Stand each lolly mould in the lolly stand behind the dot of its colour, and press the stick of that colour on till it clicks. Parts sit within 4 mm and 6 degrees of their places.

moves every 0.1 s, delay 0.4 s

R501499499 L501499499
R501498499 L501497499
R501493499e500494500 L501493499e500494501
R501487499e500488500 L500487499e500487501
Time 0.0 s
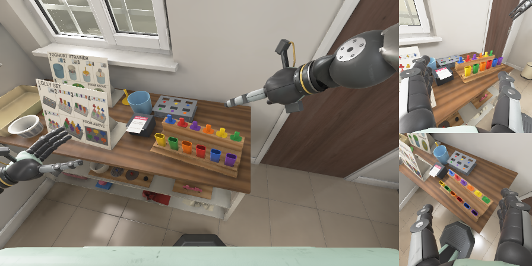C551 R535572342461573556588513545126t500425645i523574647m500574647r477574647e631537282 L390611327575507566566506425126t500576645i523426647m500426647r477426647e371597208 E500551

R501482498e500482500 L500481499e499481501
R501478498e500480500 L501477499e499480500
R501474499e499478501 L501474499e500480500
R500476499e499479501 L501476499e500480500
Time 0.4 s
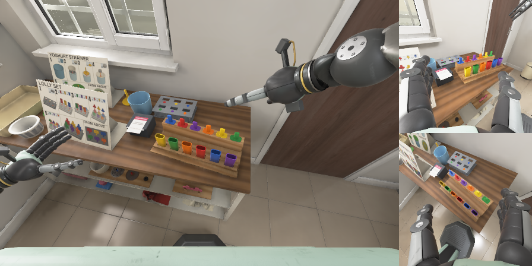C551 R536571342461573556588513545126t500425645i523574647m500574647r477574647e631538282 L390611327574507566566506425126t500576645i523426647m500426647r477426647e371598208 E500551

R500479499e500481501 L501479499e500481501
R501480499e500481500 L501480499e500481501
R501480499e500481500 L501480499e500480501
R501481498e500481500 L501480498e500480500
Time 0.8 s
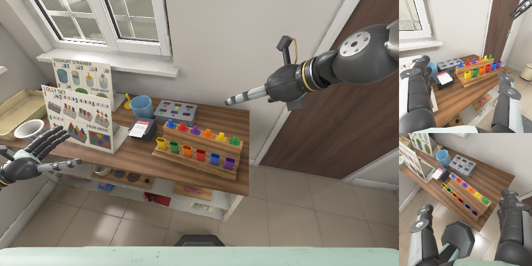C551 R535570342461573556588513545126t500425645i523574647m500574647r477574647e631536282 L390609327574507566566506425126t500576645i523426647m500426647r477426647e371597208 E500551

R501481498e500481500 L500480498e500480501
R501478499e500479500 L501478499e500479501
R501478499e500479500 L501478499e500479501
R501478499e500479500 L501478499e499479501
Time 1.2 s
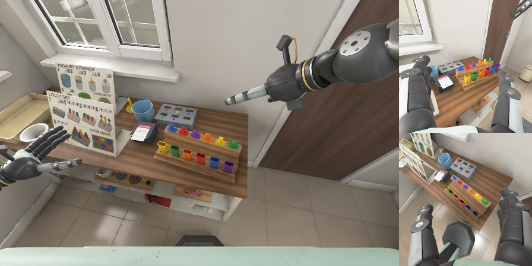C551 R535570342461573556588513545126t500425645i523574647m500574647r477574647e631538282 L390609327575508566566506425126t500576645i523426647m500426647r477426647e371598208 E500551

R501479498e500480500 L501479499e499479501
R501480498e500480500 L501479499e500479501
R501479499e500479500 L501478499e500479501
R501479499e500479501 L501479499e500479500
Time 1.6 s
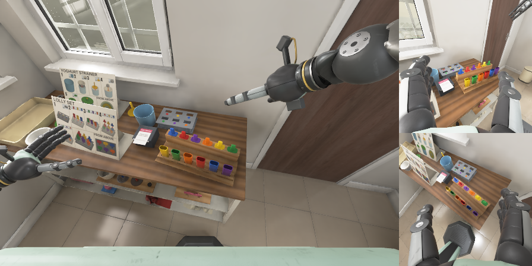C551 R536570342461573556588513545126t500425645i523574647m500574647r477574647e631538282 L390610327574508566566506425126t500576645i523426647m500426647r477426647e371599208 E500551

R501481499e500481500 L501481499e499479501
R501487498e501484500 L500486498e499481501
R501493498 Le500489501
L501497499
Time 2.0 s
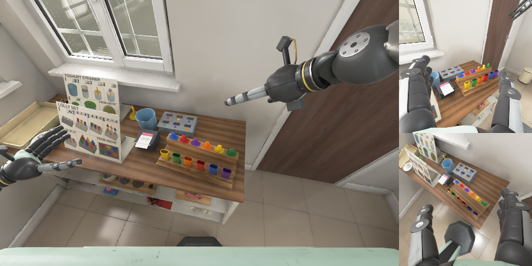C551 R536570342461573556588513545126t500425645i523574647m500574647r477574647e631537282 L390610327574507566566506425126t500576645i523426647m500426647r477426647e371597208 E500551

hold
hold
hold
hold
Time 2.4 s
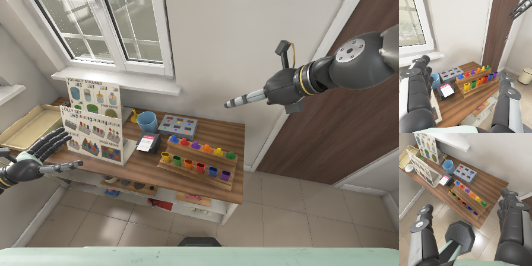C551 R536572342461573556588513545126t500425645i523574647m500574647r477574647e631538282 L390612327575507566566506425126t500576645i523426647m500426647r477426647e371597208 E500551

B500502498
B498506492
R500499499 B496511484
B495517476
B494523468
B492528461
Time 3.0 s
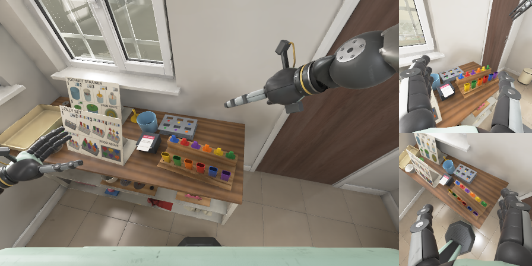C551 R535572342461573556588513545126t500425645i523574647m500574647r477574647e631537281 L390611327574508566566506425126t500576645i523426647m500426647r477426647e370597208 E500551

B491533454
B490537448
B489542441
B488545437
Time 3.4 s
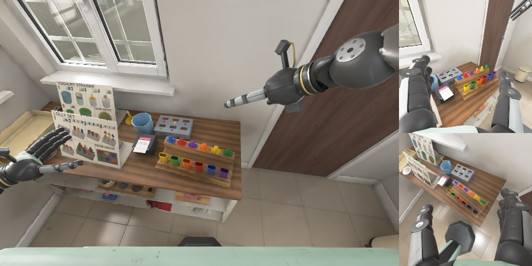C551 R535572342460573556588513545126t500425645i523574647m500574647r477574647e630537281 L390611327574508566566506425126t500576645i523426647m500426647r477426647e370597208 E500551

B488549431
B488552427
B487555424
B486557421
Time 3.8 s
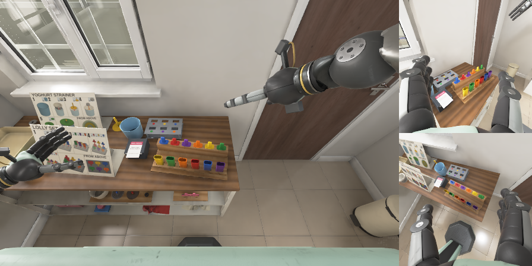C551 R535572342461573556588513545126t500425645i523574647m500574647r477574647e630537277 L390611327574508566566506425126t500576645i523426647m500426647r477426647e368597211 E500551

L499500499 B486558420
B486559418
B486559417
B486559417
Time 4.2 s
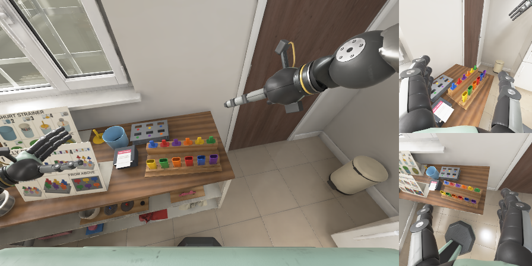C551 R535572342461573556588513545126t500425645i523574647m500574647r477574647e630537277 L390611327575508566566506425126t500576645i523426647m500426647r477426647e367597211 E500551

B487558420
B487557420
B487554424
B487552427
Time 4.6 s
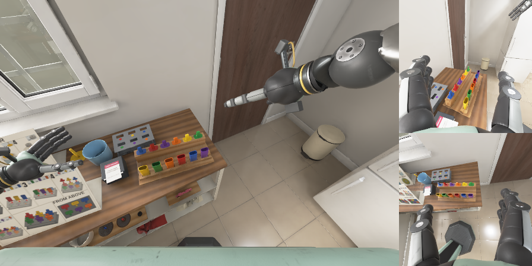C551 R535572342461573556588513545126t500425645i523574647m500574647r477574647e631537282 L390611327575507566566506425126t500576645i523426647m500426647r477426647e371597209 E500551

B488549432
B488545437
B489542441
B490538447
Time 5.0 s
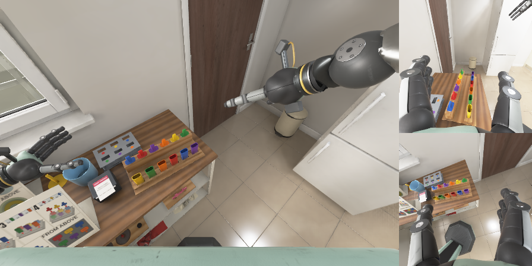C551 R536572342461573556588513545126t500425645i523574647m500574647r477574647e632537282 L390611327575507566566506425126t500576645i523426647m500426647r477426647e371597209 E500551

B492532455
B492527462
B493522468
B495517476
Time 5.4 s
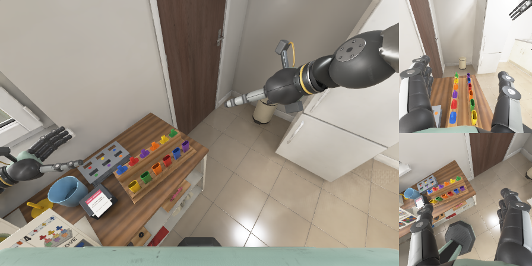C551 R536572342461573556588513545126t500425645i523574647m500574647r477574647e632537282 L390611327575507566566506425126t500576645i523426647m500426647r477426647e371597209 E500551

B497511484
B498505492
hold
hold
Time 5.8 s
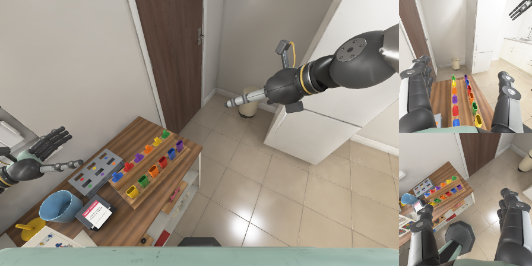C551 R536572342461573556588513545126t500425645i523574647m500574647r477574647e632538280 L390611327575507566566506425126t500576645i523426647m500426647r477426647e371598209 E500551

E503500
E521497
E552493
E585489
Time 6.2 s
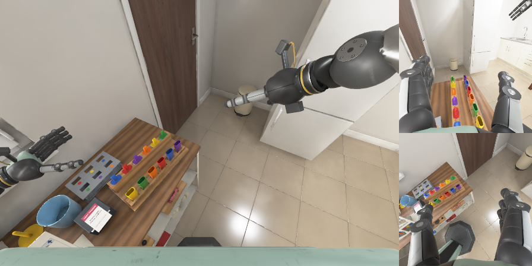C551 R536572342461573556588513545126t500425645i523574647m500574647r477574647e632538281 L390612327575507566566506425126t500576645i523426647m500426647r477426647e372598208 E500551

E608487
E613486
E599488
E568492
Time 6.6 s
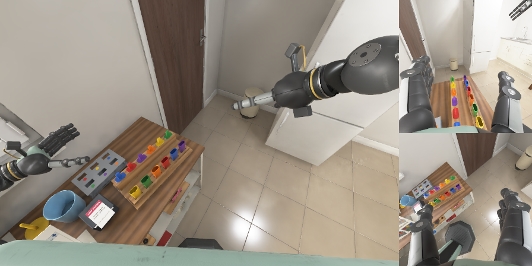C550 R544572339465573559592513538126t500425645i523574647m500574647r477574647e635538271 L398611335580507560560506420126t500576645i523426647m500426647r477426647e369598218 E505550

hold
hold
hold
hold
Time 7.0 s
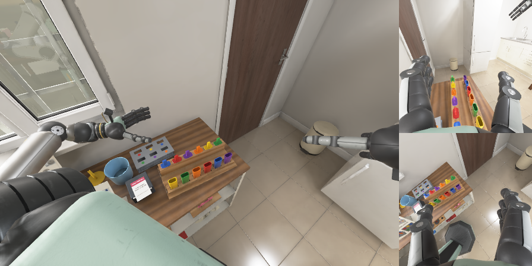C547 R586573307495573569599513493126t500425645i523574647m500574647r477574647e637538206 L453612368598507519518506402126t500576645i523426647m500426647r477426647e376599276 E531547

hold
hold
L505508501501496502500t500499500i500501500m500501500r500501500
L510519505502492505500t500496500i500504500m500504500r500504500
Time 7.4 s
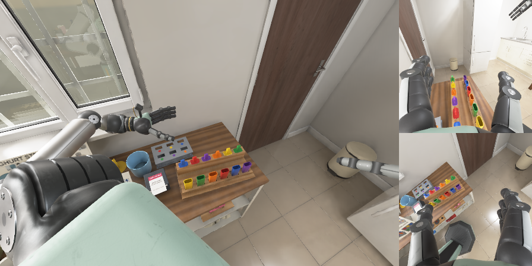C546 R594573295504573569597513481126t500425645i523574647m500574647r477574647e632539188 L470613373600507506506506400126t500576645i523426647m500426647r477426647e382599291 E538546

L516531508503488508500t500492500i500508500m500508500r500508500
L522539509503484510500t500490500i500510500m500510500r500510500
L525543509502483512500t500489500i500510500m500510500r500510500
L526543508502484513500t500491500i500510500m500510500r500510500
L527543506500486513500t500493500i500510500m500510500r500510500
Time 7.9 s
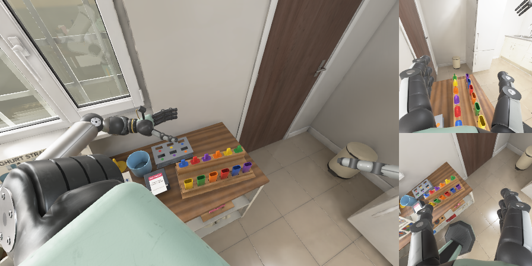C546 R594573295504573569597513481126t500425645i523574647m500574647r477574647e632539188 L472617374599511512511508401126t500574645i523428647m500428647r477428647e383601289 E538546

L528543505499487514500t500494500i500511500m500511500r500511500e516518499
L530542503498488515500t500494500i500511500m500511500r500511500e518518504
L532541501497489515500t500493500i500511500m500511500r500511500e522520507
L534539499496491515500t500492499i500504500m500504500r500504500
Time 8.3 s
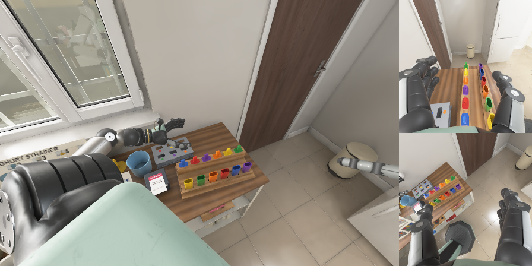C546 R594573295504573569597513481126t500425645i523574647m500574647r477574647e632539189 L484638380589528537534516407102t500561646i523442647m500442647r477442647e391613283 E538546

L535538496496493516500t500491499i500505500m500505500r500505500
L537536494495495517500t500491500i500504500m500504500r500504500
L539534492494497517500t500501500i500501500m500501500r500501500
L540531490494498517500t500493500i500505500m500505500r500505500
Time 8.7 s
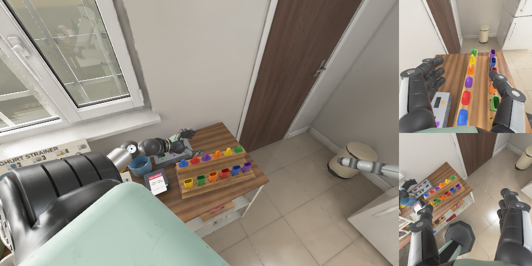C546 R594573295504573569597513481126t500425645i523574647m500574647r477574647e632539189 L495655382575544549544520413085t500556646i523453647m500453647r477453647e398619285 E538546

L541529487493499518500t500501500i500501500m500501500r500501500
L542526485492501519500t500497500i500501500m500501500r500501500
L542523483493503519500t500496500
L537517484494504517500t500494500i500503500m500503500r500503500
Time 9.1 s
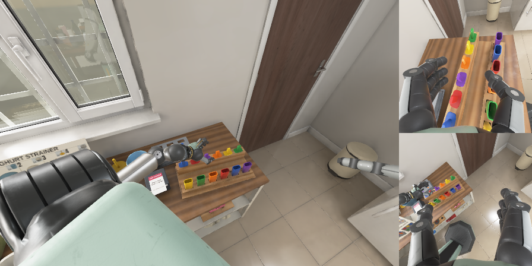C546 R594573295504573569597513481126t500425645i523574647m500574647r477574647e632539189 L511672380558564550546525415073t500548645i523457647m500457647r477457647e412628292 E538546

L531512485495504514500t500483498i500509499m500509499r500509499
L521506488496504510500t500499500i500499500m500499500r500499500
L513503491497503507500t500502500i500497500m500497500r500497500
L506501495
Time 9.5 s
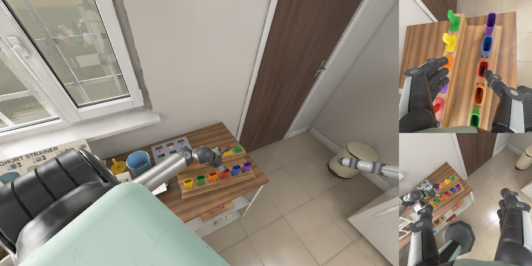C546 R594573295504573569597513481126t500425645i523574647m500574647r477574647e632538188 L530685373535584541536528411068t500545645i523459647m500459647r477459647e438635302 E538546

L501500499500500501500
L498500500
hold
hold
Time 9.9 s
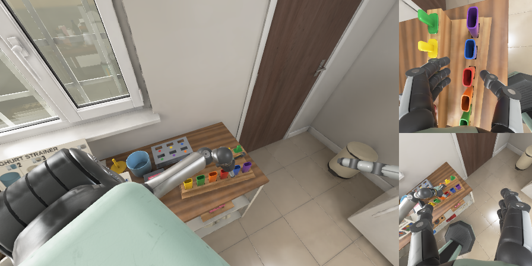C546 R594573295504573569597513481126t500425645i523574647m500574647r477574647e632539188 L539688369525590535528528408062t500540645i523460647m500460647r477460647e449635304 E538546

hold
hold
L498499499
hold
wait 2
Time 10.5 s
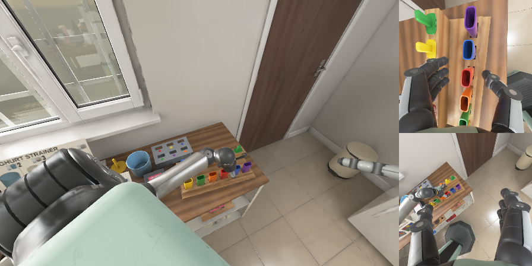C546 R594573295504573569597513481126t500425645i523574647m500574647r477574647e632539188 L539689369524591535528528408065t500542645i523459647m500459647r477459647e449635305 E538546

L492500500e497499501
L486502501e493499499
L485505501499499500500e491499499
L487506500e493499500
L492504500e495500500
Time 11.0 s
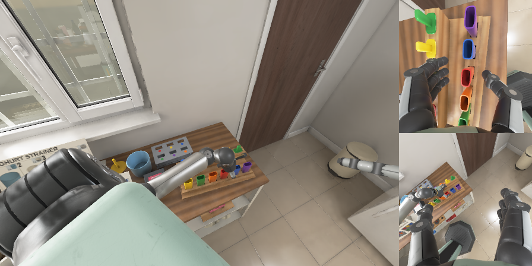C546 R594573295504573569597513481126t500425645i523574647m500574647r477574647e632539188 L538689369524591535528528408065t500542645i523459647m500459647r477459647e448635304 E538546

hold
hold
hold
hold
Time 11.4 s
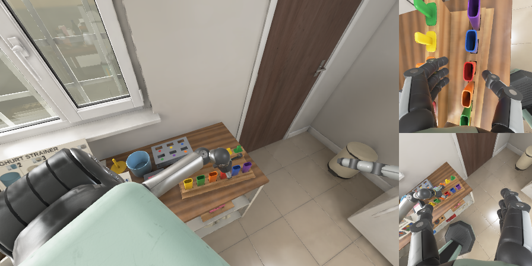C546 R594573295504573569597513481126t500425645i523574647m500574647r477574647e632539188 L533691369524591534529527408065t500542645i523459647m500459647r477459647e445635304 E538546

hold
L499504499t500497500i500503500m500503500r500503500
L500509499t500495500i500505500m500505500r500505500
L500512499501499500500
L499513500t500495500i500505500m500505500r500505500
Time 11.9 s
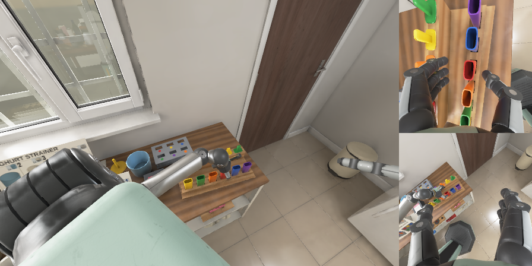C546 R594573295504573569597513481126t500425645i523574647m500574647r477574647e632539188 L533691369524591534529527408065t500542645i523459647m500459647r477459647e444635304 E538546

L498514500t500495500i500505500m500505500r500505500
L499513499t500495500i500505500m500505500r500505500
L499511499t500495500i500505500m500505500r500505500
L499509499t500495500i500505500m500505500r500505500
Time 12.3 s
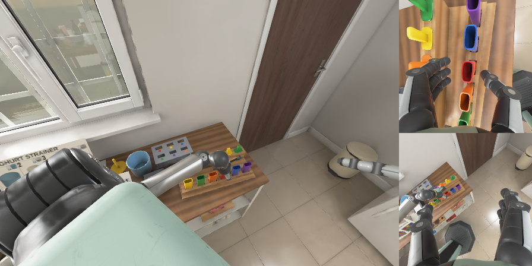C546 R594573295504573569597513481126t500425645i523574647m500574647r477574647e632539188 L533695369524591535529528408057t500538645i523463647m500463647r477463647e443635305 E538546

L499507500t500494500i500505500m500505500r500505500
L499505500t500494500i500505500m500505500r500505500
L499503499t500494500i500505500m500505500r500505500
L499502499t500494500i500505500m500505500r500505500
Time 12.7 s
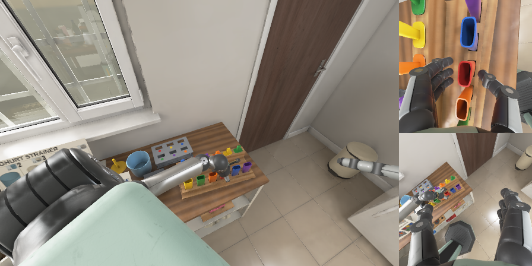C546 R594573295504573569597513481126t500425645i523574647m500574647r477574647e632539188 L533701369524591535529528409047t500533645i523469647m500469647r477469647e442634306 E538546

Lt500494500i500505500m500505500r500505500
Lt500494500i500505500m500505500r500505500
Lt500494500i500505500m500505500r500505500
L500497500t500494500i500505500m500505500r500505500
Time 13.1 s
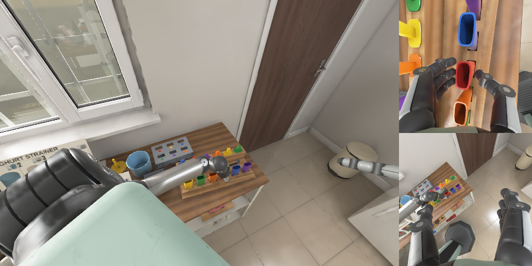C546 R594573295504573569597513481126t500425645i523574647m500574647r477574647e632539188 L533703369524591535529528409035t500527645i523475647m500475647r477475647e442634307 E538546

L499489500t500497500i500505500m500505500r500505500
L499478501t500500499i500501500m500501500r500505500
L498466505r500505500
L496455511m500500499r500506500e513504494
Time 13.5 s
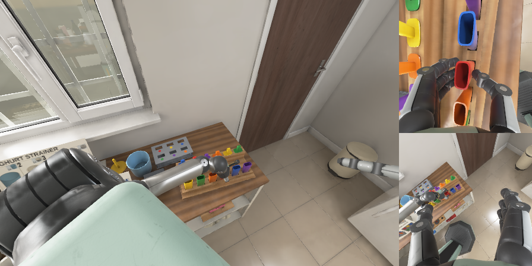C546 R594573295504573569597513481126t500425645i523574647m500574647r477574647e632539188 L533704369524591535529528409024t500521645i523480647m500480647r477480647e442634307 E538546

L491452517t500497499i500502499m500503499r500501499e521505492
L484454522499499500500t500492498i500504499m500505499r500502499e530506489
L475461523t500488496i500506498m500507498r500503498e536506487
L466467524499499500500t500487496i500506498r500504498e539504488
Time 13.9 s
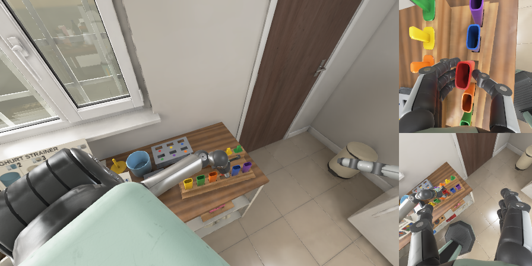C546 R594573295504573569597513481126t500425645i523574647m500574647r477574647e632539188 L533692371524591535529528409024t500522645i523481647m500481647r477485647e443635305 E538546

L458475523499498500500r500505498e540501490
L454482521t500489496e542500490
L451488519500498500500e539497491
L450493518499498500500m500507498e531495497
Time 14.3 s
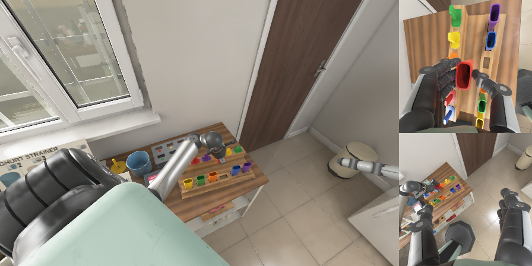C546 R594573295504573569597513481126t500425645i523574647m500574647r477574647e632539188 L524674380524591535530527409021t500520645i523483646m500482647r477486647e454637300 E538546

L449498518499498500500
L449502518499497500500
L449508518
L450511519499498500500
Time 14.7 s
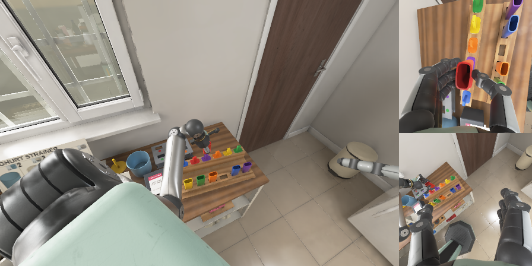C546 R594573295504573569597513481126t500425645i523574647m500574647r477574647e632539188 L501667390524591534533525409020t500520645i523483646m500482647r477486646e476636294 E538546

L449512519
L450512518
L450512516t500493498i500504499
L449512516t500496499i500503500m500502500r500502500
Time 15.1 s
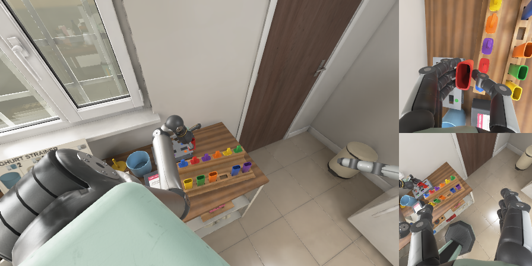C546 R594573295504573569597513481126t500425645i523574647m500574647r477574647e632539188 L482670397523591533536524410020t500520645i523483646m500482647r477486646e478634299 E538546

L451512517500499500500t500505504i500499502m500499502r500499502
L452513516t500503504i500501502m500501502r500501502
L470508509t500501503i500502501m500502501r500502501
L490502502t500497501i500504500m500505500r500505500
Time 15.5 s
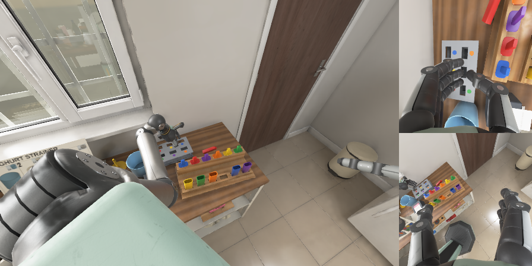C546 R594573295504573569597513481126t500425645i523574647m500574647r477574647e632539188 L460675405523592533537523410004t500510641i523488645m500489645r477491645e467633307 E538546

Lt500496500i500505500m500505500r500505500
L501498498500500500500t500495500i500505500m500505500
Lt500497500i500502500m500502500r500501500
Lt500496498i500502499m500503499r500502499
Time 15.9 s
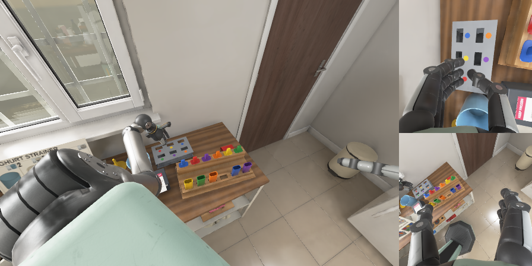C546 R594573295504573569597513481126t500425645i523574647m500574647r477574647e633539188 L445680411523592533538523410004t500512645i523490646m500490647r477492647e453632313 E538546

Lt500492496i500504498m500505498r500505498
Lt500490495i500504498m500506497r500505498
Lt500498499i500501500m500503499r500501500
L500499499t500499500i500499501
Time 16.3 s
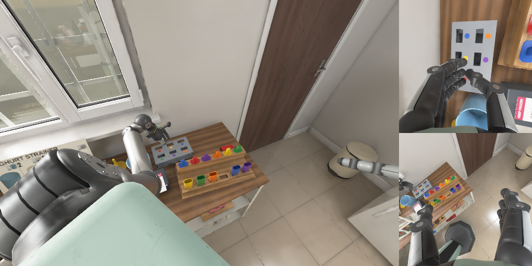C546 R594573295504573569597513481126t500425645i523574647m500574647r477574647e632539188 L445680411523592533537523410000t500509645i523494647m500493647r477495647e452631313 E538546

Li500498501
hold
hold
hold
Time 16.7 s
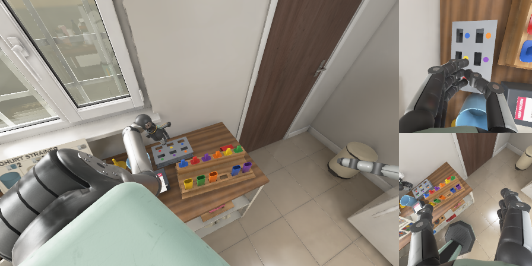C546 R594573295504573569597513481126t500425645i523574647m500574647r477574647e632539188 L445680411523592533538523410000t500507644i523496646m500492647r477499645e453631313 E538546

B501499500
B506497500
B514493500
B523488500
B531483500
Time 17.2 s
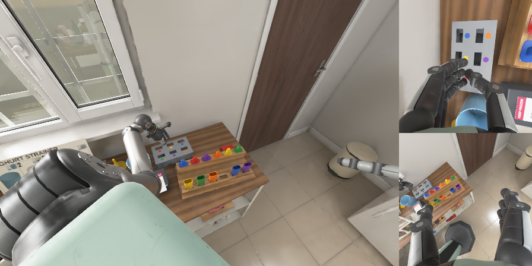C546 R594573295504573569597513481126t500425645i523574647m500574647r477574647e632539188 L445680411523592533538523410000t500507644i523495646m500493647r477498646e453631313 E538546

B538480500
B544477500
B549474500
B553472500
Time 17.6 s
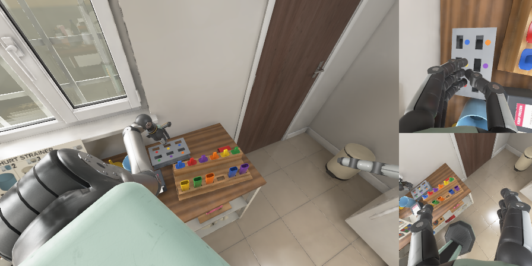C546 R595573295504573569597513481126t500425645i523574647m500574647r477574647e634539189 L446680411523592533538523410000t500507644i523495646m500493647r477498646e454632314 E538546

B554471500
B554471500
B555471500
B552472500
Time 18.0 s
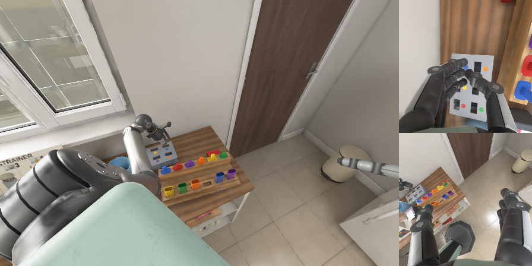C546 R594573295504573569597513481126t500425645i523574647m500574647r477574647e633539189 L445680411523592533538523410000t500507644i523495646m500493647r477498646e453632314 E538546

B548474500
B544477500
B537481500
B530484500
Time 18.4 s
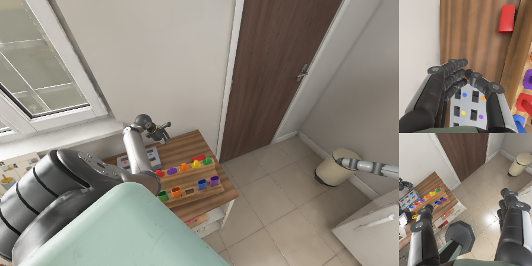C546 R594573295504573569597513481126t500425645i523574647m500574647r477574647e629539187 L445680411523592533538523410000t500507644i523495646m500493647r477498646e449631312 E538546

B523488500
B514493500
B505497500
hold
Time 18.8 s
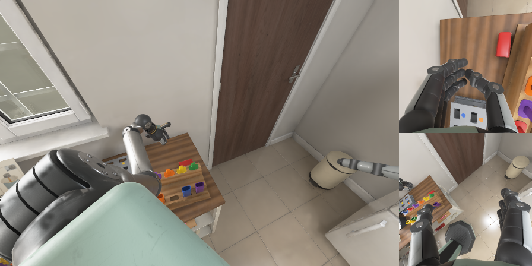C546 R594573294504573569597513481126t500425645i523574647m500574647r477574647e629538187 L444680410523592533538523410000t500507644i523495646m500493647r477498646e450631312 E538546

hold
hold
hold
hold
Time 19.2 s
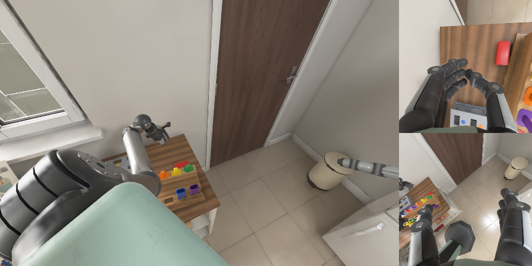C546 R594573294504573569597513481126t500425645i523574647m500574647r477574647e631538187 L444680410523592533538523410000t500507644i523495646m500493647r477498646e452631313 E538546

hold
hold
hold
Lm500503499r500499500
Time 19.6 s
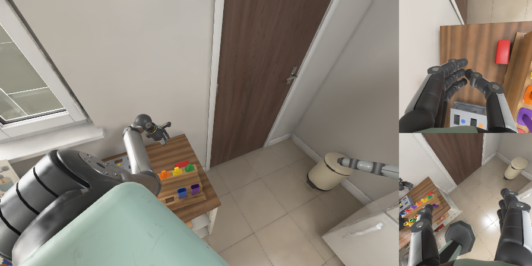C546 R594573295504573569597513481126t500425645i523574647m500574647r477574647e632539188 L445680411523592533538523410000t500507644i523495646m500493647r477498646e453631313 E538546

Lt500507503i500486505m500493502r500486505
Lt500526507i500454507m500473505r500451507
Lt500552505i500421494m500453504r500428499
Lt500558499i500422482m500449500r500420482
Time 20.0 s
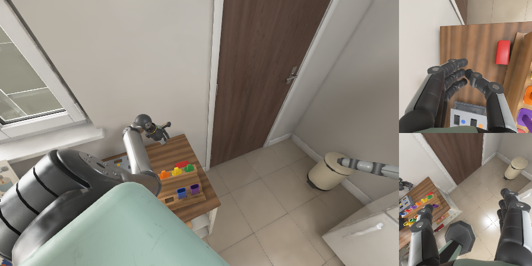C546 R594573295504573569597513481126t500425645i523574647m500574647r477574647e632539188 L445680411523592533538523410000t500507644i523495646m500493647r477498646e453631313 E538546

Lt500541497i500449480m500464496r500446480
Lt500527494m500474494
Lt500514496i500491493r500487491
Lt500510496i500492493r500491493
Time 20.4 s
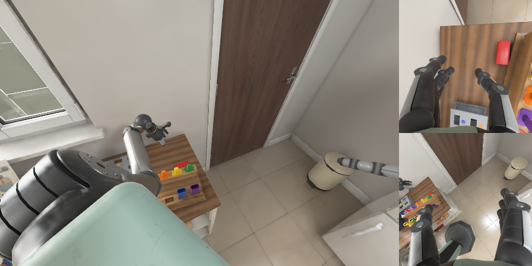C546 R594573295504573569597513481126t500425645i523574647m500574647r477574647e632539188 L445680411523592533538523410059t500537652i523438651m500460653r477444652e452631313 E538546

L501500498t500504498m500499499
L506502495499497500500t500498498m500505499
L512504491498494500500t500494499m500508500
L515506488497489500500t500491499m500510499
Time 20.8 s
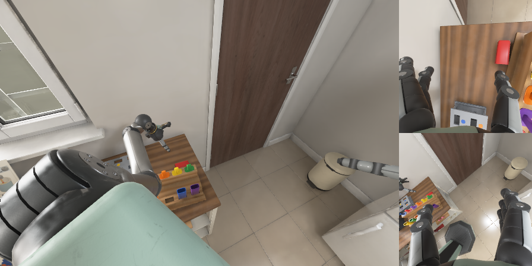C546 R594573295504573569597513481126t500425645i523574647m500574647r477574647e632539188 L445680411523592533538523410126t500572647i523401633m500427647r477400632e453631313 E538546

L514506488497485500500t500499500m500503501
L513506489497483499500t500495501i500503503m500508502r500502502
L510505491496483499500t500501500i500499500m500501500r500500499
L508505492496483499500t500497500m500502499
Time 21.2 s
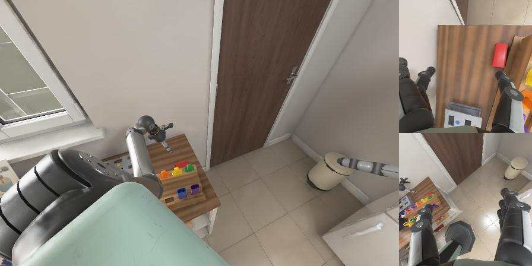C546 R594573295504573569597513481126t500425645i523574647m500574647r477574647e632539188 L448682408521592532543521412117t500569645i523398629m500434647r477398630e454633311 E538546

L507504494496483499500t500497499i500499499
L505504495496483500500t500496500i500501501m500503500r500498498
L504502496496483500500t500500499i500499499m500499500r500496497
L503502496496483500500t500500499m500501500
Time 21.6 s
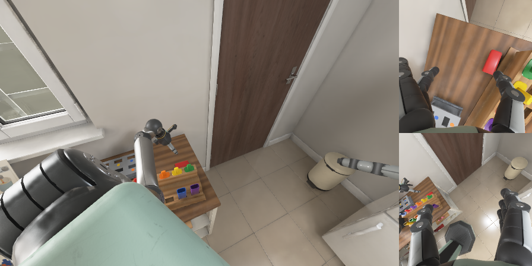C546 R594573295504573569597513481126t500425645i523574647m500574647r477574647e632539188 L454685404513594531567515427108t500566646i523397629m500440647r477400632e456637301 E538546

L503501497496483499500m500498500
L502501498496483499500t500499500
L502501499496483500500
L501500499496483500500
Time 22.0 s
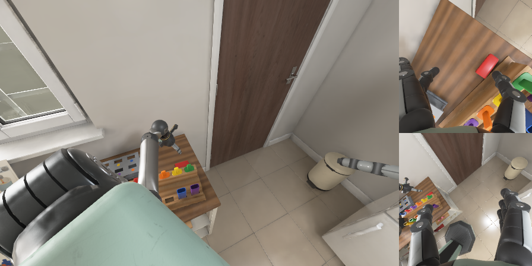C546 R594573295504573569597513481126t500425645i523574647m500574647r477574647e632539188 L456687402506596528584510446106t500563645i523399630m500440647r477399631e454638298 E538546

L500500499496483499500
L500500499497484499500
L501500499496484500500
L501500499496483500500
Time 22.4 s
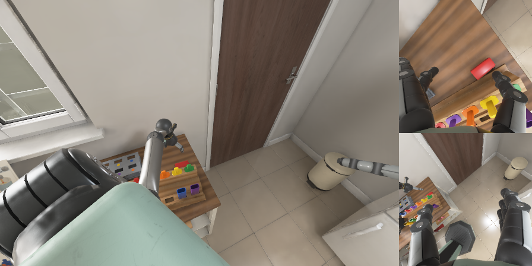C546 R594573295504573569597513481126t500425645i523574647m500574647r477574647e632539188 L457687402500597522595507470106t500563645i523399630m500439647r477398629e453637300 E538546

L501500499496483500500
L503502497496483499500
L505504495496483499500
L508507493496483500500
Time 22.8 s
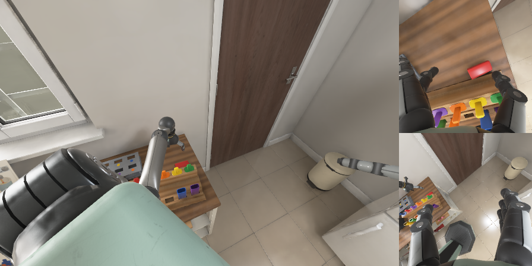C546 R594573295504573569597513481126t500425645i523574647m500574647r477574647e632539188 L457688402496599516600505495106t500562645i523399630m500439647r477398629e452636302 E538546

L510509491496484500500
L515515487496484499500
L520520484497485499500
L519523484498491500500
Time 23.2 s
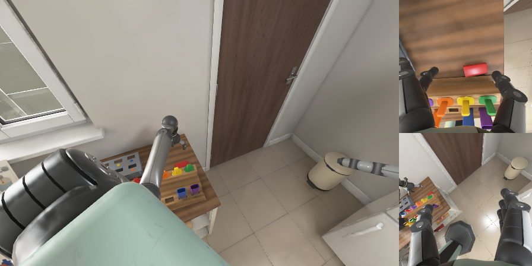C546 R594573295504573569597513481126t500425645i523574647m500574647r477574647e632539188 L459690400493599509598505520106t500562645i523399630m500439647r477398629e453636305 E538546

L514522487499497500500
L507513493
L502504497
hold
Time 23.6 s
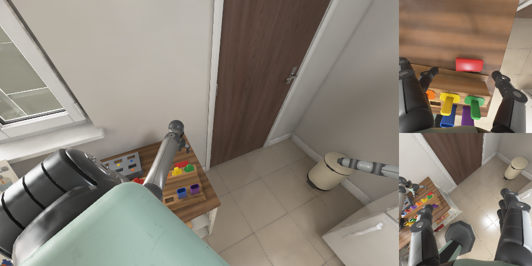C546 R594573295504573569597513481126t500425645i523574647m500574647r477574647e632539188 L467698394493600503592505539106t500562645i523399630m500439647r477398629e455636303 E538546

hold
L498511498
L498523497
L499527497
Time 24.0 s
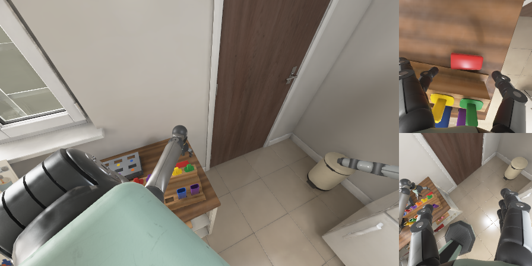C546 R594573295504573569597513481126t500425645i523574647m500574647r477574647e632539188 L469702392493600502592505540106t500562645i523399630m500439647r477398629e456637302 E538546

L499525498e499498504
L499522499
L499517499
L500508500
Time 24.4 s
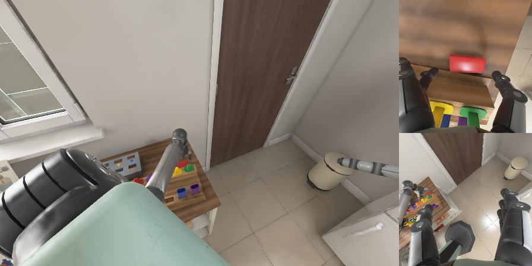C546 R594573295504573569597513481126t500425645i523574647m500574647r477574647e632539188 L468710392493600502592505540106t500562645i523399630m500439647r477398629e456636302 E538546

L499502499
L499499499
hold
hold
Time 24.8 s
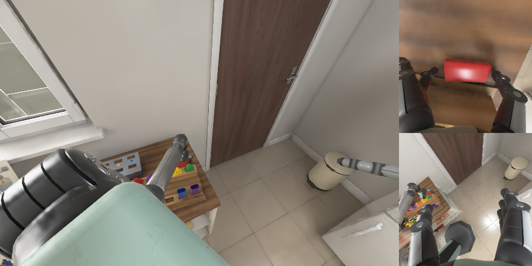C546 R594573295504573569597513481126t500425645i523574647m500574647r477574647e632539188 L468718391493600502592505540106t500562645i523399630m500439647r477398629e456636304 E538546

hold
Lt500496500m500502499
L500498500t500495500m500503499
Lm500504500
L499499500t500497500m500505500
L499500499t500498500m500505500
L499499499t500498500m500505500
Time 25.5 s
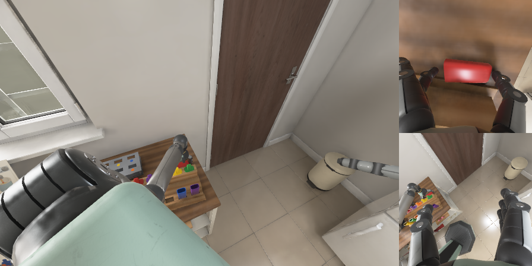C546 R594573295504573569597513481126t500425645i523574647m500574647r477574647e632539188 L468718391493600503592505540105t500562645i523399630m500439647r477398629e456636304 E538546

Lt500497500m500505500
L499500499t500497500m500505500
L500500499t500496500m500505500
Lt500496500m500505500
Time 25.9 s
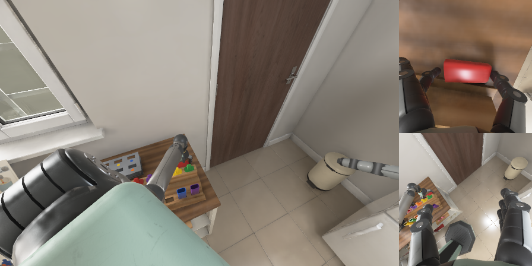C546 R594573295504573569597513481126t500425645i523574647m500574647r477574647e632539188 L468718391493600503592505540094t500558645i523399630m500446646r477398629e456636304 E538546

Lt500496500m500505500
L499498500t500496500m500505500
L497491501t500498500i500499499r500501500
L493485504t500494501i500501501m500510500r500503503
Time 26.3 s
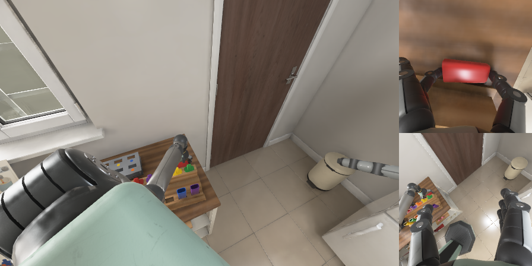C546 R594573295504573569597513481126t500425645i523574647m500574647r477574647e632539188 L468718391493600503592505540085t500554645i523399630m500452646r477398629e456636304 E538546

L483487512t500490500i500505504m500516499r500506505
L473491520i500507506m500513499r500506505
L467495525t500487500i500507506m500516499r500507506
L466499525i500506505r500506504
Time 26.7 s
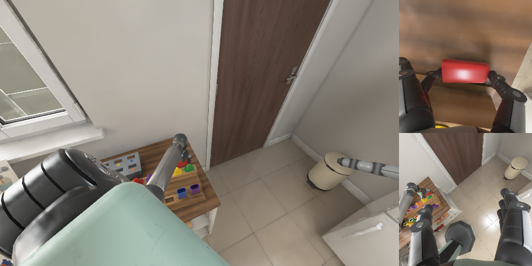C546 R594573295504573569597513481126t500425645i523574647m500574647r477574647e632539188 L468716392493600503592505540081t500553645i523399631m500454646r477399630e456636304 E538546

L472504519i500506504r500504503
L482508512m500517498
L491505505r500504503
L497500501i500504502r500502501
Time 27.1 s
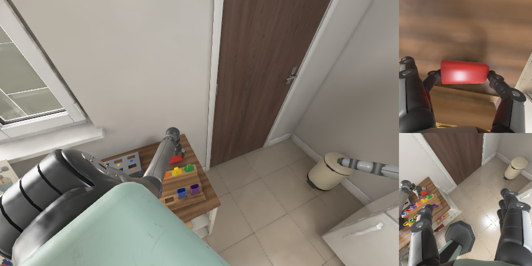C546 R594573295504573569597513481126t500425645i523574647m500574647r477574647e632539188 L456712401493600502592505540077t500551645i523406636m500456647r477407637e454633310 E538546

Li500505503
hold
Li500505502
hold
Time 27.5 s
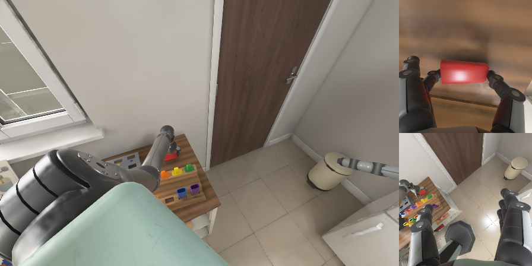C546 R594573295504573569597513481126t500425645i523574647m500574647r477574647e632539188 L449715406493600502592505540077t500551645i523412640m500456647r477412641e451629318 E538546

L500501499
L500505499i500504502
L499506499
L499505499
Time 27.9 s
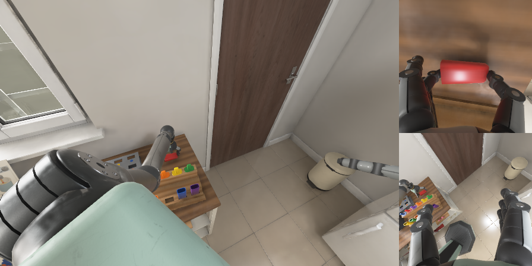C546 R594573295504573569597513481126t500425645i523574647m500574647r477574647e632539188 L449715406493600502592505540077t500551645i523418643m500456647r477416643e451629318 E538546

L500503499
hold
hold
hold
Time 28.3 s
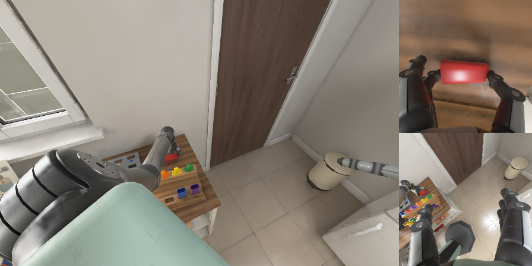C546 R594573295504573569597513481126t500425645i523574647m500574647r477574647e632539188 L449718406493600502592505540077t500551645i523422645m500456647r477416643e452628319 E538546

hold
hold
hold
hold
hold
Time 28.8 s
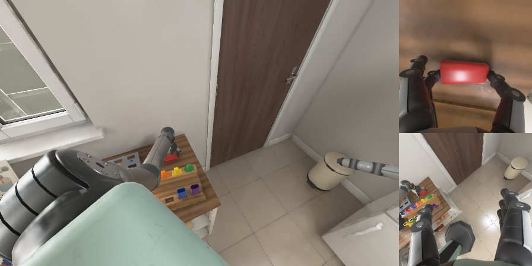C546 R594573295504573569597513481126t500425645i523574647m500574647r477574647e632539188 L449718406493600502592505540077t500550645i523422645m500456647r477416643e452628319 E538546

L500498499t500494500m500509499r500497499
L500497499t500499500m500500501r500499500
L499498499t500501500m500499500
Lr500502501
Lt500501500m500499500r500501500
Lt500502500i500498499m500499500r500499500
Lt500507501i500494497m500494500r500495497
L500499499t500514500i500486492m500485499r500489493
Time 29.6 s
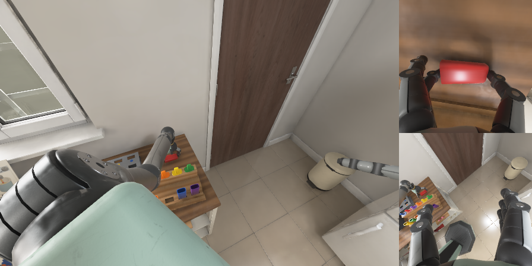C546 R594573295504573569597513481126t500425645i523574647m500574647r477574647e632539188 L449718406493600502592505540080t500552645i523422645m500454647r477417643e452628319 E538546

Lt500514500i500484491m500483499r500489492
L500498499t500512500i500485490m500488500r500491493
L500497499t500507499i500489491r500492494
L500496499t500502499i500495496r500492494
L499492499i500492493
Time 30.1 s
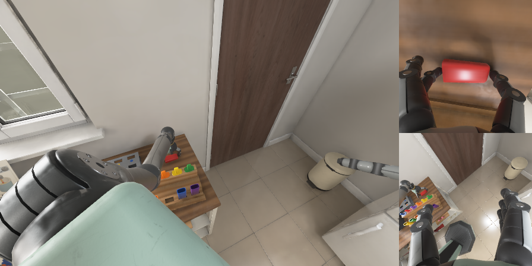C546 R594573295504573569597513481126t500425645i523574647m500574647r477574647e632539188 L449718406493600502592505540103t500563646i523410639m500441647r477408638e452628319 E538546

L499487498t500499500i500493494
L500481498t500498500i500496496
L500479499r500498498
L499486500
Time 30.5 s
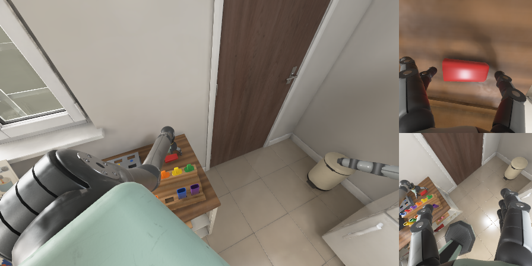C546 R594573295504573569597513481126t500425645i523574647m500574647r477574647e632539188 L449717406493600502592505540115t500568645i523403634m500436647r477399631e452628319 E538546

L499495499
Lr500497497
hold
L500499499501501500500t500499500m500501500r500498498
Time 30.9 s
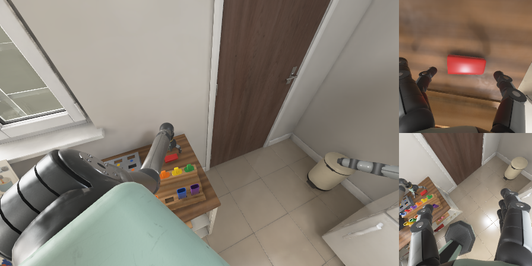C546 R594573295504573569597513481126t500425645i523574647m500574647r477574647e632539188 L449709406493600503592505540113t500566645i523398629m500436647r477399631e451630316 E538546

L499498499502505500500t500495500m500505500
L497497498503510499500t500492500m500508500
L496496497504513498500t500490500m500510500e493505490
L495496496505515498500t500491500m500511500
L495496497505516498500t500493500m500511500
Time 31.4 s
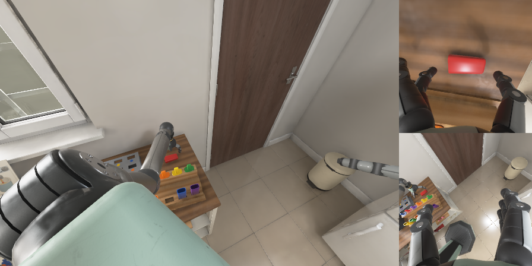C546 R594573295504573569597513481126t500425645i523574647m500574647r477574647e632539188 L449709406493600503592505539112t500566645i523397629m500436647r477399631e451630315 E538546

L496496496505517498500t500494500m500512500
L495496497505517498500t500494500m500505500
L495496497505516498500t500493500m500505500
L496496497505516498500t500492500m500503500
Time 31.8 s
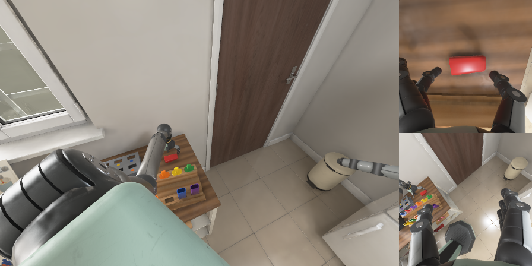C546 R594573295504573569597513481126t500425645i523574647m500574647r477574647e632539188 L448707405497599511598501519090t500556645i523397629m500448647r477400632e448633309 E538546

L495496497505516498500t500502500i500500501
L495496497505516498500t500498500i500503503m500509499r500499499
L495496497505516498500t500500499i500501501m500501500r500497497
L495497497505517498500t500495500r500497497
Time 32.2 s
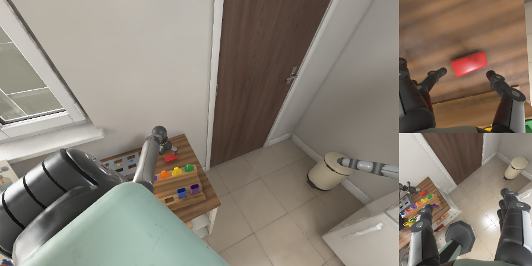C546 R594573295504573569597513481126t500425645i523574647m500574647r477574647e632539188 L446706404502598517600499496077t500550645i523397629m500456647r477400632e448635306 E538546

L495498497505517498500e493499501
L495500497505516498500t500496500
L495500497505516498500t500498500m500505500r500497498
L495500497505516498500m500499500r500497497
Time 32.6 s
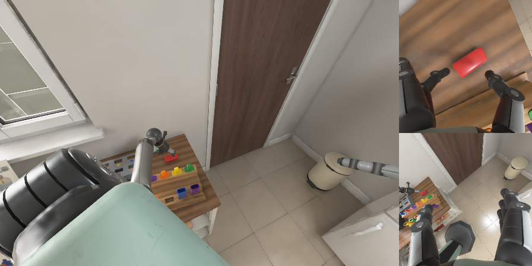C546 R594573295504573569597513481126t500425645i523574647m500574647r477574647e632539188 L444704403511597524595497468068t500548645i523400632m500461646r477401632e447636303 E538546

L495500497505516498500t500499500i500497497m500499500r500497497
L495500497505517498500
L495500497505517498500
L495500497505516498500t500499500i500496497
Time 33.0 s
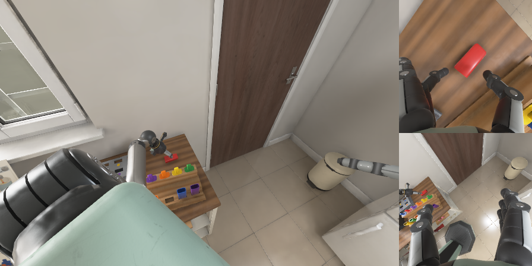C546 R594573295504573569597513481126t500425645i523574647m500574647r477574647e632539188 L443705403518595527585498448066t500544645i523400632m500460647r477400632e444635303 E538546

L495501497505516498500
L495501498505516498500i500498498
L495500498504516498500
L496500497504513498500
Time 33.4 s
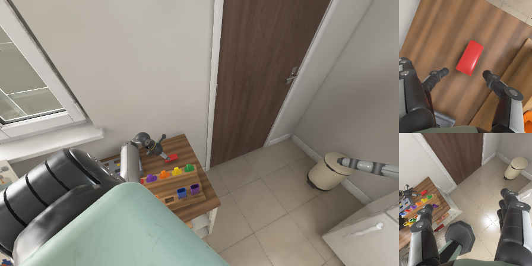C546 R594573295504573569597513481126t500425645i523574647m500574647r477574647e632539188 L441705402528592528569501428066t500544645i523400632m500459647r477397629e440634305 E538546

L497500498503510499500
L498499498502506499500
hold
L500499499500500500500
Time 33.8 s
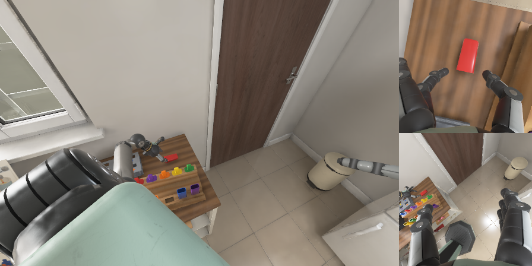C546 R594573295504573569597513481126t500425645i523574647m500574647r477574647e632539188 L439705401538589526548505412066t500543645i523398629m500459647r477397629e432630310 E538546

hold
L500501500
L503509502500500501500
L506518503
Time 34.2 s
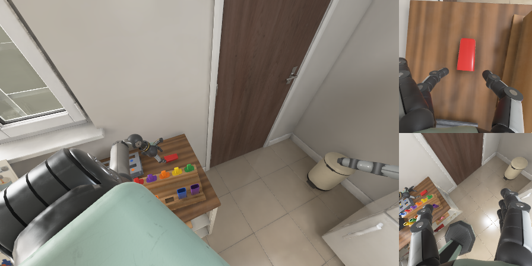C546 R594573295504573569597513481126t500425645i523574647m500574647r477574647e632539188 L438706401541588525541507409066t500543645i523398629m500459647r477397629e431629311 E538546

L506521503500500501500
L504519502
L503516501500500501500
L502513500
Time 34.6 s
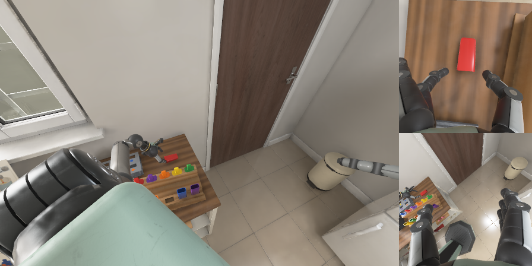C546 R594573295504573569597513481126t500425645i523574647m500574647r477574647e632539188 L439709402540588525541507409066t500543645i523398629m500459647r477397629e431628312 E538546

L501507500
hold
hold
hold
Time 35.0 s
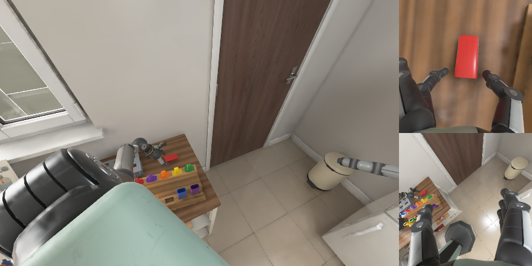C546 R594573295504573569597513481126t500425645i523574647m500574647r477574647e632539188 L441717402539589524541507409066t500543645i523398629m500459647r477397629e431627314 E538546

Lt500498500m500502500
L501500498501500500500t500495500m500505500
hold
L500501499t500495500m500505500
Lt500495500m500505500
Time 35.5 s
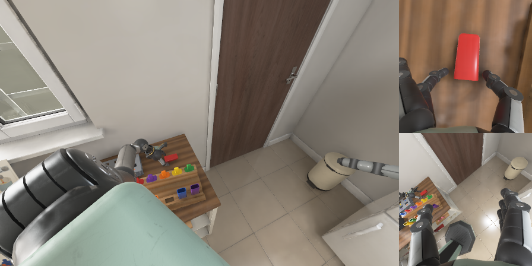C546 R594573295504573569597513481126t500425645i523574647m500574647r477574647e632539188 L441718403539589524541507409066t500543645i523398629m500459647r477397629e431627316 E538546

Lm500505500
Lt500495500m500505500
Lt500495500m500505500
Lt500495500m500505500
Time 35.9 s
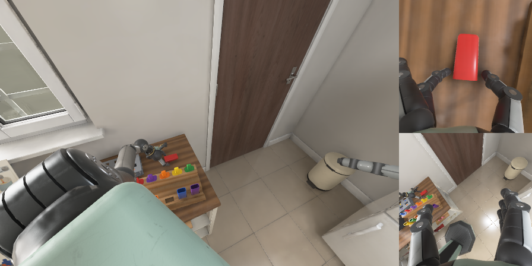C546 R594573295504573569597513481126t500425645i523574647m500574647r477574647e632539189 L441718403539589525541507409059t500541645i523398629m500464647r477397629e431627316 E538546

L500499499t500495500m500505500
L499491499t500495500m500506500
L499483499501501501500t500495500m500506500
L499478501501503505500t500498500m500504499
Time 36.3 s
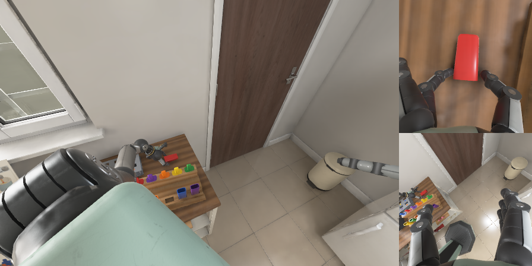C546 R594573295504573569597513481126t500425645i523574647m500574647r477574647e632539188 L441718403539589525541507409051t500539645i523398629m500470647r477397629e431627316 E538546

L499478501502506510500t500493499i500503503m500511497r500503503
L498482501502508514500t500488498i500506505m500518494r500506505
L498487501502509515500t500486497i500506505m500520493r500506505
R500500499 L498489502503509515500t500485496i500506505m500520493r500506505
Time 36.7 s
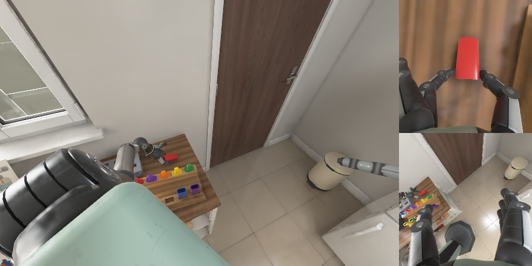C546 R594573295504573569597513481126t500425645i523574647m500574647r477574647e632539188 L441714403538589525540509409044t500535645i523398629m500474647r477397629e432628313 E538546

L498489502503509515500i500506505r500506505
L498489501502508515500i500506505r500507505
L498489501502508516500t500486497i500506504r500507505
L498490501503509515500
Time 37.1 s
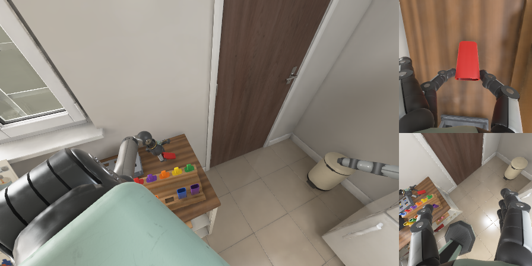C546 R594573295504573569597513481126t500425645i523574647m500574647r477574647e632539188 L440707404519595524523520405041t500534645i523403634m500475646r477403634e431630308 E538546

L499490501503509515500i500503502r500505503
L498490501502509515500i500504503
L498489502502509516500
L497491502503509516500i500502501r500503502
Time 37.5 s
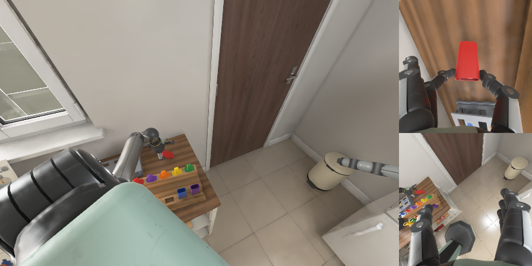C546 R594573295504573569597513481126t500425645i523574647m500574647r477574647e632539188 L439703405502597526508526404041t500534645i523410639m500475647r477410639e429630307 E538546

L498493501503509515500i500499499r500503502
L498495500502509515500
L498498500502509515500i500496497r500501500
L498500501503509515500
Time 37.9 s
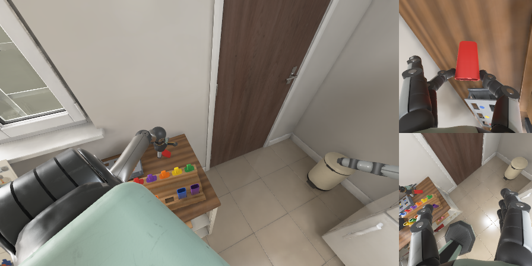C546 R594573295504573569597513481126t500425645i523574647m500574647r477574647e632539188 L438699406483594530488529405041t500534645i523413642m500475647r477414642e423628307 E538546

L498500501503509515500
L498500501502509515500r500502501
L498501501502508515500r500504502
L498501501503508516500
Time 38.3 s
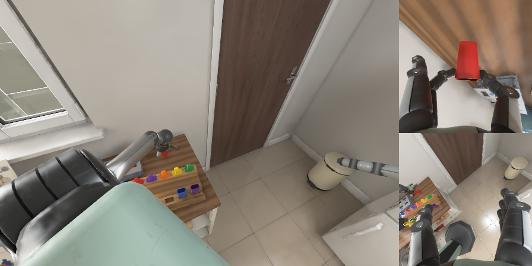C546 R594573295504573569597513481126t500425645i523574647m500574647r477574647e632539188 L437697407467587537469527409041t500534645i523416643m500475647r477417643e416623310 E538546

L498500501503509515500
L498500500502509515500
L498501500502509516500
L498501501502509515500
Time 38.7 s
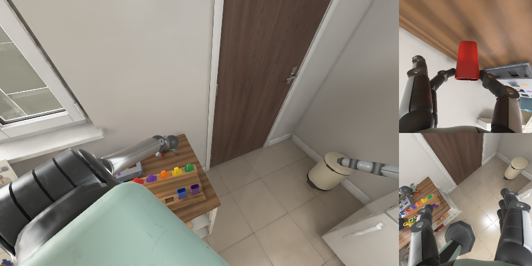C546 R594573295504573569597513481126t500425645i523574647m500574647r477574647e632539188 L436698408453576545452521415041t500534645i523417643m500475647r477419644e413616317 E538546

L497501501502509514500
L498500500502507512500
L498500499502506510500
L499500499
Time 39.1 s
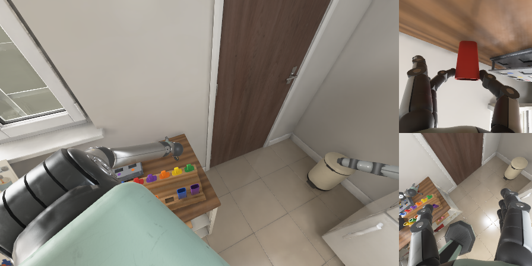C546 R594573295504573569597513481126t500425645i523574647m500574647r477574647e632539188 L435698409443562555437510423041t500534645i523417643m500475646r477420645e414611325 E538546

hold
hold
hold
hold
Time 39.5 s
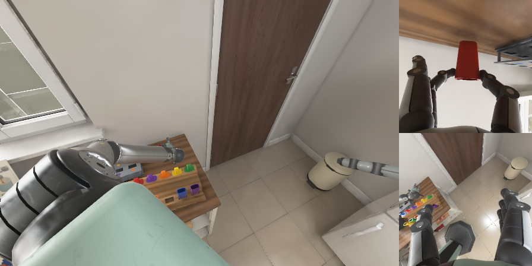C546 R594573295504573569597513481126t500425645i523574647m500574647r477574647e632539188 L434699410440550562429501430041t500534645i523417643m500475646r477420645e418608331 E538546

L500499499500500501500
L500500499498500499500
L500500499496500497500
L499500499493500494500
L499501500491500492500
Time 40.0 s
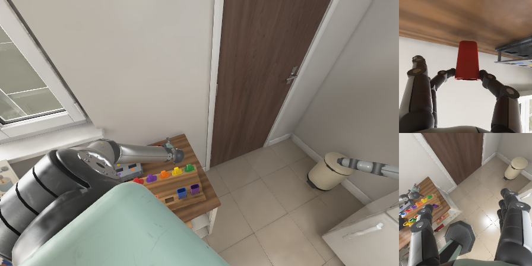C546 R594573295504573569597513481126t500425645i523574647m500574647r477574647e632539188 L434699410439550562429500430041t500534645i523417643m500475646r477420645e419608331 E538546

L498502500490500491500
L499502500489500490500
L499501500490500491500
L499500500493500494500
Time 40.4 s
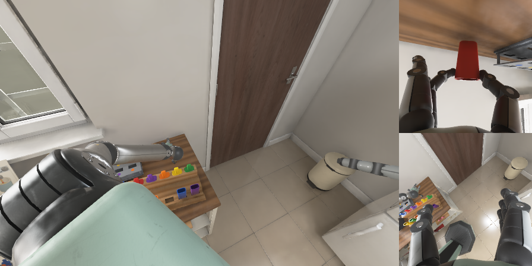C546 R594573295504573569597513481126t500425645i523574647m500574647r477574647e632539188 L434699410443558558429499430041t500534645i523417643m500475646r477420645e416608329 E538546

L499500499496500496500
hold
hold
hold
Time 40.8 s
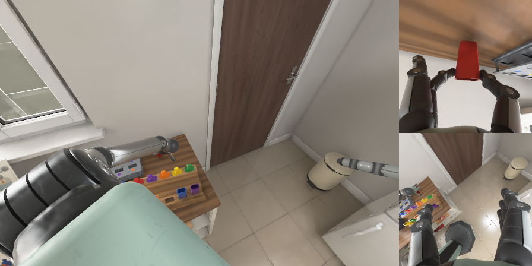C546 R594573295504573569597513481126t500425645i523574647m500574647r477574647e632539188 L434701410452573548428498430041t500534645i523417643m500475646r477420645e413610325 E538546

L501500500
L501502500
L500503499
L499503498
hold
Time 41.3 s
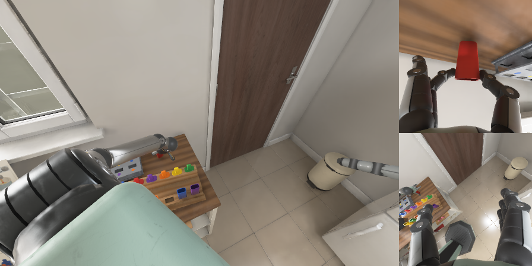C546 R594573295504573569597513481126t500425645i523574647m500574647r477574647e632539188 L433701410454576546428498430041t500534645i523417643m500475646r477420645e413611324 E538546

hold
Lt500489498i500496497m500516495r500501500
Lt500496500i500498499m500505499
Lt500501500i500499500m500499500r500499500
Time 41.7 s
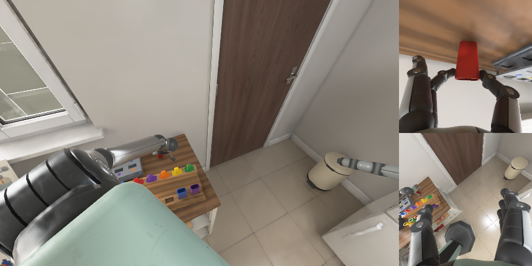C546 R594573295504573569597513481126t500425645i523574647m500574647r477574647e632539188 L434703410454576546428498430041t500534645i523417643m500475646r477420645e413611324 E538546

Lr500499500
L500499499t500501500
Lt500501500m500499500
Lt500503500i500497498m500496500r500496498
L500498499t500507500i500492495m500490500r500490494
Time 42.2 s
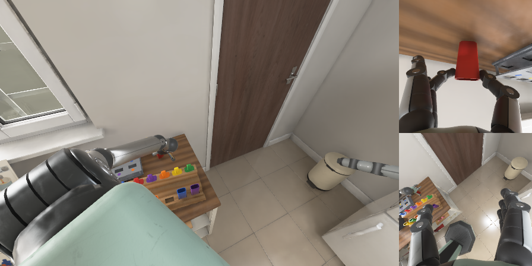C546 R594573295504573569597513481126t500425645i523574647m500574647r477574647e632539188 L434703410454576546428498430043t500535645i523416643m500474647r477421645e413611324 E538546

L500492499t500510500i500487491m500487500r500487492
L501483498t500509500i500487491m500488500r500487492
L502476497t500505500i500491493m500493500r500487491
L502470496i500495495r500490492
L501467497t500499500i500495496
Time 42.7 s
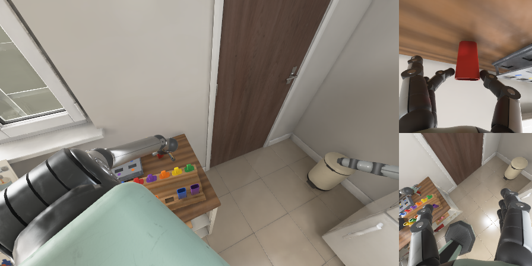C546 R594573295504573569597513481126t500425645i523574647m500574647r477574647e632539188 L434703410454576546428498430051t500538645i523413642m500469647r477417643e413611324 E538546

L500468498t500498500
L500480499r500496497
Li500496497
L500499499r500498498
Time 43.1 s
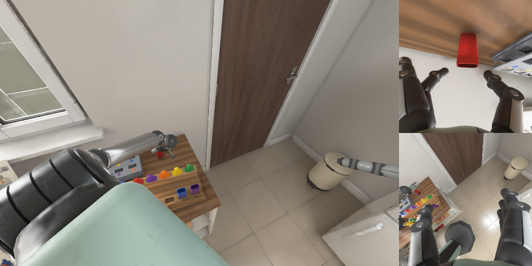C546 R594573295504573569597513481126t500425645i523574647m500574647r477574647e632539188 L435693409454576546428499431069t500546645i523401632m500459647r477401632e410610322 E538546

Lr500499499
Li500499499
Lt500501500i500501501m500498500r500501501
Lt500509502i500508506m500490501r500508506
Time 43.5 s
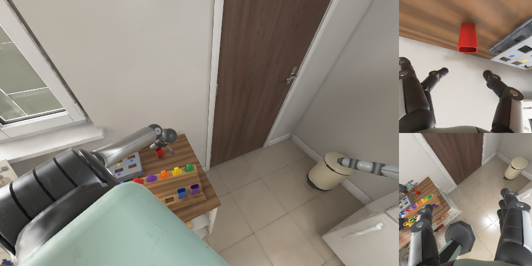C546 R594573295504573569597513481126t500425645i523574647m500574647r477574647e632539188 L435685409454576546428499431068t500544645i523399631m500458647r477398630e408611320 E538546

Lt500520503i500518513m500483502r500518513
Lt500525501i500524515m500474500r500524515
Lt500522499i500521512r500521512
Lm500486498
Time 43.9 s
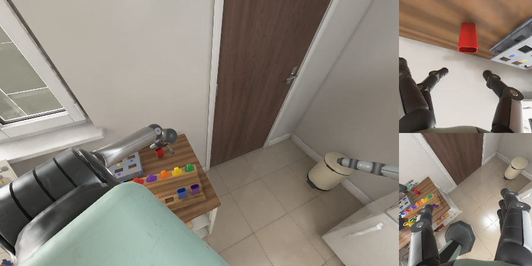C546 R594573295504573569597513481126t500425645i523574647m500574647r477574647e632539188 L435685409454576546428498430069t500544645i523398629m500458647r477398630e408611320 E538546

Lt500509498m500492499
hold
Lr500501500
L500499499500498498500t500498499i500504500m500504500r500504500e504501502
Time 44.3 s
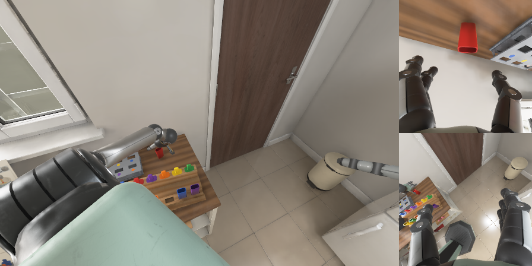C546 R594573295504573569597513481126t500425645i523574647m500574647r477574647e632539188 L435685409454576546428498430120t500569647i523422645m500432648r477422645e408611320 E538546

L499499499501494495500t500493500i500508500m500508500r500507500
L499499499502491492500t500490500i500510500m500510500r500509500
L498499499502488490500t500490499i500510499m500510499r500510499
L498499499502486488500t500491499i500510499m500510499r500510499
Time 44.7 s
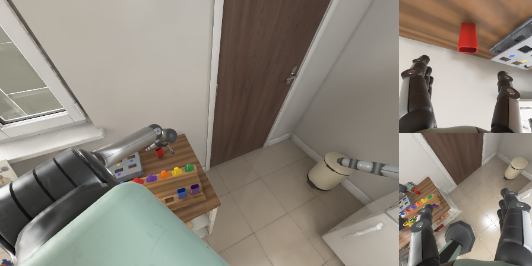C546 R594573295504573569597513481126t500425645i523574647m500574647r477574647e632539188 L435685409454576546428498430126t500575645i523425647m500426647r477426647e408611320 E538546

L499499499503486488500t500493499i500510499m500510499r500510499
L499500500503487488500t500494500i500511500m500510500r500510500
L498500500503487488500t500494500i500511500m500511500r500511500
L498499499503486488500t500493500i500512500m500511500r500512500
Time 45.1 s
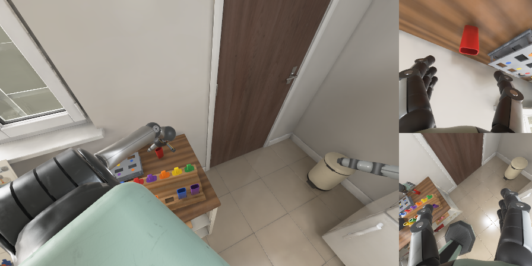C546 R594573295504573569597513481126t500425645i523574647m500574647r477574647e632539188 L434685409457580542438507422111t500566646i523437647m500437647r477436647e410614318 E538546

L498499499503486488500t500492500i500512500m500512500r500512500
L498500499503487489500t500491499i500512500m500511500r500512500
L498500499503486489500t500490499i500505500m500505500r500505500
L499500499503486488500t500490500i500505500m500505500r500505500
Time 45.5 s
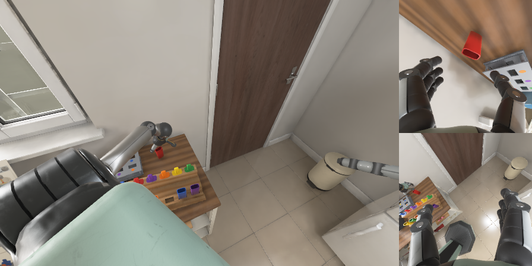C546 R594573295504573569597513481126t500425645i523574647m500574647r477574647e632539188 L434685409465586537461522411088t500557645i523451646m500451647r477451646e415621312 E538546

L499500500504487488500t500490500
L498502500504487488500t500495500i500500501m500501500r500501500
L498503499503486488500i500503500m500504500r500504500
L499504499503486488500t500499500i500501500m500501500r500501500
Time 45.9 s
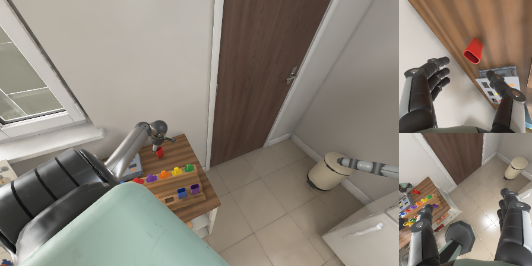C546 R594573295504573569597513481126t500425645i523574647m500574647r477574647e632539188 L433686409474590534485531406069t500548645i523462646m500462647r477462646e420626308 E538546

L499504499503487488500t500496500
L498504499503487489500i500501500m500501500r500501500
L498504499503486488500t500491499i500504499m500504499r500504499e508505496
L498504499503486488500t500498500i500499500m500499500r500499500e509505496
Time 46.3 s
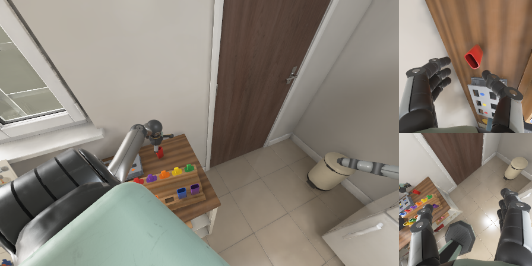C546 R594573295504573569597513481126t500425645i523574647m500574647r477574647e632539188 L433687409484593534511536407059t500542645i523464647m500465647r477465646e424630305 E538546

L498504499503487488500t500499500i500499500m500499500r500499500
L498505499503487488500
L498504499503487488500
L499504499503488490500m500499500
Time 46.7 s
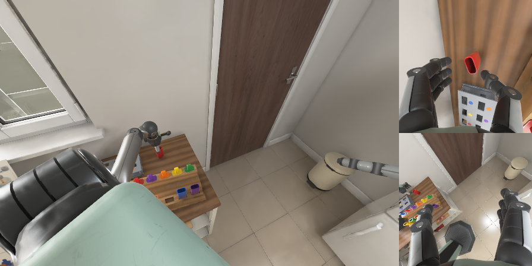C546 R594573295504573569597513481126t500425645i523574647m500574647r477574647e632539188 L432690409494593536537535414052t500537644i523467646m500467646r477467646e428632302 E538546

L499503499502489491500
L499502499501493494500
hold
L499499499
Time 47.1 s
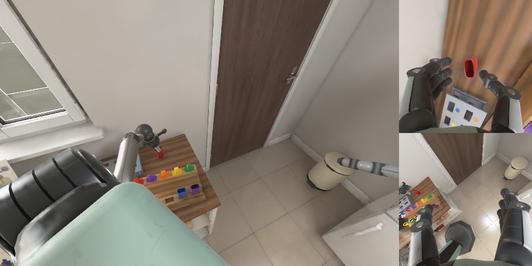C546 R594573295504573569597513481126t500425645i523574647m500574647r477574647e632539188 L432692409502592539556531423053t500536645i523465646m500465646r477465646e433634300 E538546

hold
hold
L499505499501498500500t500497500i500503500m500503500r500503500
L499513500501496500500t500495500i500505500m500505500r500505500
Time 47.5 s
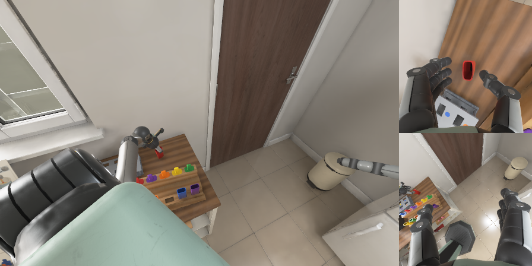C546 R594573295504573569597513481126t500425645i523574647m500574647r477574647e632539188 L431693409507591541567527430054t500537645i523465646m500465646r477465646e435635299 E538546

L499519499501497501500
L500519499t500495500i500505500m500505500r500505500
L500517499t500495500i500505500m500505500r500505500
L500513499i500505500m500505500
L500508498t500495500i500505500m500505500r500504500
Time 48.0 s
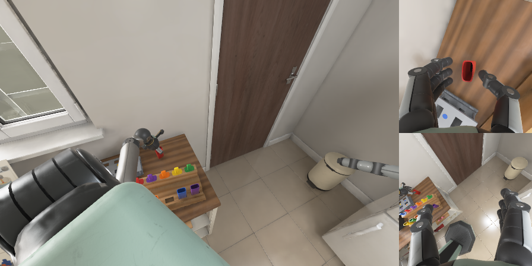C546 R594573295504573569597513481126t500425645i523574647m500574647r477574647e632539188 L431698410504591542569528433047t500533645i523469646m500468646r477469646e434635298 E538546

L500503499t500495500i500504500m500505500r500504500
L500501499i500504500m500505500r500504500
Lt500496500i500504500m500505500r500504500
Lt500496500i500504500m500504500r500504500
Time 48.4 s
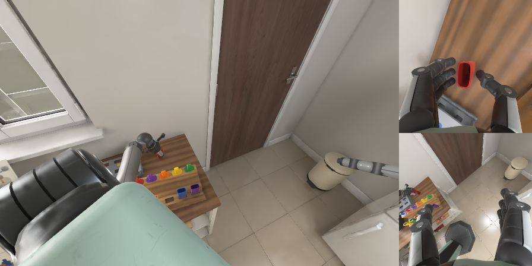C546 R594573295504573569597513481126t500425645i523574647m500574647r477574647e632539188 L431704409504590542569528433038t500529645i523474646m500473646r477473646e433635298 E538546

L499497499t500496500i500504500m500505500r500504500
L499489499t500496500i500504500m500504500r500504500
L500480499500501500500t500496500i500504500m500505500r500504500
L500474500500506499500t500501500i500504500m500499500r500504500
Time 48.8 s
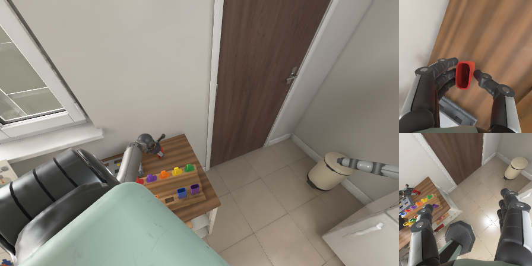C546 R594573295504573569597513481126t500425645i523574647m500574647r477574647e632539188 L431705410504590543569528433028t500525645i523478646m500479646r477478646e433635298 E538546

L500473501499512499500i500504500r500504500
L499479502499515499500i500499500m500499500r500504500
L499487501499517499500r500504500
L500488501499518500500i500498500r500505500
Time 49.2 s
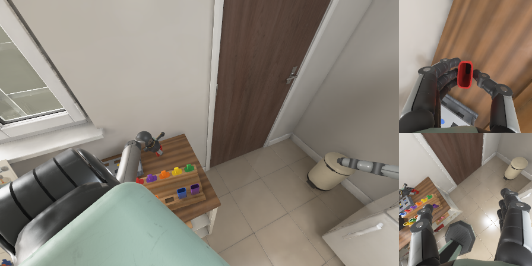C546 R594573295504573569597513481126t500425645i523574647m500574647r477574647e632539188 L431698409506590542567528431022t500522645i523483646m500482647r477483646e434635298 E538546

L500485503499516500500r500505500
L501479506499511499500t500498500i500501500m500502500r500500499e495488523
L502476507499505499500t500494498i500503499m500503499r500500499
L501483505t500492498i500504499m500504499r500501499
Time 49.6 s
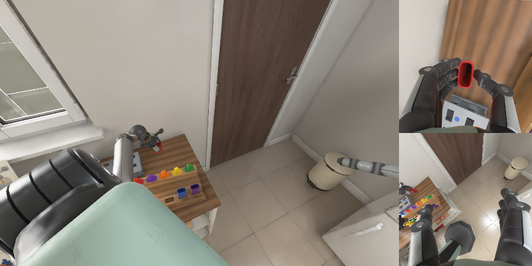C546 R594573295504573569597513481126t500425645i523574647m500574647r477574647e632539188 L431692410515591539550527418025t500524645i523482647m500481647r477486647e434633303 E538546

Lt500495498i500503499m500502499
Lt500495498m500503499r500503499
Lt500494498i500503499r500504499
Li500504499
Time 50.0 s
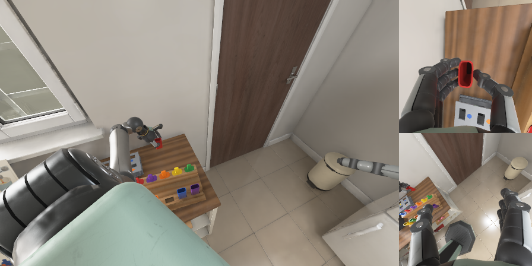C546 R594573295504573569597513481126t500425645i523574647m500574647r477574647e632539188 L432683413521591535539525411022t500522645i523483646m500482647r477487646e433629313 E538546

Lt500493498m500504499 B495503500
B487507500
Lr500504499 B477513499
Lt500492498i500504499 B468518499
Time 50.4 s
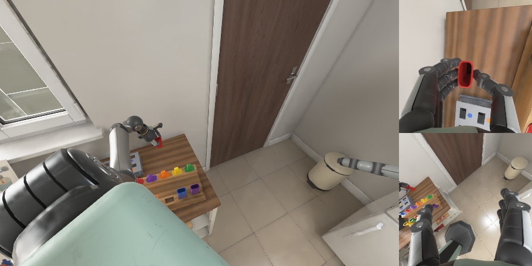C546 R594573295504573569597513481126t500425645i523574647m500574647r477574647e632539188 L432683413521591535539525411021t500522644i523483646m500483646r477487646e433628313 E538546

Lr500505498 B460523499
B453526499
Li500505499m500504499 B448529498
B445530498
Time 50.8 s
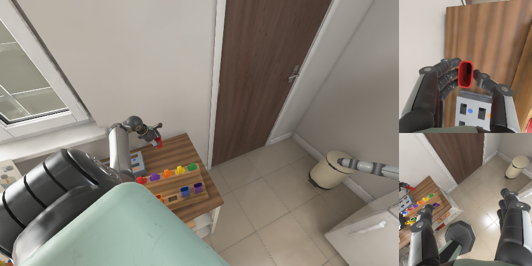C546 R593574294503573569597513481126t500425645i523574647m500574647r477574647e630538187 L431683412520591535539525411021t500522644i523483646m500483646r477487646e430628312 E538546

R501500500 Lt500491497 B443532498
B442532498
B443532498
Lt500490497i500505498m500505498 B445531499
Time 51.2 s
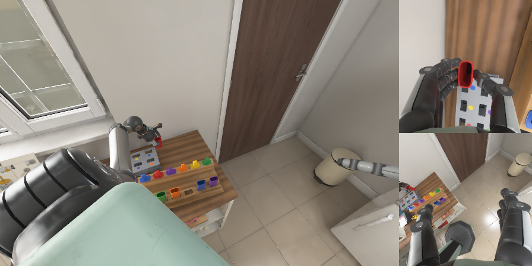C546 R594573295504573569597513481126t500425645i523574647m500574647r477574647e635538189 L432683413521591535539525411021t500522645i523484646m500483646r477488646e436629314 E538546

B449529499
B455525498
B462521498
B470517499
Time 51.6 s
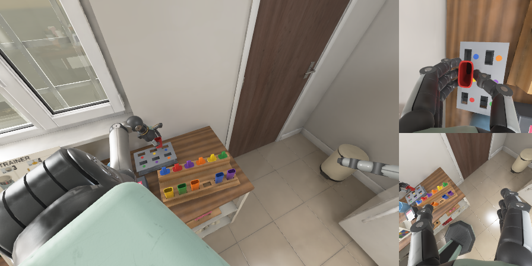C546 R594573295504573569597513481126t500425645i523574647m500574647r477574647e636539190 L432683413521591535539525411021t500522645i523484647m500483646r477488646e436628314 E538546

B479512500
B488507500
hold
hold
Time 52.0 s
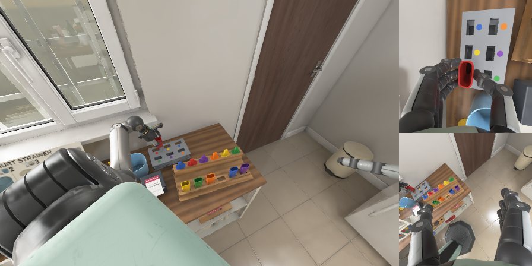C546 R595573295504573569597513481126t500425645i523574647m500574647r477574647e635539190 L433683413521591535539525411020t500522645i523484646m500483646r477488646e436628314 E538546

hold
hold
hold
hold
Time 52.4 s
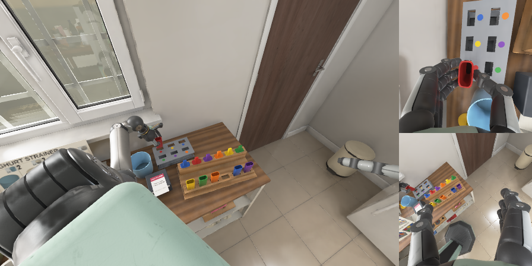C546 R595573295504573569597513481126t500425645i523574647m500574647r477574647e633539188 L433683413521591535539525411020t500522645i523484646m500483646r477488646e433628313 E538546

hold
hold
hold
hold
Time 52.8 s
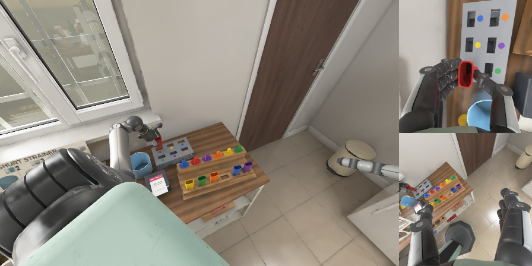C546 R594573295504573569597513481126t500425645i523574647m500574647r477574647e632539188 L432683413521591535539525411020t500522645i523484646m500483646r477488646e433628313 E538546

L496504502500499500500
L491508504
L493506502500499501500
hold
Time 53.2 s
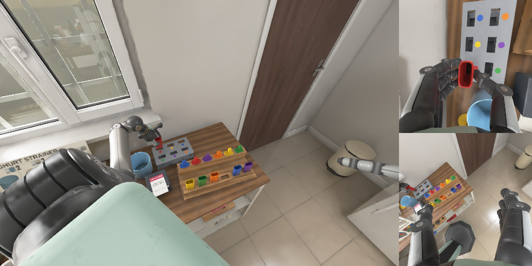C546 R594573295504573569597513481126t500425645i523574647m500574647r477574647e632539188 L432683413521591535539525411020t500522645i523484646m500483646r477488646e432628313 E538546

hold
hold
hold
L499499500499500499500
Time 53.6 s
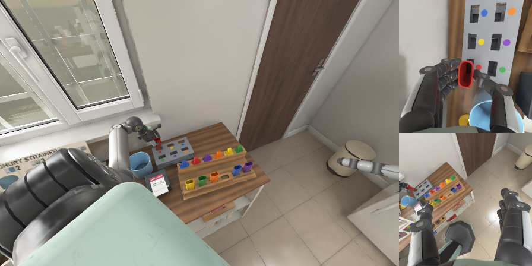C546 R594573295504573569597513481126t500425645i523574647m500574647r477574647e632539188 L430686414520592535540525412020t500522645i523484646m500483646r477488646e431628313 E538546

L498500501497500498500
L498500502497501497500
L499500502497501497500
L499499501497500498500
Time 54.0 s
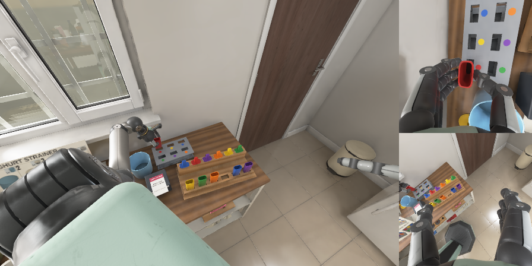C546 R594573295504573569597513481126t500425645i523574647m500574647r477574647e632539188 L430686414520592535540525412020t500522645i523484646m500483646r477488646e431628313 E538546

L499499501497500498500
L499500501497501498500
L499501502497501498500
L500511500
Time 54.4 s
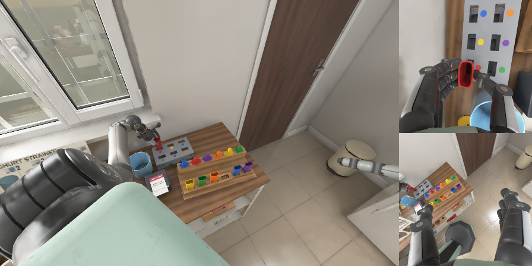C546 R594573295504573569597513481126t500425645i523574647m500574647r477574647e632539188 L429686416524592530540519410020t500522645i523484646m500483646r477488646e430625318 E538546

L500521499
L500525498
L499524499
L499519499
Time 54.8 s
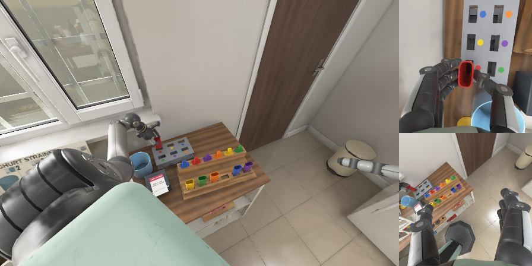C546 R594573295504573569597513481126t500425645i523574647m500574647r477574647e632539188 L429688417527593526540514409020t500522645i523484646m500483646r477488646e429621323 E538546

L500511499
L500506499
L500502498
L500500498
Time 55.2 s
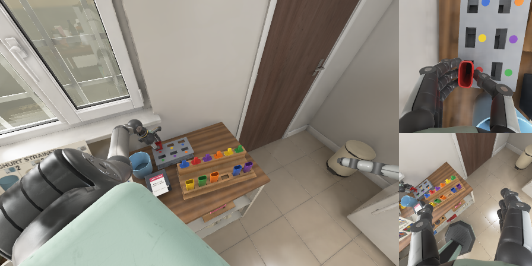C546 R594573295504573569597513481126t500425645i523574647m500574647r477574647e632539188 L429699417527593526540513409020t500522645i523484646m500483646r477488646e428620323 E538546

hold
Lm500504499r500505498
hold
hold
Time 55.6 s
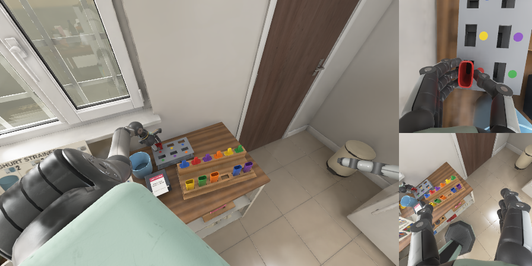C546 R594573295504573569597513481126t500425645i523574647m500574647r477574647e632539188 L429701417527593526540514409020t500522645i523484646m500483646r477488646e428620323 E538546

Le494495503
Le488491505
Le487489506
Le488488507
Le488488507
Le489489507
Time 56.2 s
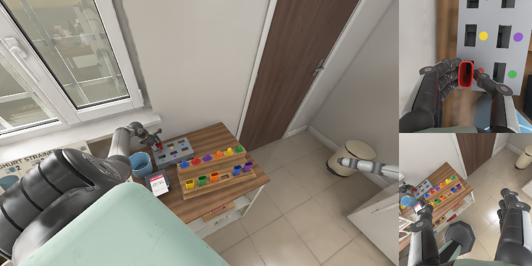C546 R594573295504573569597513481126t500425645i523574647m500574647r477574647e632539188 L429701417526593526540514409021t500522645i523484646m500483646r477488646e427620323 E538546

Le490489507
Le492489507
Le492489507
L499499499e493489506
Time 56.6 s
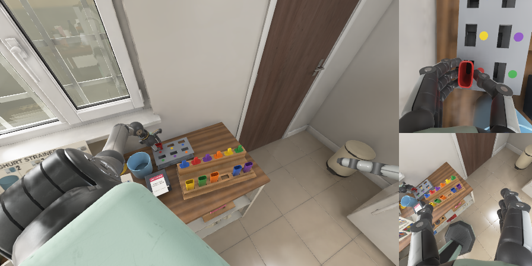C546 R594573295504573569597513481126t500425645i523574647m500574647r477574647e632539188 L429701417526593526540514409021t500522645i523484646m500483646r477488646e421615325 E538546

Le494489506
Lt500492498i500504499m500503499r500504499e494490506
Lt500497499i500501500m500501500r500502500
Lt500501500i500499500m500499500r500499500
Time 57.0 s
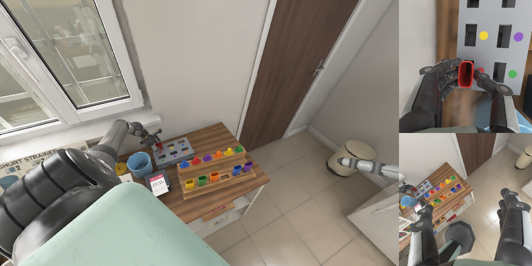C546 R594573295504573569597513481126t500425645i523574647m500574647r477574647e632539188 L429701417526593526540514409020t500522645i523484646m500483646r477488646e416609328 E538546

L500498498
Lt500501500i500499500m500499500
L500497499t500501500i500499500m500499500r500499500
L501494499t500503500i500497500m500497500r500497500
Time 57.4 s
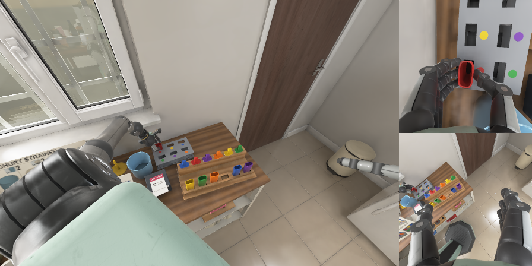C546 R594573295504573569597513481126t500425645i523574647m500574647r477574647e632539188 L429701417526593526540514409021t500522645i523484646m500483646r477487646e414606329 E538546

L501485499500499500500t500507500i500492500m500493500r500492500
L500474498t500510500i500489500m500490500r500485500
L504464493t500511500i500487500m500488500r500484500
L509459485501501501500t500509500i500490500m500490500r500487500
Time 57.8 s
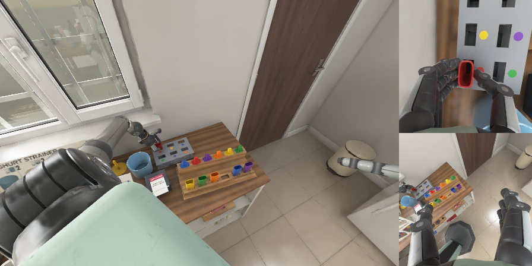C546 R594573295504573569597513481126t500425645i523574647m500574647r477574647e632539188 L429701416527593526540514409024t500523645i523482646m500482646r477486646e413606329 E538546

L516468475503503503500t500505500
L522479468505504505500t500501500
L528486462504504505500e483506470
L532488459503503504500
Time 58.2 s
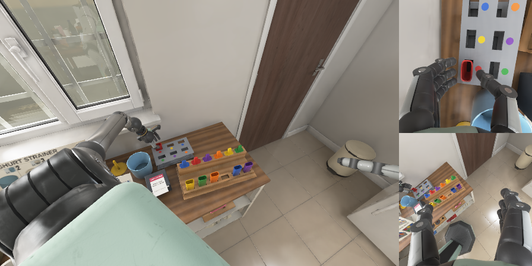C546 R594573295504573569597513481126t500425645i523574647m500574647r477574647e632539188 L430691415526593526541514410042t500532645i523472647m500472647r477474646e407605325 E538546

L533491458502502502500
L533493458501501501500
L533496459501501501500
L534499459501501501500
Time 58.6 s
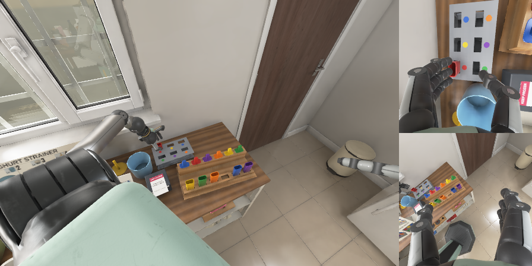C546 R594573295504573569597513481126t500425645i523574647m500574647r477574647e632539188 L439681403521593530535522409052t500536645i523466647m500466647r477467646e398607312 E538546

L535503460501501501500
L535505460
L535508461501501500500
L535510463501501501500
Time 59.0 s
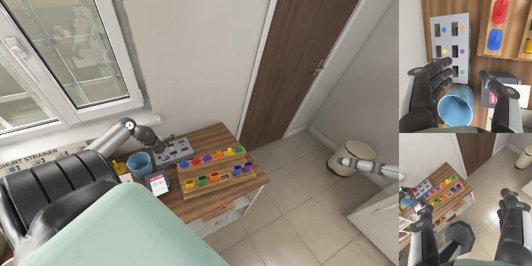C546 R594573295504573569597513481126t500425645i523574647m500574647r477574647e632539188 L453678385519593532533525409052t500536645i523466647m500466647r477466646e395611302 E538546

L534513463
L533515465
L526517471e507509488
L520517478e502504492
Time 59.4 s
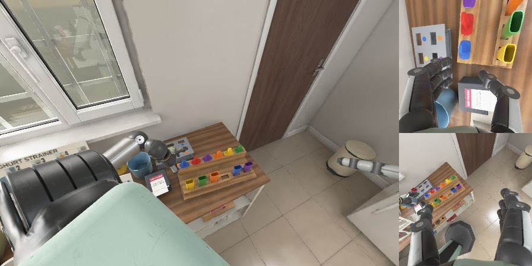C546 R594573295504573569597513481126t500425645i523574647m500574647r477574647e632539189 L468681368518592534531527409052t500536645i523466647m500466647r477466646e398617294 E538546

L510511488
hold
hold
hold
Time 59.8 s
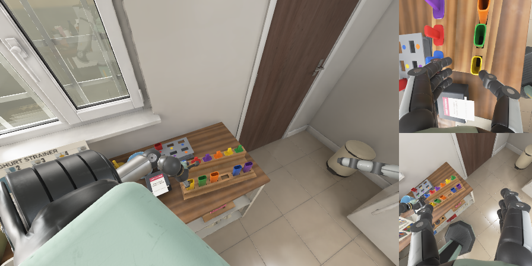C546 R594573295504573569597513481126t500425645i523574647m500574647r477574647e632539189 L483688353517593534531528409052t500536645i523466647m500466647r477466646e403623287 E538546

hold
hold
L499507501t500497500i500503500m500503500r500503500
L499514503500501500500t500495500i500505500m500505500r500505500
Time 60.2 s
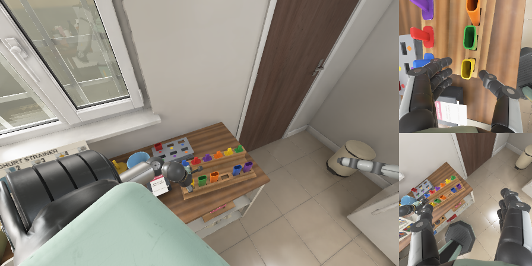C546 R594573295504573569597513481126t500425645i523574647m500574647r477574647e632539189 L485691351517593534531527409052t500536645i523466647m500466647r477466646e403623287 E538546

L499519503
L499520501t500495500i500505500m500505500r500505500
L499518499t500495500i500505500m500505500r500505500
L499514499t500495500i500505500m500505500r500505500
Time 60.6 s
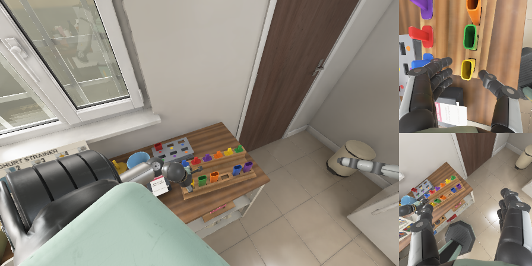C546 R594573295504573569597513481126t500425645i523574647m500574647r477574647e632539189 L484693352517593534530527409050t500535645i523467647m500467647r477468646e403623287 E538546

L499508499t500495500i500505500m500505500r500505500
L500504499t500495500i500505500m500505500r500505500
Lt500495500i500505500m500505500r500505500
L500500499t500495500i500505500m500505500r500505500
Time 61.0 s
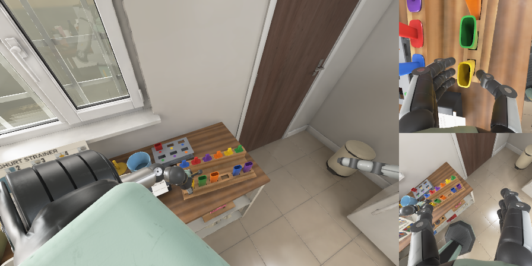C546 R594573295504573569597513481126t500425645i523574647m500574647r477574647e632539188 L484701352518593533530527408038t500529645i523473647m500473647r477474646e403623288 E538546

L499500499t500495500i500505500m500505500r500505500
L499498499t500495500i500505500m500505500r500505500
L499489499t500501500i500505500m500501500r500505500
L499478500t500501500i500505500r500505500
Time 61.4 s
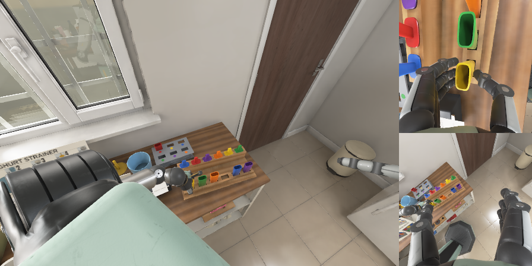C546 R594573295504573569597513481126t500425645i523574647m500574647r477574647e632539189 L484703352518593533530527409027t500524645i523479647m500479647r477479646e403623288 E538546

L497465505i500500499m500499500r500505500e502501502
L494456512i500499500r500505500e507504507
L489454521500499500500t500496499i500502500m500502500r500500499e513505516
L484457527499497500500t500491497i500505499m500504499r500501499e507495535
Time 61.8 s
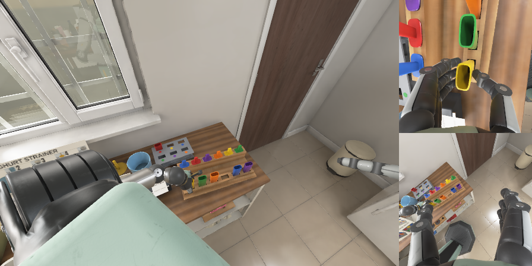C546 R594573295504573569597513481126t500425645i523574647m500574647r477574647e632539189 L484698352518593533530527409024t500523645i523484647m500482647r477485647e402623287 E538546

L481460533499496500500t500488496i500507498m500506498r500503498e492475554
L478465538498496501500t500488496m500506498r500505498e482457561
L476475541498496501500i500506498r500506498e480450552
L475484543498496500500e482450540
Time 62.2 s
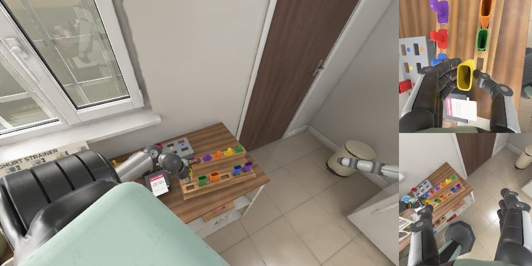C546 R594573295504573569597513481126t500425645i523574647m500574647r477574647e632539189 L481682359518592534531527409023t500523645i523484647m500482647r477487647e404624290 E538546

L475494545499497500500e489463528
L475504547500498500500e499483516
L476513546e506498510
L477517545e510503510
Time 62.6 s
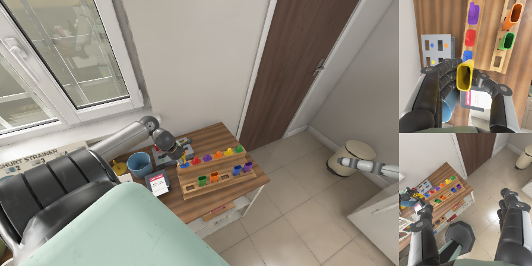C546 R594573295504573569597513481126t500425645i523574647m500574647r477574647e632539188 L472669375515593533536526410020t500521645i523485647m500483646r477487646e398608312 E538546

L478519543500499500500
L479520543
L480522542
L481523539
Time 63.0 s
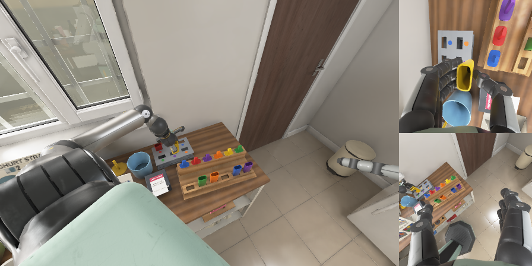C546 R594573295504573569597513481126t500425645i523574647m500574647r477574647e632539188 L461672396515593532539525411020t500521645i523485647m500483646r477487646e397598321 E538546

L485522531
L489518522
L495510510
hold
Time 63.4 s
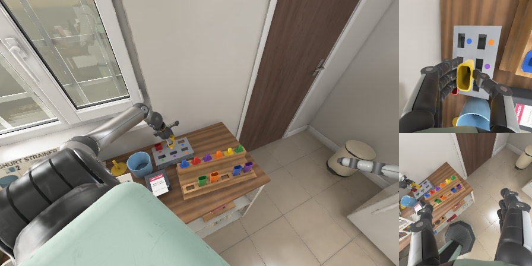C546 R594573295504573569597513481126t500425645i523574647m500574647r477574647e632539188 L452681416515594532540524411020t500521645i523485647m500483646r477487646e405600327 E538546

hold
hold
hold
hold
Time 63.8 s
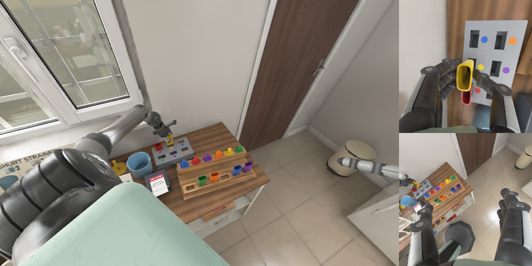C546 R594573295504573569597513481126t500425645i523574647m500574647r477574647e632539188 L448688424515594532540524412020t500521645i523485647m500483646r477487646e413602332 E538546

L501500500499501500500
L501500501498501500500
L501500500497501500500
L501502500497502500500
L501509500
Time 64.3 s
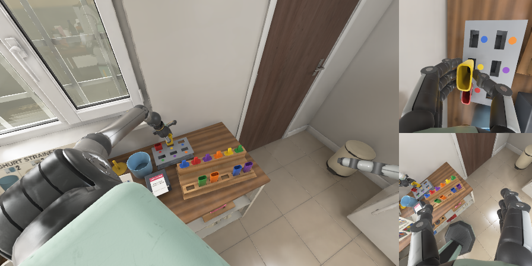C546 R594573295504573569597513481126t500425645i523574647m500574647r477574647e632539188 L448688424514594532540525412020t500521645i523485647m500483646r477487646e413602332 E538546

L500516499
L500522498
L500523498
L500518499500500501500
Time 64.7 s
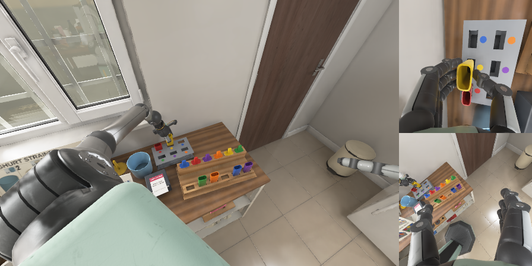C546 R594573295504573569597513481126t500425645i523574647m500574647r477574647e632539188 L448689424515595528538521410020t500521645i523485647m500483646r477487646e416602335 E538546

L500511499
L500506499
L500503498
hold
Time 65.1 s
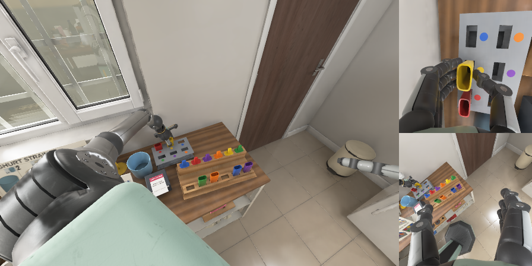C546 R594573295504573569597513481126t500425645i523574647m500574647r477574647e632538188 L448700424515595528537520410020t500521645i523485647m500483646r477487646e423605336 E538546

hold
hold
hold
L500499499t500492498m500504499r500504499
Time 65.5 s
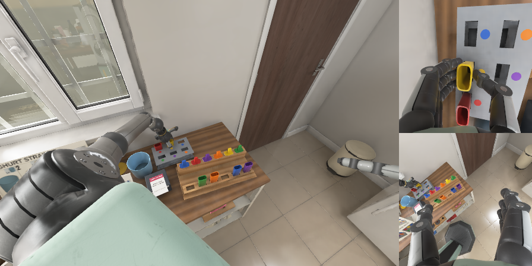C546 R594573295504573569597513481126t500425645i523574647m500574647r477574647e632539188 L448702425514595528537521410020t500521645i523485647m500483646r477487646e424605336 E538546

L500498499t500497500i500502500m500501500r500501500
Lt500501500i500499500m500499500r500499500
L500498499
L500497499i500499500m500499500r500499500
L500493499t500501500i500499500m500499500r500499500
L500483499t500503500i500497500m500497500r500497500
L501472497t500507500i500491500m500493500r500491500
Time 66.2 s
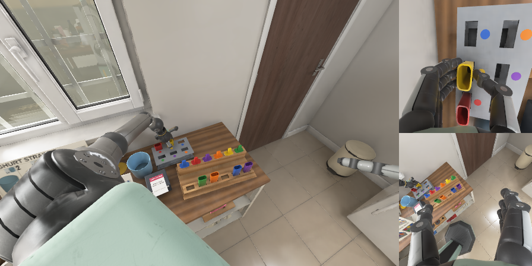C546 R594573295504573569597513481126t500425645i523574647m500574647r477574647e632539188 L448702425514595528537521410023t500523645i523484647m500482647r477486647e424605336 E538546

L507463492500500499500t500510500i500488500m500490500r500486500
L516459486t500511500i500486500m500488500r500485500
L528467480501501499500t500509500i500489500m500490500r500488500
L539479475502502499500t500505500e492503492
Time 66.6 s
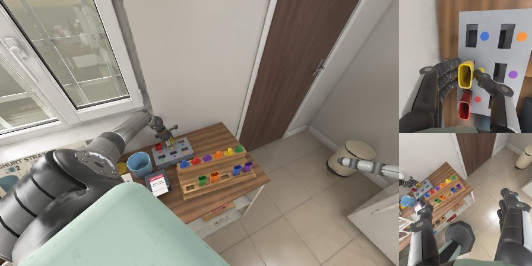C546 R594573295504573569597513481126t500425645i523574647m500574647r477574647e632538188 L448697424514595528537521410027t500525645i523482647m500480647r477484647e422605335 E538546

L545489473502502499500t500502500
L548493474501502498500
L549496474501502498500
L549497476502501498500
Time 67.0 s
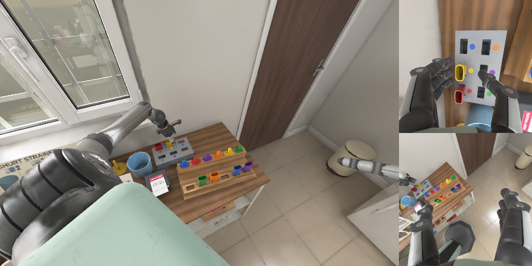C546 R594573295504573569597513481126t500425645i523574647m500574647r477574647e632539188 L458683418516594529537522410049t500535645i523468647m500468647r477468647e414603332 E538546

L549497475502502498500
L548497475502502498500
L547496475502502498500
L547496474503503498500
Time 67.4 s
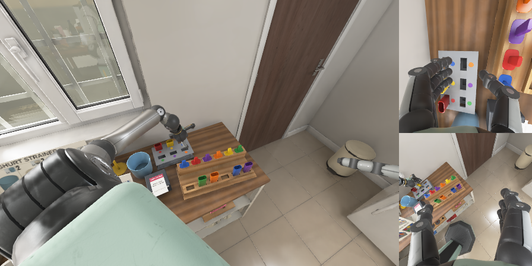C546 R594573295504573569597513481126t500425645i523574647m500574647r477574647e632539188 L481681406519593531535523409052t500536645i523466647m500466647r477466647e416609329 E538546

L548497475503503498500
L549501476502502499500e527512499
L549504478501501499500
L549506479501501499500
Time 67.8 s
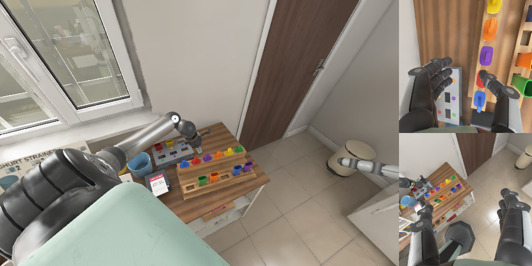C546 R594573295504573569597513481126t500425645i523574647m500574647r477574647e632539188 L502679395523591534532526409052t500536645i523466647m500466647r477466647e424616327 E538546

L549508479501501499500
L549508479501501499500
L548510480
L546512480e533503501
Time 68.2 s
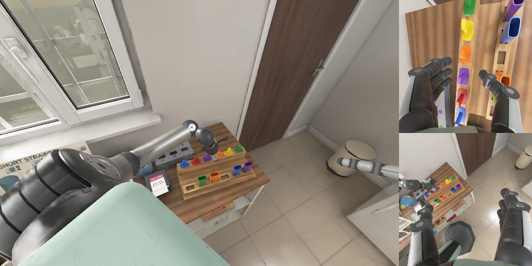C546 R594573295504573569597513481126t500425645i523574647m500574647r477574647e632539188 L524682386524590535531527409052t500536645i523466647m500466647r477466647e437621326 E538546

L537514484e527500503
L527513488
L514508493
hold
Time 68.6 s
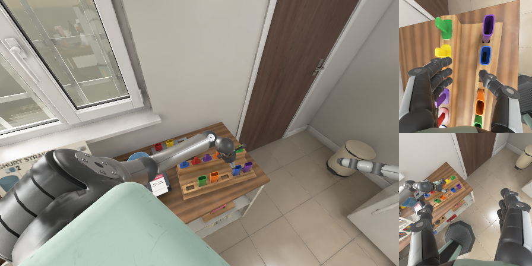C546 R594573295504573569597513481126t500425645i523574647m500574647r477574647e632539188 L545687377525590535530528409052t500536645i523466647m500466647r477466647e452624325 E538546

hold
hold
hold
hold
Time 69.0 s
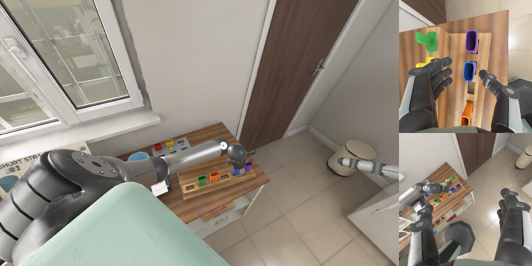C546 R594573295504573569597513481126t500425645i523574647m500574647r477574647e631538188 L552690374525590536530528409052t500536645i523466647m500466647r477466647e457624325 E538546

hold
L499500500
hold
hold
hold
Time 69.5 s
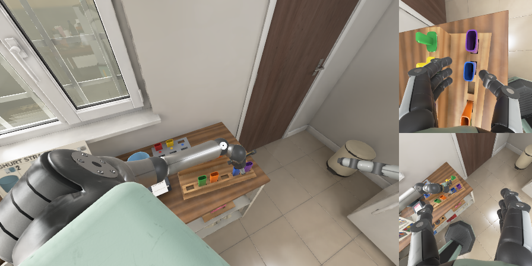C546 R594573295504573569597513481126t500425645i523574647m500574647r477574647e632538188 L552690374525590536530528409052t500536645i523466647m500466647r477466647e457624325 E538546

L498506499t500496500i500504500m500504500r500503500
L498514498t500494500i500506500m500505500r500505500
L498519498m500505500
L498520499t500494500i500506500m500505500r500505500
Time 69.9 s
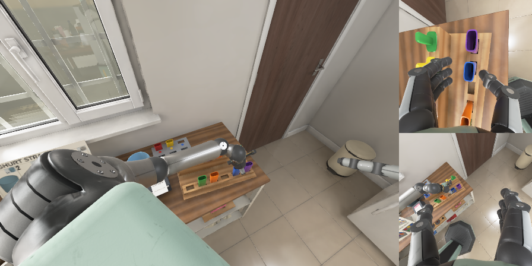C546 R594573295504573569597513481126t500425645i523574647m500574647r477574647e632538188 L552691375525590536530528409052t500536645i523466647m500466647r477466647e457624325 E538546

L499517499t500494500i500506500m500505500r500505500
L499513500t500494500i500506500m500505500r500505500
L499508500t500494500i500506500m500505500r500505500
L499505499t500494500i500506500m500505500r500505500
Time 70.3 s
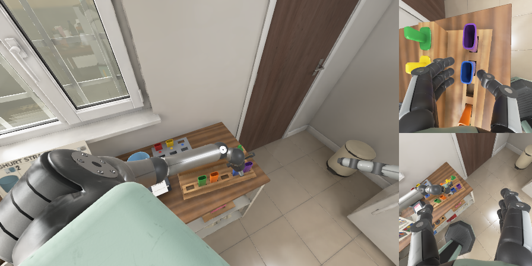C546 R594573295504573569597513481126t500425645i523574647m500574647r477574647e632538188 L552697374525590536530528409043t500531645i523471647m500470647r477470647e457624324 E538546

Lt500494500i500506500m500505500r500505500
Lt500494500i500506500m500505500r500505500
Lt500494500i500506500m500505500r500505500
L499498499t500499500i500502500m500502500r500505500
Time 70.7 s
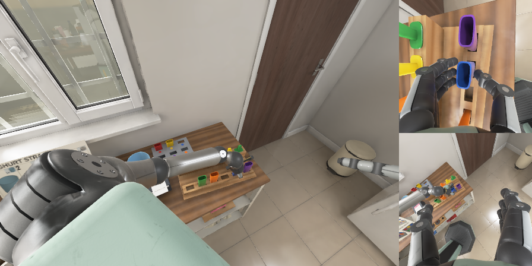C546 R594573295504573569597513481126t500425645i523574647m500574647r477574647e632538188 L552703374525590536530528409031t500525645i523478647m500476647r477476647e458625324 E538546

L499489500t500500499i500501499m500500499r500505500
L498479501r500505500e497497503
L493466502t500493498i500504499m500503499r500500499e493497504
L487456505t500489497i500506499m500505499r500501499e490499502
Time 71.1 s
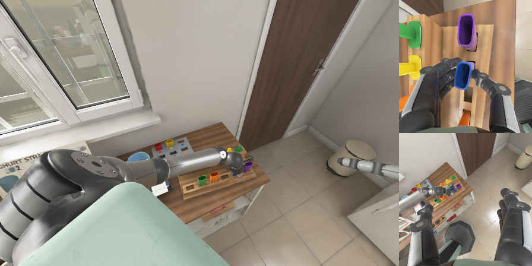C546 R594573295504573569597513481126t500425645i523574647m500574647r477574647e632538188 L552703374525590536530528409023t500521646i523483648m500480647r477482647e458625324 E538546

L476456510t500485495i500508498m500507498r500503498e487500500
L468461514500499500500r500505498
L461466518499499500500m500507498r500506498
L457472519
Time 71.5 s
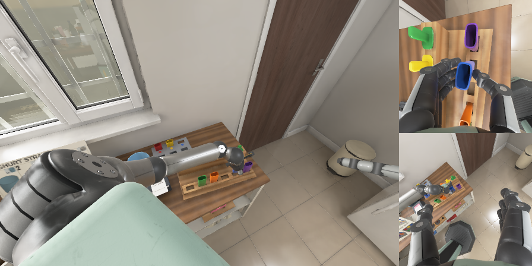C546 R594573295504573569597513481126t500425645i523574647m500574647r477574647e631538188 L550692375526590536530528409022t500521645i523484647m500481646r477484647e455624325 E538546

L455476521499499500500e483494506
L455480522498498500500e482490509
L455485525498498501500
L455491526497497501500
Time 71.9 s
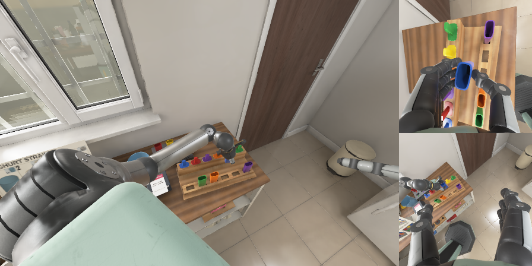C546 R594573295504573569597513481126t500425645i523574647m500574647r477574647e632539188 L536676381526590536531527409021t500520645i523484647m500481646r477484646e449625324 E538546

L455499528496497501500
L456505530497497501500
L458510531498497500500
L459513531
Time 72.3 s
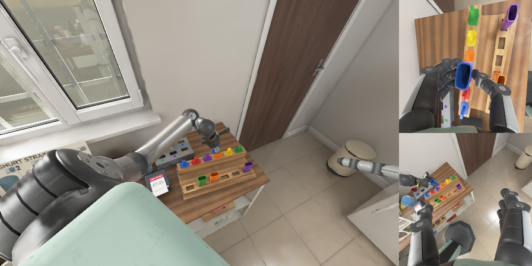C546 R594573295504573569597513481126t500425645i523574647m500574647r477574647e632539188 L517668391525591534533525409020t500520645i523484647m500481646r477484646e440621326 E538546

L460514530500499500500
L460514531
L461515531500499500500
L462516531
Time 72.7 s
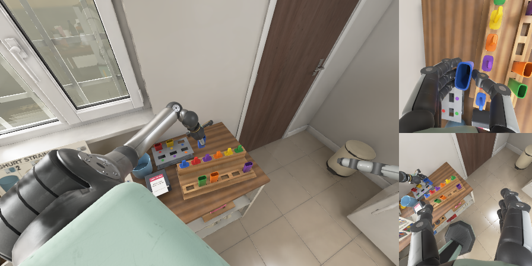C546 R594573295504573569597513481126t500425645i523574647m500574647r477574647e632539188 L498671405523592531537521410020t500520645i523484647m500481646r477484646e432616329 E538546

L462517531
L463518529
L471516522
L479514515500500501500
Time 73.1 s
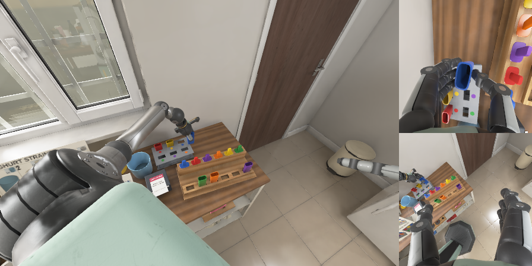C546 R594573295504573569597513481126t500425645i523574647m500574647r477574647e632539188 L481678419523592531538521410020t500520645i523484647m500481646r477484646e427612332 E538546

L490508507
hold
L500499498
hold
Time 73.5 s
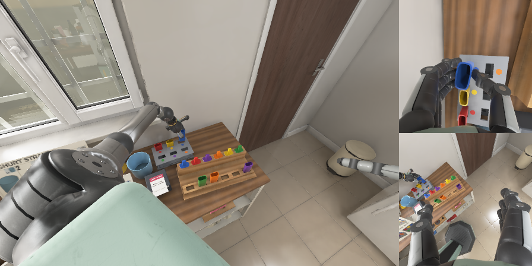C546 R594573295504573569597513481126t500425645i523574647m500574647r477574647e632539188 L467686431523593530538520410020t500520645i523484647m500481646r477484646e429607337 E538546

hold
hold
L501498498
hold
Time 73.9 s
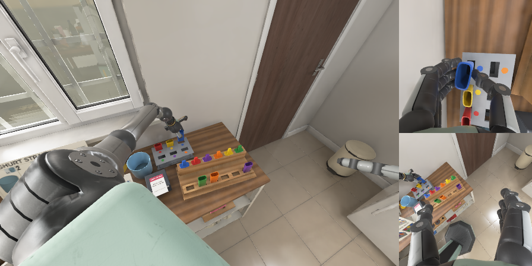C546 R594573295504573569597513481126t500425645i523574647m500574647r477574647e632539188 L465688432522593530538521410020t500520645i523484647m500481646r477484646e430605339 E538546

hold
hold
L500498498501498499500
L500499498501497499500
L500500498501496500500
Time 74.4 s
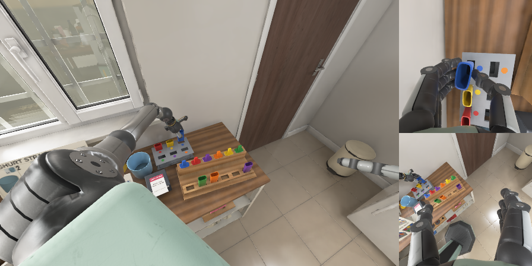C546 R594573295504573569597513481126t500425645i523574647m500574647r477574647e632539188 L465688432522593530538521410020t500520645i523484647m500481646r477484646e430606339 E538546

L500500497500496500500
L500500497500496499500t500488496m500508498
L500499498501496499500
L500500498501496500500
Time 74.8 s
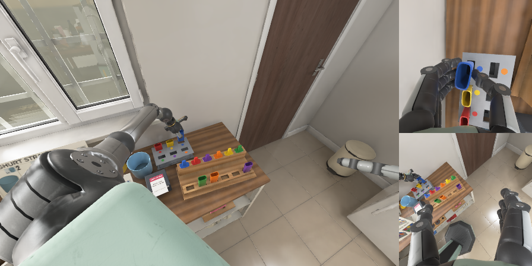C546 R594573295504573569597513481126t500425645i523574647m500574647r477574647e632539188 L465688432522592532541521411020t500520645i523484647m500481646r477484646e429606338 E538546

L500501498501496500500
L500508498
L500517498
L501523499
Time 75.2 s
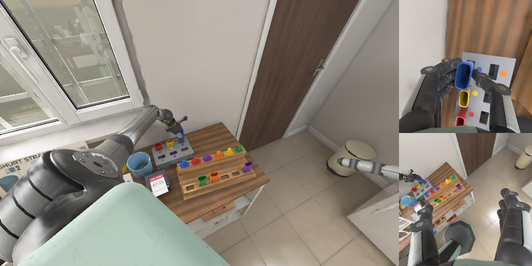C546 R594573295504573569597513481126t500425645i523574647m500574647r477574647e632539188 L465689431520592534546521414020t500520645i523484647m500482646r477484646e429608336 E538546

L500524499
L500519499
L500511499
L500505499
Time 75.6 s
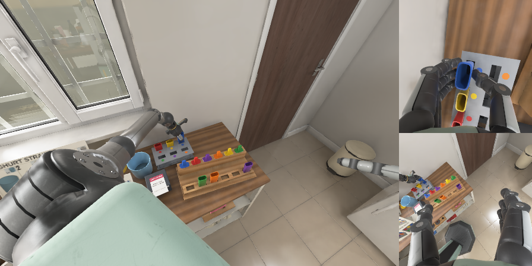C546 R594573295504573569597513481126t500425645i523574647m500574647r477574647e632539188 L466696431520592535548522415020t500520645i523484647m500482646r477484646e431610336 E538546

L500502498
hold
hold
hold
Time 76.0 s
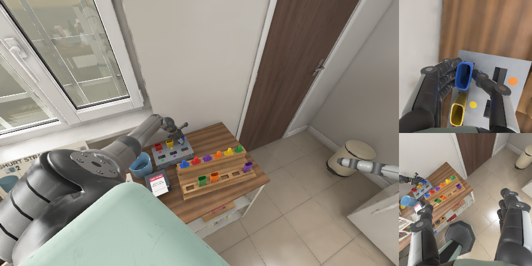C546 R594573295504573569597513481126t500425645i523574647m500574647r477574647e632539188 L465702432520592535548522415020t500520645i523484647m500482646r477484646e434610336 E538546

Lt500494498i500503499m500504499r500503499
L500498499t500501500i500501500m500501500r500501500
L500497499i500499500m500499500r500499500
hold
L499496498t500500499i500498500m500498500r500498500
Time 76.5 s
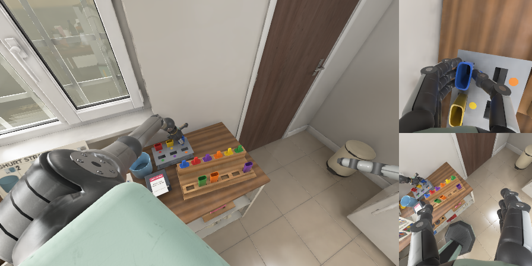C546 R594573295504573569597513481126t500425645i523574647m500574647r477574647e632539188 L466703431519592535548522415020t500520645i523484647m500482646r477484646e435610336 E538546

L499494498t500501500r500498500
L499485499t500505500i500495500m500495500r500495500
L500473498t500507500i500490500m500492500r500492500
L502462493t500510499i500488499m500489500r500489500
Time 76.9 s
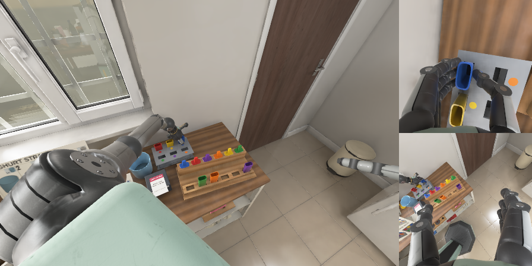C546 R594573295504573569597513481126t500425645i523574647m500574647r477574647e632539188 L466702431520592535548522415024t500522646i523483647m500480647r477482646e435610336 E538546

L505458485t500511499i500488499m500488500r500488500e478497493
L511461474500502501500m500492500e476500489
L516471463500503501500t500505500i500495500m500497500
L520483456500504501500
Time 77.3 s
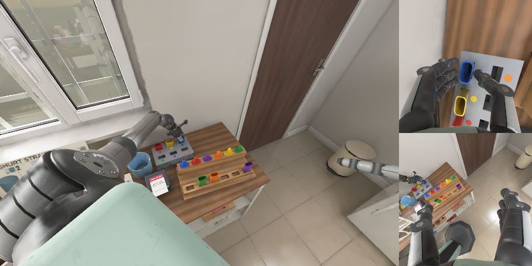C546 R594573295504573569597513481126t500425645i523574647m500574647r477574647e632539188 L466694431519592535548522415034t500526645i523476647m500475647r477477646e431610335 E538546

L521491454501505501500r500499500
L521498455501508502500
L519501459501509503500
L520503458501507502500
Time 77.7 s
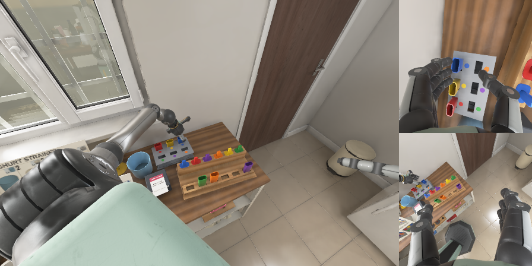C546 R594573295504573569597513481126t500425645i523574647m500574647r477574647e632538188 L471679419519592535546523414051t500535645i523467647m500466647r477467647e420611329 E538546

L522505454500504501500
L522505453500502501500
L522505454
L522506453500501500500
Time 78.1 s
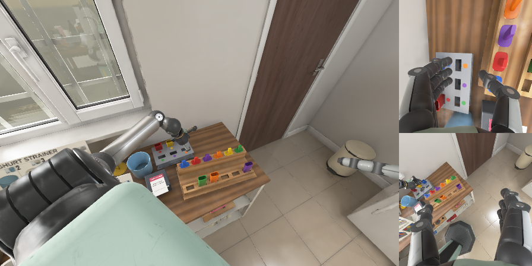C546 R594573295504573569597513481126t500425645i523574647m500574647r477574647e632538188 L481679398520592535534527410052t500535645i523466647m500466647r477466647e414616319 E538546

L522507453
L522509454500501500500e502509483
L521512456
L516515465
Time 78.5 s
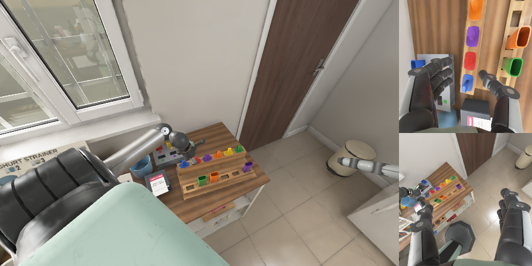C546 R594573295504573569597513481126t500425645i523574647m500574647r477574647e632538188 L490681380520592535532528409052t500535645i523466647m500466647r477466647e413620313 E538546

L511516476
L505510488
hold
L499500499
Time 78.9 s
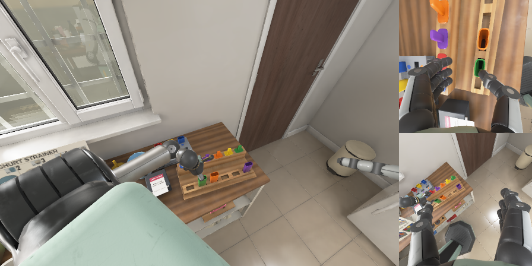C546 R594573295504573569597513481126t500425645i523574647m500574647r477574647e632539188 L499686361520592535531528409052t500535645i523466647m500466647r477466647e414624305 E538546

hold
L499501500t500498500i500502500m500502500r500502500
L499507501t500495500i500505500m500505500r500505500
L498514502500501501500m500505500
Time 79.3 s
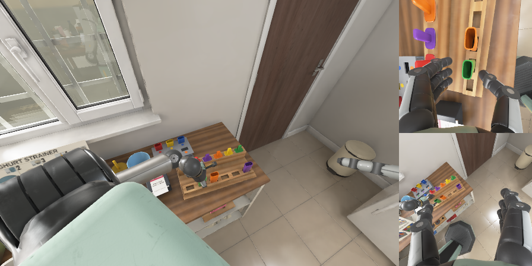C546 R594573295504573569597513481126t500425645i523574647m500574647r477574647e632539188 L501690357520592535531528409052t500535645i523466647m500466647r477466647e413625302 E538546

L498520502t500495500i500505500m500505500r500505500
L500522501t500495500i500505500m500505500r500505500
L500518500t500495500i500505500m500505500r500505500
L500513499t500495500i500505500m500505500r500505500
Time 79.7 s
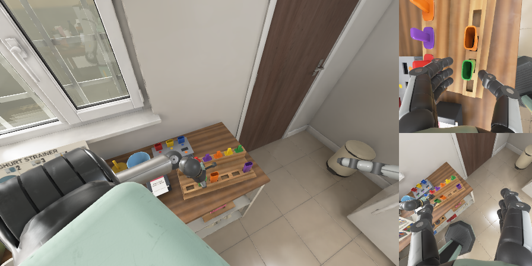C546 R594573295504573569597513481126t500425645i523574647m500574647r477574647e632539189 L501693357519592534530528409045t500532645i523470647m500470647r477470647e413625303 E538546

L499509499t500495500i500505500m500505500r500505500
L499505499t500495500i500505500m500505500r500505500
Lt500495500i500505500m500505500r500505500
Lt500495500i500505500m500505500r500505500
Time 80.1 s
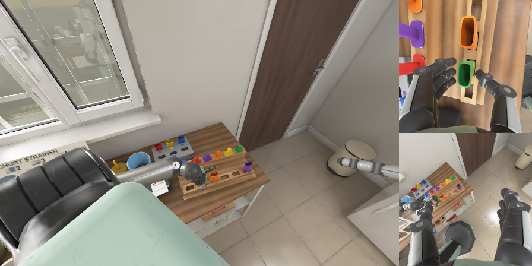C546 R594573295504573569597513481126t500425645i523574647m500574647r477574647e632539188 L501702358519592534530528409034t500527645i523475647m500475647r477475647e413624304 E538546

Lt500495500i500505500m500505500r500505500
L499498500t500499500i500505500m500502500r500505500e500499504
L499489500i500501500m500500499r500505500e499498503
L498478500t500500499r500505500
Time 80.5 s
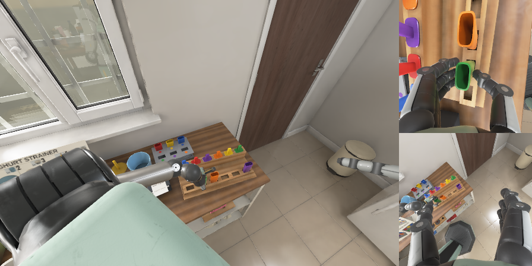C546 R594573295504573569597513481126t500425645i523574647m500574647r477574647e632539188 L501703358519592534530528409025t500523645i523480647m500480647r477480647e413624304 E538546

L492466500r500505500
L482459502500499500500t500495499i500503499m500502500r500501499
L468463507499498500500t500491497i500505498m500504499r500502498e487492498
L456472511498497500500t500487496i500507498m500506499r500503498e478484502
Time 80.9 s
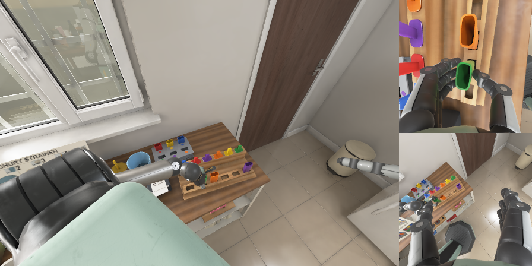C546 R594573295504573569597513481126t500425645i523574647m500574647r477574647e632539188 L501700358519592534530528409023t500522645i523483647m500481647r477485647e412624305 E538546

L449481514498497500500r500505498
L447488517498497500500
L449490520498496501500m500506498
L451492523498494501500
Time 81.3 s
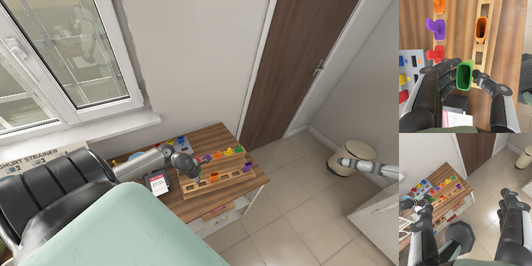C546 R594573295504573569597513481126t500425645i523574647m500574647r477574647e632539189 L491685360519592534532527409021t500521645i523484647m500482646r477486646e408622303 E538546

L456495529497494500500
L460499535498495500500
L463504538499497501500
L464509539499498501500
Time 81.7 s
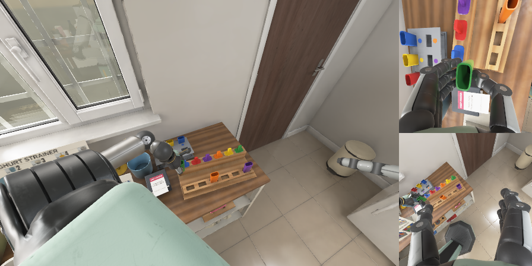C546 R594573295504573569597513481126t500425645i523574647m500574647r477574647e632539188 L470679368517593533537525410020t500521645i523484647m500482646r477486646e396611302 E538546

L465512538
L466514535500499500500
L472515528
L481514519
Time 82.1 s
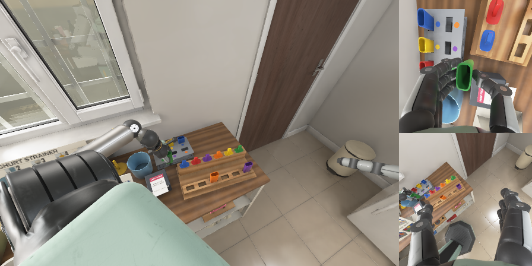C546 R594573295504573569597513481126t500425645i523574647m500574647r477574647e632539188 L450681386515594530542521412020t500521645i523484647m500483646r477486646e392605307 E538546

L490509509
hold
hold
hold
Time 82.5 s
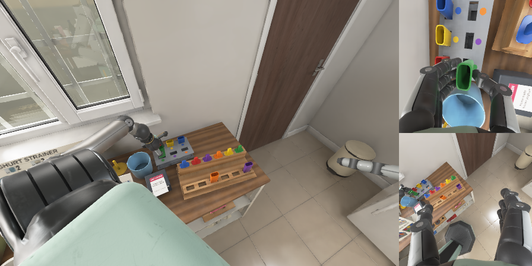C546 R594573295504573569597513481126t500425645i523574647m500574647r477574647e632539188 L439687398515594530543521412020t500521645i523484647m500483646r477486646e394604311 E538546

hold
hold
L501500499500501500500
L501500500500503500500
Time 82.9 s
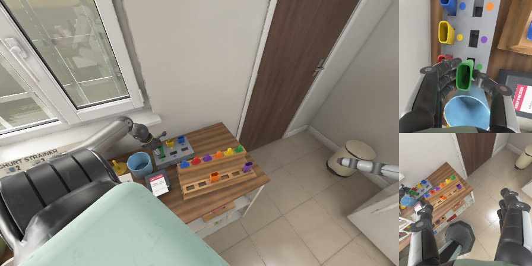C546 R594573295504573569597513481126t500425645i523574647m500574647r477574647e632539188 L437688400515594530543521412020t500521645i523484647m500483646r477486646e395604312 E538546

L500500500500503500500
L500502500500503500500
L501509500
L501517500
L500523499
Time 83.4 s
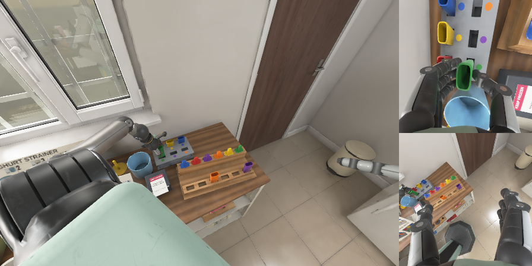C546 R594573295504573569597513481126t500425645i523574647m500574647r477574647e632539188 L437689400515594530541521411020t500521645i523484647m500483646r477486646e396604313 E538546

L500524499
L500519498
L500511499
L500505499500500500500
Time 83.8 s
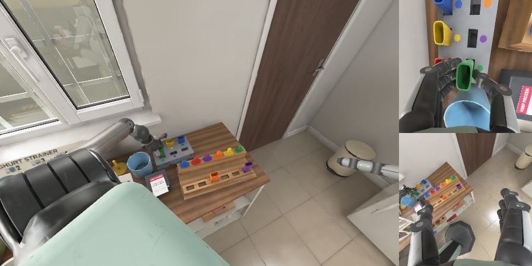C546 R594573295504573569597513481126t500425645i523574647m500574647r477574647e632539188 L437695401516594529539521410020t500521645i523484647m500483646r477486646e398607313 E538546

L500503498
hold
hold
L500499499t500492498i500504499m500505499r500504499
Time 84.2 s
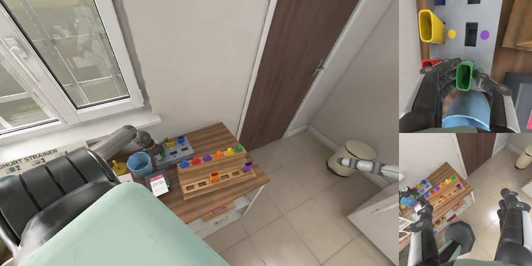C546 R594573295504573569597513481126t500425645i523574647m500574647r477574647e632539188 L437702401516594529539521410020t500521645i523484647m500483646r477486646e401609313 E538546

L500498499t500497500i500502500m500502500r500501500
Lt500501500i500499500m500499500r500499500
L500498499
L500497499i500499500m500499500r500499500
L500494499t500501500i500499500m500499500r500499500
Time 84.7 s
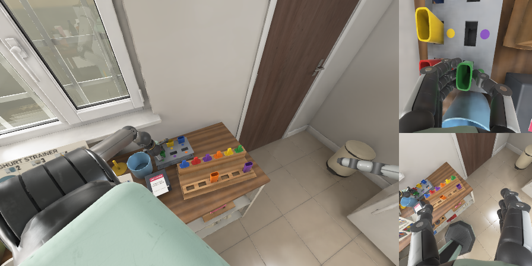C546 R594573295504573569597513481126t500425645i523574647m500574647r477574647e632539188 L437703401516594529539521410021t500521645i523484647m500483646r477486646e401610313 E538546

L500484499t500503500i500497500m500497500r500497500e493492502
L501473499t500507500i500492500m500493500r500491500
L506462498t500510500i500489500m500490500r500487500
L515457496t500511500i500487500m500488500r500485500
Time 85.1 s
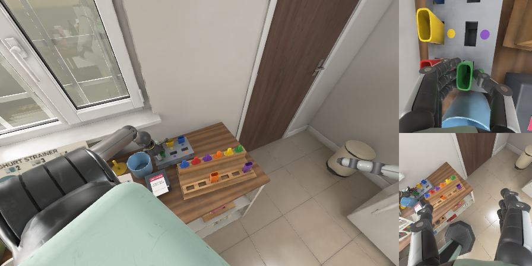C546 R594573295504573569597513481126t500425645i523574647m500574647r477574647e632539188 L437702401516594529539521410024t500523645i523482647m500481647r477485646e401609313 E538546

L529464493501501499500t500509500i500490500m500491500r500488500
L542476491501502499500t500505500
L550486490501502499500
L552492491501501499500
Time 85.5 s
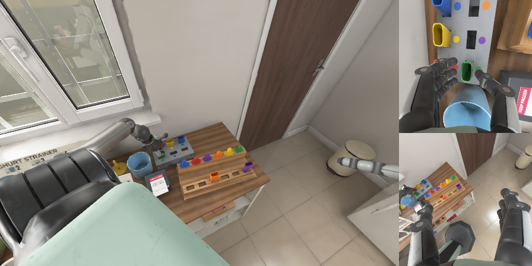C546 R594573295504573569597513481126t500425645i523574647m500574647r477574647e632539188 L440689400516594529539521410038t500529645i523474647m500474647r477476647e397605313 E538546

L552496490501502499500m500499500
L552497491502502498500
L552499491502502498500
L551500491502502498500
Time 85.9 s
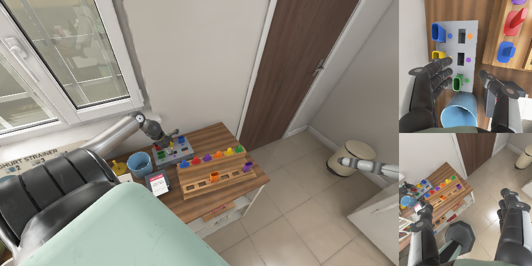C546 R594573295504573569597513481126t500425645i523574647m500574647r477574647e632539188 L458680397518594530537522410051t500535645i523466647m500467647r477466647e399606316 E538546

L549501491503504498500
L547501491504505497500
L548501492504504497500
L551502492
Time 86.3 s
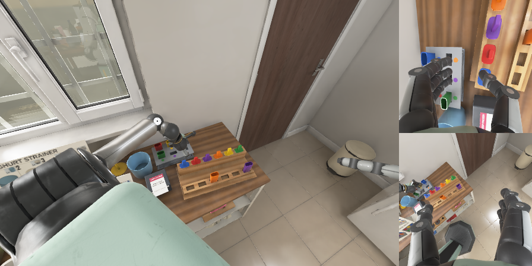C546 R594573295504573569597513481126t500425645i523574647m500574647r477574647e632539188 L481680393521593532536523409052t500536645i523466647m500466647r477466647e410613319 E538546

L551502491501501499500
L551502491501501499500e535509506
L551502492e536506507
L551502492
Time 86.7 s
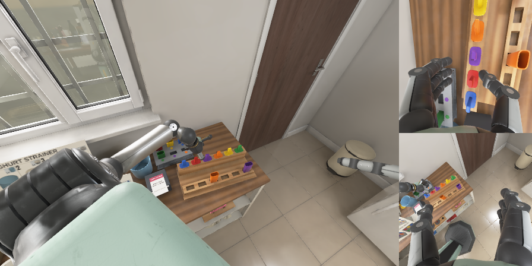C546 R594573295504573569597513481126t500425645i523574647m500574647r477574647e632538188 L502681390526590535531527409052t500536645i523466647m500466647r477466647e421620319 E538546

L552502491501501499500
L551503491
L551504491
L550504492
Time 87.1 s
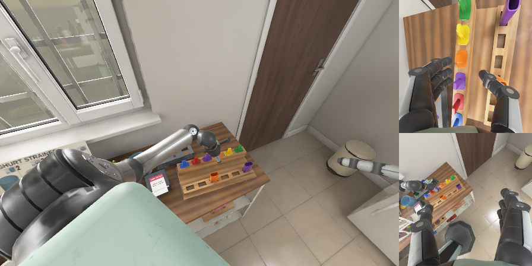C546 R594573295504573569597513481126t500425645i523574647m500574647r477574647e632539188 L525683387526590535531527409052t500536645i523466647m500466647r477466647e436624322 E538546

L551506492e542493507
L548508492e541490507
L539510493
L528510495
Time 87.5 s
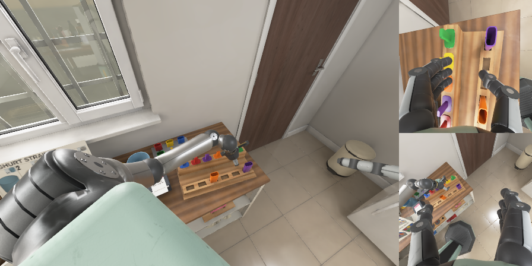C546 R594573295504573569597513481126t500425645i523574647m500574647r477574647e632539188 L550685383527589536530527409052t500536645i523466647m500466647r477466647e458625324 E538546

L514506497
L503501499
hold
hold
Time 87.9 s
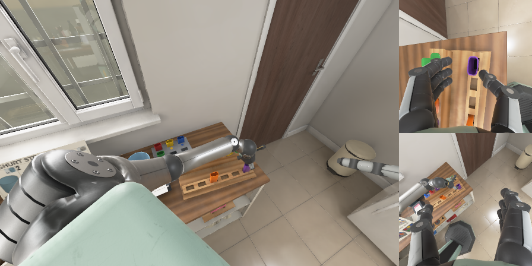C546 R594573295504573569597513481126t500425645i523574647m500574647r477574647e631538188 L568690380527589536530527409052t500536645i523466647m500466647r477466647e472622325 E538546

hold
hold
hold
L498500500
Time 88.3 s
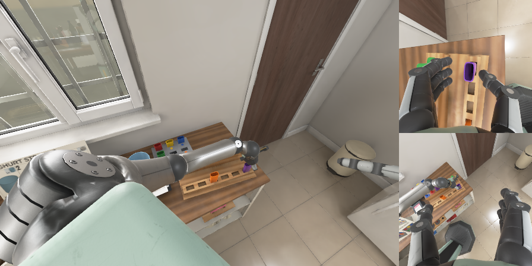C546 R594573295504573569597513481126t500425645i523574647m500574647r477574647e632538188 L569690380527589536530527409052t500536645i523466647m500466647r477466647e474621325 E538546

hold
hold
hold
L499506499t500496500i500504500m500503500r500503500
L498514498t500494500i500506500m500505500r500505500
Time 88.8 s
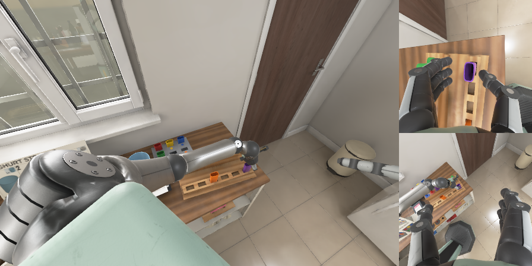C546 R594573295504573569597513481126t500425645i523574647m500574647r477574647e631539188 L569690380527589536530527409052t500536645i523466647m500466647r477466647e474621325 E538546

L498519498501499500500m500505500
L498521499t500494500i500506500m500505500r500505500
L499518499t500494500i500506500m500505500r500505500
L499513499t500494500i500506500m500505500r500505500
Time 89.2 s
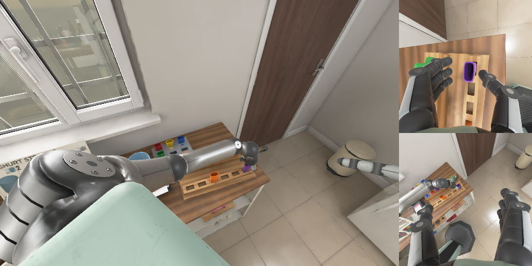C546 R594573295504573569597513481126t500425645i523574647m500574647r477574647e632538188 L569693380527589536530527409049t500534645i523468647m500467647r477467647e474621325 E538546

L498508500t500494500i500506500m500505500r500505500
L498505499t500494500i500506500m500505500r500505500
Lt500494500i500506500m500505500r500505500
Lt500494500i500506500m500505500r500505500
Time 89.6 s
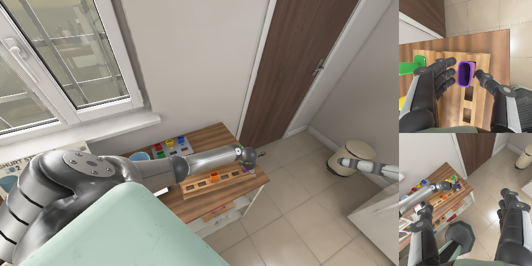C546 R594573295504573569597513481126t500425645i523574647m500574647r477574647e631538188 L569701380527589537531528409037t500528645i523475647m500473647r477473647e476622324 E538546

Lt500494499i500507499m500505500r500505500
L499497500t500499499i500502499m500502500r500505500
L499489500m500500499r500505500
L498479500i500500499r500505500
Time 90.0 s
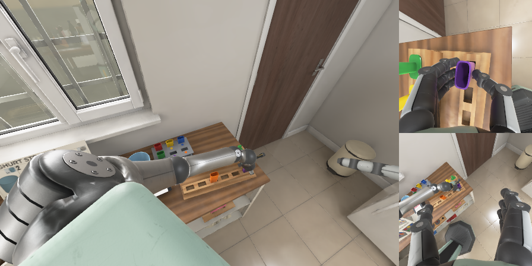C546 R594573295504573569597513481126t500425645i523574647m500574647r477574647e631538188 L569703380527589537531528409025t500522645i523481647m500479647r477479647e476622323 E538546

L491467501t500497499i500502500m500502500r500501500e487499506
L483458503t500492498i500504499m500504500r500501499e481500506
L472459506t500488496i500506498m500506499r500503498e476503503
L462465507499500500500t500487496i500507498m500506498r500505498
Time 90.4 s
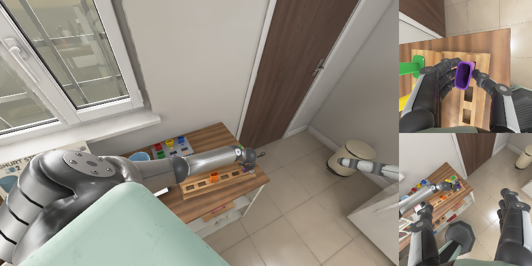C546 R594573295504573569597513481126t500425645i523574647m500574647r477574647e631539188 L569700380527589537531528409024t500522645i523483647m500480647r477484647e475622323 E538546

L455471509498499500500m500506498
L452477510t500489496
L451481510499499500500e477505494
L450483510499498500500e479503495
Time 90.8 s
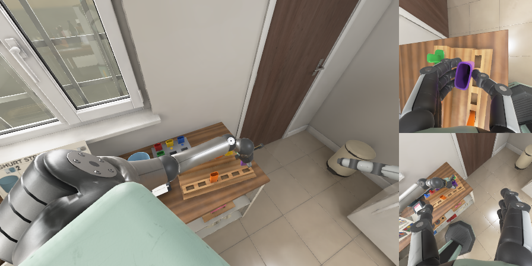C546 R594573295504573569597513481126t500425645i523574647m500574647r477574647e631539188 L560684381527589537531528409021t500520645i523484647m500481647r477484647e467623325 E538546

L449485510498498501500e482503496
L448487510498498501500e484501497
L448489511498498500500e483498500
L448491512497497500500e475492507
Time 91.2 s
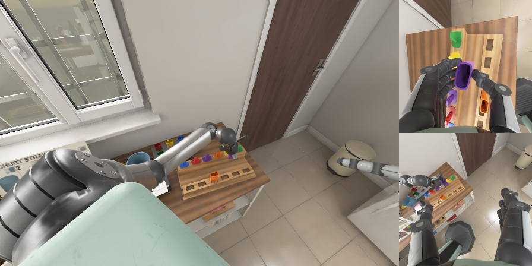C546 R594573295504573569597513481126t500425645i523574647m500574647r477574647e632539188 L540674386527589536532527409021t500520645i523484647m500481647r477484646e455627322 E538546

L449498513497497501500e461483514
L449505514498497501500e450475515
L449511514498498500500e451477508
L450513513e461484499
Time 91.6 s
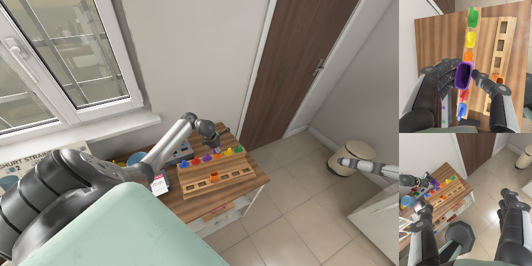C546 R594573295504573569597513481126t500425645i523574647m500574647r477574647e632539188 L515668391526590534536524410021t500520645i523484647m500481647r477484646e442626321 E538546

L450514513499499500500
L451515513
L451516512
L452516512500499500500
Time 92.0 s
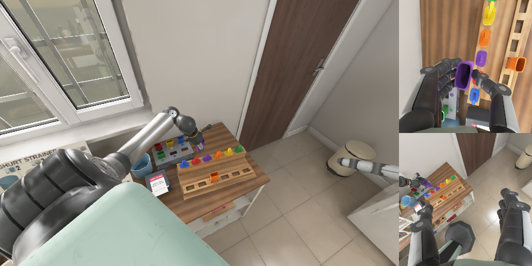C546 R594573295504573569597513481126t500425645i523574647m500574647r477574647e632539188 L493672397524591532538522410021t500520645i523484647m500481647r477484646e422617323 E538546

L453517512
L454518511
L463517508
L474514506
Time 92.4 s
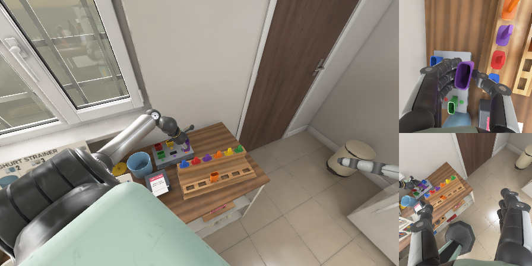C546 R594573295504573569597513481126t500425645i523574647m500574647r477574647e632539188 L474678403524592532539521410021t500520645i523484647m500481647r477484646e413614321 E538546

L487509502
hold
hold
hold
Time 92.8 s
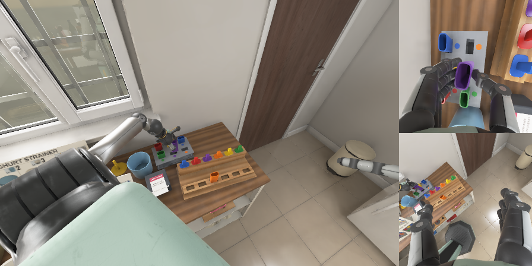C546 R594573295504573569597513481126t500425645i523574647m500574647r477574647e632539188 L457686408524592532539521410021t500520645i523484647m500481647r477484646e407611318 E538546

hold
hold
L501499498i500505498m500507497
hold
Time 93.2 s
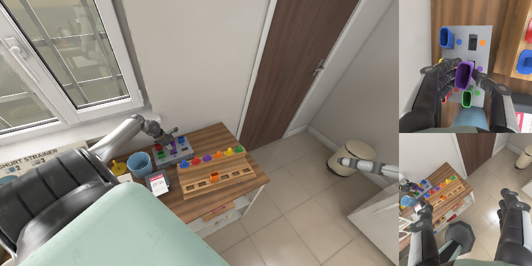C546 R594573295504573569597513481126t500425645i523574647m500574647r477574647e632539188 L455688408524592532539521411021t500520645i523484647m500481647r477484646e406611318 E538546

L501498498
hold
hold
hold
L500499499500499500500
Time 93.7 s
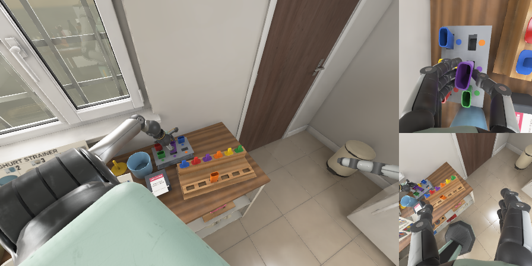C546 R594573295504573569597513481126t500425645i523574647m500574647r477574647e632539188 L455688408524592532539521411020t500520645i523484646m500482646r477484646e406611318 E538546

L500500499500497501500
L500500498500496501500
L500500498500496501500
L500500499499496501500
L500500499499496501500
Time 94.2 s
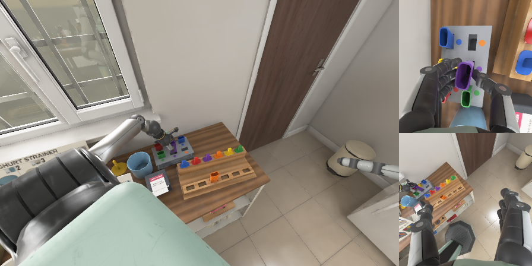C546 R594573295504573569597513481126t500425645i523574647m500574647r477574647e632539188 L455688408522592532541521411020t500520645i523484646m500482646r477484646e406611318 E538546

L500499499500496501500
L500501499500496501500
L500509499
L500518499
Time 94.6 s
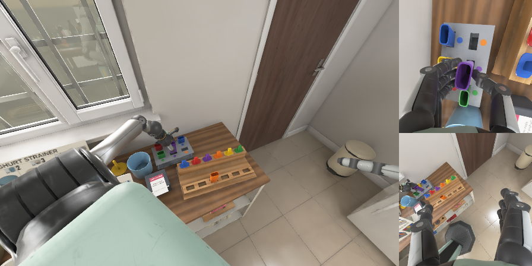C546 R594573295504573569597513481126t500425645i523574647m500574647r477574647e632539188 L455688408520592533545521413020t500520645i523484646m500482646r477484646e407612317 E538546

L500524499
L499525499
L499518499
L500511498
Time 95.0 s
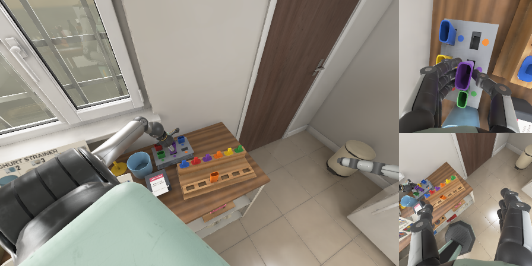C546 R594573295504573569597513481126t500425645i523574647m500574647r477574647e632539188 L455693408517593533549521415020t500520645i523484646m500482646r477484646e409614317 E538546

L500506499
L500503499
hold
hold
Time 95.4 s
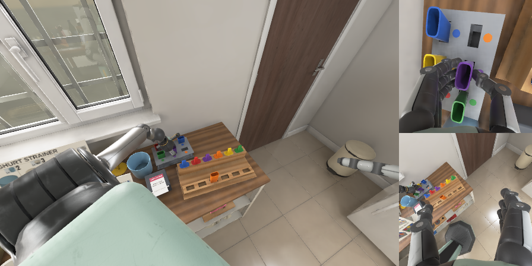C546 R594573295504573569597513481126t500425645i523574647m500574647r477574647e632539188 L455702408517593533549521415020t500520645i523484646m500482646r477484646e412616317 E538546

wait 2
Lt500495498i500502499m500503499r500503499
L500498499t500501500i500501500m500501500r500501500
Li500499500m500499500r500499500
L500498499
L499496499t500500499i500498500m500499500r500498500
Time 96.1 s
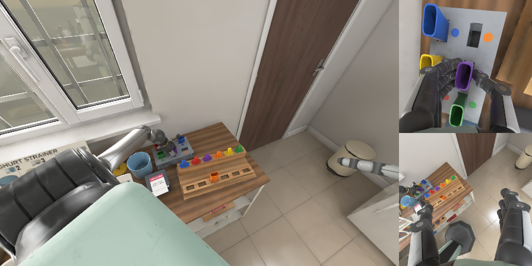C546 R594573295504573569597513481126t500425645i523574647m500574647r477574647e632539188 L455703408517593533549521415020t500520645i523484646m500482646r477484646e412616317 E538546

L499493499t500501500m500498500r500498500
L500484499t500505500i500495500m500495500r500494500
L501473499t500508500i500490500m500491500r500491500
L504464496502505501500t500510500i500488500m500489500r500488500
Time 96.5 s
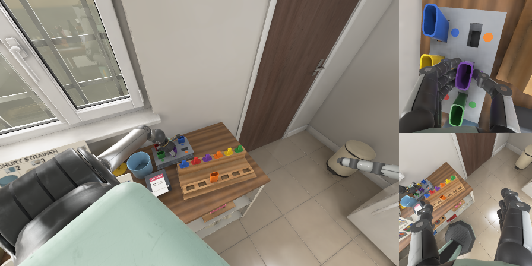C546 R594573295504573569597513481126t500425645i523574647m500574647r477574647e632539188 L455702408517593533549521415024t500522645i523483646m500480646r477483647e412616317 E538546

L509461491503510502500t500511500i500487500m500488500r500488500
L522466482503511501500m500493500e489491499
L534475474502509501500t500505500i500495500m500497500
L541486469501506501500
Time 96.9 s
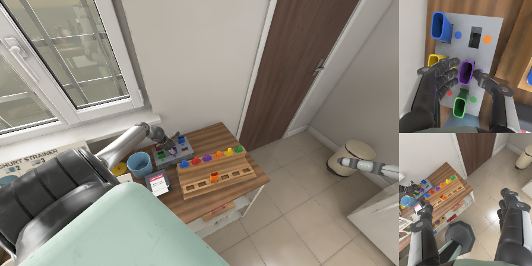C546 R594573295504573569597513481126t500425645i523574647m500574647r477574647e632539188 L455696408517593533549521416032t500525645i523479647m500476646r477478647e410615317 E538546

L544494468501503500500
L544498468501502500500
L544500467500502500500
L545502467
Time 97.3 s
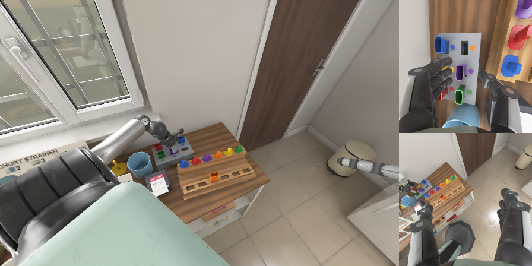C546 R594573295504573569597513481126t500425645i523574647m500574647r477574647e632539188 L467681399520592535535527410051t500535645i523466647m500466646r477466647e406613315 E538546

L545503468500501500500
L544505468
L543506468500501500500
L543509468
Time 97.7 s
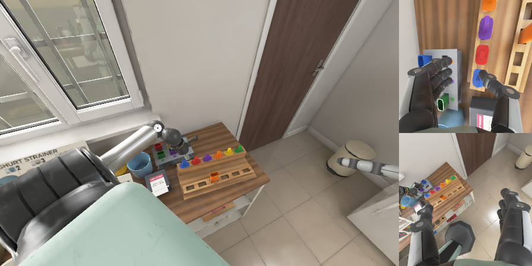C546 R594573295504573569597513481126t500425645i523574647m500574647r477574647e632539188 L486681385521591535532527409052t500535645i523466647m500466646r477466647e413620312 E538546

L541511470e520511496
L533514475e513506500
L523515483e507503501
L511510491e503501501
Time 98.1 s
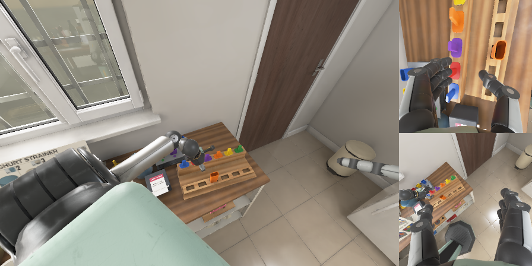C546 R594573295504573569597513481126t500425645i523574647m500574647r477574647e632539188 L503684373521591535531527409052t500536645i523466647m500466646r477466647e421626310 E538546

L502502497e500500501
Le499500501
hold
L499500500t500498500i500502500m500501500r500502500
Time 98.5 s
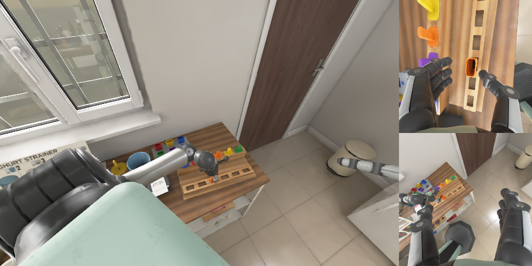C546 R594573295504573569597513481126t500425645i523574647m500574647r477574647e632539188 L518691362521592534531527409052t500536645i523466647m500466646r477466647e428629309 E538546

L500507501501501499500t500495500i500505500m500505500r500505500
L499514502
L498518502t500495500i500505500r500505500
L499520501t500495500i500505500m500504500r500505500
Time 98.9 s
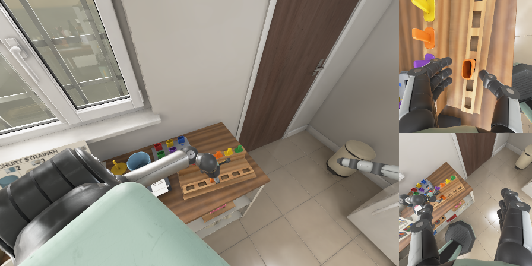C546 R594573295504573569597513481126t500425645i523574647m500574647r477574647e632539188 L518691362521591535531527409052t500536645i523466647m500466646r477466647e428629309 E538546

L499518500t500495500i500505500m500504500r500505500
L499513499t500495500i500505500m500504500r500505500
L500508499t500495500i500505500m500504500r500505500
L499504499t500495500i500505500m500504500r500505500
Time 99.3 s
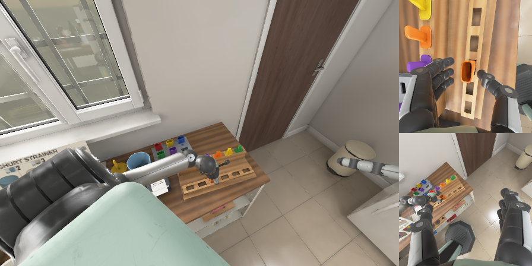C546 R594573295504573569597513481126t500425645i523574647m500574647r477574647e632539188 L518697363522591535530528409043t500531645i523471647m500470646r477471647e426628311 E538546

L499502499t500495500i500505500m500504500r500505500
Lt500495500i500505500m500504500r500505500
Lt500495500i500505500m500504500r500505500
L500497499t500495500i500505500m500504500r500505500
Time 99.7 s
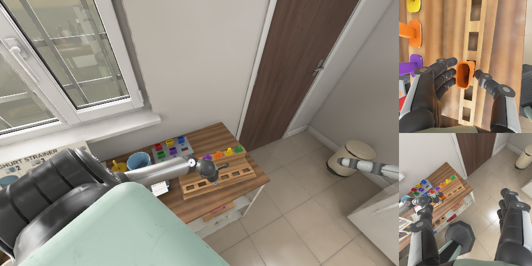C546 R594573295504573569597513481126t500425645i523574647m500574647r477574647e632539188 L518703363522591535530528409033t500525645i523477647m500475646r477477647e426627311 E538546

L500488500t500499500i500501500m500504500r500505500
L499477500t500498499m500499500r500501499
L495464504t500494498i500503499m500501500r500502499e502502498
L491455511t500489496i500505498m500502499r500503498e507504498
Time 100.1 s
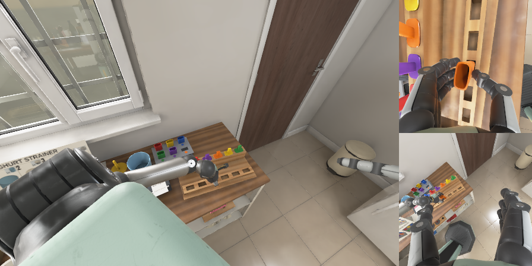C546 R594573295504573569597513481126t500425645i523574647m500574647r477574647e632539188 L518703363522591535530528409024t500521645i523482647m500479646r477482647e426627311 E538546

L484453520t500487495i500507497m500505498r500505498e514505500
L478457527499499500500t500488496i500506498r500506498e517503506
L474462533t500489496e515495518
L472467536498498501500e501481534
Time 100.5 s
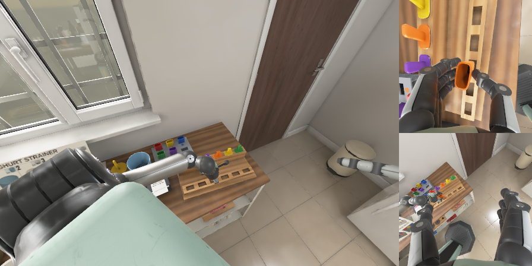C546 R594573295504573569597513481126t500425645i523574647m500574647r477574647e632539188 L517691365522591535530528409023t500520645i523483647m500480647r477484647e427628310 E538546

L469475538496496501500e487466544
L466483540495495501500e479460541
L464495540496495501500e475462530
L464508538498497500500e480474516
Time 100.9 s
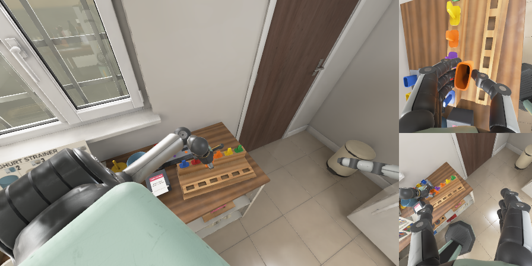C546 R594573295504573569597513481126t500425645i523574647m500574647r477574647e632539189 L509675375522591535531527409021t500519645i523484646m500481646r477484646e430628313 E538546

L465518536499498500500
L466523534
L467527533500499500500
L469528531500499500500
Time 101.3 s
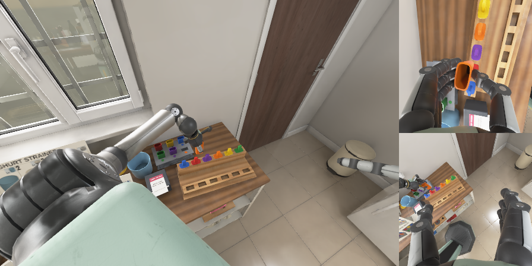C546 R594573295504573569597513481126t500425645i523574647m500574647r477574647e632539188 L495669392519593531537523410021t500519645i523483646m500481646r477484646e422613328 E538546

L476527524
L484522516
L492512506
hold
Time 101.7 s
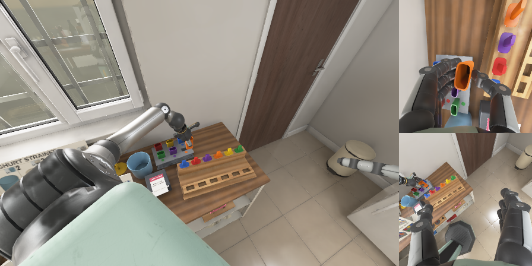C546 R594573295504573569597513481126t500425645i523574647m500574647r477574647e632539188 L480678408518594530539521410021t500519645i523483646m500481646r477484646e418609330 E538546

L500499498
hold
hold
L500500498501498500500
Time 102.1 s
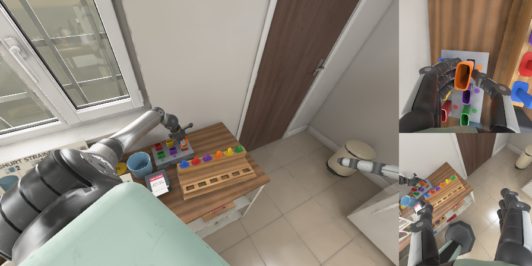C546 R594573295504573569597513481126t500425645i523574647m500574647r477574647e632539188 L473688416518594530539521410021t500519645i523483646m500481646r477484646e420608331 E538546

L500500498501496499500
L500500498501496499500
L501500498501496499500
L501500497502496499500
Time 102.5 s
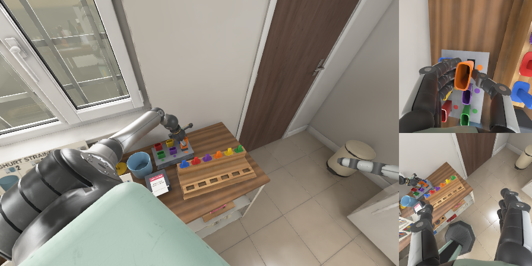C546 R594573295504573569597513481126t500425645i523574647m500574647r477574647e632539188 L473688416518594530539521410021t500519645i523483646m500481646r477484646e420609331 E538546

L500502497502496500500
L500510498501497500500
L500519499
L500524499
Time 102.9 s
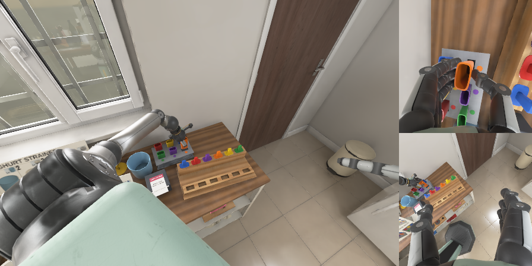C546 R594573295504573569597513481126t500425645i523574647m500574647r477574647e632539188 L473689416517593533545522414021t500519645i523483646m500481646r477484646e419610329 E538546

L500524500
L500519499
L499512499
L499505499
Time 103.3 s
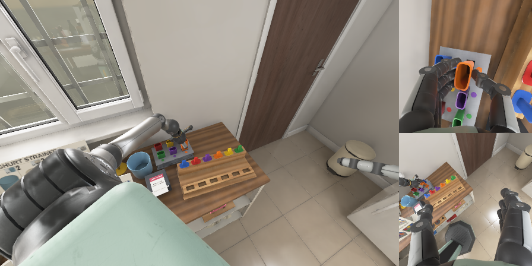C546 R594573295504573569597513481126t500425645i523574647m500574647r477574647e632539188 L473693415516592534548523415021t500519645i523483646m500481646r477484646e420612328 E538546

L500502499
hold
hold
Lt500492497i500504499m500503499r500505499
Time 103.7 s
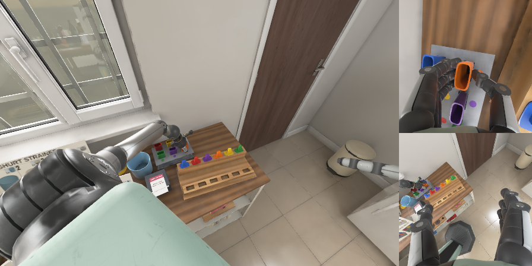C546 R594573295504573569597513481126t500425645i523574647m500574647r477574647e632539188 L473702416516592534548523415021t500519645i523483646m500481646r477484646e423614327 E538546

Lt500497499i500501500m500501500r500502500
L500498498t500501500i500499500m500499500r500499500
hold
L500497499t500501500i500499500m500499500r500499500
L500494500t500501500i500499500m500499500r500499500
L499486499t500503500i500497500m500497500r500497500
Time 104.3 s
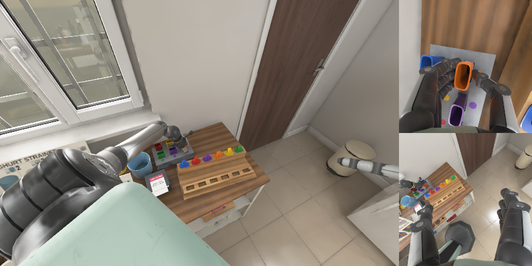C546 R594573295504573569597513481126t500425645i523574647m500574647r477574647e632539188 L473703416516592534548523415021t500519645i523483647m500480646r477483647e423614328 E538546

L500478499t500507500i500493500m500493500r500492500
L503469499t500510500i500490500m500490500r500489500e493491505
L510465498t500509500i500490500m500491500r500490500
L523476495
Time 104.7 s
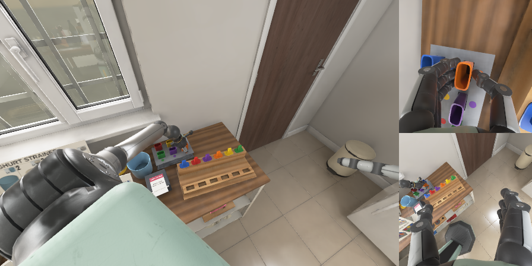C546 R594573295504573569597513481126t500425645i523574647m500574647r477574647e632539188 L473702416516592534548523415024t500521645i523482647m500479646r477482647e423614327 E538546

L536490493m500498501
L537498493m500500501
L530500495m500501500r500499500
L517500496
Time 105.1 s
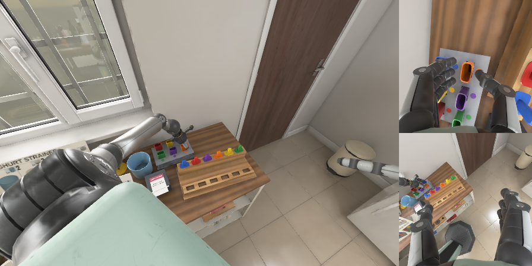C546 R594573295504573569597513481126t500425645i523574647m500574647r477574647e632539188 L475690415516592535548523415041t500529645i523473647m500470646r477472647e420611329 E538546

hold
hold
hold
hold
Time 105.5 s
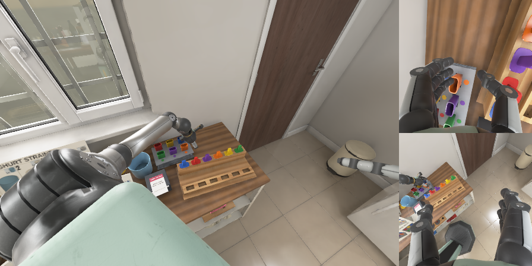C546 R594573295504573569597513481126t500425645i523574647m500574647r477574647e632539188 L490688413516592534548523415046t500532645i523469647m500469647r477469647e428614330 E538546

hold
L500499500
hold
hold
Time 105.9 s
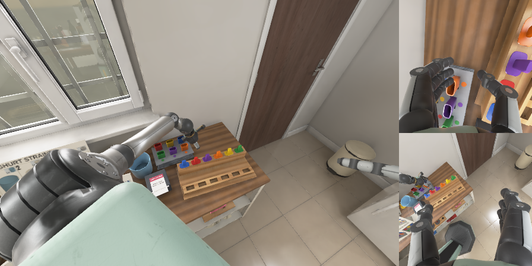C546 R594573295504573569597513481126t500425645i523574647m500574647r477574647e632539188 L490688413516592534548523415045t500532645i523469647m500469646r477469647e429614330 E538546

hold
Lt500502501i500496501m500498501r500496501
Lt500513503i500483502m500487503r500483502
Lt500524504i500455498m500472503r500455498
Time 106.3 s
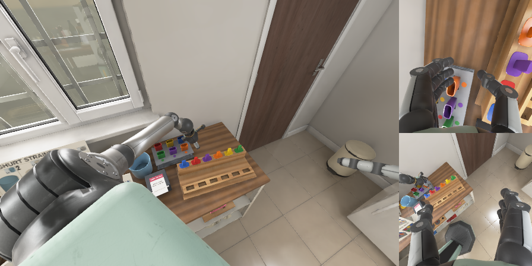C546 R594573295504573569597513481126t500425645i523574647m500574647r477574647e632539188 L490688413517592534548523415045t500532645i523469647m500469646r477469647e429614330 E538546

Lt500535501i500441488m500464500r500441488
Lt500532498i500448481m500469497r500448481
Lt500521496i500474487r500476487
Lt500513496i500487491r500491493
Li500493494r500496496
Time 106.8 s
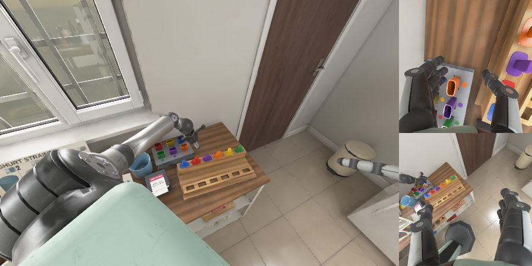C546 R594573295504573569597513481126t500425645i523574647m500574647r477574647e632539188 L490688413516592534548523415079t500547649i523440649m500451650r477440649e429614330 E538546

hold
L505496500t500498499m500503500r500491493
L515491501t500493500m500507500
L525487502500501500500t500490500m500510500
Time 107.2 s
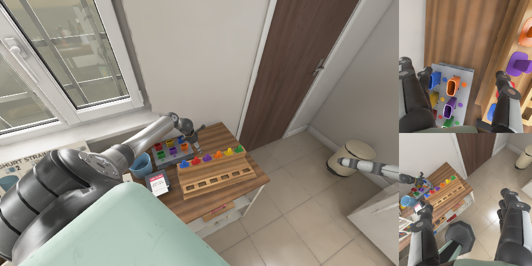C546 R594573295504573569597513481126t500425645i523574647m500574647r477574647e632539188 L490688413516592534548523415126t500574646i523400631m500426647r477406636e429614330 E538546

L531486502500502500500t500490499m500510499
L533486502500502499500t500491499m500510499
L534487502501502499500t500492500m500510500
L534489501501503499500t500494500m500511500
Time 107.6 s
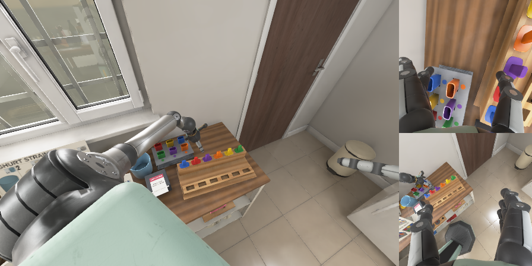C546 R594573295504573569597513481126t500425645i523574647m500574647r477574647e632539188 L497685414517592534548523415117t500568646i523400632m500433647r477400632e433615332 E538546

L534491499501503499500t500494500m500511500
L533492498501504498500t500493500m500510500
L532495497501507497500t500493500m500505500e517496506
L529498497501508496500t500492500m500504500e513496505
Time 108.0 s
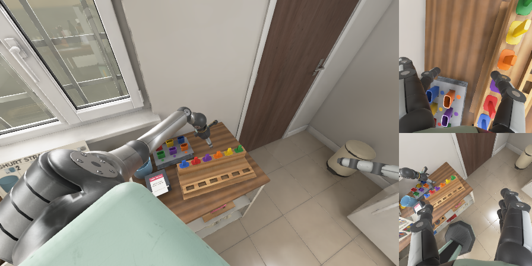C546 R594573295504573569597513481126t500425645i523574647m500574647r477574647e632538188 L511680415519592534545523414095t500559645i523400632m500446647r477399631e444614335 E538546

L524500496502508496500t500491500e510498502
L525500494502507497500t500501500i500497498m500506500r500499499
L530501493501504498500t500502499i500497497m500501500r500498498
L534502493500502498500t500500499
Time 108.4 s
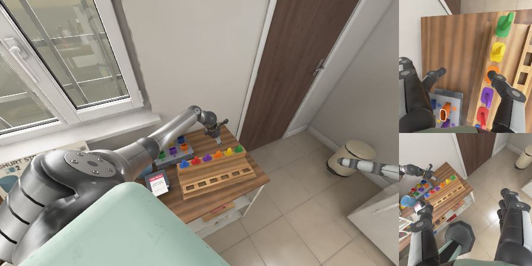C546 R594573295504573569597513481126t500425645i523574647m500574647r477574647e632538188 L526679414526591533538522410079t500552645i523400632m500455647r477399631e451613337 E538546

L535501494500502499500t500495500
L535503493t500496500i500499500m500505500r500498498
L534503493t500498500m500499500
L532505493m500500501
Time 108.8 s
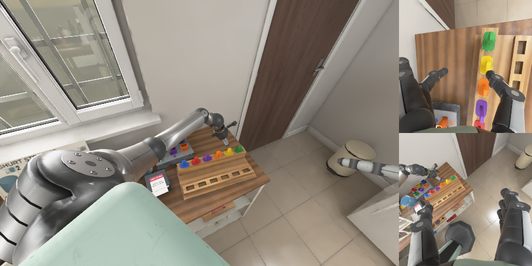C546 R594573295504573569597513481126t500425645i523574647m500574647r477574647e632539188 L537680412531589533532522408075t500551645i523399630m500458647r477400631e456613337 E538546

L528508494501500499500t500498500m500497500r500496497
L519507495i500499499
L508503498r500498498
Li500498498
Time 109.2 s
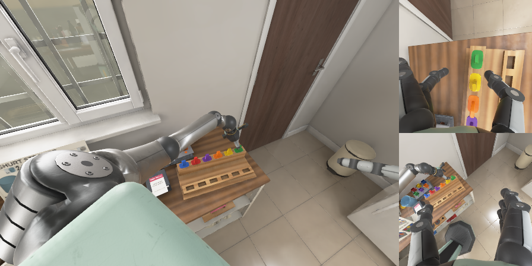C546 R594573295504573569597513481126t500425645i523574647m500574647r477574647e631538188 L554682409532589532531522408071t500547645i523398630m500458647r477400632e471611337 E538546

L497499499500500500500
hold
hold
hold
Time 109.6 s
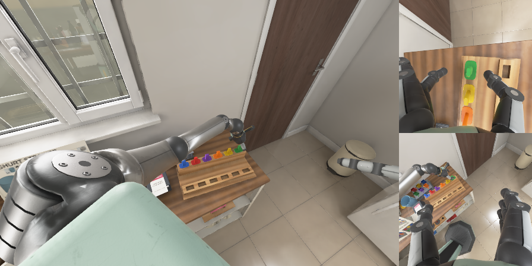C546 R594573295504573569597513481126t500425645i523574647m500574647r477574647e631538188 L559684409532589532531522408071t500546645i523399631m500457647r477398629e475610336 E538546

hold
Li500497497
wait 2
L499501499t500497500i500498498m500503500
L499503499t500495500m500505500
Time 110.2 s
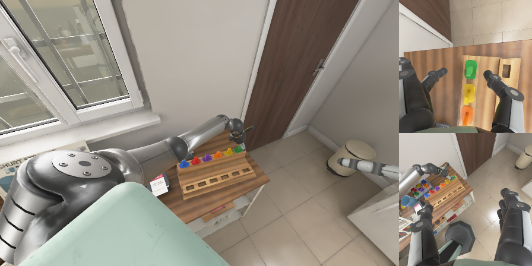C546 R594573295504573569597513481126t500425645i523574647m500574647r477574647e631538188 L559684408532589532531522408071t500546645i523399631m500456647r477398629e475610336 E538546

L499504499m500505500
L499503499t500495500m500505500
L499503499t500495500m500505500
L499504499t500495500m500505500
L499505499t500495500m500505500
L499505499t500495500m500505500
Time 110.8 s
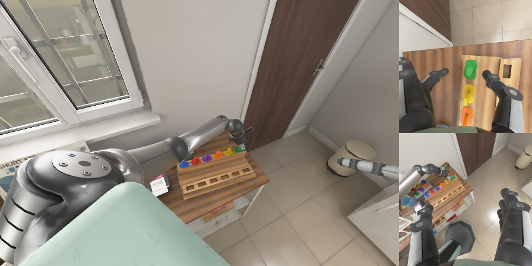C546 R594573295504573569597513481126t500425645i523574647m500574647r477574647e631538188 L559686408532589532531522408063t500542645i523400631m500461647r477398629e476611336 E538546

L499505499t500495500m500505500
L499505499t500495500m500505500
L499504499t500495500m500505500
L499503499t500495500m500505500
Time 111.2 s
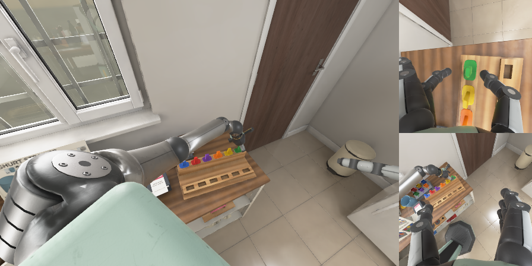C546 R594573295504573569597513481126t500425645i523574647m500574647r477574647e632538188 L559688409532589532531522408053t500537645i523400631m500466647r477398629e477611335 E538546

L499503499t500495500m500505500
L499503498t500495500m500505500
L499502499t500495500m500505500
L499502499t500495500m500505500
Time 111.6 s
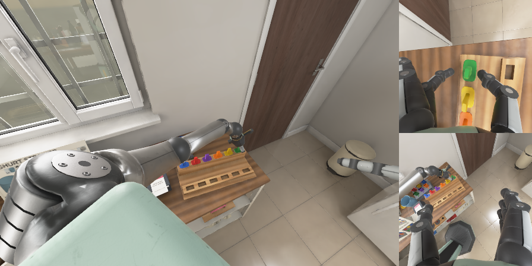C546 R594573295504573569597513481126t500425645i523574647m500574647r477574647e631538188 L559691408532589532531522408043t500532645i523400631m500471647r477398629e478611335 E538546

L499501499t500495500m500505500
L498501499t500495500m500505500
Lt500495500m500505500
L498500499t500495500m500505500
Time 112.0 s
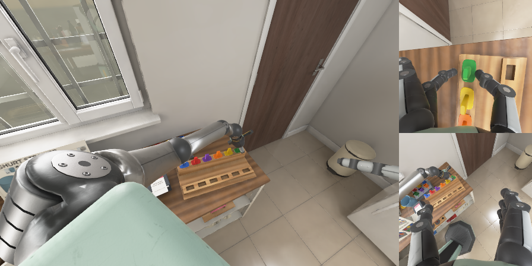C546 R594573295504573569597513481126t500425645i523574647m500574647r477574647e631538188 L559692408532589532531522408031t500526645i523400631m500478647r477398629e479611335 E538546

L499500499t500495500m500505500
L499500499t500495500m500505500
Lt500495500m500505500
Lt500495500m500506500
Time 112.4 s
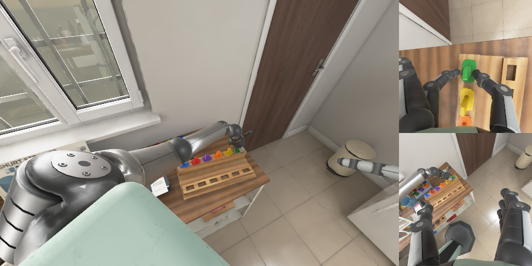C546 R594573295504573569597513481126t500425645i523574647m500574647r477574647e631538188 L559693408532589532531522408021t500521645i523400631m500482647r477398629e479611334 E538546

Lt500499500m500501500
L499497499t500489495i500499499m500518491r500502502
L498490499t500478488i500502502m500534478r500506505
L498479499t500470482i500505504m500543468
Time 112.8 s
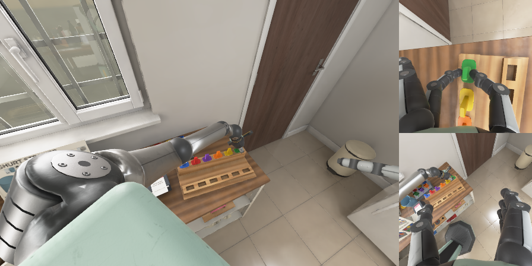C546 R594573295504573569597513481126t500425645i523574647m500574647r477574647e631538188 L559694408532589532531522408010t500516645i523400631m500488647r477398629e479611334 E538546

L498465500i500507505m500541469r500506505e490496507
L497456499500499500500t500471483i500507505r500506505e490494509
L488454503i500507505r500507505
L477457506499499500500i500507504r500507505
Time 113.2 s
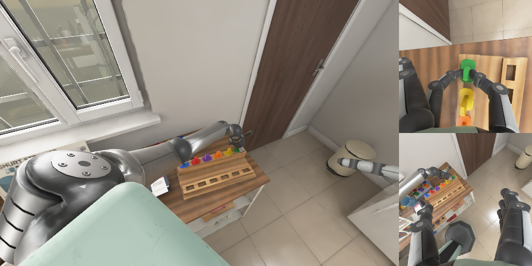C546 R594573295504573569597513481126t500425645i523574647m500574647r477574647e631538188 L559692408532589532531522408006t500514645i523401632m500490646r477399631e478611335 E538546

L464468506499499500500i500506504
L455479503499499500500i500505503r500505503
L449488499499498500500i500505503r500503502
L447492497499498499500i500503501r500503501
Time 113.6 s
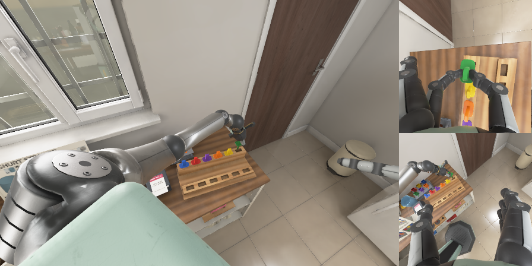C546 R594573295504573569597513481126t500425645i523574647m500574647r477574647e631538188 L556673409532589533532523408005t500513644i523410639m500491646r477408638e469610338 E538546

L447497495499498499500r500502501
L448499495499497500500i500502501r500502501e463503494
L449500494498497500500i500504502r500504502
L450500494498497500500
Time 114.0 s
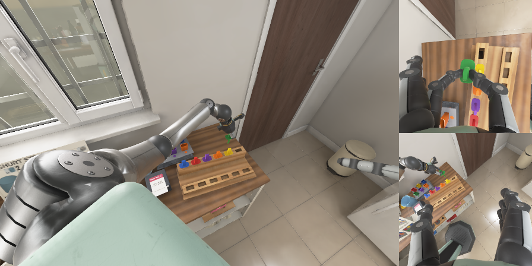C546 R594573295504573569597513481126t500425645i523574647m500574647r477574647e632538188 L539665410531589533534522409005t500513644i523416643m500491646r477413641e459612337 E538546

L449501494
L448501494500499500500r500503501
L448501493
L447501493500499500500i500501500r500503501e457488489
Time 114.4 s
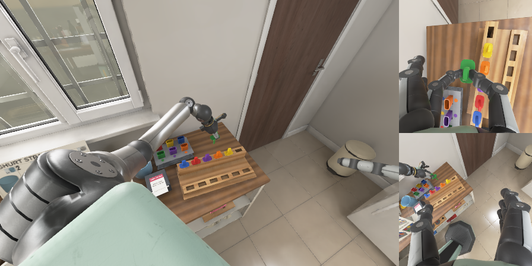C546 R594573295504573569597513481126t500425645i523574647m500574647r477574647e632539188 L517664408531589533538521410005t500513644i523419644m500491646r477416642e442615334 E538546

L447501493e455481490
L448500493e459482487
L448501493499500500500
L448502493
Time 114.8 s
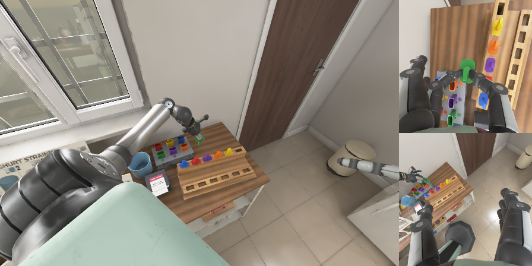C546 R594573295504573569597513481126t500425645i523574647m500574647r477574647e632539188 L495664406530589533539520410005t500513644i523421645m500491646r477420644e424614328 E538546

L448502493500499500500
L448502493
L448503493
L451504493
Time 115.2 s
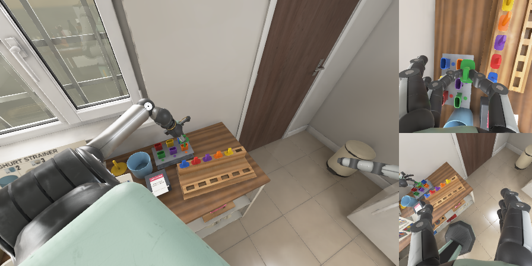C546 R594573295504573569597513481126t500425645i523574647m500574647r477574647e632539188 L472665403530589533540520410005t500513644i523422645m500491646r477422645e406607322 E538546

L460505494
L470506495
L484504497
hold
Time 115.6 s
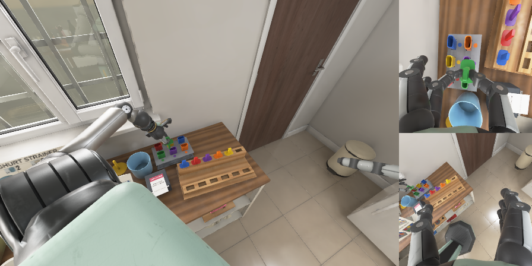C546 R594573295504573569597513481126t500425645i523574647m500574647r477574647e632539188 L447666401530589533540520411005t500513644i523422645m500491646r477422645e392602310 E538546

hold
hold
hold
hold
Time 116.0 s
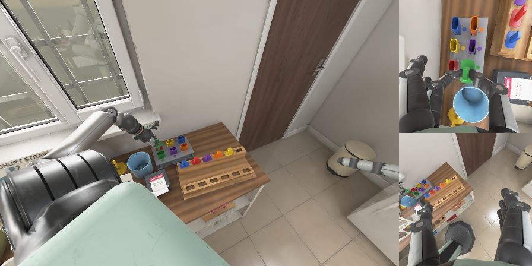C546 R594573295504573569597513481126t500425645i523574647m500574647r477574647e633539188 L437669400530589533540520411005t500513644i523422645m500491646r477422645e390601306 E538546

hold
L501498498
hold
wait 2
L500500499499500500500
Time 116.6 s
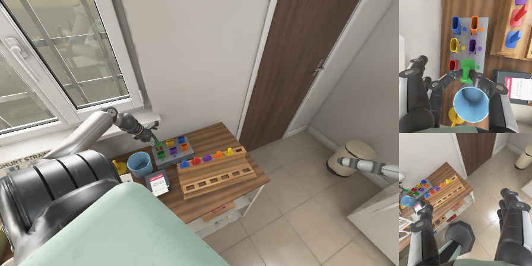C546 R594573295504573569597513481126t500425645i523574647m500574647r477574647e632539188 L437669400530590533540520411005t500513644i523422645m500491646r477422645e390601306 E538546

L501501500498501499500
L502501501497501498500
L501504501497501499500
L501516501
L501527499
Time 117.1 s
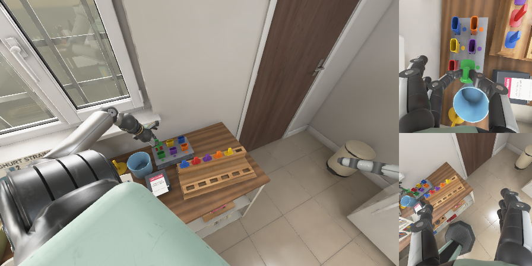C546 R594573295504573569597513481126t500425645i523574647m500574647r477574647e632539188 L437669400530590533540519410005t500513644i523422645m500491646r477422645e390601307 E538546

L500531498500500499500
L500529499
L500523499
L499520498
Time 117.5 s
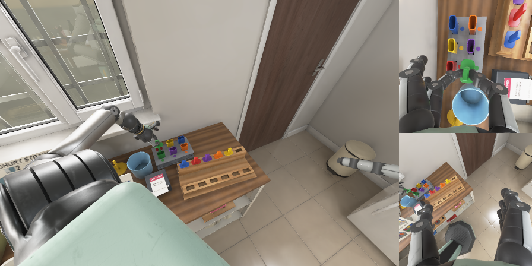C546 R594573295504573569597513481126t500425645i523574647m500574647r477574647e632539188 L437673401531591529539515409005t500513644i523422645m500491646r477422645e392601310 E538546

L499518498
L500516499
L500514498
L499512498
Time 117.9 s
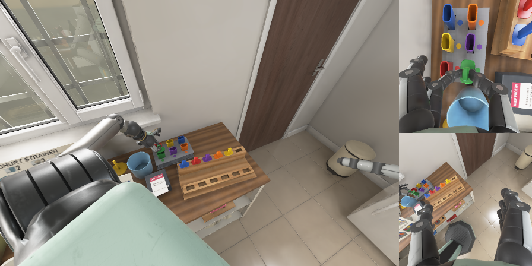C546 R594573295504573569597513481126t500425645i523574647m500574647r477574647e632539189 L437684401532590529539515409005t500513644i523422645m500490646r477422645e395605310 E538546

L499513497
L500512497
L500506497
L499501497
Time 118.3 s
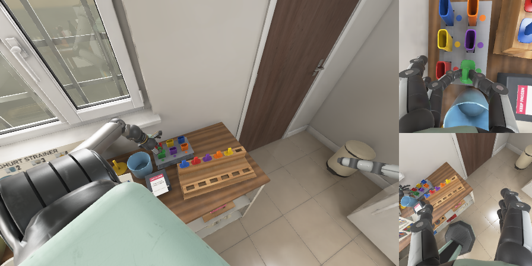C546 R594573295504573569597513481126t500425645i523574647m500574647r477574647e632539189 L437689402533590529539515409005t500512643i523422645m500490646r477422645e396607311 E538546

L499500498
hold
hold
hold
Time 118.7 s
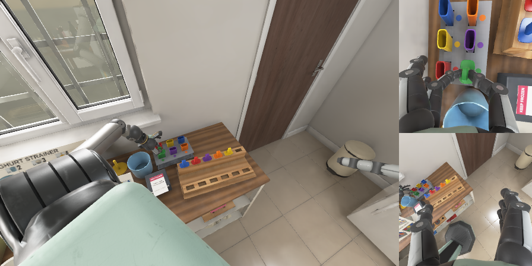C546 R594573296504572569597513481126t500425645i523574647m500574647r477574647e632539190 L437689402532590529539516409005t500512643i523422645m500490645r477422645e396607311 E538546

Lt500479489m500534479
L500500499t500492497m500513495
L499499499t500501500m500500501
Lm500499500
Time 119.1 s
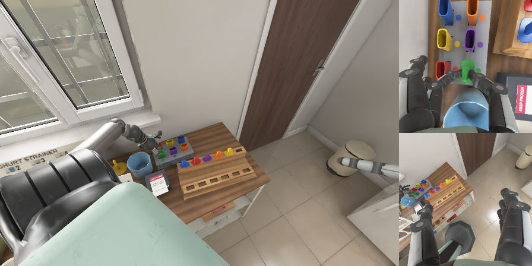C546 R594573295504573569597513481126t500425645i523574647m500574647r477574647e632539188 L437689401532590529539515409005t500512643i523422645m500490645r477422645e396607310 E538546

L500499498
L500498498t500500499m500500499
L500497499t500503499m500499499
L500494499t500508500i500492496m500493499r500492496
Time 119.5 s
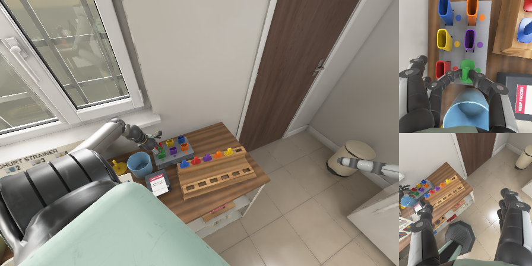C546 R594573295504573569597513481126t500425645i523574647m500574647r477574647e632539188 L437689401532590529539515409008t500514644i523422645m500488647r477422645e396607310 E538546

L500483499t500514501i500484491m500487500r500484491
L502472498t500511502i500483490m500489501r500484490
L515465497500500501500t500506501i500485490m500494501r500485490
L530465495500501501500i500489492r500490493
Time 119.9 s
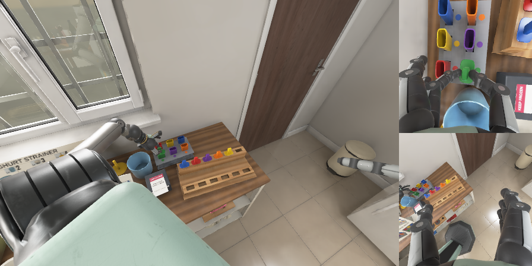C546 R594573295504573569597513481126t500425645i523574647m500574647r477574647e632539188 L437688401532590528539515409012t500516643i523422645m500486646r477422645e396607310 E538546

L544475494501501502500i500493494r500493494
L552488492502502502500
L553498492502503503500i500499499
L551504492503504504500i500496496
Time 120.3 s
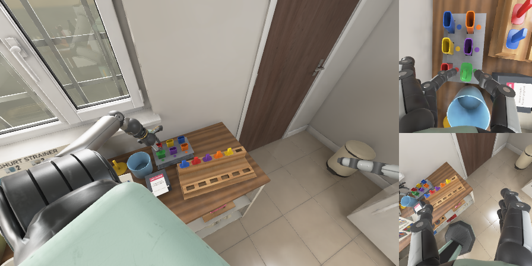C546 R594573295504573569597513481126t500425645i523574647m500574647r477574647e633539188 L444675400531590529539515409033t500526645i523402633m500475646r477401632e394604311 E538546

L552507492502503503500i500496496r500498498
L553508491501502502500i500496496
L554508492501502501500r500498498
L554509492
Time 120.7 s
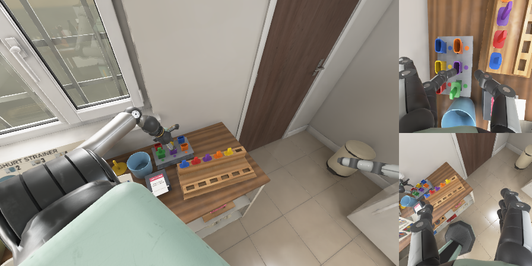C546 R594573295504573569597513481126t500425645i523574647m500574647r477574647e632539188 L463673397528591530535519408033t500526645i523401632m500475646r477402633e399607314 E538546

L553511491
L551512491501500500500
L542512493
L531512495
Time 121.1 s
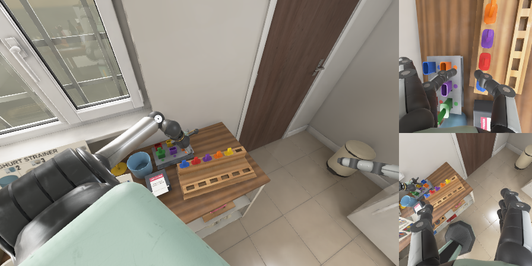C546 R594573295504573569597513481126t500425645i523574647m500574647r477574647e632538188 L486677394527591531532522408033t500526645i523401632m500475646r477404635e412614319 E538546

L516508497
L504502498500500500500
hold
hold
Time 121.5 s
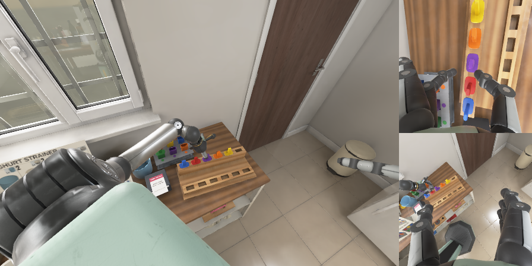C546 R594573295504573569597513481126t500425645i523574647m500574647r477574647e632538188 L506683391526591531532523408033t500526645i523401632m500475646r477404635e426621321 E538546

hold
hold
L499499500
hold
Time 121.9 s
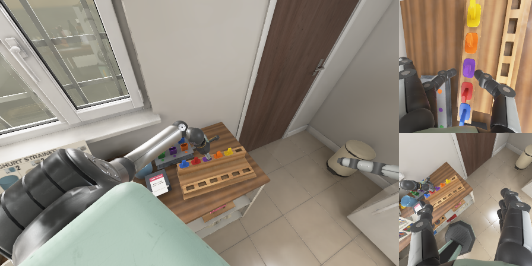C546 R594573295504573569597513481126t500425645i523574647m500574647r477574647e632538188 L509684391526591531532523408033t500526645i523401632m500475646r477404635e430622321 E538546

L499499500
hold
hold
hold
L500504500500501500500t500497500i500497497m500503500r500493494
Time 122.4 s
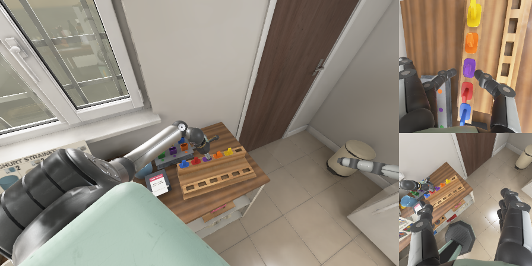C546 R594573295504573569597513481126t500425645i523574647m500574647r477574647e632539188 L509684391526591531532523408033t500526645i523401632m500475646r477404635e429622321 E538546

L499509501t500496500m500505500
L499513501
L499514500t500496500m500505500
L500512499t500496500m500505500
L500509499t500496500m500505500
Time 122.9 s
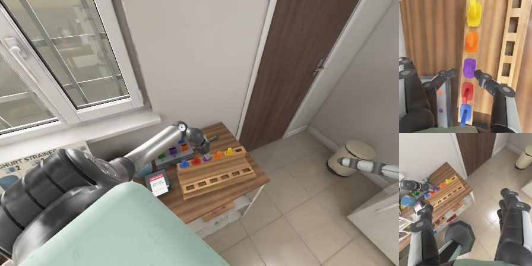C546 R594573295504573569597513481126t500425645i523574647m500574647r477574647e632539188 L509686391526591531531522408031t500525645i523401632m500477646r477403634e430622322 E538546

L500505499t500496500m500505500
L499502499t500496500m500505500
L499501499t500496500m500505500
L499500499t500496500m500505500
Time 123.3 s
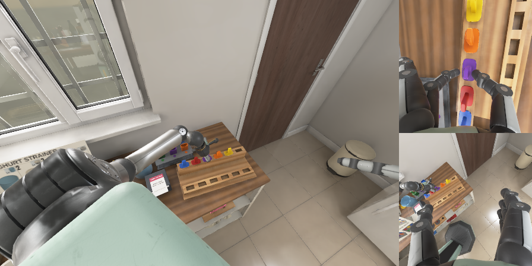C546 R594573295504573569597513481126t500425645i523574647m500574647r477574647e632539188 L509692392526591531531522408021t500521644i523401633m500482647r477400631e430623321 E538546

Lt500496500m500505500
L499497499t500496499m500508497
L499489499t500485493i500499499m500525486r500501500
L499479500t500474486i500502501m500538473r500504503
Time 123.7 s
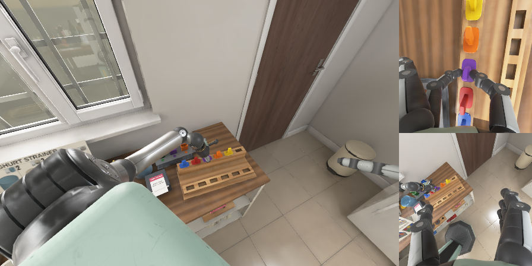C546 R594573295504573569597513481126t500425645i523574647m500574647r477574647e632539188 L509693392526591531531522408011t500517644i523401633m500488647r477400631e430623320 E538546

L500465500t500471483i500505504m500540470r500506505e500493509
L498455500t500471483i500505504m500540470r500505504
L488454503499500500500i500503502r500504503
L475459507498499499500i500502502e488482516
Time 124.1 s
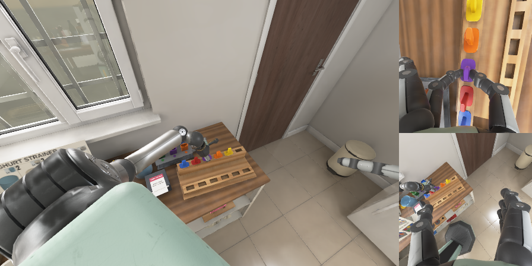C546 R594573295504573569597513481126t500425645i523574647m500574647r477574647e632538188 L509690392526591531531522408006t500515644i523402633m500491646r477401633e430623320 E538546

L463471511498498499500i500502501r500503502e471470519
L453483513497497499500e460461517
L451493513495496499500e463464510
L453497514495496499500e472474503
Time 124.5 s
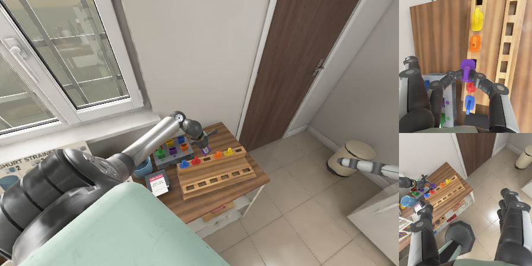C546 R594573295504573569597513481126t500425645i523574647m500574647r477574647e632539188 L505672393527591531531522408005t500514644i523409639m500491645r477408638e429620324 E538546

L453500513497497499500i500497498m500540471r500502501
L451501513
L450502514500499500500
L451503513r500503502
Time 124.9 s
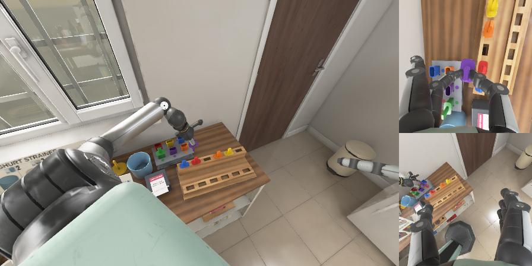C546 R594573295504573569597513481126t500425645i523574647m500574647r477574647e632539188 L484666399527593527537516408005t500514644i523415643m500491645r477411640e411603330 E538546

L461506510
L472507507
L486505503r500501500
Lr500499499
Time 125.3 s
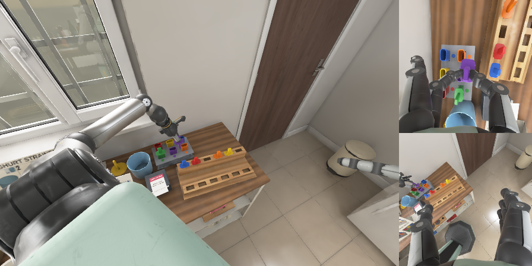C546 R594573295504573569597513481126t500425645i523574647m500574647r477574647e632539188 L465667405527593526538515409005t500514644i523415642m500491645r477413641e403598328 E538546

Lr500500499
L500498498r500502501
Lr500504502
L500501499499499500500r500505502
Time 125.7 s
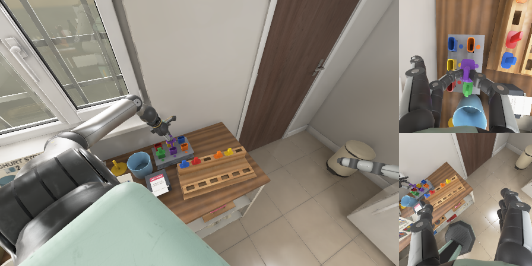C546 R594573295504573569597513481126t500425645i523574647m500574647r477574647e632539188 L455669408527593526538515409005t500514644i523415642m500491645r477416643e399595326 E538546

L500505500498498499500
L501514500
L500524499r500502501
L500529498
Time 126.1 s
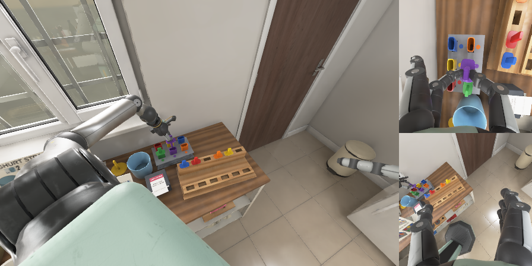C546 R594573295504573569597513481126t500425645i523574647m500574647r477574647e632539188 L455670408526593526539514409005t500514644i523415642m500491645r477419644e399595326 E538546

L500527499
L500523498
L499519498
L500518498
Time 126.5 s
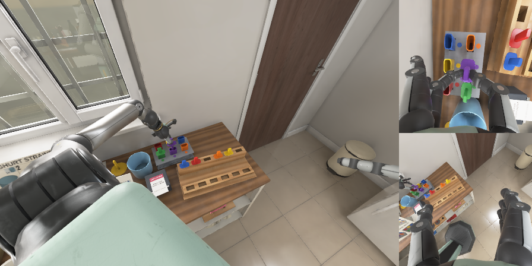C546 R594573295504573569597513481126t500425645i523574647m500574647r477574647e632539188 L455679409527593525540513409005t500514644i523414642m500491645r477422645e402599326 E538546

L500517498
L499514498
L499512498
L500512497
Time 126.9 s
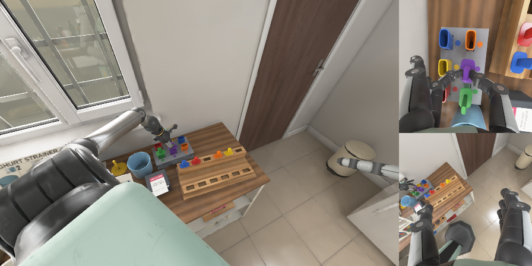C546 R594573295504573569597513481126t500425645i523574647m500574647r477574647e632539189 L455686409527593525540513409005t500513643i523414642m500491645r477422645e404602326 E538546

hold
L499506498
L499501498
L499500498
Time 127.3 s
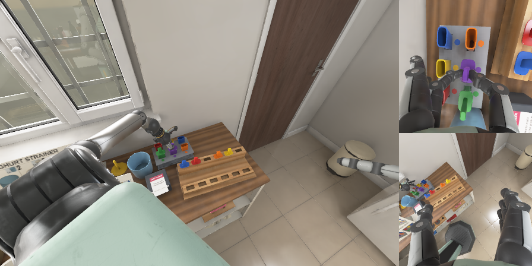C546 R594573295504572569597513481126t500425645i523574647m500574647r477574647e632539190 L455689410527593526540514410004t500513643i523414642m500491645r477423645e406604326 E538546

hold
hold
L500500498
Lt500479490i500498499m500533480
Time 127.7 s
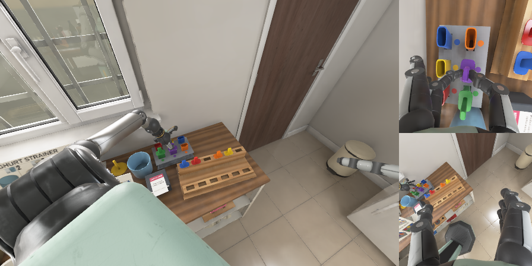C546 R594573295504573569597513481126t500425645i523574647m500574647r477574647e632539189 L455689409527593526540513409005t500513643i523414642m500491645r477423645e405603325 E538546

Lt500493497i500499500m500513495
L500499498t500500499m500500501
Lt500500499i500501500m500499500
L500499498t500500499
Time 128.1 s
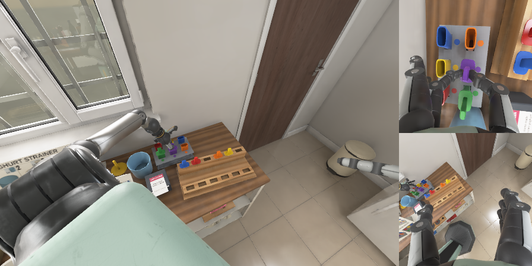C546 R594573295504573569597513481126t500425645i523574647m500574647r477574647e632539188 L455689409527593525540513409005t500513643i523414642m500491645r477423645e405603325 E538546

L500498499m500500499
L500497499t500503500i500496497m500498499r500498499
L500496499t500508501i500494496m500491500r500491495
L500493499t500515502i500488492m500485500r500484491
L500484498t500511502i500482487m500489501r500483490
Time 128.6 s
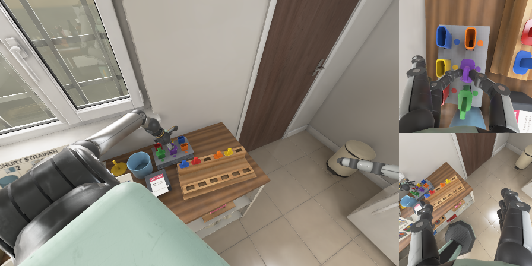C546 R594573295504573569597513481126t500425645i523574647m500574647r477574647e632539188 L455689409527593525540513409010t500515643i523418644m500488646r477423645e405603325 E538546

L502473498t500506501i500484489r500485490
L514467496t500501500i500489492r500490492
L529466495501501500500r500494495
L543476493502502500500i500495496r500496497
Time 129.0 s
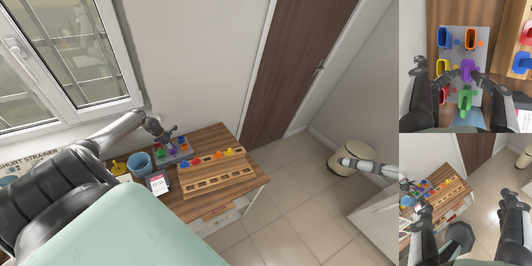C546 R594573295504573569597513481126t500425645i523574647m500574647r477574647e632539188 L455687409527593525540513409023t500522644i523417644m500481646r477415641e405603325 E538546

L551490491502503501500i500494495
L552499490504505501500r500499499
L550503491506505500500
L550506490505504500500
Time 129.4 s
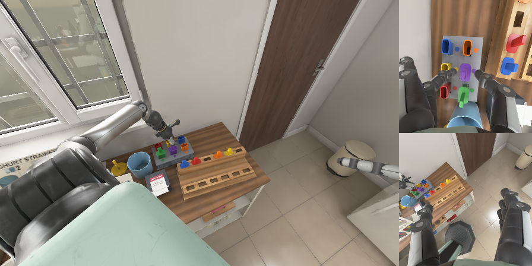C546 R594573295504573569597513481126t500425645i523574647m500574647r477574647e632539188 L462675408527593526540514409034t500527645i523403634m500475647r477400631e404600327 E538546

L552507490503503500500
L552508491
L553510490501501500500
L553511490
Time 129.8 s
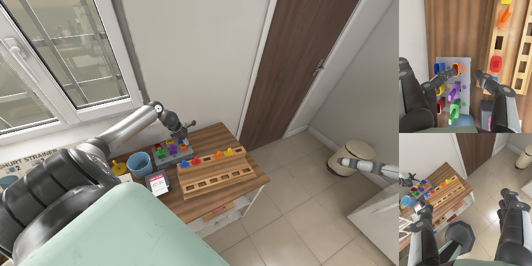C546 R594573295504573569597513481126t500425645i523574647m500574647r477574647e632539188 L483673404528591529534519408034t500527645i523398630m500475647r477398630e412606329 E538546

L550511491
L541512492
L530512493
L515507496
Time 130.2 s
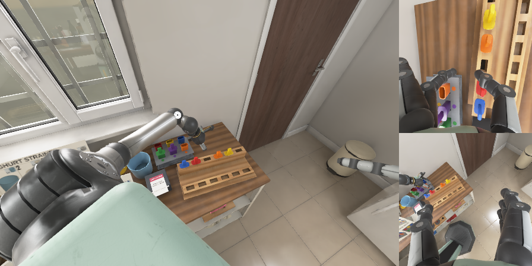C546 R594573295504573569597513481126t500425645i523574647m500574647r477574647e632539188 L506678401528591531531522408034t500527645i523398629m500475647r477398629e427614331 E538546

L504501499
hold
hold
L498505499t500499500m500502500
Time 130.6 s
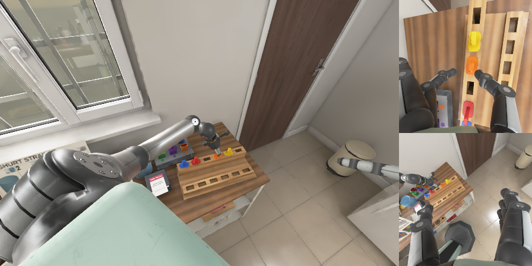C546 R594573295504573569597513481126t500425645i523574647m500574647r477574647e632539188 L525684397528591531531522408034t500527645i523398629m500475647r477398629e442618331 E538546

L499510499501501500500t500496500m500505500
L499514499m500505500e499499501
L499514499t500496500m500505500
L499512499t500496500m500505500
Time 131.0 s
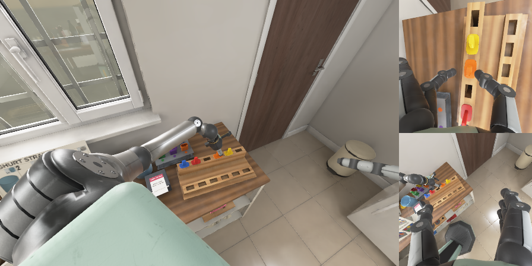C546 R594573295504573569597513481126t500425645i523574647m500574647r477574647e632539188 L526684397528591531531522408034t500527645i523398629m500475647r477398629e442618331 E538546

L499510498t500496500m500505500
L499506499t500496500m500505500
L500503499t500496500m500505500
Lt500496500m500505500
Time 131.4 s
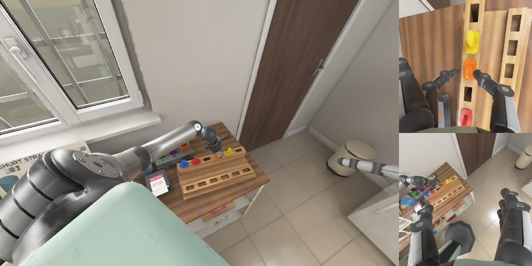C546 R594573295504573569597513481126t500425645i523574647m500574647r477574647e632539188 L525690397528590532531523408026t500523645i523398629m500480647r477398629e441618331 E538546

Lt500496500m500505500
Lt500496500m500505500
L499498499t500496501m500506500
L499490499t500495498m500509496r500501501
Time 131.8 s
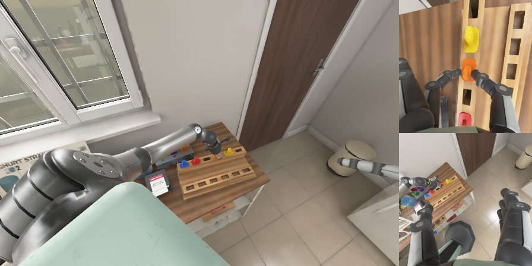C546 R594573295504573569597513481126t500425645i523574647m500574647r477574647e632539188 L525693397528590532531523408016t500519645i523398629m500485647r477398629e442619330 E538546

L499479499t500484492i500503502m500526485r500505504
L499464500t500473484i500506505m500539471r500506505
L497454500t500470482i500506505m500540469r500506505
L488452504499500500500i500506505m500541469r500506505
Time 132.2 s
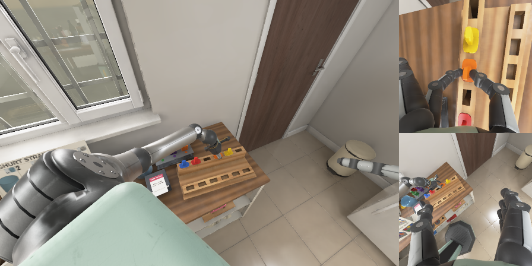C546 R594573295504573569597513481126t500425645i523574647m500574647r477574647e632539188 L525693397528590532531523408009t500516645i523398629m500489648r477398629e442619330 E538546

L476458508498499499500i500506505r500506505e492486512
L463469512497497499500i500507505r500507505
L455482515496496499500i500506504r500507504
L453493516496495499500
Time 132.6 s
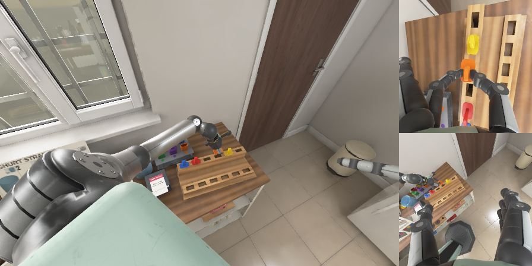C546 R594573295504573569597513481126t500425645i523574647m500574647r477574647e632539188 L525677397529590532531523408005t500514644i523403634m500492646r477403634e440616332 E538546

L454499515495495499500i500504502r500506503
L453500515496496499500i500504503r500507504
L452501516i500505503r500507504
L450503516500499500500r500506503
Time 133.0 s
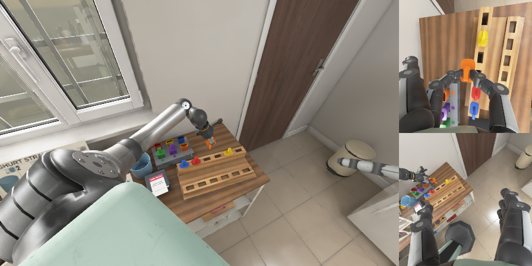C546 R594573295504573569597513481126t500425645i523574647m500574647r477574647e632539188 L511666402529591530534519408005t500514644i523410639m500492646r477411639e433612335 E538546

L451504515i500499499
L461506512i500500499
L472508509
L486505504i500503502r500501500
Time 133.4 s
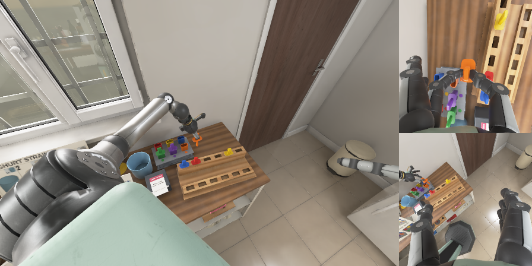C546 R594573295504573569597513481126t500425645i523574647m500574647r477574647e632539188 L491666409529592527540514409005t500514644i523414642m500492646r477418643e423607334 E538546

L496501500i500505502
hold
hold
hold
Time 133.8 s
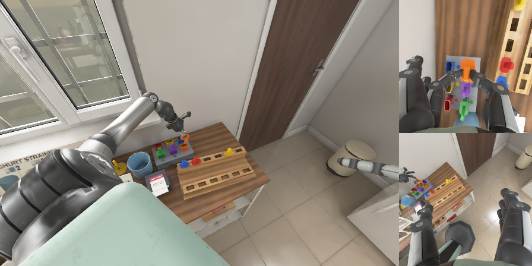C546 R594573295504573569597513481126t500425645i523574647m500574647r477574647e632539188 L474669415529592527540514409005t500514644i523416642m500492646r477421645e416604333 E538546

hold
L500499498
L501499498
hold
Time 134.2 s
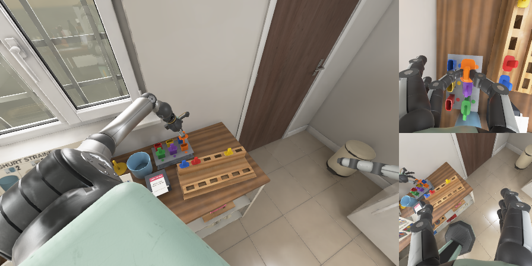C546 R594573295504573569597513481126t500425645i523574647m500574647r477574647e632539188 L472669416528592527540514409005t500514644i523422645m500492646r477422645e415604333 E538546

L500498498
hold
hold
L499501499
L499505500499499500500
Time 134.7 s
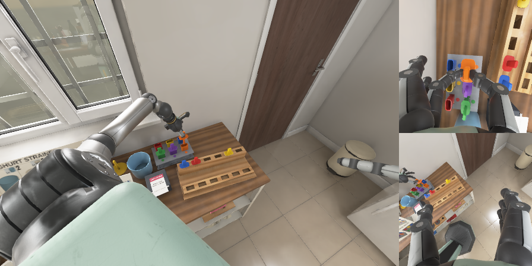C546 R594573295504573569597513481126t500425645i523574647m500574647r477574647e632539188 L473669416528592527540514409005t500514644i523422644m500492646r477422645e415604332 E538546

L499515500
L500524500
L499529499
L499528499
L499523498
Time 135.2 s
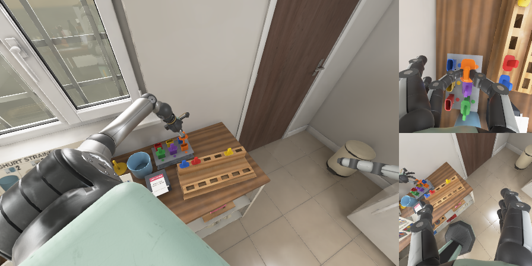C546 R594573295504573569597513481126t500425645i523574647m500574647r477574647e632539188 L472671416528592527540514410005t500514644i523422644m500492646r477422645e416604333 E538546

L500519497
L500517498
L500516499
L499515499
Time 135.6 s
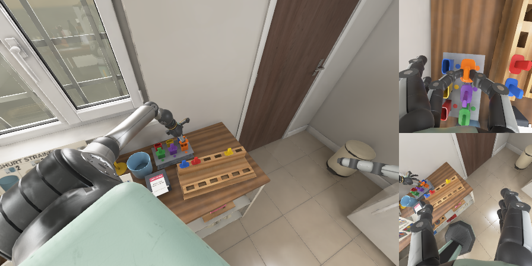C546 R594573295504573569597513481126t500425645i523574647m500574647r477574647e632539188 L472682416528592526541513410005t500514644i523422644m500491646r477422645e418607332 E538546

L499512498
L499512497
L499511497
L499506497
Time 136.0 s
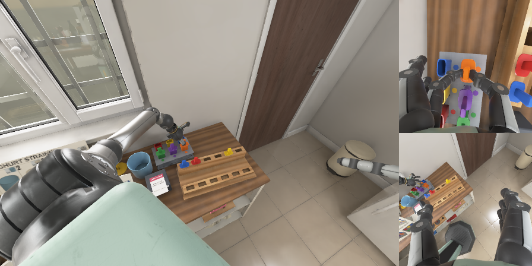C546 R594573295504573569597513481126t500425645i523574647m500574647r477574647e632539189 L472689417528592527541514410005t500514643i523422644m500491646r477422645e420609331 E538546

L499500497
L499500498
L499500498
hold
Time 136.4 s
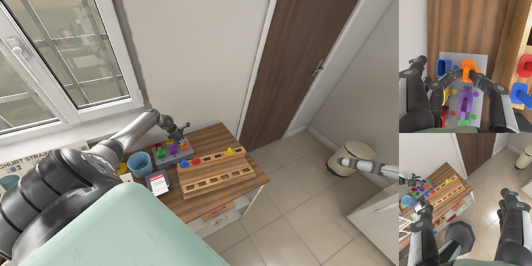C546 R594573296504572569597513481126t500425645i523574647m500574647r477574647e632539190 L472689418529592528541514410004t500513643i523422644m500491646r477422645e421609332 E538546

hold
L500499499t500479490i500501500m500534479
L500499499t500492497i500501500m500513495
Lt500500499i500499500m500500501
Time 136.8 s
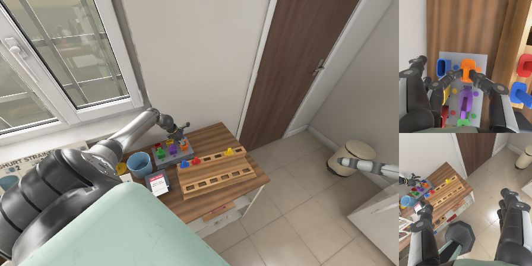C546 R594573295504573569597513481126t500425645i523574647m500574647r477574647e632539188 L472689416528592527541514410005t500513643i523422644m500491646r477422645e420609331 E538546

L499498499t500500499i500499500m500499500
Lt500500499
L500497499t500500499m500500499
L500496499t500502500m500498499
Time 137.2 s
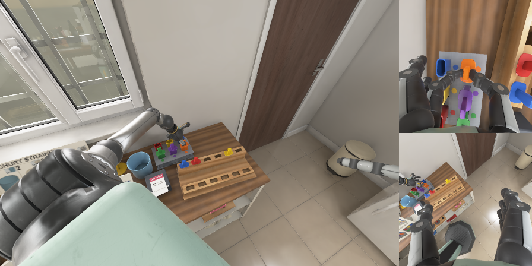C546 R594573295504573569597513481126t500425645i523574647m500574647r477574647e632539188 L472689416528592527541514410006t500514644i523422645m500491646r477422645e420609331 E538546

L500493499t500508500i500492496m500492499r500492496
L500483498t500514501i500486492m500485499r500484491
L501473496501501500500t500511501i500486492m500488500r500483491
L508467486503504503500t500506501i500487491m500493501r500487492
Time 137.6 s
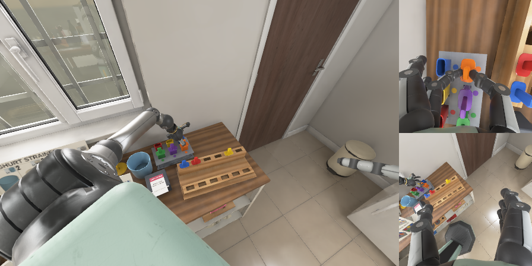C546 R594573295504573569597513481126t500425645i523574647m500574647r477574647e632539188 L472688416528592526541513410010t500516643i523421644m500488647r477422645e420609331 E538546

L516468473505507505500i500490492r500490492
L523482463504506504500t500499501i500491493r500493494
L527500457502503502500i500495496
L529512455501501501500i500497498e499513485
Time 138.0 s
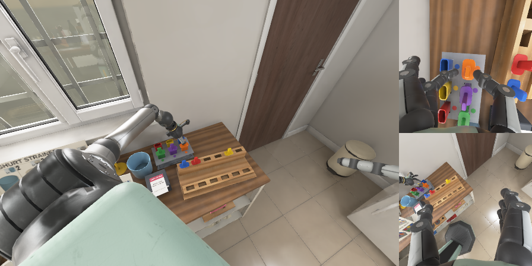C546 R594573295504573569597513481126t500425645i523574647m500574647r477574647e632539188 L472682416528592527540514410031t500526644i523410638m500477646r477409638e417607331 E538546

L527518457501501501500i500499499
L522520466r500499499
L515519476
L507511487
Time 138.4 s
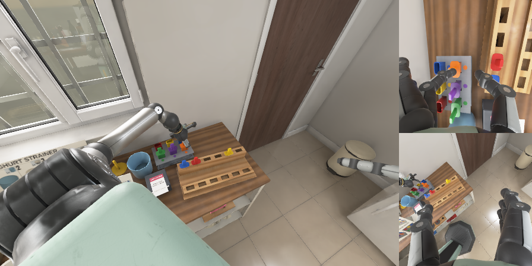C546 R594573295504573569597513481126t500425645i523574647m500574647r477574647e632539188 L483675399525592530532522408034t500527645i523399630m500475647r477399630e412610324 E538546

hold
hold
hold
hold
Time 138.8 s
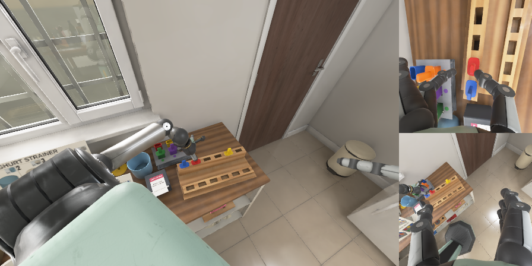C546 R594573295504573569597513481126t500425645i523574647m500574647r477574647e632539188 L492684386524592531531522408034t500526645i523398629m500475647r477398629e413615319 E538546

hold
hold
L499500500
hold
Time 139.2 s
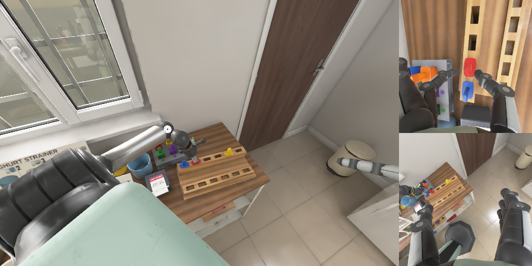C546 R594573295504573569597513481126t500425645i523574647m500574647r477574647e632539188 L492684386524592531531522408034t500526645i523398629m500475647r477397629e413615319 E538546

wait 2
L501504499t500496500m500504500
L501509500500501500500t500493500m500507500
L501513500t500490500m500510500
L500513499t500489500m500511500
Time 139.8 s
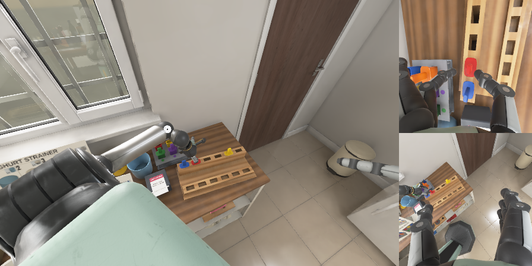C546 R594573295504573569597513481126t500425645i523574647m500574647r477574647e632539188 L491684386524592531531522408034t500526645i523398629m500475647r477397629e413615319 E538546

L500512498t500495499i500500501m500506498r500501501
L500509499t500485494i500503503m500521491r500504504
L499506499t500498500i500499500m500502500r500499500
L499503499t500493498i500501501m500509497r500501501
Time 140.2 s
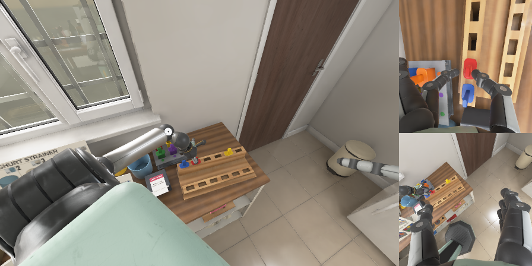C546 R594573295504573569597513481126t500425645i523574647m500574647r477574647e632539188 L492690386525592530530522407016t500518645i523398629m500484647r477397629e414617318 E538546

Lt500483492i500503503m500525487r500502502
Lt500473485i500506505m500539474r500506505
Lt500475486i500507506m500537475r500507506
L499499499t500477488i500507505m500536477r500508506
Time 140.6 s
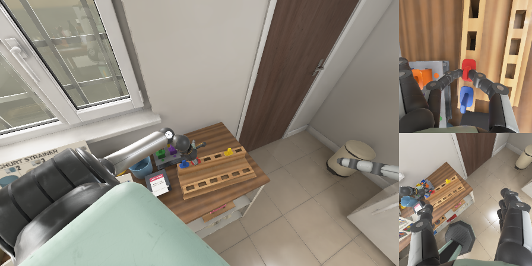C546 R594573295504573569597513481126t500425645i523574647m500574647r477574647e632539188 L492692387525592530531522407009t500514644i523398629m500488646r477398630e414617318 E538546

L499490499t500478488i500506505m500535478r500506505
L499478499i500506504r500504503
L500463500t500479489i500506504m500534479
L498453500r500501501
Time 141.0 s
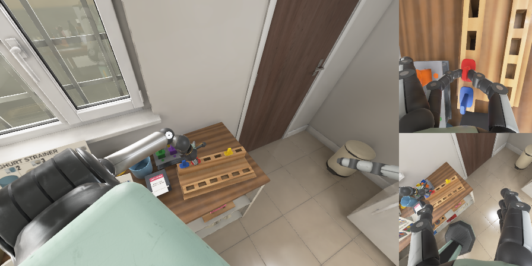C546 R594573295504573569597513481126t500425645i523574647m500574647r477574647e632539188 L492693386525592530531522407005t500512643i523405635m500489645r477405635e414618317 E538546

L488450506499499499500i500504502
L476453512e484470520
L466462516498498500500i500503501e472454523
L459468519498498500500i500504502e470451517
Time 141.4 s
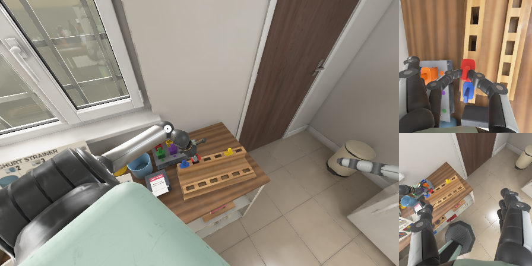C546 R594573295504573569597513481126t500425645i523574647m500574647r477574647e632539188 L492679386525592531530523407005t500512643i523412641m500489645r477410640e413615320 E538546

L455473520498498499500i500505502e474460507
L454479520497497499500
L453483523497497499500i500504502
L454488523498497499500e486472501
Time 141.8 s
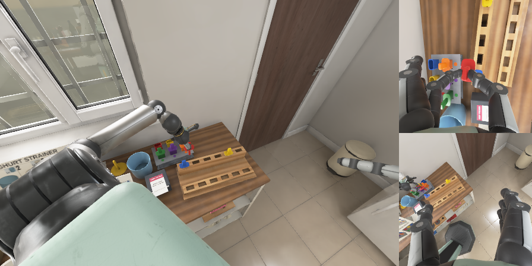C546 R594573295504573569597513481126t500425645i523574647m500574647r477574647e632539188 L481663392525592530533521408005t500512643i523416642m500489645r477411640e406603326 E538546

L452498521498497500500e487473500
L451508518498497500500e491484498
L453520509e493500492
L458527501500499500500e494511487
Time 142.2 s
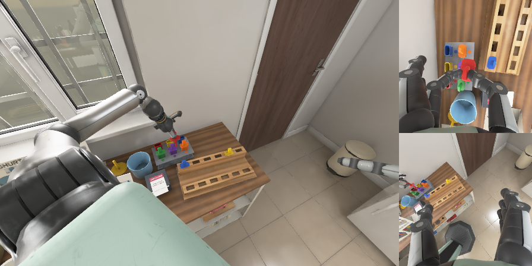C546 R594573295504573569597513481126t500425645i523574647m500574647r477574647e632539188 L459654403525593527537516409005t500512643i523421645m500489645r477411640e394585327 E538546

L468528496500499500500
L480524495500499500500
L491513496
L498503498
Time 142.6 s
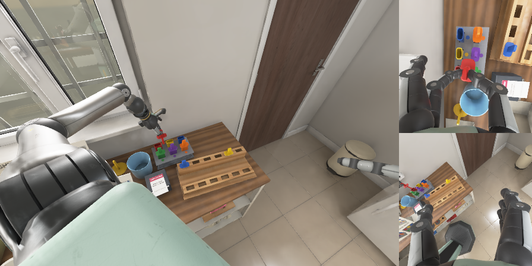C546 R594573295504573569597513481126t500425645i523574647m500574647r477574647e632539188 L439662408525594525540514409005t500512643i523422645m500489645r477411640e391583324 E538546

hold
hold
hold
Lt500480490
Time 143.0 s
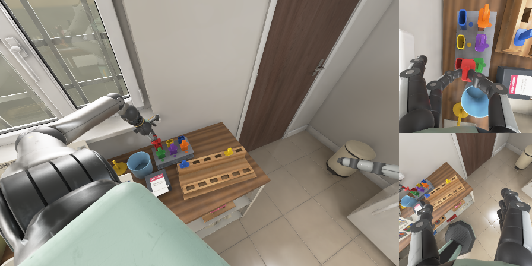C546 R594573295504573569597513481126t500425645i523574647m500574647r477574647e633539188 L433668408525594525540513409005t500512643i523422645m500489645r477411640e390585322 E538546

hold
L501498497
hold
Lm500533480
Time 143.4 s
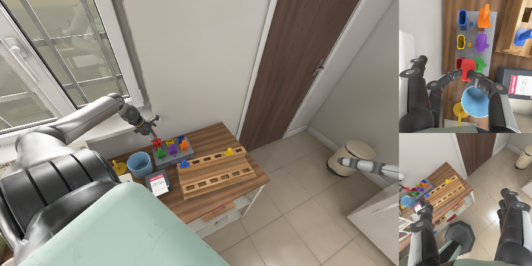C546 R594573295504573569597513481126t500425645i523574647m500574647r477574647e632539188 L433668408525594525540514409005t500512643i523422645m500489645r477411640e390585322 E538546

Lt500480490m500532480
hold
Li500502500r500503501
Li500512504r500501500
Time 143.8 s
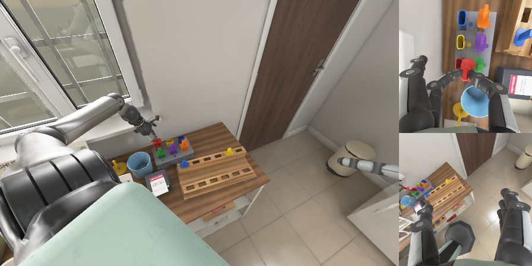C546 R594573295504573569597513481126t500425645i523574647m500574647r477574647e632539188 L434668407525594525540514409005t500512644i523422645m500489645r477411640e390585322 E538546

Li500519506r500511506
Li500520506r500519509
Li500519504r500519508
Li500514502r500518507
Li500510500r500514504
Li500507500r500512503
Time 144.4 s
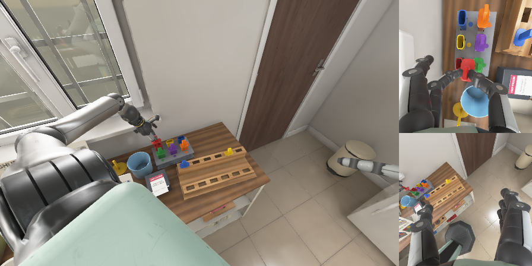C546 R594573295504573569597513481126t500425645i523574647m500574647r477574647e632539188 L434668407525594525540514409005t500512644i523435650m500489645r477417643e390585322 E538546

Li500507499
hold
hold
Li500506498r500496497
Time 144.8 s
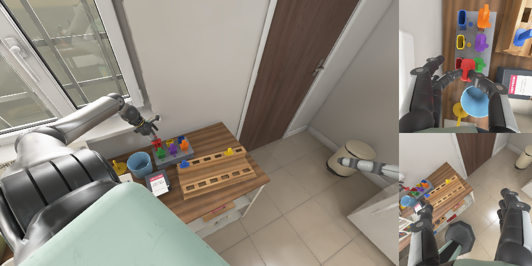C546 R594573295504573569597513481126t500425645i523574647m500574647r477574647e632539188 L434668407525594525540514409005t500512644i523453652m500489645r477441652e390585322 E538546

Li500506498r500505500
Li500506498r500507500
Li500506498r500510500
Li500506498r500508500
Li500505498r500507499
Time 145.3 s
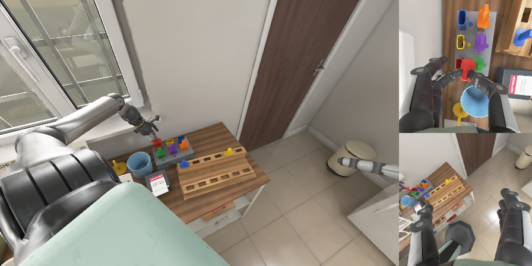C546 R594573295504573569597513481126t500425645i523574647m500574647r477574647e632539188 L434668407525594525540514409005t500512644i523461650m500489645r477444652e390585322 E538546

Lr500507499
hold
hold
L498499504501500500500
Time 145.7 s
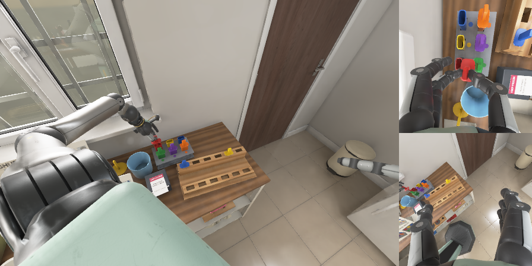C546 R594573295504573569597513481126t500425645i523574647m500574647r477574647e632539188 L434668407525594525540514409005t500512644i523467648m500489645r477453652e390585322 E538546

L496500510
L496500513502500501500
L496500513502500501500
L496500511502500501500
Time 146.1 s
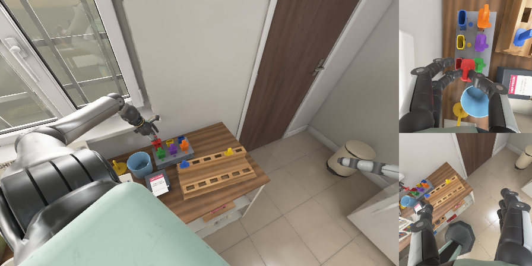C546 R594573295504573569597513481126t500425645i523574647m500574647r477574647e632539188 L434668408525594525540514409005t500512644i523470647m500489645r477459651e390585322 E538546

L496502510
L498512506501500500500
L500522501
L501528498
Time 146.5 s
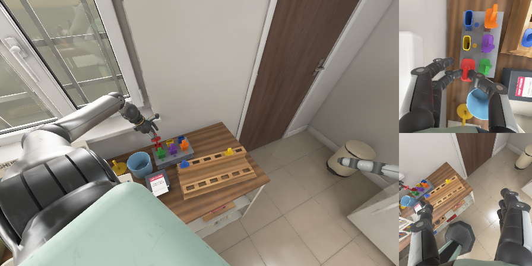C546 R594573295504573569597513481126t500425645i523574647m500574647r477574647e632539188 L431669414524593527540516410005t500512644i523470647m500489645r477459651e393585325 E538546

L500528499
L500523499
L500519497
L500517498
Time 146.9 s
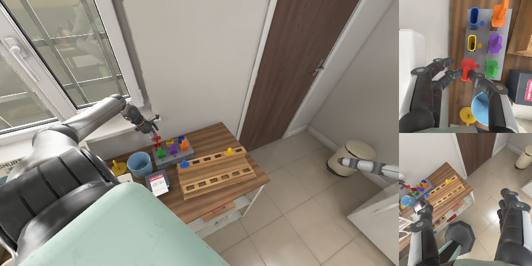C546 R594573295504573569597513481126t500425645i523574647m500574647r477574647e632539188 L431676416524593528540517410005t500512644i523470647m500489645r477459651e397590327 E538546

L500517498
L499515498
L499512498
L500512497
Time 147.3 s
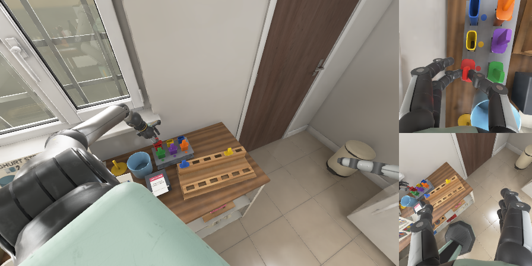C546 R594573295504573569597513481126t500425645i523574647m500574647r477574647e632539189 L430685417524593529540517410005t500512644i523470647m500489645r477460651e400595328 E538546

hold
L499507497
L499502497
hold
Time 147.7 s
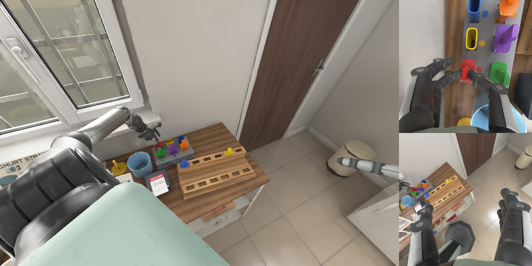C546 R594573295504572569597513481126t500425645i523574647m500574647r477574647e632539190 L430688418524593529541518410005t500511643i523470647m500488645r477460651e402596329 E538546

L499502498
hold
hold
Lt500498498m500513493r500506498
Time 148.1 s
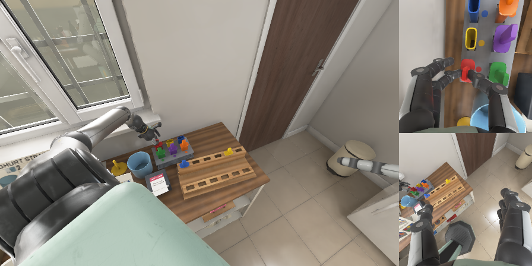C546 R594573296504573569597513481126t500425645i523574647m500574647r477574647e632539189 L430687417524593529540518410005t500511643i523470647m500488645r477460651e401596328 E538546

Lt500516499m500493498
Lt500514498r500506498
Lt500514497m500492498r500506498
Lt500509501m500487502r500505498
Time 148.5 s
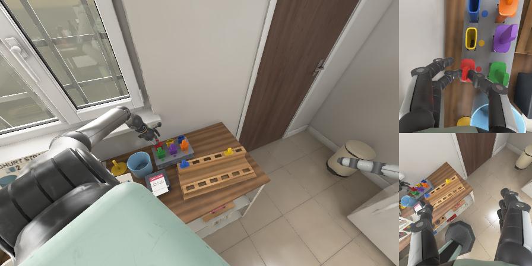C546 R594573295504573569597513481126t500425645i523574647m500574647r477574647e632539189 L430687417524593529540517410005t500511643i523470647m500488645r477460651e401596328 E538546

Lt500503502m500491503r500504498
Lt500500503m500495503
Lt500498502m500499502
hold
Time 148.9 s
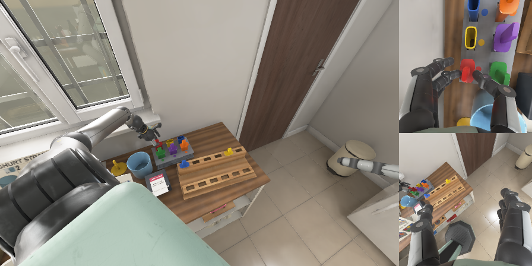C546 R594573295504573569597513481126t500425645i523574647m500574647r477574647e632539188 L430689416524593528540517410023t500524642i523470647m500483642r477467649e401596327 E538546

Lt500499501m500501501
hold
hold
L500486498
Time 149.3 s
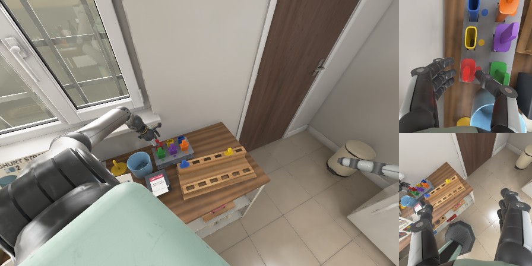C546 R594573295504573569597513481126t500425645i523574647m500574647r477574647e632539188 L430688417524593528540517410035t500527644i523470647m500475646r477471647e401596327 E538546

L501473498
L509463497501502500500
L521461495502503499500
L534468493503504498500
L545480490503504498500
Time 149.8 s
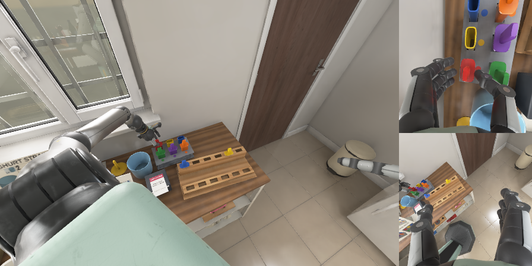C546 R594573295504573569597513481126t500425645i523574647m500574647r477574647e632539188 L430685416524593529540517410033t500526645i523470647m500476646r477471647e399593326 E538546

L551490489502504499500
L553494490502503499500
L553498490501502499500
L552500491501502499500
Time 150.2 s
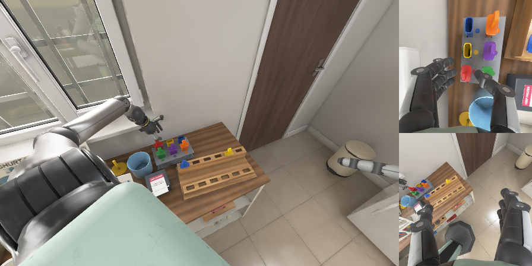C546 R594573295504573569597513481126t500425645i523574647m500574647r477574647e632539188 L442671415526592530536520409033t500526645i523470647m500476646r477471647e396590325 E538546

L552501492
L553503491501501500500
L552504493501501500500
L552505493
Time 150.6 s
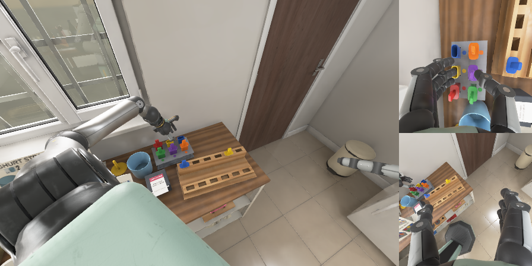C546 R594573295504573569597513481126t500425645i523574647m500574647r477574647e632539188 L462669411528591531534521408033t500526645i523470647m500476646r477471647e400595327 E538546

L552506494500501499500
L551507494
L551507494501501500500
L551507494e538509507
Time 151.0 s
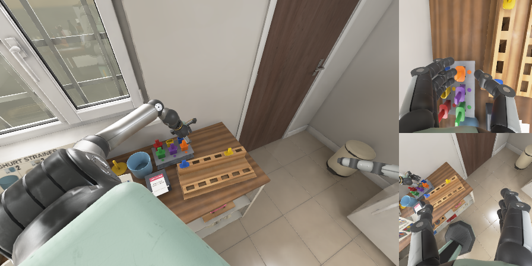C546 R594573295504573569597513481126t500425645i523574647m500574647r477574647e632538188 L484671408529590532532522408033t500526645i523470647m500476646r477471647e413604331 E538546

L551508494
L551508495501500499500
L550509495
L548510495
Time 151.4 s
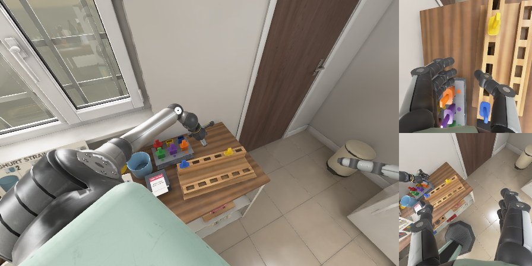C546 R594573295504573569597513481126t500425645i523574647m500574647r477574647e632538188 L510675406530590532531522408033t500526645i523470647m500476646r477471647e433612334 E538546

L541512495
L530511496
L515506498
hold
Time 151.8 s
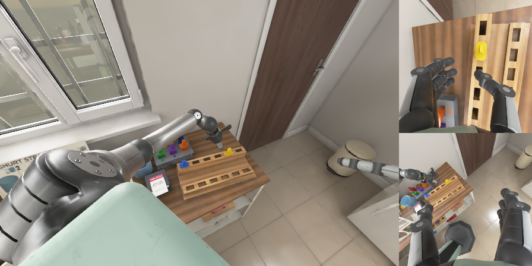C546 R594573295504573569597513481126t500425645i523574647m500574647r477574647e632538188 L532680404531590532531522408033t500526645i523470647m500476646r477471647e450615335 E538546

hold
hold
hold
hold
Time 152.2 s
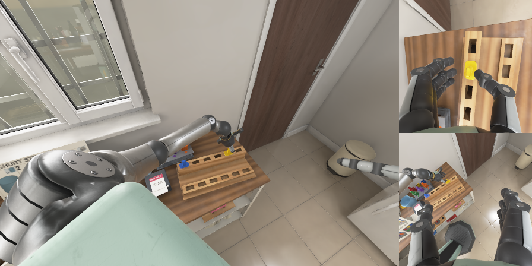C546 R594573295504573569597513481126t500425645i523574647m500574647r477574647e631538188 L543684403530590532531523408033t500526645i523470647m500476646r477471647e457615335 E538546

L499500500
hold
hold
hold
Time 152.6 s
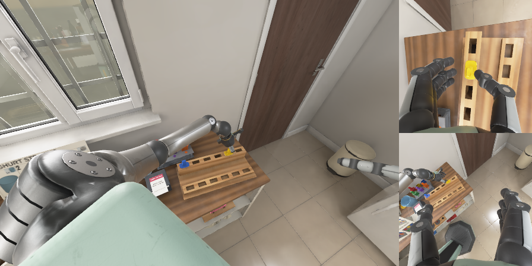C546 R594573295504573569597513481126t500425645i523574647m500574647r477574647e632539188 L543684403531590532531523408033t500526645i523470647m500476646r477471647e457615335 E538546

L498505498t500497500i500441492m500503500r500441493
L498510497t500494500i500427482m500507500r500426482
L498514497t500490500m500510500r500438480
L499515499t500489500m500511500
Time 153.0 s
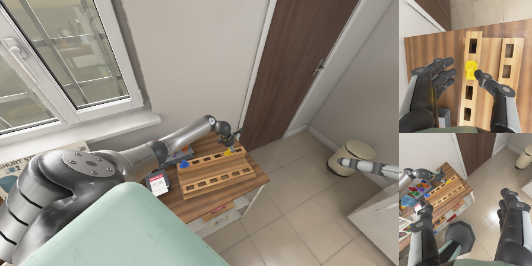C546 R594573295504573569597513481126t500425645i523574647m500574647r477574647e632538188 L543684403531590532531523408033t500526645i523470647m500476646r477471647e457615335 E538546

L499513499t500496499i500493494m500506498r500493494
L499509499t500486495i500501501m500520491r500501501
L499506499t500499500i500499499m500501500r500499499
L499503499t500496499i500499499m500505499r500499499
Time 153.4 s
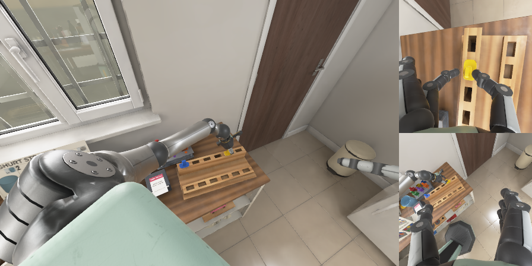C546 R594573295504573569597513481126t500425645i523574647m500574647r477574647e632538188 L542689403530590532531523408019t500520645i523402633m500483647r477402633e457616334 E538546

Lt500486494i500502501m500522489r500502501
Lt500475486i500504504m500537475r500504504
L499501499t500473485i500506505m500540472r500506504
L499499499i500506504r500505504
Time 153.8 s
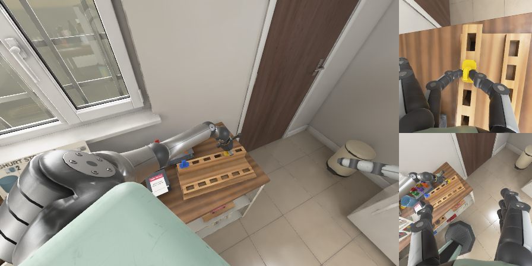C546 R594573295504573569597513481126t500425645i523574647m500574647r477574647e632539188 L543693403531589532531523408009t500515644i523399630m500488645r477399630e458616334 E538546

L498490499i500506504r500507505
L498479500i500505503r500507504e499494506
L499465500i500507504r500505503e497492508
L498455500i500507504r500504502e499491509
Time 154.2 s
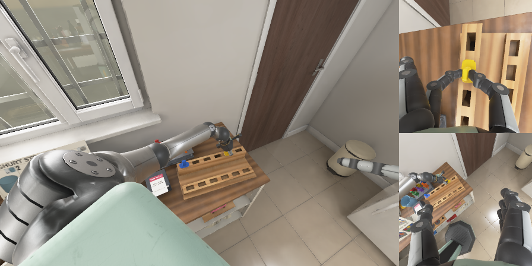C546 R594573295504573569597513481126t500425645i523574647m500574647r477574647e632539188 L542693403531590532531523408005t500512643i523406636m500490645r477406636e458617334 E538546

L488453504499499501500i500507504r500506503
L477456508i500506503
L466465511498499500500m500540472r500506503
L457474513498498499500i500503501r500505502
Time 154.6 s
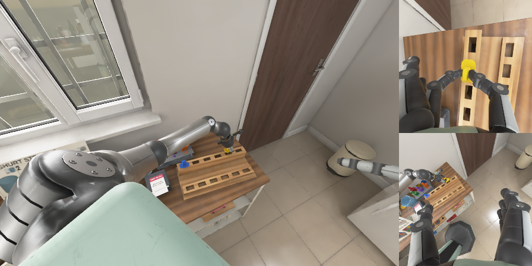C546 R594573295504573569597513481126t500425645i523574647m500574647r477574647e632538188 L542682403531589532531523408005t500513643i523413640m500490645r477413641e456615335 E538546

L452481513498498499500i500503501r500504502
L450486512497498499500
L450487512496497499500
L450488512496496499500e472486505
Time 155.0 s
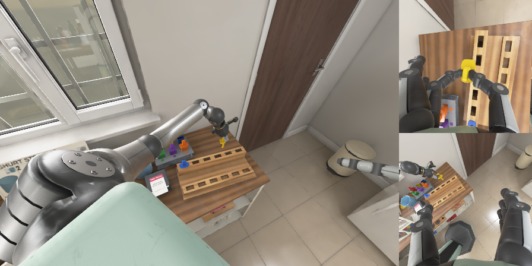C546 R594573295504573569597513481126t500425645i523574647m500574647r477574647e631539188 L531666407530590532533521408005t500513643i523419644m500490645r477419644e451612338 E538546

L449489509e464480505
L449488505499498500500e456472504
L448489502499499500500e454468501
L448491501499499500500e459473496
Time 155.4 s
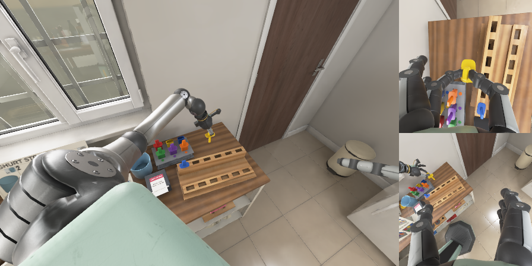C546 R594573295504573569597513481126t500425645i523574647m500574647r477574647e632539188 L507659413530591529538516409005t500513643i523422645m500490645r477422645e436606340 E538546

L447493501499499500500
L448496501
L448502501499500500500
L450509500
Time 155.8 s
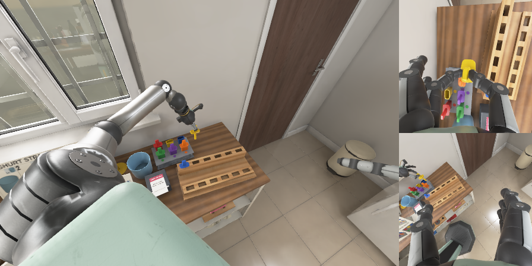C546 R594573295504573569597513481126t500425645i523574647m500574647r477574647e632539188 L488655415530591528539515409005t500513643i523422645m500490645r477422645e420597340 E538546

L455519500
L463528500
L477530500500499500500
L490526499
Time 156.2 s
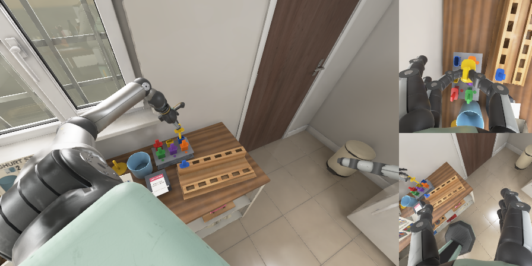C546 R594573295504573569597513481126t500425645i523574647m500574647r477574647e632539188 L465655416530592527540514409005t500513643i523422645m500490645r477422645e405588336 E538546

L497515498
L500504498501500500500
hold
hold
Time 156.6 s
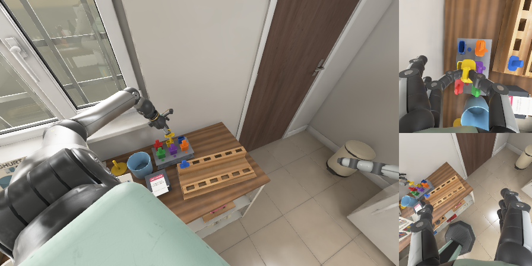C546 R594573295504573569597513481126t500425645i523574647m500574647r477574647e632539188 L452668416530592527540513409005t500513643i523422645m500490645r477422645e400589331 E538546

hold
hold
hold
hold
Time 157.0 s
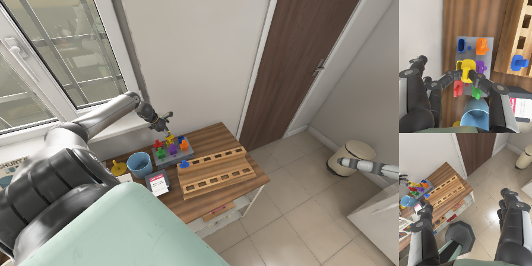C546 R594573295504573569597513481126t500425645i523574647m500574647r477574647e632539188 L451669416530591527540514409005t500513643i523422645m500490645r477422645e400589331 E538546

L500498498
hold
L500498498
hold
Lt500475486i500505501m500540471r500502500
Li500514505r500512504
Li500519506r500519506
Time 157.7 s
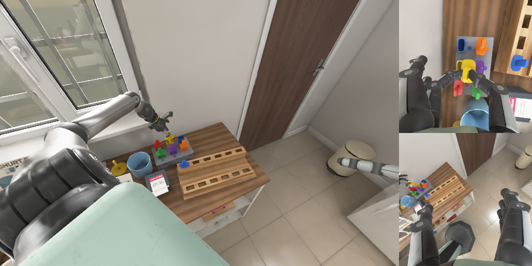C546 R594573295504573569597513481126t500425645i523574647m500574647r477574647e632539188 L451669416530591527540514409005t500513643i523422645m500490645r477422645e400589330 E538546

Li500520505r500520505
Li500519504r500519504
Li500515502r500514502
Li500511500r500512501
Li500508499r500508500
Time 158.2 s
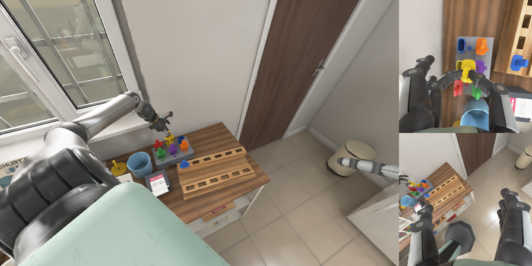C546 R594573295504573569597513481126t500425645i523574647m500574647r477574647e632539188 L451669416530591527540514409005t500513643i523440650m500490645r477439650e400589330 E538546

hold
hold
L498499503501500500500
L496500508502500500500
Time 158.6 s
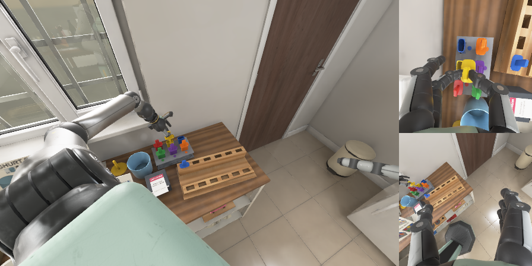C546 R594573295504573569597513481126t500425645i523574647m500574647r477574647e632539188 L451669416530591527540514409005t500513643i523455652m500490645r477453652e400589330 E538546

L495500510503500501500
L495500510503500501500
L495500510503500501500
L495502509
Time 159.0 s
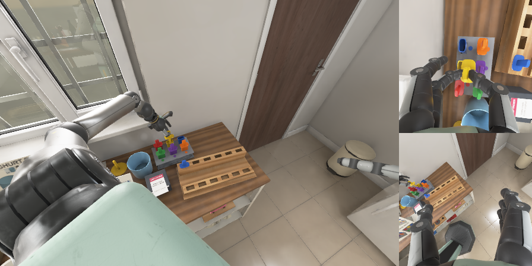C546 R594573295504573569597513481126t500425645i523574647m500574647r477574647e632539188 L451669418530591528540515410005t500513643i523458651m500490645r477456652e401589331 E538546

L497512505502500500500
L499523500
L500529498
L500527499
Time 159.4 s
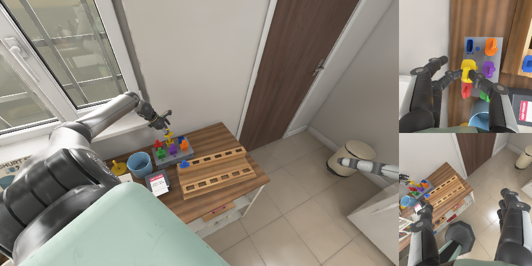C546 R594573295504573569597513481126t500425645i523574647m500574647r477574647e632539188 L448670423529590532540519410005t500513643i523458651m500490645r477456652e402590332 E538546

L500523498
L500519498
L500517499
L500516498
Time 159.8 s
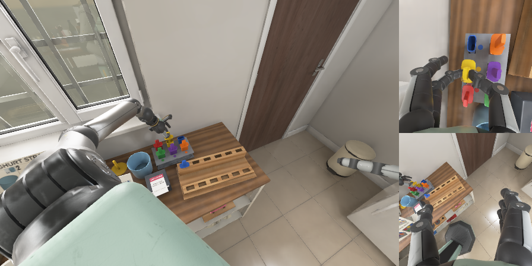C546 R594573295504573569597513481126t500425645i523574647m500574647r477574647e632539188 L448681424529590533540520410005t500512643i523458651m500490645r477456652e406596332 E538546

L499514498
L499512498
L500512497
hold
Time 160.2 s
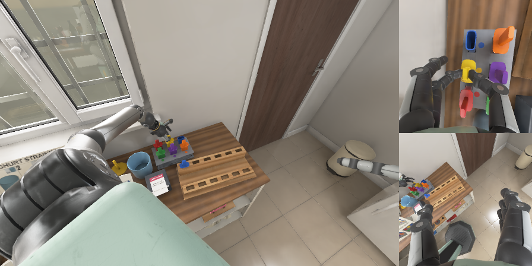C546 R594573295504573569597513481126t500425645i523574647m500574647r477574647e632539189 L448687425529590533540520410005t500512643i523458651m500490645r477456652e409598333 E538546

L499507497
L499503497
L500502498
L500502497
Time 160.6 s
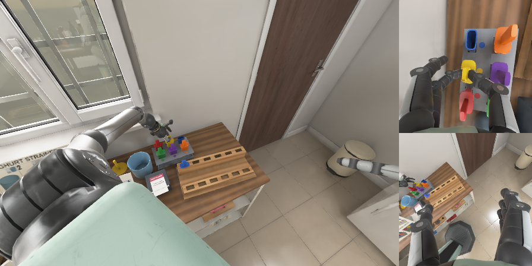C546 R594573296504572569597513481126t500425645i523574647m500574647r477574647e632539190 L448688426529589534540521411005t500512642i523458651m500489645r477456652e410599334 E538546

hold
hold
Lt500492496i500506498m500523487r500505498
Lt500517500m500493499
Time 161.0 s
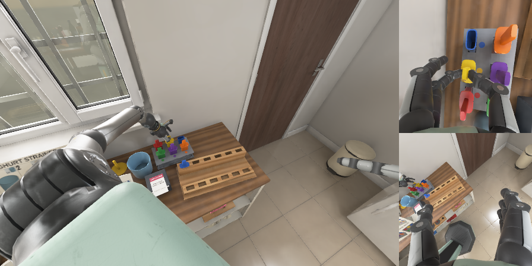C546 R594573295504573569597513481126t500425645i523574647m500574647r477574647e632539188 L448688425529590533540520411005t500512642i523458651m500489645r477456652e410599333 E538546

Lt500515498i500506498r500505498
Lt500514497i500506498m500492498r500506498
Lt500509500i500506498m500489501r500506498
Lt500502502i500505498m500490502r500506498
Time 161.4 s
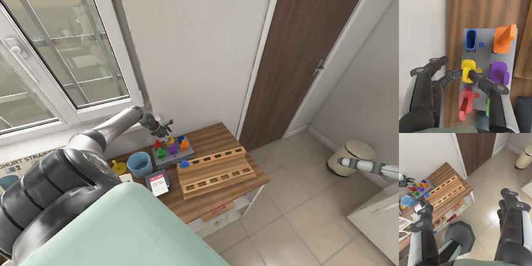C546 R594573295504573569597513481126t500425645i523574647m500574647r477574647e632539189 L448688425529590533540520411006t500514643i523461650m500490644r477459651e409599333 E538546

Lt500499503m500493503r500505498
Lt500497503
Lm500499502
hold
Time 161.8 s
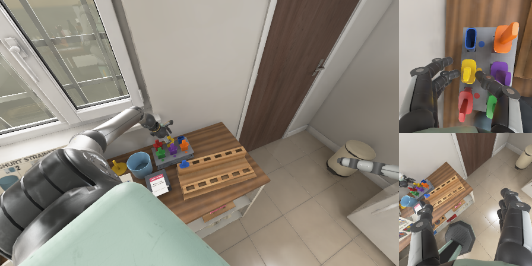C546 R594573295504573569597513481126t500425645i523574647m500574647r477574647e632539188 L448689424529590533540520410030t500528641i523468648m500480643r477466649e410599332 E538546

hold
Lm500501500
L500497499
L500487499
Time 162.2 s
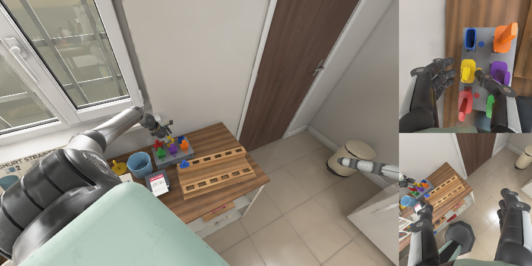C546 R594573295504573569597513481126t500425645i523574647m500574647r477574647e632539188 L448689424529590533540520410034t500526644i523470647m500475646r477470647e410599332 E538546

L500474497
L504465490
L509462481499501501500e478480494
L516471470499502502500
L523485460500503504500
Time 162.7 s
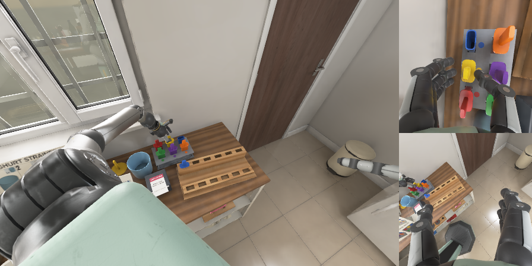C546 R594573295504573569597513481126t500425645i523574647m500574647r477574647e632539188 L448684424529590533540520411033t500526645i523470647m500475647r477470647e407597332 E538546

L526498457500504505500
L525505459500504505500
L525509459499503503500
L526511457
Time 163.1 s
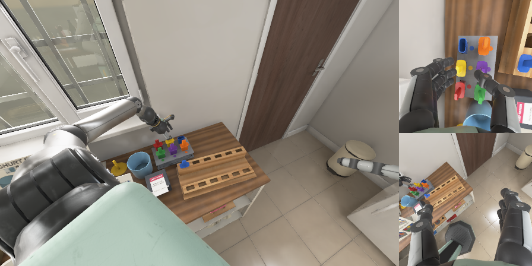C546 R594573295504573569597513481126t500425645i523574647m500574647r477574647e632539188 L453672415527591532538520410033t500526645i523470647m500475647r477470647e399590329 E538546

L526513457500501501500
L524515458
L519516467
L513516478
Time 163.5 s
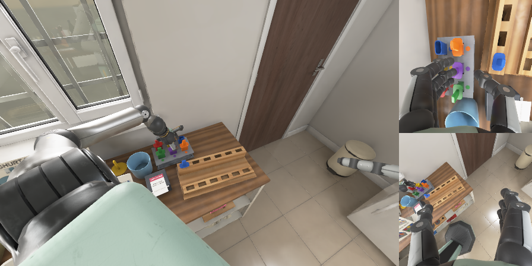C546 R594573295504573569597513481126t500425645i523574647m500574647r477574647e632539188 L466676394523593530532522408033t500526645i523470647m500475647r477470647e395592324 E538546

L507510489
hold
L500499499
hold
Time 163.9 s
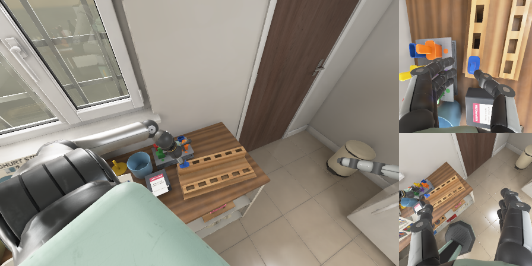C546 R594573295504573569597513481126t500425645i523574647m500574647r477574647e632539189 L474682381522593530531523408033t500526645i523470647m500475647r477470647e395597321 E538546

L499499499t500499500i500471502m500502500r500471502
L499504500t500496500i500427482m500505500r500428482
L500509502500501500500r500433481
L500512502t500496500m500505500
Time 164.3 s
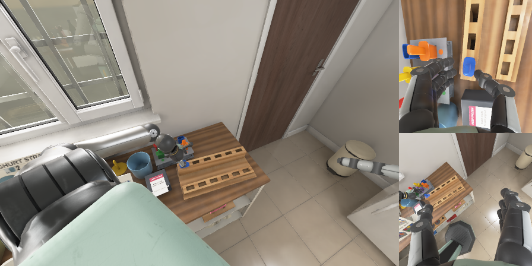C546 R594573295504573569597513481126t500425645i523574647m500574647r477574647e632539188 L475684380522593530531523408033t500526645i523470647m500475647r477470647e396599319 E538546

L500513501t500496500m500505500
L500512499t500496500m500505500
L500508499t500496500m500505500
L499505499t500496500m500505500
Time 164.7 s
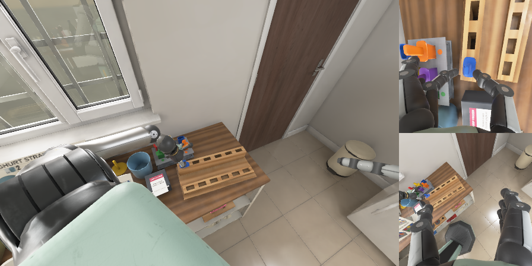C546 R594573295504573569597513481126t500425645i523574647m500574647r477574647e632539188 L475687381523593530530522407026t500523645i523405635m500480647r477405635e397600319 E538546

Lt500496500m500505500
L500501499t500496500m500505500
Lt500496500m500505500
L500499499t500501500m500502499
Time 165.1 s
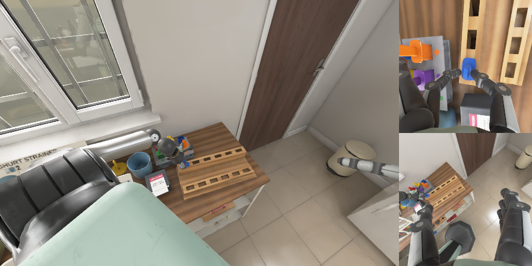C546 R594573295504573569597513481126t500425645i523574647m500574647r477574647e632539188 L475692381523593530530522407016t500519645i523398629m500485647r477398630e398603318 E538546

L500497499t500490496i500503503m500519491r500503502
L499490499t500478489i500506505m500534478r500505504e497492504
L499479499t500470482m500541469r500506505
L499465499i500506505m500539471r500506505
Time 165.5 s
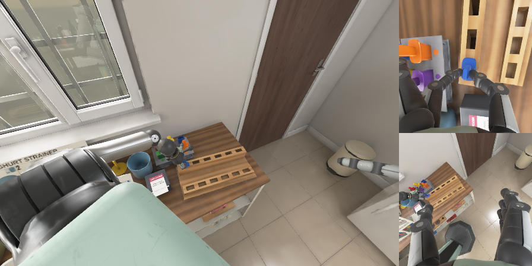C546 R594573295504573569597513481126t500425645i523574647m500574647r477574647e632539188 L475692381523593530531522407009t500516645i523398629m500488647r477398630e399604318 E538546

L499454501t500471483i500506505m500540471r500506505
L495452511i500507505r500507505
L490457522499499499500i500507505r500507504
L486466533498498499500r500507504
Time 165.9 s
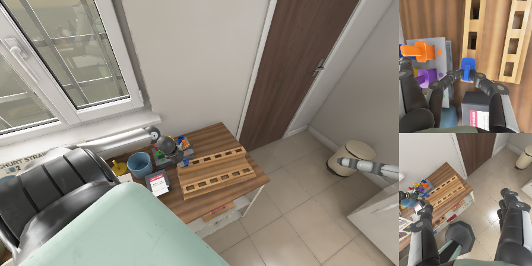C546 R594573295504573569597513481126t500425645i523574647m500574647r477574647e632539188 L475684381523593530531523407005t500514644i523403634m500491645r477404634e396598320 E538546

L483474541498497500500i500505503r500507504
L482480546497497500500i500503502r500507504
L483486548497497499500
L486491548498497499500i500502501r500505502
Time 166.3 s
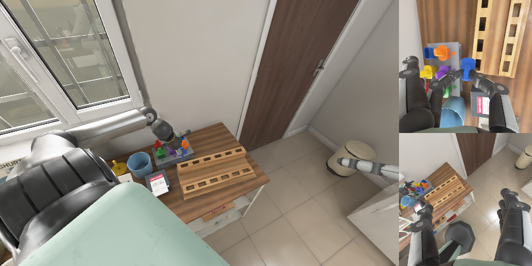C546 R594573295504573569597513481126t500425645i523574647m500574647r477574647e632539188 L471666390523593529532521408005t500514644i523411640m500491645r477412640e395589326 E538546

L491496548499497500500
L499505548499497500500i500501500r500503501
L506514545i500502501
L508519532
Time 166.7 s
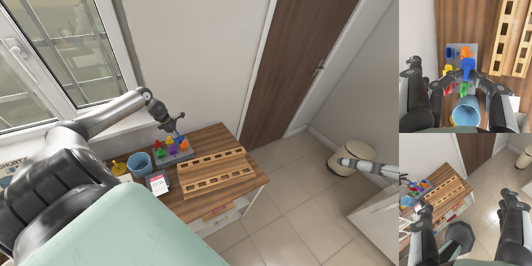C546 R594573295504573569597513481126t500425645i523574647m500574647r477574647e632539188 L464660411523594526537517409005t500514644i523414642m500491645r477419644e403589334 E538546

L507519519i500503502
L503511508
L500502501
Li500500499
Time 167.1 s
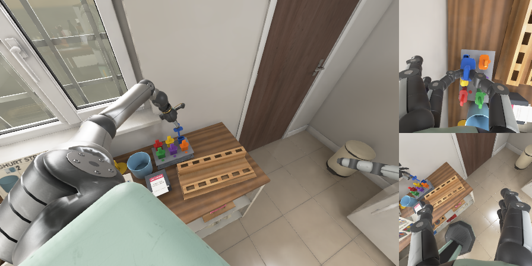C546 R594573295504573569597513481126t500425645i523574647m500574647r477574647e632539188 L465664428523594525539515409005t500514644i523416642m500491645r477422645e417591342 E538546

hold
L500500499500499500500
L500502499499499499500i500503501
L499505500498499499500
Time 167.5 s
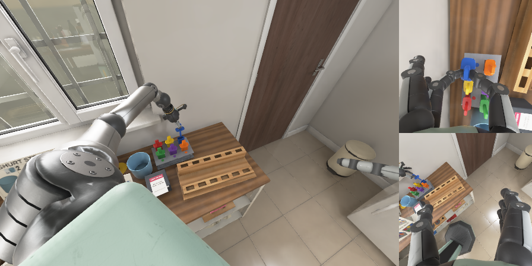C546 R594573295504573569597513481126t500425645i523574647m500574647r477574647e632539188 L466668432522594526539515409005t500514644i523418644m500491645r477422645e424592345 E538546

L498516499
L499527499
L499532498
L500528498
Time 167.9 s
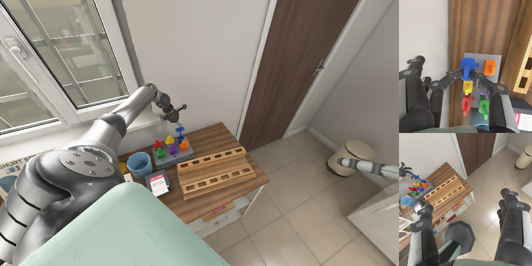C546 R594573295504573569597513481126t500425645i523574647m500574647r477574647e632539188 L465670432523594524541514410005t500514644i523420644m500491645r477422645e425592345 E538546

L500523498
L499520497
L500517498
L499515499
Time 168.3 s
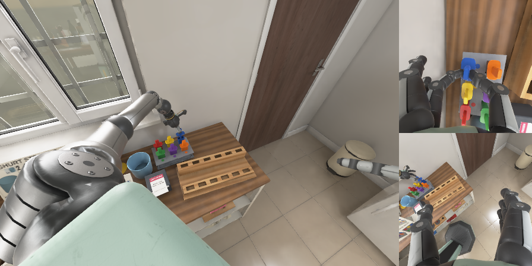C546 R594573295504573569597513481126t500425645i523574647m500574647r477574647e632539188 L465682433523594524541513410005t500514643i523421644m500491645r477422645e431596345 E538546

L499514499
L500512498
L499513497
L499512498
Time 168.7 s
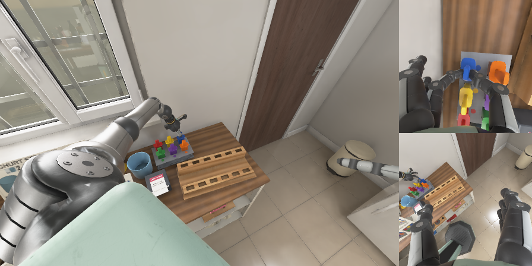C546 R594573295504573569597513481126t500425645i523574647m500574647r477574647e632539188 L465689433523594524541513410005t500513643i523421644m500491645r477422645e435597346 E538546

L499507498
L499502498
L499501498499500500500
hold
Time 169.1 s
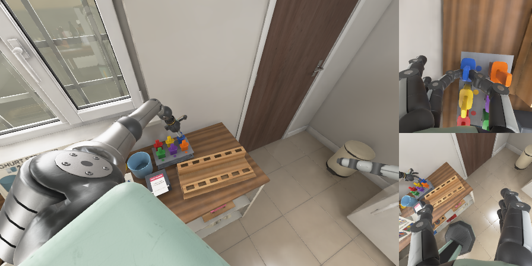C546 R594573296504572569597513481126t500425645i523574647m500574647r477574647e632539190 L465689434523594525541514410004t500513643i523421644m500491645r477422645e436597348 E538546

hold
hold
L500501498t500479489m500533479
Lt500493497m500513495
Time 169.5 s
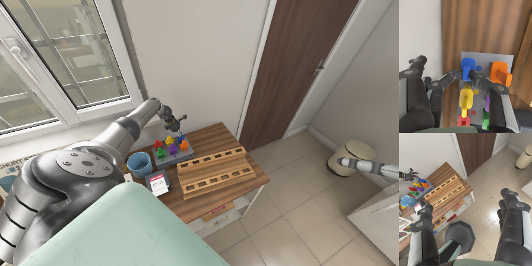C546 R594573295504573569597513481126t500425645i523574647m500574647r477574647e632539188 L465689433523594524541513410004t500513643i523421644m500491645r477422645e435597346 E538546

L500500498t500501500m500500501
Lm500499500
L500499497
Lt500501500m500500499
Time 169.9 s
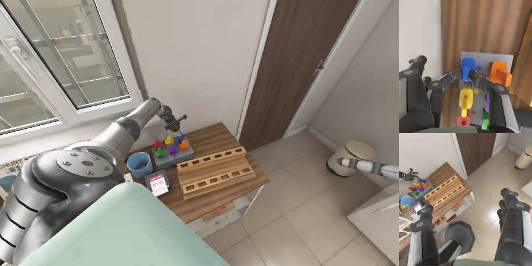C546 R594573295504573569597513481126t500425645i523574647m500574647r477574647e632539188 L465689433523594524541513410005t500514643i523421644m500490646r477422645e435597346 E538546

L499497498t500503500m500499499
L500494498t500509501i500492496m500492500r500492496
L500485498t500515501i500484491m500486500r500484491
L500475497t500515501i500484490m500485500r500483490
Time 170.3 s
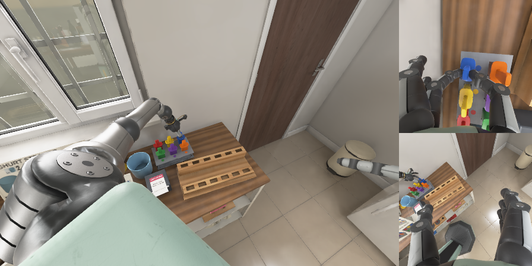C546 R594573295504573569597513481126t500425645i523574647m500574647r477574647e632539188 L465689432523594524541513410009t500515643i523421644m500488646r477422645e434597346 E538546

L501466489t500514501i500485490m500487500r500485490
L502463477t500510501i500490493m500490501r500490492
L501467466t500505500i500493495r500493495
L496474458m500497500e459493482
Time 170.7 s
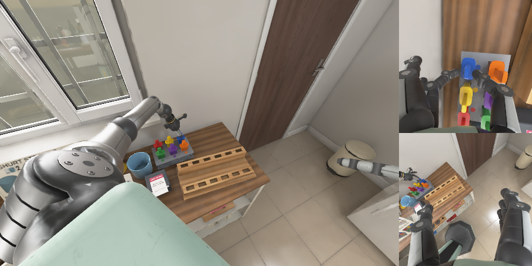C546 R594573295504573569597513481126t500425645i523574647m500574647r477574647e632539188 L465685432523594524541513410028t500524644i523411639m500479646r477412640e432597345 E538546

L486480458r500498498
L477483462499499499500i500499499
L471487470t500499500
L468490478e468470486
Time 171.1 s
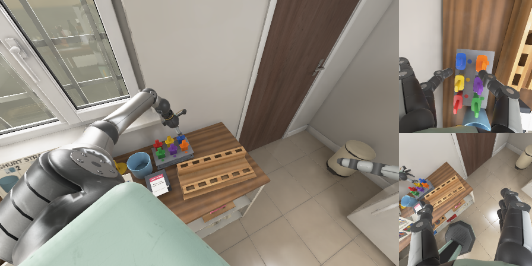C546 R594573295504573569597513481126t500425645i523574647m500574647r477574647e632539188 L465669419523594525541514410050t500535645i523399630m500467647r477398630e413595337 E538546

L470491483e473466489
L474491484e478473488
L481492486e486488489
L490496491
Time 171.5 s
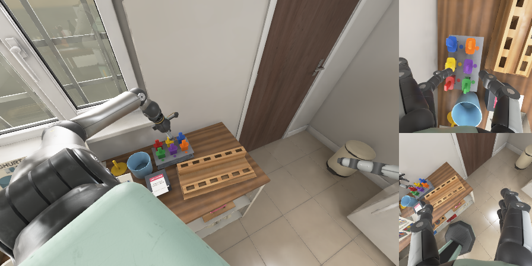C546 R594573295504573569597513481126t500425645i523574647m500574647r477574647e632539188 L456664407523594525542513410050t500535645i523398629m500467646r477398629e399588331 E538546

hold
hold
hold
hold
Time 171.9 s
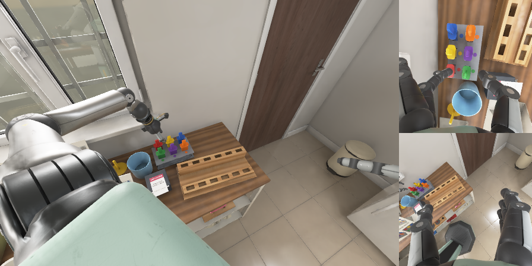C546 R594573295504573569597513481126t500425645i523574647m500574647r477574647e632539188 L446660402523594524541513410050t500535645i523398629m500467646r477398629e389577325 E538546

hold
L499498497
hold
hold
hold
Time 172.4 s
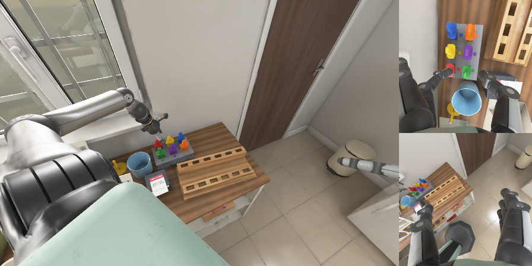C546 R594573295504573569597513481126t500425645i523574647m500574647r477574647e632539188 L446661402523594524541513410050t500535645i523398629m500467646r477398629e389577324 E538546

hold
hold
hold
hold
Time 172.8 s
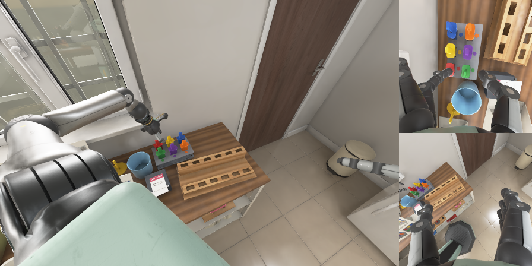C546 R594573295504573569597513481126t500425645i523574647m500574647r477574647e632539188 L446661401523594524541513410050t500535645i523398629m500467646r477398629e389577324 E538546

hold
hold
hold
hold
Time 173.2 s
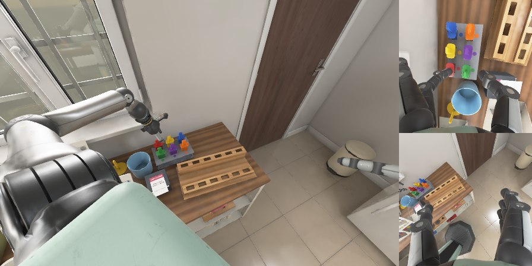C546 R594573295504573569597513481126t500425645i523574647m500574647r477574647e632539188 L446661401523594524541513410050t500535645i523398629m500467646r477398629e388577324 E538546

hold
hold
hold
hold
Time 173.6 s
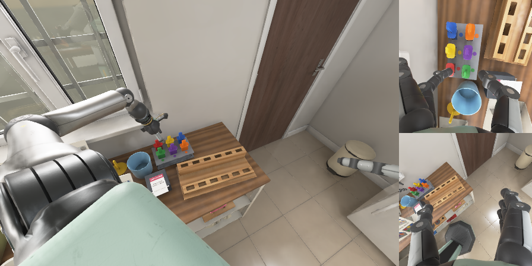C546 R594573295504573569597513481126t500425645i523574647m500574647r477574647e632539188 L446661401523594524541513410050t500535645i523398629m500467646r477398629e389577324 E538546

done
